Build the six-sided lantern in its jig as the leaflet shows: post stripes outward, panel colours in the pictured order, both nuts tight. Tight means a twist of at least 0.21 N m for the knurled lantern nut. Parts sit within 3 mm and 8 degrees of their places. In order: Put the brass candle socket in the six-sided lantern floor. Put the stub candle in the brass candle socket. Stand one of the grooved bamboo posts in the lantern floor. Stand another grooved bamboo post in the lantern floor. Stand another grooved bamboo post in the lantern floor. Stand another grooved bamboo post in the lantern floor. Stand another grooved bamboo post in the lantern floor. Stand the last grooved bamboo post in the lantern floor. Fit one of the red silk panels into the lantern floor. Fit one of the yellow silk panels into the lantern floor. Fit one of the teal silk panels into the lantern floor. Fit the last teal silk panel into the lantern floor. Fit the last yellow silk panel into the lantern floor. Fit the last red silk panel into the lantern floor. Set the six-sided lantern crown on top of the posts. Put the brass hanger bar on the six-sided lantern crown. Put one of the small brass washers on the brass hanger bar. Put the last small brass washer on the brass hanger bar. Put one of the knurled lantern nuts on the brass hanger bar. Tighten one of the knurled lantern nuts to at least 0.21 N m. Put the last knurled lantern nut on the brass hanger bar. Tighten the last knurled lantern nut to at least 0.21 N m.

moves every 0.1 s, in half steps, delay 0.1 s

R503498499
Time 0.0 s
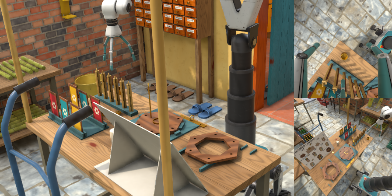C525 R444681759500600500575500434175t500404700i583548700m417548700e493555817

R503496499
hold
Re502506501
R504496502e506508502
Re508512501
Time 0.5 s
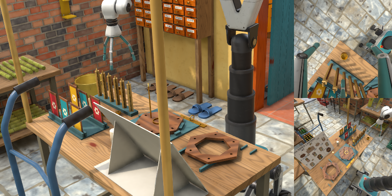C525 R444681759500600500575500434175t500404700i583548700m417548700e493555817

Re508512501
Re510516502
R503494499e510518502
Re512522503
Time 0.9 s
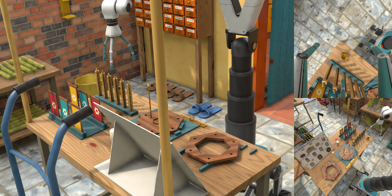C525 R444681759500600500575500434175t500404700i583548700m417548700e495556818

Re513522501
Re514524502
Re515524500
Re515526500
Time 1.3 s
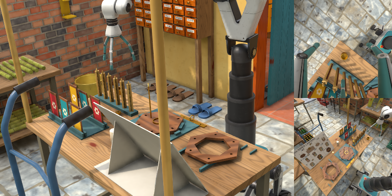C525 R444681759500600500575500434175t500404700i583548700m417548700e497559818

Re515526500
Re515528500
Re515528500
Re515528500
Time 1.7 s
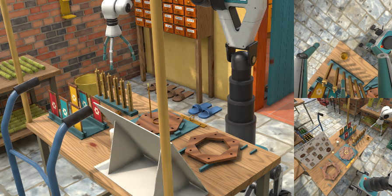C525 R444680759500600500575500434175t500404700i583548700m417548700e501563818

Re514526497
R503498499e512526497
Re512524498
Re509522499
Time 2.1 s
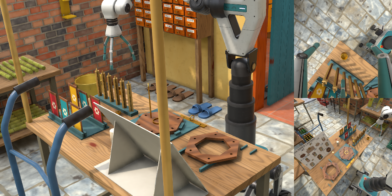C525 R444680759500600500575500434175t500404700i583548700m417548700e504567817

R504498502e507520499
Re504516500
R503500499
Re498510499
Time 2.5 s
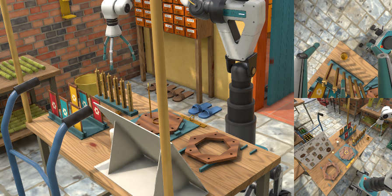C525 R444681759500600500575500434175t500404700i583548700m417548700e506570817

hold
hold
hold
hold
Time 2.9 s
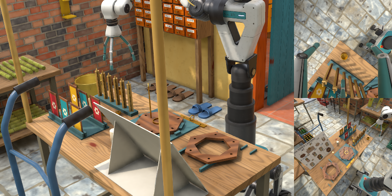C525 R444681759500600500575500434175t500404700i583548700m417548700e506570817

Re496518509
Re495538522
Re495558533
Re494566534
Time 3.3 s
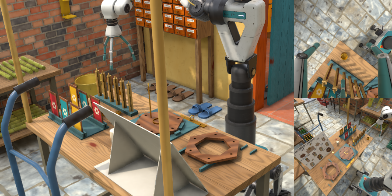C525 R444681759500600500575500434175t500404700i583548700m417548700e506573818

Re493568532
Re494566528
Re494564524
Re494560519
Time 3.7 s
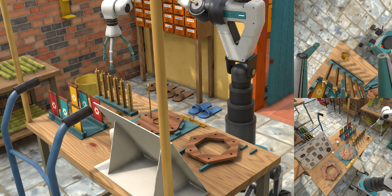C525 R444681759500600500575500434175t500404700i583548700m417548700e506584824

Re495558517
Re496556515
Re493552510
Re494548508
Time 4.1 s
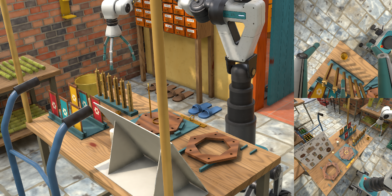C525 R444681759500600500575500434175t500404700i583548700m417548700e505594828

Re493548506
hold
hold
hold
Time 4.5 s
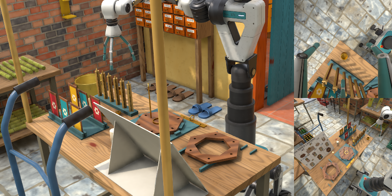C525 R444681759500600500575500434175t500404700i583548700m417548700e504602829

hold
R503504497t500503500i497499500m503499500
R503512493t500509500i492496500m508496500
R503518488t500512500i490494500m510494500
R503520488t500511500i491494500m509494500
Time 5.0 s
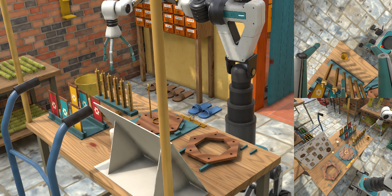C525 R444682759500600500575500434172t500408700i579546700m421546700e504603829

R503520488t500511500i491494500m509494500
R502520490t500511500i490495500m510495500
R503518488t500511500i490495500m510495500
R503518488t500511500i490495500m510495500
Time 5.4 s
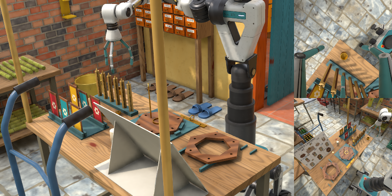C525 R444686757500600500575500434141t500424700i567538700m433538700e502603828

R503518488t500511500i491494500m509494500
R503520488t500511500i491494500m509494500
R502520490t500511500i490494500m510494500
R502520490t500511500i490494500m510494500
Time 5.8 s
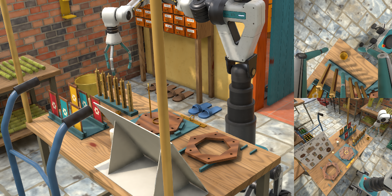C525 R444690755500600500575500434113t500438700i555531700m445531700e500604826

R503518488t500511500i490494500m510494500
R503518488t500512500i490494500m510494500
R503518488t500512500i490494500m510494500
R503520488t500505500i496498500m504498500
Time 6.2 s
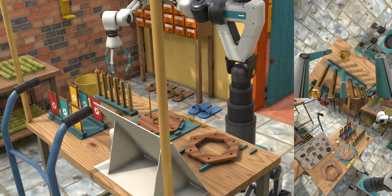C525 R444694753500600500575500434084t500452700i542524700m458524700e499605825

R503520488t500509498i488493498m512493498
R502520490t500502500i498499500m502499500
R502518490t500504499i495497499m505497499
R503518488t500500501i501501501m499501501
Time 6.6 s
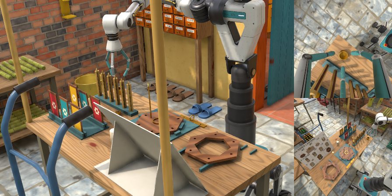C525 R444698751500600500575500434060t500463699i531518699m469518699e497606824

R503518488499500502500
R503520488
R502520490
R504520491
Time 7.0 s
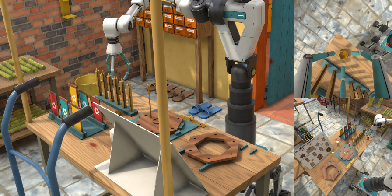C525 R444702749500600500575500434062t500463700i532519700m467519700e495607822

R503520493
R502522494
R501522498
R503520499
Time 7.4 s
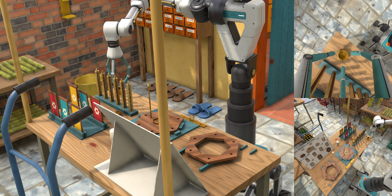C525 R444706747500600500575500434062t500463700i532519700m467519700e494608821

R504514502
R504508502
hold
hold
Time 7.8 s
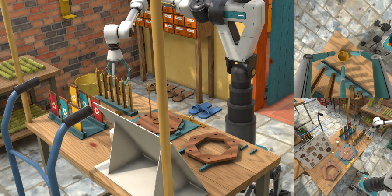C525 R444709747500600500575500434062t500463700i532519700m467519700e493609821

hold
hold
R503496499
R503494497
R505492498
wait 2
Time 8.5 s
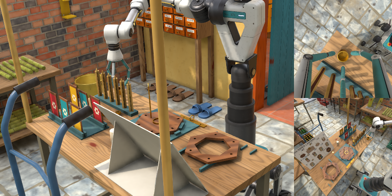C525 R444709747500600500575500434062t500463700i532519700m467519700e493609821

hold
R502510501
R502522501
R502532501
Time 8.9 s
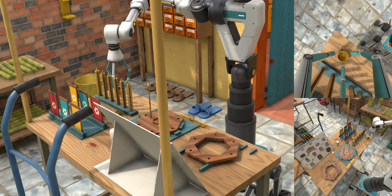C525 R444710747500600500575500434062t500463700i532519700m467519700e493609821

R503530499t500503500i497498500m503498500
R502520501t500509500i493496500m507496500
Rt500512500i489494500m511494500
Rt500502499i497498499m503498499
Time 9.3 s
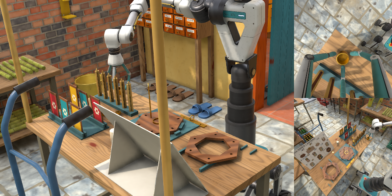C525 R444715747500600500575500434052t500469700i528516700m472516700e492610819

Rt500507499i491494498m509494498
Rt500511497i486492496m514491496
Rt500515497i482490495m518490495
hold
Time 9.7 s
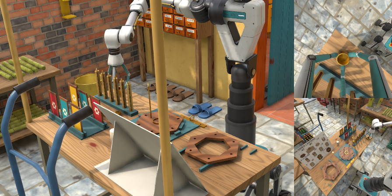C525 R444716747500600500575500434040t500474699i523513699m477513699e492610819

R505494498m517491495
R508476491
R514456478500498500500e501508503
R528440449500494500500
R543434420500492500500
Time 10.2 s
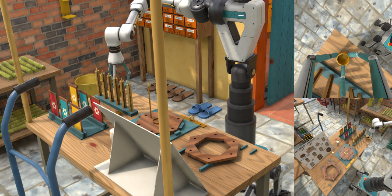C525 R445711745500600500576500435040t500475699i523513699m477513699e492610820

R553432401502490501500
R557432394500488500500
R558430394500488500500
R558432396500488500500
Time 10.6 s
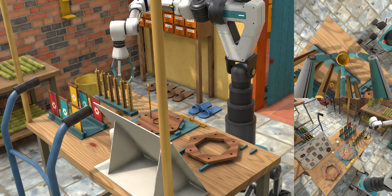C525 R454699727499600500580500440039t500475699i523513699m477513699e487614814

R555430397500490500500
R556432395501490498500
R556430395501488498500
R558432396500488500500
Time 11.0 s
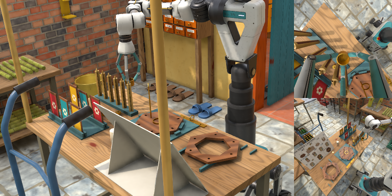C525 R463688709499600500583501445039t500475699i523513699m477513699e477621801

R558432396500488500500
R558432396500490500500e459510389
R556432395500490500500e464500382
R556430395500490500500e471482381
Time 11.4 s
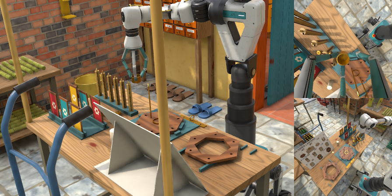C525 R473676690499600500587501451039t500475699i523513699m477513699e468625781

R558430396498488499500m518492495e478458388
R558430396498488499500e486432396
R559434397500488500500e494414397
R558440396500488500500t500511497i482492495m517491495e503414397
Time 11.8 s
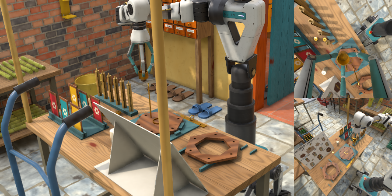C525 R483664671500600500591500458039t500475699i523513699m477514699e464618759

R558464394500490500500
R555496397498490499500
R545548421498492499500
R528590449498494499500
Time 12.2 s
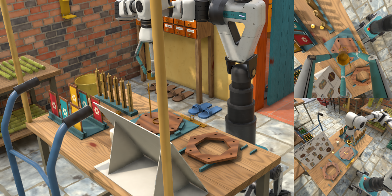C525 R492660652500600501593501464039t500475699i523514699m477514699e465607738

R514618478e499558493
R508626492
R504630500
R504630502
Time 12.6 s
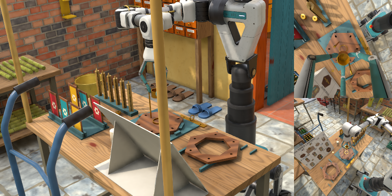C525 R495681647500600501594500465039t500475699i523514699m477514699e465616733

R502624501
R502610501
R504574502
R504538502
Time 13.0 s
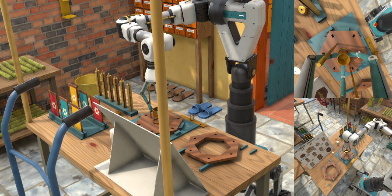C525 R495703647500600500594500465039t500475699i523514699m477514699e466628734

hold
R504502502
hold
hold
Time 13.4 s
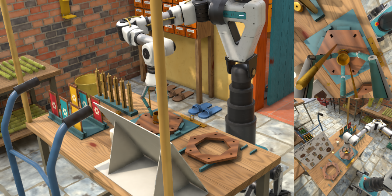C525 R495706648500600500594500465039t500475699i523514699m477514699e466631735

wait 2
R502500501e498492499
R502504501e499496502
R502506501
R504506500
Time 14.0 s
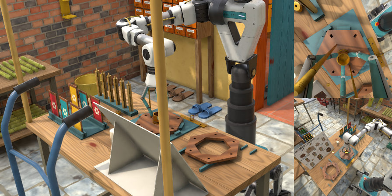C525 R495707648500600500594500465039t500475699i523514699m477514699e466630734

R504508500
R503508499
R502508501
R502506501
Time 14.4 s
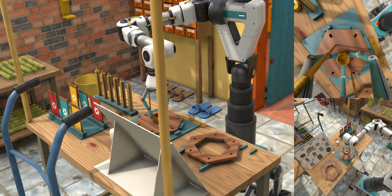C525 R495709648500600500594500465039t500475699i523514699m477514699e466631734

hold
hold
R502498501
hold
Ri481492494m518492494
hold
R502496501
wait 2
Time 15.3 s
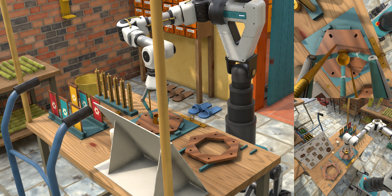C525 R495709648500600500594500465039t500475699i522514699m477514699e466631735

hold
Rt500510498i483492495m518492495
R503498499t500505499i492496498m508496498
Rt500499500i500500501m499500500
Ri501501500
Rt500498500i501501500m499501500
Rt500498500i501501499m498501500
Rt500497500i502502500m497502500
Rt500493500i505503500m495503500
Ri505502500m496502500
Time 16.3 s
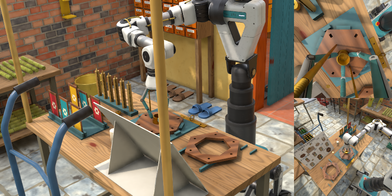C525 R495709647500600500594500465046t500472699i525516699m474516699e466631734

Ri504501500
Rt500498500
R504486502m499500500
R504470502
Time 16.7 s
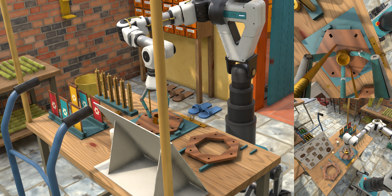C525 R495709647500600500594500465057t500465699i530518699m470518699e466631734

R481462488t500502500i497498500m503498500
R448466469t500507499i491495498m509495498
R416476453t500501500i498499500m502499500
R402482445500502500500t500499501i502501501m498501501
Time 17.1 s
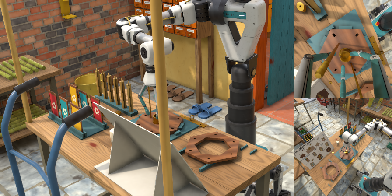C525 R491704645500600500594500465051t500467699i527516699m473516699e466629734

R398486443
R398486443e510488456
R398486443e512486451
R398486443e516486444
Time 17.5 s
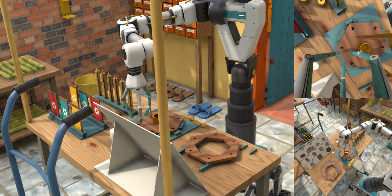C525 R473702635501600500594499465054t500466700i529517700m472517700e467627727

R402490445499502502500
R405492448
R426502460
R456518477
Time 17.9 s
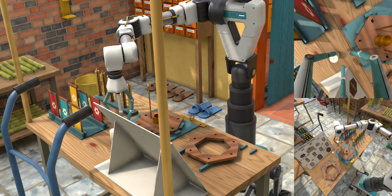C525 R454700625501600501593499464054t500466700i529517700m472517700e471625716

R482526490
R496518498
R503506499
hold
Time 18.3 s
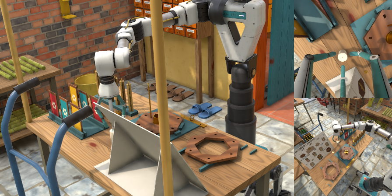C525 R448704622501600500593499464054t500466700i529517700m471517700e473627711

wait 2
R502498501
hold
R502504501
R503514499
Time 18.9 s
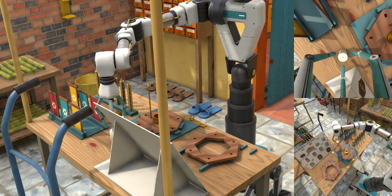C525 R448704622500600500593500464054t500466700i529517700m471517700e473627711

R503524499
R503528499t500501500i499499500m501499500
R500520500t500507500i494497500m506497500
Rt500512500i489494500m510494500
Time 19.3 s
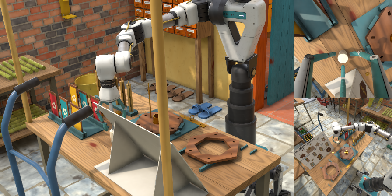C525 R448708622500600500593500464054t500467700i529516700m472517700e473629711

R502502501t500512500i490494500m510494500
Rt500504499i494497499m506497499
Rt500507497i489494496m511494496
Rt500512495i483490493m517490493
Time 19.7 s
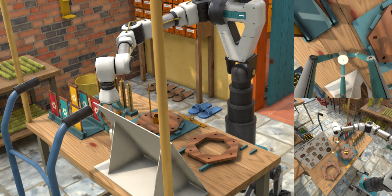C525 R447710622500600500593500464034t500477700i520512700m479512700e474630710

Rt500513496i483490494m517490494
R504496502
R507486503
R515470506
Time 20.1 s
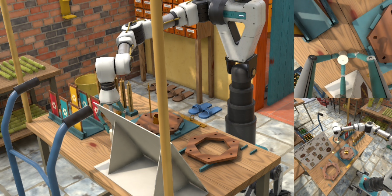C525 R448710622500600500593500464032t500478698i519511699m481511699e474630710

R538456518e485480526
R569454536e476480551
R592456550e472484564
R604460558500498500500e476488561
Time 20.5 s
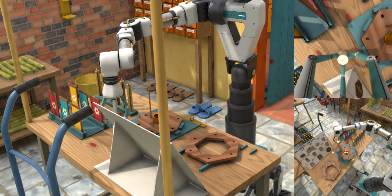C525 R453704625500600500593500464032t500478698i519511699m481511699e471627716

R606460556
R606460556
R606460557
R606460557503498499500
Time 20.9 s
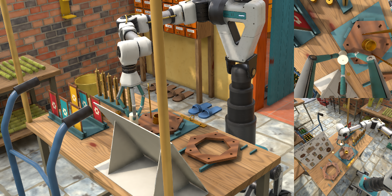C525 R471697635499600499593501464032t500478698i519511699m481511699e467625727

R603462555
R596466550e494486524
R575484539e496494520
R546506524e497502512
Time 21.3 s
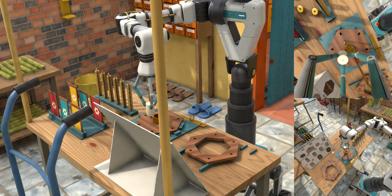C525 R489691645499600500594501465032t500478698i519511699m481511699e465623733

R521520511
R507520503
R504510500
hold
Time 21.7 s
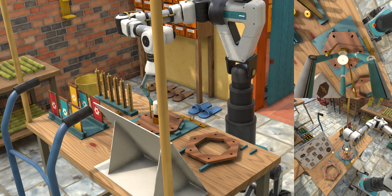C525 R495693648499600500594501465032t500478698i519511699m481511699e465624734

hold
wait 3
R502500501
R501506498501500498500
R501510498
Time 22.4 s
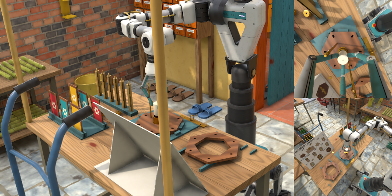C525 R495694648500600500594500465032t500478698i519511699m481511699e465624734

R503510499
R504510502
R504508502
R502510501
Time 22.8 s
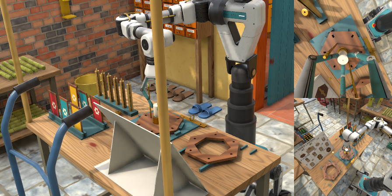C525 R495696648501600501594500465032t500478698i519511699m481511699e465625734

R503510499
R503510499
R504510502
R504510502
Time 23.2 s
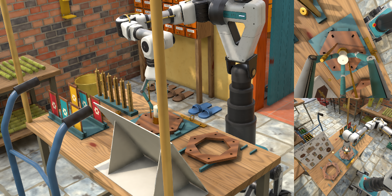C525 R495698647501600501594500465032t500478698i519511699m481511699e465626734

R502510501
R502510501
R503510499
R503510499
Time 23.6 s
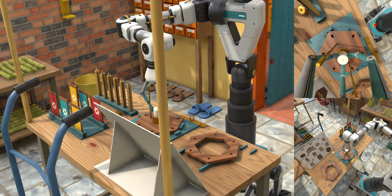C525 R495701648501600501594500465032t500478698i519511699m481511699e465628734

R503510499
hold
R504502502
hold
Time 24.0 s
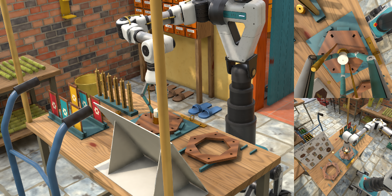C525 R495702647501600501594500465032t500478698i519511699m481511699e466629734

hold
R503498499
hold
hold
hold
Rt500511497i484489494m516489494
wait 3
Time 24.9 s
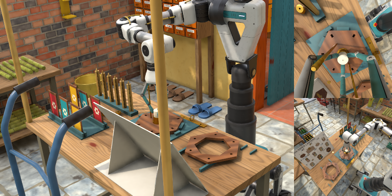C525 R495702647501600501594500465032t500477699i519510699m481511699e466629734

Rt500511498i485491495m514491495
Rt500505499i493496498m507496498
Rt500499500i501500500m499500500
R502498501i501501500m499501500
Rt500498500i501501500m499501500
Rt500498500i502501500m498501500
Rt500496500i503502500m497502500
Rt500495500i506503500m494503500
Ri505503500
Rt500497500
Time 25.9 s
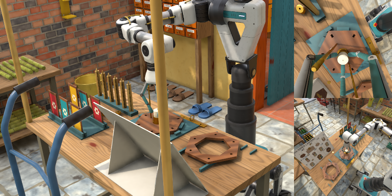C525 R495702647501600501594500465043t500472699i524513699m476514699e466629734

Ri501501500m499501500
R504480502
R504458502
R504426502
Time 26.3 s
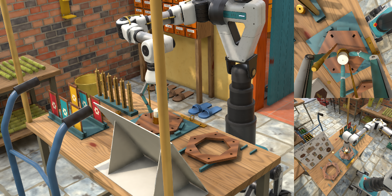C525 R495702648501600501594500465050t500469699i527515699m473515699e466628734

R504404500
R503388499
R503384499500500500500
R498384504e499442502
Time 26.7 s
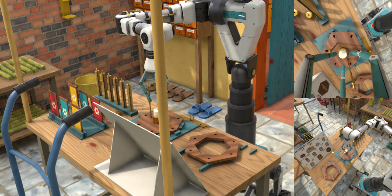C525 R495687648501600500594500465050t500469699i527515699m473516699e465622734

R495388511
R487408520
R479440528499500502500
R481468524
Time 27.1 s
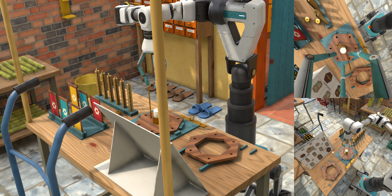C525 R494667649501600500594500465050t500469699i527515699m473516699e465612735

hold
hold
hold
hold
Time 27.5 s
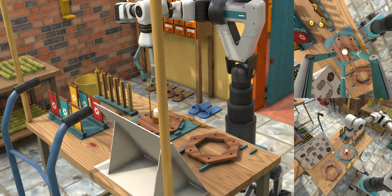C525 R491664652500600500594500465050t500469699i527515699m473516699e464610738

hold
hold
R504500502
hold
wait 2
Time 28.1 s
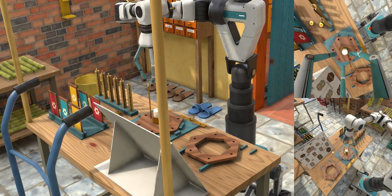C525 R491664652500600500594500465050t500469699i527515699m473516699e465610738

B501498500
B504490500
B509476500
B514462500
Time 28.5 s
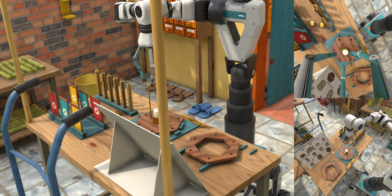C525 R489663653499600500594501465050t500469699i527515699m473516699e463611739

B518452500
B519449500
B518453500
B515462500
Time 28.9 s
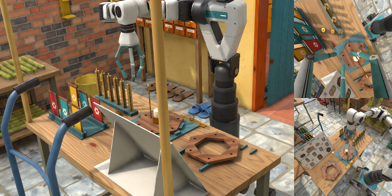C525 R467664662500600500594500465050t500469699i527515699m473516699e443611747

B511475500
B505490500
hold
hold
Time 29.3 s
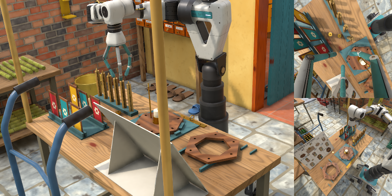C525 R457664665501600499594499465050t500469699i527515699m473516699e431610749

hold
hold
hold
hold
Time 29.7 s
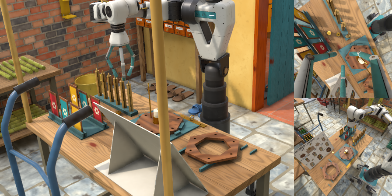C525 R459664664500600500594500465050t500469699i527515699m473516699e432610749

hold
hold
hold
R504474500 B500500500
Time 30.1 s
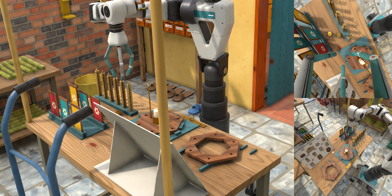C525 R458664665500600500594500465050t500469699i527515699m473516699e432611750

R503456503500496500500t500501500i498499500m502499500e501472507
R504460515500478500500t500504500i496498500m504498500e500476515
R510482528500456500500i496498500e498492525
R513512540500438500500t500504500i496498500m504498500e495514537
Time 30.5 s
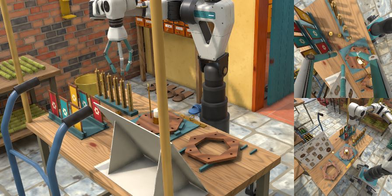C525 R458659666500600500596500472044t500471699i525514699m475514699e432607751

R513530547500430500500t500501500e494522550
R514540549500426500500t500505499i492495498m508495498
R514542549500426500500t500499500i499500500m501500500
R514544548502424501500t500505499i494497498m506497498
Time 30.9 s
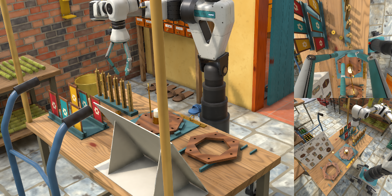C525 R460664674500600499599500516032t500476698i519511698m481511698e431610758

R514546548502426501500t500499501i504503501m496502501
R514556543500434500500
R511564535500448500500
R508568521500468500500m498501501
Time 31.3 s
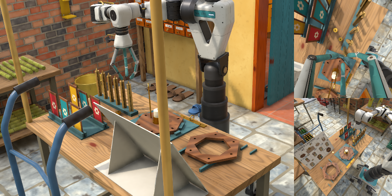C525 R462673683500600500583500556036t500475699i521512699m479512699e431615766

R505564509
R504544502
R504524502
R503506499500500500500
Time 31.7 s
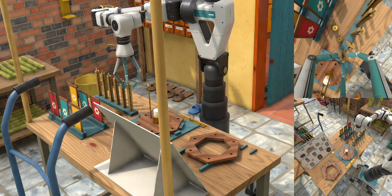C525 R462684684500600500577500564038t500475699i522513699m478513700e431621769

hold
hold
hold
R504496500t500502500i498499500m503499500
R507496499t500507500i494496500m507496500
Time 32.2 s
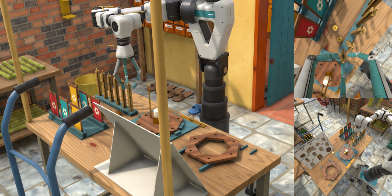C525 R462685684500600500577500564038t500475699i522513699m478513700e431622769

Rt500511500i490494500m511494500
Rt500511500i490494500m510494500
Rt500503499i496497499m505497498
Rt500506497i491495496m509494496
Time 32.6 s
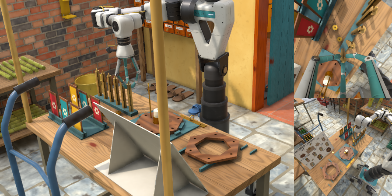C525 R463684684500600500577500564019t500485700i514508700m486508700e431622769

Rt500510496i486492494m514492494
Ri487493495m513493495
hold
Rt500509497
hold
R503494499
R503474499
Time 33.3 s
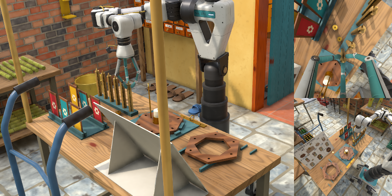C525 R463684684500600500577500564017t500485698i513508699m487507699e431622769

R503450497500504500500e498474499
R512432483500522500500e497464481
R519428467500544500500e498464458
R524446449500564500500e500472444
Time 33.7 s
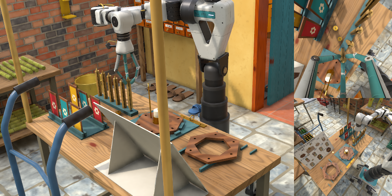C525 R463678683500600500580500561017t500485698i513508699m487507699e430618768

R527470442502574501500
R528488440502578501500
R530496441500578500500
R527498442500578500500
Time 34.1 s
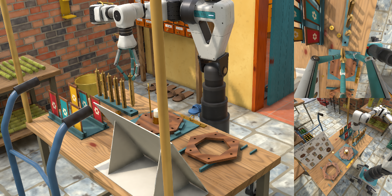C525 R467671674500600501597500522017t500485698i513508699m487507699e431614755

R529498443497578501500
R527498442499578502500e511490444
R528498440499578502500e513486445
R528498440498580499500
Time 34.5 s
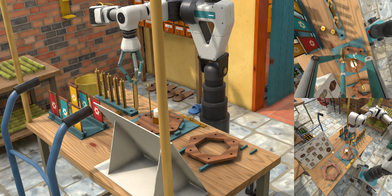C525 R472671663500600500597500474017t500485698i513508699m487507699e433613744

R528496440498580499500
R527498442498580499500
R527498442500578500500
R530498441499578502500
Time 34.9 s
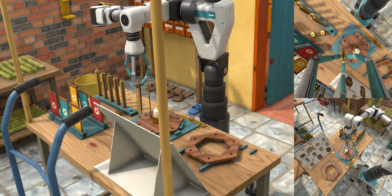C525 R476671652500600500572500431017t500485698i513508699m487507699e436611733

R530496441499578502500
R530498441497578501500e525488446
R527498442498578499500
R527498442498578499500
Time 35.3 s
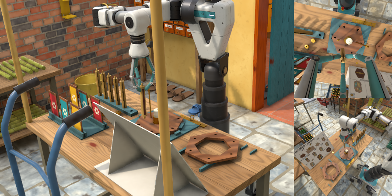C525 R481671641500600500532500405017t500485698i513508699m487507699e440609722

R527498442498578499500
R525504446499572502500t500508498i487492495m513494495
R522510455499562502500
R517520470500540500500
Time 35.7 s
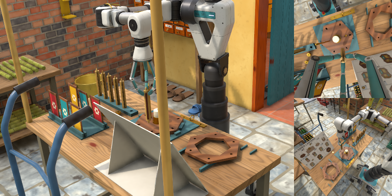C525 R485671631500600500484500401017t500485698i513508699m487508699e445608713

R511526485498522499500
R506524496
R503516499
hold
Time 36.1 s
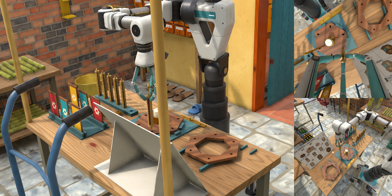C525 R487676627500600500466500406017t500485699i514508699m488508699e447610709

R502502501
hold
hold
Rm512493496
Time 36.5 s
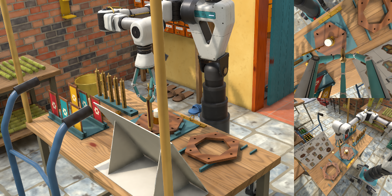C525 R487677627500600500466500406017t500485699i514508699m488508699e447611710

hold
hold
R507498499
R510500498
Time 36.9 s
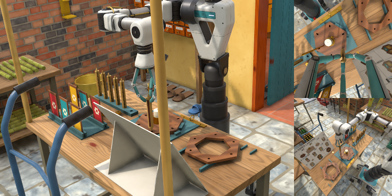C525 R487677627500600499466500406017t500485699i513508699m487507699e447611710

R511504496
R507506499502502501500
R504506500
R504508502
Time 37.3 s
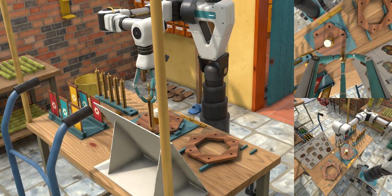C525 R488678626500600500466500406017t500485699i514508699m488507699e448612709

R502510501
R502512501
R502514501e496506505
R503498499e500502500
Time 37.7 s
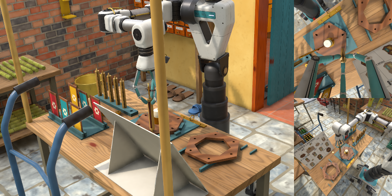C525 R488679626500600500465500406017t500485699i513507699m487507699e448612709

hold
hold
R504496502
hold
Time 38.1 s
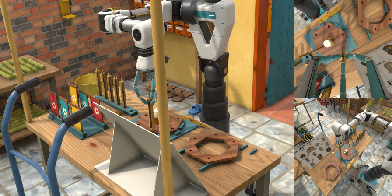C525 R488679626500600500465500406017t500485699i513508699m488507699e448612709

Rt500510497i489491495m511493496
hold
R504494502
R504492502
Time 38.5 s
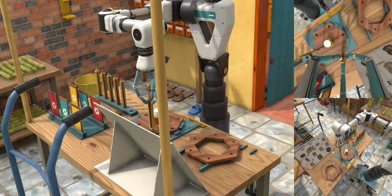C525 R488679626500600500465500406017t500485699i513508699m488507699e448612709

R503492499
R501496498
R499500497
R500504500
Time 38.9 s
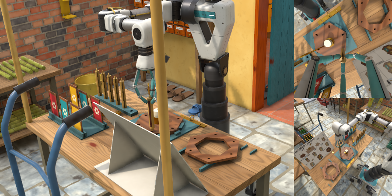C525 R488678626500600500465500406017t500485699i513508699m488507699e448612709

R502506501
R504508502
R504510502
R502512501m510492496
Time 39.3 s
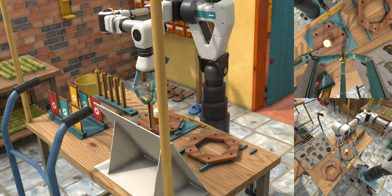C525 R488680626500600500465500406017t500485699i513508699m488507699e448613709

R502512501
R504512502
R504512502
R504510502i490490496
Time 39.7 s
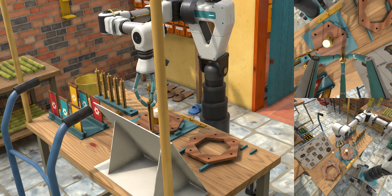C525 R488682626500600500465500406017t500484699i513508699m488507699e448614709

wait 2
R502502501t500507498i492493497m508494497
Rt500502499i497498499m503498499
Rt500499500i501500500m499500500
Rt500499500i501501500m499501500
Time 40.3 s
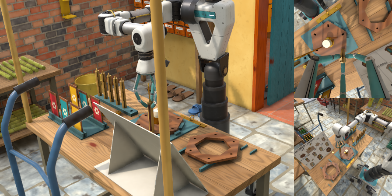C525 R488683626500600500465500406018t500483699i513508699m487507699e448615709

Rt500499500i502501500m498501500
Rt500498500i502501500m498501500
Rt500494500i505503500m494503500
Rm494504500
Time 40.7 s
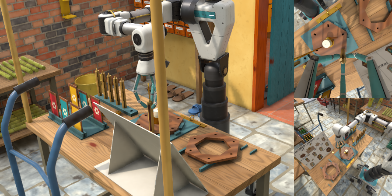C525 R488684626500600500465500406024t500481699i516509699m485508699e448615709

Ri504502500
hold
R502492501t500499500
R502472501m499500500
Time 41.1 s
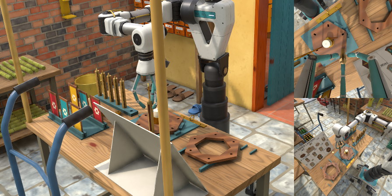C525 R488684626500600500465500406035t500476699i520512699m480512699e448615709

R500448504500502500500t500498500i501501500m498501500
R489434530500520500500
R473438563500540500500
R458458593500560500500e451474588
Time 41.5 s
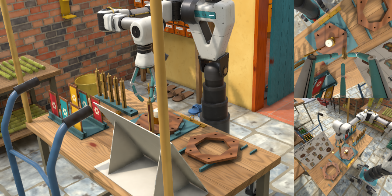C525 R486675629500600500459500409038t500474699i521512699m478513699e447612710

R448480611500572500500
R445494618500578500500
R444500620500580500500
R444500620503580499500
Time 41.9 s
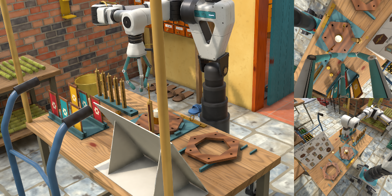C525 R476672649500600499424499435038t500474699i521512699m478513699e437608729

R446500621503580499500
R446500621503580499500
R444500620502580501500e486500640
R444500620502580501500e495502639
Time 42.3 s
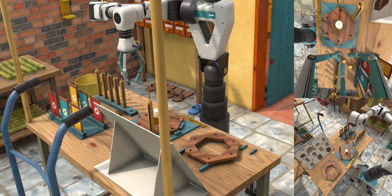C525 R466672671500600499402500480038t500474699i521512699m478513699e431609752

R446504616502576501500e504502637
R456520598502566501500
R465538576502552501500
R483558545503530499500
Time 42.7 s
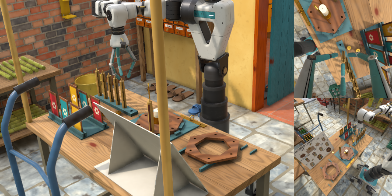C525 R456674690500600499403500525038t500474699i521512699m478513699e431610776

R492564518
R500548504500504500500
R504524502
hold
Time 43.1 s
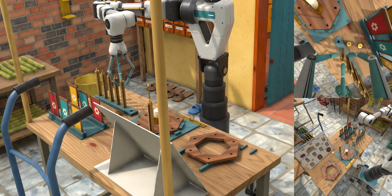C525 R454684694500600500406500534038t500474699i521512699m478513699e432614783

R504500500
hold
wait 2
Rt500505500i496498500m504498500
Rt500510500i492495500m509495500
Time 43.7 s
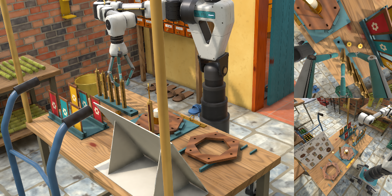C525 R454685694500600500406500534038t500474699i521512699m478513699e432615783

Rt500511500i491495500m510494500
Rt500506500i496497500m505497500
Rt500503499i495497499m505497499
Rt500507497i490494496m510494496
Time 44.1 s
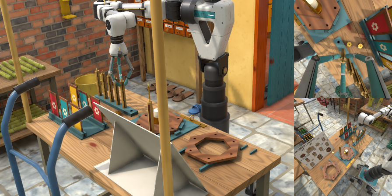C525 R454685694500600500406500534020t500484699i514508699m485508700e432615783

Rt500509497i487493495m513492495
Rt500509497
Rm512493495
hold
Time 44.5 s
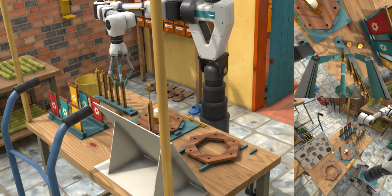C525 R454685694500600500406500534018t500485698i513507699m486508699e432615783

hold
hold
R502488501
R502470501
R506460492500488500500
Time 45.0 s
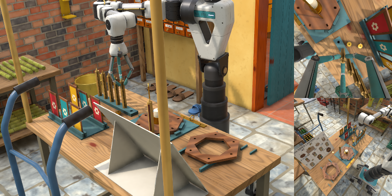C525 R454685694500600500406500534018t500486698i513507699m487507699e432615783

R512460477500466500500
R517470461502444501500
R521482450502430501500
R523490447500422500500e494496443
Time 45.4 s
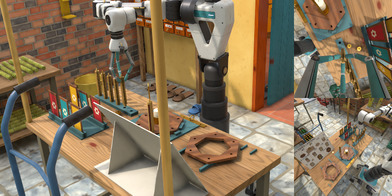C525 R455679691500600500402500518017t500486698i513507699m487507699e432613779

R524492445500418500500e494494447
R524492445500418500500
R524492445500418500500
R524492445500418500500
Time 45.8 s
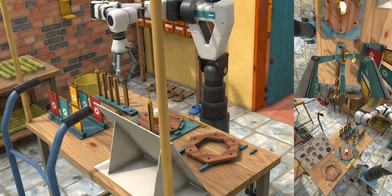C525 R459677681500600500405500468017t500486698i513507699m487507699e431612768

R524492445498418499500
R524492445497418501500
R524494445497418501500e505498448
R524492445499416502500
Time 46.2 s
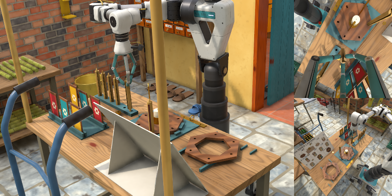C525 R463676671500600500433500426017t500486698i513507699m487507699e431612756

R524492445500416500500m513494495
R524492445500418500500
R524494445500418500500
R524492445499418502500
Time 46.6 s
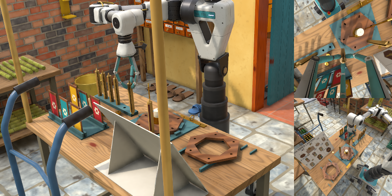C525 R466675661500600500479500402017t500486698i513507699m487508699e432612745

R525492446499418502500e514498447
R525492446500418500500e515496450
R523492447500416500500
R520498452500426500500
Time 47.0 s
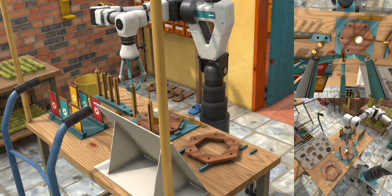C525 R470675651500600500529500404017t500486698i513507699m487508699e435611735

R515510465498446499500
R511516479497468501500t500507498i487494495m512493495
R506516492
R505510498499494502500
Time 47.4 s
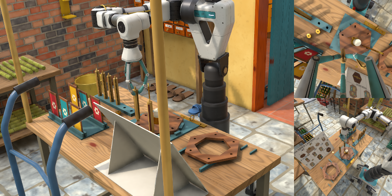C525 R473676644500600500562500422017t500486698i513507699m487508699e437613728

hold
R503500499500500500500
R502498501
hold
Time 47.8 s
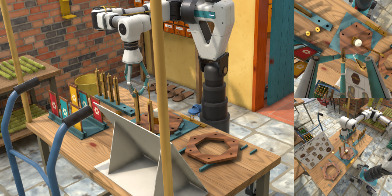C525 R473678644500600500564500423017t500485698i513507698m487508699e437614728

hold
R504498500
R504500500
R504504500
R504506500
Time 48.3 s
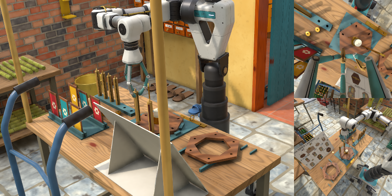C525 R473678644500600500564500423017t500485698i513507698m487508699e437614728

R503506499
R502508501
R502510501
R504510502
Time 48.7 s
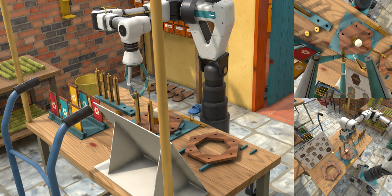C525 R473679644500600500564500423017t500485698i513507698m487508699e437615728

R504512502
R504512502
R501512503
R502510501
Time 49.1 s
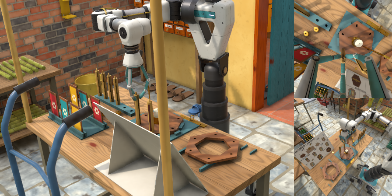C525 R473682644500600500564500423017t500485698i513507698m487508699e437616728

R502506501
hold
hold
R503498499i487495496
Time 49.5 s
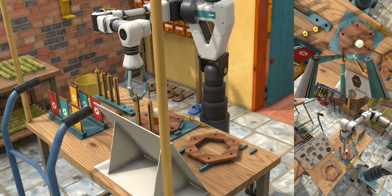C525 R473683644500600500564500423017t500485698i513507698m486508699e437617728

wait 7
Rt500506499i490496497m510495497
Rt500502499i497499499m503498499
Rt500499500i501500500m499500500
Ri501501500m499501500
Rt500498500i501501500m499501500
Rt500497500i502501500m498501500
Rt500494500i505503500m495503500
Rt500494500
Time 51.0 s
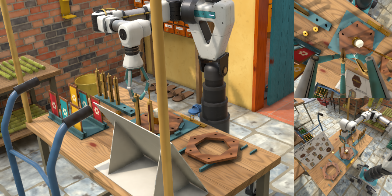C525 R473683644500600500564500423023t500483698i515509699m484509699e437617728

Rt500495501i504502501
Ri502501501
R502494501
R502478501m499501500
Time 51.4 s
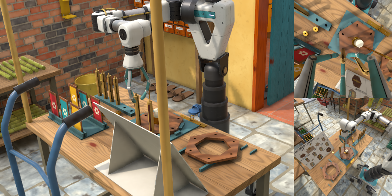C525 R473683644500600500564500423035t500476699i521512700m480512699e437617728

R500458504
R494442524
R483438549t500499500i501501500
R470454576
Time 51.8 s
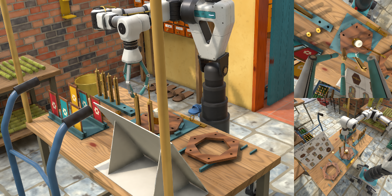C525 R472676646500600500564500423036t500476700i521512700m479512699e437614729

R458478597
R454496607503500499500
R453502610e479502619
R453502610
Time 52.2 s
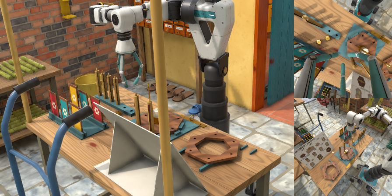C525 R464672663500600499564500423037t500475700i522513700m479512699e432613746

R455502611
R455502611
R453502608
R454502608
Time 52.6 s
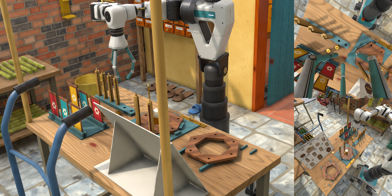C525 R455673683500600500564500423037t500475700i522513700m479512699e431613768

R454506607
R463520591
R473536569
R485552539
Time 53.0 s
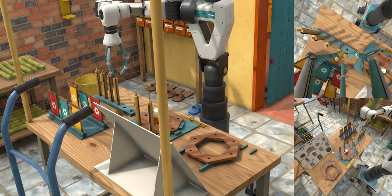C525 R447675701500600500564500423037t500475700i522513700m479512699e434615789

R496558515
R500542504
R503522499
hold
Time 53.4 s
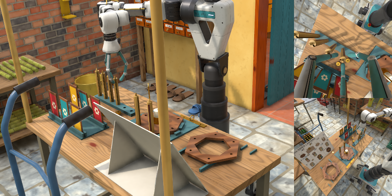C525 R446685705500600500564500423037t500475700i522513700m479512699e436618795

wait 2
Rt500503500i497498500m502499501
Rt500508500i492495500m506496501
Rt500512500i489493500m510494500
Rt500502499i497498499m503498499
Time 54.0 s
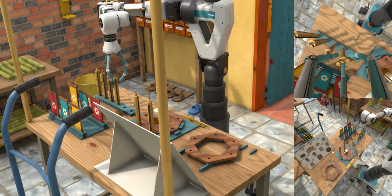C525 R446685705500600500564500423031t500478700i519511700m481511700e436618795

Rt500506498i492495497m509495497
Rt500510497i487493495m513493495
Rt500512497i486492495m515492495
hold
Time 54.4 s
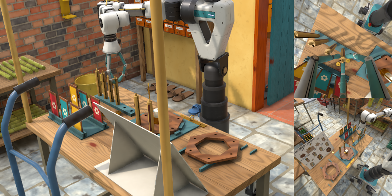C525 R446685705500600500564500423018t500484699i513507699m487508699e436618795

Rm513491495
Ri487492495
R502494501
R504472500e501486507
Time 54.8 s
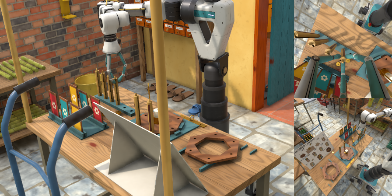C525 R446685705500600500564500423017t500485699i512507699m487508699e436618795

R508448497500502500500
R530426487500512500500
R556422472500524500500
R586440456500538500500
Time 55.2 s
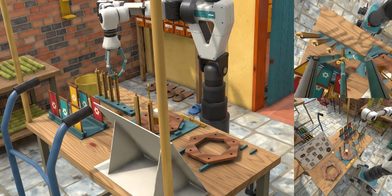C525 R447678704500600500562500422017t500485699i512507699m487508699e435615794

R605466447500548500500
R616482443500554500500e484480406
R618488442500556500500e487478399
R619488440500558500500e492474392
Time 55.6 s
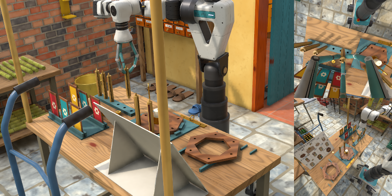C525 R464670695500600500539500408017t500485699i512507699m487508699e432612779

R620490443501558498500
R619490440499558497500
R618490442499558497500
R617490439500558500500
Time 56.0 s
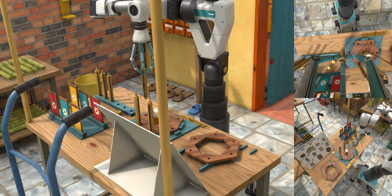C525 R485669685500600501504501400017t500485699i512507699m487508699e431607757

R614488436500558500500e532468374
R607488424498558499500e541468378
R591488410498558499500e545468389
R566490396498556499500e548482399
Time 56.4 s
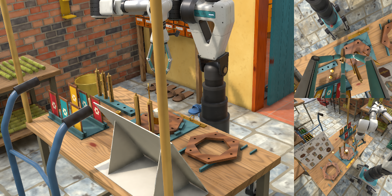C525 R505667673499600501469501405017t500485699i512507699m487508699e437601732

R539490384498554499500e545488415
R513492377498548499500
R494494376498542499500
R487502383498536499500
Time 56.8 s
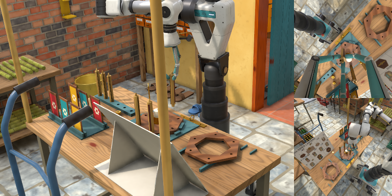C525 R513666653500600501439501421017t500485699i512507699m487508699e447597714

R485512398497532501500
R489520428497522501500
R495526456497514501500
R499530478
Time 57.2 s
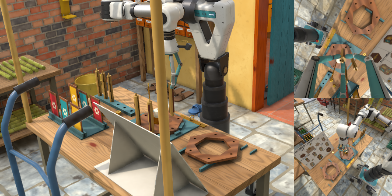C525 R511667634500600501424501435017t500485699i512507699m487508699e453599704

R500532489
R501534494497502501500
R501534498
R502526501
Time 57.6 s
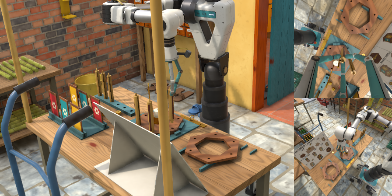C525 R510673630500600500422500437017t500485699i512507699m487508699e454603703

R504516502
R504506500
hold
hold
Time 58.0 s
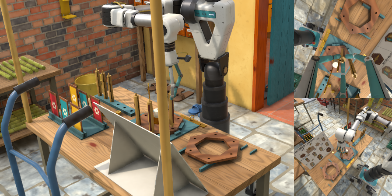C525 R510677630500600500422500438017t500485699i512507699m487508699e453605703

hold
R502500501
R504502500
R504504500t500511496i487493495m512491495
R504506500
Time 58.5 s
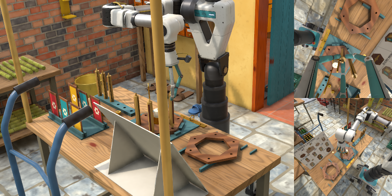C525 R510678630500600500422500438017t500485699i512507699m487508699e453605703

R504506500
R504508502
R504510502e501500498
R502512501
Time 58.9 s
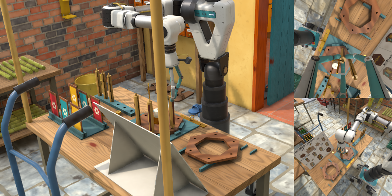C525 R510679630500600500422500438017t500485698i512508699m487508699e453606702

R502514501
R503498499
R504496502
hold
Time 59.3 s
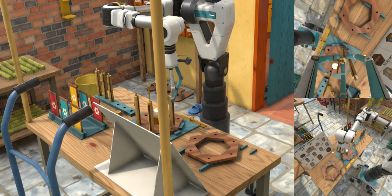C525 R510680630500600500422500438017t500485698i512508699m486508699e453605702

hold
hold
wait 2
R503494499
R503492499
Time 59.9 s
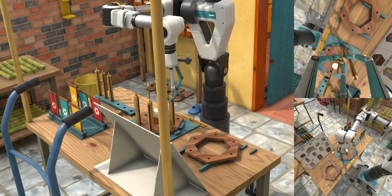C525 R510680630500600500422500438017t500485698i512508699m486508699e453605702

R501492498
R500496500
R500500500
R500504500
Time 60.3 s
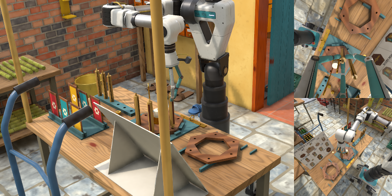C525 R510679630500600500422500438017t500485698i512508699m486508699e453605703

R502508501t500510497m513492495
R502510501
R504512502
R504512500
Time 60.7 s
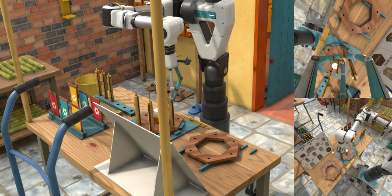C525 R510681630500600500422500438017t500485698i512508699m486508699e453606703

R504512500
R504510500
R504512502
Ri488491495m514492495
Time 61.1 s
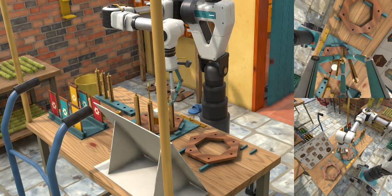C525 R510683630500600500422500438017t500485698i512508699m486508699e453607702

R502506501
R503498499
hold
hold
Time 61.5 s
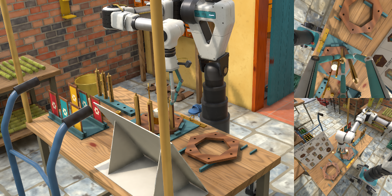C525 R510683630500600500422500438017t500485698i512507699m487508699e453607702

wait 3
R502500501t500505499i494496498m507496498
Rt500499500i500500501m500500501
Ri501500500m499500500
Rt500499500i501501500m499501500
Rt500498500i502501499m498501499
Rt500497500i502501500m498501500
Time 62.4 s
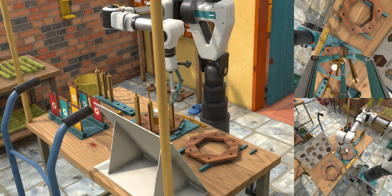C525 R510683630500600500422500438021t500483699i514508699m485509699e453607702

Rt500494500i506503500m495502500
hold
Rt500496501i505503501
hold
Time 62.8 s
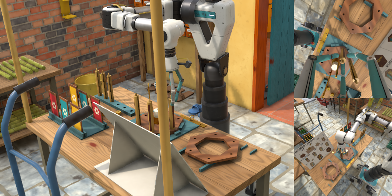C525 R510683630500600500422500438033t500477699i519511699m480511699e453607702

R502484501m499501500
R502462501
R498430506500498500500
R493402512500494500500
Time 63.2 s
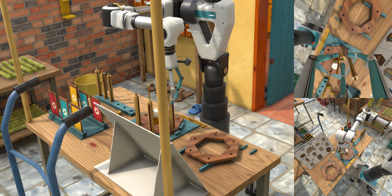C525 R510679630500600500422500438036t500476700i521512700m479512699e453606703

R475400533502488501500t500499500i501500500m499500500
R456420557502480501500
R436454579502472501500
R424482591500468500500e436502603
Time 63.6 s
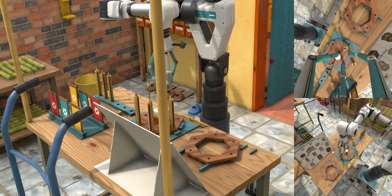C525 R504664637500600500428500431037t500475700i521512700m478512699e450599708

R420502596501466498500e440510609
R419510598502464501500e445516613
R421512597502464501500
R421514597502464501500
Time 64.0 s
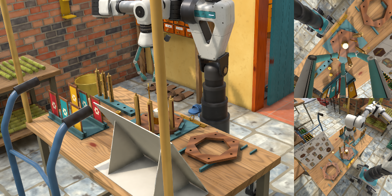C525 R489664654500600499444499417037t500475700i521512700m478512699e439600728

R420512596502466501500
R420512596502466501500
R421514597502466501500
R422514595502466501500
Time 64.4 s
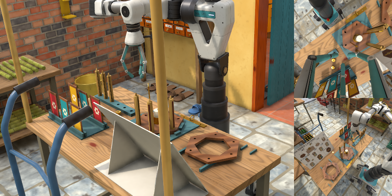C525 R474667672500600499464499407037t500475700i521512700m478512699e432605750

R420512596502466501500
R420512596502464501500
R420512596502464501500e514518626
R421512597502466501500e521516624
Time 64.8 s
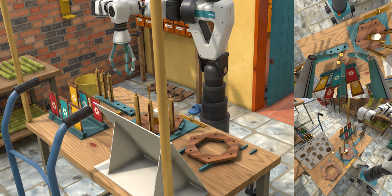C525 R459669689501600500485500401037t500475700i521512700m478512699e431609773

R422512595502466501500e527516620
R421512597501466503500e534516619
R427520588501468503500
R440534574502472501500
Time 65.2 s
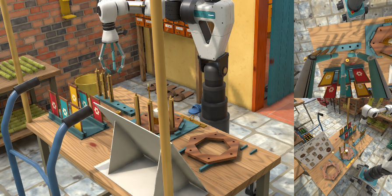C525 R444672707500600500506500400037t500475700i521512700m478512699e436612795

R459550550502480501500
R480560526
R494554508
R502532501
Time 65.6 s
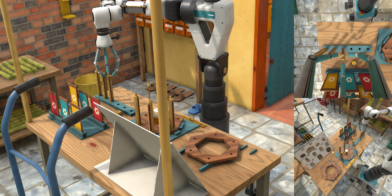C525 R437681715501600501517500402037t500475700i521512700m478512699e440615806

R503512499
hold
hold
hold
Rt500506500i494497500m504498500
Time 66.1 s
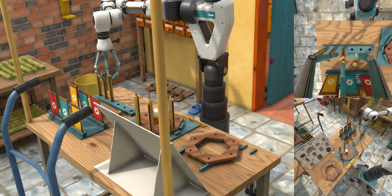C525 R437684715500600501517501401037t500475700i521512700m478512699e440616806

Rt500511500i489494500m509495500
Rt500512500i489494500m510494500
Rt500505500i495497499m504498500
Rt500502499i497498498m502499499
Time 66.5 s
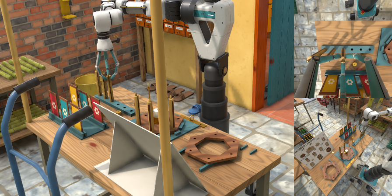C525 R437684715500600501517501401019t500485700i513508700m485509700e440616806

Rt500505497i492495496m507496497
Rt500510496i487492495m513493495
hold
Ri488493496
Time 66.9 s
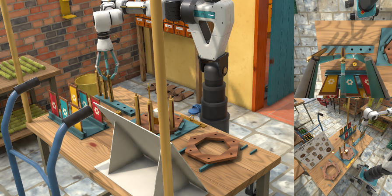C525 R437684715500600501517501401018t500486699i512507699m485509699e440616806

Rt500508498
Rm512493496
hold
R504488500
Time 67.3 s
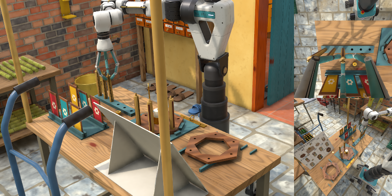C525 R437684715500600501517501401017t500486699i512507699m486508699e440616806

R504472500
R515460491500502500500
R534462476500506500500
R559470454500510500500
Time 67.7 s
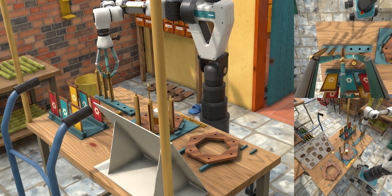C525 R438680714500600500516500401017t500486699i512507699m486508699e440616806

R584482436500514500500e473492436
R598488424500518500500e470486418
R606490421500518500500
R606490419500520500500
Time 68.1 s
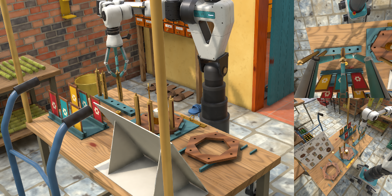C525 R452677703500600501507501400017t500486699i512507699m486508699e435614794

R606492419500520500500
R606492419498520499500
R606492419498518499500e492488381
R606492419499518497500e501484376
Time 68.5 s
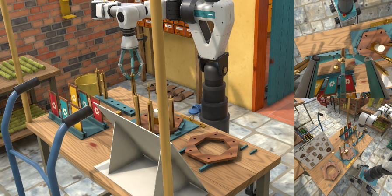C525 R471676688499600501495501400017t500486699i512507699m486508699e431612772

R606492419499520497500
R606492419498520499500
R606492419498520499500
R606492419500518500500
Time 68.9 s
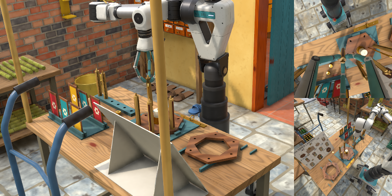C525 R489675674500600500483500401017t500486699i512507699m486508699e432609747

R606492419500518500500
R606492421498518499500e549482386
R603492422498518499500e555484393
R586498437498516499500i488495496m512492496
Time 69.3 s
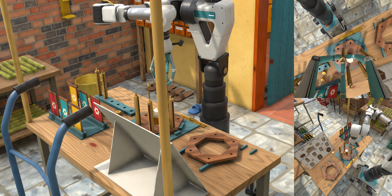C525 R508674659500600501472501404017t500486699i512507699m486508699e440606723

R559510458
R530518480498506499500
R511516494
R504510500
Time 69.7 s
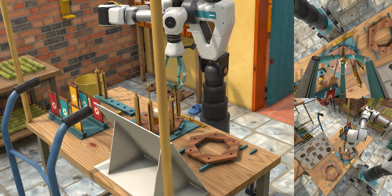C525 R518676651500600501466501406017t500486699i511508699m485508699e448606710

R502504501i489493496m514493495
hold
Rt500509497i488492495
Rm514492494
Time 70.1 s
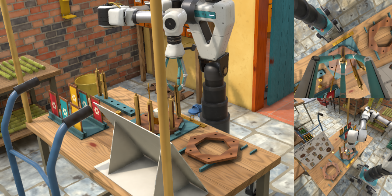C525 R518677651500600500465500406017t500486699i512507699m485508699e447607710

Rt500510497i487493495
hold
hold
hold
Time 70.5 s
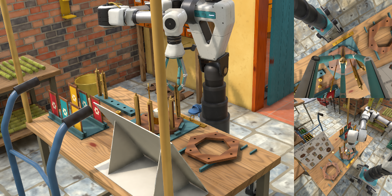C525 R518677651500600500466500406017t500486699i512507699m486508699e447607710

R502502501
R502504501
R502506501
R502506501
R504508502
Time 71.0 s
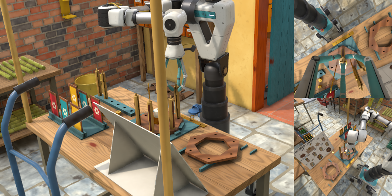C525 R517678652500600500466500406017t500486699i512507699m486508699e447607710

R504510500
R504512500
R504512500
R504512500
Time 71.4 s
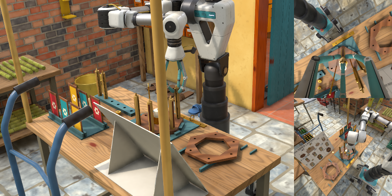C525 R518680652500600500466500406017t500486699i512507699m486508699e447609710

R504512500
R504512500
hold
hold
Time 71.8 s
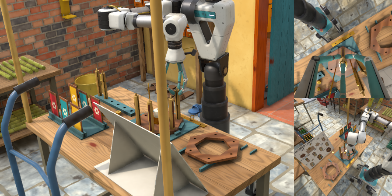C525 R518682651500600500466500406017t500486699i512507699m486508699e447610710

R502498501
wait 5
Rt500506498i492495497m509495497
Rt500501500i499499500m502499500
Rt500499500i501500500m499500500
Rt500498500i501501500m499501500
Rt500498500i502501500m498501500
Rt500498500i502501500m498501500
Rt500493500i507504500m494503500
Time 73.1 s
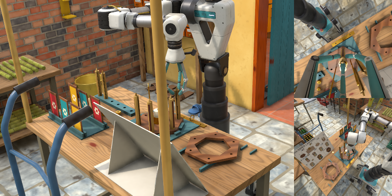C525 R518682652500600500466500406022t500483699i514508700m484509699e447610710

Rm496503500
Ri505503500
hold
R503490499t500499500
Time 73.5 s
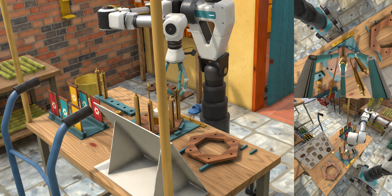C525 R518682652500600500466500406035t500476699i520512700m479512699e447610710

R504468500
R495446507500498500500t500499500i501501500m499500500
R475434524500494500500
R448440545500492500500t500499500
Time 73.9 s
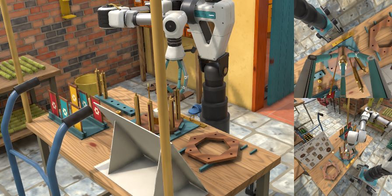C525 R518678652500600500466500406036t500475699i521512700m479512699e447608710

R427464564500488500500
R414486574500486500500
R407498580502484501500
R405502579502484501500
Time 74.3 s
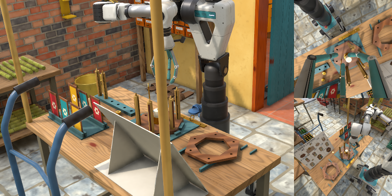C525 R506671661501600499472500404038t500475699i522513700m478512699e439605725

R407502580501484503500
R407502580501484503500e470510635
R407500580501484503500
R407500580502484501500
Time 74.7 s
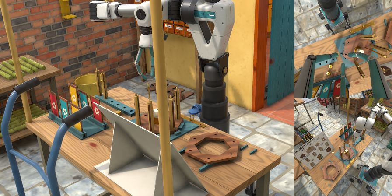C525 R488671676500600499482499402038t500475699i522513700m478512699e432608748

R407502580502482501500
R407502580502482501500
R407502580502484501500
R407500580501484503500
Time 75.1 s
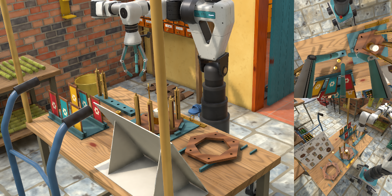C525 R470672690501600500493500400038t500475699i522513700m478512699e431611772

R407500580501484503500
R407500580501484503500
R405502579502484501500
R405500579502484501500
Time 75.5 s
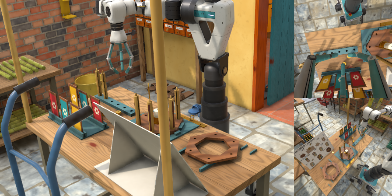C525 R453672705500600500503500400038t500475699i522513700m478512699e435613794

R407502580502484501500
R413506576499484502500
R427522564499488502500
R447540547501490503500
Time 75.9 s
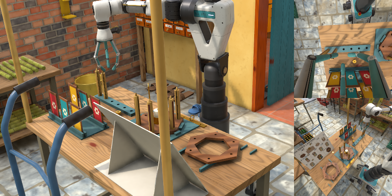C525 R436673719501600500513500401038t500475699i522513700m478512699e442615810

R469556526
R490556509
R499536502
R504516500
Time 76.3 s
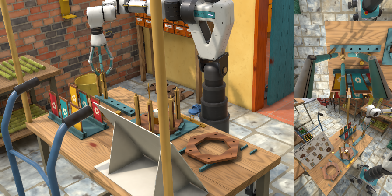C525 R428682725500600500517500402038t500475699i522513700m478512699e445616815

hold
hold
hold
Rt500504500i496497500m503498500
Rt500509500i491494500m508495500
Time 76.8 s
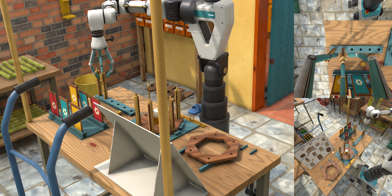C525 R428685725500600500517500402038t500475699i522513700m478512699e445617815

Rt500511500i489493500m510495500
Rt500502500i498499499m501500500
Rt500504498i494496497m506497498
Rt500508497i489494495m511494496
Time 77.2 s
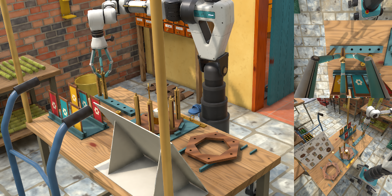C525 R428685725500600500517500402021t500483699i514508700m485509700e445617815

Rt500511497i486492495m514492495
hold
hold
hold
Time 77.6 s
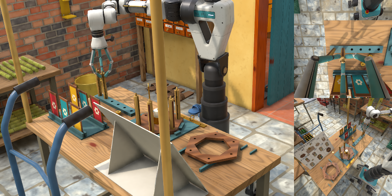C525 R428685725500600500517500402017t500485698i512507698m486508699e445617815

R502488501
R502468501
R512448492500498500500
R540442472500492500500
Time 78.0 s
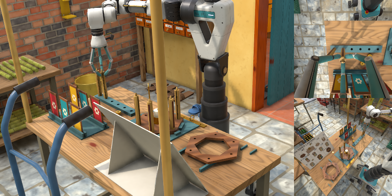C525 R428682725500600500517500402017t500485698i512507698m486508699e445617815

R567450450500488500500e477486462
R589468436500484500500e470484448
R598482429500482500500e468488438
R603490427501480498500
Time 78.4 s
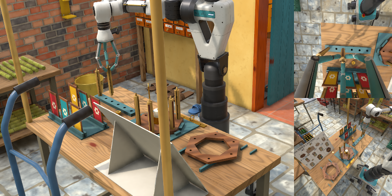C525 R440674717499600500525500403017t500485698i512507698m486508699e442614809

R602492424501480498500
R602492424501480498500
R604494425500480500500
R604494425498480499500
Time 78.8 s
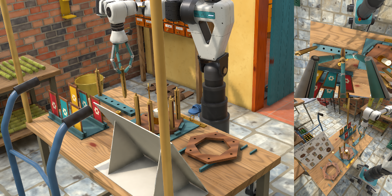C525 R458673703499600501537501407017t500485698i512507698m486508699e435613792

R604492425498480499500e481490392
R603492427499480497500e490484387
R601492426501480498500
R602492424498480499500
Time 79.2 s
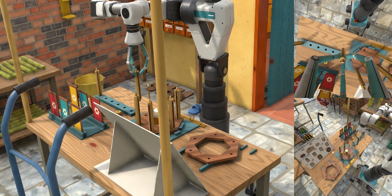C525 R476672689500600500548501412017t500485698i512507698m486508699e431611770

R604494425498480499500
R602494424498480499500
R595496430500482500500
R578504444500484500500
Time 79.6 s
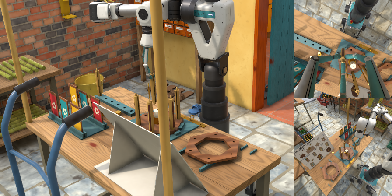C525 R494671676500600500559501419017t500485698i512507698m486508699e433609745

R558512462498490499500e515504444
R533522479498494499500e507510475
R517526492
R505520498
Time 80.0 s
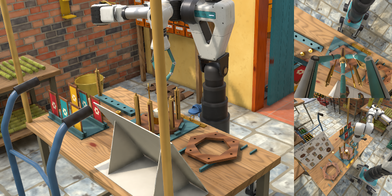C525 R503674669499600500564501423017t500485698i512507698m486508699e437609731

R504512502
R502506501
hold
hold
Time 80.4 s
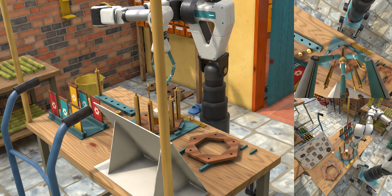C525 R503677669500600500564500423017t500485698i512507698m486508699e436611731

hold
Rm512491495
R504500502
R506504502
R506506502
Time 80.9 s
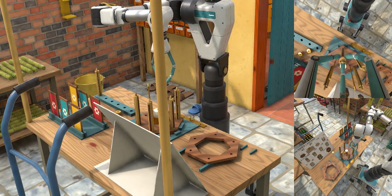C525 R503677669500600500564500423017t500484699i512507698m486507699e436611731

R504506500
R504506500
R503508499
R504510502i488494496m513493495
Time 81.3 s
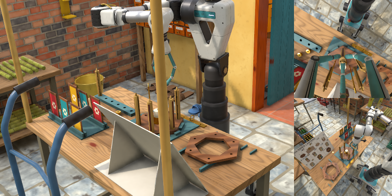C525 R503679669500600500564500423017t500484699i511507698m486507699e437612730

R504512502
R503498499
hold
hold
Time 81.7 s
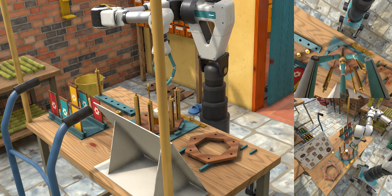C525 R503679669500600500564500423017t500485699i512507698m487508698e436612730

R502498501
hold
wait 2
R504496502
R504492502
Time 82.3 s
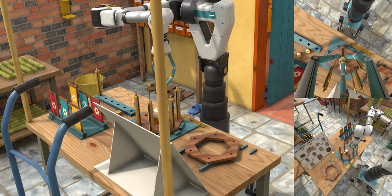C525 R503679669500600500564500423017t500485699i512507698m487508698e436612730

R503492499
R499494497
R499498497
R501502498
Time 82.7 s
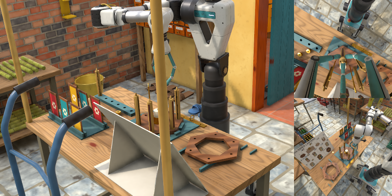C525 R503678669500600500564500423017t500485699i512507698m487508698e436612730

R503506499
R504508500i488492496m512492496
R504510502
R504512502
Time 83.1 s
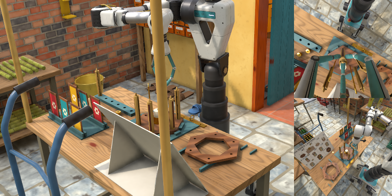C525 R503680668500600500564500423017t500484699i512507699m486508699e436612730

R504512502
R506512502
R506512502
R506510502
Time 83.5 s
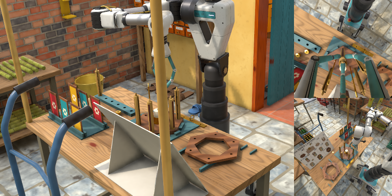C525 R503682669500600500564500423017t500484699i512506699m486508699e436614731

hold
R503498499
hold
hold
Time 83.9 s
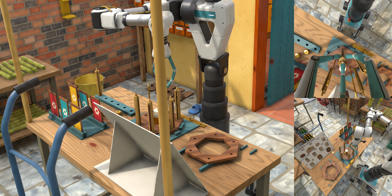C525 R503682669500600500564500423017t500484699i512506699m486508699e436614730

R502498501
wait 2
Rt500505499i494497498m506496498
Rt500500499i500500501m500500501
Rt500499500i501500500m499500500
Rt500498500i501501500m499501500
Rt500498500i502501499m498501499
Rt500497500i502501500m498501500
Rt500495500i507504500m495503500
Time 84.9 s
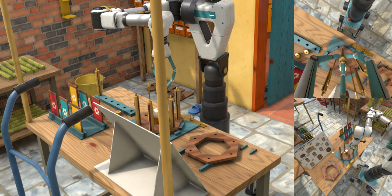C525 R503682669500600500564500423023t500481699i514508699m484509699e436614730

hold
Rt500497500
Ri502502500
R503486499
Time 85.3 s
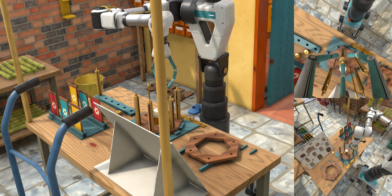C525 R503682669500600500564500423034t500477699i520511699m479512699e436614730

R503462499
R488442508t500498500i501501500m499501500
R462434523
R431446540i501500500
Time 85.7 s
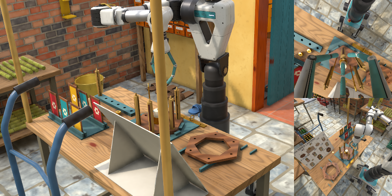C525 R502676669500600500564500423037t500475699i521513699m479512699e436611731

R408470552
R394490559
R389500561
R391502562
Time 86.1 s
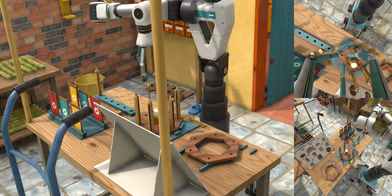C525 R485671678500600500564500423038t500474699i522513699m478513699e432610749

R392502565e498512626
R394502565e505508626
R396502571
R400502577
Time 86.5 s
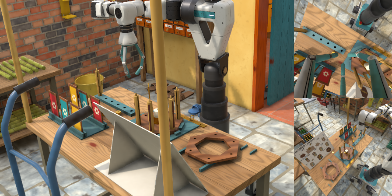C525 R464672690500600500564500423038t500474699i522512699m478513699e431612772

R404502581
R407500586
R411500590
R414500594
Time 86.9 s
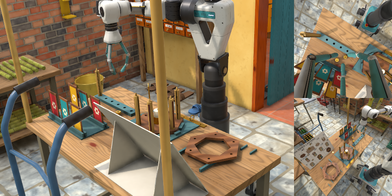C525 R446672705500600500564500423038t500474699i522512699m478513699e435614793

R418502595
R419502598
R419502598
R426508590
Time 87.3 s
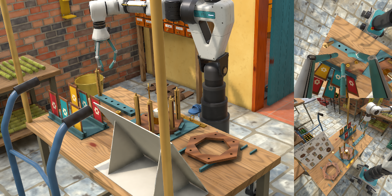C525 R431673723500600500564500423038t500474699i522512699m478513699e442615810

R437524575
R457544554502498501500
R477558529
R493552510
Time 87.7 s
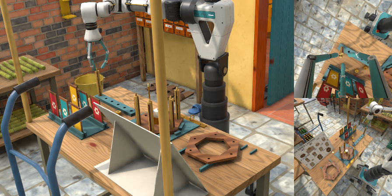C525 R420679735500600500564500423038t500474699i522512699m478513699e449616821

R502532501
R504512500
hold
hold
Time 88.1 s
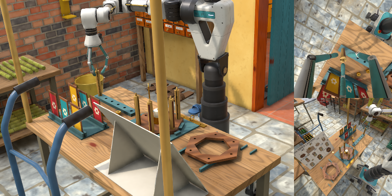C525 R419685736500600500564500423038t500474699i522512699m478513699e450616822

hold
Rt500504500i496498500m504498500
Rt500510500i491495500m509495500
Rt500510500i490494500m509494500
Rt500510500i492495500m508495500
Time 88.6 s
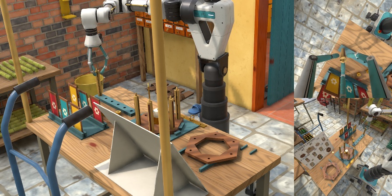C525 R419685736500600500564500423025t500481699i516509699m484509699e450616822

Rt500502499i495497498m504498498
Rt500505498i491495496m509495496
Rt500508496i487492494m513492494
Ri488493495m512493496
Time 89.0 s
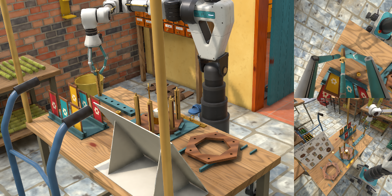C525 R419685736500600500564500423018t500484699i513507699m487507699e450616822

hold
hold
Rt500508498
hold
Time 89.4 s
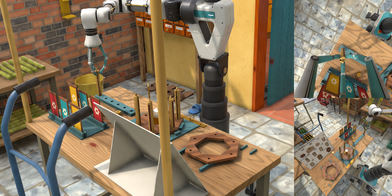C525 R419685736500600500564500423018t500484698i513507699m487507699e450616822

R503488499
R503470499
R512458488500494500500
R531460468500480500500
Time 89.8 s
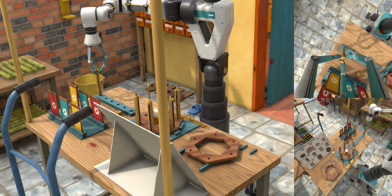C525 R419682736500600500564500424018t500484698i513507699m487507699e450616822

R553470442500464500500
R572480418500450500500
R584488405500442500500e457498432
R592490398500436500500e454494419
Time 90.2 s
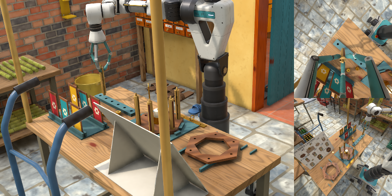C525 R429677725500600500580500440018t500484698i513507699m487507699e446616816

R592490398498436499500e457490412
R592490398499436497500
R592490398499436497500
R593490399500436500500
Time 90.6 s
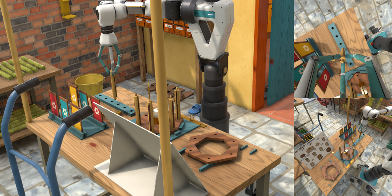C525 R445676706500600500597500477018t500484698i513507699m487507699e437615799

R593492399500436500500
R591490400498436499500e479496382
R591490400498436499500e487492379
R591490400498436499500
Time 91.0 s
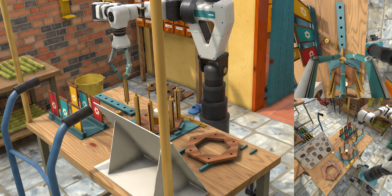C525 R461675688500600500599500517018t500484698i513507699m487507699e431615776

R591490400498438499500
R588490401498440499500
R574498419498450499500
R551510446498466499500
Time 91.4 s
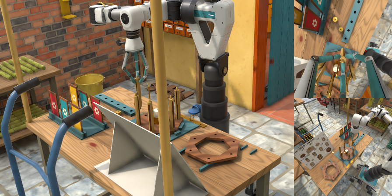C525 R476674670500600500585500553018t500484698i513507699m487507699e431614751

R526518474498482499500
R510516491
R503510499
hold
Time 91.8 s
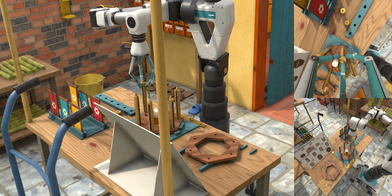C525 R481677665501600500578500562018t500484698i513507699m487507699e433615742

hold
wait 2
R504502502
R506506502
R506506502
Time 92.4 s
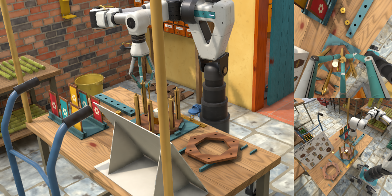C525 R481677665501600500578500562018t500484698i513507699m487507699e433616742

R504506500
R503508499
R503510499
R502510501
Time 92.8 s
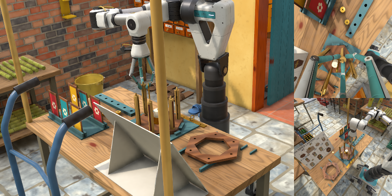C525 R481679665501600500578500562018t500484698i513507699m487507699e433617742

R504510502
R504512502
R504512502
R502512501
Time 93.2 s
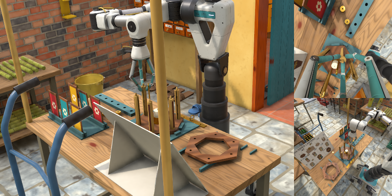C525 R481681665501600500578500562018t500484698i513507699m487507699e433618742

R502508501
hold
R503498499
Ri490493496m512493495
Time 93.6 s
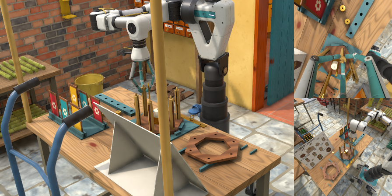C525 R481683665501600499578500562017t500484698i513507698m487507699e433619743

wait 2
R504498502
hold
Rt500508498i490494497m510494496
Rt500503499i496497499m505497499
Rt500499500i501500500m499500500
Ri501500500m499501500
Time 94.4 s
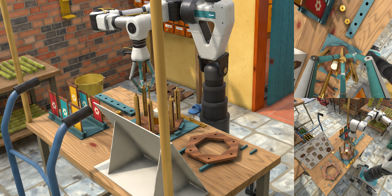C525 R481682665501600500578500562019t500483698i514507699m487507699e433619743

Rt500499500i501501500m499501500
Rt500498500i502501500m498501500
Rt500496500i503502500m497502500
Rt500494500i505504500m495503500
Rm495503500
Rt500498501
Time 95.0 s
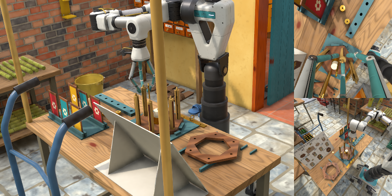C525 R481683665501600500578500562031t500477699i519510699m482510699e433619743

Rt500499501i502501501m498501501
R503480499
R503456499t500501500i499500500
R477440497501498503500t500502499i496498499m503499499
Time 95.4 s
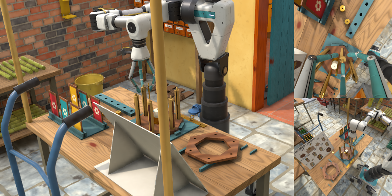C525 R481681665501600500578500562036t500476699i521512700m479512700e433619743

R445440496t500507498i491495497m508496497
R408460491t500502500i499499500m502499500
R387486491t500502500i497498499m503498499
R376506490t500498502i504502502m497502502
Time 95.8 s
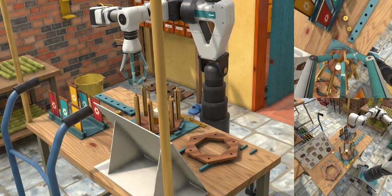C525 R470672664500600500578500563026t500480699i516509698m483510698e432614745

R372514489500498500500t500499501
R372514489499498502500m498501501e496508524
R374514489e497504516
R378518489e499506513
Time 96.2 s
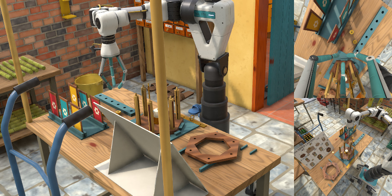C525 R446675662501600500577499564030t500479700i518511700m481511700e431616751

R388524491499498502500
R418538493
R456554496
R486548498
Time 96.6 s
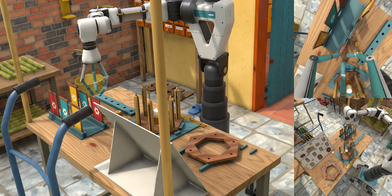C525 R427680660501600501577499564030t500479700i519511700m481511699e431618751

R500528500
hold
hold
hold
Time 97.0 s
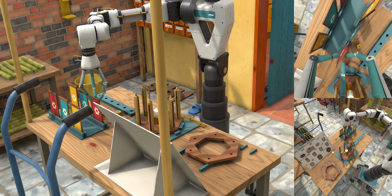C525 R426686660500600500577500564030t500479700i519511700m481511699e431621752

R500498500t500505500i496498500m503498500
R498498499t500504499i495497499m504498499
Rt500509497i489493496m511494497
Rt500504500i497498500m503498500
Ri497499501m502499501
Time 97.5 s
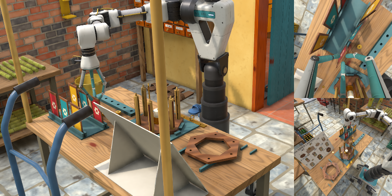C525 R426686660500600500577500564018t500484699i513507699m486508698e431621752

Rt500501502i500500502m501500502
Rt500504500i496498500m503498500
Rt500505500i496497500m504498500
Rt500505500i496498500m504497500
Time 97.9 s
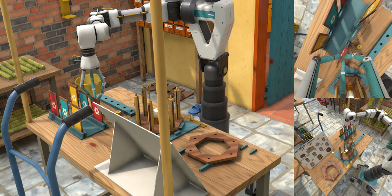C525 R426686660500600500577500564011t500488700i510506699m490506699e431621752

Rt500501500i501500500m504498500
Rt500499500i501500500m504497500
Rm505497500
Rt500507498i494496498m504497498
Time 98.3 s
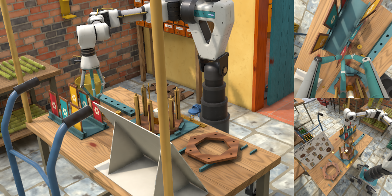C525 R426686660500600500577500564006t500490700i509505700m493505700e431621752

Rt500514495i486492494m510493494
Rt500519493i480488491m516489491
Rt500518493i482488491m517487491
hold
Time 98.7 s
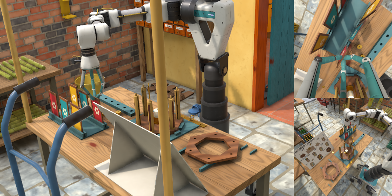C525 R426686660500600500577500564000t500492699i505504698m496504699e431621752

Ri484488492
Rt500516494i484487492
R502492501m516487491
R502472501
R503444499i482489491m518488491
R504410500
R509388499500502500500e501450487
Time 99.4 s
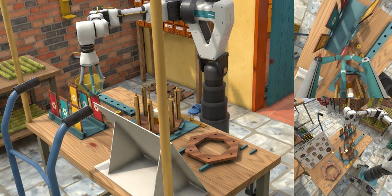C525 R426680660500600500577500564000t500492699i505504698m496504699e431619752

R519376497500506500500e503444488
R535376493500510500500e506428485
R558386488502518501500e510428482
R577398483502524501500e513420480
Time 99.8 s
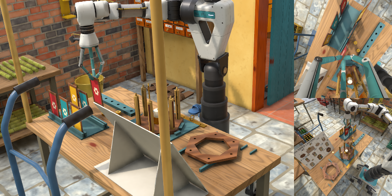C525 R429659659500600499579500561000t500492699i504504698m496504699e432609749

R596420480502532501500e518424477
R608436477500536500500e519434471
R617452476501538498500e518454468
R621460476501540498500e518464462
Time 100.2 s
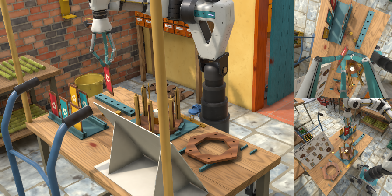C525 R446645656499600500590501544000t500492699i504504698m496504699e435595745

R624462475501540498500e522466455
R624464475500542500500e526460455
R622466474500542500500
R622466474500542500500
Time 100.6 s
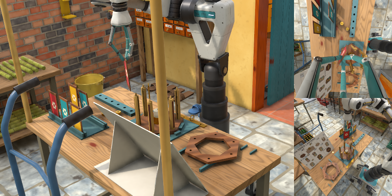C525 R468639651499600500598501520000t500492699i504504698m496504699e439588736

R624464475499540497500
R624464475499540497500
R622464474500540500500e549452447
R622468474500540500500e554446449
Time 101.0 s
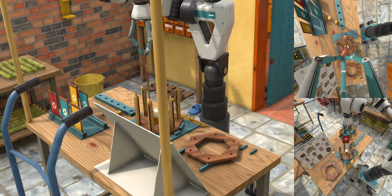C525 R489633646500600500600500495000t500492699i504504698m496504699e446580726

R622484474500540500500
R612508476499538497500
R581546485501528498500
R547568492500516500500
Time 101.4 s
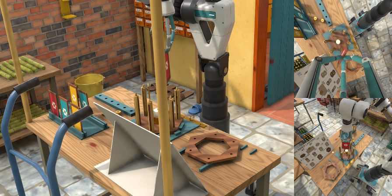C525 R510632642499600500596501471000t500492699i504504698m496504699e457571716

R520560498
R509534499498502499500
R502512501
hold
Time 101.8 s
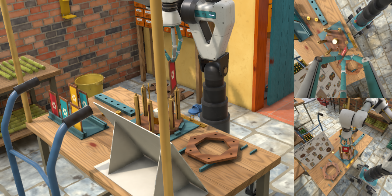C525 R514641641499600500594501466000t500492699i504504698m496504699e457574712

R504500502
hold
R504498500
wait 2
R504500502
R503504503
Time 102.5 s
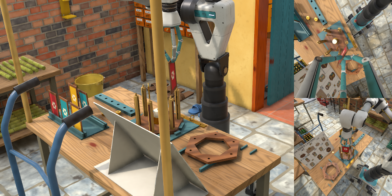C525 R514641641500600500594500466000t500492699i504504698m496504699e457575712

R501508507
R500510504e496502505
R501512503
R502512501
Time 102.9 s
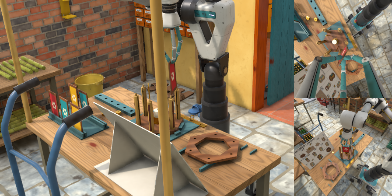C525 R513643642500600500594500466000t500492699i504504698m496504699e456575713

R502512501
R502512501
R504510500
R504510500
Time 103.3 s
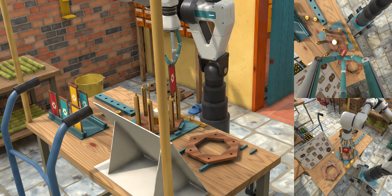C525 R513645642500600500594500466000t500492699i504504698m496504699e456576713

R504508500
R504510502
R502508501
R502508501
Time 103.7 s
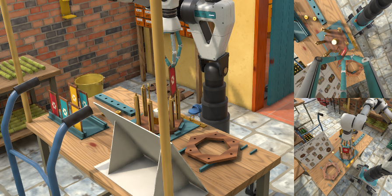C525 R513647642500600500594500466000t500492699i504504698m496504699e456577712

R503506499
hold
hold
hold
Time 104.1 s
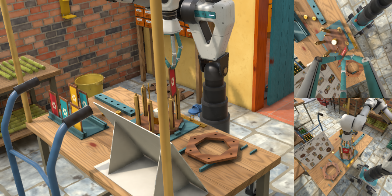C525 R513649642500600500594500466000t500492699i504504698m496504699e455578712

R507516499
R508536497
R508558497
R508570497e491532492
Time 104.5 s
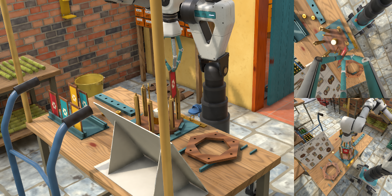C525 R514653641499600500594500466000t500492699i504504698m496504699e455579711

R507584499e492536488
R504596500
R504602500
R502598501
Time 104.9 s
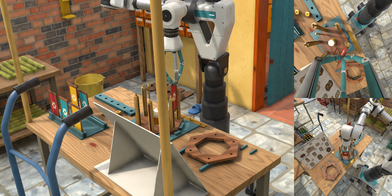C525 R514669641499600500594501466000t500492699i504504698m496504699e454586709

R504574502
R504548502
R504524500
R503512499
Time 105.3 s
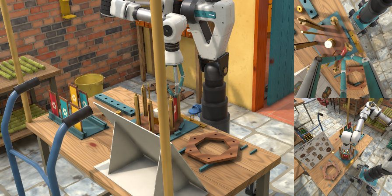C525 R514682641500600500594500466000t500492699i504504698m496504699e453594707

hold
Rt500516494
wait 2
R503498499500500500500
hold
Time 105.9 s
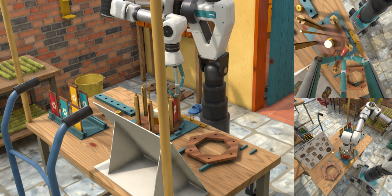C525 R514682641499600500594500466000t500493699i504504698m496504698e452594706

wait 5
Ri483488491m517488491
Rt500511496i489491494m511491494
Rt500503499i498497499m502497499
Rt500499500i502500500m498500500
Rt500499500i503501500m497501500
Rt500499500i504501500m496501500
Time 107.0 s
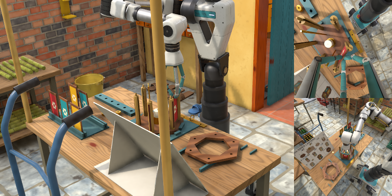C525 R514682641499600499594500466004t500491699i506505699m495505699e453594706

Rt500498500i503501500m497501500
Rt500494500i506502500m493503500
Rt500492500i506503500m493503500
Rt500495501i506502501
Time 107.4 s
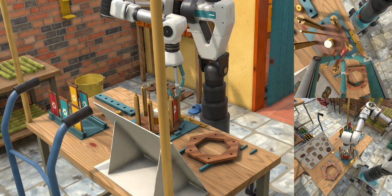C525 R514682641500600500594500466014t500486699i511507698m489507699e452595706

Rm497501501
R502492501
R502476501
R497454501
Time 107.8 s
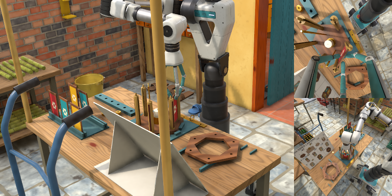C525 R514681641500600500594500466022t500483700i515509699m485509700e452594707

R480426502500494500500
R455414503503486499500t500497500i502501500m498501500
R420432503503478499500t500496500i503502500m497501500
R395466505502470501500e461502560
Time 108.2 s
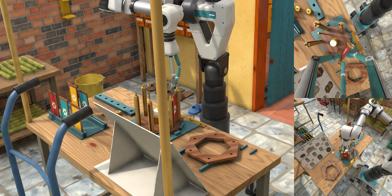C525 R509669641500600500596500471025t500482700i516509699m484510700e451590710

R378496504500466500500m498501500e459516561
R376508506500464500500
R374514505500464500500
R377516504499464502500
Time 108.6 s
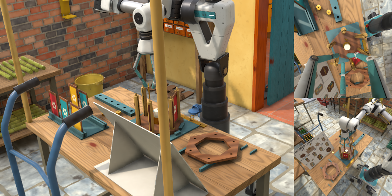C525 R487668642501600500600499492030t500479700i518510699m481511700e444592721

R377516504499466502500
R377514504499466502500e477524543
R376514505501464503500e481520540
R374514505499464502500e484522532
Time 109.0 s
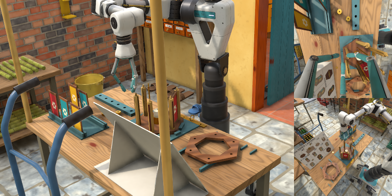C525 R464671642501600500599499514030t500479700i518510700m481511700e439597730

R374514505499464502500e487522525
R374516505499464502500
R377514504499464502500
R376514506499464502500
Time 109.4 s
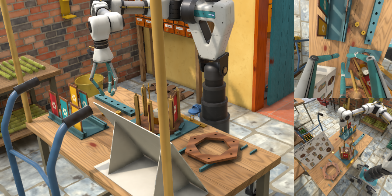C525 R441674643501600500593499536030t500479700i518510700m481511700e436601735

R377514504499464502500
R377516504499464502500e502514486
R386522503499468502500e504518480
R403530504498472504500e503522477
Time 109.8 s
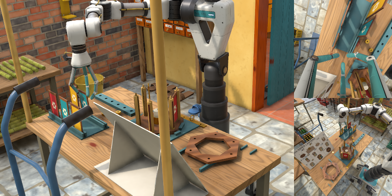C525 R418677644502600500583498555030t500479700i518510700m481511700e436605735

R437544504498482504500
R471552503
R493540501501496503500
hold
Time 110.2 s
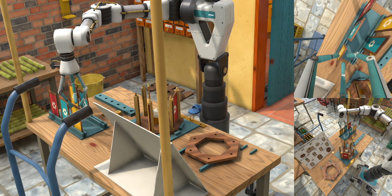C525 R407685644501600500577499564030t500479700i518510700m481511700e436609732

R504504500
hold
hold
hold
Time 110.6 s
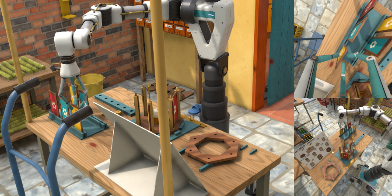C525 R407687644500600501577500564030t500479700i518510700m481511700e436610732

R503496497t500504500i497498500m503498500
R502496496t500504499i497498499m504498499
R502496496t500509497i490494497m510494497
Rt500505500i497498500m503498500
Ri498499501m503498501
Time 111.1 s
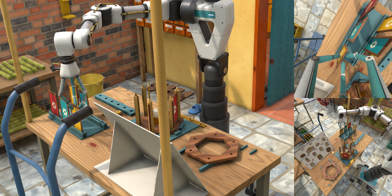C525 R406687644500600501577500564020t500484699i514508698m486508699e436610731

Rt500501502i499500502m501499502
Rt500505500i497498500m504498500
Rt500506500i496498500m505497500
Rt500506500i496498500m505497500
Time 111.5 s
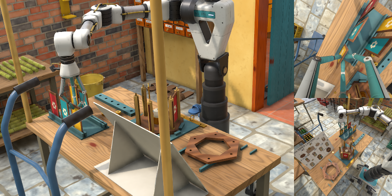C525 R406687644500600501577500564011t500489700i511506699m490506700e436610731

Rt500501500i496498500m500499500
Rt500500499i496497500m499500499
Ri495496500
Ri495496500
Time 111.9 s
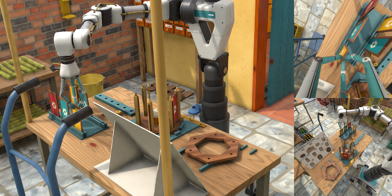C525 R406687644500600500577500564007t500490700i507505700m491506700e436610731

Rt500508498i494495497m508495498
Rt500515495i488492493m515491494
Rt500520492i483488489m520488490
Rt500518493i481488490m518488491
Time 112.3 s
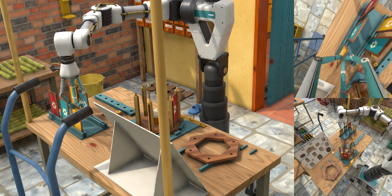C525 R406687644500600501577500564002t500492700i504504700m494504699e436610731

Ri481487490m518488491
hold
R504492500
R504472500
R508444501
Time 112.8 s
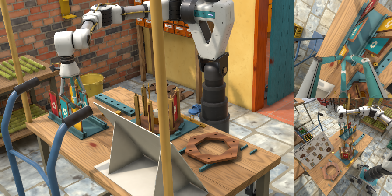C525 R406687644500600501577500564000t500493699i504504699m496505698e436610731

R529420504e502462512
R554410510
R583410514
R600418517
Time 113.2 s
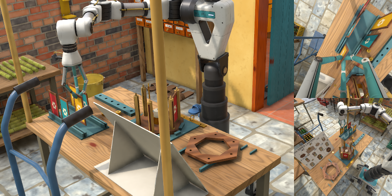C525 R412673644500600500577500564000t500493699i504504699m496505698e436604733

R608424518
R611426519e501464522
R611426519e504460517
R612424518e507458514
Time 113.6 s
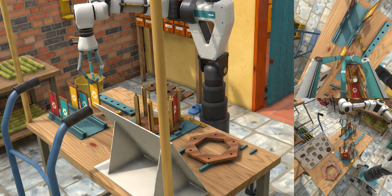C525 R431660648499600500577501564000t500493699i504504699m496505698e436597739

R612424518e508462506
R612426518501500498500e511458505
R612426518
R611426519
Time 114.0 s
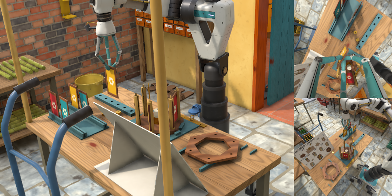C525 R451647651499600500577501564000t500493699i504504699m496505698e437589741

R611426519
R610426519
R610426517e525450487
R610426517e528448486
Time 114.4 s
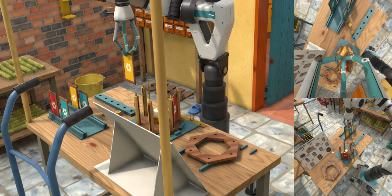C525 R470634654499600500577501564000t500493699i504504699m496505698e441581739

R612426518e532444486
R611426519
R614430518
R616444519
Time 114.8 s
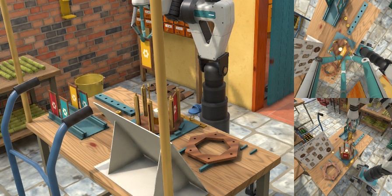C525 R490621657500600500577500564000t500493699i504504699m496505698e447570736

R612482518e531466478
R600528517e519484480
R569576512e499512482
R538606508e482536486
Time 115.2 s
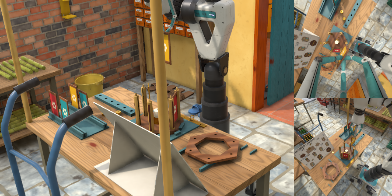C525 R509619660499600500577501564000t500493699i504504699m496505698e453563731

R516616503e472550488
R506606502e473550491
R504572502e480536496
R504538502
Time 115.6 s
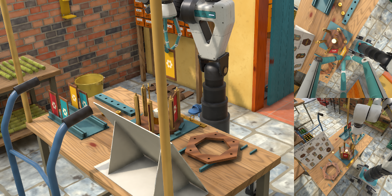C525 R511639661500600501577500564000t500493699i504504699m496505698e450570728

hold
hold
hold
R497504497500498500500
R493508495
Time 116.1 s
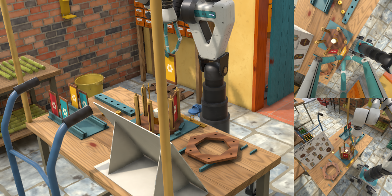C525 R511642661500600500577500564000t500493699i504504699m496505698e449572728

R493512495
R499512497
R503510499
R504508500
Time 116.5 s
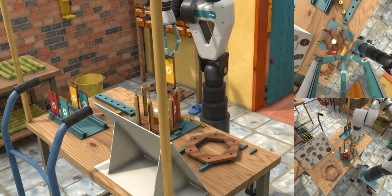C525 R510644660500600500576499565000t500493699i504504699m496505698e448574727

R504506502
R504504502
hold
hold
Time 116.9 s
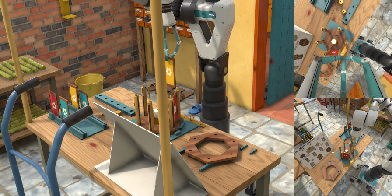C525 R510646660500600500576500565000t500493699i504504699m496505698e448575727

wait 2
R504500500
R504502500
R504504500
R504504502
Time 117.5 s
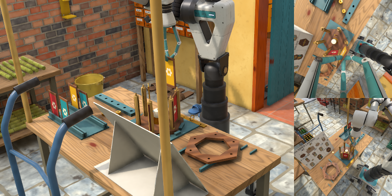C525 R510647660500600500576500565000t500493699i504504699m496505698e448575727

R504506502
R502508501
R503508499
R503508499
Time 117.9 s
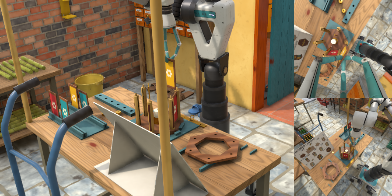C525 R510648660500600500576500565000t500493699i504504699m496505698e448575727

R504508500
R504508502
hold
hold
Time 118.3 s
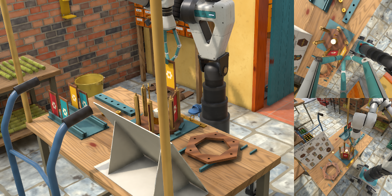C525 R510650660500600500576500565000t500493699i504504699m496505698e447576726

hold
R504516500
R504536502e494514499
R504556502
R502568501
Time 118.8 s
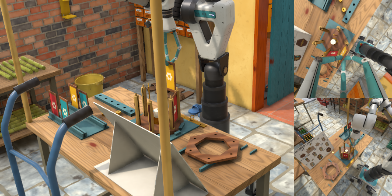C525 R510653661500600500576500565000t500493699i504504699m496505698e447578726

R502584501
R503594499
R504598500e489550485
R504594500
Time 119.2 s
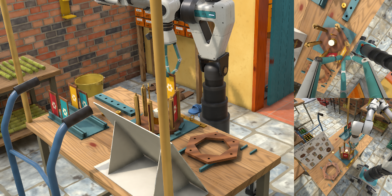C525 R510667661500600501576499565000t500493699i504504699m496505698e445585724

R504572502
R504548502
R504524502
R504510502
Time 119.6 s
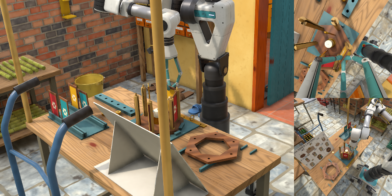C525 R510681661500600501576499565000t500493699i504504699m496505698e444592721

R502502501
hold
hold
R503498499
hold
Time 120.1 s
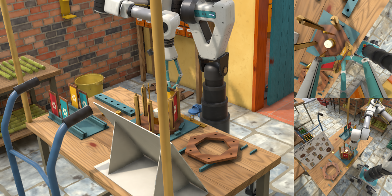C525 R510682660500600500576500565000t500493699i504504699m496505698e444593721

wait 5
Ri482487490m517488491
Rt500512496i488491494m511491495
Rt500503499i498497499m502497499
Rt500499500i502500500m498500500
Rt500499500i503501500m497501500
Rt500499500i503501500m497501500
Rt500498500i503501500m497501500
Rt500494499i507503500m494502500
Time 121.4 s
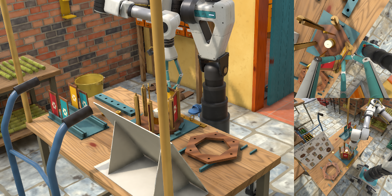C525 R510682660500600500576500565007t500490699i507506699m492506698e444593721

Rt500492500i508503500m493503501
Rt500494500
Rm497501501
R502492501
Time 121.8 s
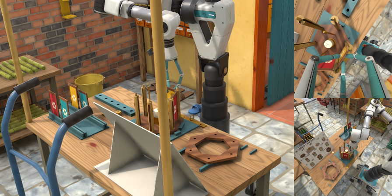C525 R510683660500600500576500565022t500483699i515509699m486509699e444593721

R502472501
R499448502500504500500
R482422506499518502500i500499500
R462410508500536500500t500496500i503501500m496502500
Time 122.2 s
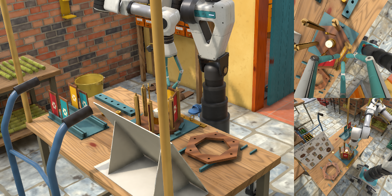C525 R510677661500600500577500564023t500482699i515509699m485509699e444591722

R438428513500556500500e483462569
R422458514500570500500i503502500e480478572
R415486516502578501500e478490571
R412502517502580501500
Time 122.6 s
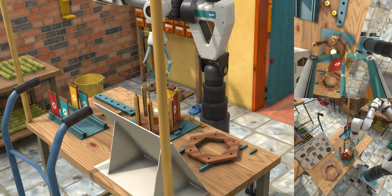C525 R498666663500600500594500533030t500478699i518510699m481511699e442584733

R412508517502580501500
R412512517501580503500
R413510515499580502500e483512560
R413510515499580502500e486510557
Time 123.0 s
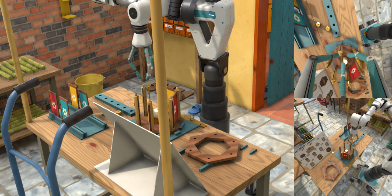C525 R482668666500600500599500483031t500478699i519511699m481511699e438585744

R413510515499580502500e488512554
R412510517502580501500e489512550
R412510517502580501500e491512546
R412510517499578502500e493514543
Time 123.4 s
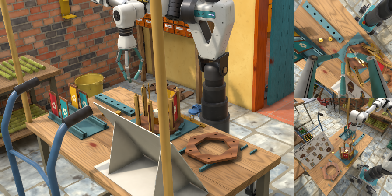C525 R465670669501600500578500437031t500478699i519511699m481511699e436587754

R413510515499578502500e493514541
R413510515499580502500e494514539
R412510517499580502500e496514531
R414510518501580503500e496514531
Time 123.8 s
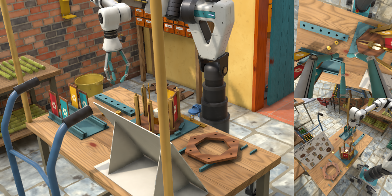C525 R449672671500600500539500408031t500478699i519511699m481511699e434589761

R412510517500580500500e496514524
R413510515500580500500e497512523
R413510515499578502500e497510516
R412510517501578503500e498508510
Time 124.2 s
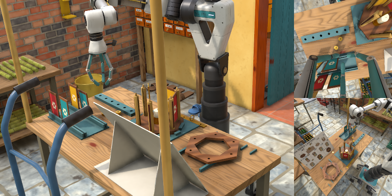C525 R433674674501600500489500401031t500478699i519511699m481511699e434591765

R412508517501580503500e498510510
R412510517499580502500e498510506
R417518517499576502500
R426526514499568502500
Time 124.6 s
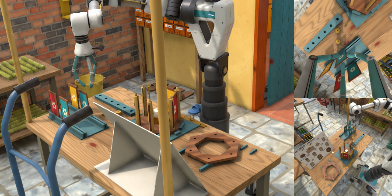C525 R416677677500600500443500418031t500478699i519511699m481511699e434592767

R450544509499546502500
R476552505499524502500
R495540502
R502518501
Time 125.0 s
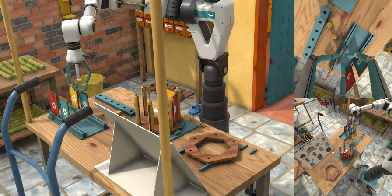C525 R407685679500600500423500436031t500478699i519511699m481511699e433596767

R504504500
hold
hold
hold
R506496501t500503500i498498500m503499500
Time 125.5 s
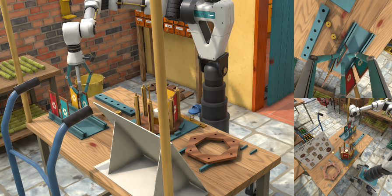C525 R407686679500600500423500436031t500478699i519511699m481511699e432597767

R508496501t500504500i496498500m504498500
Rt500504500i496498500
Rt500504500i496498500m504497500
Rt500504500i496498500m504497500
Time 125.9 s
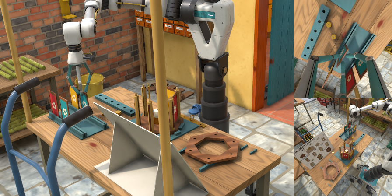C525 R408686679500600500423500436022t500483699i515509699m485509699e432597767

Rt500504500i496498500m504498500
Rt500504500i496498500m504498500
Rt500504500i496498500m504498500
Rt500504500i496498500m504498500
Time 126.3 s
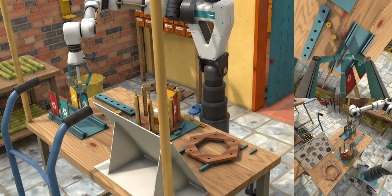C525 R408686679500600500423500436012t500488699i510506699m490506699e432597767

Rt500504500i496497500m504498500
Rt500501500i496497500m504497500
Rt500499500i496497500m500499500
Ri495497500
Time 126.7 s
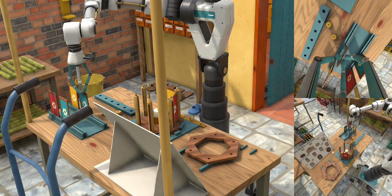C525 R408686679500600500423500436005t500490700i506504700m494504700e432597767

Rt500506498i496497498m505497498
Rt500513496i489493494m514492494
Rt500518493i482489490m521488490
Ri481488490m520488490
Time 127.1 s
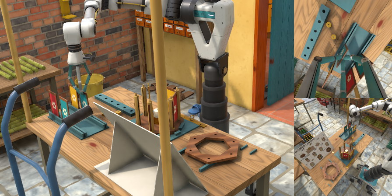C525 R408686679500600500423500436001t500491699i504504699m495504699e432597767

Rt500516494i481487490m520488490
Ri481488490
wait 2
R504494500
R504472500
R504446500e504478500
R505414493500498500500e508466497
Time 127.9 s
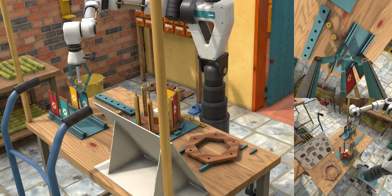C525 R408685679500600500423500436000t500492699i504504699m496504699e433597767

R510392482500496500500e509460484
R520392459500490500500e510458461
R533406434502484501500
R543430410502476501500
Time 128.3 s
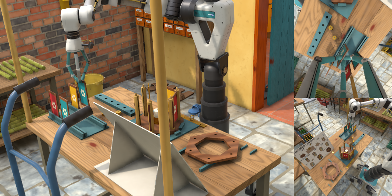C525 R409669676500600499425499434000t500492699i503504699m496504699e434589765

R553452397502472501500
R565466395500470500500e519482404
R576470404500468500500e522484414
R590468417498466499500e522484429
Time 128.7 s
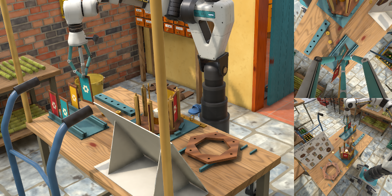C525 R418659659500600500436500423000t500492699i503504699m496504699e437584749

R601468432498466499500e521484441
R612468448498466499500e520482454
R618468459500466500500e520480463
R622468465500464500500e522478464
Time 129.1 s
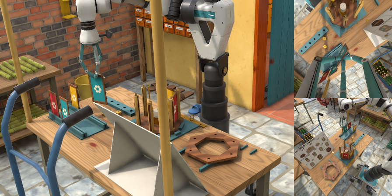C525 R434654645500600500454500411000t500492699i503504699m496504699e442580737

R621468467500464500500
R623470468498464499500
R622470470498466499500
R622470470500466500500e531482452
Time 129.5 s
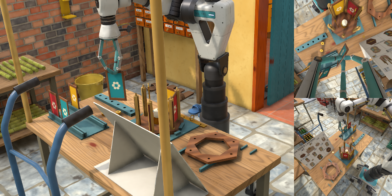C525 R456648639500600500475500403000t500492699i503504699m496504699e446576730

R622468470501466498500e537478449
R623468468501466498500e541480446
R621470467500466500500e543482445
R618470468500466500500e545484445
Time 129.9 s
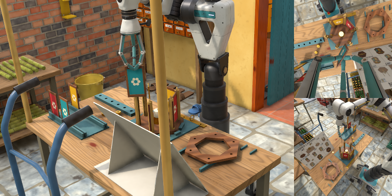C525 R478643633500600500496500400000t500492699i503504699m496504699e453572721

R610474471500468500500
R582490481501476498500
R550506489
R521514496498494499500
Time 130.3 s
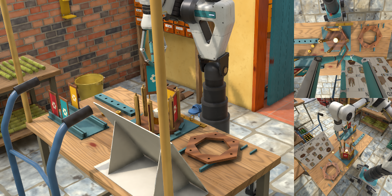C525 R497639628499600500516500401000t500492699i503504699m496504699e461569712

R507512499498498499500
hold
R502502501
hold
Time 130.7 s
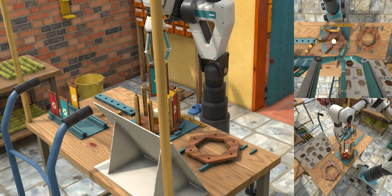C525 R499641627500600500518500402000t500492699i503504699m496504699e461570711

hold
hold
R503500499
R503504497
R503508497
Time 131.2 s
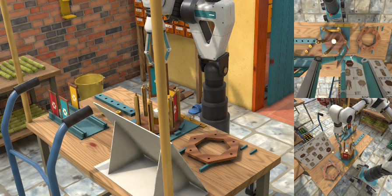C525 R499642627500600500518500402000t500492699i503504699m496504699e460571711

R503510499
R502512501
R502512501
R504512502
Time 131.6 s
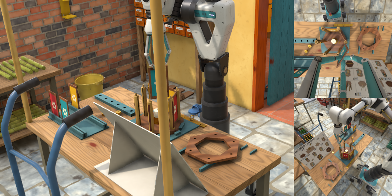C525 R499644627500600500518500402000t500492699i503504699m496504699e460572710

R504512500
R504510502
R502508501
R502508501
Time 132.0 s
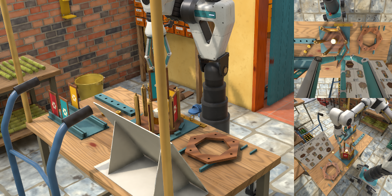C525 R499646627500600500518500402000t500492699i503504699m496504699e460573710

R503508499
R504510500
R504508500
hold
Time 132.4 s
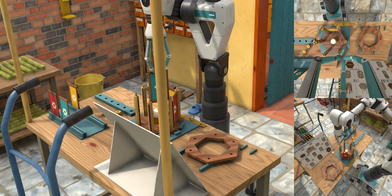C525 R499648627500600500518500402000t500492699i503504699m496504699e459574710

hold
hold
R503516503e498504499
R502536505
R501556507
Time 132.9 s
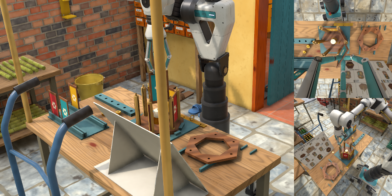C525 R499650627500600500518500402000t500492699i503504699m496504699e459574710

R502568505
R503582503
R506594502e488542486
R504600502e490540487
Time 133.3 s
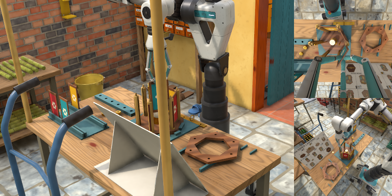C525 R499661628500600500518500402000t500492699i503504699m496504699e457579709

R504594502
R504572502
R504548502
R502524501
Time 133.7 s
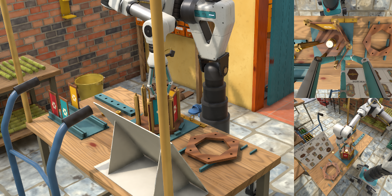C525 R499678628500600500518500402000t500492699i503504699m496504699e455586707

R503510499
R503502499
hold
hold
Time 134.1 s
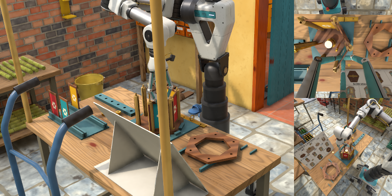C525 R499682628500600500518500402000t500492699i503504699m496504699e455588706

Rt500508497i491494496m510494496
Rt500499500i500500501m500500501
Ri501500500m499500500
Rt500499500i501501500m499501500
Rt500499500i501501499m498501499
Rt500498500i502501500
Rt500492500i510504500m493503500
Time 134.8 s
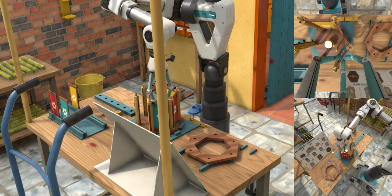C525 R499682628500600500518500402006t500489699i506505699m493506699e455588706

Rm493503500
Rt500496500
Rm497501500
R502486501
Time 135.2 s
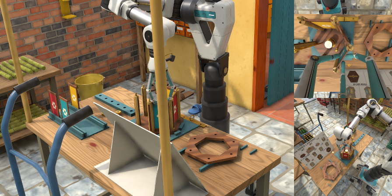C525 R499682628500600500518500402022t500482699i515509699m486508699e455588706

R502464501i500499500
R487446505502504501500t500496500i503501500m496502500
R457438514502512501500
R424450524502522501500e471480553
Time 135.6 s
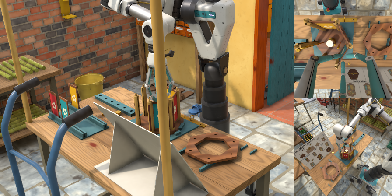C525 R497676628500600500517500401026t500481699i517509699m484510699e455586707

R399470533500528500500e462488564
R388490537500532500500e457500569
R386500538500532500500e460508563
R384502537499532502500e462512562
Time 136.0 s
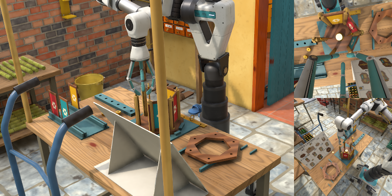C525 R479671634500600500499500400030t500479699i518510699m482511699e449583718

R384500537501532503500e468510560
R383502539501534503500e471510557
R384500537500534500500e475510554
R384502537500534500500
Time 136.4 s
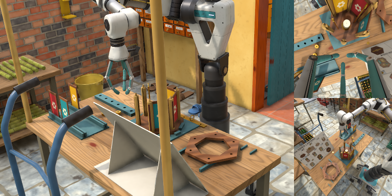C525 R457672641500600500479500402030t500479699i518510699m482511699e443585729

R384502537500532500500
R384502537501532503500
R385502540501532503500e485514535
R386500538501532503500e489510530
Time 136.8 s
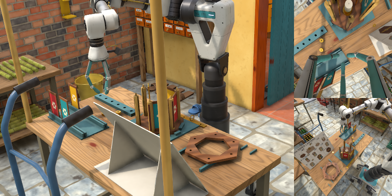C525 R436672648501600500459500409030t500479699i518510699m482511699e438588738

R384500537499532502500e490512524
R384500537499534502500
R384502537499534502500
R384502537501534503500
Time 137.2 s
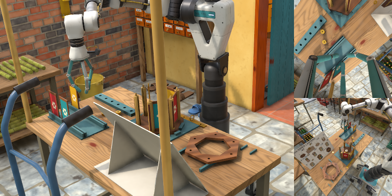C525 R414673654500600500441500419030t500479699i518510699m482511699e437589743

R383502539501532503500e495520491
R396512534501528503500e498518484
R418530528499524502500
R446550518499516502500
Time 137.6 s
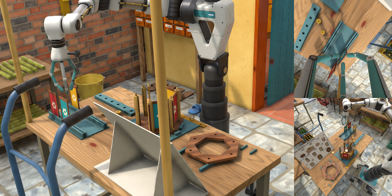C525 R394675661500600500427500432030t500479699i518510699m482511699e436593743

R472560510
R491554505
R502532501
hold
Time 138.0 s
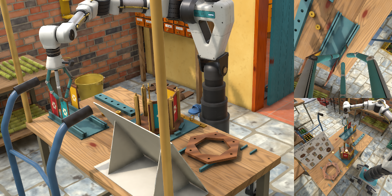C525 R388685663500600500423500436030t500479699i518510699m482511699e435598742

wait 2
Rt500501500i498499500m502499500
Rt500504500i496498500m503498500
Rm503498500
Rt500504500i496498500m503498500
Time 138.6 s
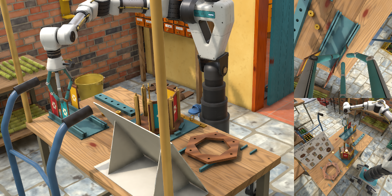C525 R388686663500600500423500436026t500480699i517509699m483510699e434599742

Rt500504500i496498500m503498500
Ri496498500m503498500
Rt500503500i496497500m503498500
Rt500503500i496497500m503498500
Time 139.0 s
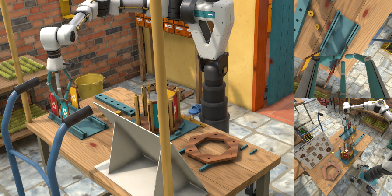C525 R388686663500600500423500436016t500486699i512507699m487507699e434599742

Rt500503500i496497500m503498500
Rt500503500i496498500m503498500
Rt500504501i496498500m504498501
Rt500499501i499500500
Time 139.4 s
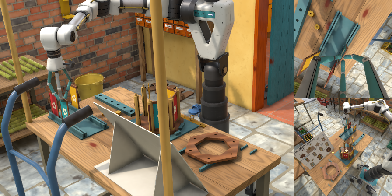C525 R388686663500600500423500436008t500489699i507504700m491505699e434599742

Rt500498500i501500500m504498500
Rm505497499
Rt500509498i492495497m507496497
Rt500515495i484490493m514492493
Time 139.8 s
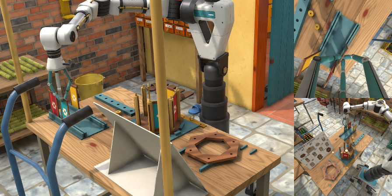C525 R388686663500600500423500436006t500487700i507504700m495503700e434599742

Rt500519493i478487489m519488489
Rm520488490
Rt500516494m519488490
Rt500517494m518489491
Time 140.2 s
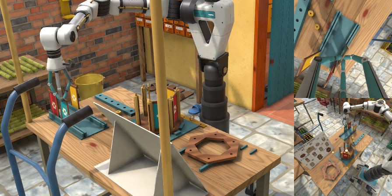C525 R388686663500600500423500436000t500491699i505503699m497503699e434599742

R502492501
R502472501
R508448501
R533428505500492500500e504466517
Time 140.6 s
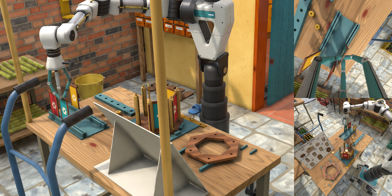C525 R388684663500600500423500436000t500492699i505503699m497503699e435599742

R561422511500484500500
R589430516502476501500
R607444520503470499500
R618452520501466498500
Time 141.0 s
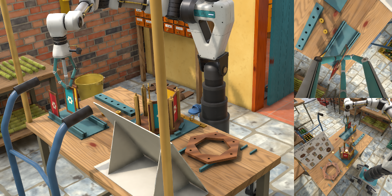C525 R399671664499600500431499428000t500492699i505503699m497503699e435592749

R621454522501466498500e503474549
R623454522501466498500e505474544
R623454522501466498500e507474535
R622456520501464498500e506478531
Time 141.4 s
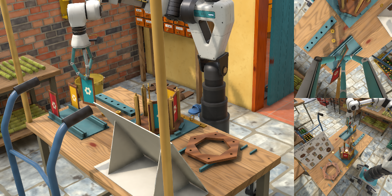C525 R420663668499600500448499415000t500492699i505503699m497503699e435586758

R619454521501464498500e507478525
R621454522501464498500e507480518
R622454520501466498500e510476513
R621456517501466498500
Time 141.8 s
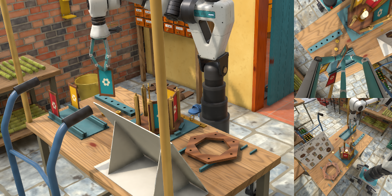C525 R442656672499600500468499405000t500492699i505503699m497503699e437582763

R622456515501466498500
R622456509503464499500
R623454498503464499500
R622454485501466498500e521462457
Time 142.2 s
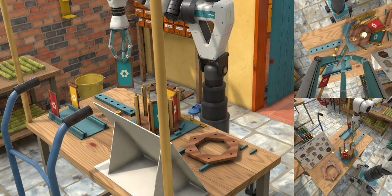C525 R463648674499600500489500401000t500492699i505503699m497503699e439576763

R619456475501468498500e527456448
R615458471501468498500e529458443
R605466469501470498500e527468442
R577484477501478498500
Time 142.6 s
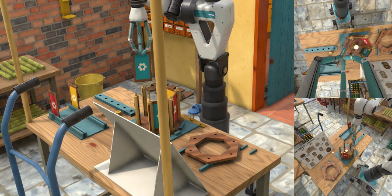C525 R484640670499600500510500400000t500492699i505503699m497503699e444568753

R548502486501488498500
R522510494
R507510499499498497500
hold
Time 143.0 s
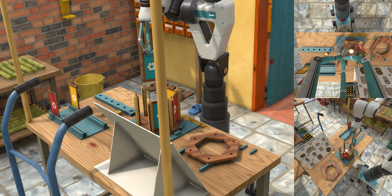C525 R492641667500600501518501402000t500492699i505503699m497503699e447565746

R502502501
hold
R504500500
hold
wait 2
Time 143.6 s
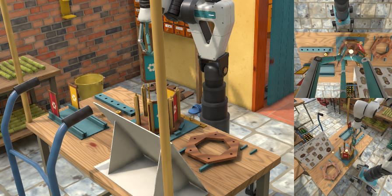C525 R492642667501600500518500402000t500492699i505503699m497503699e446566746

R503500499500502500500
R501504498500504500500
R501508498
R503510499
R504510500
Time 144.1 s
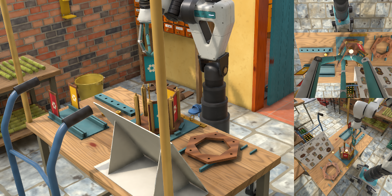C525 R492642667501600500516500401000t500492699i505503699m497503699e446567746

R504508500
R503506499
R503504499
hold
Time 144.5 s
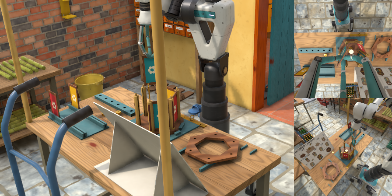C525 R492644667501600500516500401000t500492699i505503699m497503699e446567746

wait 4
R504500500
R504502500
R504504500
R504506502
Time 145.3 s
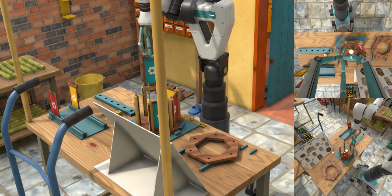C525 R492645667501600500516500401000t500492699i505503699m497503699e446568745

R504508502
R504508502
R502508501
R503508499
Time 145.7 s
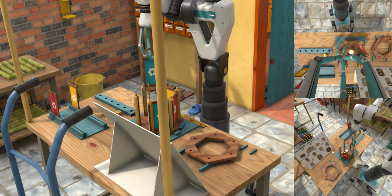C525 R492647667501600500516500401000t500492699i505503699m497503699e445568745

R503508499
hold
R504502500
hold
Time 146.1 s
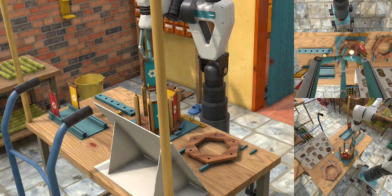C525 R492648667501600500516500401000t500492699i505503699m497503699e445569745

hold
hold
R503516499
R503534499e493514497
R502556496e491520492
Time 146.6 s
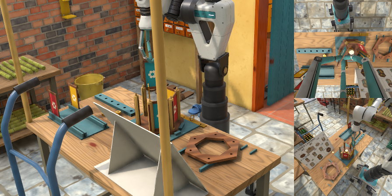C525 R492650667501600500516500401000t500492699i505503699m497503699e445570745

R502568496
R503584499
R502594501
R504598502
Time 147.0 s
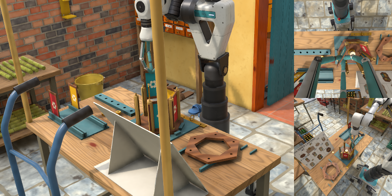C525 R492664666501600501516501401000t500492699i505503699m497503699e443574742

R504592500e486544483
R504570502e489534489
R504546502e493520495
R504524502e493516501
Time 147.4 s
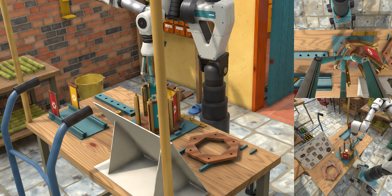C525 R492679666501600501516501401000t500492699i505503699m497503699e441582738

Re497508501
R503504499
R503500499
hold
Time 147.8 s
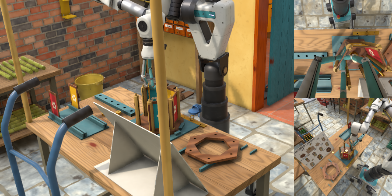C525 R492681666501600500516500401000t500492699i505503699m497503699e440583737

hold
Rt500508497i490494496m509494496
Rt500501500i500500501m500500501
Rt500499500i501500500m499500500
Rt500498500i501500500m499500500
Rt500498500i502500499m498500499
Rt500498499i502501499m498501499
Rt500492500i508504500m490505500
hold
Rt500496501m493503501
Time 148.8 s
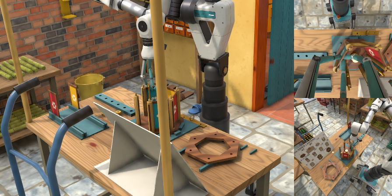C525 R492681666501600500516500401010t500486699i509506699m492506699e440583737

hold
R502484501
R502460501
R483444508500506500500t500496500i504502500m497502500
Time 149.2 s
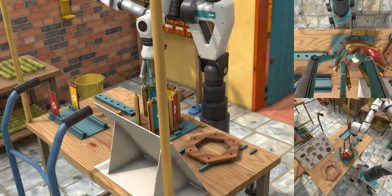C525 R492681666501600500516500401022t500482700i514509700m485509700e440583738

R448442519499516502500
R413458530500526500500t500497500
R389480540502534501500e480510593
R380498542502538501500m499500500e480522593
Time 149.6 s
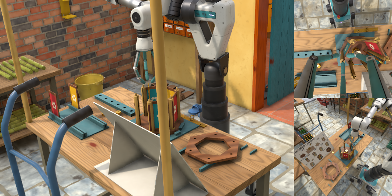C525 R484672669500600500508500400030t500478700i518510700m482511700e439581747

R377506543501538503500e483526591
R377506543501538503500e486528588
R377506543501538503500e490530579
R379506544501538503500e493530571
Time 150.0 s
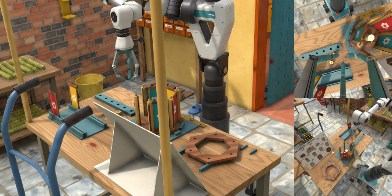C525 R461672677501600500485500401030t500479700i518511700m481511700e436585763

R379508544501538503500e496530566
R377506543499538502500e498528556
R377506543499538502500e498528549
R377506543501538503500e500522541
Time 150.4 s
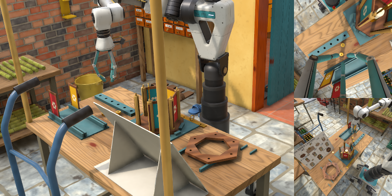C525 R439674684501600500461500408030t500479700i518511700m481511700e435590775

R379508544501536503500
R377506543501536503500
R377506543499538502500
R382508543499538502500e499512508
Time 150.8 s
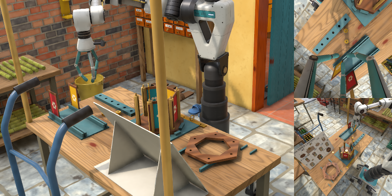C525 R416676692501600500441501419030t500479700i518511700m481511700e435594782

R389514540501534503500
R413528530501526503500
R449548517501516503500
R479550508
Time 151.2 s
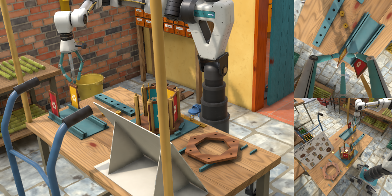C525 R395679699501600500425501433030t500479700i518511700m481511700e434596782

R498532504
hold
R504500500
hold
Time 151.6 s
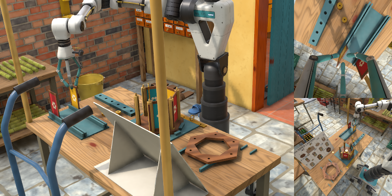C525 R392686700500600500423500436030t500479700i518511700m481511700e434598782

hold
R506498501t500505500i496498500m504497500
Rt500505498i494497498m506497498
Rt500502500i498499500m502499500
R504496500t500504500i496497500m504498500
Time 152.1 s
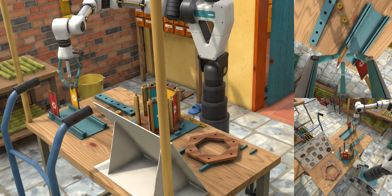C525 R393686700500600500423500436023t500482699i515509699m484509699e434599782

Rt500502501i498498501
Rt500504500i496498500m504498500
Rt500505500i496498500m504498500
Ri495498500m504498500
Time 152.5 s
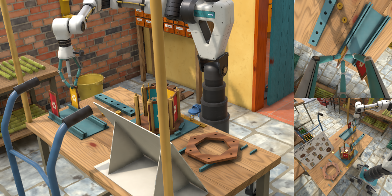C525 R393686700500600500423500436015t500485699i512507700m488507699e434598782

Rt500505500i496498500m504498500
Rt500505500i496497500m504497500
Rt500499500i496497500m504497500
Rt500499500i500499500m504497500
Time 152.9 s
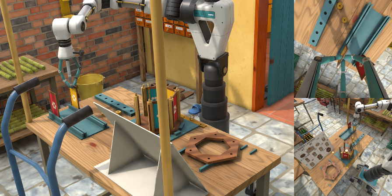C525 R393686700500600500423500436006t500491700i507505700m492505700e434598782

Rm505497499
Rt500510497i492495496m506496497
Rt500516494i483490492m513492493
Rt500520492i478487489m518488490
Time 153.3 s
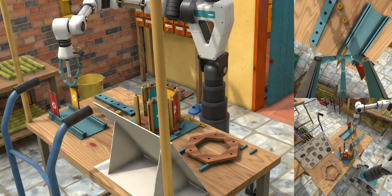C525 R393686700500600500423500436002t500491700i506504699m496504699e434598782

Rt500518493i480487490
Rt500517494
hold
R504494502m517487491
R504472502
R507446499
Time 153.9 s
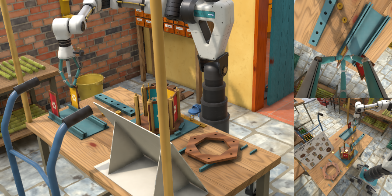C525 R393686700500600500423500436000t500492699i504504699m496504699e434598782

R525426482m518488490
R549420467e504466485
R573426446e504462471
R588436438e505460467
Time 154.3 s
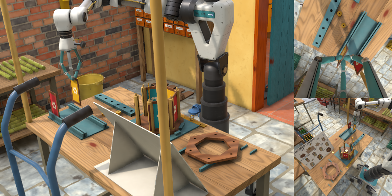C525 R398674697500600500423500436000t500492699i504504699m496504699e435595782

R597444431
R600448430
R600448430
R600448430e508464447
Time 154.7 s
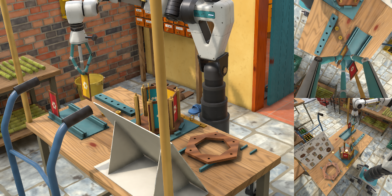C525 R414664684499600500423500436000t500492699i504504699m496504699e435588775

R597448431e511460444
R597448431e514458441
R600448430e515464439
R598448429e519464436
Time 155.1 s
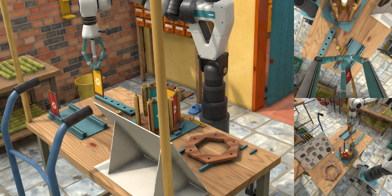C525 R432655672499600501423500436000t500492699i504504699m496504699e438580764

R598448429e522464433
R597448431e527460431
R599448431e530464430
R599448431e534464430
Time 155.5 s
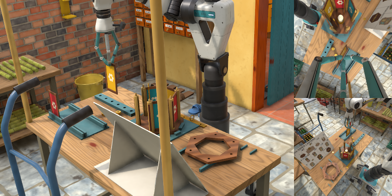C525 R449646659499600501423500436000t500492699i504504699m496504699e442572751

R600450430e538468427
R600450430e543468425
R597450431e547470426
R594454434e548474429
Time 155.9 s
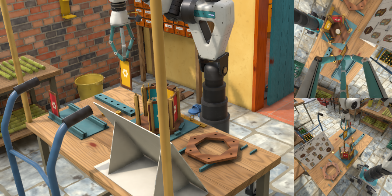C525 R466637646500600501423500436000t500492699i504504699m496504699e449565737

R578474444e538484442
R559498460e524496458
R536518476
R521528487
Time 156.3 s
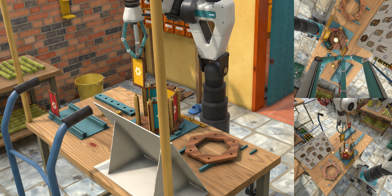C525 R479634636500600501423500436000t500492699i504504699m496504699e457561726

R511532496
R506532501
R504524502
R502516501
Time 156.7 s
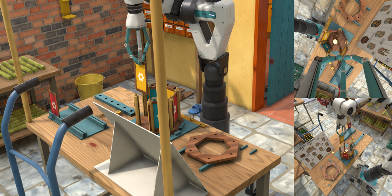C525 R481640635500600501423500436000t500492699i504504699m496504699e457563724

hold
R504502500
hold
hold
hold
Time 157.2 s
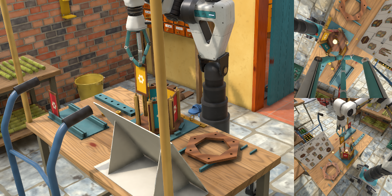C525 R481641635500600500423500436000t500492699i504504699m496504699e456564724

R503500499
R505504498
R505508498
R504510500
R504512500
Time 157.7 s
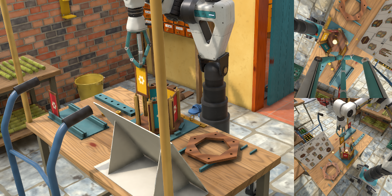C525 R481643635500600500423500436000t500492699i504504699m496504699e456565723

R502512501
R502512501
R502512501
R504510500
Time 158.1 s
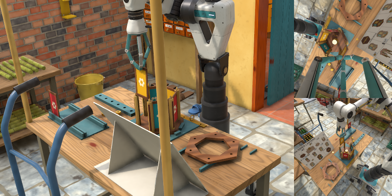C525 R481645635500600500423500436000t500492699i504504699m496504699e456566723

R504508500
R504508500
R504508502e499500502
R502508501
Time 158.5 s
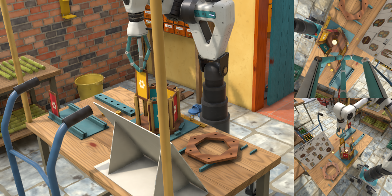C525 R481647635500600500423500436000t500492699i504504699m496504699e455567723

R503506499
hold
hold
R504498502
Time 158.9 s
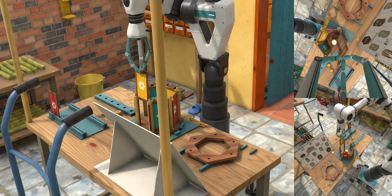C525 R481649635500600500423500436000t500492699i504504699m496504699e455566722

R504498502
hold
R502506501
R500524500
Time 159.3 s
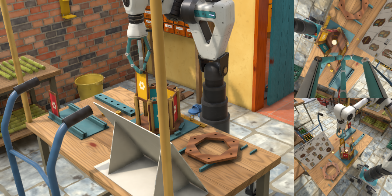C525 R481649635500600500423500436000t500492699i504504699m496504699e455566722

R499544497
R497560497
R499574497
R500588500e486536487
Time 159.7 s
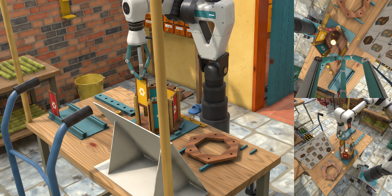C525 R480657635500600501423500436000t500492699i504504699m496504699e454570721

R502598501e487538486
R504598500e487542484
R504586500e488538486
R504564502
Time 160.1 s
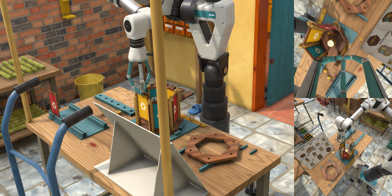C525 R480675635500600501423500436000t500492699i504504699m496504699e452576718

R504538502
R504518502
hold
R503502499m518488491
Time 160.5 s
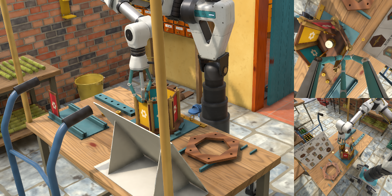C525 R480681635500600500423500436000t500492699i504504699m496504699e451580717

hold
hold
hold
R503498499
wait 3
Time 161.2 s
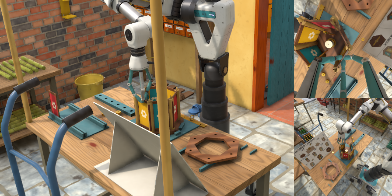C525 R480681634500600500423500436000t500492699i504504699m496504699e451580717

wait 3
Rm517488491
Rt500513495i486491493m513491493
Rt500504499i496497498m503497498
Rt500499500i502500500m498500500
Rt500499500i503500500m497500500
Rt500498500i504500500m497500500
R502498501t500498500i503501500m497501500
Rt500495500i506503500m493503500
Rt500492500i507504500m492504500
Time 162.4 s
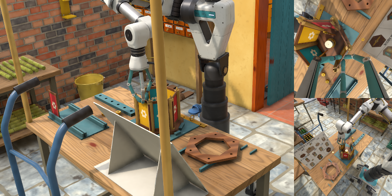C525 R480681634500600500423500436007t500489699i508505699m493505699e451580717

Rt500495500
Rm497501501
R504494500
R504474502
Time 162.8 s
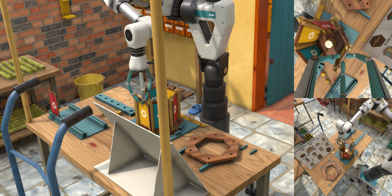C525 R480681634500600500423500436023t500482699i515509699m485509699e451580717

R498452504t500497500i503502500m497502500
R466444518t500496500
R431452534e476486557
R400470546
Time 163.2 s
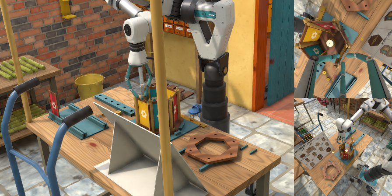C525 R478675635500600500423500436028t500480699i517510699m483510700e450578719

R387490551
R381502554500500500500
R379506555e464526569
R379506555e470522565
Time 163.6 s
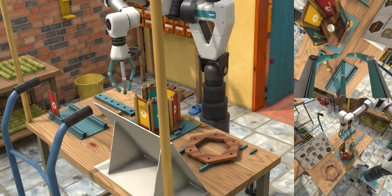C525 R459672644500600500423500436030t500478699i518511699m482511700e443579733

R381506554e475522559
R381506554e478522556
R381506554e481524550
R381506555e483524545
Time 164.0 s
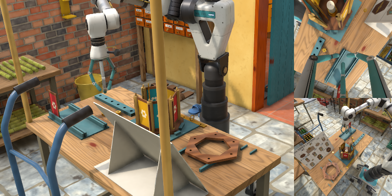C525 R436674654501600500423500436030t500478699i518511699m482511700e439583744

R381504555
R379504555
R379504555
R381506554e491524516
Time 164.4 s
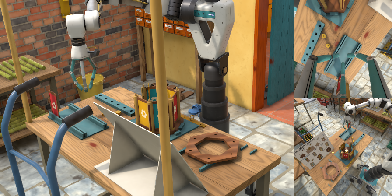C525 R414675664501600500423500436030t500478699i518511699m482511700e436587752

R381506554e492524508
R381504554e493522495
R381506554e494528489
R387512551e495532481
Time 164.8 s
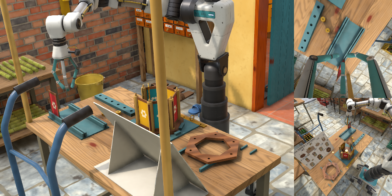C525 R392676673501600500423501436030t500478699i518511699m482511700e434591755

R400518546e495534472
R434538533
R467550516
R491542507
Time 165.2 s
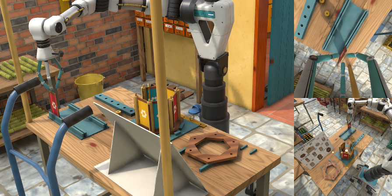C525 R373680681501600500423501436030t500478699i518511699m482511700e433597751

R499522502
hold
hold
hold
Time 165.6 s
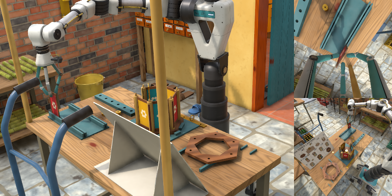C525 R371687682500600500423500436030t500478699i518511699m482511700e433600751

R504496500
hold
hold
R504494500
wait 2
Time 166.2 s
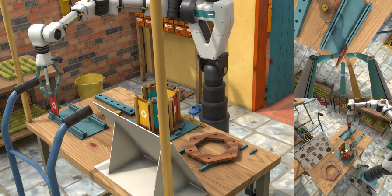C525 R371686682500600500423500436030t500478699i518511699m482511700e433600751

hold
R506496502t500502500i499499500m503499500
R507496505t500505500i497498500m504497500
Rm504497500
R505498504t500505500i497498500m504497500
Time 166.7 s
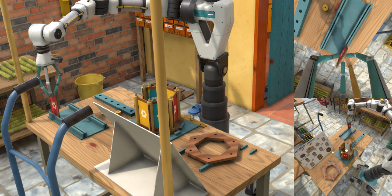C525 R372686682500600500423500436024t500482699i516510699m485509700e433599751

Rt500505500i497498500m505498500
Rt500505500i497498500m505498500
Rt500505500i497498500m505498500
Rt500505500i497498500m504497500
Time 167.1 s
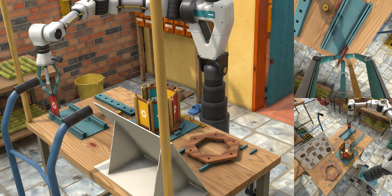C525 R372686683500600500423500436013t500488699i513507699m490506700e433599752

Rt500505500i497498500m504497500
Rt500501500i497498501m500499500
Rt500499500i497498501
Ri496498500
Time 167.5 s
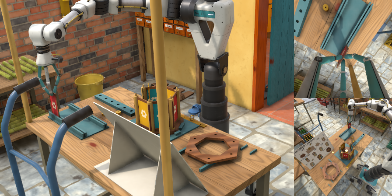C525 R372686683500600500423500436008t500490700i510506700m492505700e433599752

Ri495497500
Ri494497500
Rt500502499i498499499m501499499
Rt500508497i493495496m509495496
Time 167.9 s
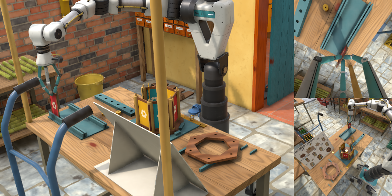C525 R372686683500600500423500436005t500489700i505504700m492505700e433599752

Rt500514495i486491492m516491493
Rt500518493i481488489m520488490
Rt500516494i481488490
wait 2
R504492500
R504470500
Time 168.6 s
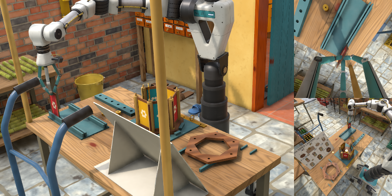C525 R372686683500600500423500436000t500492699i503503699m495503698e433599752

R509446499500502500500
R533426494500508500500e508466512
R563422486500516500500e508456521
R593432477500524500500e508456527
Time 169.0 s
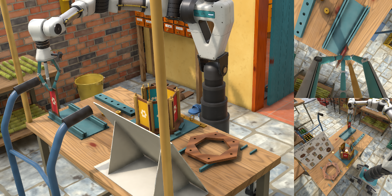C525 R373679682500600500422500437000t500492699i503503698m495503698e433596753

R611444474500530500500e508458527
R619454471500534500500
R623454468501534498500
R623454468501534498500
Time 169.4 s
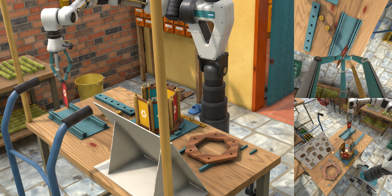C525 R391669678499600500413499451000t500492699i503503698m495503698e435587759

R623454468501534498500
R622454470501534498500e514464497
R624456470501534498500e517458490
R622456470500534500500e519458486
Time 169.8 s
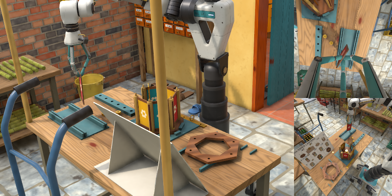C525 R412661672499600500404499471000t500492699i503503698m495503698e437581761

R623456468500534500500e520458483
R623456468499534497500e522458479
R623456468499534497500
R622456470501534498500
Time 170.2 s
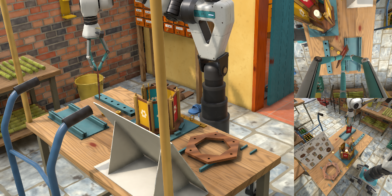C525 R434653666499600500400499491000t500492699i503503698m495503698e441572757

R622456470501534498500
R623454468500534500500e535452463
R622456470500534500500e541450461
R620456469500532500500e545448461
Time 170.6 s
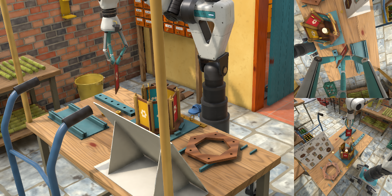C525 R456646660500600500401500513000t500492699i503503698m495503698e447564751

R615462471499530497500e544454462
R586480478499524497500e532470472
R553498488e514490482
R524510495500506500500
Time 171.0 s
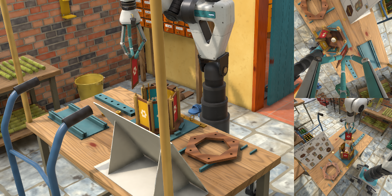C525 R475639655499600500405500531000t500492699i503503698m495503698e456554744

R509510499500502500500
R504506502
R504502502
hold
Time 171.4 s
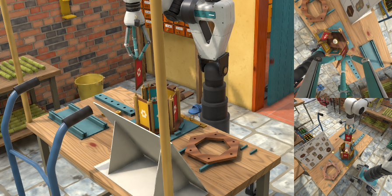C525 R478641654500600500406500534000t500492699i503503698m495503698e456554742

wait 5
R502500501
hold
hold
hold
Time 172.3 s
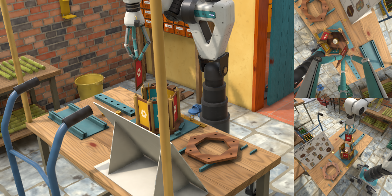C525 R478642654500600500406500534000t500492699i503503698m495503698e456555742

R502498496501498498500
R500502496501496498500
R500506496
R503508499
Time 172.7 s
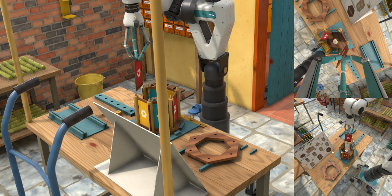C525 R477642654501600500405501532000t500492699i503503698m495503698e456555742

R504508502
R504508502
R502506501
R503504499
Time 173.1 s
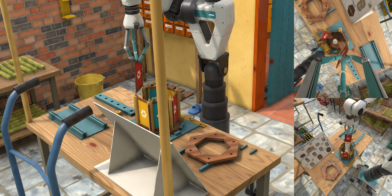C525 R477644654501600500405501532000t500492699i503503698m495503698e455556741

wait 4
R504498502
hold
R504500502
R504502502
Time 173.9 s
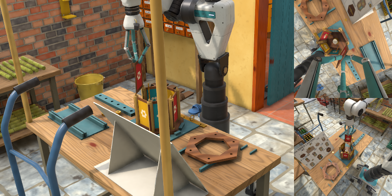C525 R477645654501600500405501532000t500492699i503503698m495503698e455556741

R504504502
R504506502
R504508500
R504508500
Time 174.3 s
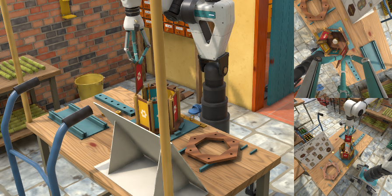C525 R478646654501600500405501532000t500492699i503503698m495503698e455556741

R503508499
R503508499
hold
R504502502
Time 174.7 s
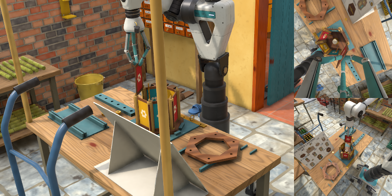C525 R477648654501600500405501532000t500492699i503503698m495503698e454557741

hold
hold
hold
R500516500
R497536501
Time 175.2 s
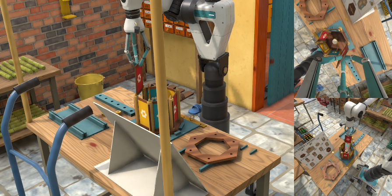C525 R478648654501600500405501532000t500492699i503503698m495503698e454557741

R495556502
R496570500e487524486
R500584500e486528481
R504594502e484534476
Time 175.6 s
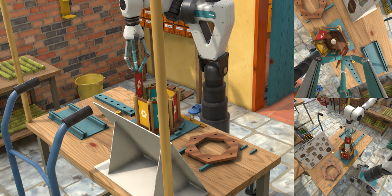C525 R476657654501600501405501532000t500492699i503503698m495503698e452561739

R504598502e482538475
R504594502e486538472
R504574502
R504548502
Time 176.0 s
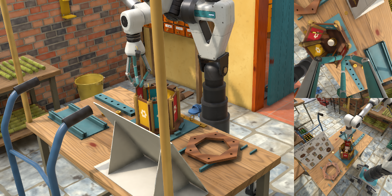C525 R476674654501600501405501532000t500492699i503503698m495503698e450566734

R502524501
R502510501
hold
hold
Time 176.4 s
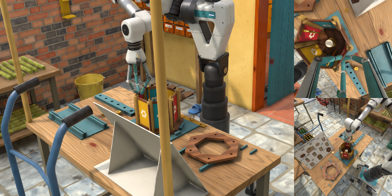C525 R476681655501600500405501532000t500492699i503503698m495503698e449569733

hold
Rt500508497i491494496m509494496
Rt500501500i500500501m500500501
Rt500499500i501500500m499500500
Rt500498500i501500500m499501500
Rt500498499i502500499m498500499
Rt500498499i502501499m498501499
Rt500493500i509505500m494503500
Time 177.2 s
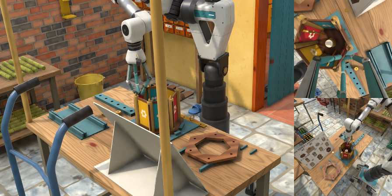C525 R476681654501600500405501532006t500488699i506505699m493505698e449569733

Rt500494501i509504501m493504501
Rt500496501
hold
R503486499
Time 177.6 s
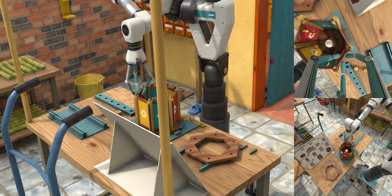C525 R476681654501600500405501532021t500482699i514509700m486508699e449569733

R504464500
R505434498
R509410493
R519410486e519468506
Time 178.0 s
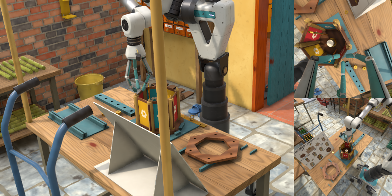C525 R477674654501600500405501532022t500482699i515509700m486509699e449567734

R530432476e524472489
R532460477501500503500
hold
R509494493
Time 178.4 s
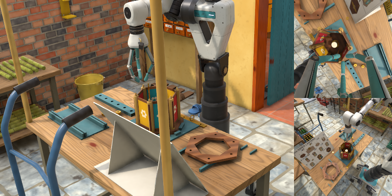C525 R481663651500600500405500532022t500482699i515509700m486509699e454562734

hold
hold
Rt500499500i501500500m498500500
Rt500484503i514508503m485508503
Rt500449503i545526502m455526503
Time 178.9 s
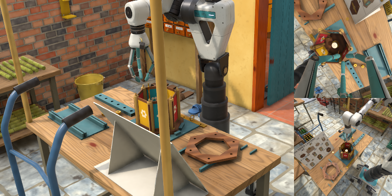C525 R481663650500600500405500532022t500482699i515509700m486509699e454561733

Rt500420494i568539495m431540495
Rt500425486i576543480m430541484
Rt500444480i552530479m449530479
hold
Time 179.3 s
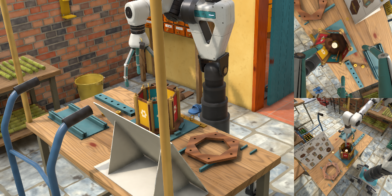C525 R481663650500600500405500532175t500403696i582547697m419547697e454561733

hold
hold
B499501500
B495509500
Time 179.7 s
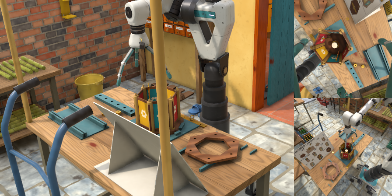C525 R481663650500600500405500532175t500376683i608562682m393562682e454561733

B488522500
B482534499
B479540499
B480538499
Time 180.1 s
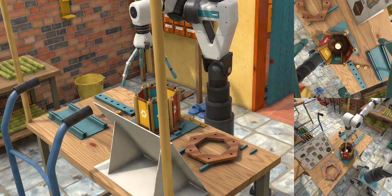C525 R489663649500600500405500532175t500376683i608562682m393562682e464561730

B485528500
B493512500
hold
hold
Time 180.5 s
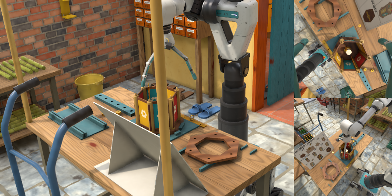C525 R506663643499600501405498532175t500376683i608562682m393562682e478561727

R510504487498486499500t500506502i495497502m505497502 B500501500
R545508452500470500500
R573516416502456501500t500506502i495497502m505497502
R582522400502448501500t500504503i495497504m504497504e535534397
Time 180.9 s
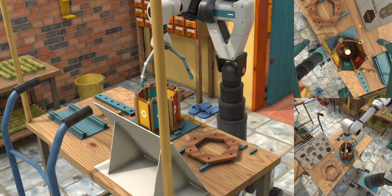C525 R505664643500600500403500525175t500382685i604560684m397560684e478562724

R580524399500442500500t500504502i495497503m505496503e541538398
R579522401498442499500t500501501i498499502m502499502
R578522403496442498500t500504502i495497503m504498503
R578524403496442498500t500499500i500500501m499501500
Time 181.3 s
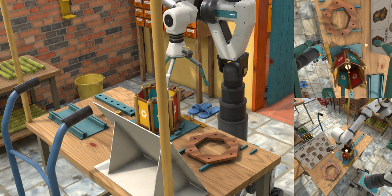C525 R520668624500600501400500491175t500386688i599557687m402556687e486569704

R578528403498442499500e558560410
R577534405498444499500t500498499e566562411
R573548409498448499500e569564419
R565566419496452498500
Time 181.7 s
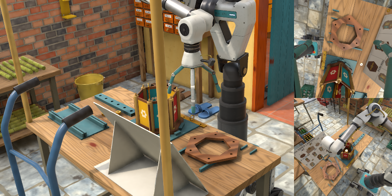C525 R533673606500600501410501456175t500385688i599557688m401557687e497579687

R553588436496462500500
R539604454497472501500
R525616472497484501500e528578464
R513620486e518576473
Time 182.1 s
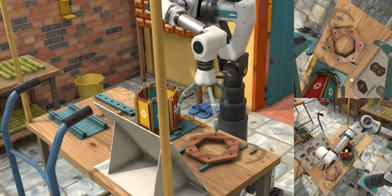C525 R543688593501600500424501435175t500385688i599557688m401557687e507593675

R506612496e510566482
R504596500498498499500e507558488
R502562501
R502530501
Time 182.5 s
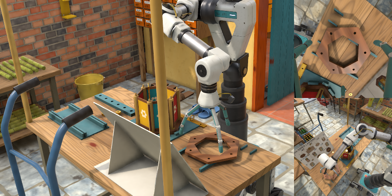C525 R545709592501600500426501432175t500385688i599557688m401557687e510605671

hold
hold
hold
hold
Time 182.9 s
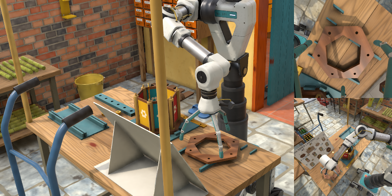C525 R545713591501600500427501432175t500385688i599557688m401557687e510607671

R508504497
R515510495499498502500
R517520496
R512522498
R504516500
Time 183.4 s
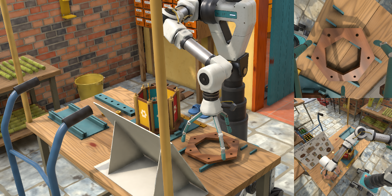C525 R547715591501600499427500431175t500385688i599557688m401557687e511609670

hold
hold
Rt500503502i498499502m502499502
Rt500509506i493496506m507496506
Rt500512508i489494508m510494508
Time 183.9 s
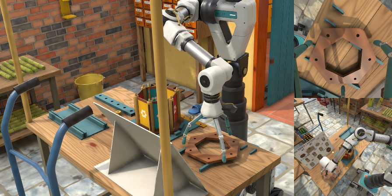C525 R547717591500600499427500431175t500387689i598557689m402557688e512610670

Rt500511508i489494508m510494508
Rt500501500i497498501m503498501
Rt500506501i491494503m509495503
Rt500513503i481489506m518490506
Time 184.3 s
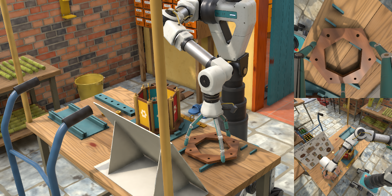C525 R547717591501600499427500431175t500395695i590552695m409552694e512610670

Rt500518506i476486508m523487508
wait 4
R502496501
R502470501
R501438503
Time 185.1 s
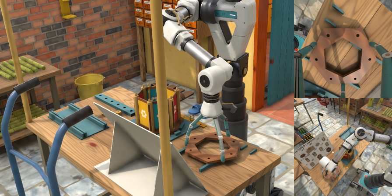C525 R547717591501600499427500431175t500397695i589551695m411552695e512610670

R500402500e493444510
R501382503e495436511
R501370503e499430513
R500368504e498434514
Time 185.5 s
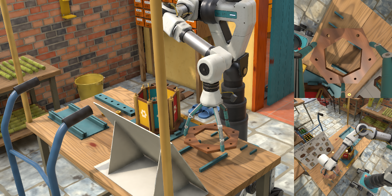C525 R547702591500600499427500431175t500398695i589551695m411552695e510601672

R493370512e492436518
R482376523e479438528
R464390543e460436544
R447412562502502501500e441444557
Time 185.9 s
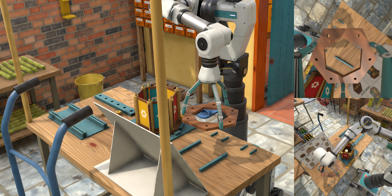C525 R545679592500600499427500431175t500398695i589551695m411552695e508588676

R431440579503504499500m521487507e424452572
R420464590e415462581
R416482595
R415494597502504501500
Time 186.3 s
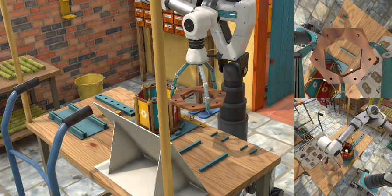C525 R534667605501600499426500432175t500397695i589551695m411552695e495578688

R417498597
R418500596e429492591
R418498596500502500500e433494595
R418500596502504501500e438498600
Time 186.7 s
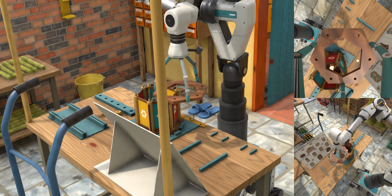C525 R518667622500600499425500434175t500397695i589551695m411552695e481576705

R418500596e442504601
R420500592502504501500e451502601
R431504579
R448512561
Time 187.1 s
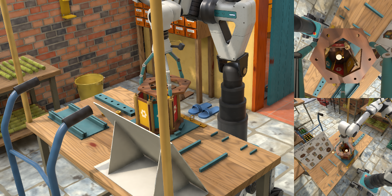C525 R502667639500600499424500435175t500397695i589551695m411552695e470575724

R472524536
R489530515
R500526504
R502516501
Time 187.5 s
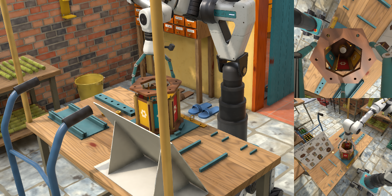C525 R495671648501600499423500436175t500397695i589551695m411552695e466578733

R503506499
R503502499
hold
hold
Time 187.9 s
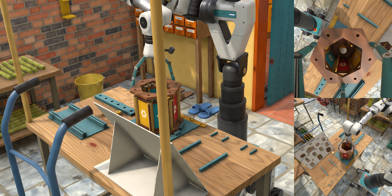C525 R495674648500600500423500436175t500397695i589551695m411552695e465579732

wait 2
R504498500501500498500
R505500498
R505504498501502498500
R504506500
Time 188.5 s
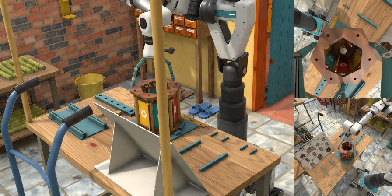C525 R495674648501600500423501436175t500397695i589551695m411552695e465579732

R504508502
R504508502
R504508500
R503508499
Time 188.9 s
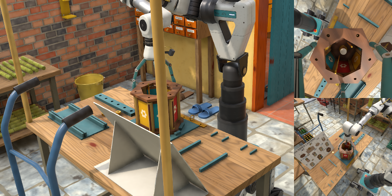C525 R495676648502600500423501436175t500397695i589551695m411552695e465580731

R502508501
R502508501
R504508502
R504506500
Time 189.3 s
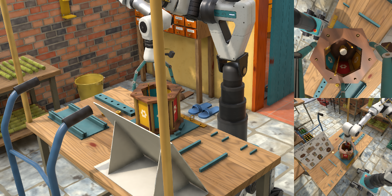C525 R495678648502600500423501436175t500397695i589551695m411552695e465581731

R504504500
hold
R503498499
hold
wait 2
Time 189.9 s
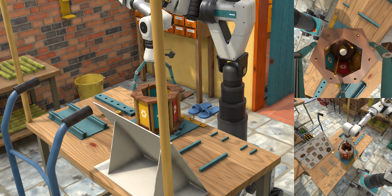C525 R495678647501600500423501436175t500397695i589551695m411552694e464581731

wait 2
Ri479486507m520489507
Rt500508503i490494504m509495504
Rt500499500i500501500m499500500
Rt500499499i501501499m499500499
Rt500498499i502501499m499501499
R504498502t500498498i502500498m499501498
Rt500497498i503501498m498502498
Rt500497497i503501497m497502497
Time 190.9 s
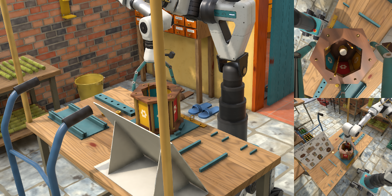C525 R495679647501600500423501436175t500395693i591553694m408553693e465581731

Rt500497498i503502497
Rt500497498i504502497m497501498
Rt500496499m497501499
R503486499t500497499i503502499
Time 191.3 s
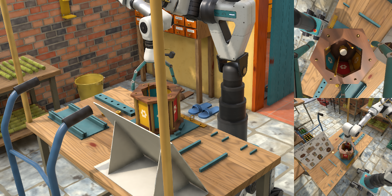C525 R496679648502600500423501436175t500391690i595555690m405555690e464581731

R503468499t500498499m498501499
R508442501
R517422505
R528424505
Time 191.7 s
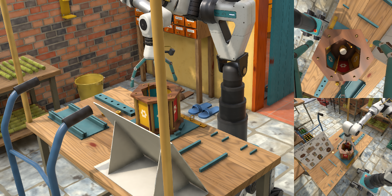C525 R496674647502600500423501436175t500388689i598557689m402556689e465580732

R538444508499500502500
R534470506e512478498
hold
R510496502
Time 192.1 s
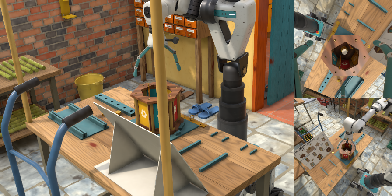C525 R501663648501600499423500436175t500388689i598557689m402556689e467574733

hold
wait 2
Rt500501501i499499501m501500501
Rt500505504i496497504m505498504
Rt500510507i491494507m510495507
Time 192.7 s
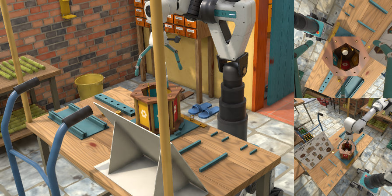C525 R502663649501600499423500436175t500388689i597556689m402556689e468573733

Rt500513509i488493509m512493509
Rt500511507i490494507m510494507
Ri494497504
hold
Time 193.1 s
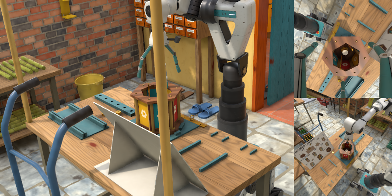C525 R502663649501600499423500436175t500401699i586549698m414550698e468573733

hold
R504498500499496502500i499500500m501499500
R516498503499480502500t500506500i494497500m506496500
R531500504498462504500t500512500i490494500m510494500
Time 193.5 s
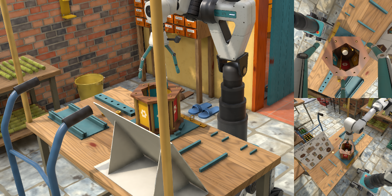C525 R502663649500600499424500435175t500404700i583548700m417548699e468573733

R543500507498446506500i490494500m511494500
R546500509497440507500t500511500i490494500m510494500
R548500510497436507500t500511500i490494500m510494500e502504490
R548502510497436507500t500511500i490494500m510494500e504500491
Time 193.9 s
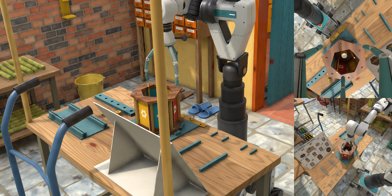C525 R508663650497600497449496414148t500419700i570540700m431540700e468574731

R549504508499436508500t500510500i490494500m511494500
R549504508499438508500t500511500i490494500m511494500
R549508508499438508500t500511500i490494500m511494500
R548510510499438508500t500510500i490494500m511494500
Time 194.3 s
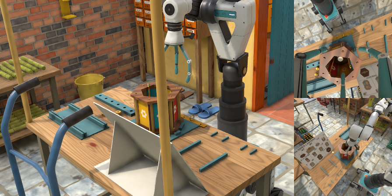C525 R516664651494600495487494401118t500434700i557533700m445532699e469574729

R546514509501440509500t500511500i490494500m511494500
R544516508501442509500t500511500i490494500m510494500e507504479
R543522507502446510500t500511500i490494500m510494499
R540524508501450509500t500511499i490494495m510494489
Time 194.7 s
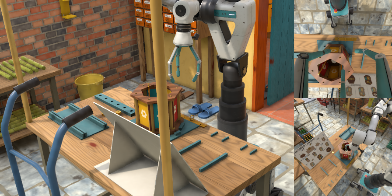C525 R524667652491599492524494403089t500448700i544525700m458524699e470575724

R537530509501454507500t500512491i490494486m510494481
R533532505501460507500t500512480i490494476m510494471
R528536505502466505500t500512471i490494474m509495479
R524538504502470505500t500511477i491495482m509495488
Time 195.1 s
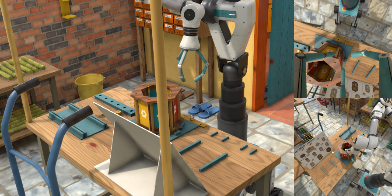C525 R530673654488599490550497414054t500464685i529516680m473515674e471577719

R520540504500476504500t500511488i492496492m502499497
R516542503500480504500t500503497i498499498m503498499
R514542502501486503500t500504500i497499500m502499500e498520484
R511542500501490503500t500502499i497499499m504498499
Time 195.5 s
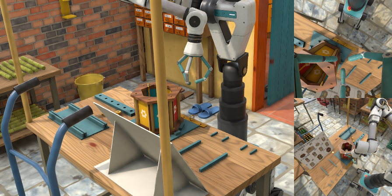C525 R533681654487599489563499422037t500475668i521512668m478513668e472581714

R508544501t500506497i493496497m507496497
R506544502t500501499i499499499m501499499
R502544501t500500501i501500501m499501501
R502544501
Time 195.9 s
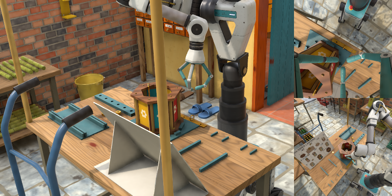C525 R534689654487599489565500424028t500479666i517510666m483510666e472585711

R502544501m498501501
R504544500
R504544500
R504544500
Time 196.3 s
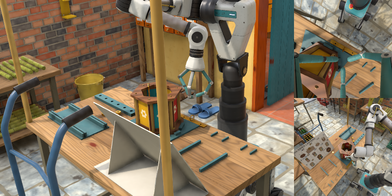C525 R534697654487599489565500424032t500478667i519511668m481511667e472591708

R502542501
R502542501e496528494
R502544501e496530494
R502544501e496532494
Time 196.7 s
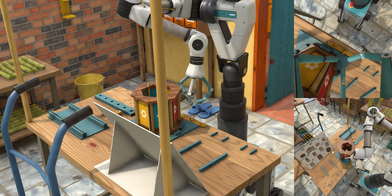C525 R534705654487599489565500424032t500478667i519511668m480511667e472596706

R502544501e499530493
R504540502
R504528500
R503514499
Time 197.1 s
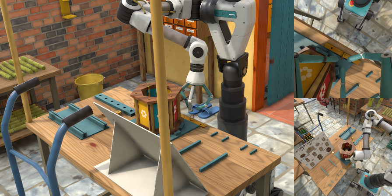C525 R534713654487599489565500424032t500478667i519511668m480511667e472602704

hold
R502500501
hold
hold
R500510500500498500500
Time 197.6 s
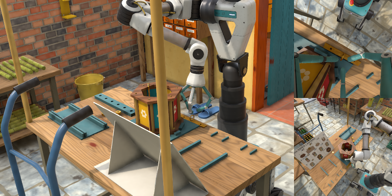C525 R534714654487599489565500424032t500478667i519511668m480511667e472603703

R498520499
R498530499
R499534497
R499536497
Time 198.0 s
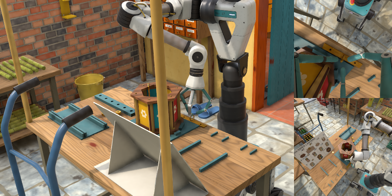C525 R533718654487599489566500425032t500478667i519511668m480511667e471606703

R497532497
R499520497
hold
hold
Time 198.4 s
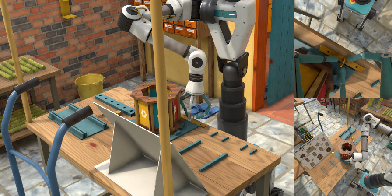C525 R532724654487599489566500425032t500478667i519511668m480511667e471610703

Rt500503500i497499500m502499500
Rt500505500i496497500m504498500
Rt500505500i496497500
Rt500505500i496497500m504498500
Rt500505500i495498500m504497500
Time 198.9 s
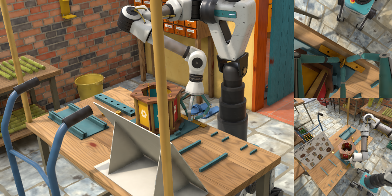C525 R532724654487599489566500425023t500482667i515508668m484510667e471611703

Rt500505500i495498500m504497500
Rt500505500i495498500m504497500
Rt500505500i496497500m504498500
Rt500505500i496497500m504498500
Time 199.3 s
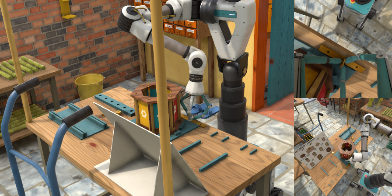C525 R532724654487599489566500425012t500488667i510506668m488506667e471611703

Rt500505500i496497500m504498500
Rt500505500i496497500m504498500
Rt500504500i496498500m504497500
Rm504497500
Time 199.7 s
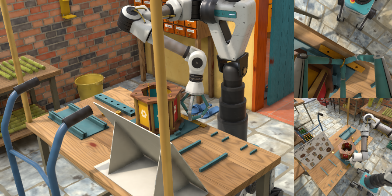C525 R532724653487599489566500425000t500495668i505503668m493504668e471610703

Rt500502499i498498498m501499499
Rt500504498i496497497m503498498
R503488499t500504497m503498497
R503476499
R503464499
R502454501501500498500t500505497i494496496m504497497
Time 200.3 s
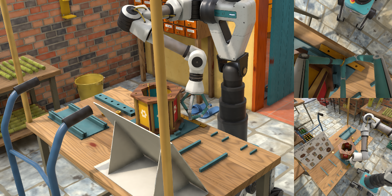C525 R532722653487599489566500425000t500496668i505503668m494504667e471609703

R504436502502500496500t500507495i491495494m508495495
R504416502504502495500t500510494i488493492m511493493e493434525
R504396502507502494500t500510494e496420529
R504380500508502492500m511493493e497414538
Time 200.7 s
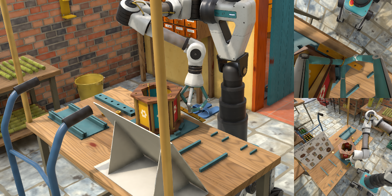C525 R532712654489599490566499424000t500497667i503502667m495503667e470602706

R506372502510500491500
R506370502510500491500
R504368502510502491500
R496372498508502491500
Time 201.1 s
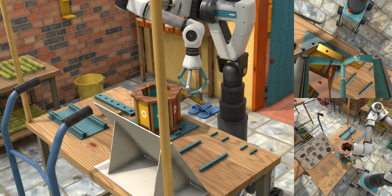C525 R533690654494600494565500424000t500497667i503502667m495503667e470587712

R467386495508502491500e492456555
R436408488
R406442482504500495500
R388470476
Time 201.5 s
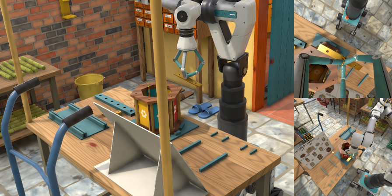C525 R528670654499600499564499423000t500497667i503502667m495503667e469578722

R382488476e476520542
R384492477
R401496482501500503500
R419500485
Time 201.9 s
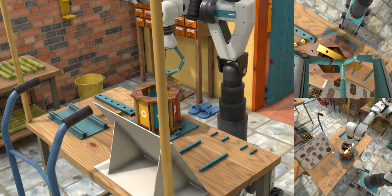C525 R507666649501600500564499423000t500497667i503502667m495503667e465581730

R448512489
R473522493
R493522497
R500516500
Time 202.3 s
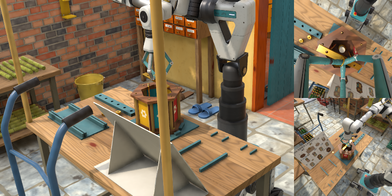C525 R496668647501600500564500423000t500497667i503502667m495503667e463585732

hold
hold
R504498500
hold
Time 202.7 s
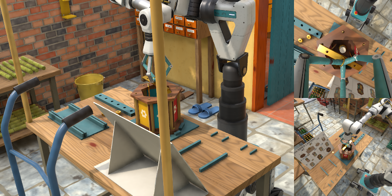C525 R495671647500600500564500423000t500497667i503502667m495503667e462586732

hold
R504500500
R504504500500498500500
R503508499500496500500
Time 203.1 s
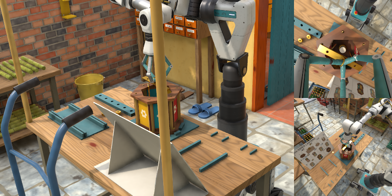C525 R495671647500600500564500423000t500497667i503502667m495503667e462586732

R503508499
R503508499
R504508502
R504508502
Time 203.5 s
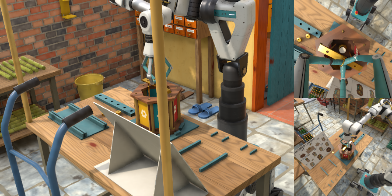C525 R495673647501600500566500424000t500497667i503502667m495503667e462587731

R502506501
R502506501
R503508499
R504508500e500500500
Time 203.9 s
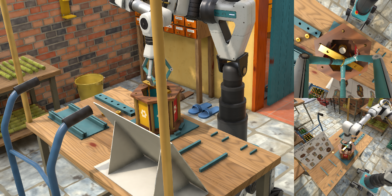C525 R495675647500600500566500425000t500497667i503502667m495503667e462588731

R504508500
R504506500
R504508502
R502510501
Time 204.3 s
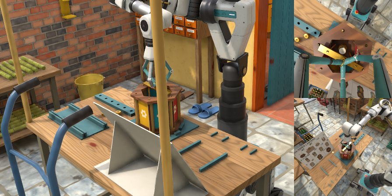C525 R496677647500600500566500425000t500497667i503502667m495503667e462588731

R502510501
R503508499
R504508500
R504506500
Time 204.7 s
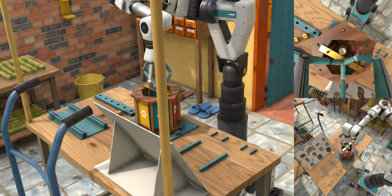C525 R495679647500600500566500425000t500497667i503502667m495503667e462589731

hold
R502502501
hold
hold
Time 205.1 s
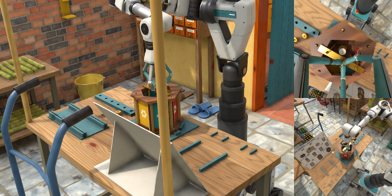C525 R496680647500600500566500425000t500497667i504503667m495504667e462590730

hold
Rt500507495i491494493m509494494
Rt500497498i501499497m500499497
Rt500485500i512506499m489505500
Rt500483501i516509501m486508501
Rt500485502m487508502
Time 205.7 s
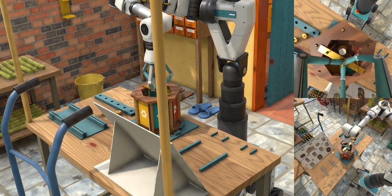C525 R495680647500600500566500425003t500492666i506504666m493504665e462590730

Rt500494501i506504501m494504501
Rt500498500
hold
R504484500
R504462500
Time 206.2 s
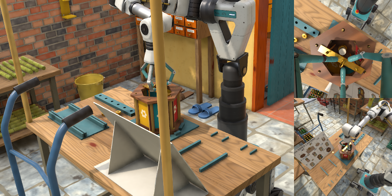C525 R495680647500600500566500425032t500478667i519512668m481511667e462590730

R500450489500510500500t500502499i498498499m502499499
R494454469500530500500t500504498i495497498m505497498
R489472445500552500500t500501499i498499499m502499499e519484460
R484494430500566500500t500499501i501501501m499500501e522492448
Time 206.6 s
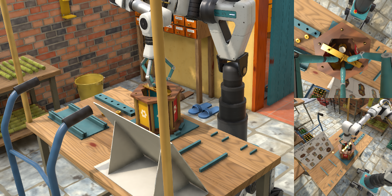C525 R495673645501600500560499420028t500479666i517510667m483510667e463587730

R483508423499572502500e527496437
R481514422499574502500m498501501
R481514422499576502500
R483516423500576500500
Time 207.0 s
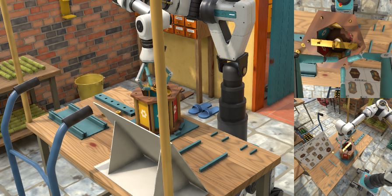C525 R491674632500600500521500402030t500478667i518511668m482510667e467586719

R483516423499576502500e533512438
R483520423499574502500e536516437
R481528422499574502500e540522432
R481540422497576501500
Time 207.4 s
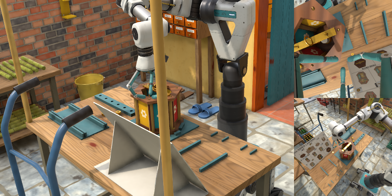C525 R488677618500600501474501403030t500478667i518511668m481511667e474588707

R482558425497572501500
R484580435499564502500
R489598450499550502500e536566441
R494612467499532502500e527570457
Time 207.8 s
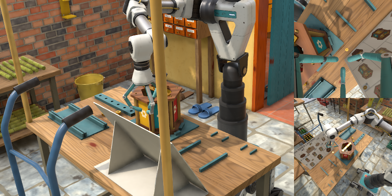C525 R484687604501600501435501424030t500478667i518511668m481511667e481596694

R497618481497518501500e517572470
R501620494e510574481
R500614500
R502602501
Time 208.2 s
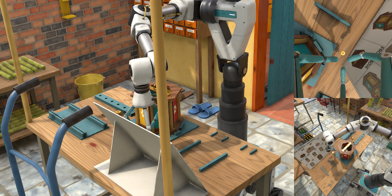C525 R483709599501600501424501435030t500478667i518511668m481511667e485608688

R504576502
R504542500
R504514502
hold
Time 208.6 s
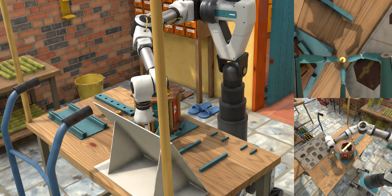C525 R483724599501600500424501435030t500478667i518511668m481511667e486618686

R502498501
hold
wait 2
R504502502
R504510502
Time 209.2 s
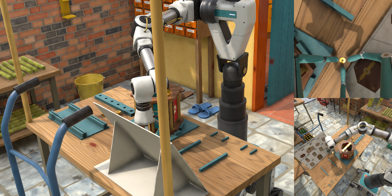C525 R483724599500600500424500435030t500478667i518511668m481511667e486618686

R503516503
R504514502
R504510502
R504506502
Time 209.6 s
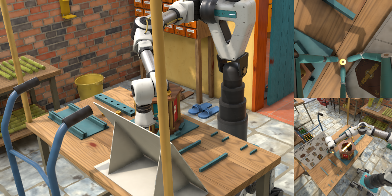C525 R483727600501600500424500435030t500478667i518511668m481511667e486620686

Rt500504500i496497500m504498500
R502502501t500504501
Rt500504501i496497500m504498500
R502500501t500504501i496498500m504498500
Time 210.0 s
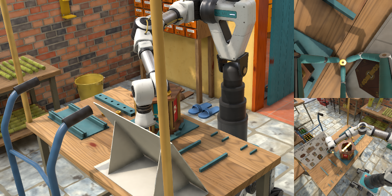C525 R483727600501600500424500435022t500482667i515508667m485509667e487620686

Rt500504501i496498500m504497500
Rt500504501i496498500m504497500
Rt500504501i496498500m504497500
Rt500500501i499500499m501500499
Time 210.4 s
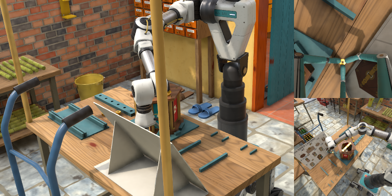C525 R483727600500600500424500435014t500487667i511506668m488506668e487620686

R502500501t500502499i496498498m504498498
Rt500502498i495497497m505497497
Ri495497497
hold
hold
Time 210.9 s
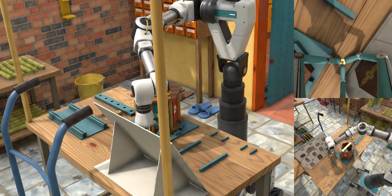C525 R483727599500600500424500435013t500487666i511506668m488506667e487620686

R502472501i496498498m504498498
R502442501m504499498
R502404501t500501499m503499498
R505384504i497499498e488434512
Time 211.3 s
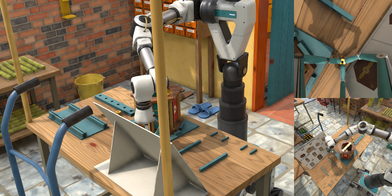C525 R483721599500600500424500435013t500487667i511506668m488506667e486618687

R508372508e489424515
R511372515t500501500m503499499e487426521
R518378529502496501500e481428535
R527386549502494501500e473426547
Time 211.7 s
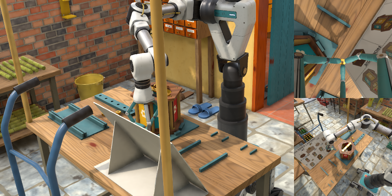C525 R484699601500600499424500435013t500487667i511506667m489506667e483604690

R538400568500494500500i498499499e467424562
R547416583500492500500e467428568
R553436596503490499500
R556448602503490499500m502499499
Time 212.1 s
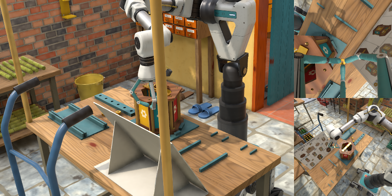C525 R490682613499600499427499432013t500487667i511506667m489506667e477590701

R559458606503490499500
R559464601503490499500e475464570
R548480581503492499500e483476551
R535496556e488488534
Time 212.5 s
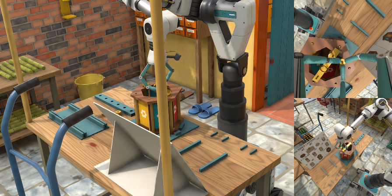C525 R500675632499600499431499427013t500487667i511506667m489506667e471581715

R520508530e494498515
R509508510e495504507
hold
R503502499
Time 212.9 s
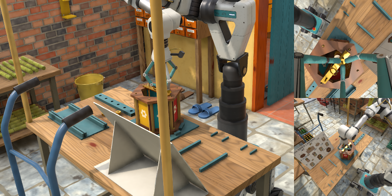C525 R503676637500600500432500426013t500487667i511506667m489506667e470579720

R502500501500498500500
hold
hold
hold
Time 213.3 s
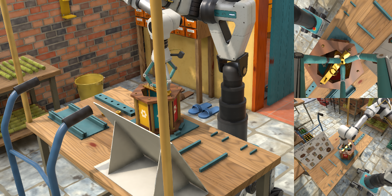C525 R503676637500600500433500426013t500487667i511506667m489506667e470580720

R503500499
R503502497
R503502497
R503504497
R503504499
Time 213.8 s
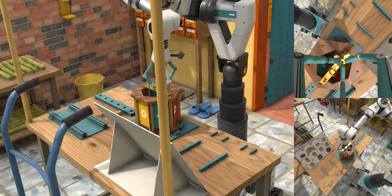C525 R503677637500600500433500426013t500487667i511506667m489506667e470580719

R502506501
R504508502
R504510502
R503512499
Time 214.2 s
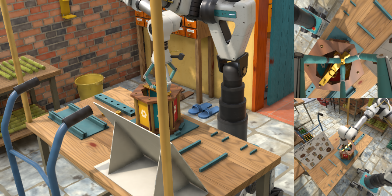C525 R503678637500600500433500426013t500487667i511506667m489506667e470581719

R503510499t500502499i499500500
R503510499
R502510501
R502508501
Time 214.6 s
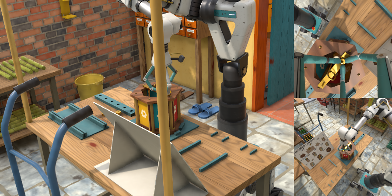C525 R503681637500600500433500426013t500487667i511506667m489506667e469582718

hold
hold
Rm501499499
Rt500501500m500499500
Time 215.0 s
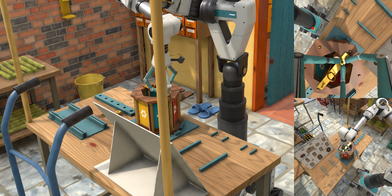C525 R503682637500600500433500426013t500487666i511506668m489506667e469582718

Rt500499500i501500500m499500500
Rt500498500i501501500m499501500
Rt500497500i502501500m498502500
Rt500496501i503502500m497502500
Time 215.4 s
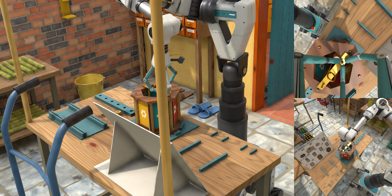C525 R503682637500600500433500426015t500486666i512507668m488506667e469583718

Rt500494501i507504500m494503500
Rt500494501i508505500m493504500
Ri508504500m495503500
Ri505503500m498501500
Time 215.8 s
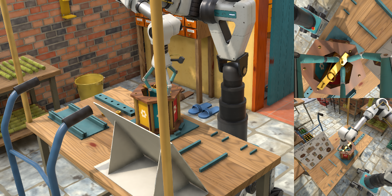C525 R503682637500600500433500426030t500479667i519511667m481510667e469583718

R504494500
R504476500i500500501
R504450500i498499500m501500500
R505420493i497498500e511464511
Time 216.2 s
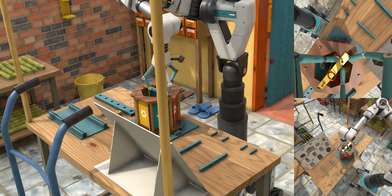C525 R503680637500600500433500426033t500479667i522513668m480511667e469582718

R506406485e517458505
R512420472
R515448465
R511472470
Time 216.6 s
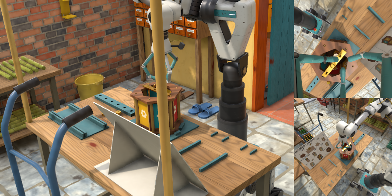C525 R504665634500600500433500426031t500479667i519511667m481511667e472575719

R506488485
hold
hold
hold
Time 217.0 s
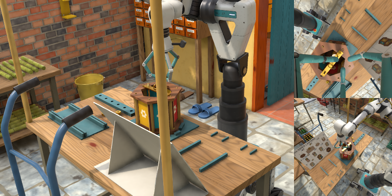C525 R505663631500600500433500426031t500479667i519511667m481511667e474575716

hold
B502505500
B505514500
B509525500
B513535500
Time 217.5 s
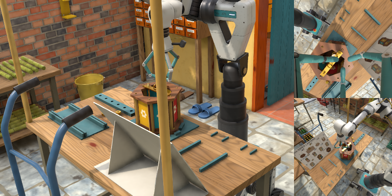C525 R505663630500600499433500426031t500479667i519511667m481511667e475575714

B516543499
B518549499
B520554499
B522558500
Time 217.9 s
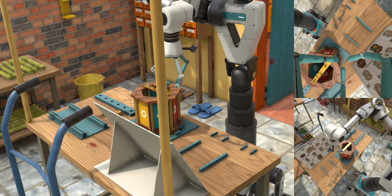C525 R515663612500600500433500426031t500479667i519511667m481511667e485574695

B522561500
B523562499
B523561499
B521558500
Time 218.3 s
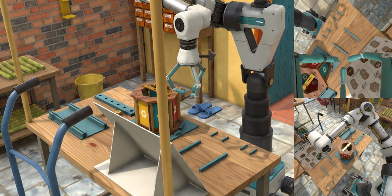C525 R528663587500600500433500426031t500479667i519511667m481511667e498575671

B519554500
B518548500
B515540500
B512532500
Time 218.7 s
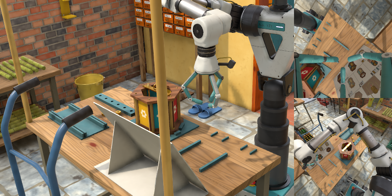C525 R541663564500600500433500426031t500479667i519511667m481511667e510575650

B509523500
B505513500
hold
hold
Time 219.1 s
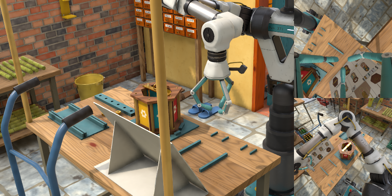C525 R546663554500600500433500426031t500479667i519511667m481511667e515575640

hold
hold
hold
hold
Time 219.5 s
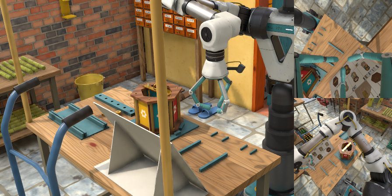C525 R545663555500600500433500426031t500479667i519511667m481511667e515575640

hold
hold
hold
hold
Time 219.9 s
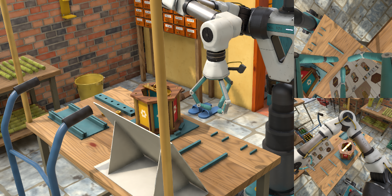C525 R546663554500600500433500426031t500479667i519511667m481511667e515575640

R499520482500484500500t500503500i497498500m503498500
R495544461500468500500t500502499i497499499m503499499
R491568440500452500500t500502500i498499500m501499500
R489582428500444500500t500501500i499499500m501499500
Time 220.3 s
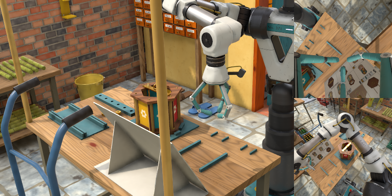C525 R545668550500600500442500418026t500481667i517510667m484510667e515578637

R489588424499438502500t500502499i498499499m502499499e518570432
R488590421499436502500t500501500i499499500m501500500
R486588420497436501500t500500501i500500501m500500501
R486590420497436501500
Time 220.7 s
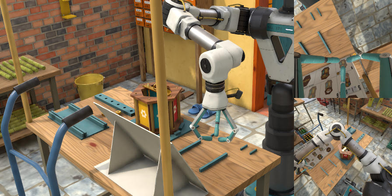C525 R542684536500600501477501403023t500482667i516509667m485509666e518590625

R485590422497436501500
R488592425497438501500e548584433
R488598436499450502500e552578444
R490604452499464502500
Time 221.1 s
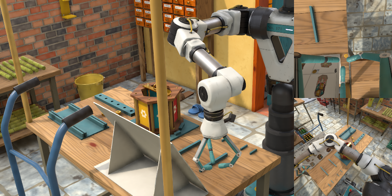C525 R539701522501600501515501401024t500482668i516509668m484509668e525605613

R492596473
R495582487497492501500
R497564497
R500550500
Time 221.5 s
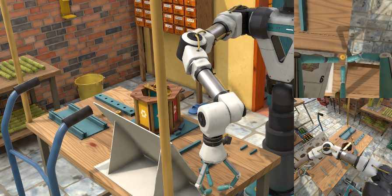C525 R537718517501600501527501404024t500482668i516509668m484509668e532618606

R502532501
R502516501
hold
hold
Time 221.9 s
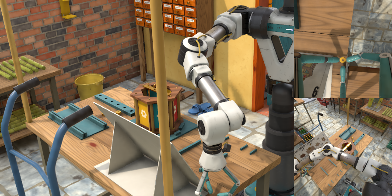C525 R537724517500600500527500404024t500482668i516509668m484509668e533623605

hold
R502500501
R504506502
R503516503
R503516503
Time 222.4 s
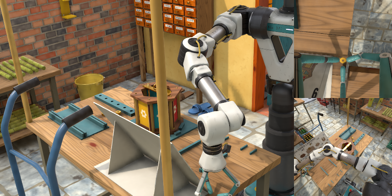C525 R537725517500600500527500404024t500482668i516509668m484509668e533623605

R502512501
R502506501
R504504502t500503500i497499500m503499500
Rt500505500i495498500m505498500
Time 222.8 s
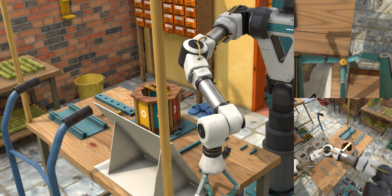C525 R537727517500600500527500404024t500482667i516509668m484509668e533625605

R504502500i495497500m505497500
R504500500t500504501i495497500m504497500
Rt500504501i500499500m500499500
Rt500504501
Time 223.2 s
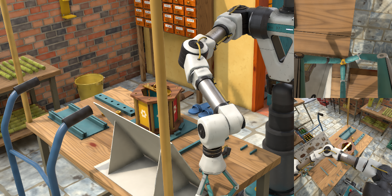C525 R537727517500600500527500404014t500487667i512506668m488506668e533625605

Rt500505500i500500499m500500499
Rt500500499i498499499m502499499
Rt500501498i494497497m506497497
Rt500502498i493496496m507497496
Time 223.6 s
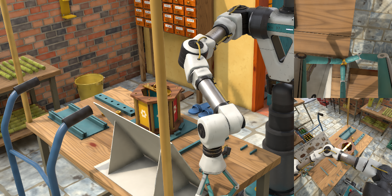C525 R537727518500600500527500404013t500491667i513507668m487507668e533625605

Rm507497497
hold
R502498501
hold
Ri493497497
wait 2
R504490502i494498498m506498498
R503482503t500502499i495498498m505498498
R511472511
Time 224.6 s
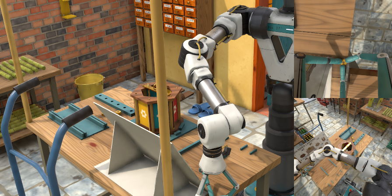C525 R537727517500600500527500404013t500490667i513506668m487506668e533625605

R517466522
R527456539m505499498
R532448557i495499498
R525444574t500501500e443448552
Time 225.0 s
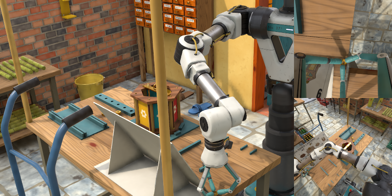C525 R539721521500600500527500404013t500490666i513506668m487506668e529621609

R513440588e437444567
R492440601e434442579
R476438609
R467438614503498499500
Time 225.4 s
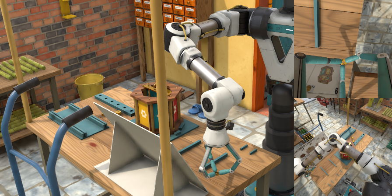C525 R542711536500600499527499404013t500490667i513507668m487506668e517610621

R465438615i496498498m504499498
R465438613e447460610
R465438613e455460611
R465438613502498501500e461462614
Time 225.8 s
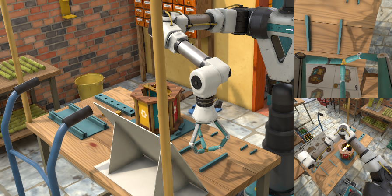C525 R535700556500600499528499404013t500490667i513506668m487506668e506602640

R465438613
R465438613503498499500
R465440613503498499500
R465440613e488482625
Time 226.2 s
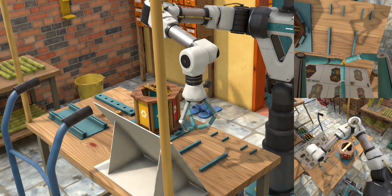C525 R528690577500600499529499404013t500490667i513506668m487506668e499595662

R465440615e496486628
R463442614e502492635
R460446616
R454454615502498501500
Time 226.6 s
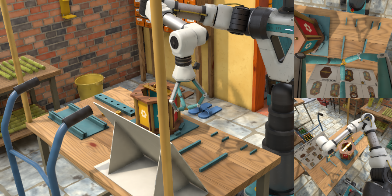C525 R521679598500600499530499404013t500490667i513506668m487506668e498593686

R449462615
R443472615
R441478614
R437486614
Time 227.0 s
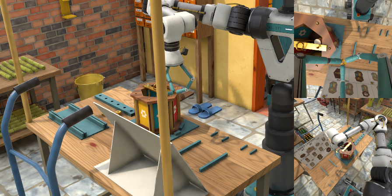C525 R512672618500600499530499405013t500490667i513506668m487506668e501598710

R433492613
R429496611
R429498611
R433498607
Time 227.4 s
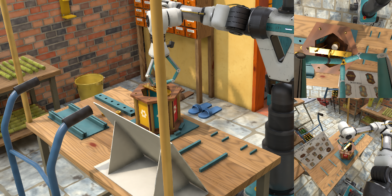C525 R499671639500600499531499405013t500490667i513506668m487506668e508608730

R441502594
R459516567
R478528536
R494528515
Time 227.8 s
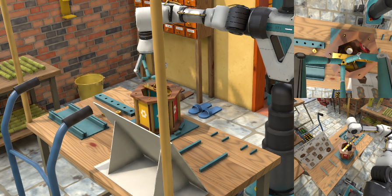C525 R488672656500600499530499405013t500490667i513506668m487506668e516616742

R501518503502500501500
hold
R503502499
hold
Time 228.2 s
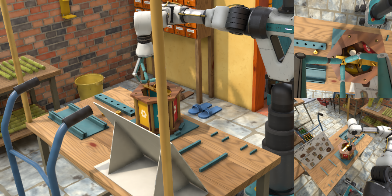C525 R487676658500600500531500405013t500490667i513506668m487506668e517617743

hold
Rt500502498i496499498
hold
hold
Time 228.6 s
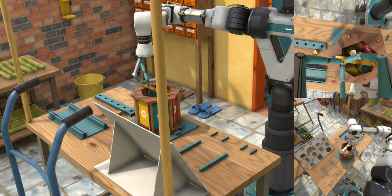C525 R487676658500600500531500405013t500490667i513506668m487506668e517617743

R504498500
R505500498
R503504497
R503504499
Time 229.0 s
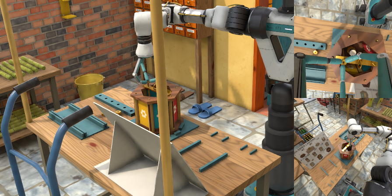C525 R487676658500600500531500405013t500490666i513507668m487506668e517617743

R503504499
R503504499
R504506500
R502508501
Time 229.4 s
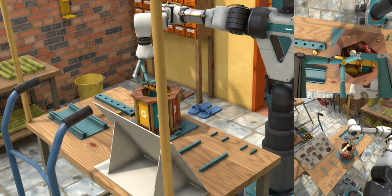C525 R487678658500600500531500405013t500490666i513507668m487506668e517617743

R502510501
R503510499
R504510500
R504510500
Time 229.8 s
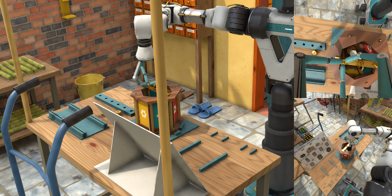C525 R486680658500600500531500405013t500490666i513507668m487506668e517618744

R504506502
hold
R503500499
hold
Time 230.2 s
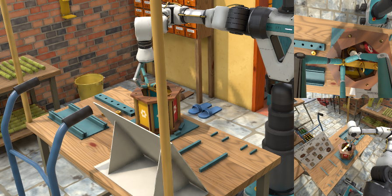C525 R487681658500600500531500405013t500490666i513507668m487506668e518618744

hold
Rt500501500i497499499m503498499
Ri499500500m501499500
Rt500499500i501500500m499500500
Ri501501500m499501500
Rt500497500i502501500m498502500
Rt500497500i503502500m497502500
Rt500492500i506504500m494504500
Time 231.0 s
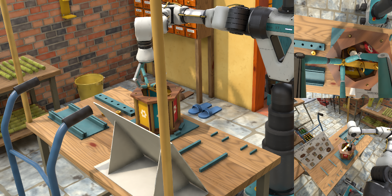C525 R487682658500600500531500405015t500489666i514507667m487507667e518618744

Rt500491500i508505500m492505500
Rt500493501i507505500m494504500
Rt500496502i505504501m499501500
R504494502t500497502
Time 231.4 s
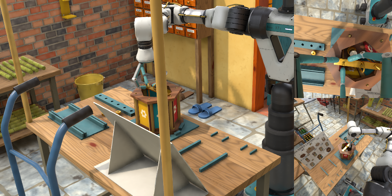C525 R487682658500600500531500405033t500480666i521512667m479512667e517618744

R504474502t500499501i500501500m501500500
R502450501t500501500i496498499m502499499
R497420503t500503499
R491406507t500502499m502499499
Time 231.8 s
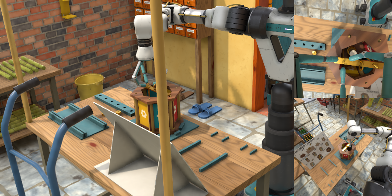C525 R487678658500600500531500405034t500479667i522513667m480511667e517617744

R480418516t500498501i499499501m500500501
R472444521t500498501
R478472517
R490488509
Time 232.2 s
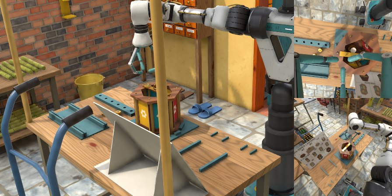C525 R483664660500600500531500405031t500479668i519511668m481511667e516615742

hold
hold
Rt500499500
Rt500495507i507504510m493504510
Rt500468526i526515526m473515526
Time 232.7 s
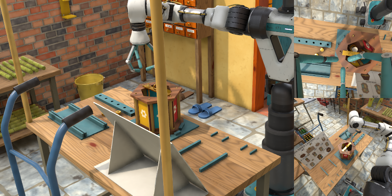C525 R481663661500600500531500405031t500478668i519511668m481511668e516615742

Rt500442531i549528531m451528531
Rt500441521i554531519m446531519
Rm465521506
Rt500488501
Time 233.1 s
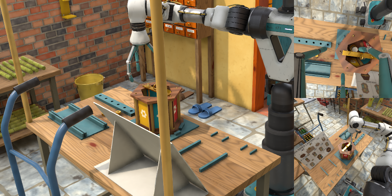C525 R481663661500600500531500405144t500422700i568539700m432539700e516615742

Rt500492500i504502500m496502500
Rt500494499
R499498502t500501499i497498500m502499500
R487502510500502500500t500510500i491495500m508496500
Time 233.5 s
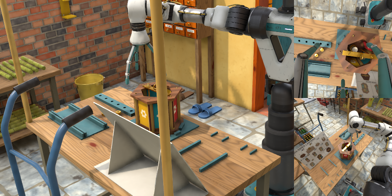C525 R481663661500600500531500405175t500404700i584549700m417548700e516615742

R472506521500504500500t500512500i490494500m510495500
R462510529500506500500t500511500i491494500m509495500
R456512533499506502500t500511500i491494500m509495500
R456514533499506502500t500511500i491495500m509495500
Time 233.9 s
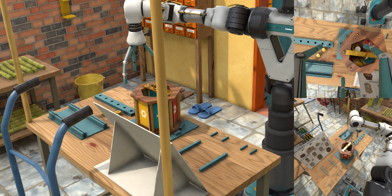C525 R477664664500600500529500404155t500417700i573542700m427542700e517616743

R454512533499506502500t500511500i491495500m509495500
R454512533500506500500t500511500i490495500m509495500
R454514533500508500500t500511500i491495500m509494500
R456514533t500511500i491495500m509495500
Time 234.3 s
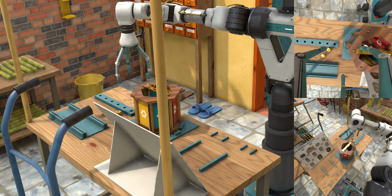C525 R468667670500600500525500403127t500432700i561535700m438536700e518617744

R456516533501506503500t500511500i490494500m509494500
R456520533501506503500t500511500i490494500m509495500
R459524530501506503500t500511500i490494500m509494500
R462530529500506500500t500512500i490494500m510494500
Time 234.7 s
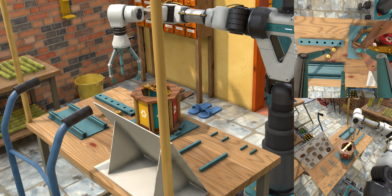C525 R459671676500600500521500402099t500446700i549528700m450529700e518617745

R465534526500506500500t500512500i490494500m510494500
R467538523499506502500t500512500i490494500m510494500
R472544521t500512500i489494500m511494500
R477548519501504503500t500512500i489494500m511494500
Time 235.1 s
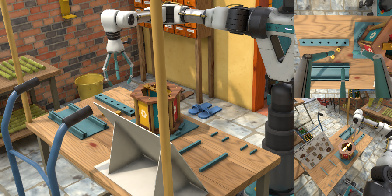C525 R452677681501600500517500402070t500462700i536521700m462522700e518617745

R480552516t500506500i490494500m511494500
R486554512t500504500i495497500m505497500
R490554509i496498500m505497500
R496556505t500506498i495497498m505497498
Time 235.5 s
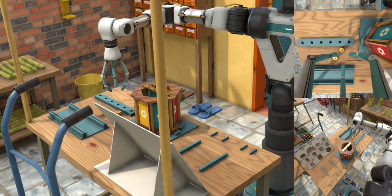C525 R448687684500600500516500401045t500472700i524514700m474515700e518618744

R498556504t500501500i499499500m503499500
R502556501m501500500
R502558501
R503558499t500499500
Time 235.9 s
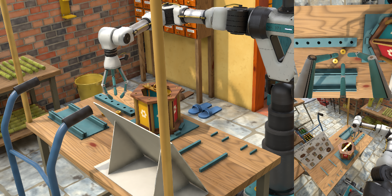C525 R447698685500600500516500401039t500475700i522513700m478513700e518618744

R503558499
R504556500
R504552502
R504536502
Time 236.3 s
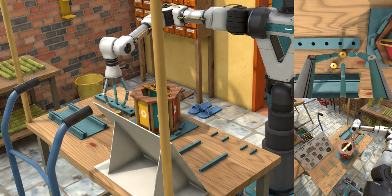C525 R447709685500600500516500401040t500474700i523513700m477513700e517618743

R502518501
R503504499
hold
hold
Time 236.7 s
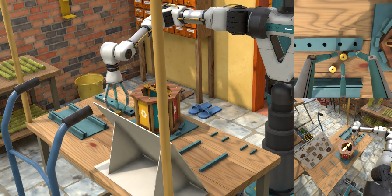C525 R447714685500600500516500401040t500474700i523513700m477513700e516619742

hold
R503496499500502500500
R503500499
R504508500
R504514500
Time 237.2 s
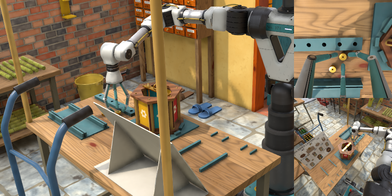C525 R447715685500600500515500401040t500474700i523513700m477513700e516619742

R504518502
R504514502t500506500i494497500m505497500
R504508500t500512500i490494500m510494500
Rt500504499i495497499m505497499
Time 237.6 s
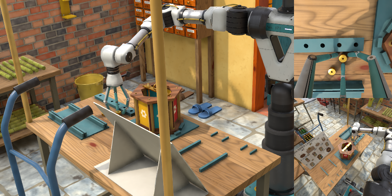C525 R447718685500600500515500401034t500477700i520511700m480512700e516619742

Rt500509497i489494496m511493496
Rt500513495i483491493m517490493
Rt500515495i481490493m518490493
hold
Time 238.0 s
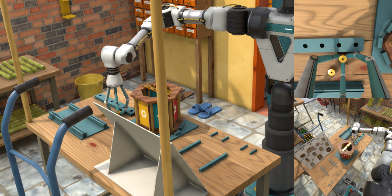C525 R447718685500600500515500401023t500483698i515509699m484509699e516619741

R502496501t500513496i483489493m518490493
hold
hold
R504482500
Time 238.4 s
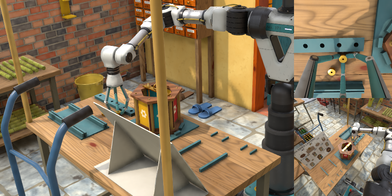C525 R447718685500600500515500401022t500483698i515509699m484509699e516619741

R504454500
R504420500
R504390500500498500500
R509374495500488500500
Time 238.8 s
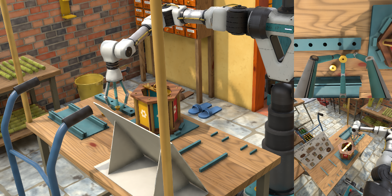C525 R447709685500600500515500401022t500483698i515509699m484509699e517618743

R518370488500472500500
R530378480500454500500
R543396475501436498500
R549416471501426498500
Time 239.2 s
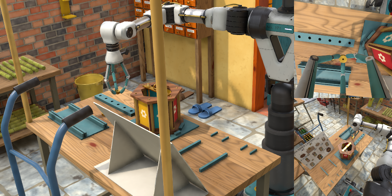C525 R450687682499600499534500406022t500483698i515509699m485509699e519617745

R551436467501420498500i484488493m519490493
R552450465500420500500
R551460467500420500500
R553468468500420500500
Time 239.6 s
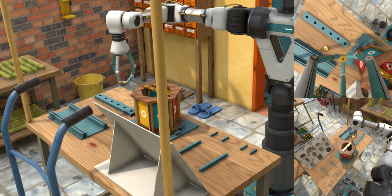C525 R459676676499600500575500433022t500483698i516508699m485509699e519617746

R553472468501418498500
R552476465501418498500
R552476465500420500500
R551476467500420500500
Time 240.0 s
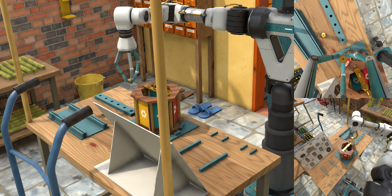C525 R468672670500600500598500478022t500483698i516508699m485509699e519616746

R553476468500420500500i482490493m517489493
R553476468500420500500
R552476465500420500500
R552476465501420498500
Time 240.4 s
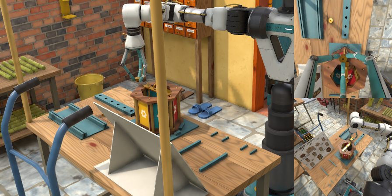C525 R476668665499600500596501528022t500483698i515509699m485509699e518615745

R552478465501418498500
R547484472500428500500
R537498479498444499500
R525506487498464499500
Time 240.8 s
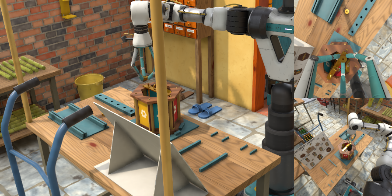C525 R485665659499600500572500569022t500483698i515509699m485509699e516614742

R514510493
R506508496
hold
hold
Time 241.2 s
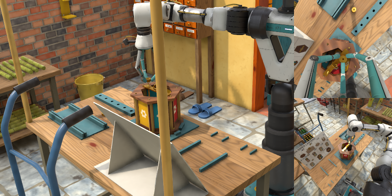C525 R487667657500600500564500577022t500483698i515509699m485509699e516614742

hold
R504498502
R502502501
R502506501
R502506501
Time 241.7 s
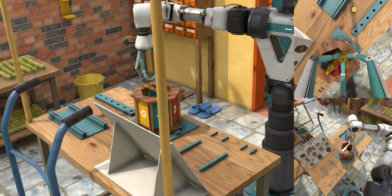C525 R487668657500600499564500577022t500483698i515509699m485509699e516615742

R503506499
R504504500
R504504500500496500500
R503504499500484500500t500512497i483488493m518490493
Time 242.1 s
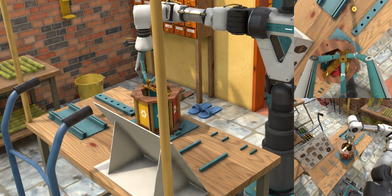C525 R487669657500600499564500577022t500483698i515509699m485509699e517615743

R503504499500468500500
R503502499500456500500
R502502501500452500500
R502502501499452502500
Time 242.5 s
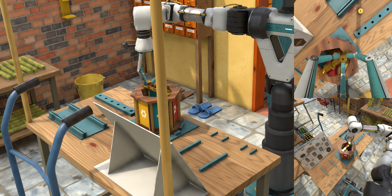C525 R487671657500600500547500588022t500482699i515508699m485509699e517615743

R502502501499454502500
R504502500500468500500
R503502499
R503502499
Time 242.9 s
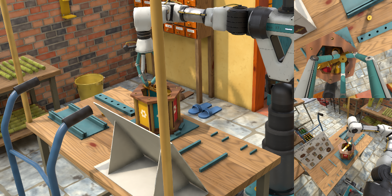C525 R487671657500600500524500597022t500483699i515508699m485509699e517615743

hold
hold
R502502501500550500500
R502502501500600500500
R502502501502634501500
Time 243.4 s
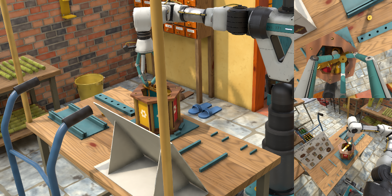C525 R487672657500600500531500595022t500483699i515508699m485509699e517615743

R502502501502644501500
R503502499500646500500
R502502501500646500500
R502502501500646500500i481491493m516488493
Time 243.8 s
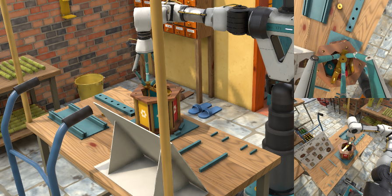C525 R487672657500600500592500540022t500483699i516507699m486510698e517615743

R502502501500646500500
R502502501500648500500
R502502501500648500500
R502502501500646500500
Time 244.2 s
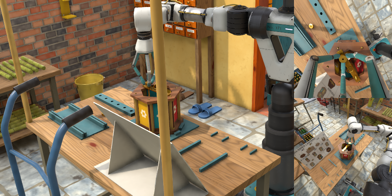C525 R487672657500600500589500454022t500483699i515508699m485509698e517614743

R502502501500646500500
R502502501498646499500
R502502501498646499500
R502502501498646499500
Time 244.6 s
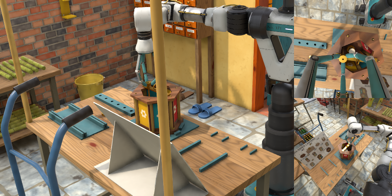C525 R487672657499600500519500402022t500483699i516508699m486509698e517614743

R502502501501648498500
R502502501501648498500
R502502501500646500500
R502502501500646500500
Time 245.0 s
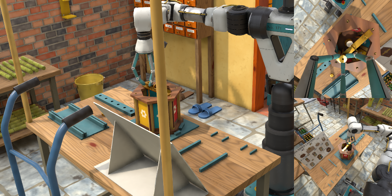C525 R487672657500600500435500424022t500482699i516508699m485509698e517614743

R502502501500646500500
R503502499500646500500
R503502499500646500500
R503502499500646500500
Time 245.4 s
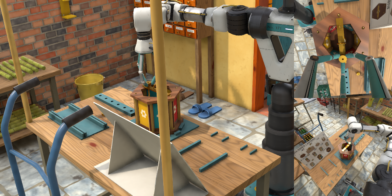C525 R486672657500600500400500503022t500482699i515508699m485508698e517614743

R503502499500648500500t500510497i486493495m512491495
R502502501500648500500t500503499i496498499m504497499e502504505
R502502501500638500500t500499500i501500500m500501500
R503502499500596500500t500499500i502500500m500501500
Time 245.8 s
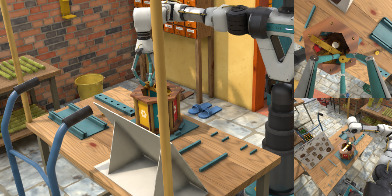C525 R487672657500600500440500580023t500482699i515508698m484508698e517614743

R504500500500550500500t500498500i502501500m499501500
R504498500t500498500i502501500m499500500
Ri501501500m499499500
hold
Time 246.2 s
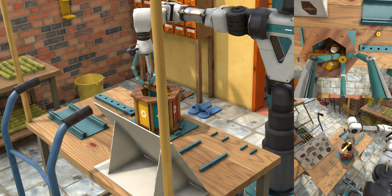C525 R487672657500600500479500598028t500479699i518509699m483511699e517614743

R503498499499492502500
R503498499499450502500
R504496502500404500500
R504496502500372500500
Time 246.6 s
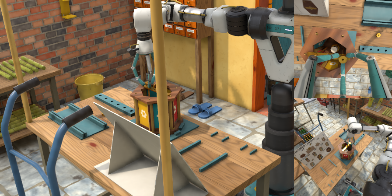C525 R486673657500600499470500595029t500478699i518509699m482510699e517614743

R503496499500362500500i501501500m500501500
R503498499500358500500t500499500i502502500m499501500
R503496499500356500500i502502501
R504496500500356500500m498501501
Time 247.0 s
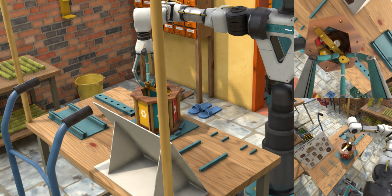C525 R486672657500600500410500543030t500478699i519510699m482510699e517614743

R504496500499358502500t500499501
R504498500499358502500
R502496501500358500500
R502496501502358501500
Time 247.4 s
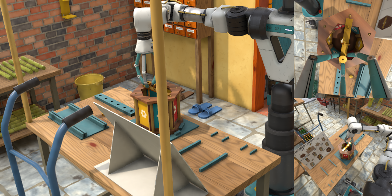C525 R487672657500600499410500457034t500477700i520511700m480512700e517614743

R503498499502358501500
R504498500500356500500
R504496500500356500500
R502496501500358500500
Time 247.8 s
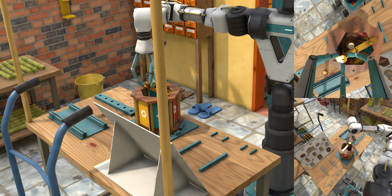C525 R487672657500600500476500403034t500477700i520511700m480512700e517614743

R503496499500358500500
R503496499500358500500
R504496500500356500500
R504498500499356502500
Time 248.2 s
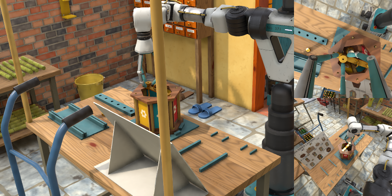C525 R487672657500600500560500420034t500477700i520511700m480512700e517614743

R504498500499358502500
R503496499499358502500
R502496501500358500500
R502496501500356500500
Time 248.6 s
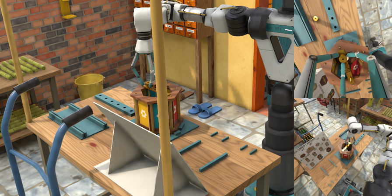C525 R487672657500600500600500496034t500477700i520511700m480512700e517614743

R504498500500358500500t500504500i497499500m503498500e501506503
R504496500499358502500t500506500i495498500m505497500
R504496500499366502500t500506500i495498500
R502496501500406500500t500506500i495497500m505497500
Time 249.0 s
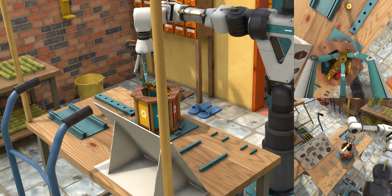C525 R487672657500600500566500575028t500480700i518511700m482510700e517614743

R504496500500452500500t500503499i497498499m504498499
Rt500509496i491493496m511495496
Rt500515494i484489493m518491493
Rt500516494i481488492m520490492
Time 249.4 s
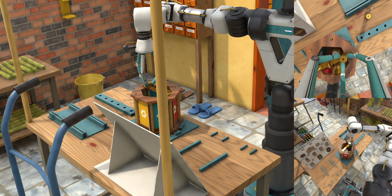C525 R487672657500600500530500596024t500482700i516510700m484509700e517614743

hold
hold
Ri482488492m519489492
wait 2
R504494500500550500500
R504494500500600500500
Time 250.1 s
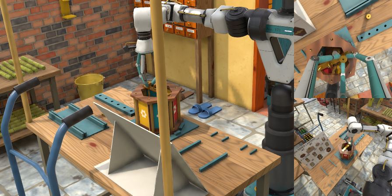C525 R487672657500600500530500596022t500483699i515509699m485508699e517614743

R504494502500634500500
R502494501500642500500i480490492
R502494501500644500500
R504494500502644501500i480491493m517488493
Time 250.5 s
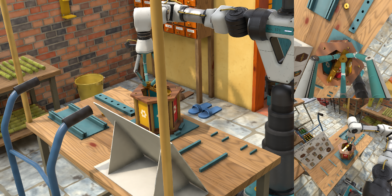C525 R487672657500600499584500554022t500483699i516508699m486509699e517614743

R504494500502644501500
R504496500500644500500
R504494500500644500500
R504494500500644500500
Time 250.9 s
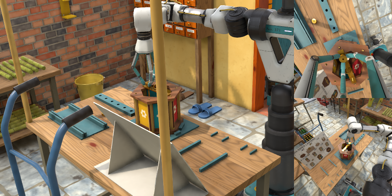C525 R487672657500600500595500468022t500483699i516509699m486509699e517614743

R504494500500644500500
R504494500500644500500
R504494500500644500500
R504496500500644500500m517487492
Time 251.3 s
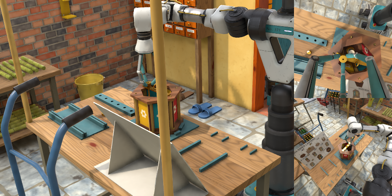C525 R487672658500600500534500406022t500483699i515509699m485509699e517614743

R505496498500646500500
R504494500500646500500
R503494499500644500500
R503494499500644500500
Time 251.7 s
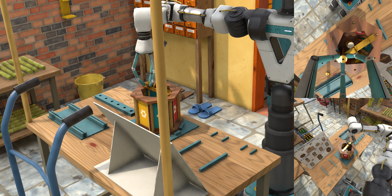C525 R487672658500600500448500415022t500483699i515509699m484508699e517614743

R503494499499644502500
R503494499499644502500e502502505
R503494499499644502500
R503494499500644500500
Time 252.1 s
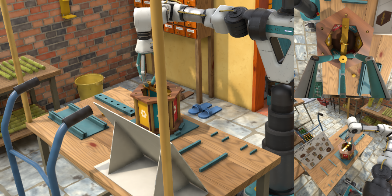C525 R487672657500600500401500487022t500483699i515509699m485508699e517614743

R503496499500644500500m519489492
R503496499500646500500t500511497i486492495m514491495
R503494499500646500500t500504499i495497498m505497498
R503494499500636500500t500499500i500501500m499500500
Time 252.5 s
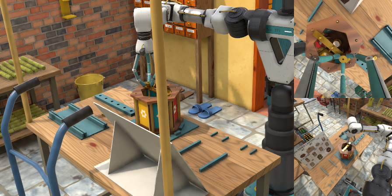C525 R487672657500600500428500570022t500483699i515509699m485508699e517614743

R504496500500594500500t500499500i501501500m499500500
R504496502500548500500t500498500i501501500m498500500
Rt500498500i502501500m498500500
Rt500496500i502502500m497501500
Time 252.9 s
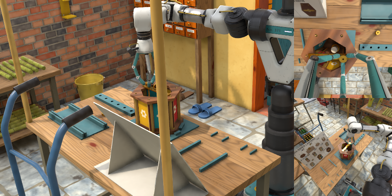C525 R487672657500600500484500599027t500481699i517510700m483510700e517614743

Rt500497500
Ri502501500
hold
R503498499m500501500
Rt500499500
hold
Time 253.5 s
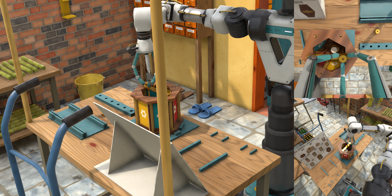C525 R487672657500600500485500599033t500477699i520512700m480511700e517614743

hold
R503498499499450502500
R503498499499400502500
R503498499500366500500
R504496500500358500500
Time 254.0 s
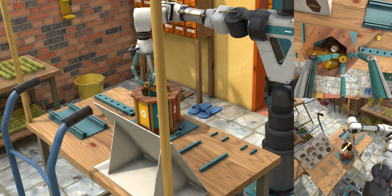C525 R487672657500600500459500591034t500476699i520512700m480511700e517614743

R504496500500356500500
R504496500500356500500
R502498501500356500500
R503498499500356500500
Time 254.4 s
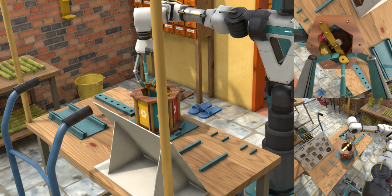C525 R487672657500600500404500526034t500476699i520512700m480511700e517614743

R503498499500356500500
R503496499499356502500
R503496499500356500500
R502498501500356500500
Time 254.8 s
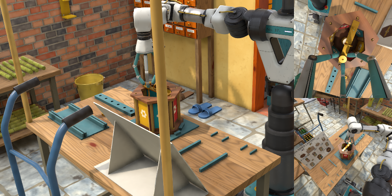C525 R487672657500600500419500441034t500476699i520512700m480511700e517614743

R504498500500356500500
R504498500500356500500
R504496500499356502500
R502496501499354502500
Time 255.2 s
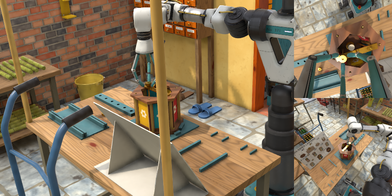C525 R487672657500600500495500400034t500476699i520512700m480511700e517613743

R502496501500354500500
R503498499502356501500
R503498499502356501500
R503498499499356502500
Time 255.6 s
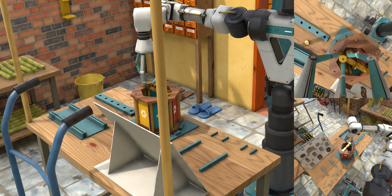C525 R487672657500600500575500434034t500476699i520512700m480511700e517613743

R504496500500356500500
R504496500500356500500e502502505
R503498499500356500500
R503498499500356500500t500502500i498498500m503498500
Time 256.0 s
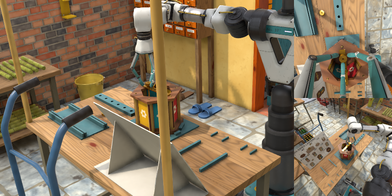C525 R487672657500600500598500518034t500476699i520512700m480511700e517614743

R502498501499356502500t500505500i496497500m505497500
R504498500499364502500i496497500
R503496499500406500500t500505500i495498500m505497500
R503496499500452500500t500505500i499500499m501500499
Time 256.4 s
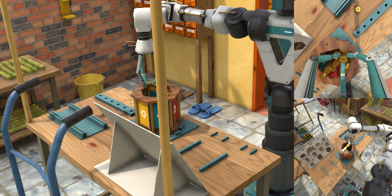C525 R487672657500600500549500587027t500481699i517510700m483509700e517614743

Rt500503499i495497498m506498498
Rt500507497i488491495m514494495
Rt500512495i481487493m522489492
R502496501500508500500t500513495i481488492m522489491
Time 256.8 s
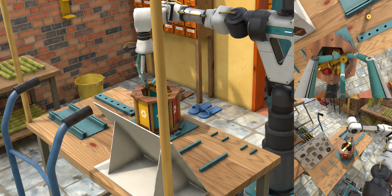C525 R487672657500600500529500596024t500483699i516510699m483508700e517614743

R503496499500550500500t500508498i487492496m516493495
R503496499500598500500
R502496501500630500500i486494496
R502496501500640500500i485494495m515493495
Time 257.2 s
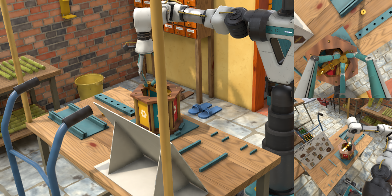C525 R487672657500600500554500584023t500484699i517508700m484508700e517614743

R502496501500644500500t500510497i482493494m516492494
R504498502500644500500t500511496i480492493m518491493
R504496500500644500500t500513496i478491492m520490492
R504496500500644500500
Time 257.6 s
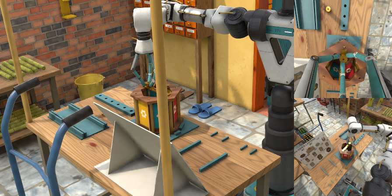C525 R486672657500600500599500512022t500484699i517509700m484508700e517613743

R504496500500644500500t500512496e499504502
R504496500500644500500i478492492
R505496498500644500500
R505496498500646500500
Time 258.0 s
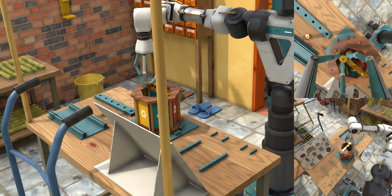C525 R486672657500600500572500430022t500484699i517509699m485507699e517614743

R505496498500646500500
R503496497500644500500
R503496497500644500500
R503496497498644499500
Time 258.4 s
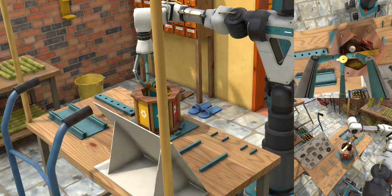C525 R487672658500600500490500401022t500484699i516509699m484507699e517614743

R503496497498644499500
R503496497500644500500m521492492
R502496496500644500500
R502496496500646500500
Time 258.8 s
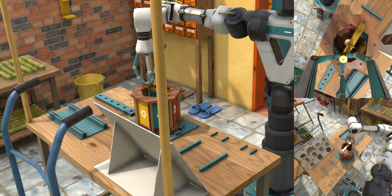C525 R487672658500600500416500445022t500484699i516509699m484507699e517614743

R502496496499646502500
R502496496499644502500
R501496498499644502500
R501496498500644500500t500509497i484494495m517495495
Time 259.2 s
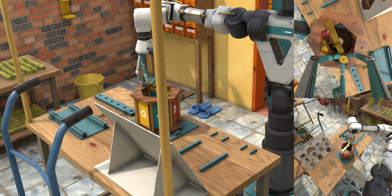C525 R487672657500600500405500532022t500484698i516509699m484507699e517613743

R501496498500646500500t500503499i495498498m506498498e501502503
R501496498500636500500t500499500i501500500m499500500
R500496500500594500500t500498500m499500500
R502496501500548500500t500498500i501501500m499500500
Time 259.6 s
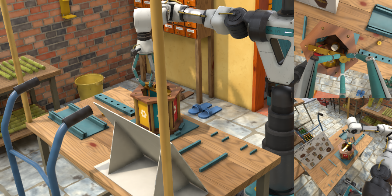C525 R487672657500600500464500593024t500483699i517509699m483508700e517614743

Rt500498500i502502500m499500500
Rt500497500i503502500m498501499
Rt500498500i502501500
R503498499499492502500m498502500
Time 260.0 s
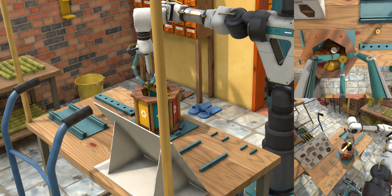C525 R487672657500600500485500599029t500480699i519511699m481509700e517614743

R503498499499450502500t500499500
R503498499500402500500t500498501m500502500
R503496499500370500500
R503496499500360500500
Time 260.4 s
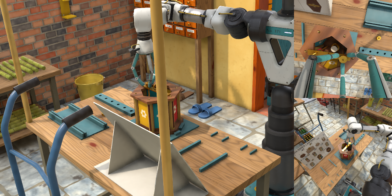C525 R487672657500600500459500591033t500478699i520511699m479511700e517614743

R504496502500356500500
R504498502500356500500
R504498500500356500500
R503498499500356500500
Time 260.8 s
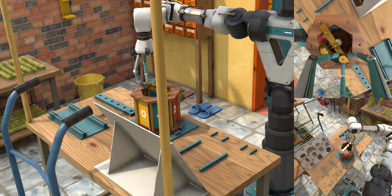C525 R487672657500600500404500526034t500476700i520511699m480511699e517614743

R503496499500356500500
R503496499500356500500
R504498500500356500500
R504498500499356502500
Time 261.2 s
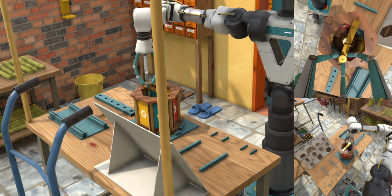C525 R487672657500600500419500441034t500476700i520511699m480511699e517614743

R504496500499356502500
R502496501500356500500
R502496501500356500500
R503498499500356500500
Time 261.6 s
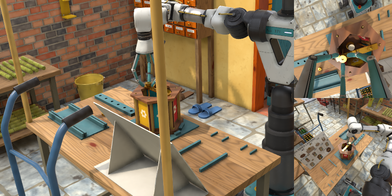C525 R487672657500600500495500400034t500476700i520511699m480511699e517613743

R503496499499356502500
R504496500499354502500
R503498499502354501500
R503498499502356501500
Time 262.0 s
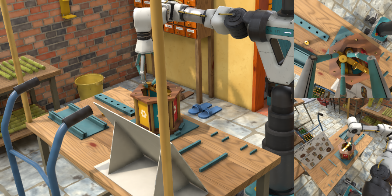C525 R487672657500600499575499434034t500476700i520511699m480511699e517613743

R503498499500356500500e499504502
R504496502500356500500
R504496502499356502500
R504498500499356502500t500503500i498499500m502499500
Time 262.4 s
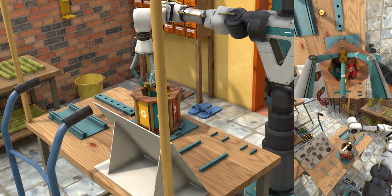C525 R487672657500600500598500518034t500476700i520511699m480511699e517614743

R503498499500356500500t500505500i496498500m504498500
R503496499500364500500t500505500i496498500
R503496499500406500500t500505500i496498500m504498500
R503496499500452500500t500505500i499500500m504498500
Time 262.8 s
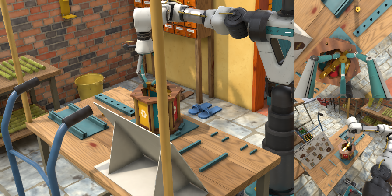C525 R487672657500600500549500587026t500481700i517510700m483510699e517614743

Rt500504498i495496498m505498498
Rt500509496i488491495m512494495
Rt500515494i481487492m519490492
R504498500499510502500m519490493
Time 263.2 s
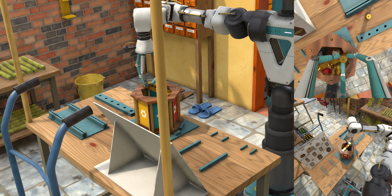C525 R487672657500600500529500596024t500483699i516510699m483509699e517614743

R504496500499550502500
R504496500500596500500
R502496501500630500500i480490493
R502496501500642500500m516488494
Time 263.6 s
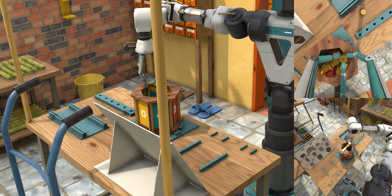C525 R487672657500600500554500584022t500483699i517508699m486510699e517614743

R502496501500644500500
R503496499500644500500
R503496499500644500500
R504496500500644500500i479491492m516488493
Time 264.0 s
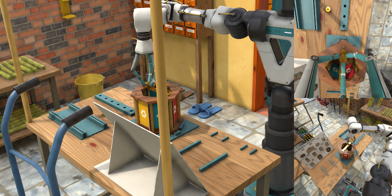C525 R486672657500600500599500512022t500484699i516508699m485510699e517613743

R504496500500644500500
R504496500500644500500e501502503
R503496499500644500500
R503496497500644500500
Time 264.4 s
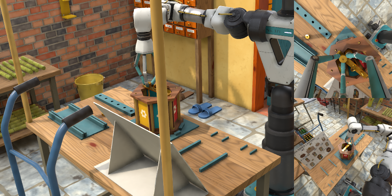C525 R487672657500600500572500430022t500483699i516509699m485509699e517613743

R503496497500644500500
R503496497500644500500
R503496497500646500500
R503496499500646500500i479492492
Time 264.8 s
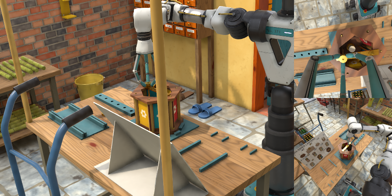C525 R487672658500600500490500400022t500483699i516508699m485509699e517614743

R503496499500644500500
R503496499500644500500
R503496499499644502500
R501496498499644502500
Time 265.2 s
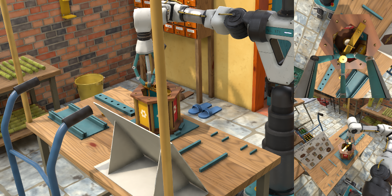C525 R487672657500600500416500446022t500483699i515509699m485508699e517614743

R503496499500644500500
R501496498500646500500
R501496498500646500500
R503496499500644500500t500510497i486493495m514492495e501500503
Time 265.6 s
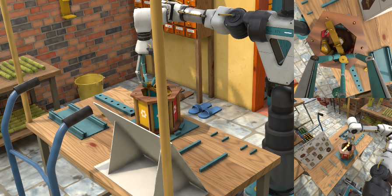C525 R487673657500600500405500532022t500483699i515509699m484508699e517613743

R502496501500644500500t500504499i496498499m505497499
R502496501499636502500t500499500i501500500m500501500
R503496499499594502500t500499500i501501500m499500500
R504498500500548500500t500498500i501501500m499501500
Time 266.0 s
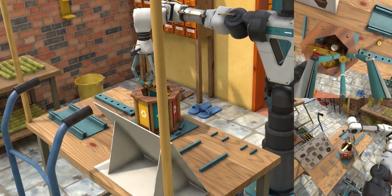C525 R487672657500600500465500593024t500482699i516509699m483509699e517613743

Rt500498500i502502500m498500500
Rt500497500
Rt500498500
R503496499500492500500t500498500i502500500m499501500
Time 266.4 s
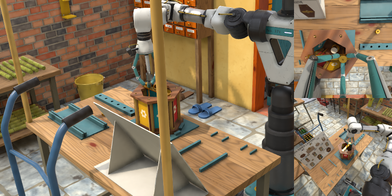C525 R487673657500600500485500599029t500479699i518511699m481510700e517613743

R503496499500450500500i502500500m499501500
R503496499499402502500t500499500
R504498500499370502500
R504498502499358502500
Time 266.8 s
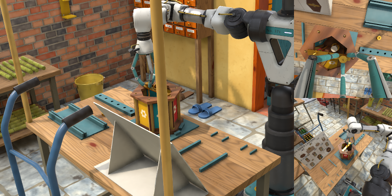C525 R487672657500600500459500591033t500478699i520511699m480511700e517613743

R502496501500356500500t500499500
R503496499500356500500
R503496499500356500500
R504498500502356501500
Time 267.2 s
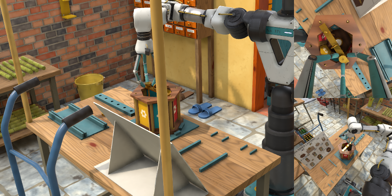C525 R487672657500600499404500526034t500477699i520511699m480511700e517613743

R504498500502356501500
R503498499500356500500
R503496499500356500500
R502496501500356500500
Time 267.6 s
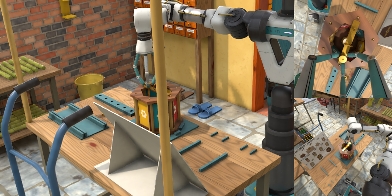C525 R487673657500600500419500441034t500476699i520511699m480511700e517613743

R504496502500356500500e502502505
R503498499500356500500
R503498499500356500500
R503498499500356500500
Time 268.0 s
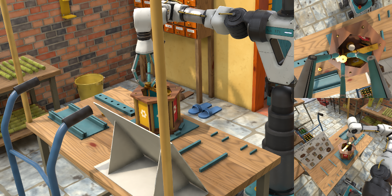C525 R487672657500600500496500400034t500476699i520511699m480511700e517614743

R504498500500356500500
R504496500499356502500
R504496500499356502500
R503496499499356502500
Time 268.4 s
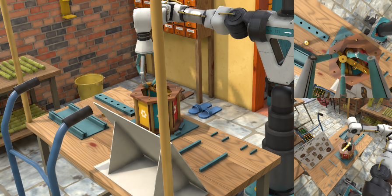C525 R487673657500600500575499434034t500476699i520511699m480511700e517614743

R502496501500356500500
R502498501500356500500
R503498499500356500500
R504496500499356502500t500502500i498499500m503499500
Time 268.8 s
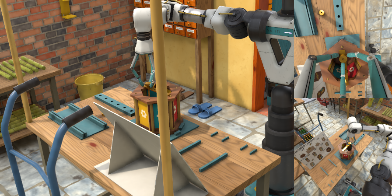C525 R487672657500600500598500517034t500476699i520511699m480511700e517614743

R503496499499356502500t500504500i496498500m505498500
R504496500499364502500
R503498499500404500500t500504500i496498500m503498500
Rt500500501i499499500m502499499
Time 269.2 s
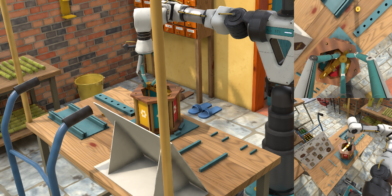C525 R487672657500600500549500587027t500480699i517510699m483510700e517613743

Rt500504499i494496498m508496497
Rt500509497i487492495m515492495
Rt500514495i482489493m520489492
R502496501499508502500t500512496i482489493
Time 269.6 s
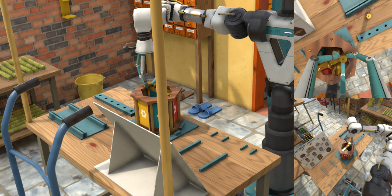C525 R487673657500600500530500595023t500482699i516510699m484509699e517614743

R502496501500550500500
R503496499500596500500
R503496499500630500500i482491493
R503496499500640500500
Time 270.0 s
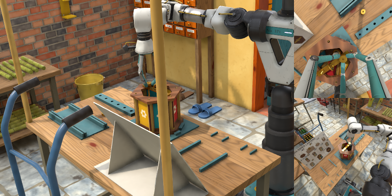C525 R487673657500600500554500584022t500483698i515509699m485509699e517613743

R503496499500644500500e499504502
R503496499500644500500
R503496499500644500500
R504496500500644500500
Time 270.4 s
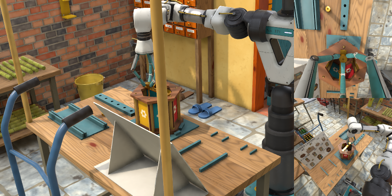C525 R487673657500600499599500512022t500483698i516509699m485509699e517614743

R504496500500644500500
R504496500500646500500
R503496499500646500500
R503496499500644500500
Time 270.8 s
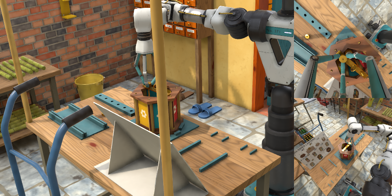C525 R487673657500600499571500430022t500483698i516509699m485508699e517613743

R503496499500644500500i481492493m518489493
R503496499500644500500t500510497i482494494m516490494
R503496499500644500500t500507498i486496496m512492496
R503496499500644500500
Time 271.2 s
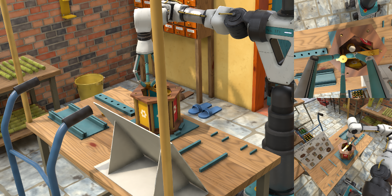C525 R487673657500600500490500401022t500483698i516509699m485508699e517613743

R503496499500640500500
R503496499498632499500t500506499i490497497m509494497
R503496499498614499500t500502499i496499499m503498499
R504496500500592500500t500499500i500501500m499500500
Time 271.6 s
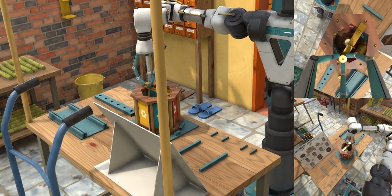C525 R487673657500600500418500443023t500482699i516508699m485509699e517613743

R504496500500558500500i500502500
Rt500499500i501503500m498499500
Rt500498500i502502500m498500500
R503498499500502500500
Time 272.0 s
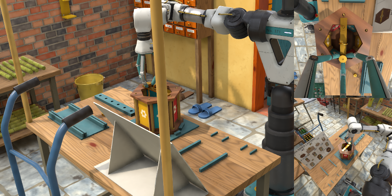C525 R487672657500600500402500482027t500480699i517509699m483510700e517613743

Rt500499500i502501500m498501500
R503498499t500499500m498501500
R504496500500494500500i501501500m498501500
R504496500500460500500t500499500
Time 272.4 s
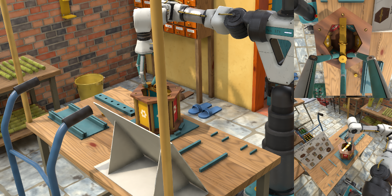C525 R487673657500600500401500483031t500478699i520511699m481511700e517613743

R504498500500424500500
R503498499500400500500t500499501
R503498499499390502500
R503496499499388502500
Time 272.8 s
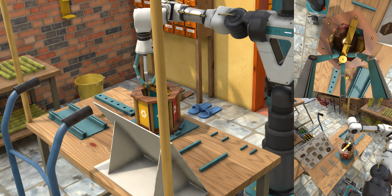C525 R487673657500600500415500448033t500477699i520511699m480511700e517613743

R504498500500394500500
R505498498500422500500
R503498497500454500500t500504500i498499500m503499500
R503496499500480500500t500506500i496498500m505498500
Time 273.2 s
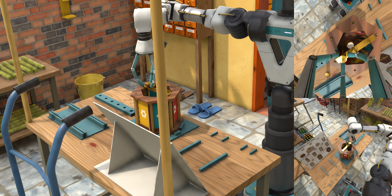C525 R487673657500600500462500408034t500477700i520511699m480511700e517613743

Rt500506500
Rt500501499i496498500m503498500
Rt500508497i492495497m509494496
Rt500515495i485491494m517490493
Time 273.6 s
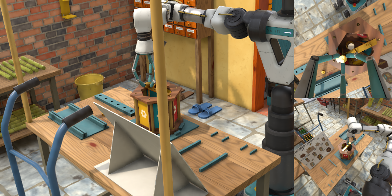C525 R487673657500600500470500405026t500480700i516509699m483510700e517613743

Rt500518494i482490492m520488491
Rt500515496i486492495m516491494
Rt500513496i488492495m515491494
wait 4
R503494497
hold
hold
R503494497499514502500t500516495i484490494m519489493
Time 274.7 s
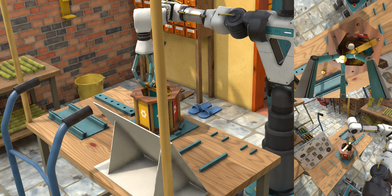C525 R487673657501600500470500405022t500482699i514509698m485509699e517613743

R503494497499528502500t500518494i482489492m521488491
R503494499500538500500t500519494i481488492m522487491
R503494497500540500500i481489492
R503496497500542500500t500518494i480491492m519485491
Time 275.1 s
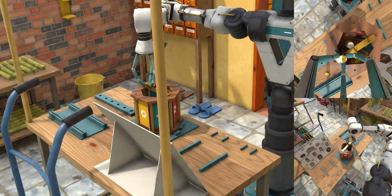C525 R487673657500600500455500411022t500482699i515507698m487510699e517613743

R505496498500542500500i479493492m517485492e499504502
R505494498500542500500
R505494498500542500500t500517494i479494492m515484492
R505496498500544500500
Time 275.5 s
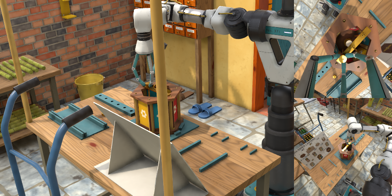C525 R487673657500600500434500425022t500482699i516506698m487511699e517614743

R503494497500542500500
R503494497499534502500i479494492m516482491
R503494497499524502500t500518494i478493492m517481491
R503494497500518500500
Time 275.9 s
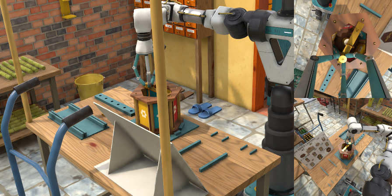C525 R487673657500600500419500442022t500482699i515507698m487511699e517614743

R503494497500516500500i477493492m518481491
R503496497500514500500
R505494498500514500500
R505494498500516500500i478494492m517481491
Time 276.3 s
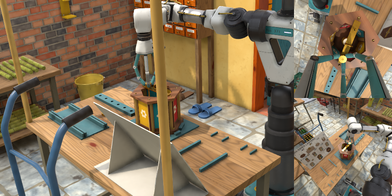C525 R487673657500600500414500449022t500482699i515507698m486510699e517614743

R503496497500516500500
R503496497499516502500
R503494497499514502500t500517494i479495492m516480491
R503494497500514500500
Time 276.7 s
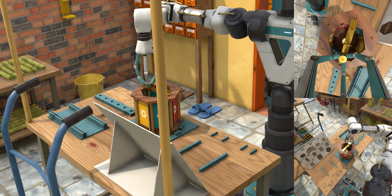C525 R487673657500600500410500457022t500483699i514508698m485510699e517614743

R503494497500516500500
R503496497500526500500
R503494499500534500500t500518494i478494492m519480490
R503494499498532499500
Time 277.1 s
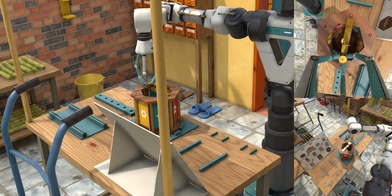C525 R487673657500600500405500468022t500483699i514508698m485509699e517614742

R503496499498524499500
R503494497499518502500
R503494497499516502500
R503496497500514500500
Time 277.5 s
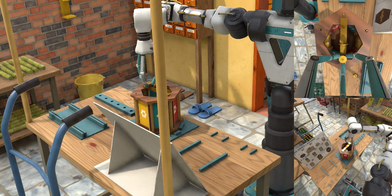C525 R487673657500600500402500482022t500483699i514508698m485509699e517614743

R503496499500514500500
R503496497500516500500
R503494497500516500500
R503494497500516500500
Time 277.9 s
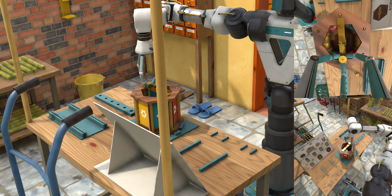C525 R487673657500600500400500490022t500483699i514508698m485510699e517614743

R503496497500516500500
R503496497499516502500i477496492m518478490
R503496499500498500500
hold
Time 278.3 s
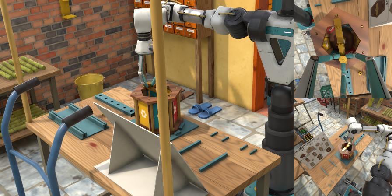C525 R487673657500600500400500498022t500483699i514507698m485510699e517614743

hold
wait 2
Rt500516495i481495493m518484491
Rt500507498i491498498m507491497
Rt500499500i500501500m499500500
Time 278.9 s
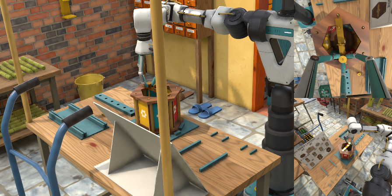C525 R487673657500600500400500494022t500483699i514508698m485510699e517614742

Ri501501500m499500500
Rt500498500i501501500m499500500
Rt500498500i502501500m498500500
Rt500497500i503502500m497501500
Rm497501500
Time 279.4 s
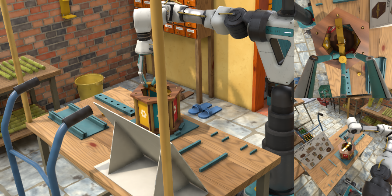C525 R487673657500600500400500495027t500480699i516509699m483511700e517614742

Rt500498500
Ri502501500
Rt500499500i502501501m499500500
Rt500499500i502501501
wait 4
R504498502
hold
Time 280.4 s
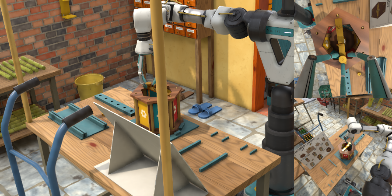C525 R487673657500600500400500495035t500476699i521512700m479512700e517614742

hold
hold
R503498499500456500500
R504498500500414500500
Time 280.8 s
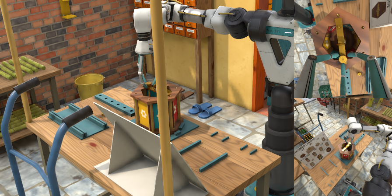C525 R487673657500600500400500495035t500476699i521512700m479512700e517614743

R504496500500384500500
R504496502500376500500
R504496502500374500500
R504496500500380500500
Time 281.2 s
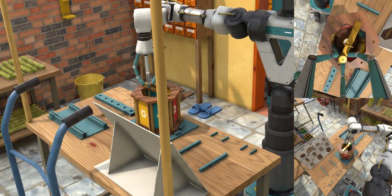C525 R487673657500600500421500438035t500476699i521512700m479512700e517614743

R504496500500412500500
R503498499500450500500t500502500i497499500m503499500
R503498499500480500500t500504500i496498500m505497500
Rt500504500i496498500
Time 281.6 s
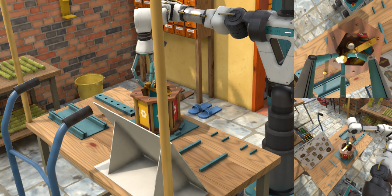C525 R487673657500600500468500405035t500476699i520512700m479512700e517613743

Rt500504500i496497500m504497500
Rt500500501i499499500m501499500
Rt500506498i491495497m510494496
Rt500513495i483490493m519489492
Rt500509497i488493496m514492495
Rt500509497i487493495m515492495
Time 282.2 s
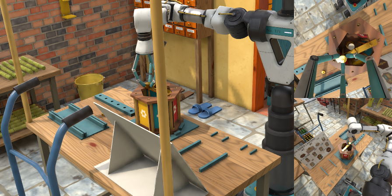C525 R487673657500600500470500404022t500482698i515508699m484509699e517614743

Rt500512496i483490493m519490493
Rt500513496i481489493m521489492
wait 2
R504496502500514500500
R504496502500528500500
R504496500500538500500i482490492m519489492
R504496500500540500500
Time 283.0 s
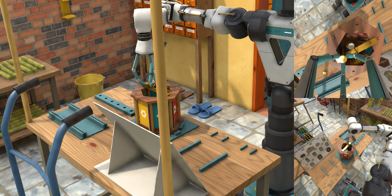C525 R487673657500600500463500407022t500483698i515508699m485510699e517613743

R504496500500542500500i481492493m517487493
R504496500500542500500t500514495i477492491m518484491
R504496500500542500500t500517494i473492489m520481490
R503496499500540500500t500519493i469492487m522478488
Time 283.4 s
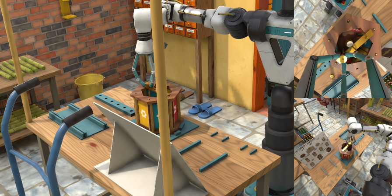C525 R487673658501600500441500419022t500482698i517505699m488512699e517613743

R503496499499532502500t500519493m522475488
R503496499499524502500t500520493i469494488m522473487
R502496501500518500500i468496488m522472487
R502496501500514500500i468498488m521471487
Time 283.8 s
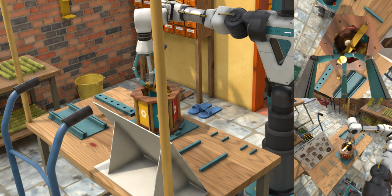C525 R487673657500600500426500433021t500483698i515503698m488513699e517613743

R502496501500514500500i468499488m520470487
R502496501500514500500i468500489m519469487
R502496501500516500500t500519493i468501489m518468487
R502498501500500500500i468502489m518467487
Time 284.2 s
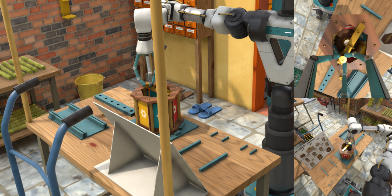C525 R487673657500600500421500439021t500483698i515502698m488514699e517613743

Ri468503489m518466486
hold
Ri468505489m518465486
hold
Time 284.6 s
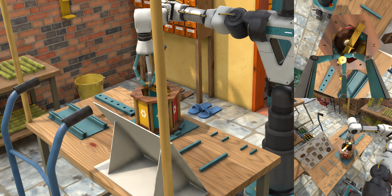C525 R487673657500600500421500439021t500483698i514503698m487513699e517613743

Rt501519494i470502490m520469487
Rt500509497i487499496m512487495
Rt500500499i501497500m502501500
Rt500499500i502498500m501501500
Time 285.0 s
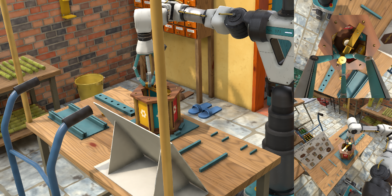C525 R487673657500600500421500439021t500483698i513506698m485512699e517613743

Rt500499500i501500500m499501500
Rt500498500i501501499m498500499
Rt500497500i502502500m497501500
Rt500494500i506507500m493501500
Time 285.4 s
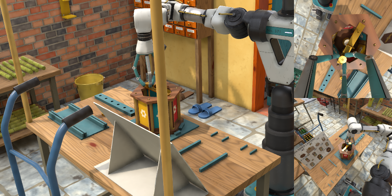C525 R487673657500600500421500439026t500480698i517504698m485514699e517613743

Rt500495501i506509501m494500501
Ri504506501m495499500
R505496498t500499501i501503501m498499500
R505480498
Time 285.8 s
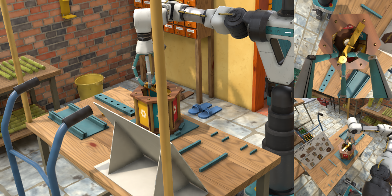C525 R487673658501600500420500439039t500474699i523512699m479514699e517613743

R503458499
R480454511500484500500
R448472526500460500500
R418500541500438500500
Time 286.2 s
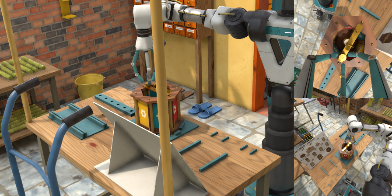C525 R486668658500600500422500437040t500474699i523513699m478514699e517613743

R398524551502428501500m499499500
R393536553501422503500
R392540555501420503500
R392540555499420502500
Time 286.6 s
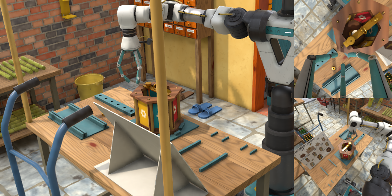C525 R469671666501600500454500411040t500474699i523513699m477513699e517613743

R392540555499422502500
R393546553501422503500
R397552550500424504500
R407566546500430504500
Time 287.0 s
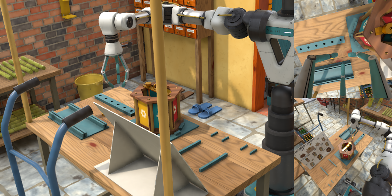C525 R449679676501600500501500400040t500474699i523513699m477513699e514617740

R420582540501438503500
R438600533501452503500
R456612523501466503500
R475612513501480503500
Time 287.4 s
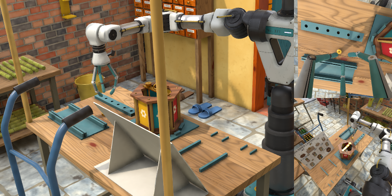C525 R433693683501600499539499408040t500474699i523513699m477513699e511625734

R490602504501490503500
R499574502
R504540500
hold
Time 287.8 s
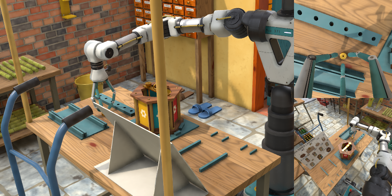C525 R430712685501600500547499412040t500474699i523513699m477513699e509631732

hold
hold
R503504499
R503512499
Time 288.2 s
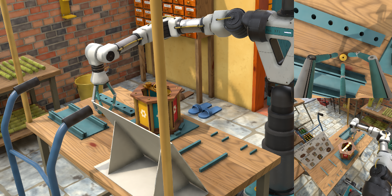C525 R430714685500600500547500412040t500474699i523513699m477513699e510631732

R503518499
R504518500t500502500i498499500m502499500
R504512500t500508500i493496500m507497500
Rt500511500i490494500m510495500
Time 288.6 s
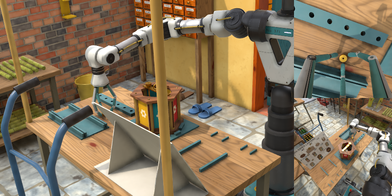C525 R430717685500600500547500412039t500474699i522513699m477513699e510632731

Rt500503499i496498499m504498499
Rt500506498i491495497m509494497
Rt500511496i484491494m516490494
Rt500514496i483490494m518490494
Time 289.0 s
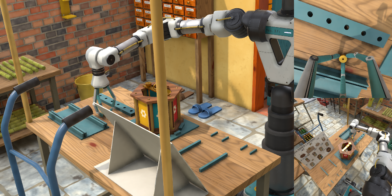C525 R430718685500600500547500412025t500481699i516509699m483509699e510632731

hold
hold
hold
R504492500
R504468500
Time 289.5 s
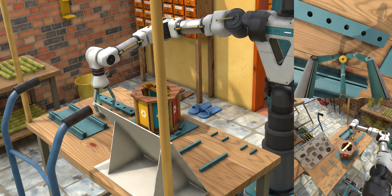C525 R430718685500600500547500412022t500483698i515508699m484509699e510632731

R503438499
R505402498499498502500
R510380496500494500500
R522370490500484500500
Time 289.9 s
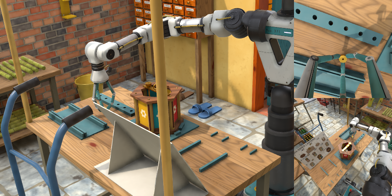C525 R430710684500600500548500412022t500483698i515508699m484509699e510630733

R537372479500472500500
R556384465500454500500
R574398453500440500500
R589418444501430498500
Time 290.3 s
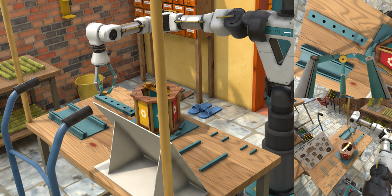C525 R435688681499600500561500421022t500483698i515508699m485509699e511624735

R595434440501424498500
R598448437501420498500
R600454438499418497500
R601456436499418497500
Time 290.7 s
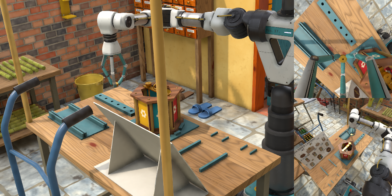C525 R451675671499600501590501456022t500483698i515509699m485509699e513620738

R601456436499418497500
R601456436501418498500
R599456435500418500500e484512480
R598454437498418499500
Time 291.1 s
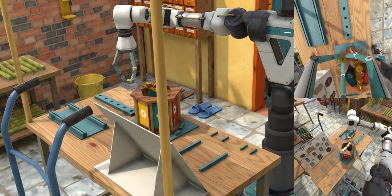C525 R469668659499600500600501507022t500483698i515509699m485509699e512620736

R598454437499420497500
R597456439501420498500
R595460438501422498500t500512496i484489493m517491493e472510449
R589472444501428498500e477498458
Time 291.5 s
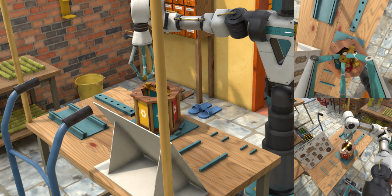C525 R486660648499600500584501554022t500483698i515509699m485509699e507624729

R579488451501436498500e483492469
R559506464501454498500e491494485
R538520477499470497500e500494500
R523528488499484497500e505496513
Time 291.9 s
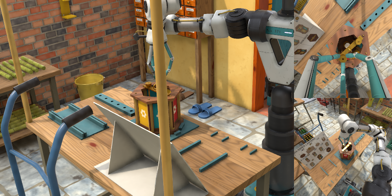C525 R500657639499600501555500583022t500483698i515508699m485509698e503624721

R513532495
R508534497500496500500
R505534498i483491494m516490494
R504526500
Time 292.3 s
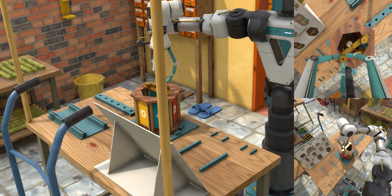C525 R503663637500600500549500587022t500483698i516508699m485509698e503624722

R504516500
R503506499
hold
hold
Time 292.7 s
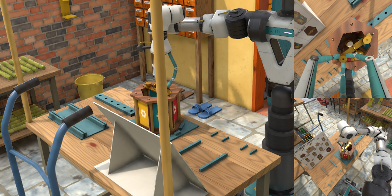C525 R503667637500600500549500587022t500483698i515508699m485509699e504624723

hold
R504498502
R506500502
R506502502
R506502502
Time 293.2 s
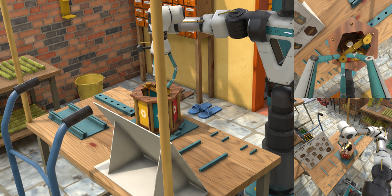C525 R503668637500600500549500587022t500483698i515508699m485509699e504624723

R504502502
R504502502
R504504502
R504504502
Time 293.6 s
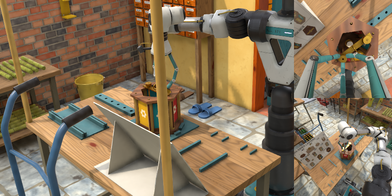C525 R503669637500600500549500587022t500483698i515508699m485509699e505624724

R502504501500492500500
R503502499500478500500
R503502499500464500500
R503502499499456502500
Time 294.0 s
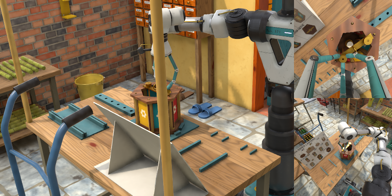C525 R503670638500600500544500590022t500483698i515508699m485509699e505624724

R504502500499452502500
R504500502500452500500
R503500499500452500500
R503500499500452500500
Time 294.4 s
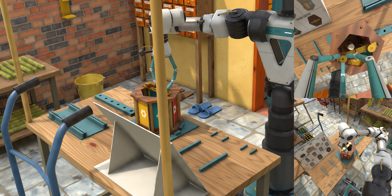C525 R503671637500600500517500599022t500483698i515509699m485509699e505625725

R503502499500460500500i484489493m518491493
R503502499500476500500
R502502501
R502502501
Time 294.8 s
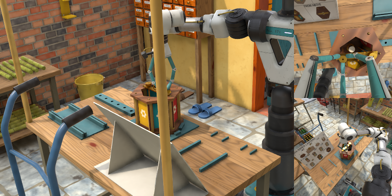C525 R503672637500600500492500600022t500483698i515508698m484509699e505625725

hold
R503502499
hold
Ri486489494
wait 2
R503502499500550500500
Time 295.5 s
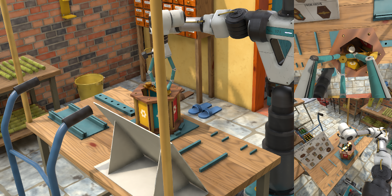C525 R503672637500600500491500600022t500483698i515508698m484509699e505625725

R503502499500600500500
R503502499500634500500
R502502501500644500500t500511497i483491494m516489494
R502502501500646500500
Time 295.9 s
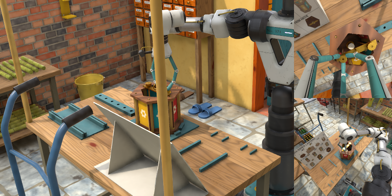C525 R503672637500600500537500593022t500483698i516507698m486510698e505625725

R502502501500646500500e505490513
R502502501500646500500
R503502499500646500500i482492494m515488494
R503502499500646500500
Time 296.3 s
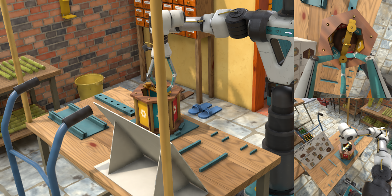C525 R503672637500600500596500529022t500483698i516507698m486510698e505624726

R503502499500646500500
R503502499500646500500
R503502499500648500500
R503502499500648500500
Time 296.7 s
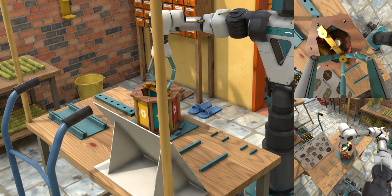C525 R503672637500600500582500443022t500483698i516508698m485509698e505624726

R503502499500646500500
R503502499500646500500
R503502499500646500500
R503502499500646500500e503494508
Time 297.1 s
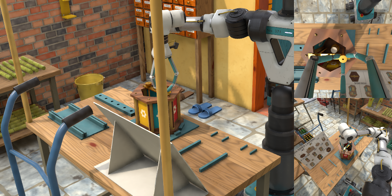C525 R503672637500600500507500400022t500483698i516508698m485509698e505624725

R503502499500646500500
R502502501500646500500
R502502501500646500500
R502502501500646500500
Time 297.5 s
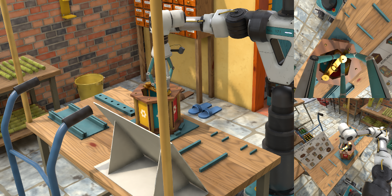C525 R503672637500600500426500432022t500482698i515508698m485508698e505624725

R503502499500646500500
R503502499499646502500
R503502499499646502500t500509498i487494496m512492496
R503502499500646500500t500503499i496498499m504497499e504492510
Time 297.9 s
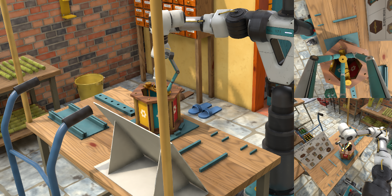C525 R503672637500600500401500515022t500482698i515508698m485508698e505624725

R502502501500638500500t500499500i501500500m500501500
R502502501500598500500t500499500i502501500m499501500
Rt500498500i502501500m499501500
hold
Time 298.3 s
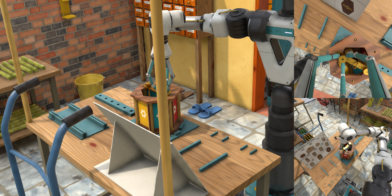C525 R503672637500600500443500582026t500480699i517508699m483510699e505623726

Ri501501500
hold
R504498500500494500500
R504496500500452500500
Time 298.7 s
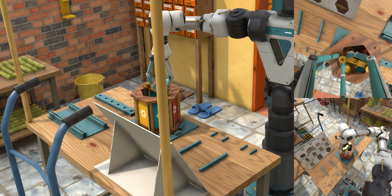C525 R503673638500600500448500586028t500479699i518509699m482510699e505623726

R503496499500404500500
R503496499500372500500
R503496499500362500500t500499500i501501500m499501500
R504496500500358500500m498501500
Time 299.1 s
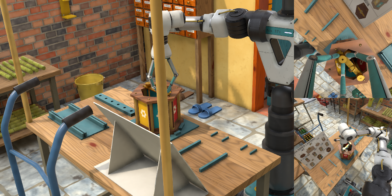C525 R503672637500600500410500543029t500479699i518509699m482510699e505623726

R504498500500358500500
R504498500500358500500t500499501i501501501
R503496499500358500500i501501501
R503496499500358500500m499501501e503494508
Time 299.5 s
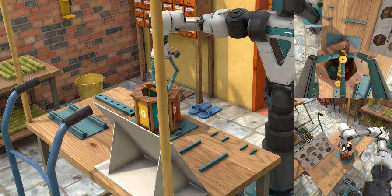C525 R503672637500600500409500458032t500478699i519511699m481511699e505624726

R503498499500358500500t500499500
R504498500500358500500i500501500
R504496500500356500500
R504496502500356500500
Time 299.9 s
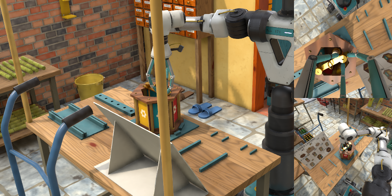C525 R503672637500600500475500403034t500476700i520511700m479512700e505624726

R502496501502358501500
R503498499502358501500
R503498499500358500500
R504496500500358500500
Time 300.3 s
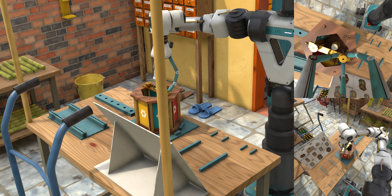C525 R503672637500600500559500420034t500476700i520512700m479512700e505624725

R504496500500358500500
R504496500500358500500e503496508
R503498499500358500500
R503496499500358500500
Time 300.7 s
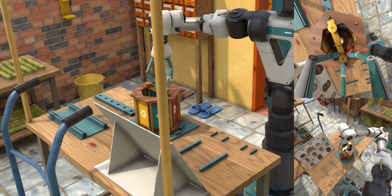C525 R503672637500600500600500495034t500476700i520512700m479512700e505625725

R504496500500358500500
R503496499500358500500
R503496499500358500500t500503500i498498500m503498500
R504496502499356502500t500505500i496497500m505497500
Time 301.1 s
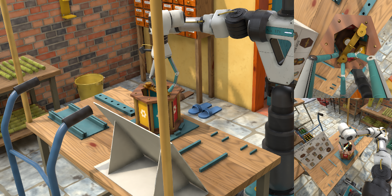C525 R503672637500600500567500574034t500476700i520512700m480512700e505625725

R504498502500364500500t500505500i496497500m505497500
R504498502500406500500t500505500i495498500m505497500e505492513
R503498499500454500500t500501499i499499499m502499499
Rt500506498i492494497m509496497
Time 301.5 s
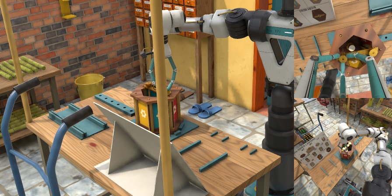C525 R503672637500600500501500600025t500481700i516510700m483509700e505625725

Rt500512496i486490494m517492493
Rt500515495i481487492m521490492
R503496499500508500500
R503496499500550500500
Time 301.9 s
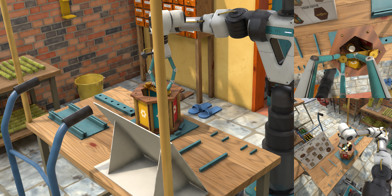C525 R503672637500600500499500600022t500483699i515509699m484508699e505625725

R503496499499596502500
R503496499499630502500m519488492
R502496501499640502500i481490493
R502496501500644500500
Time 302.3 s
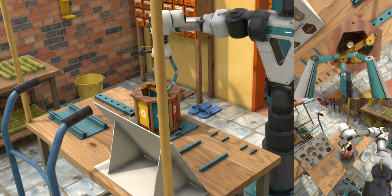C525 R503672637500600500555500584022t500484698i516508699m486510699e505625725

R503496499500644500500
R503496499500644500500
R504496500500644500500t500513496i480491493m517487493
R504496500500644500500
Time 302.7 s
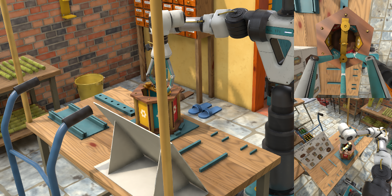C525 R503672637500600500599500510022t500483698i516508699m486510699e505625725

R504496500500644500500
R504496500499644502500e504490510
R504496500499644502500
R504496500500644500500
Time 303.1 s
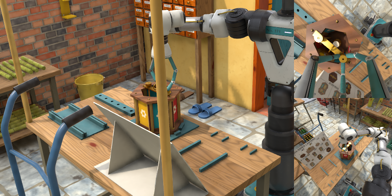C525 R503672637500600500570500429022t500483699i516508699m486509699e505624725

R503496499500644500500
R503496499500644500500
R503496499500644500500
R503496499500644500500
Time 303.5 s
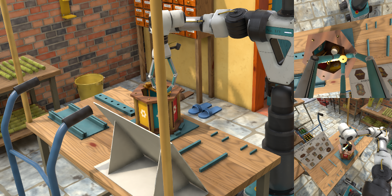C525 R503672638500600500488500401022t500483699i516508699m485508699e505624725

R503496499500644500500
R503496497499644502500
R503496499499644502500
R503496499499644502500
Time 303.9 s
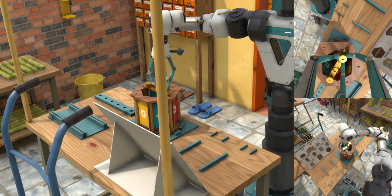C525 R503672637500600500415500447022t500482699i515508699m485508699e505624725

R503496499500644500500e504488510
R503496499500644500500
R503496499499644502500t500511497i486493495m514492495
R503496499499644502500t500503499i495498498m505497498
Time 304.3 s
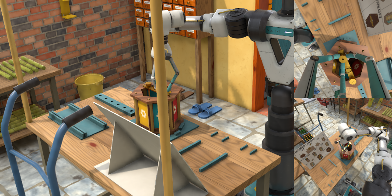C525 R503672637500600500406500533022t500483699i515509699m484508699e505623725

R503496499499636502500t500499500i501500500m500501500
R503496499500596500500t500498500m499500500
R503496499500548500500t500498500i502501500m499500500
R504498500t500498500i502502500m498499500
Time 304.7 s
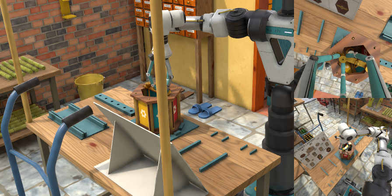C525 R503672637500600500451500587026t500481699i516509699m483510700e505623725

Rt500497500i502502500m498500499
Rt500499500i502501500m498500499
R504498502500492500500
R502496501500450500500t500499500i501501500m499501500
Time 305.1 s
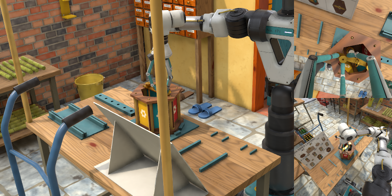C525 R503672637500600500454500589031t500478699i519511699m481510699e505623725

R503496499500402500500i501501500
R503496499500370500500
R504498500500360500500
R504498502500358500500
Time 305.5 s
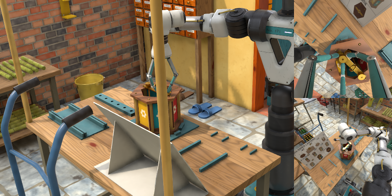C525 R503672637500600500412500548033t500477699i520511699m480511699e505623725

R504498502500356500500
R503498499500356500500
R503498499500356500500
R503498499500356500500e503496508
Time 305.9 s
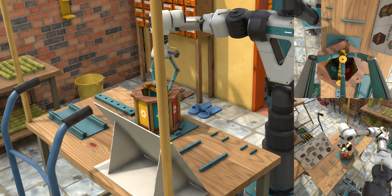C525 R503672637500600500408500462033t500477699i520511699m480511699e505624725

R504496500500356500500
R504496500500356500500
R504496500502356501500
R502498501502356501500
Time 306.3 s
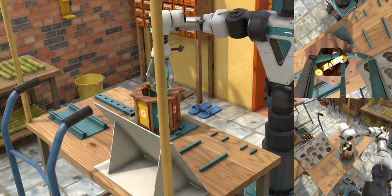C525 R503672637500600500472500404033t500477699i520511699m480511699e505624726

R502498501500354500500
R503498499500356500500
R504498500500356500500
R504498500500356500500e503494503
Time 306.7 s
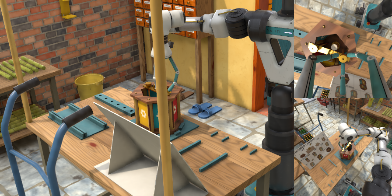C525 R503672637500600500558500418033t500477699i520511699m480511699e505624725

R504496500500356500500
R503496499500356500500
R504498502500356500500
R503498499500356500500
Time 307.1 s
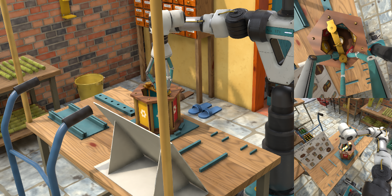C525 R503672637500600500600500494033t500477699i520511699m480511699e505624725

R504498500499356502500
R504496500499356502500
R504498502500356500500t500501500i498499500m502500500
R502496501500356500500t500504500i496498500m504498500
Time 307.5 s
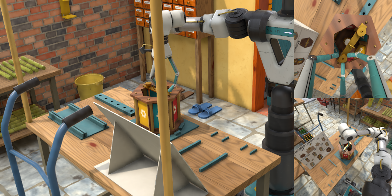C525 R503672637500600500567500574033t500477699i520511699m480511699e505625725

R503498499500364500500e504494510
R503496499500404500500t500504500i496498500m503498500
Rt500504500i500499500m499501500
hold
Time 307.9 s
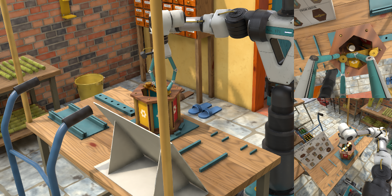C525 R503672637500600500500500600026t500481699i517510700m483509699e505625725

Rt500504499i493496498m507497498
Rt500509497i486492495m514492496
R504498502500508500500t500514495i480489492m520489493
R504498500499550502500m518490493
R504498500499596502500i482490493
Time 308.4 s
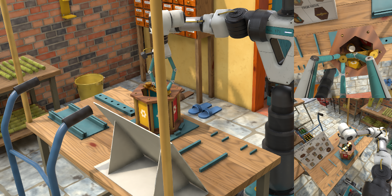C525 R503672637500600500499500600022t500483699i516509699m485509699e505625725

R504498500500628500500m516489493
R502498501500640500500i481490493
R503496499500644500500
R504496500500644500500
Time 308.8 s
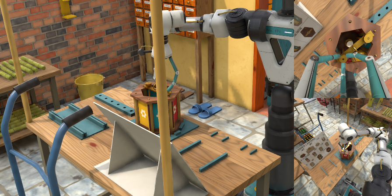C525 R503672637500600500562500578022t500483699i516508699m485509698e505625725

R504498500500644500500
R504498500500644500500
R504496500500646500500
R504496500500646500500
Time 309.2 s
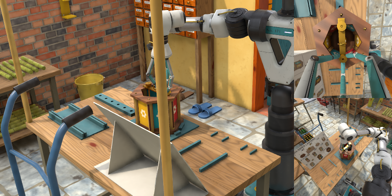C525 R503672637500600500600500500022t500483699i516508699m485509698e505625725

R504498500500644500500i481491493m515489494e504490510
R504498500500644500500
R503496499500644500500
R503498499500644500500
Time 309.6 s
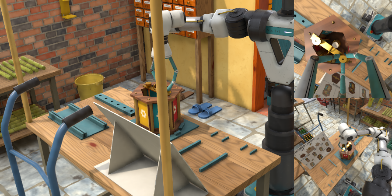C525 R503672638500600500562500422022t500483699i515508699m485508699e505624726

R503498499500644500500
R503498499500644500500
R503498499500644500500i483490493
R503496499500644500500
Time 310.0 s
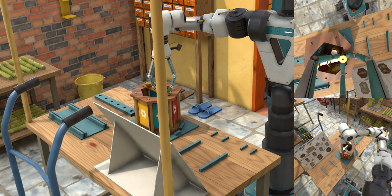C525 R503672637500600500478500402022t500483699i515508699m484508699e505624725

R503496499500644500500
R503498499499646502500
R504498500499646502500
R504498500500644500500
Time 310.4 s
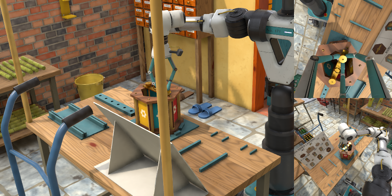C525 R503672637500600500410500456022t500483699i515508699m484508699e505624725

R503496499500644500500e503488508
R503496499500644500500t500510497i487492496m513492496
R504496500499644502500t500503499i496497499m504497499
R504498500499636502500t500499500i501500500m499500500
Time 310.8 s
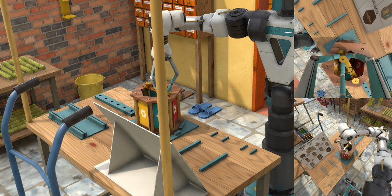C525 R503672637500600500410500543022t500483699i515508699m484508699e505623725

R503498499500594500500i501501500m499500500
R503498499500548500500t500498500i501501500m498500500
Rt500498500i501501500m498500500
Rt500497500i501502500
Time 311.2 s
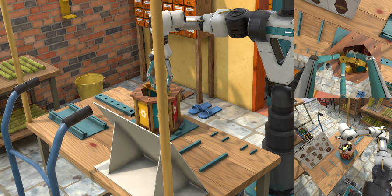C525 R503672637500600500452500588027t500481699i517509699m482510699e505623725

Rt500499500i501501499
R504498502500492500500t500499500i502501500m499501500
R504498502500450500500t500499500i502501500
R504496500500402500500m499502500
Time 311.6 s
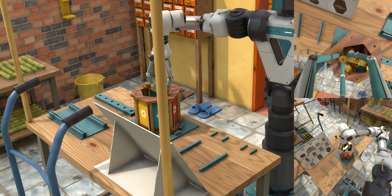C525 R503672637500600500451500587031t500479699i519510699m481510699e505623726

R503496499500370500500t500499500i501501500
R503496499500360500500
R503498499500358500500
R504498502500356500500
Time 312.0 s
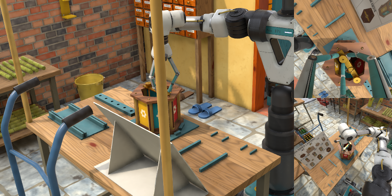C525 R503672637500600500404500527034t500477699i520511699m480512699e505623726

R503498499500356500500
R503496499500356500500
R503496499500356500500
R504498502500356500500
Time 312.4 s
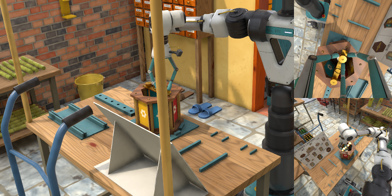C525 R503672637500600500418500442034t500477699i520511699m480512699e505624725

R504498502500356500500e504494506
R504496500502356501500
R503496499502356501500
R503498499500356500500
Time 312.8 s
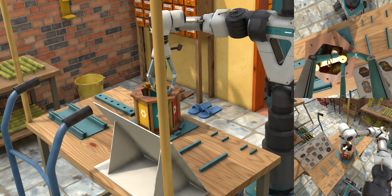C525 R503672637500600500494500400034t500477699i520511699m480512699e505624726

R502498501500356500500
R502498501500356500500
R503496499500354500500
R503498499500354500500
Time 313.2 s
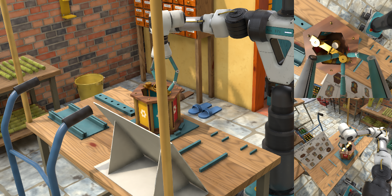C525 R503672637500600500574500433034t500477699i520511699m480512699e505624725

R504498500500356500500e503494508
R504496500499356502500
R504496500499356502500
R504496500500356500500
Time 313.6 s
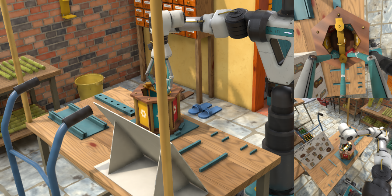C525 R503672637500600500599500517034t500477699i520511699m480512699e505624725

R502498501500356500500
R503498499500356500500t500501500i498499500m502499500
R503498499500356500500t500504500i496498500m504498500
R504496500500364500500
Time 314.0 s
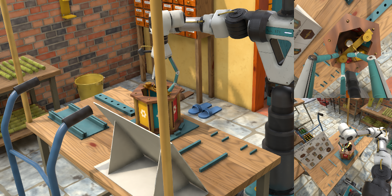C525 R503672637500600500548500587032t500478699i520511699m481511699e505625725

R502496501500406500500t500504500i496498500m504497500
R504498502499452502500t500503500i496498500m504497500
Rt500500501i499499499m502499499
Rt500506498i492495497m509497497
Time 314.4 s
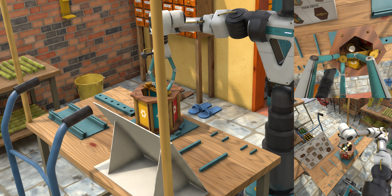C525 R503672637500600500498500600026t500481699i516510700m483509700e505625725

R503498499t500512496i485491494m516493494
R503498499500510500500t500515495i481489493m519491493
R503496499500550500500i482489493m519491493
R502496501500598500500
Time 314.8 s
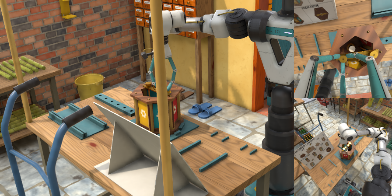C525 R503672637500600500501500600023t500483699i516509699m484508699e505625725

R502496501500630500500e504490510
R502496501500642500500i481490493
R502496501500644500500
R502498501500644500500
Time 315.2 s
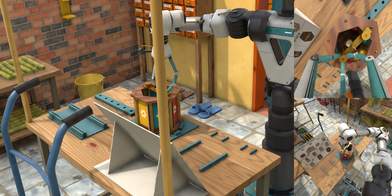C525 R503672637500600500571500570023t500483699i516509699m485508699e505624725

R504496502500644500500
R504496502500644500500
R504496500500644500500
R504496500500644500500
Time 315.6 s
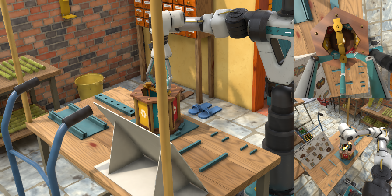C525 R503672637500600500599500489023t500483699i516509699m485508699e505624726

R504496500500644500500
R504496500500644500500
R504496500500644500500
R504496500500644500500e503492508
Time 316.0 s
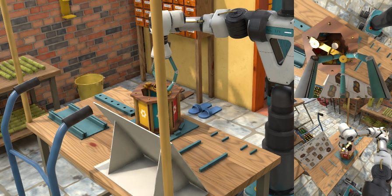C525 R503672638500600500553500415023t500483699i516509699m485508699e505624726

R504496500500644500500
R505496498500646500500
R505498498500646500500
R503496497500644500500i481491493m519492493
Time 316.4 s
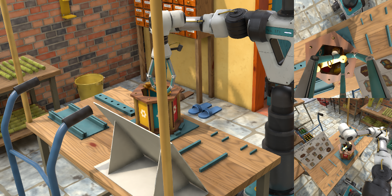C525 R503672638500600500467500406023t500483699i516509699m485508699e505624726

R503496499500644500500
R503496499500644500500
R503496499499644502500
R503496499499644502500
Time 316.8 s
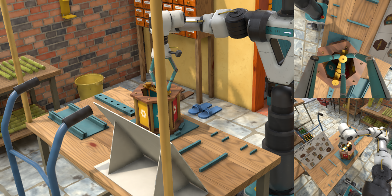C525 R503672638500600500406500467023t500483699i516509699m485509699e505624725

R503496499499644502500e505490513
R503496499500646500500t500510497i486493495m514493495
R503496499500646500500t500503499i495498499m505498499
R503498499500636500500t500499500i501500500m499500500
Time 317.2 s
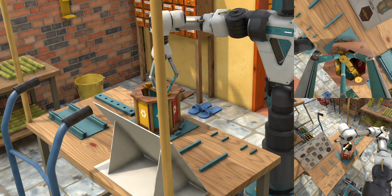C525 R503672637500600500415500553023t500483699i516509699m485509699e505623726

R503496499499594502500t500499500i501501500m499501500
R502498501499548502500t500498500i501501500m499501500
Rt500498500i501502500m498501500
Rt500497500i502501500
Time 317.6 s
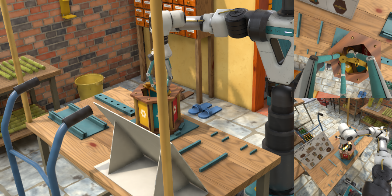C525 R503672637500600500454500589027t500480699i517510699m483511699e505623726

Rm498501500
R504496500500492500500m498500500
R504496500500450500500t500499500
R503496499500402500500i501501500m499500500
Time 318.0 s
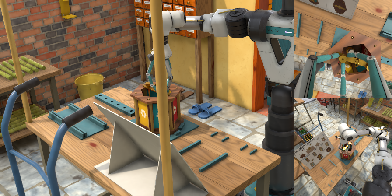C525 R503672637500600500451500587032t500478699i519511699m481512700e506623726

R503498499500370500500
R503498499500358500500t500499501
R504498500500356500500
R504496500500356500500
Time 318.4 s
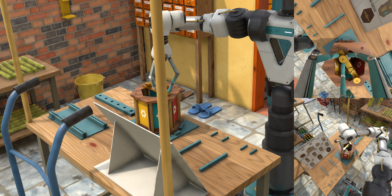C525 R503672637500600500404500527034t500477699i520512699m480512700e506623726

R504498502502356501500
R502498501502356501500e502496505
R503498499500356500500
R503496499500356500500
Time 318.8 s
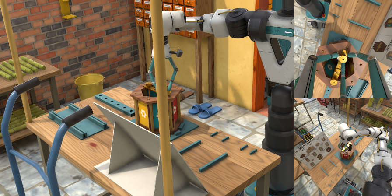C525 R503672637500600500418500442034t500476700i520512699m480512700e505624726

R503496499500356500500
R502496501500356500500
R503498499502356501500
R504498500502356501500
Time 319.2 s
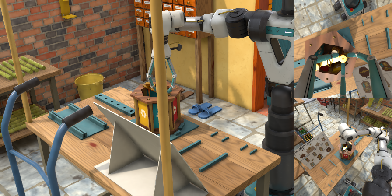C525 R503672637500600500494500400034t500476700i520512699m480512700e505624726

R504498500500356500500
R504496500500356500500
R502496501500356500500e504494510
R502498501500356500500
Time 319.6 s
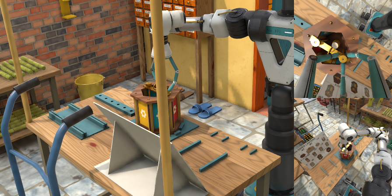C525 R503672637500600500574500433034t500476700i520512699m480512700e505625725

R503498499500356500500
R504498500500356500500
R503496499499354502500
R503496499499354502500
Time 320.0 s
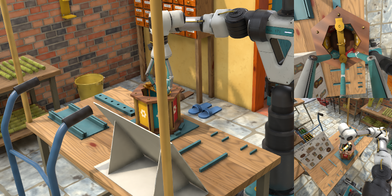C525 R503672637500600500599500516034t500476700i520512699m480512700e505624725

R504498500500356500500
R504498500500356500500t500504500i498499500m503498500
R504498500500356500500t500506500i496497500m504497500
R502496501499364502500t500506500m504497500e504496506
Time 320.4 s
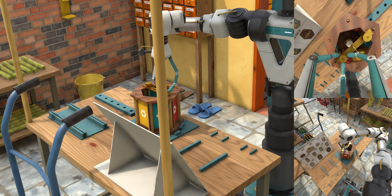C525 R503672637500600500548500587031t500479700i519511699m481511700e505625725

R502496501499406502500i496497500m503498500
R502496501500452500500t500504498i496498498m505498498
Rt500510496i490494496m513494495
Rt500511496i489493496m515494495
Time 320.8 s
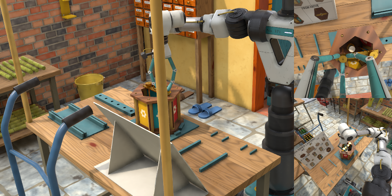C525 R503672637500600500498500600024t500482700i516509699m483508700e505625725

Rt500509497i491494497m513495496
R504496500499510502500t500510497i490493496m514494495
R504496500499550502500i489494496
R504496502500598500500
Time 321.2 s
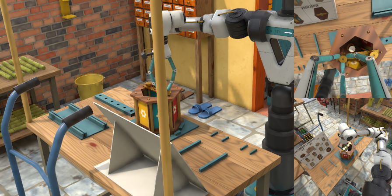C525 R503672637500600500501500600023t500483699i516509699m485509699e505625725

R502496501500630500500i488495496
R502496501500642500500m511492496
R502496501500644500500t500511497i486495496m512491495e503492503
R504496502500644500500t500512496i484494495m514489494
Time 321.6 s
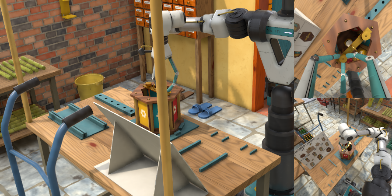C525 R503673637500600500571500570023t500483699i516508699m485509699e505625725

R504496500500644500500t500514496i483493494m517489494
R504498500500644500500t500514495i482492493m518488493
R504496500500644500500m518489493
R504496500500644500500
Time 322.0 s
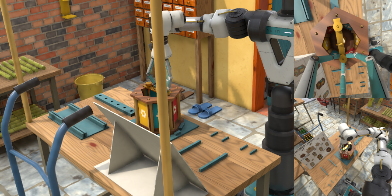C525 R503673637500600500599500489022t500483699i516508699m485509699e505624726

R504496500500644500500
R504496500500644500500
R504496500500644500500t500511497i485494495m515490494e503492503
R503496499500644500500t500509497i487496496m512491495
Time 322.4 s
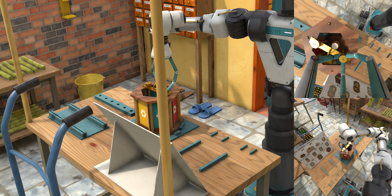C525 R503673638500600500553500415022t500483699i516508699m485509699e505625726

R503496499500646500500
R503496499500644500500i486497496m511490495
R504496500500640500500t500510497i484498495m511488495
R505496498500628500500t500508498i487498497m508490497
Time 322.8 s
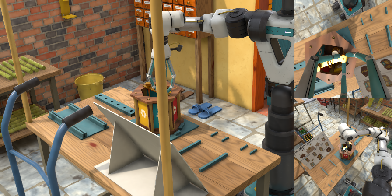C525 R503673638500600500468500405023t500483699i518506699m487511699e505624726

R503496499499596502500t500503499i495501499m502495499
R502496501499562502500t500499500i501504501m498497500
R503498499500476500500t500499500i501507501m497497500
Rt500498500i501505500m497499500
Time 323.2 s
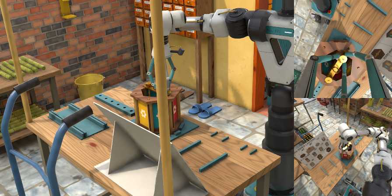C525 R503672638500600500424500435025t500481699i519505699m486513699e505624726

Rt500498500i502502500m497500500
Rt500498500
Rt500498500i501501500m498500500
Rt500497500i501503500m497500500
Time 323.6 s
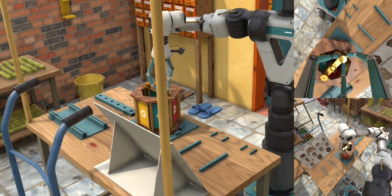C525 R503673637500600500438500422030t500479699i520508699m483513699e505624725

Rm497500500
R504496502i501503500m497500500
hold
hold
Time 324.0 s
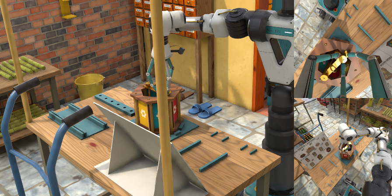C525 R503673637500600500438500422035t500476699i521511699m480513699e505624725

hold
R503498499500464500500t500499500
R503498499500428500500
R504498500500404500500
R504498500500402500500
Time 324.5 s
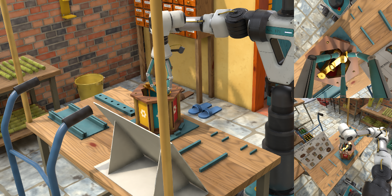C525 R503673637500600500454500411036t500475699i521512699m479513699e505624725

R504498500500426500500
R503498499500456500500t500502500i498500500m502498500
Rt500504500i496498500m504497500
R503496499500494500500
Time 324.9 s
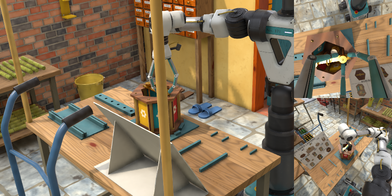C525 R503673637500600500500500400036t500476699i521512699m479512699e505625725

Rt500504500i497498500m504498500
Rt500504500i497498500m503498500
Rt500500501i501500500m501500500
Rt500508498i489494497m512493496
Rt500515495i481489493m520488492
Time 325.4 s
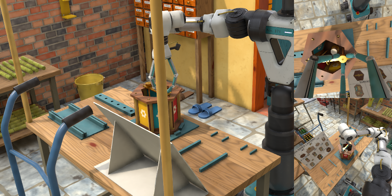C525 R503673637500600500503500400023t500482699i515509699m484509699e505625725

Rt500511496i486492495m516491494
Rt500511495i486492494m517491493
Rt500512496i484491494m518490493
Rt500513495i483490493m519489492
R504496502t500515495i481489492m521488491
Rm522488491
R504496502500502500500t500516495i480488491m523487490
R504496500500514500500
R504496500500528500500
R504496500500538500500
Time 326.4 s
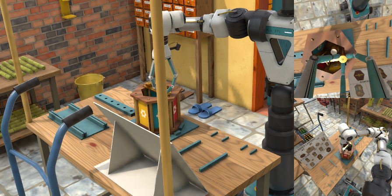C525 R503673637500600500500500400022t500483698i514508698m485509699e505625725

R504496500500540500500t500517495i477488491m523485490
R504496500502542501500t500519494i473488489m525482488
R504496500502542501500t500522492i469487486m527479486
R504496500500542500500i467488485m527477485
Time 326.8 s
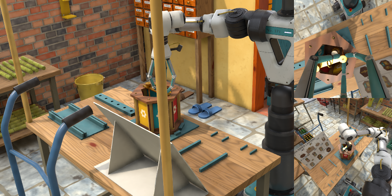C525 R503673637500600500477500403022t500483698i516506698m488511699e505625725

R506496500500540500500i467490486m524476486
R504496500499532502500t500521492i468492487m523474486
R502496501499524502500i468494487m522472486
R502496501500518500500t500520493i468496488m521471486
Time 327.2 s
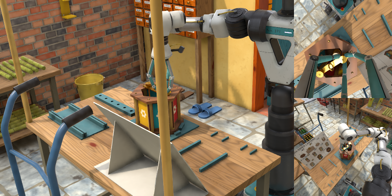C525 R504673637500600500454500411021t500483698i515503698m489514698e505625725

R502496501500516500500i468497488m521469486
R502496501500514500500i467498488m520468486
R502496501500514500500
R502496501500514500500i467500488m519466486
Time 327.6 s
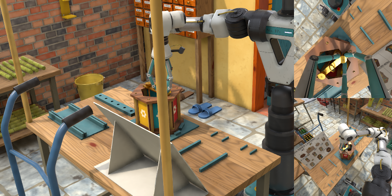C525 R504673637500600500446500416021t500483698i515502698m489514698e505625725

R502496501500516500500i467501488m518466486
R502496501500516500500i467502488m518465485
R501496503500516500500i467503488m518464485
R501496503500514500500
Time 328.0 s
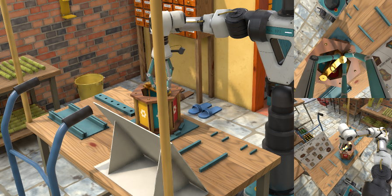C525 R504673637500600500439500421021t500483698i515503698m488513699e505625725

R502498501500498500500t501520493i467504488
hold
Rt501520493i467505488m519464485
hold
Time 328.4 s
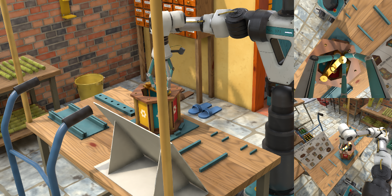C525 R504673637500600500438500422021t500483698i514505698m486513699e505625725

hold
Rt500513496i480498493m517479491
Rt500503499i495500499m504494499
R506498502500500500500t500501500i515491504m498502501
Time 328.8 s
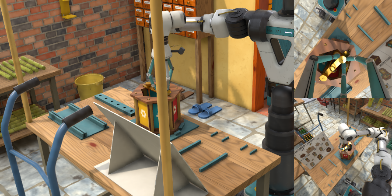C525 R503673637500600500438500421022t500482698i498516694m487511698e505625725

Rt500501500i515493504m496502501
R508498501t500500499i513493502m496502500
Rt500499500i505497500m497501500
Rt500495500i508499500m494502500
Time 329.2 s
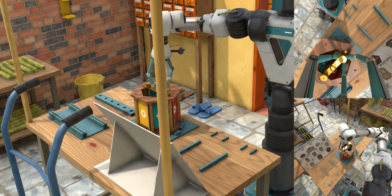C525 R504673637500600500438500422026t500481698i514511699m485514699e505625725

Rt500494501i509501501m494500500
Ri507502501
Rt500498501m498499500
R503490499i500502500m499499500
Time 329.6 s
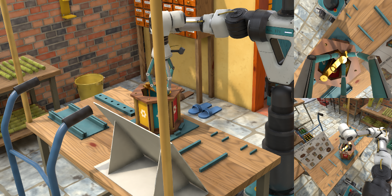C525 R504673637500600500438500421038t500475699i523511699m478514699e505625725

R503472499i500501500
R498448504500498500500
R489424515500492500500
R473414532500482500500
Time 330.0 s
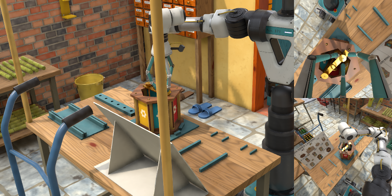C525 R503669637500600500438500421039t500474699i523513699m478513699e505624724

R454428557500470500500
R439450574502460501500
R429464585502454501500
R425468586502452501500
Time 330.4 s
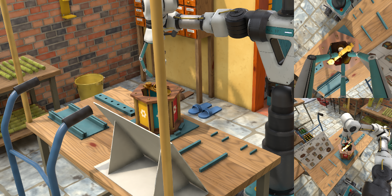C525 R496656646500600499452500412039t500474699i523513699m478513699e507620729

R425470586500452500500
R428472583500454500500
R437474573499460502500
R452478558501468503500
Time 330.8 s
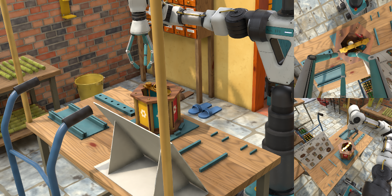C525 R482651661501600500480500402039t500474699i523513699m478513699e514616739

R473486534501480503500
hold
hold
hold
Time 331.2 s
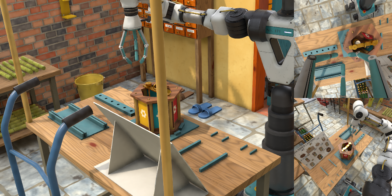C525 R475649669501600499494499400039t500474699i523513699m478513699e516614742

hold
hold
hold
hold
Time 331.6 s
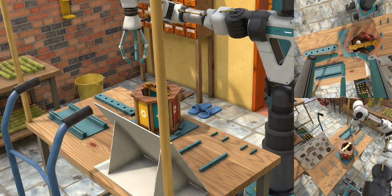C525 R475649669500600500494500400039t500474699i523513699m478513699e516614742

hold
hold
hold
hold
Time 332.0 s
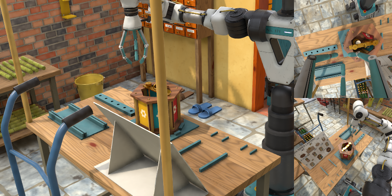C525 R475649669500600500494500400039t500474699i523513699m478513699e516614742

hold
hold
hold
hold
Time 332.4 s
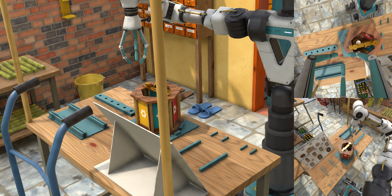C525 R475649669500600500494500400039t500474699i523513699m478513699e516614742

done
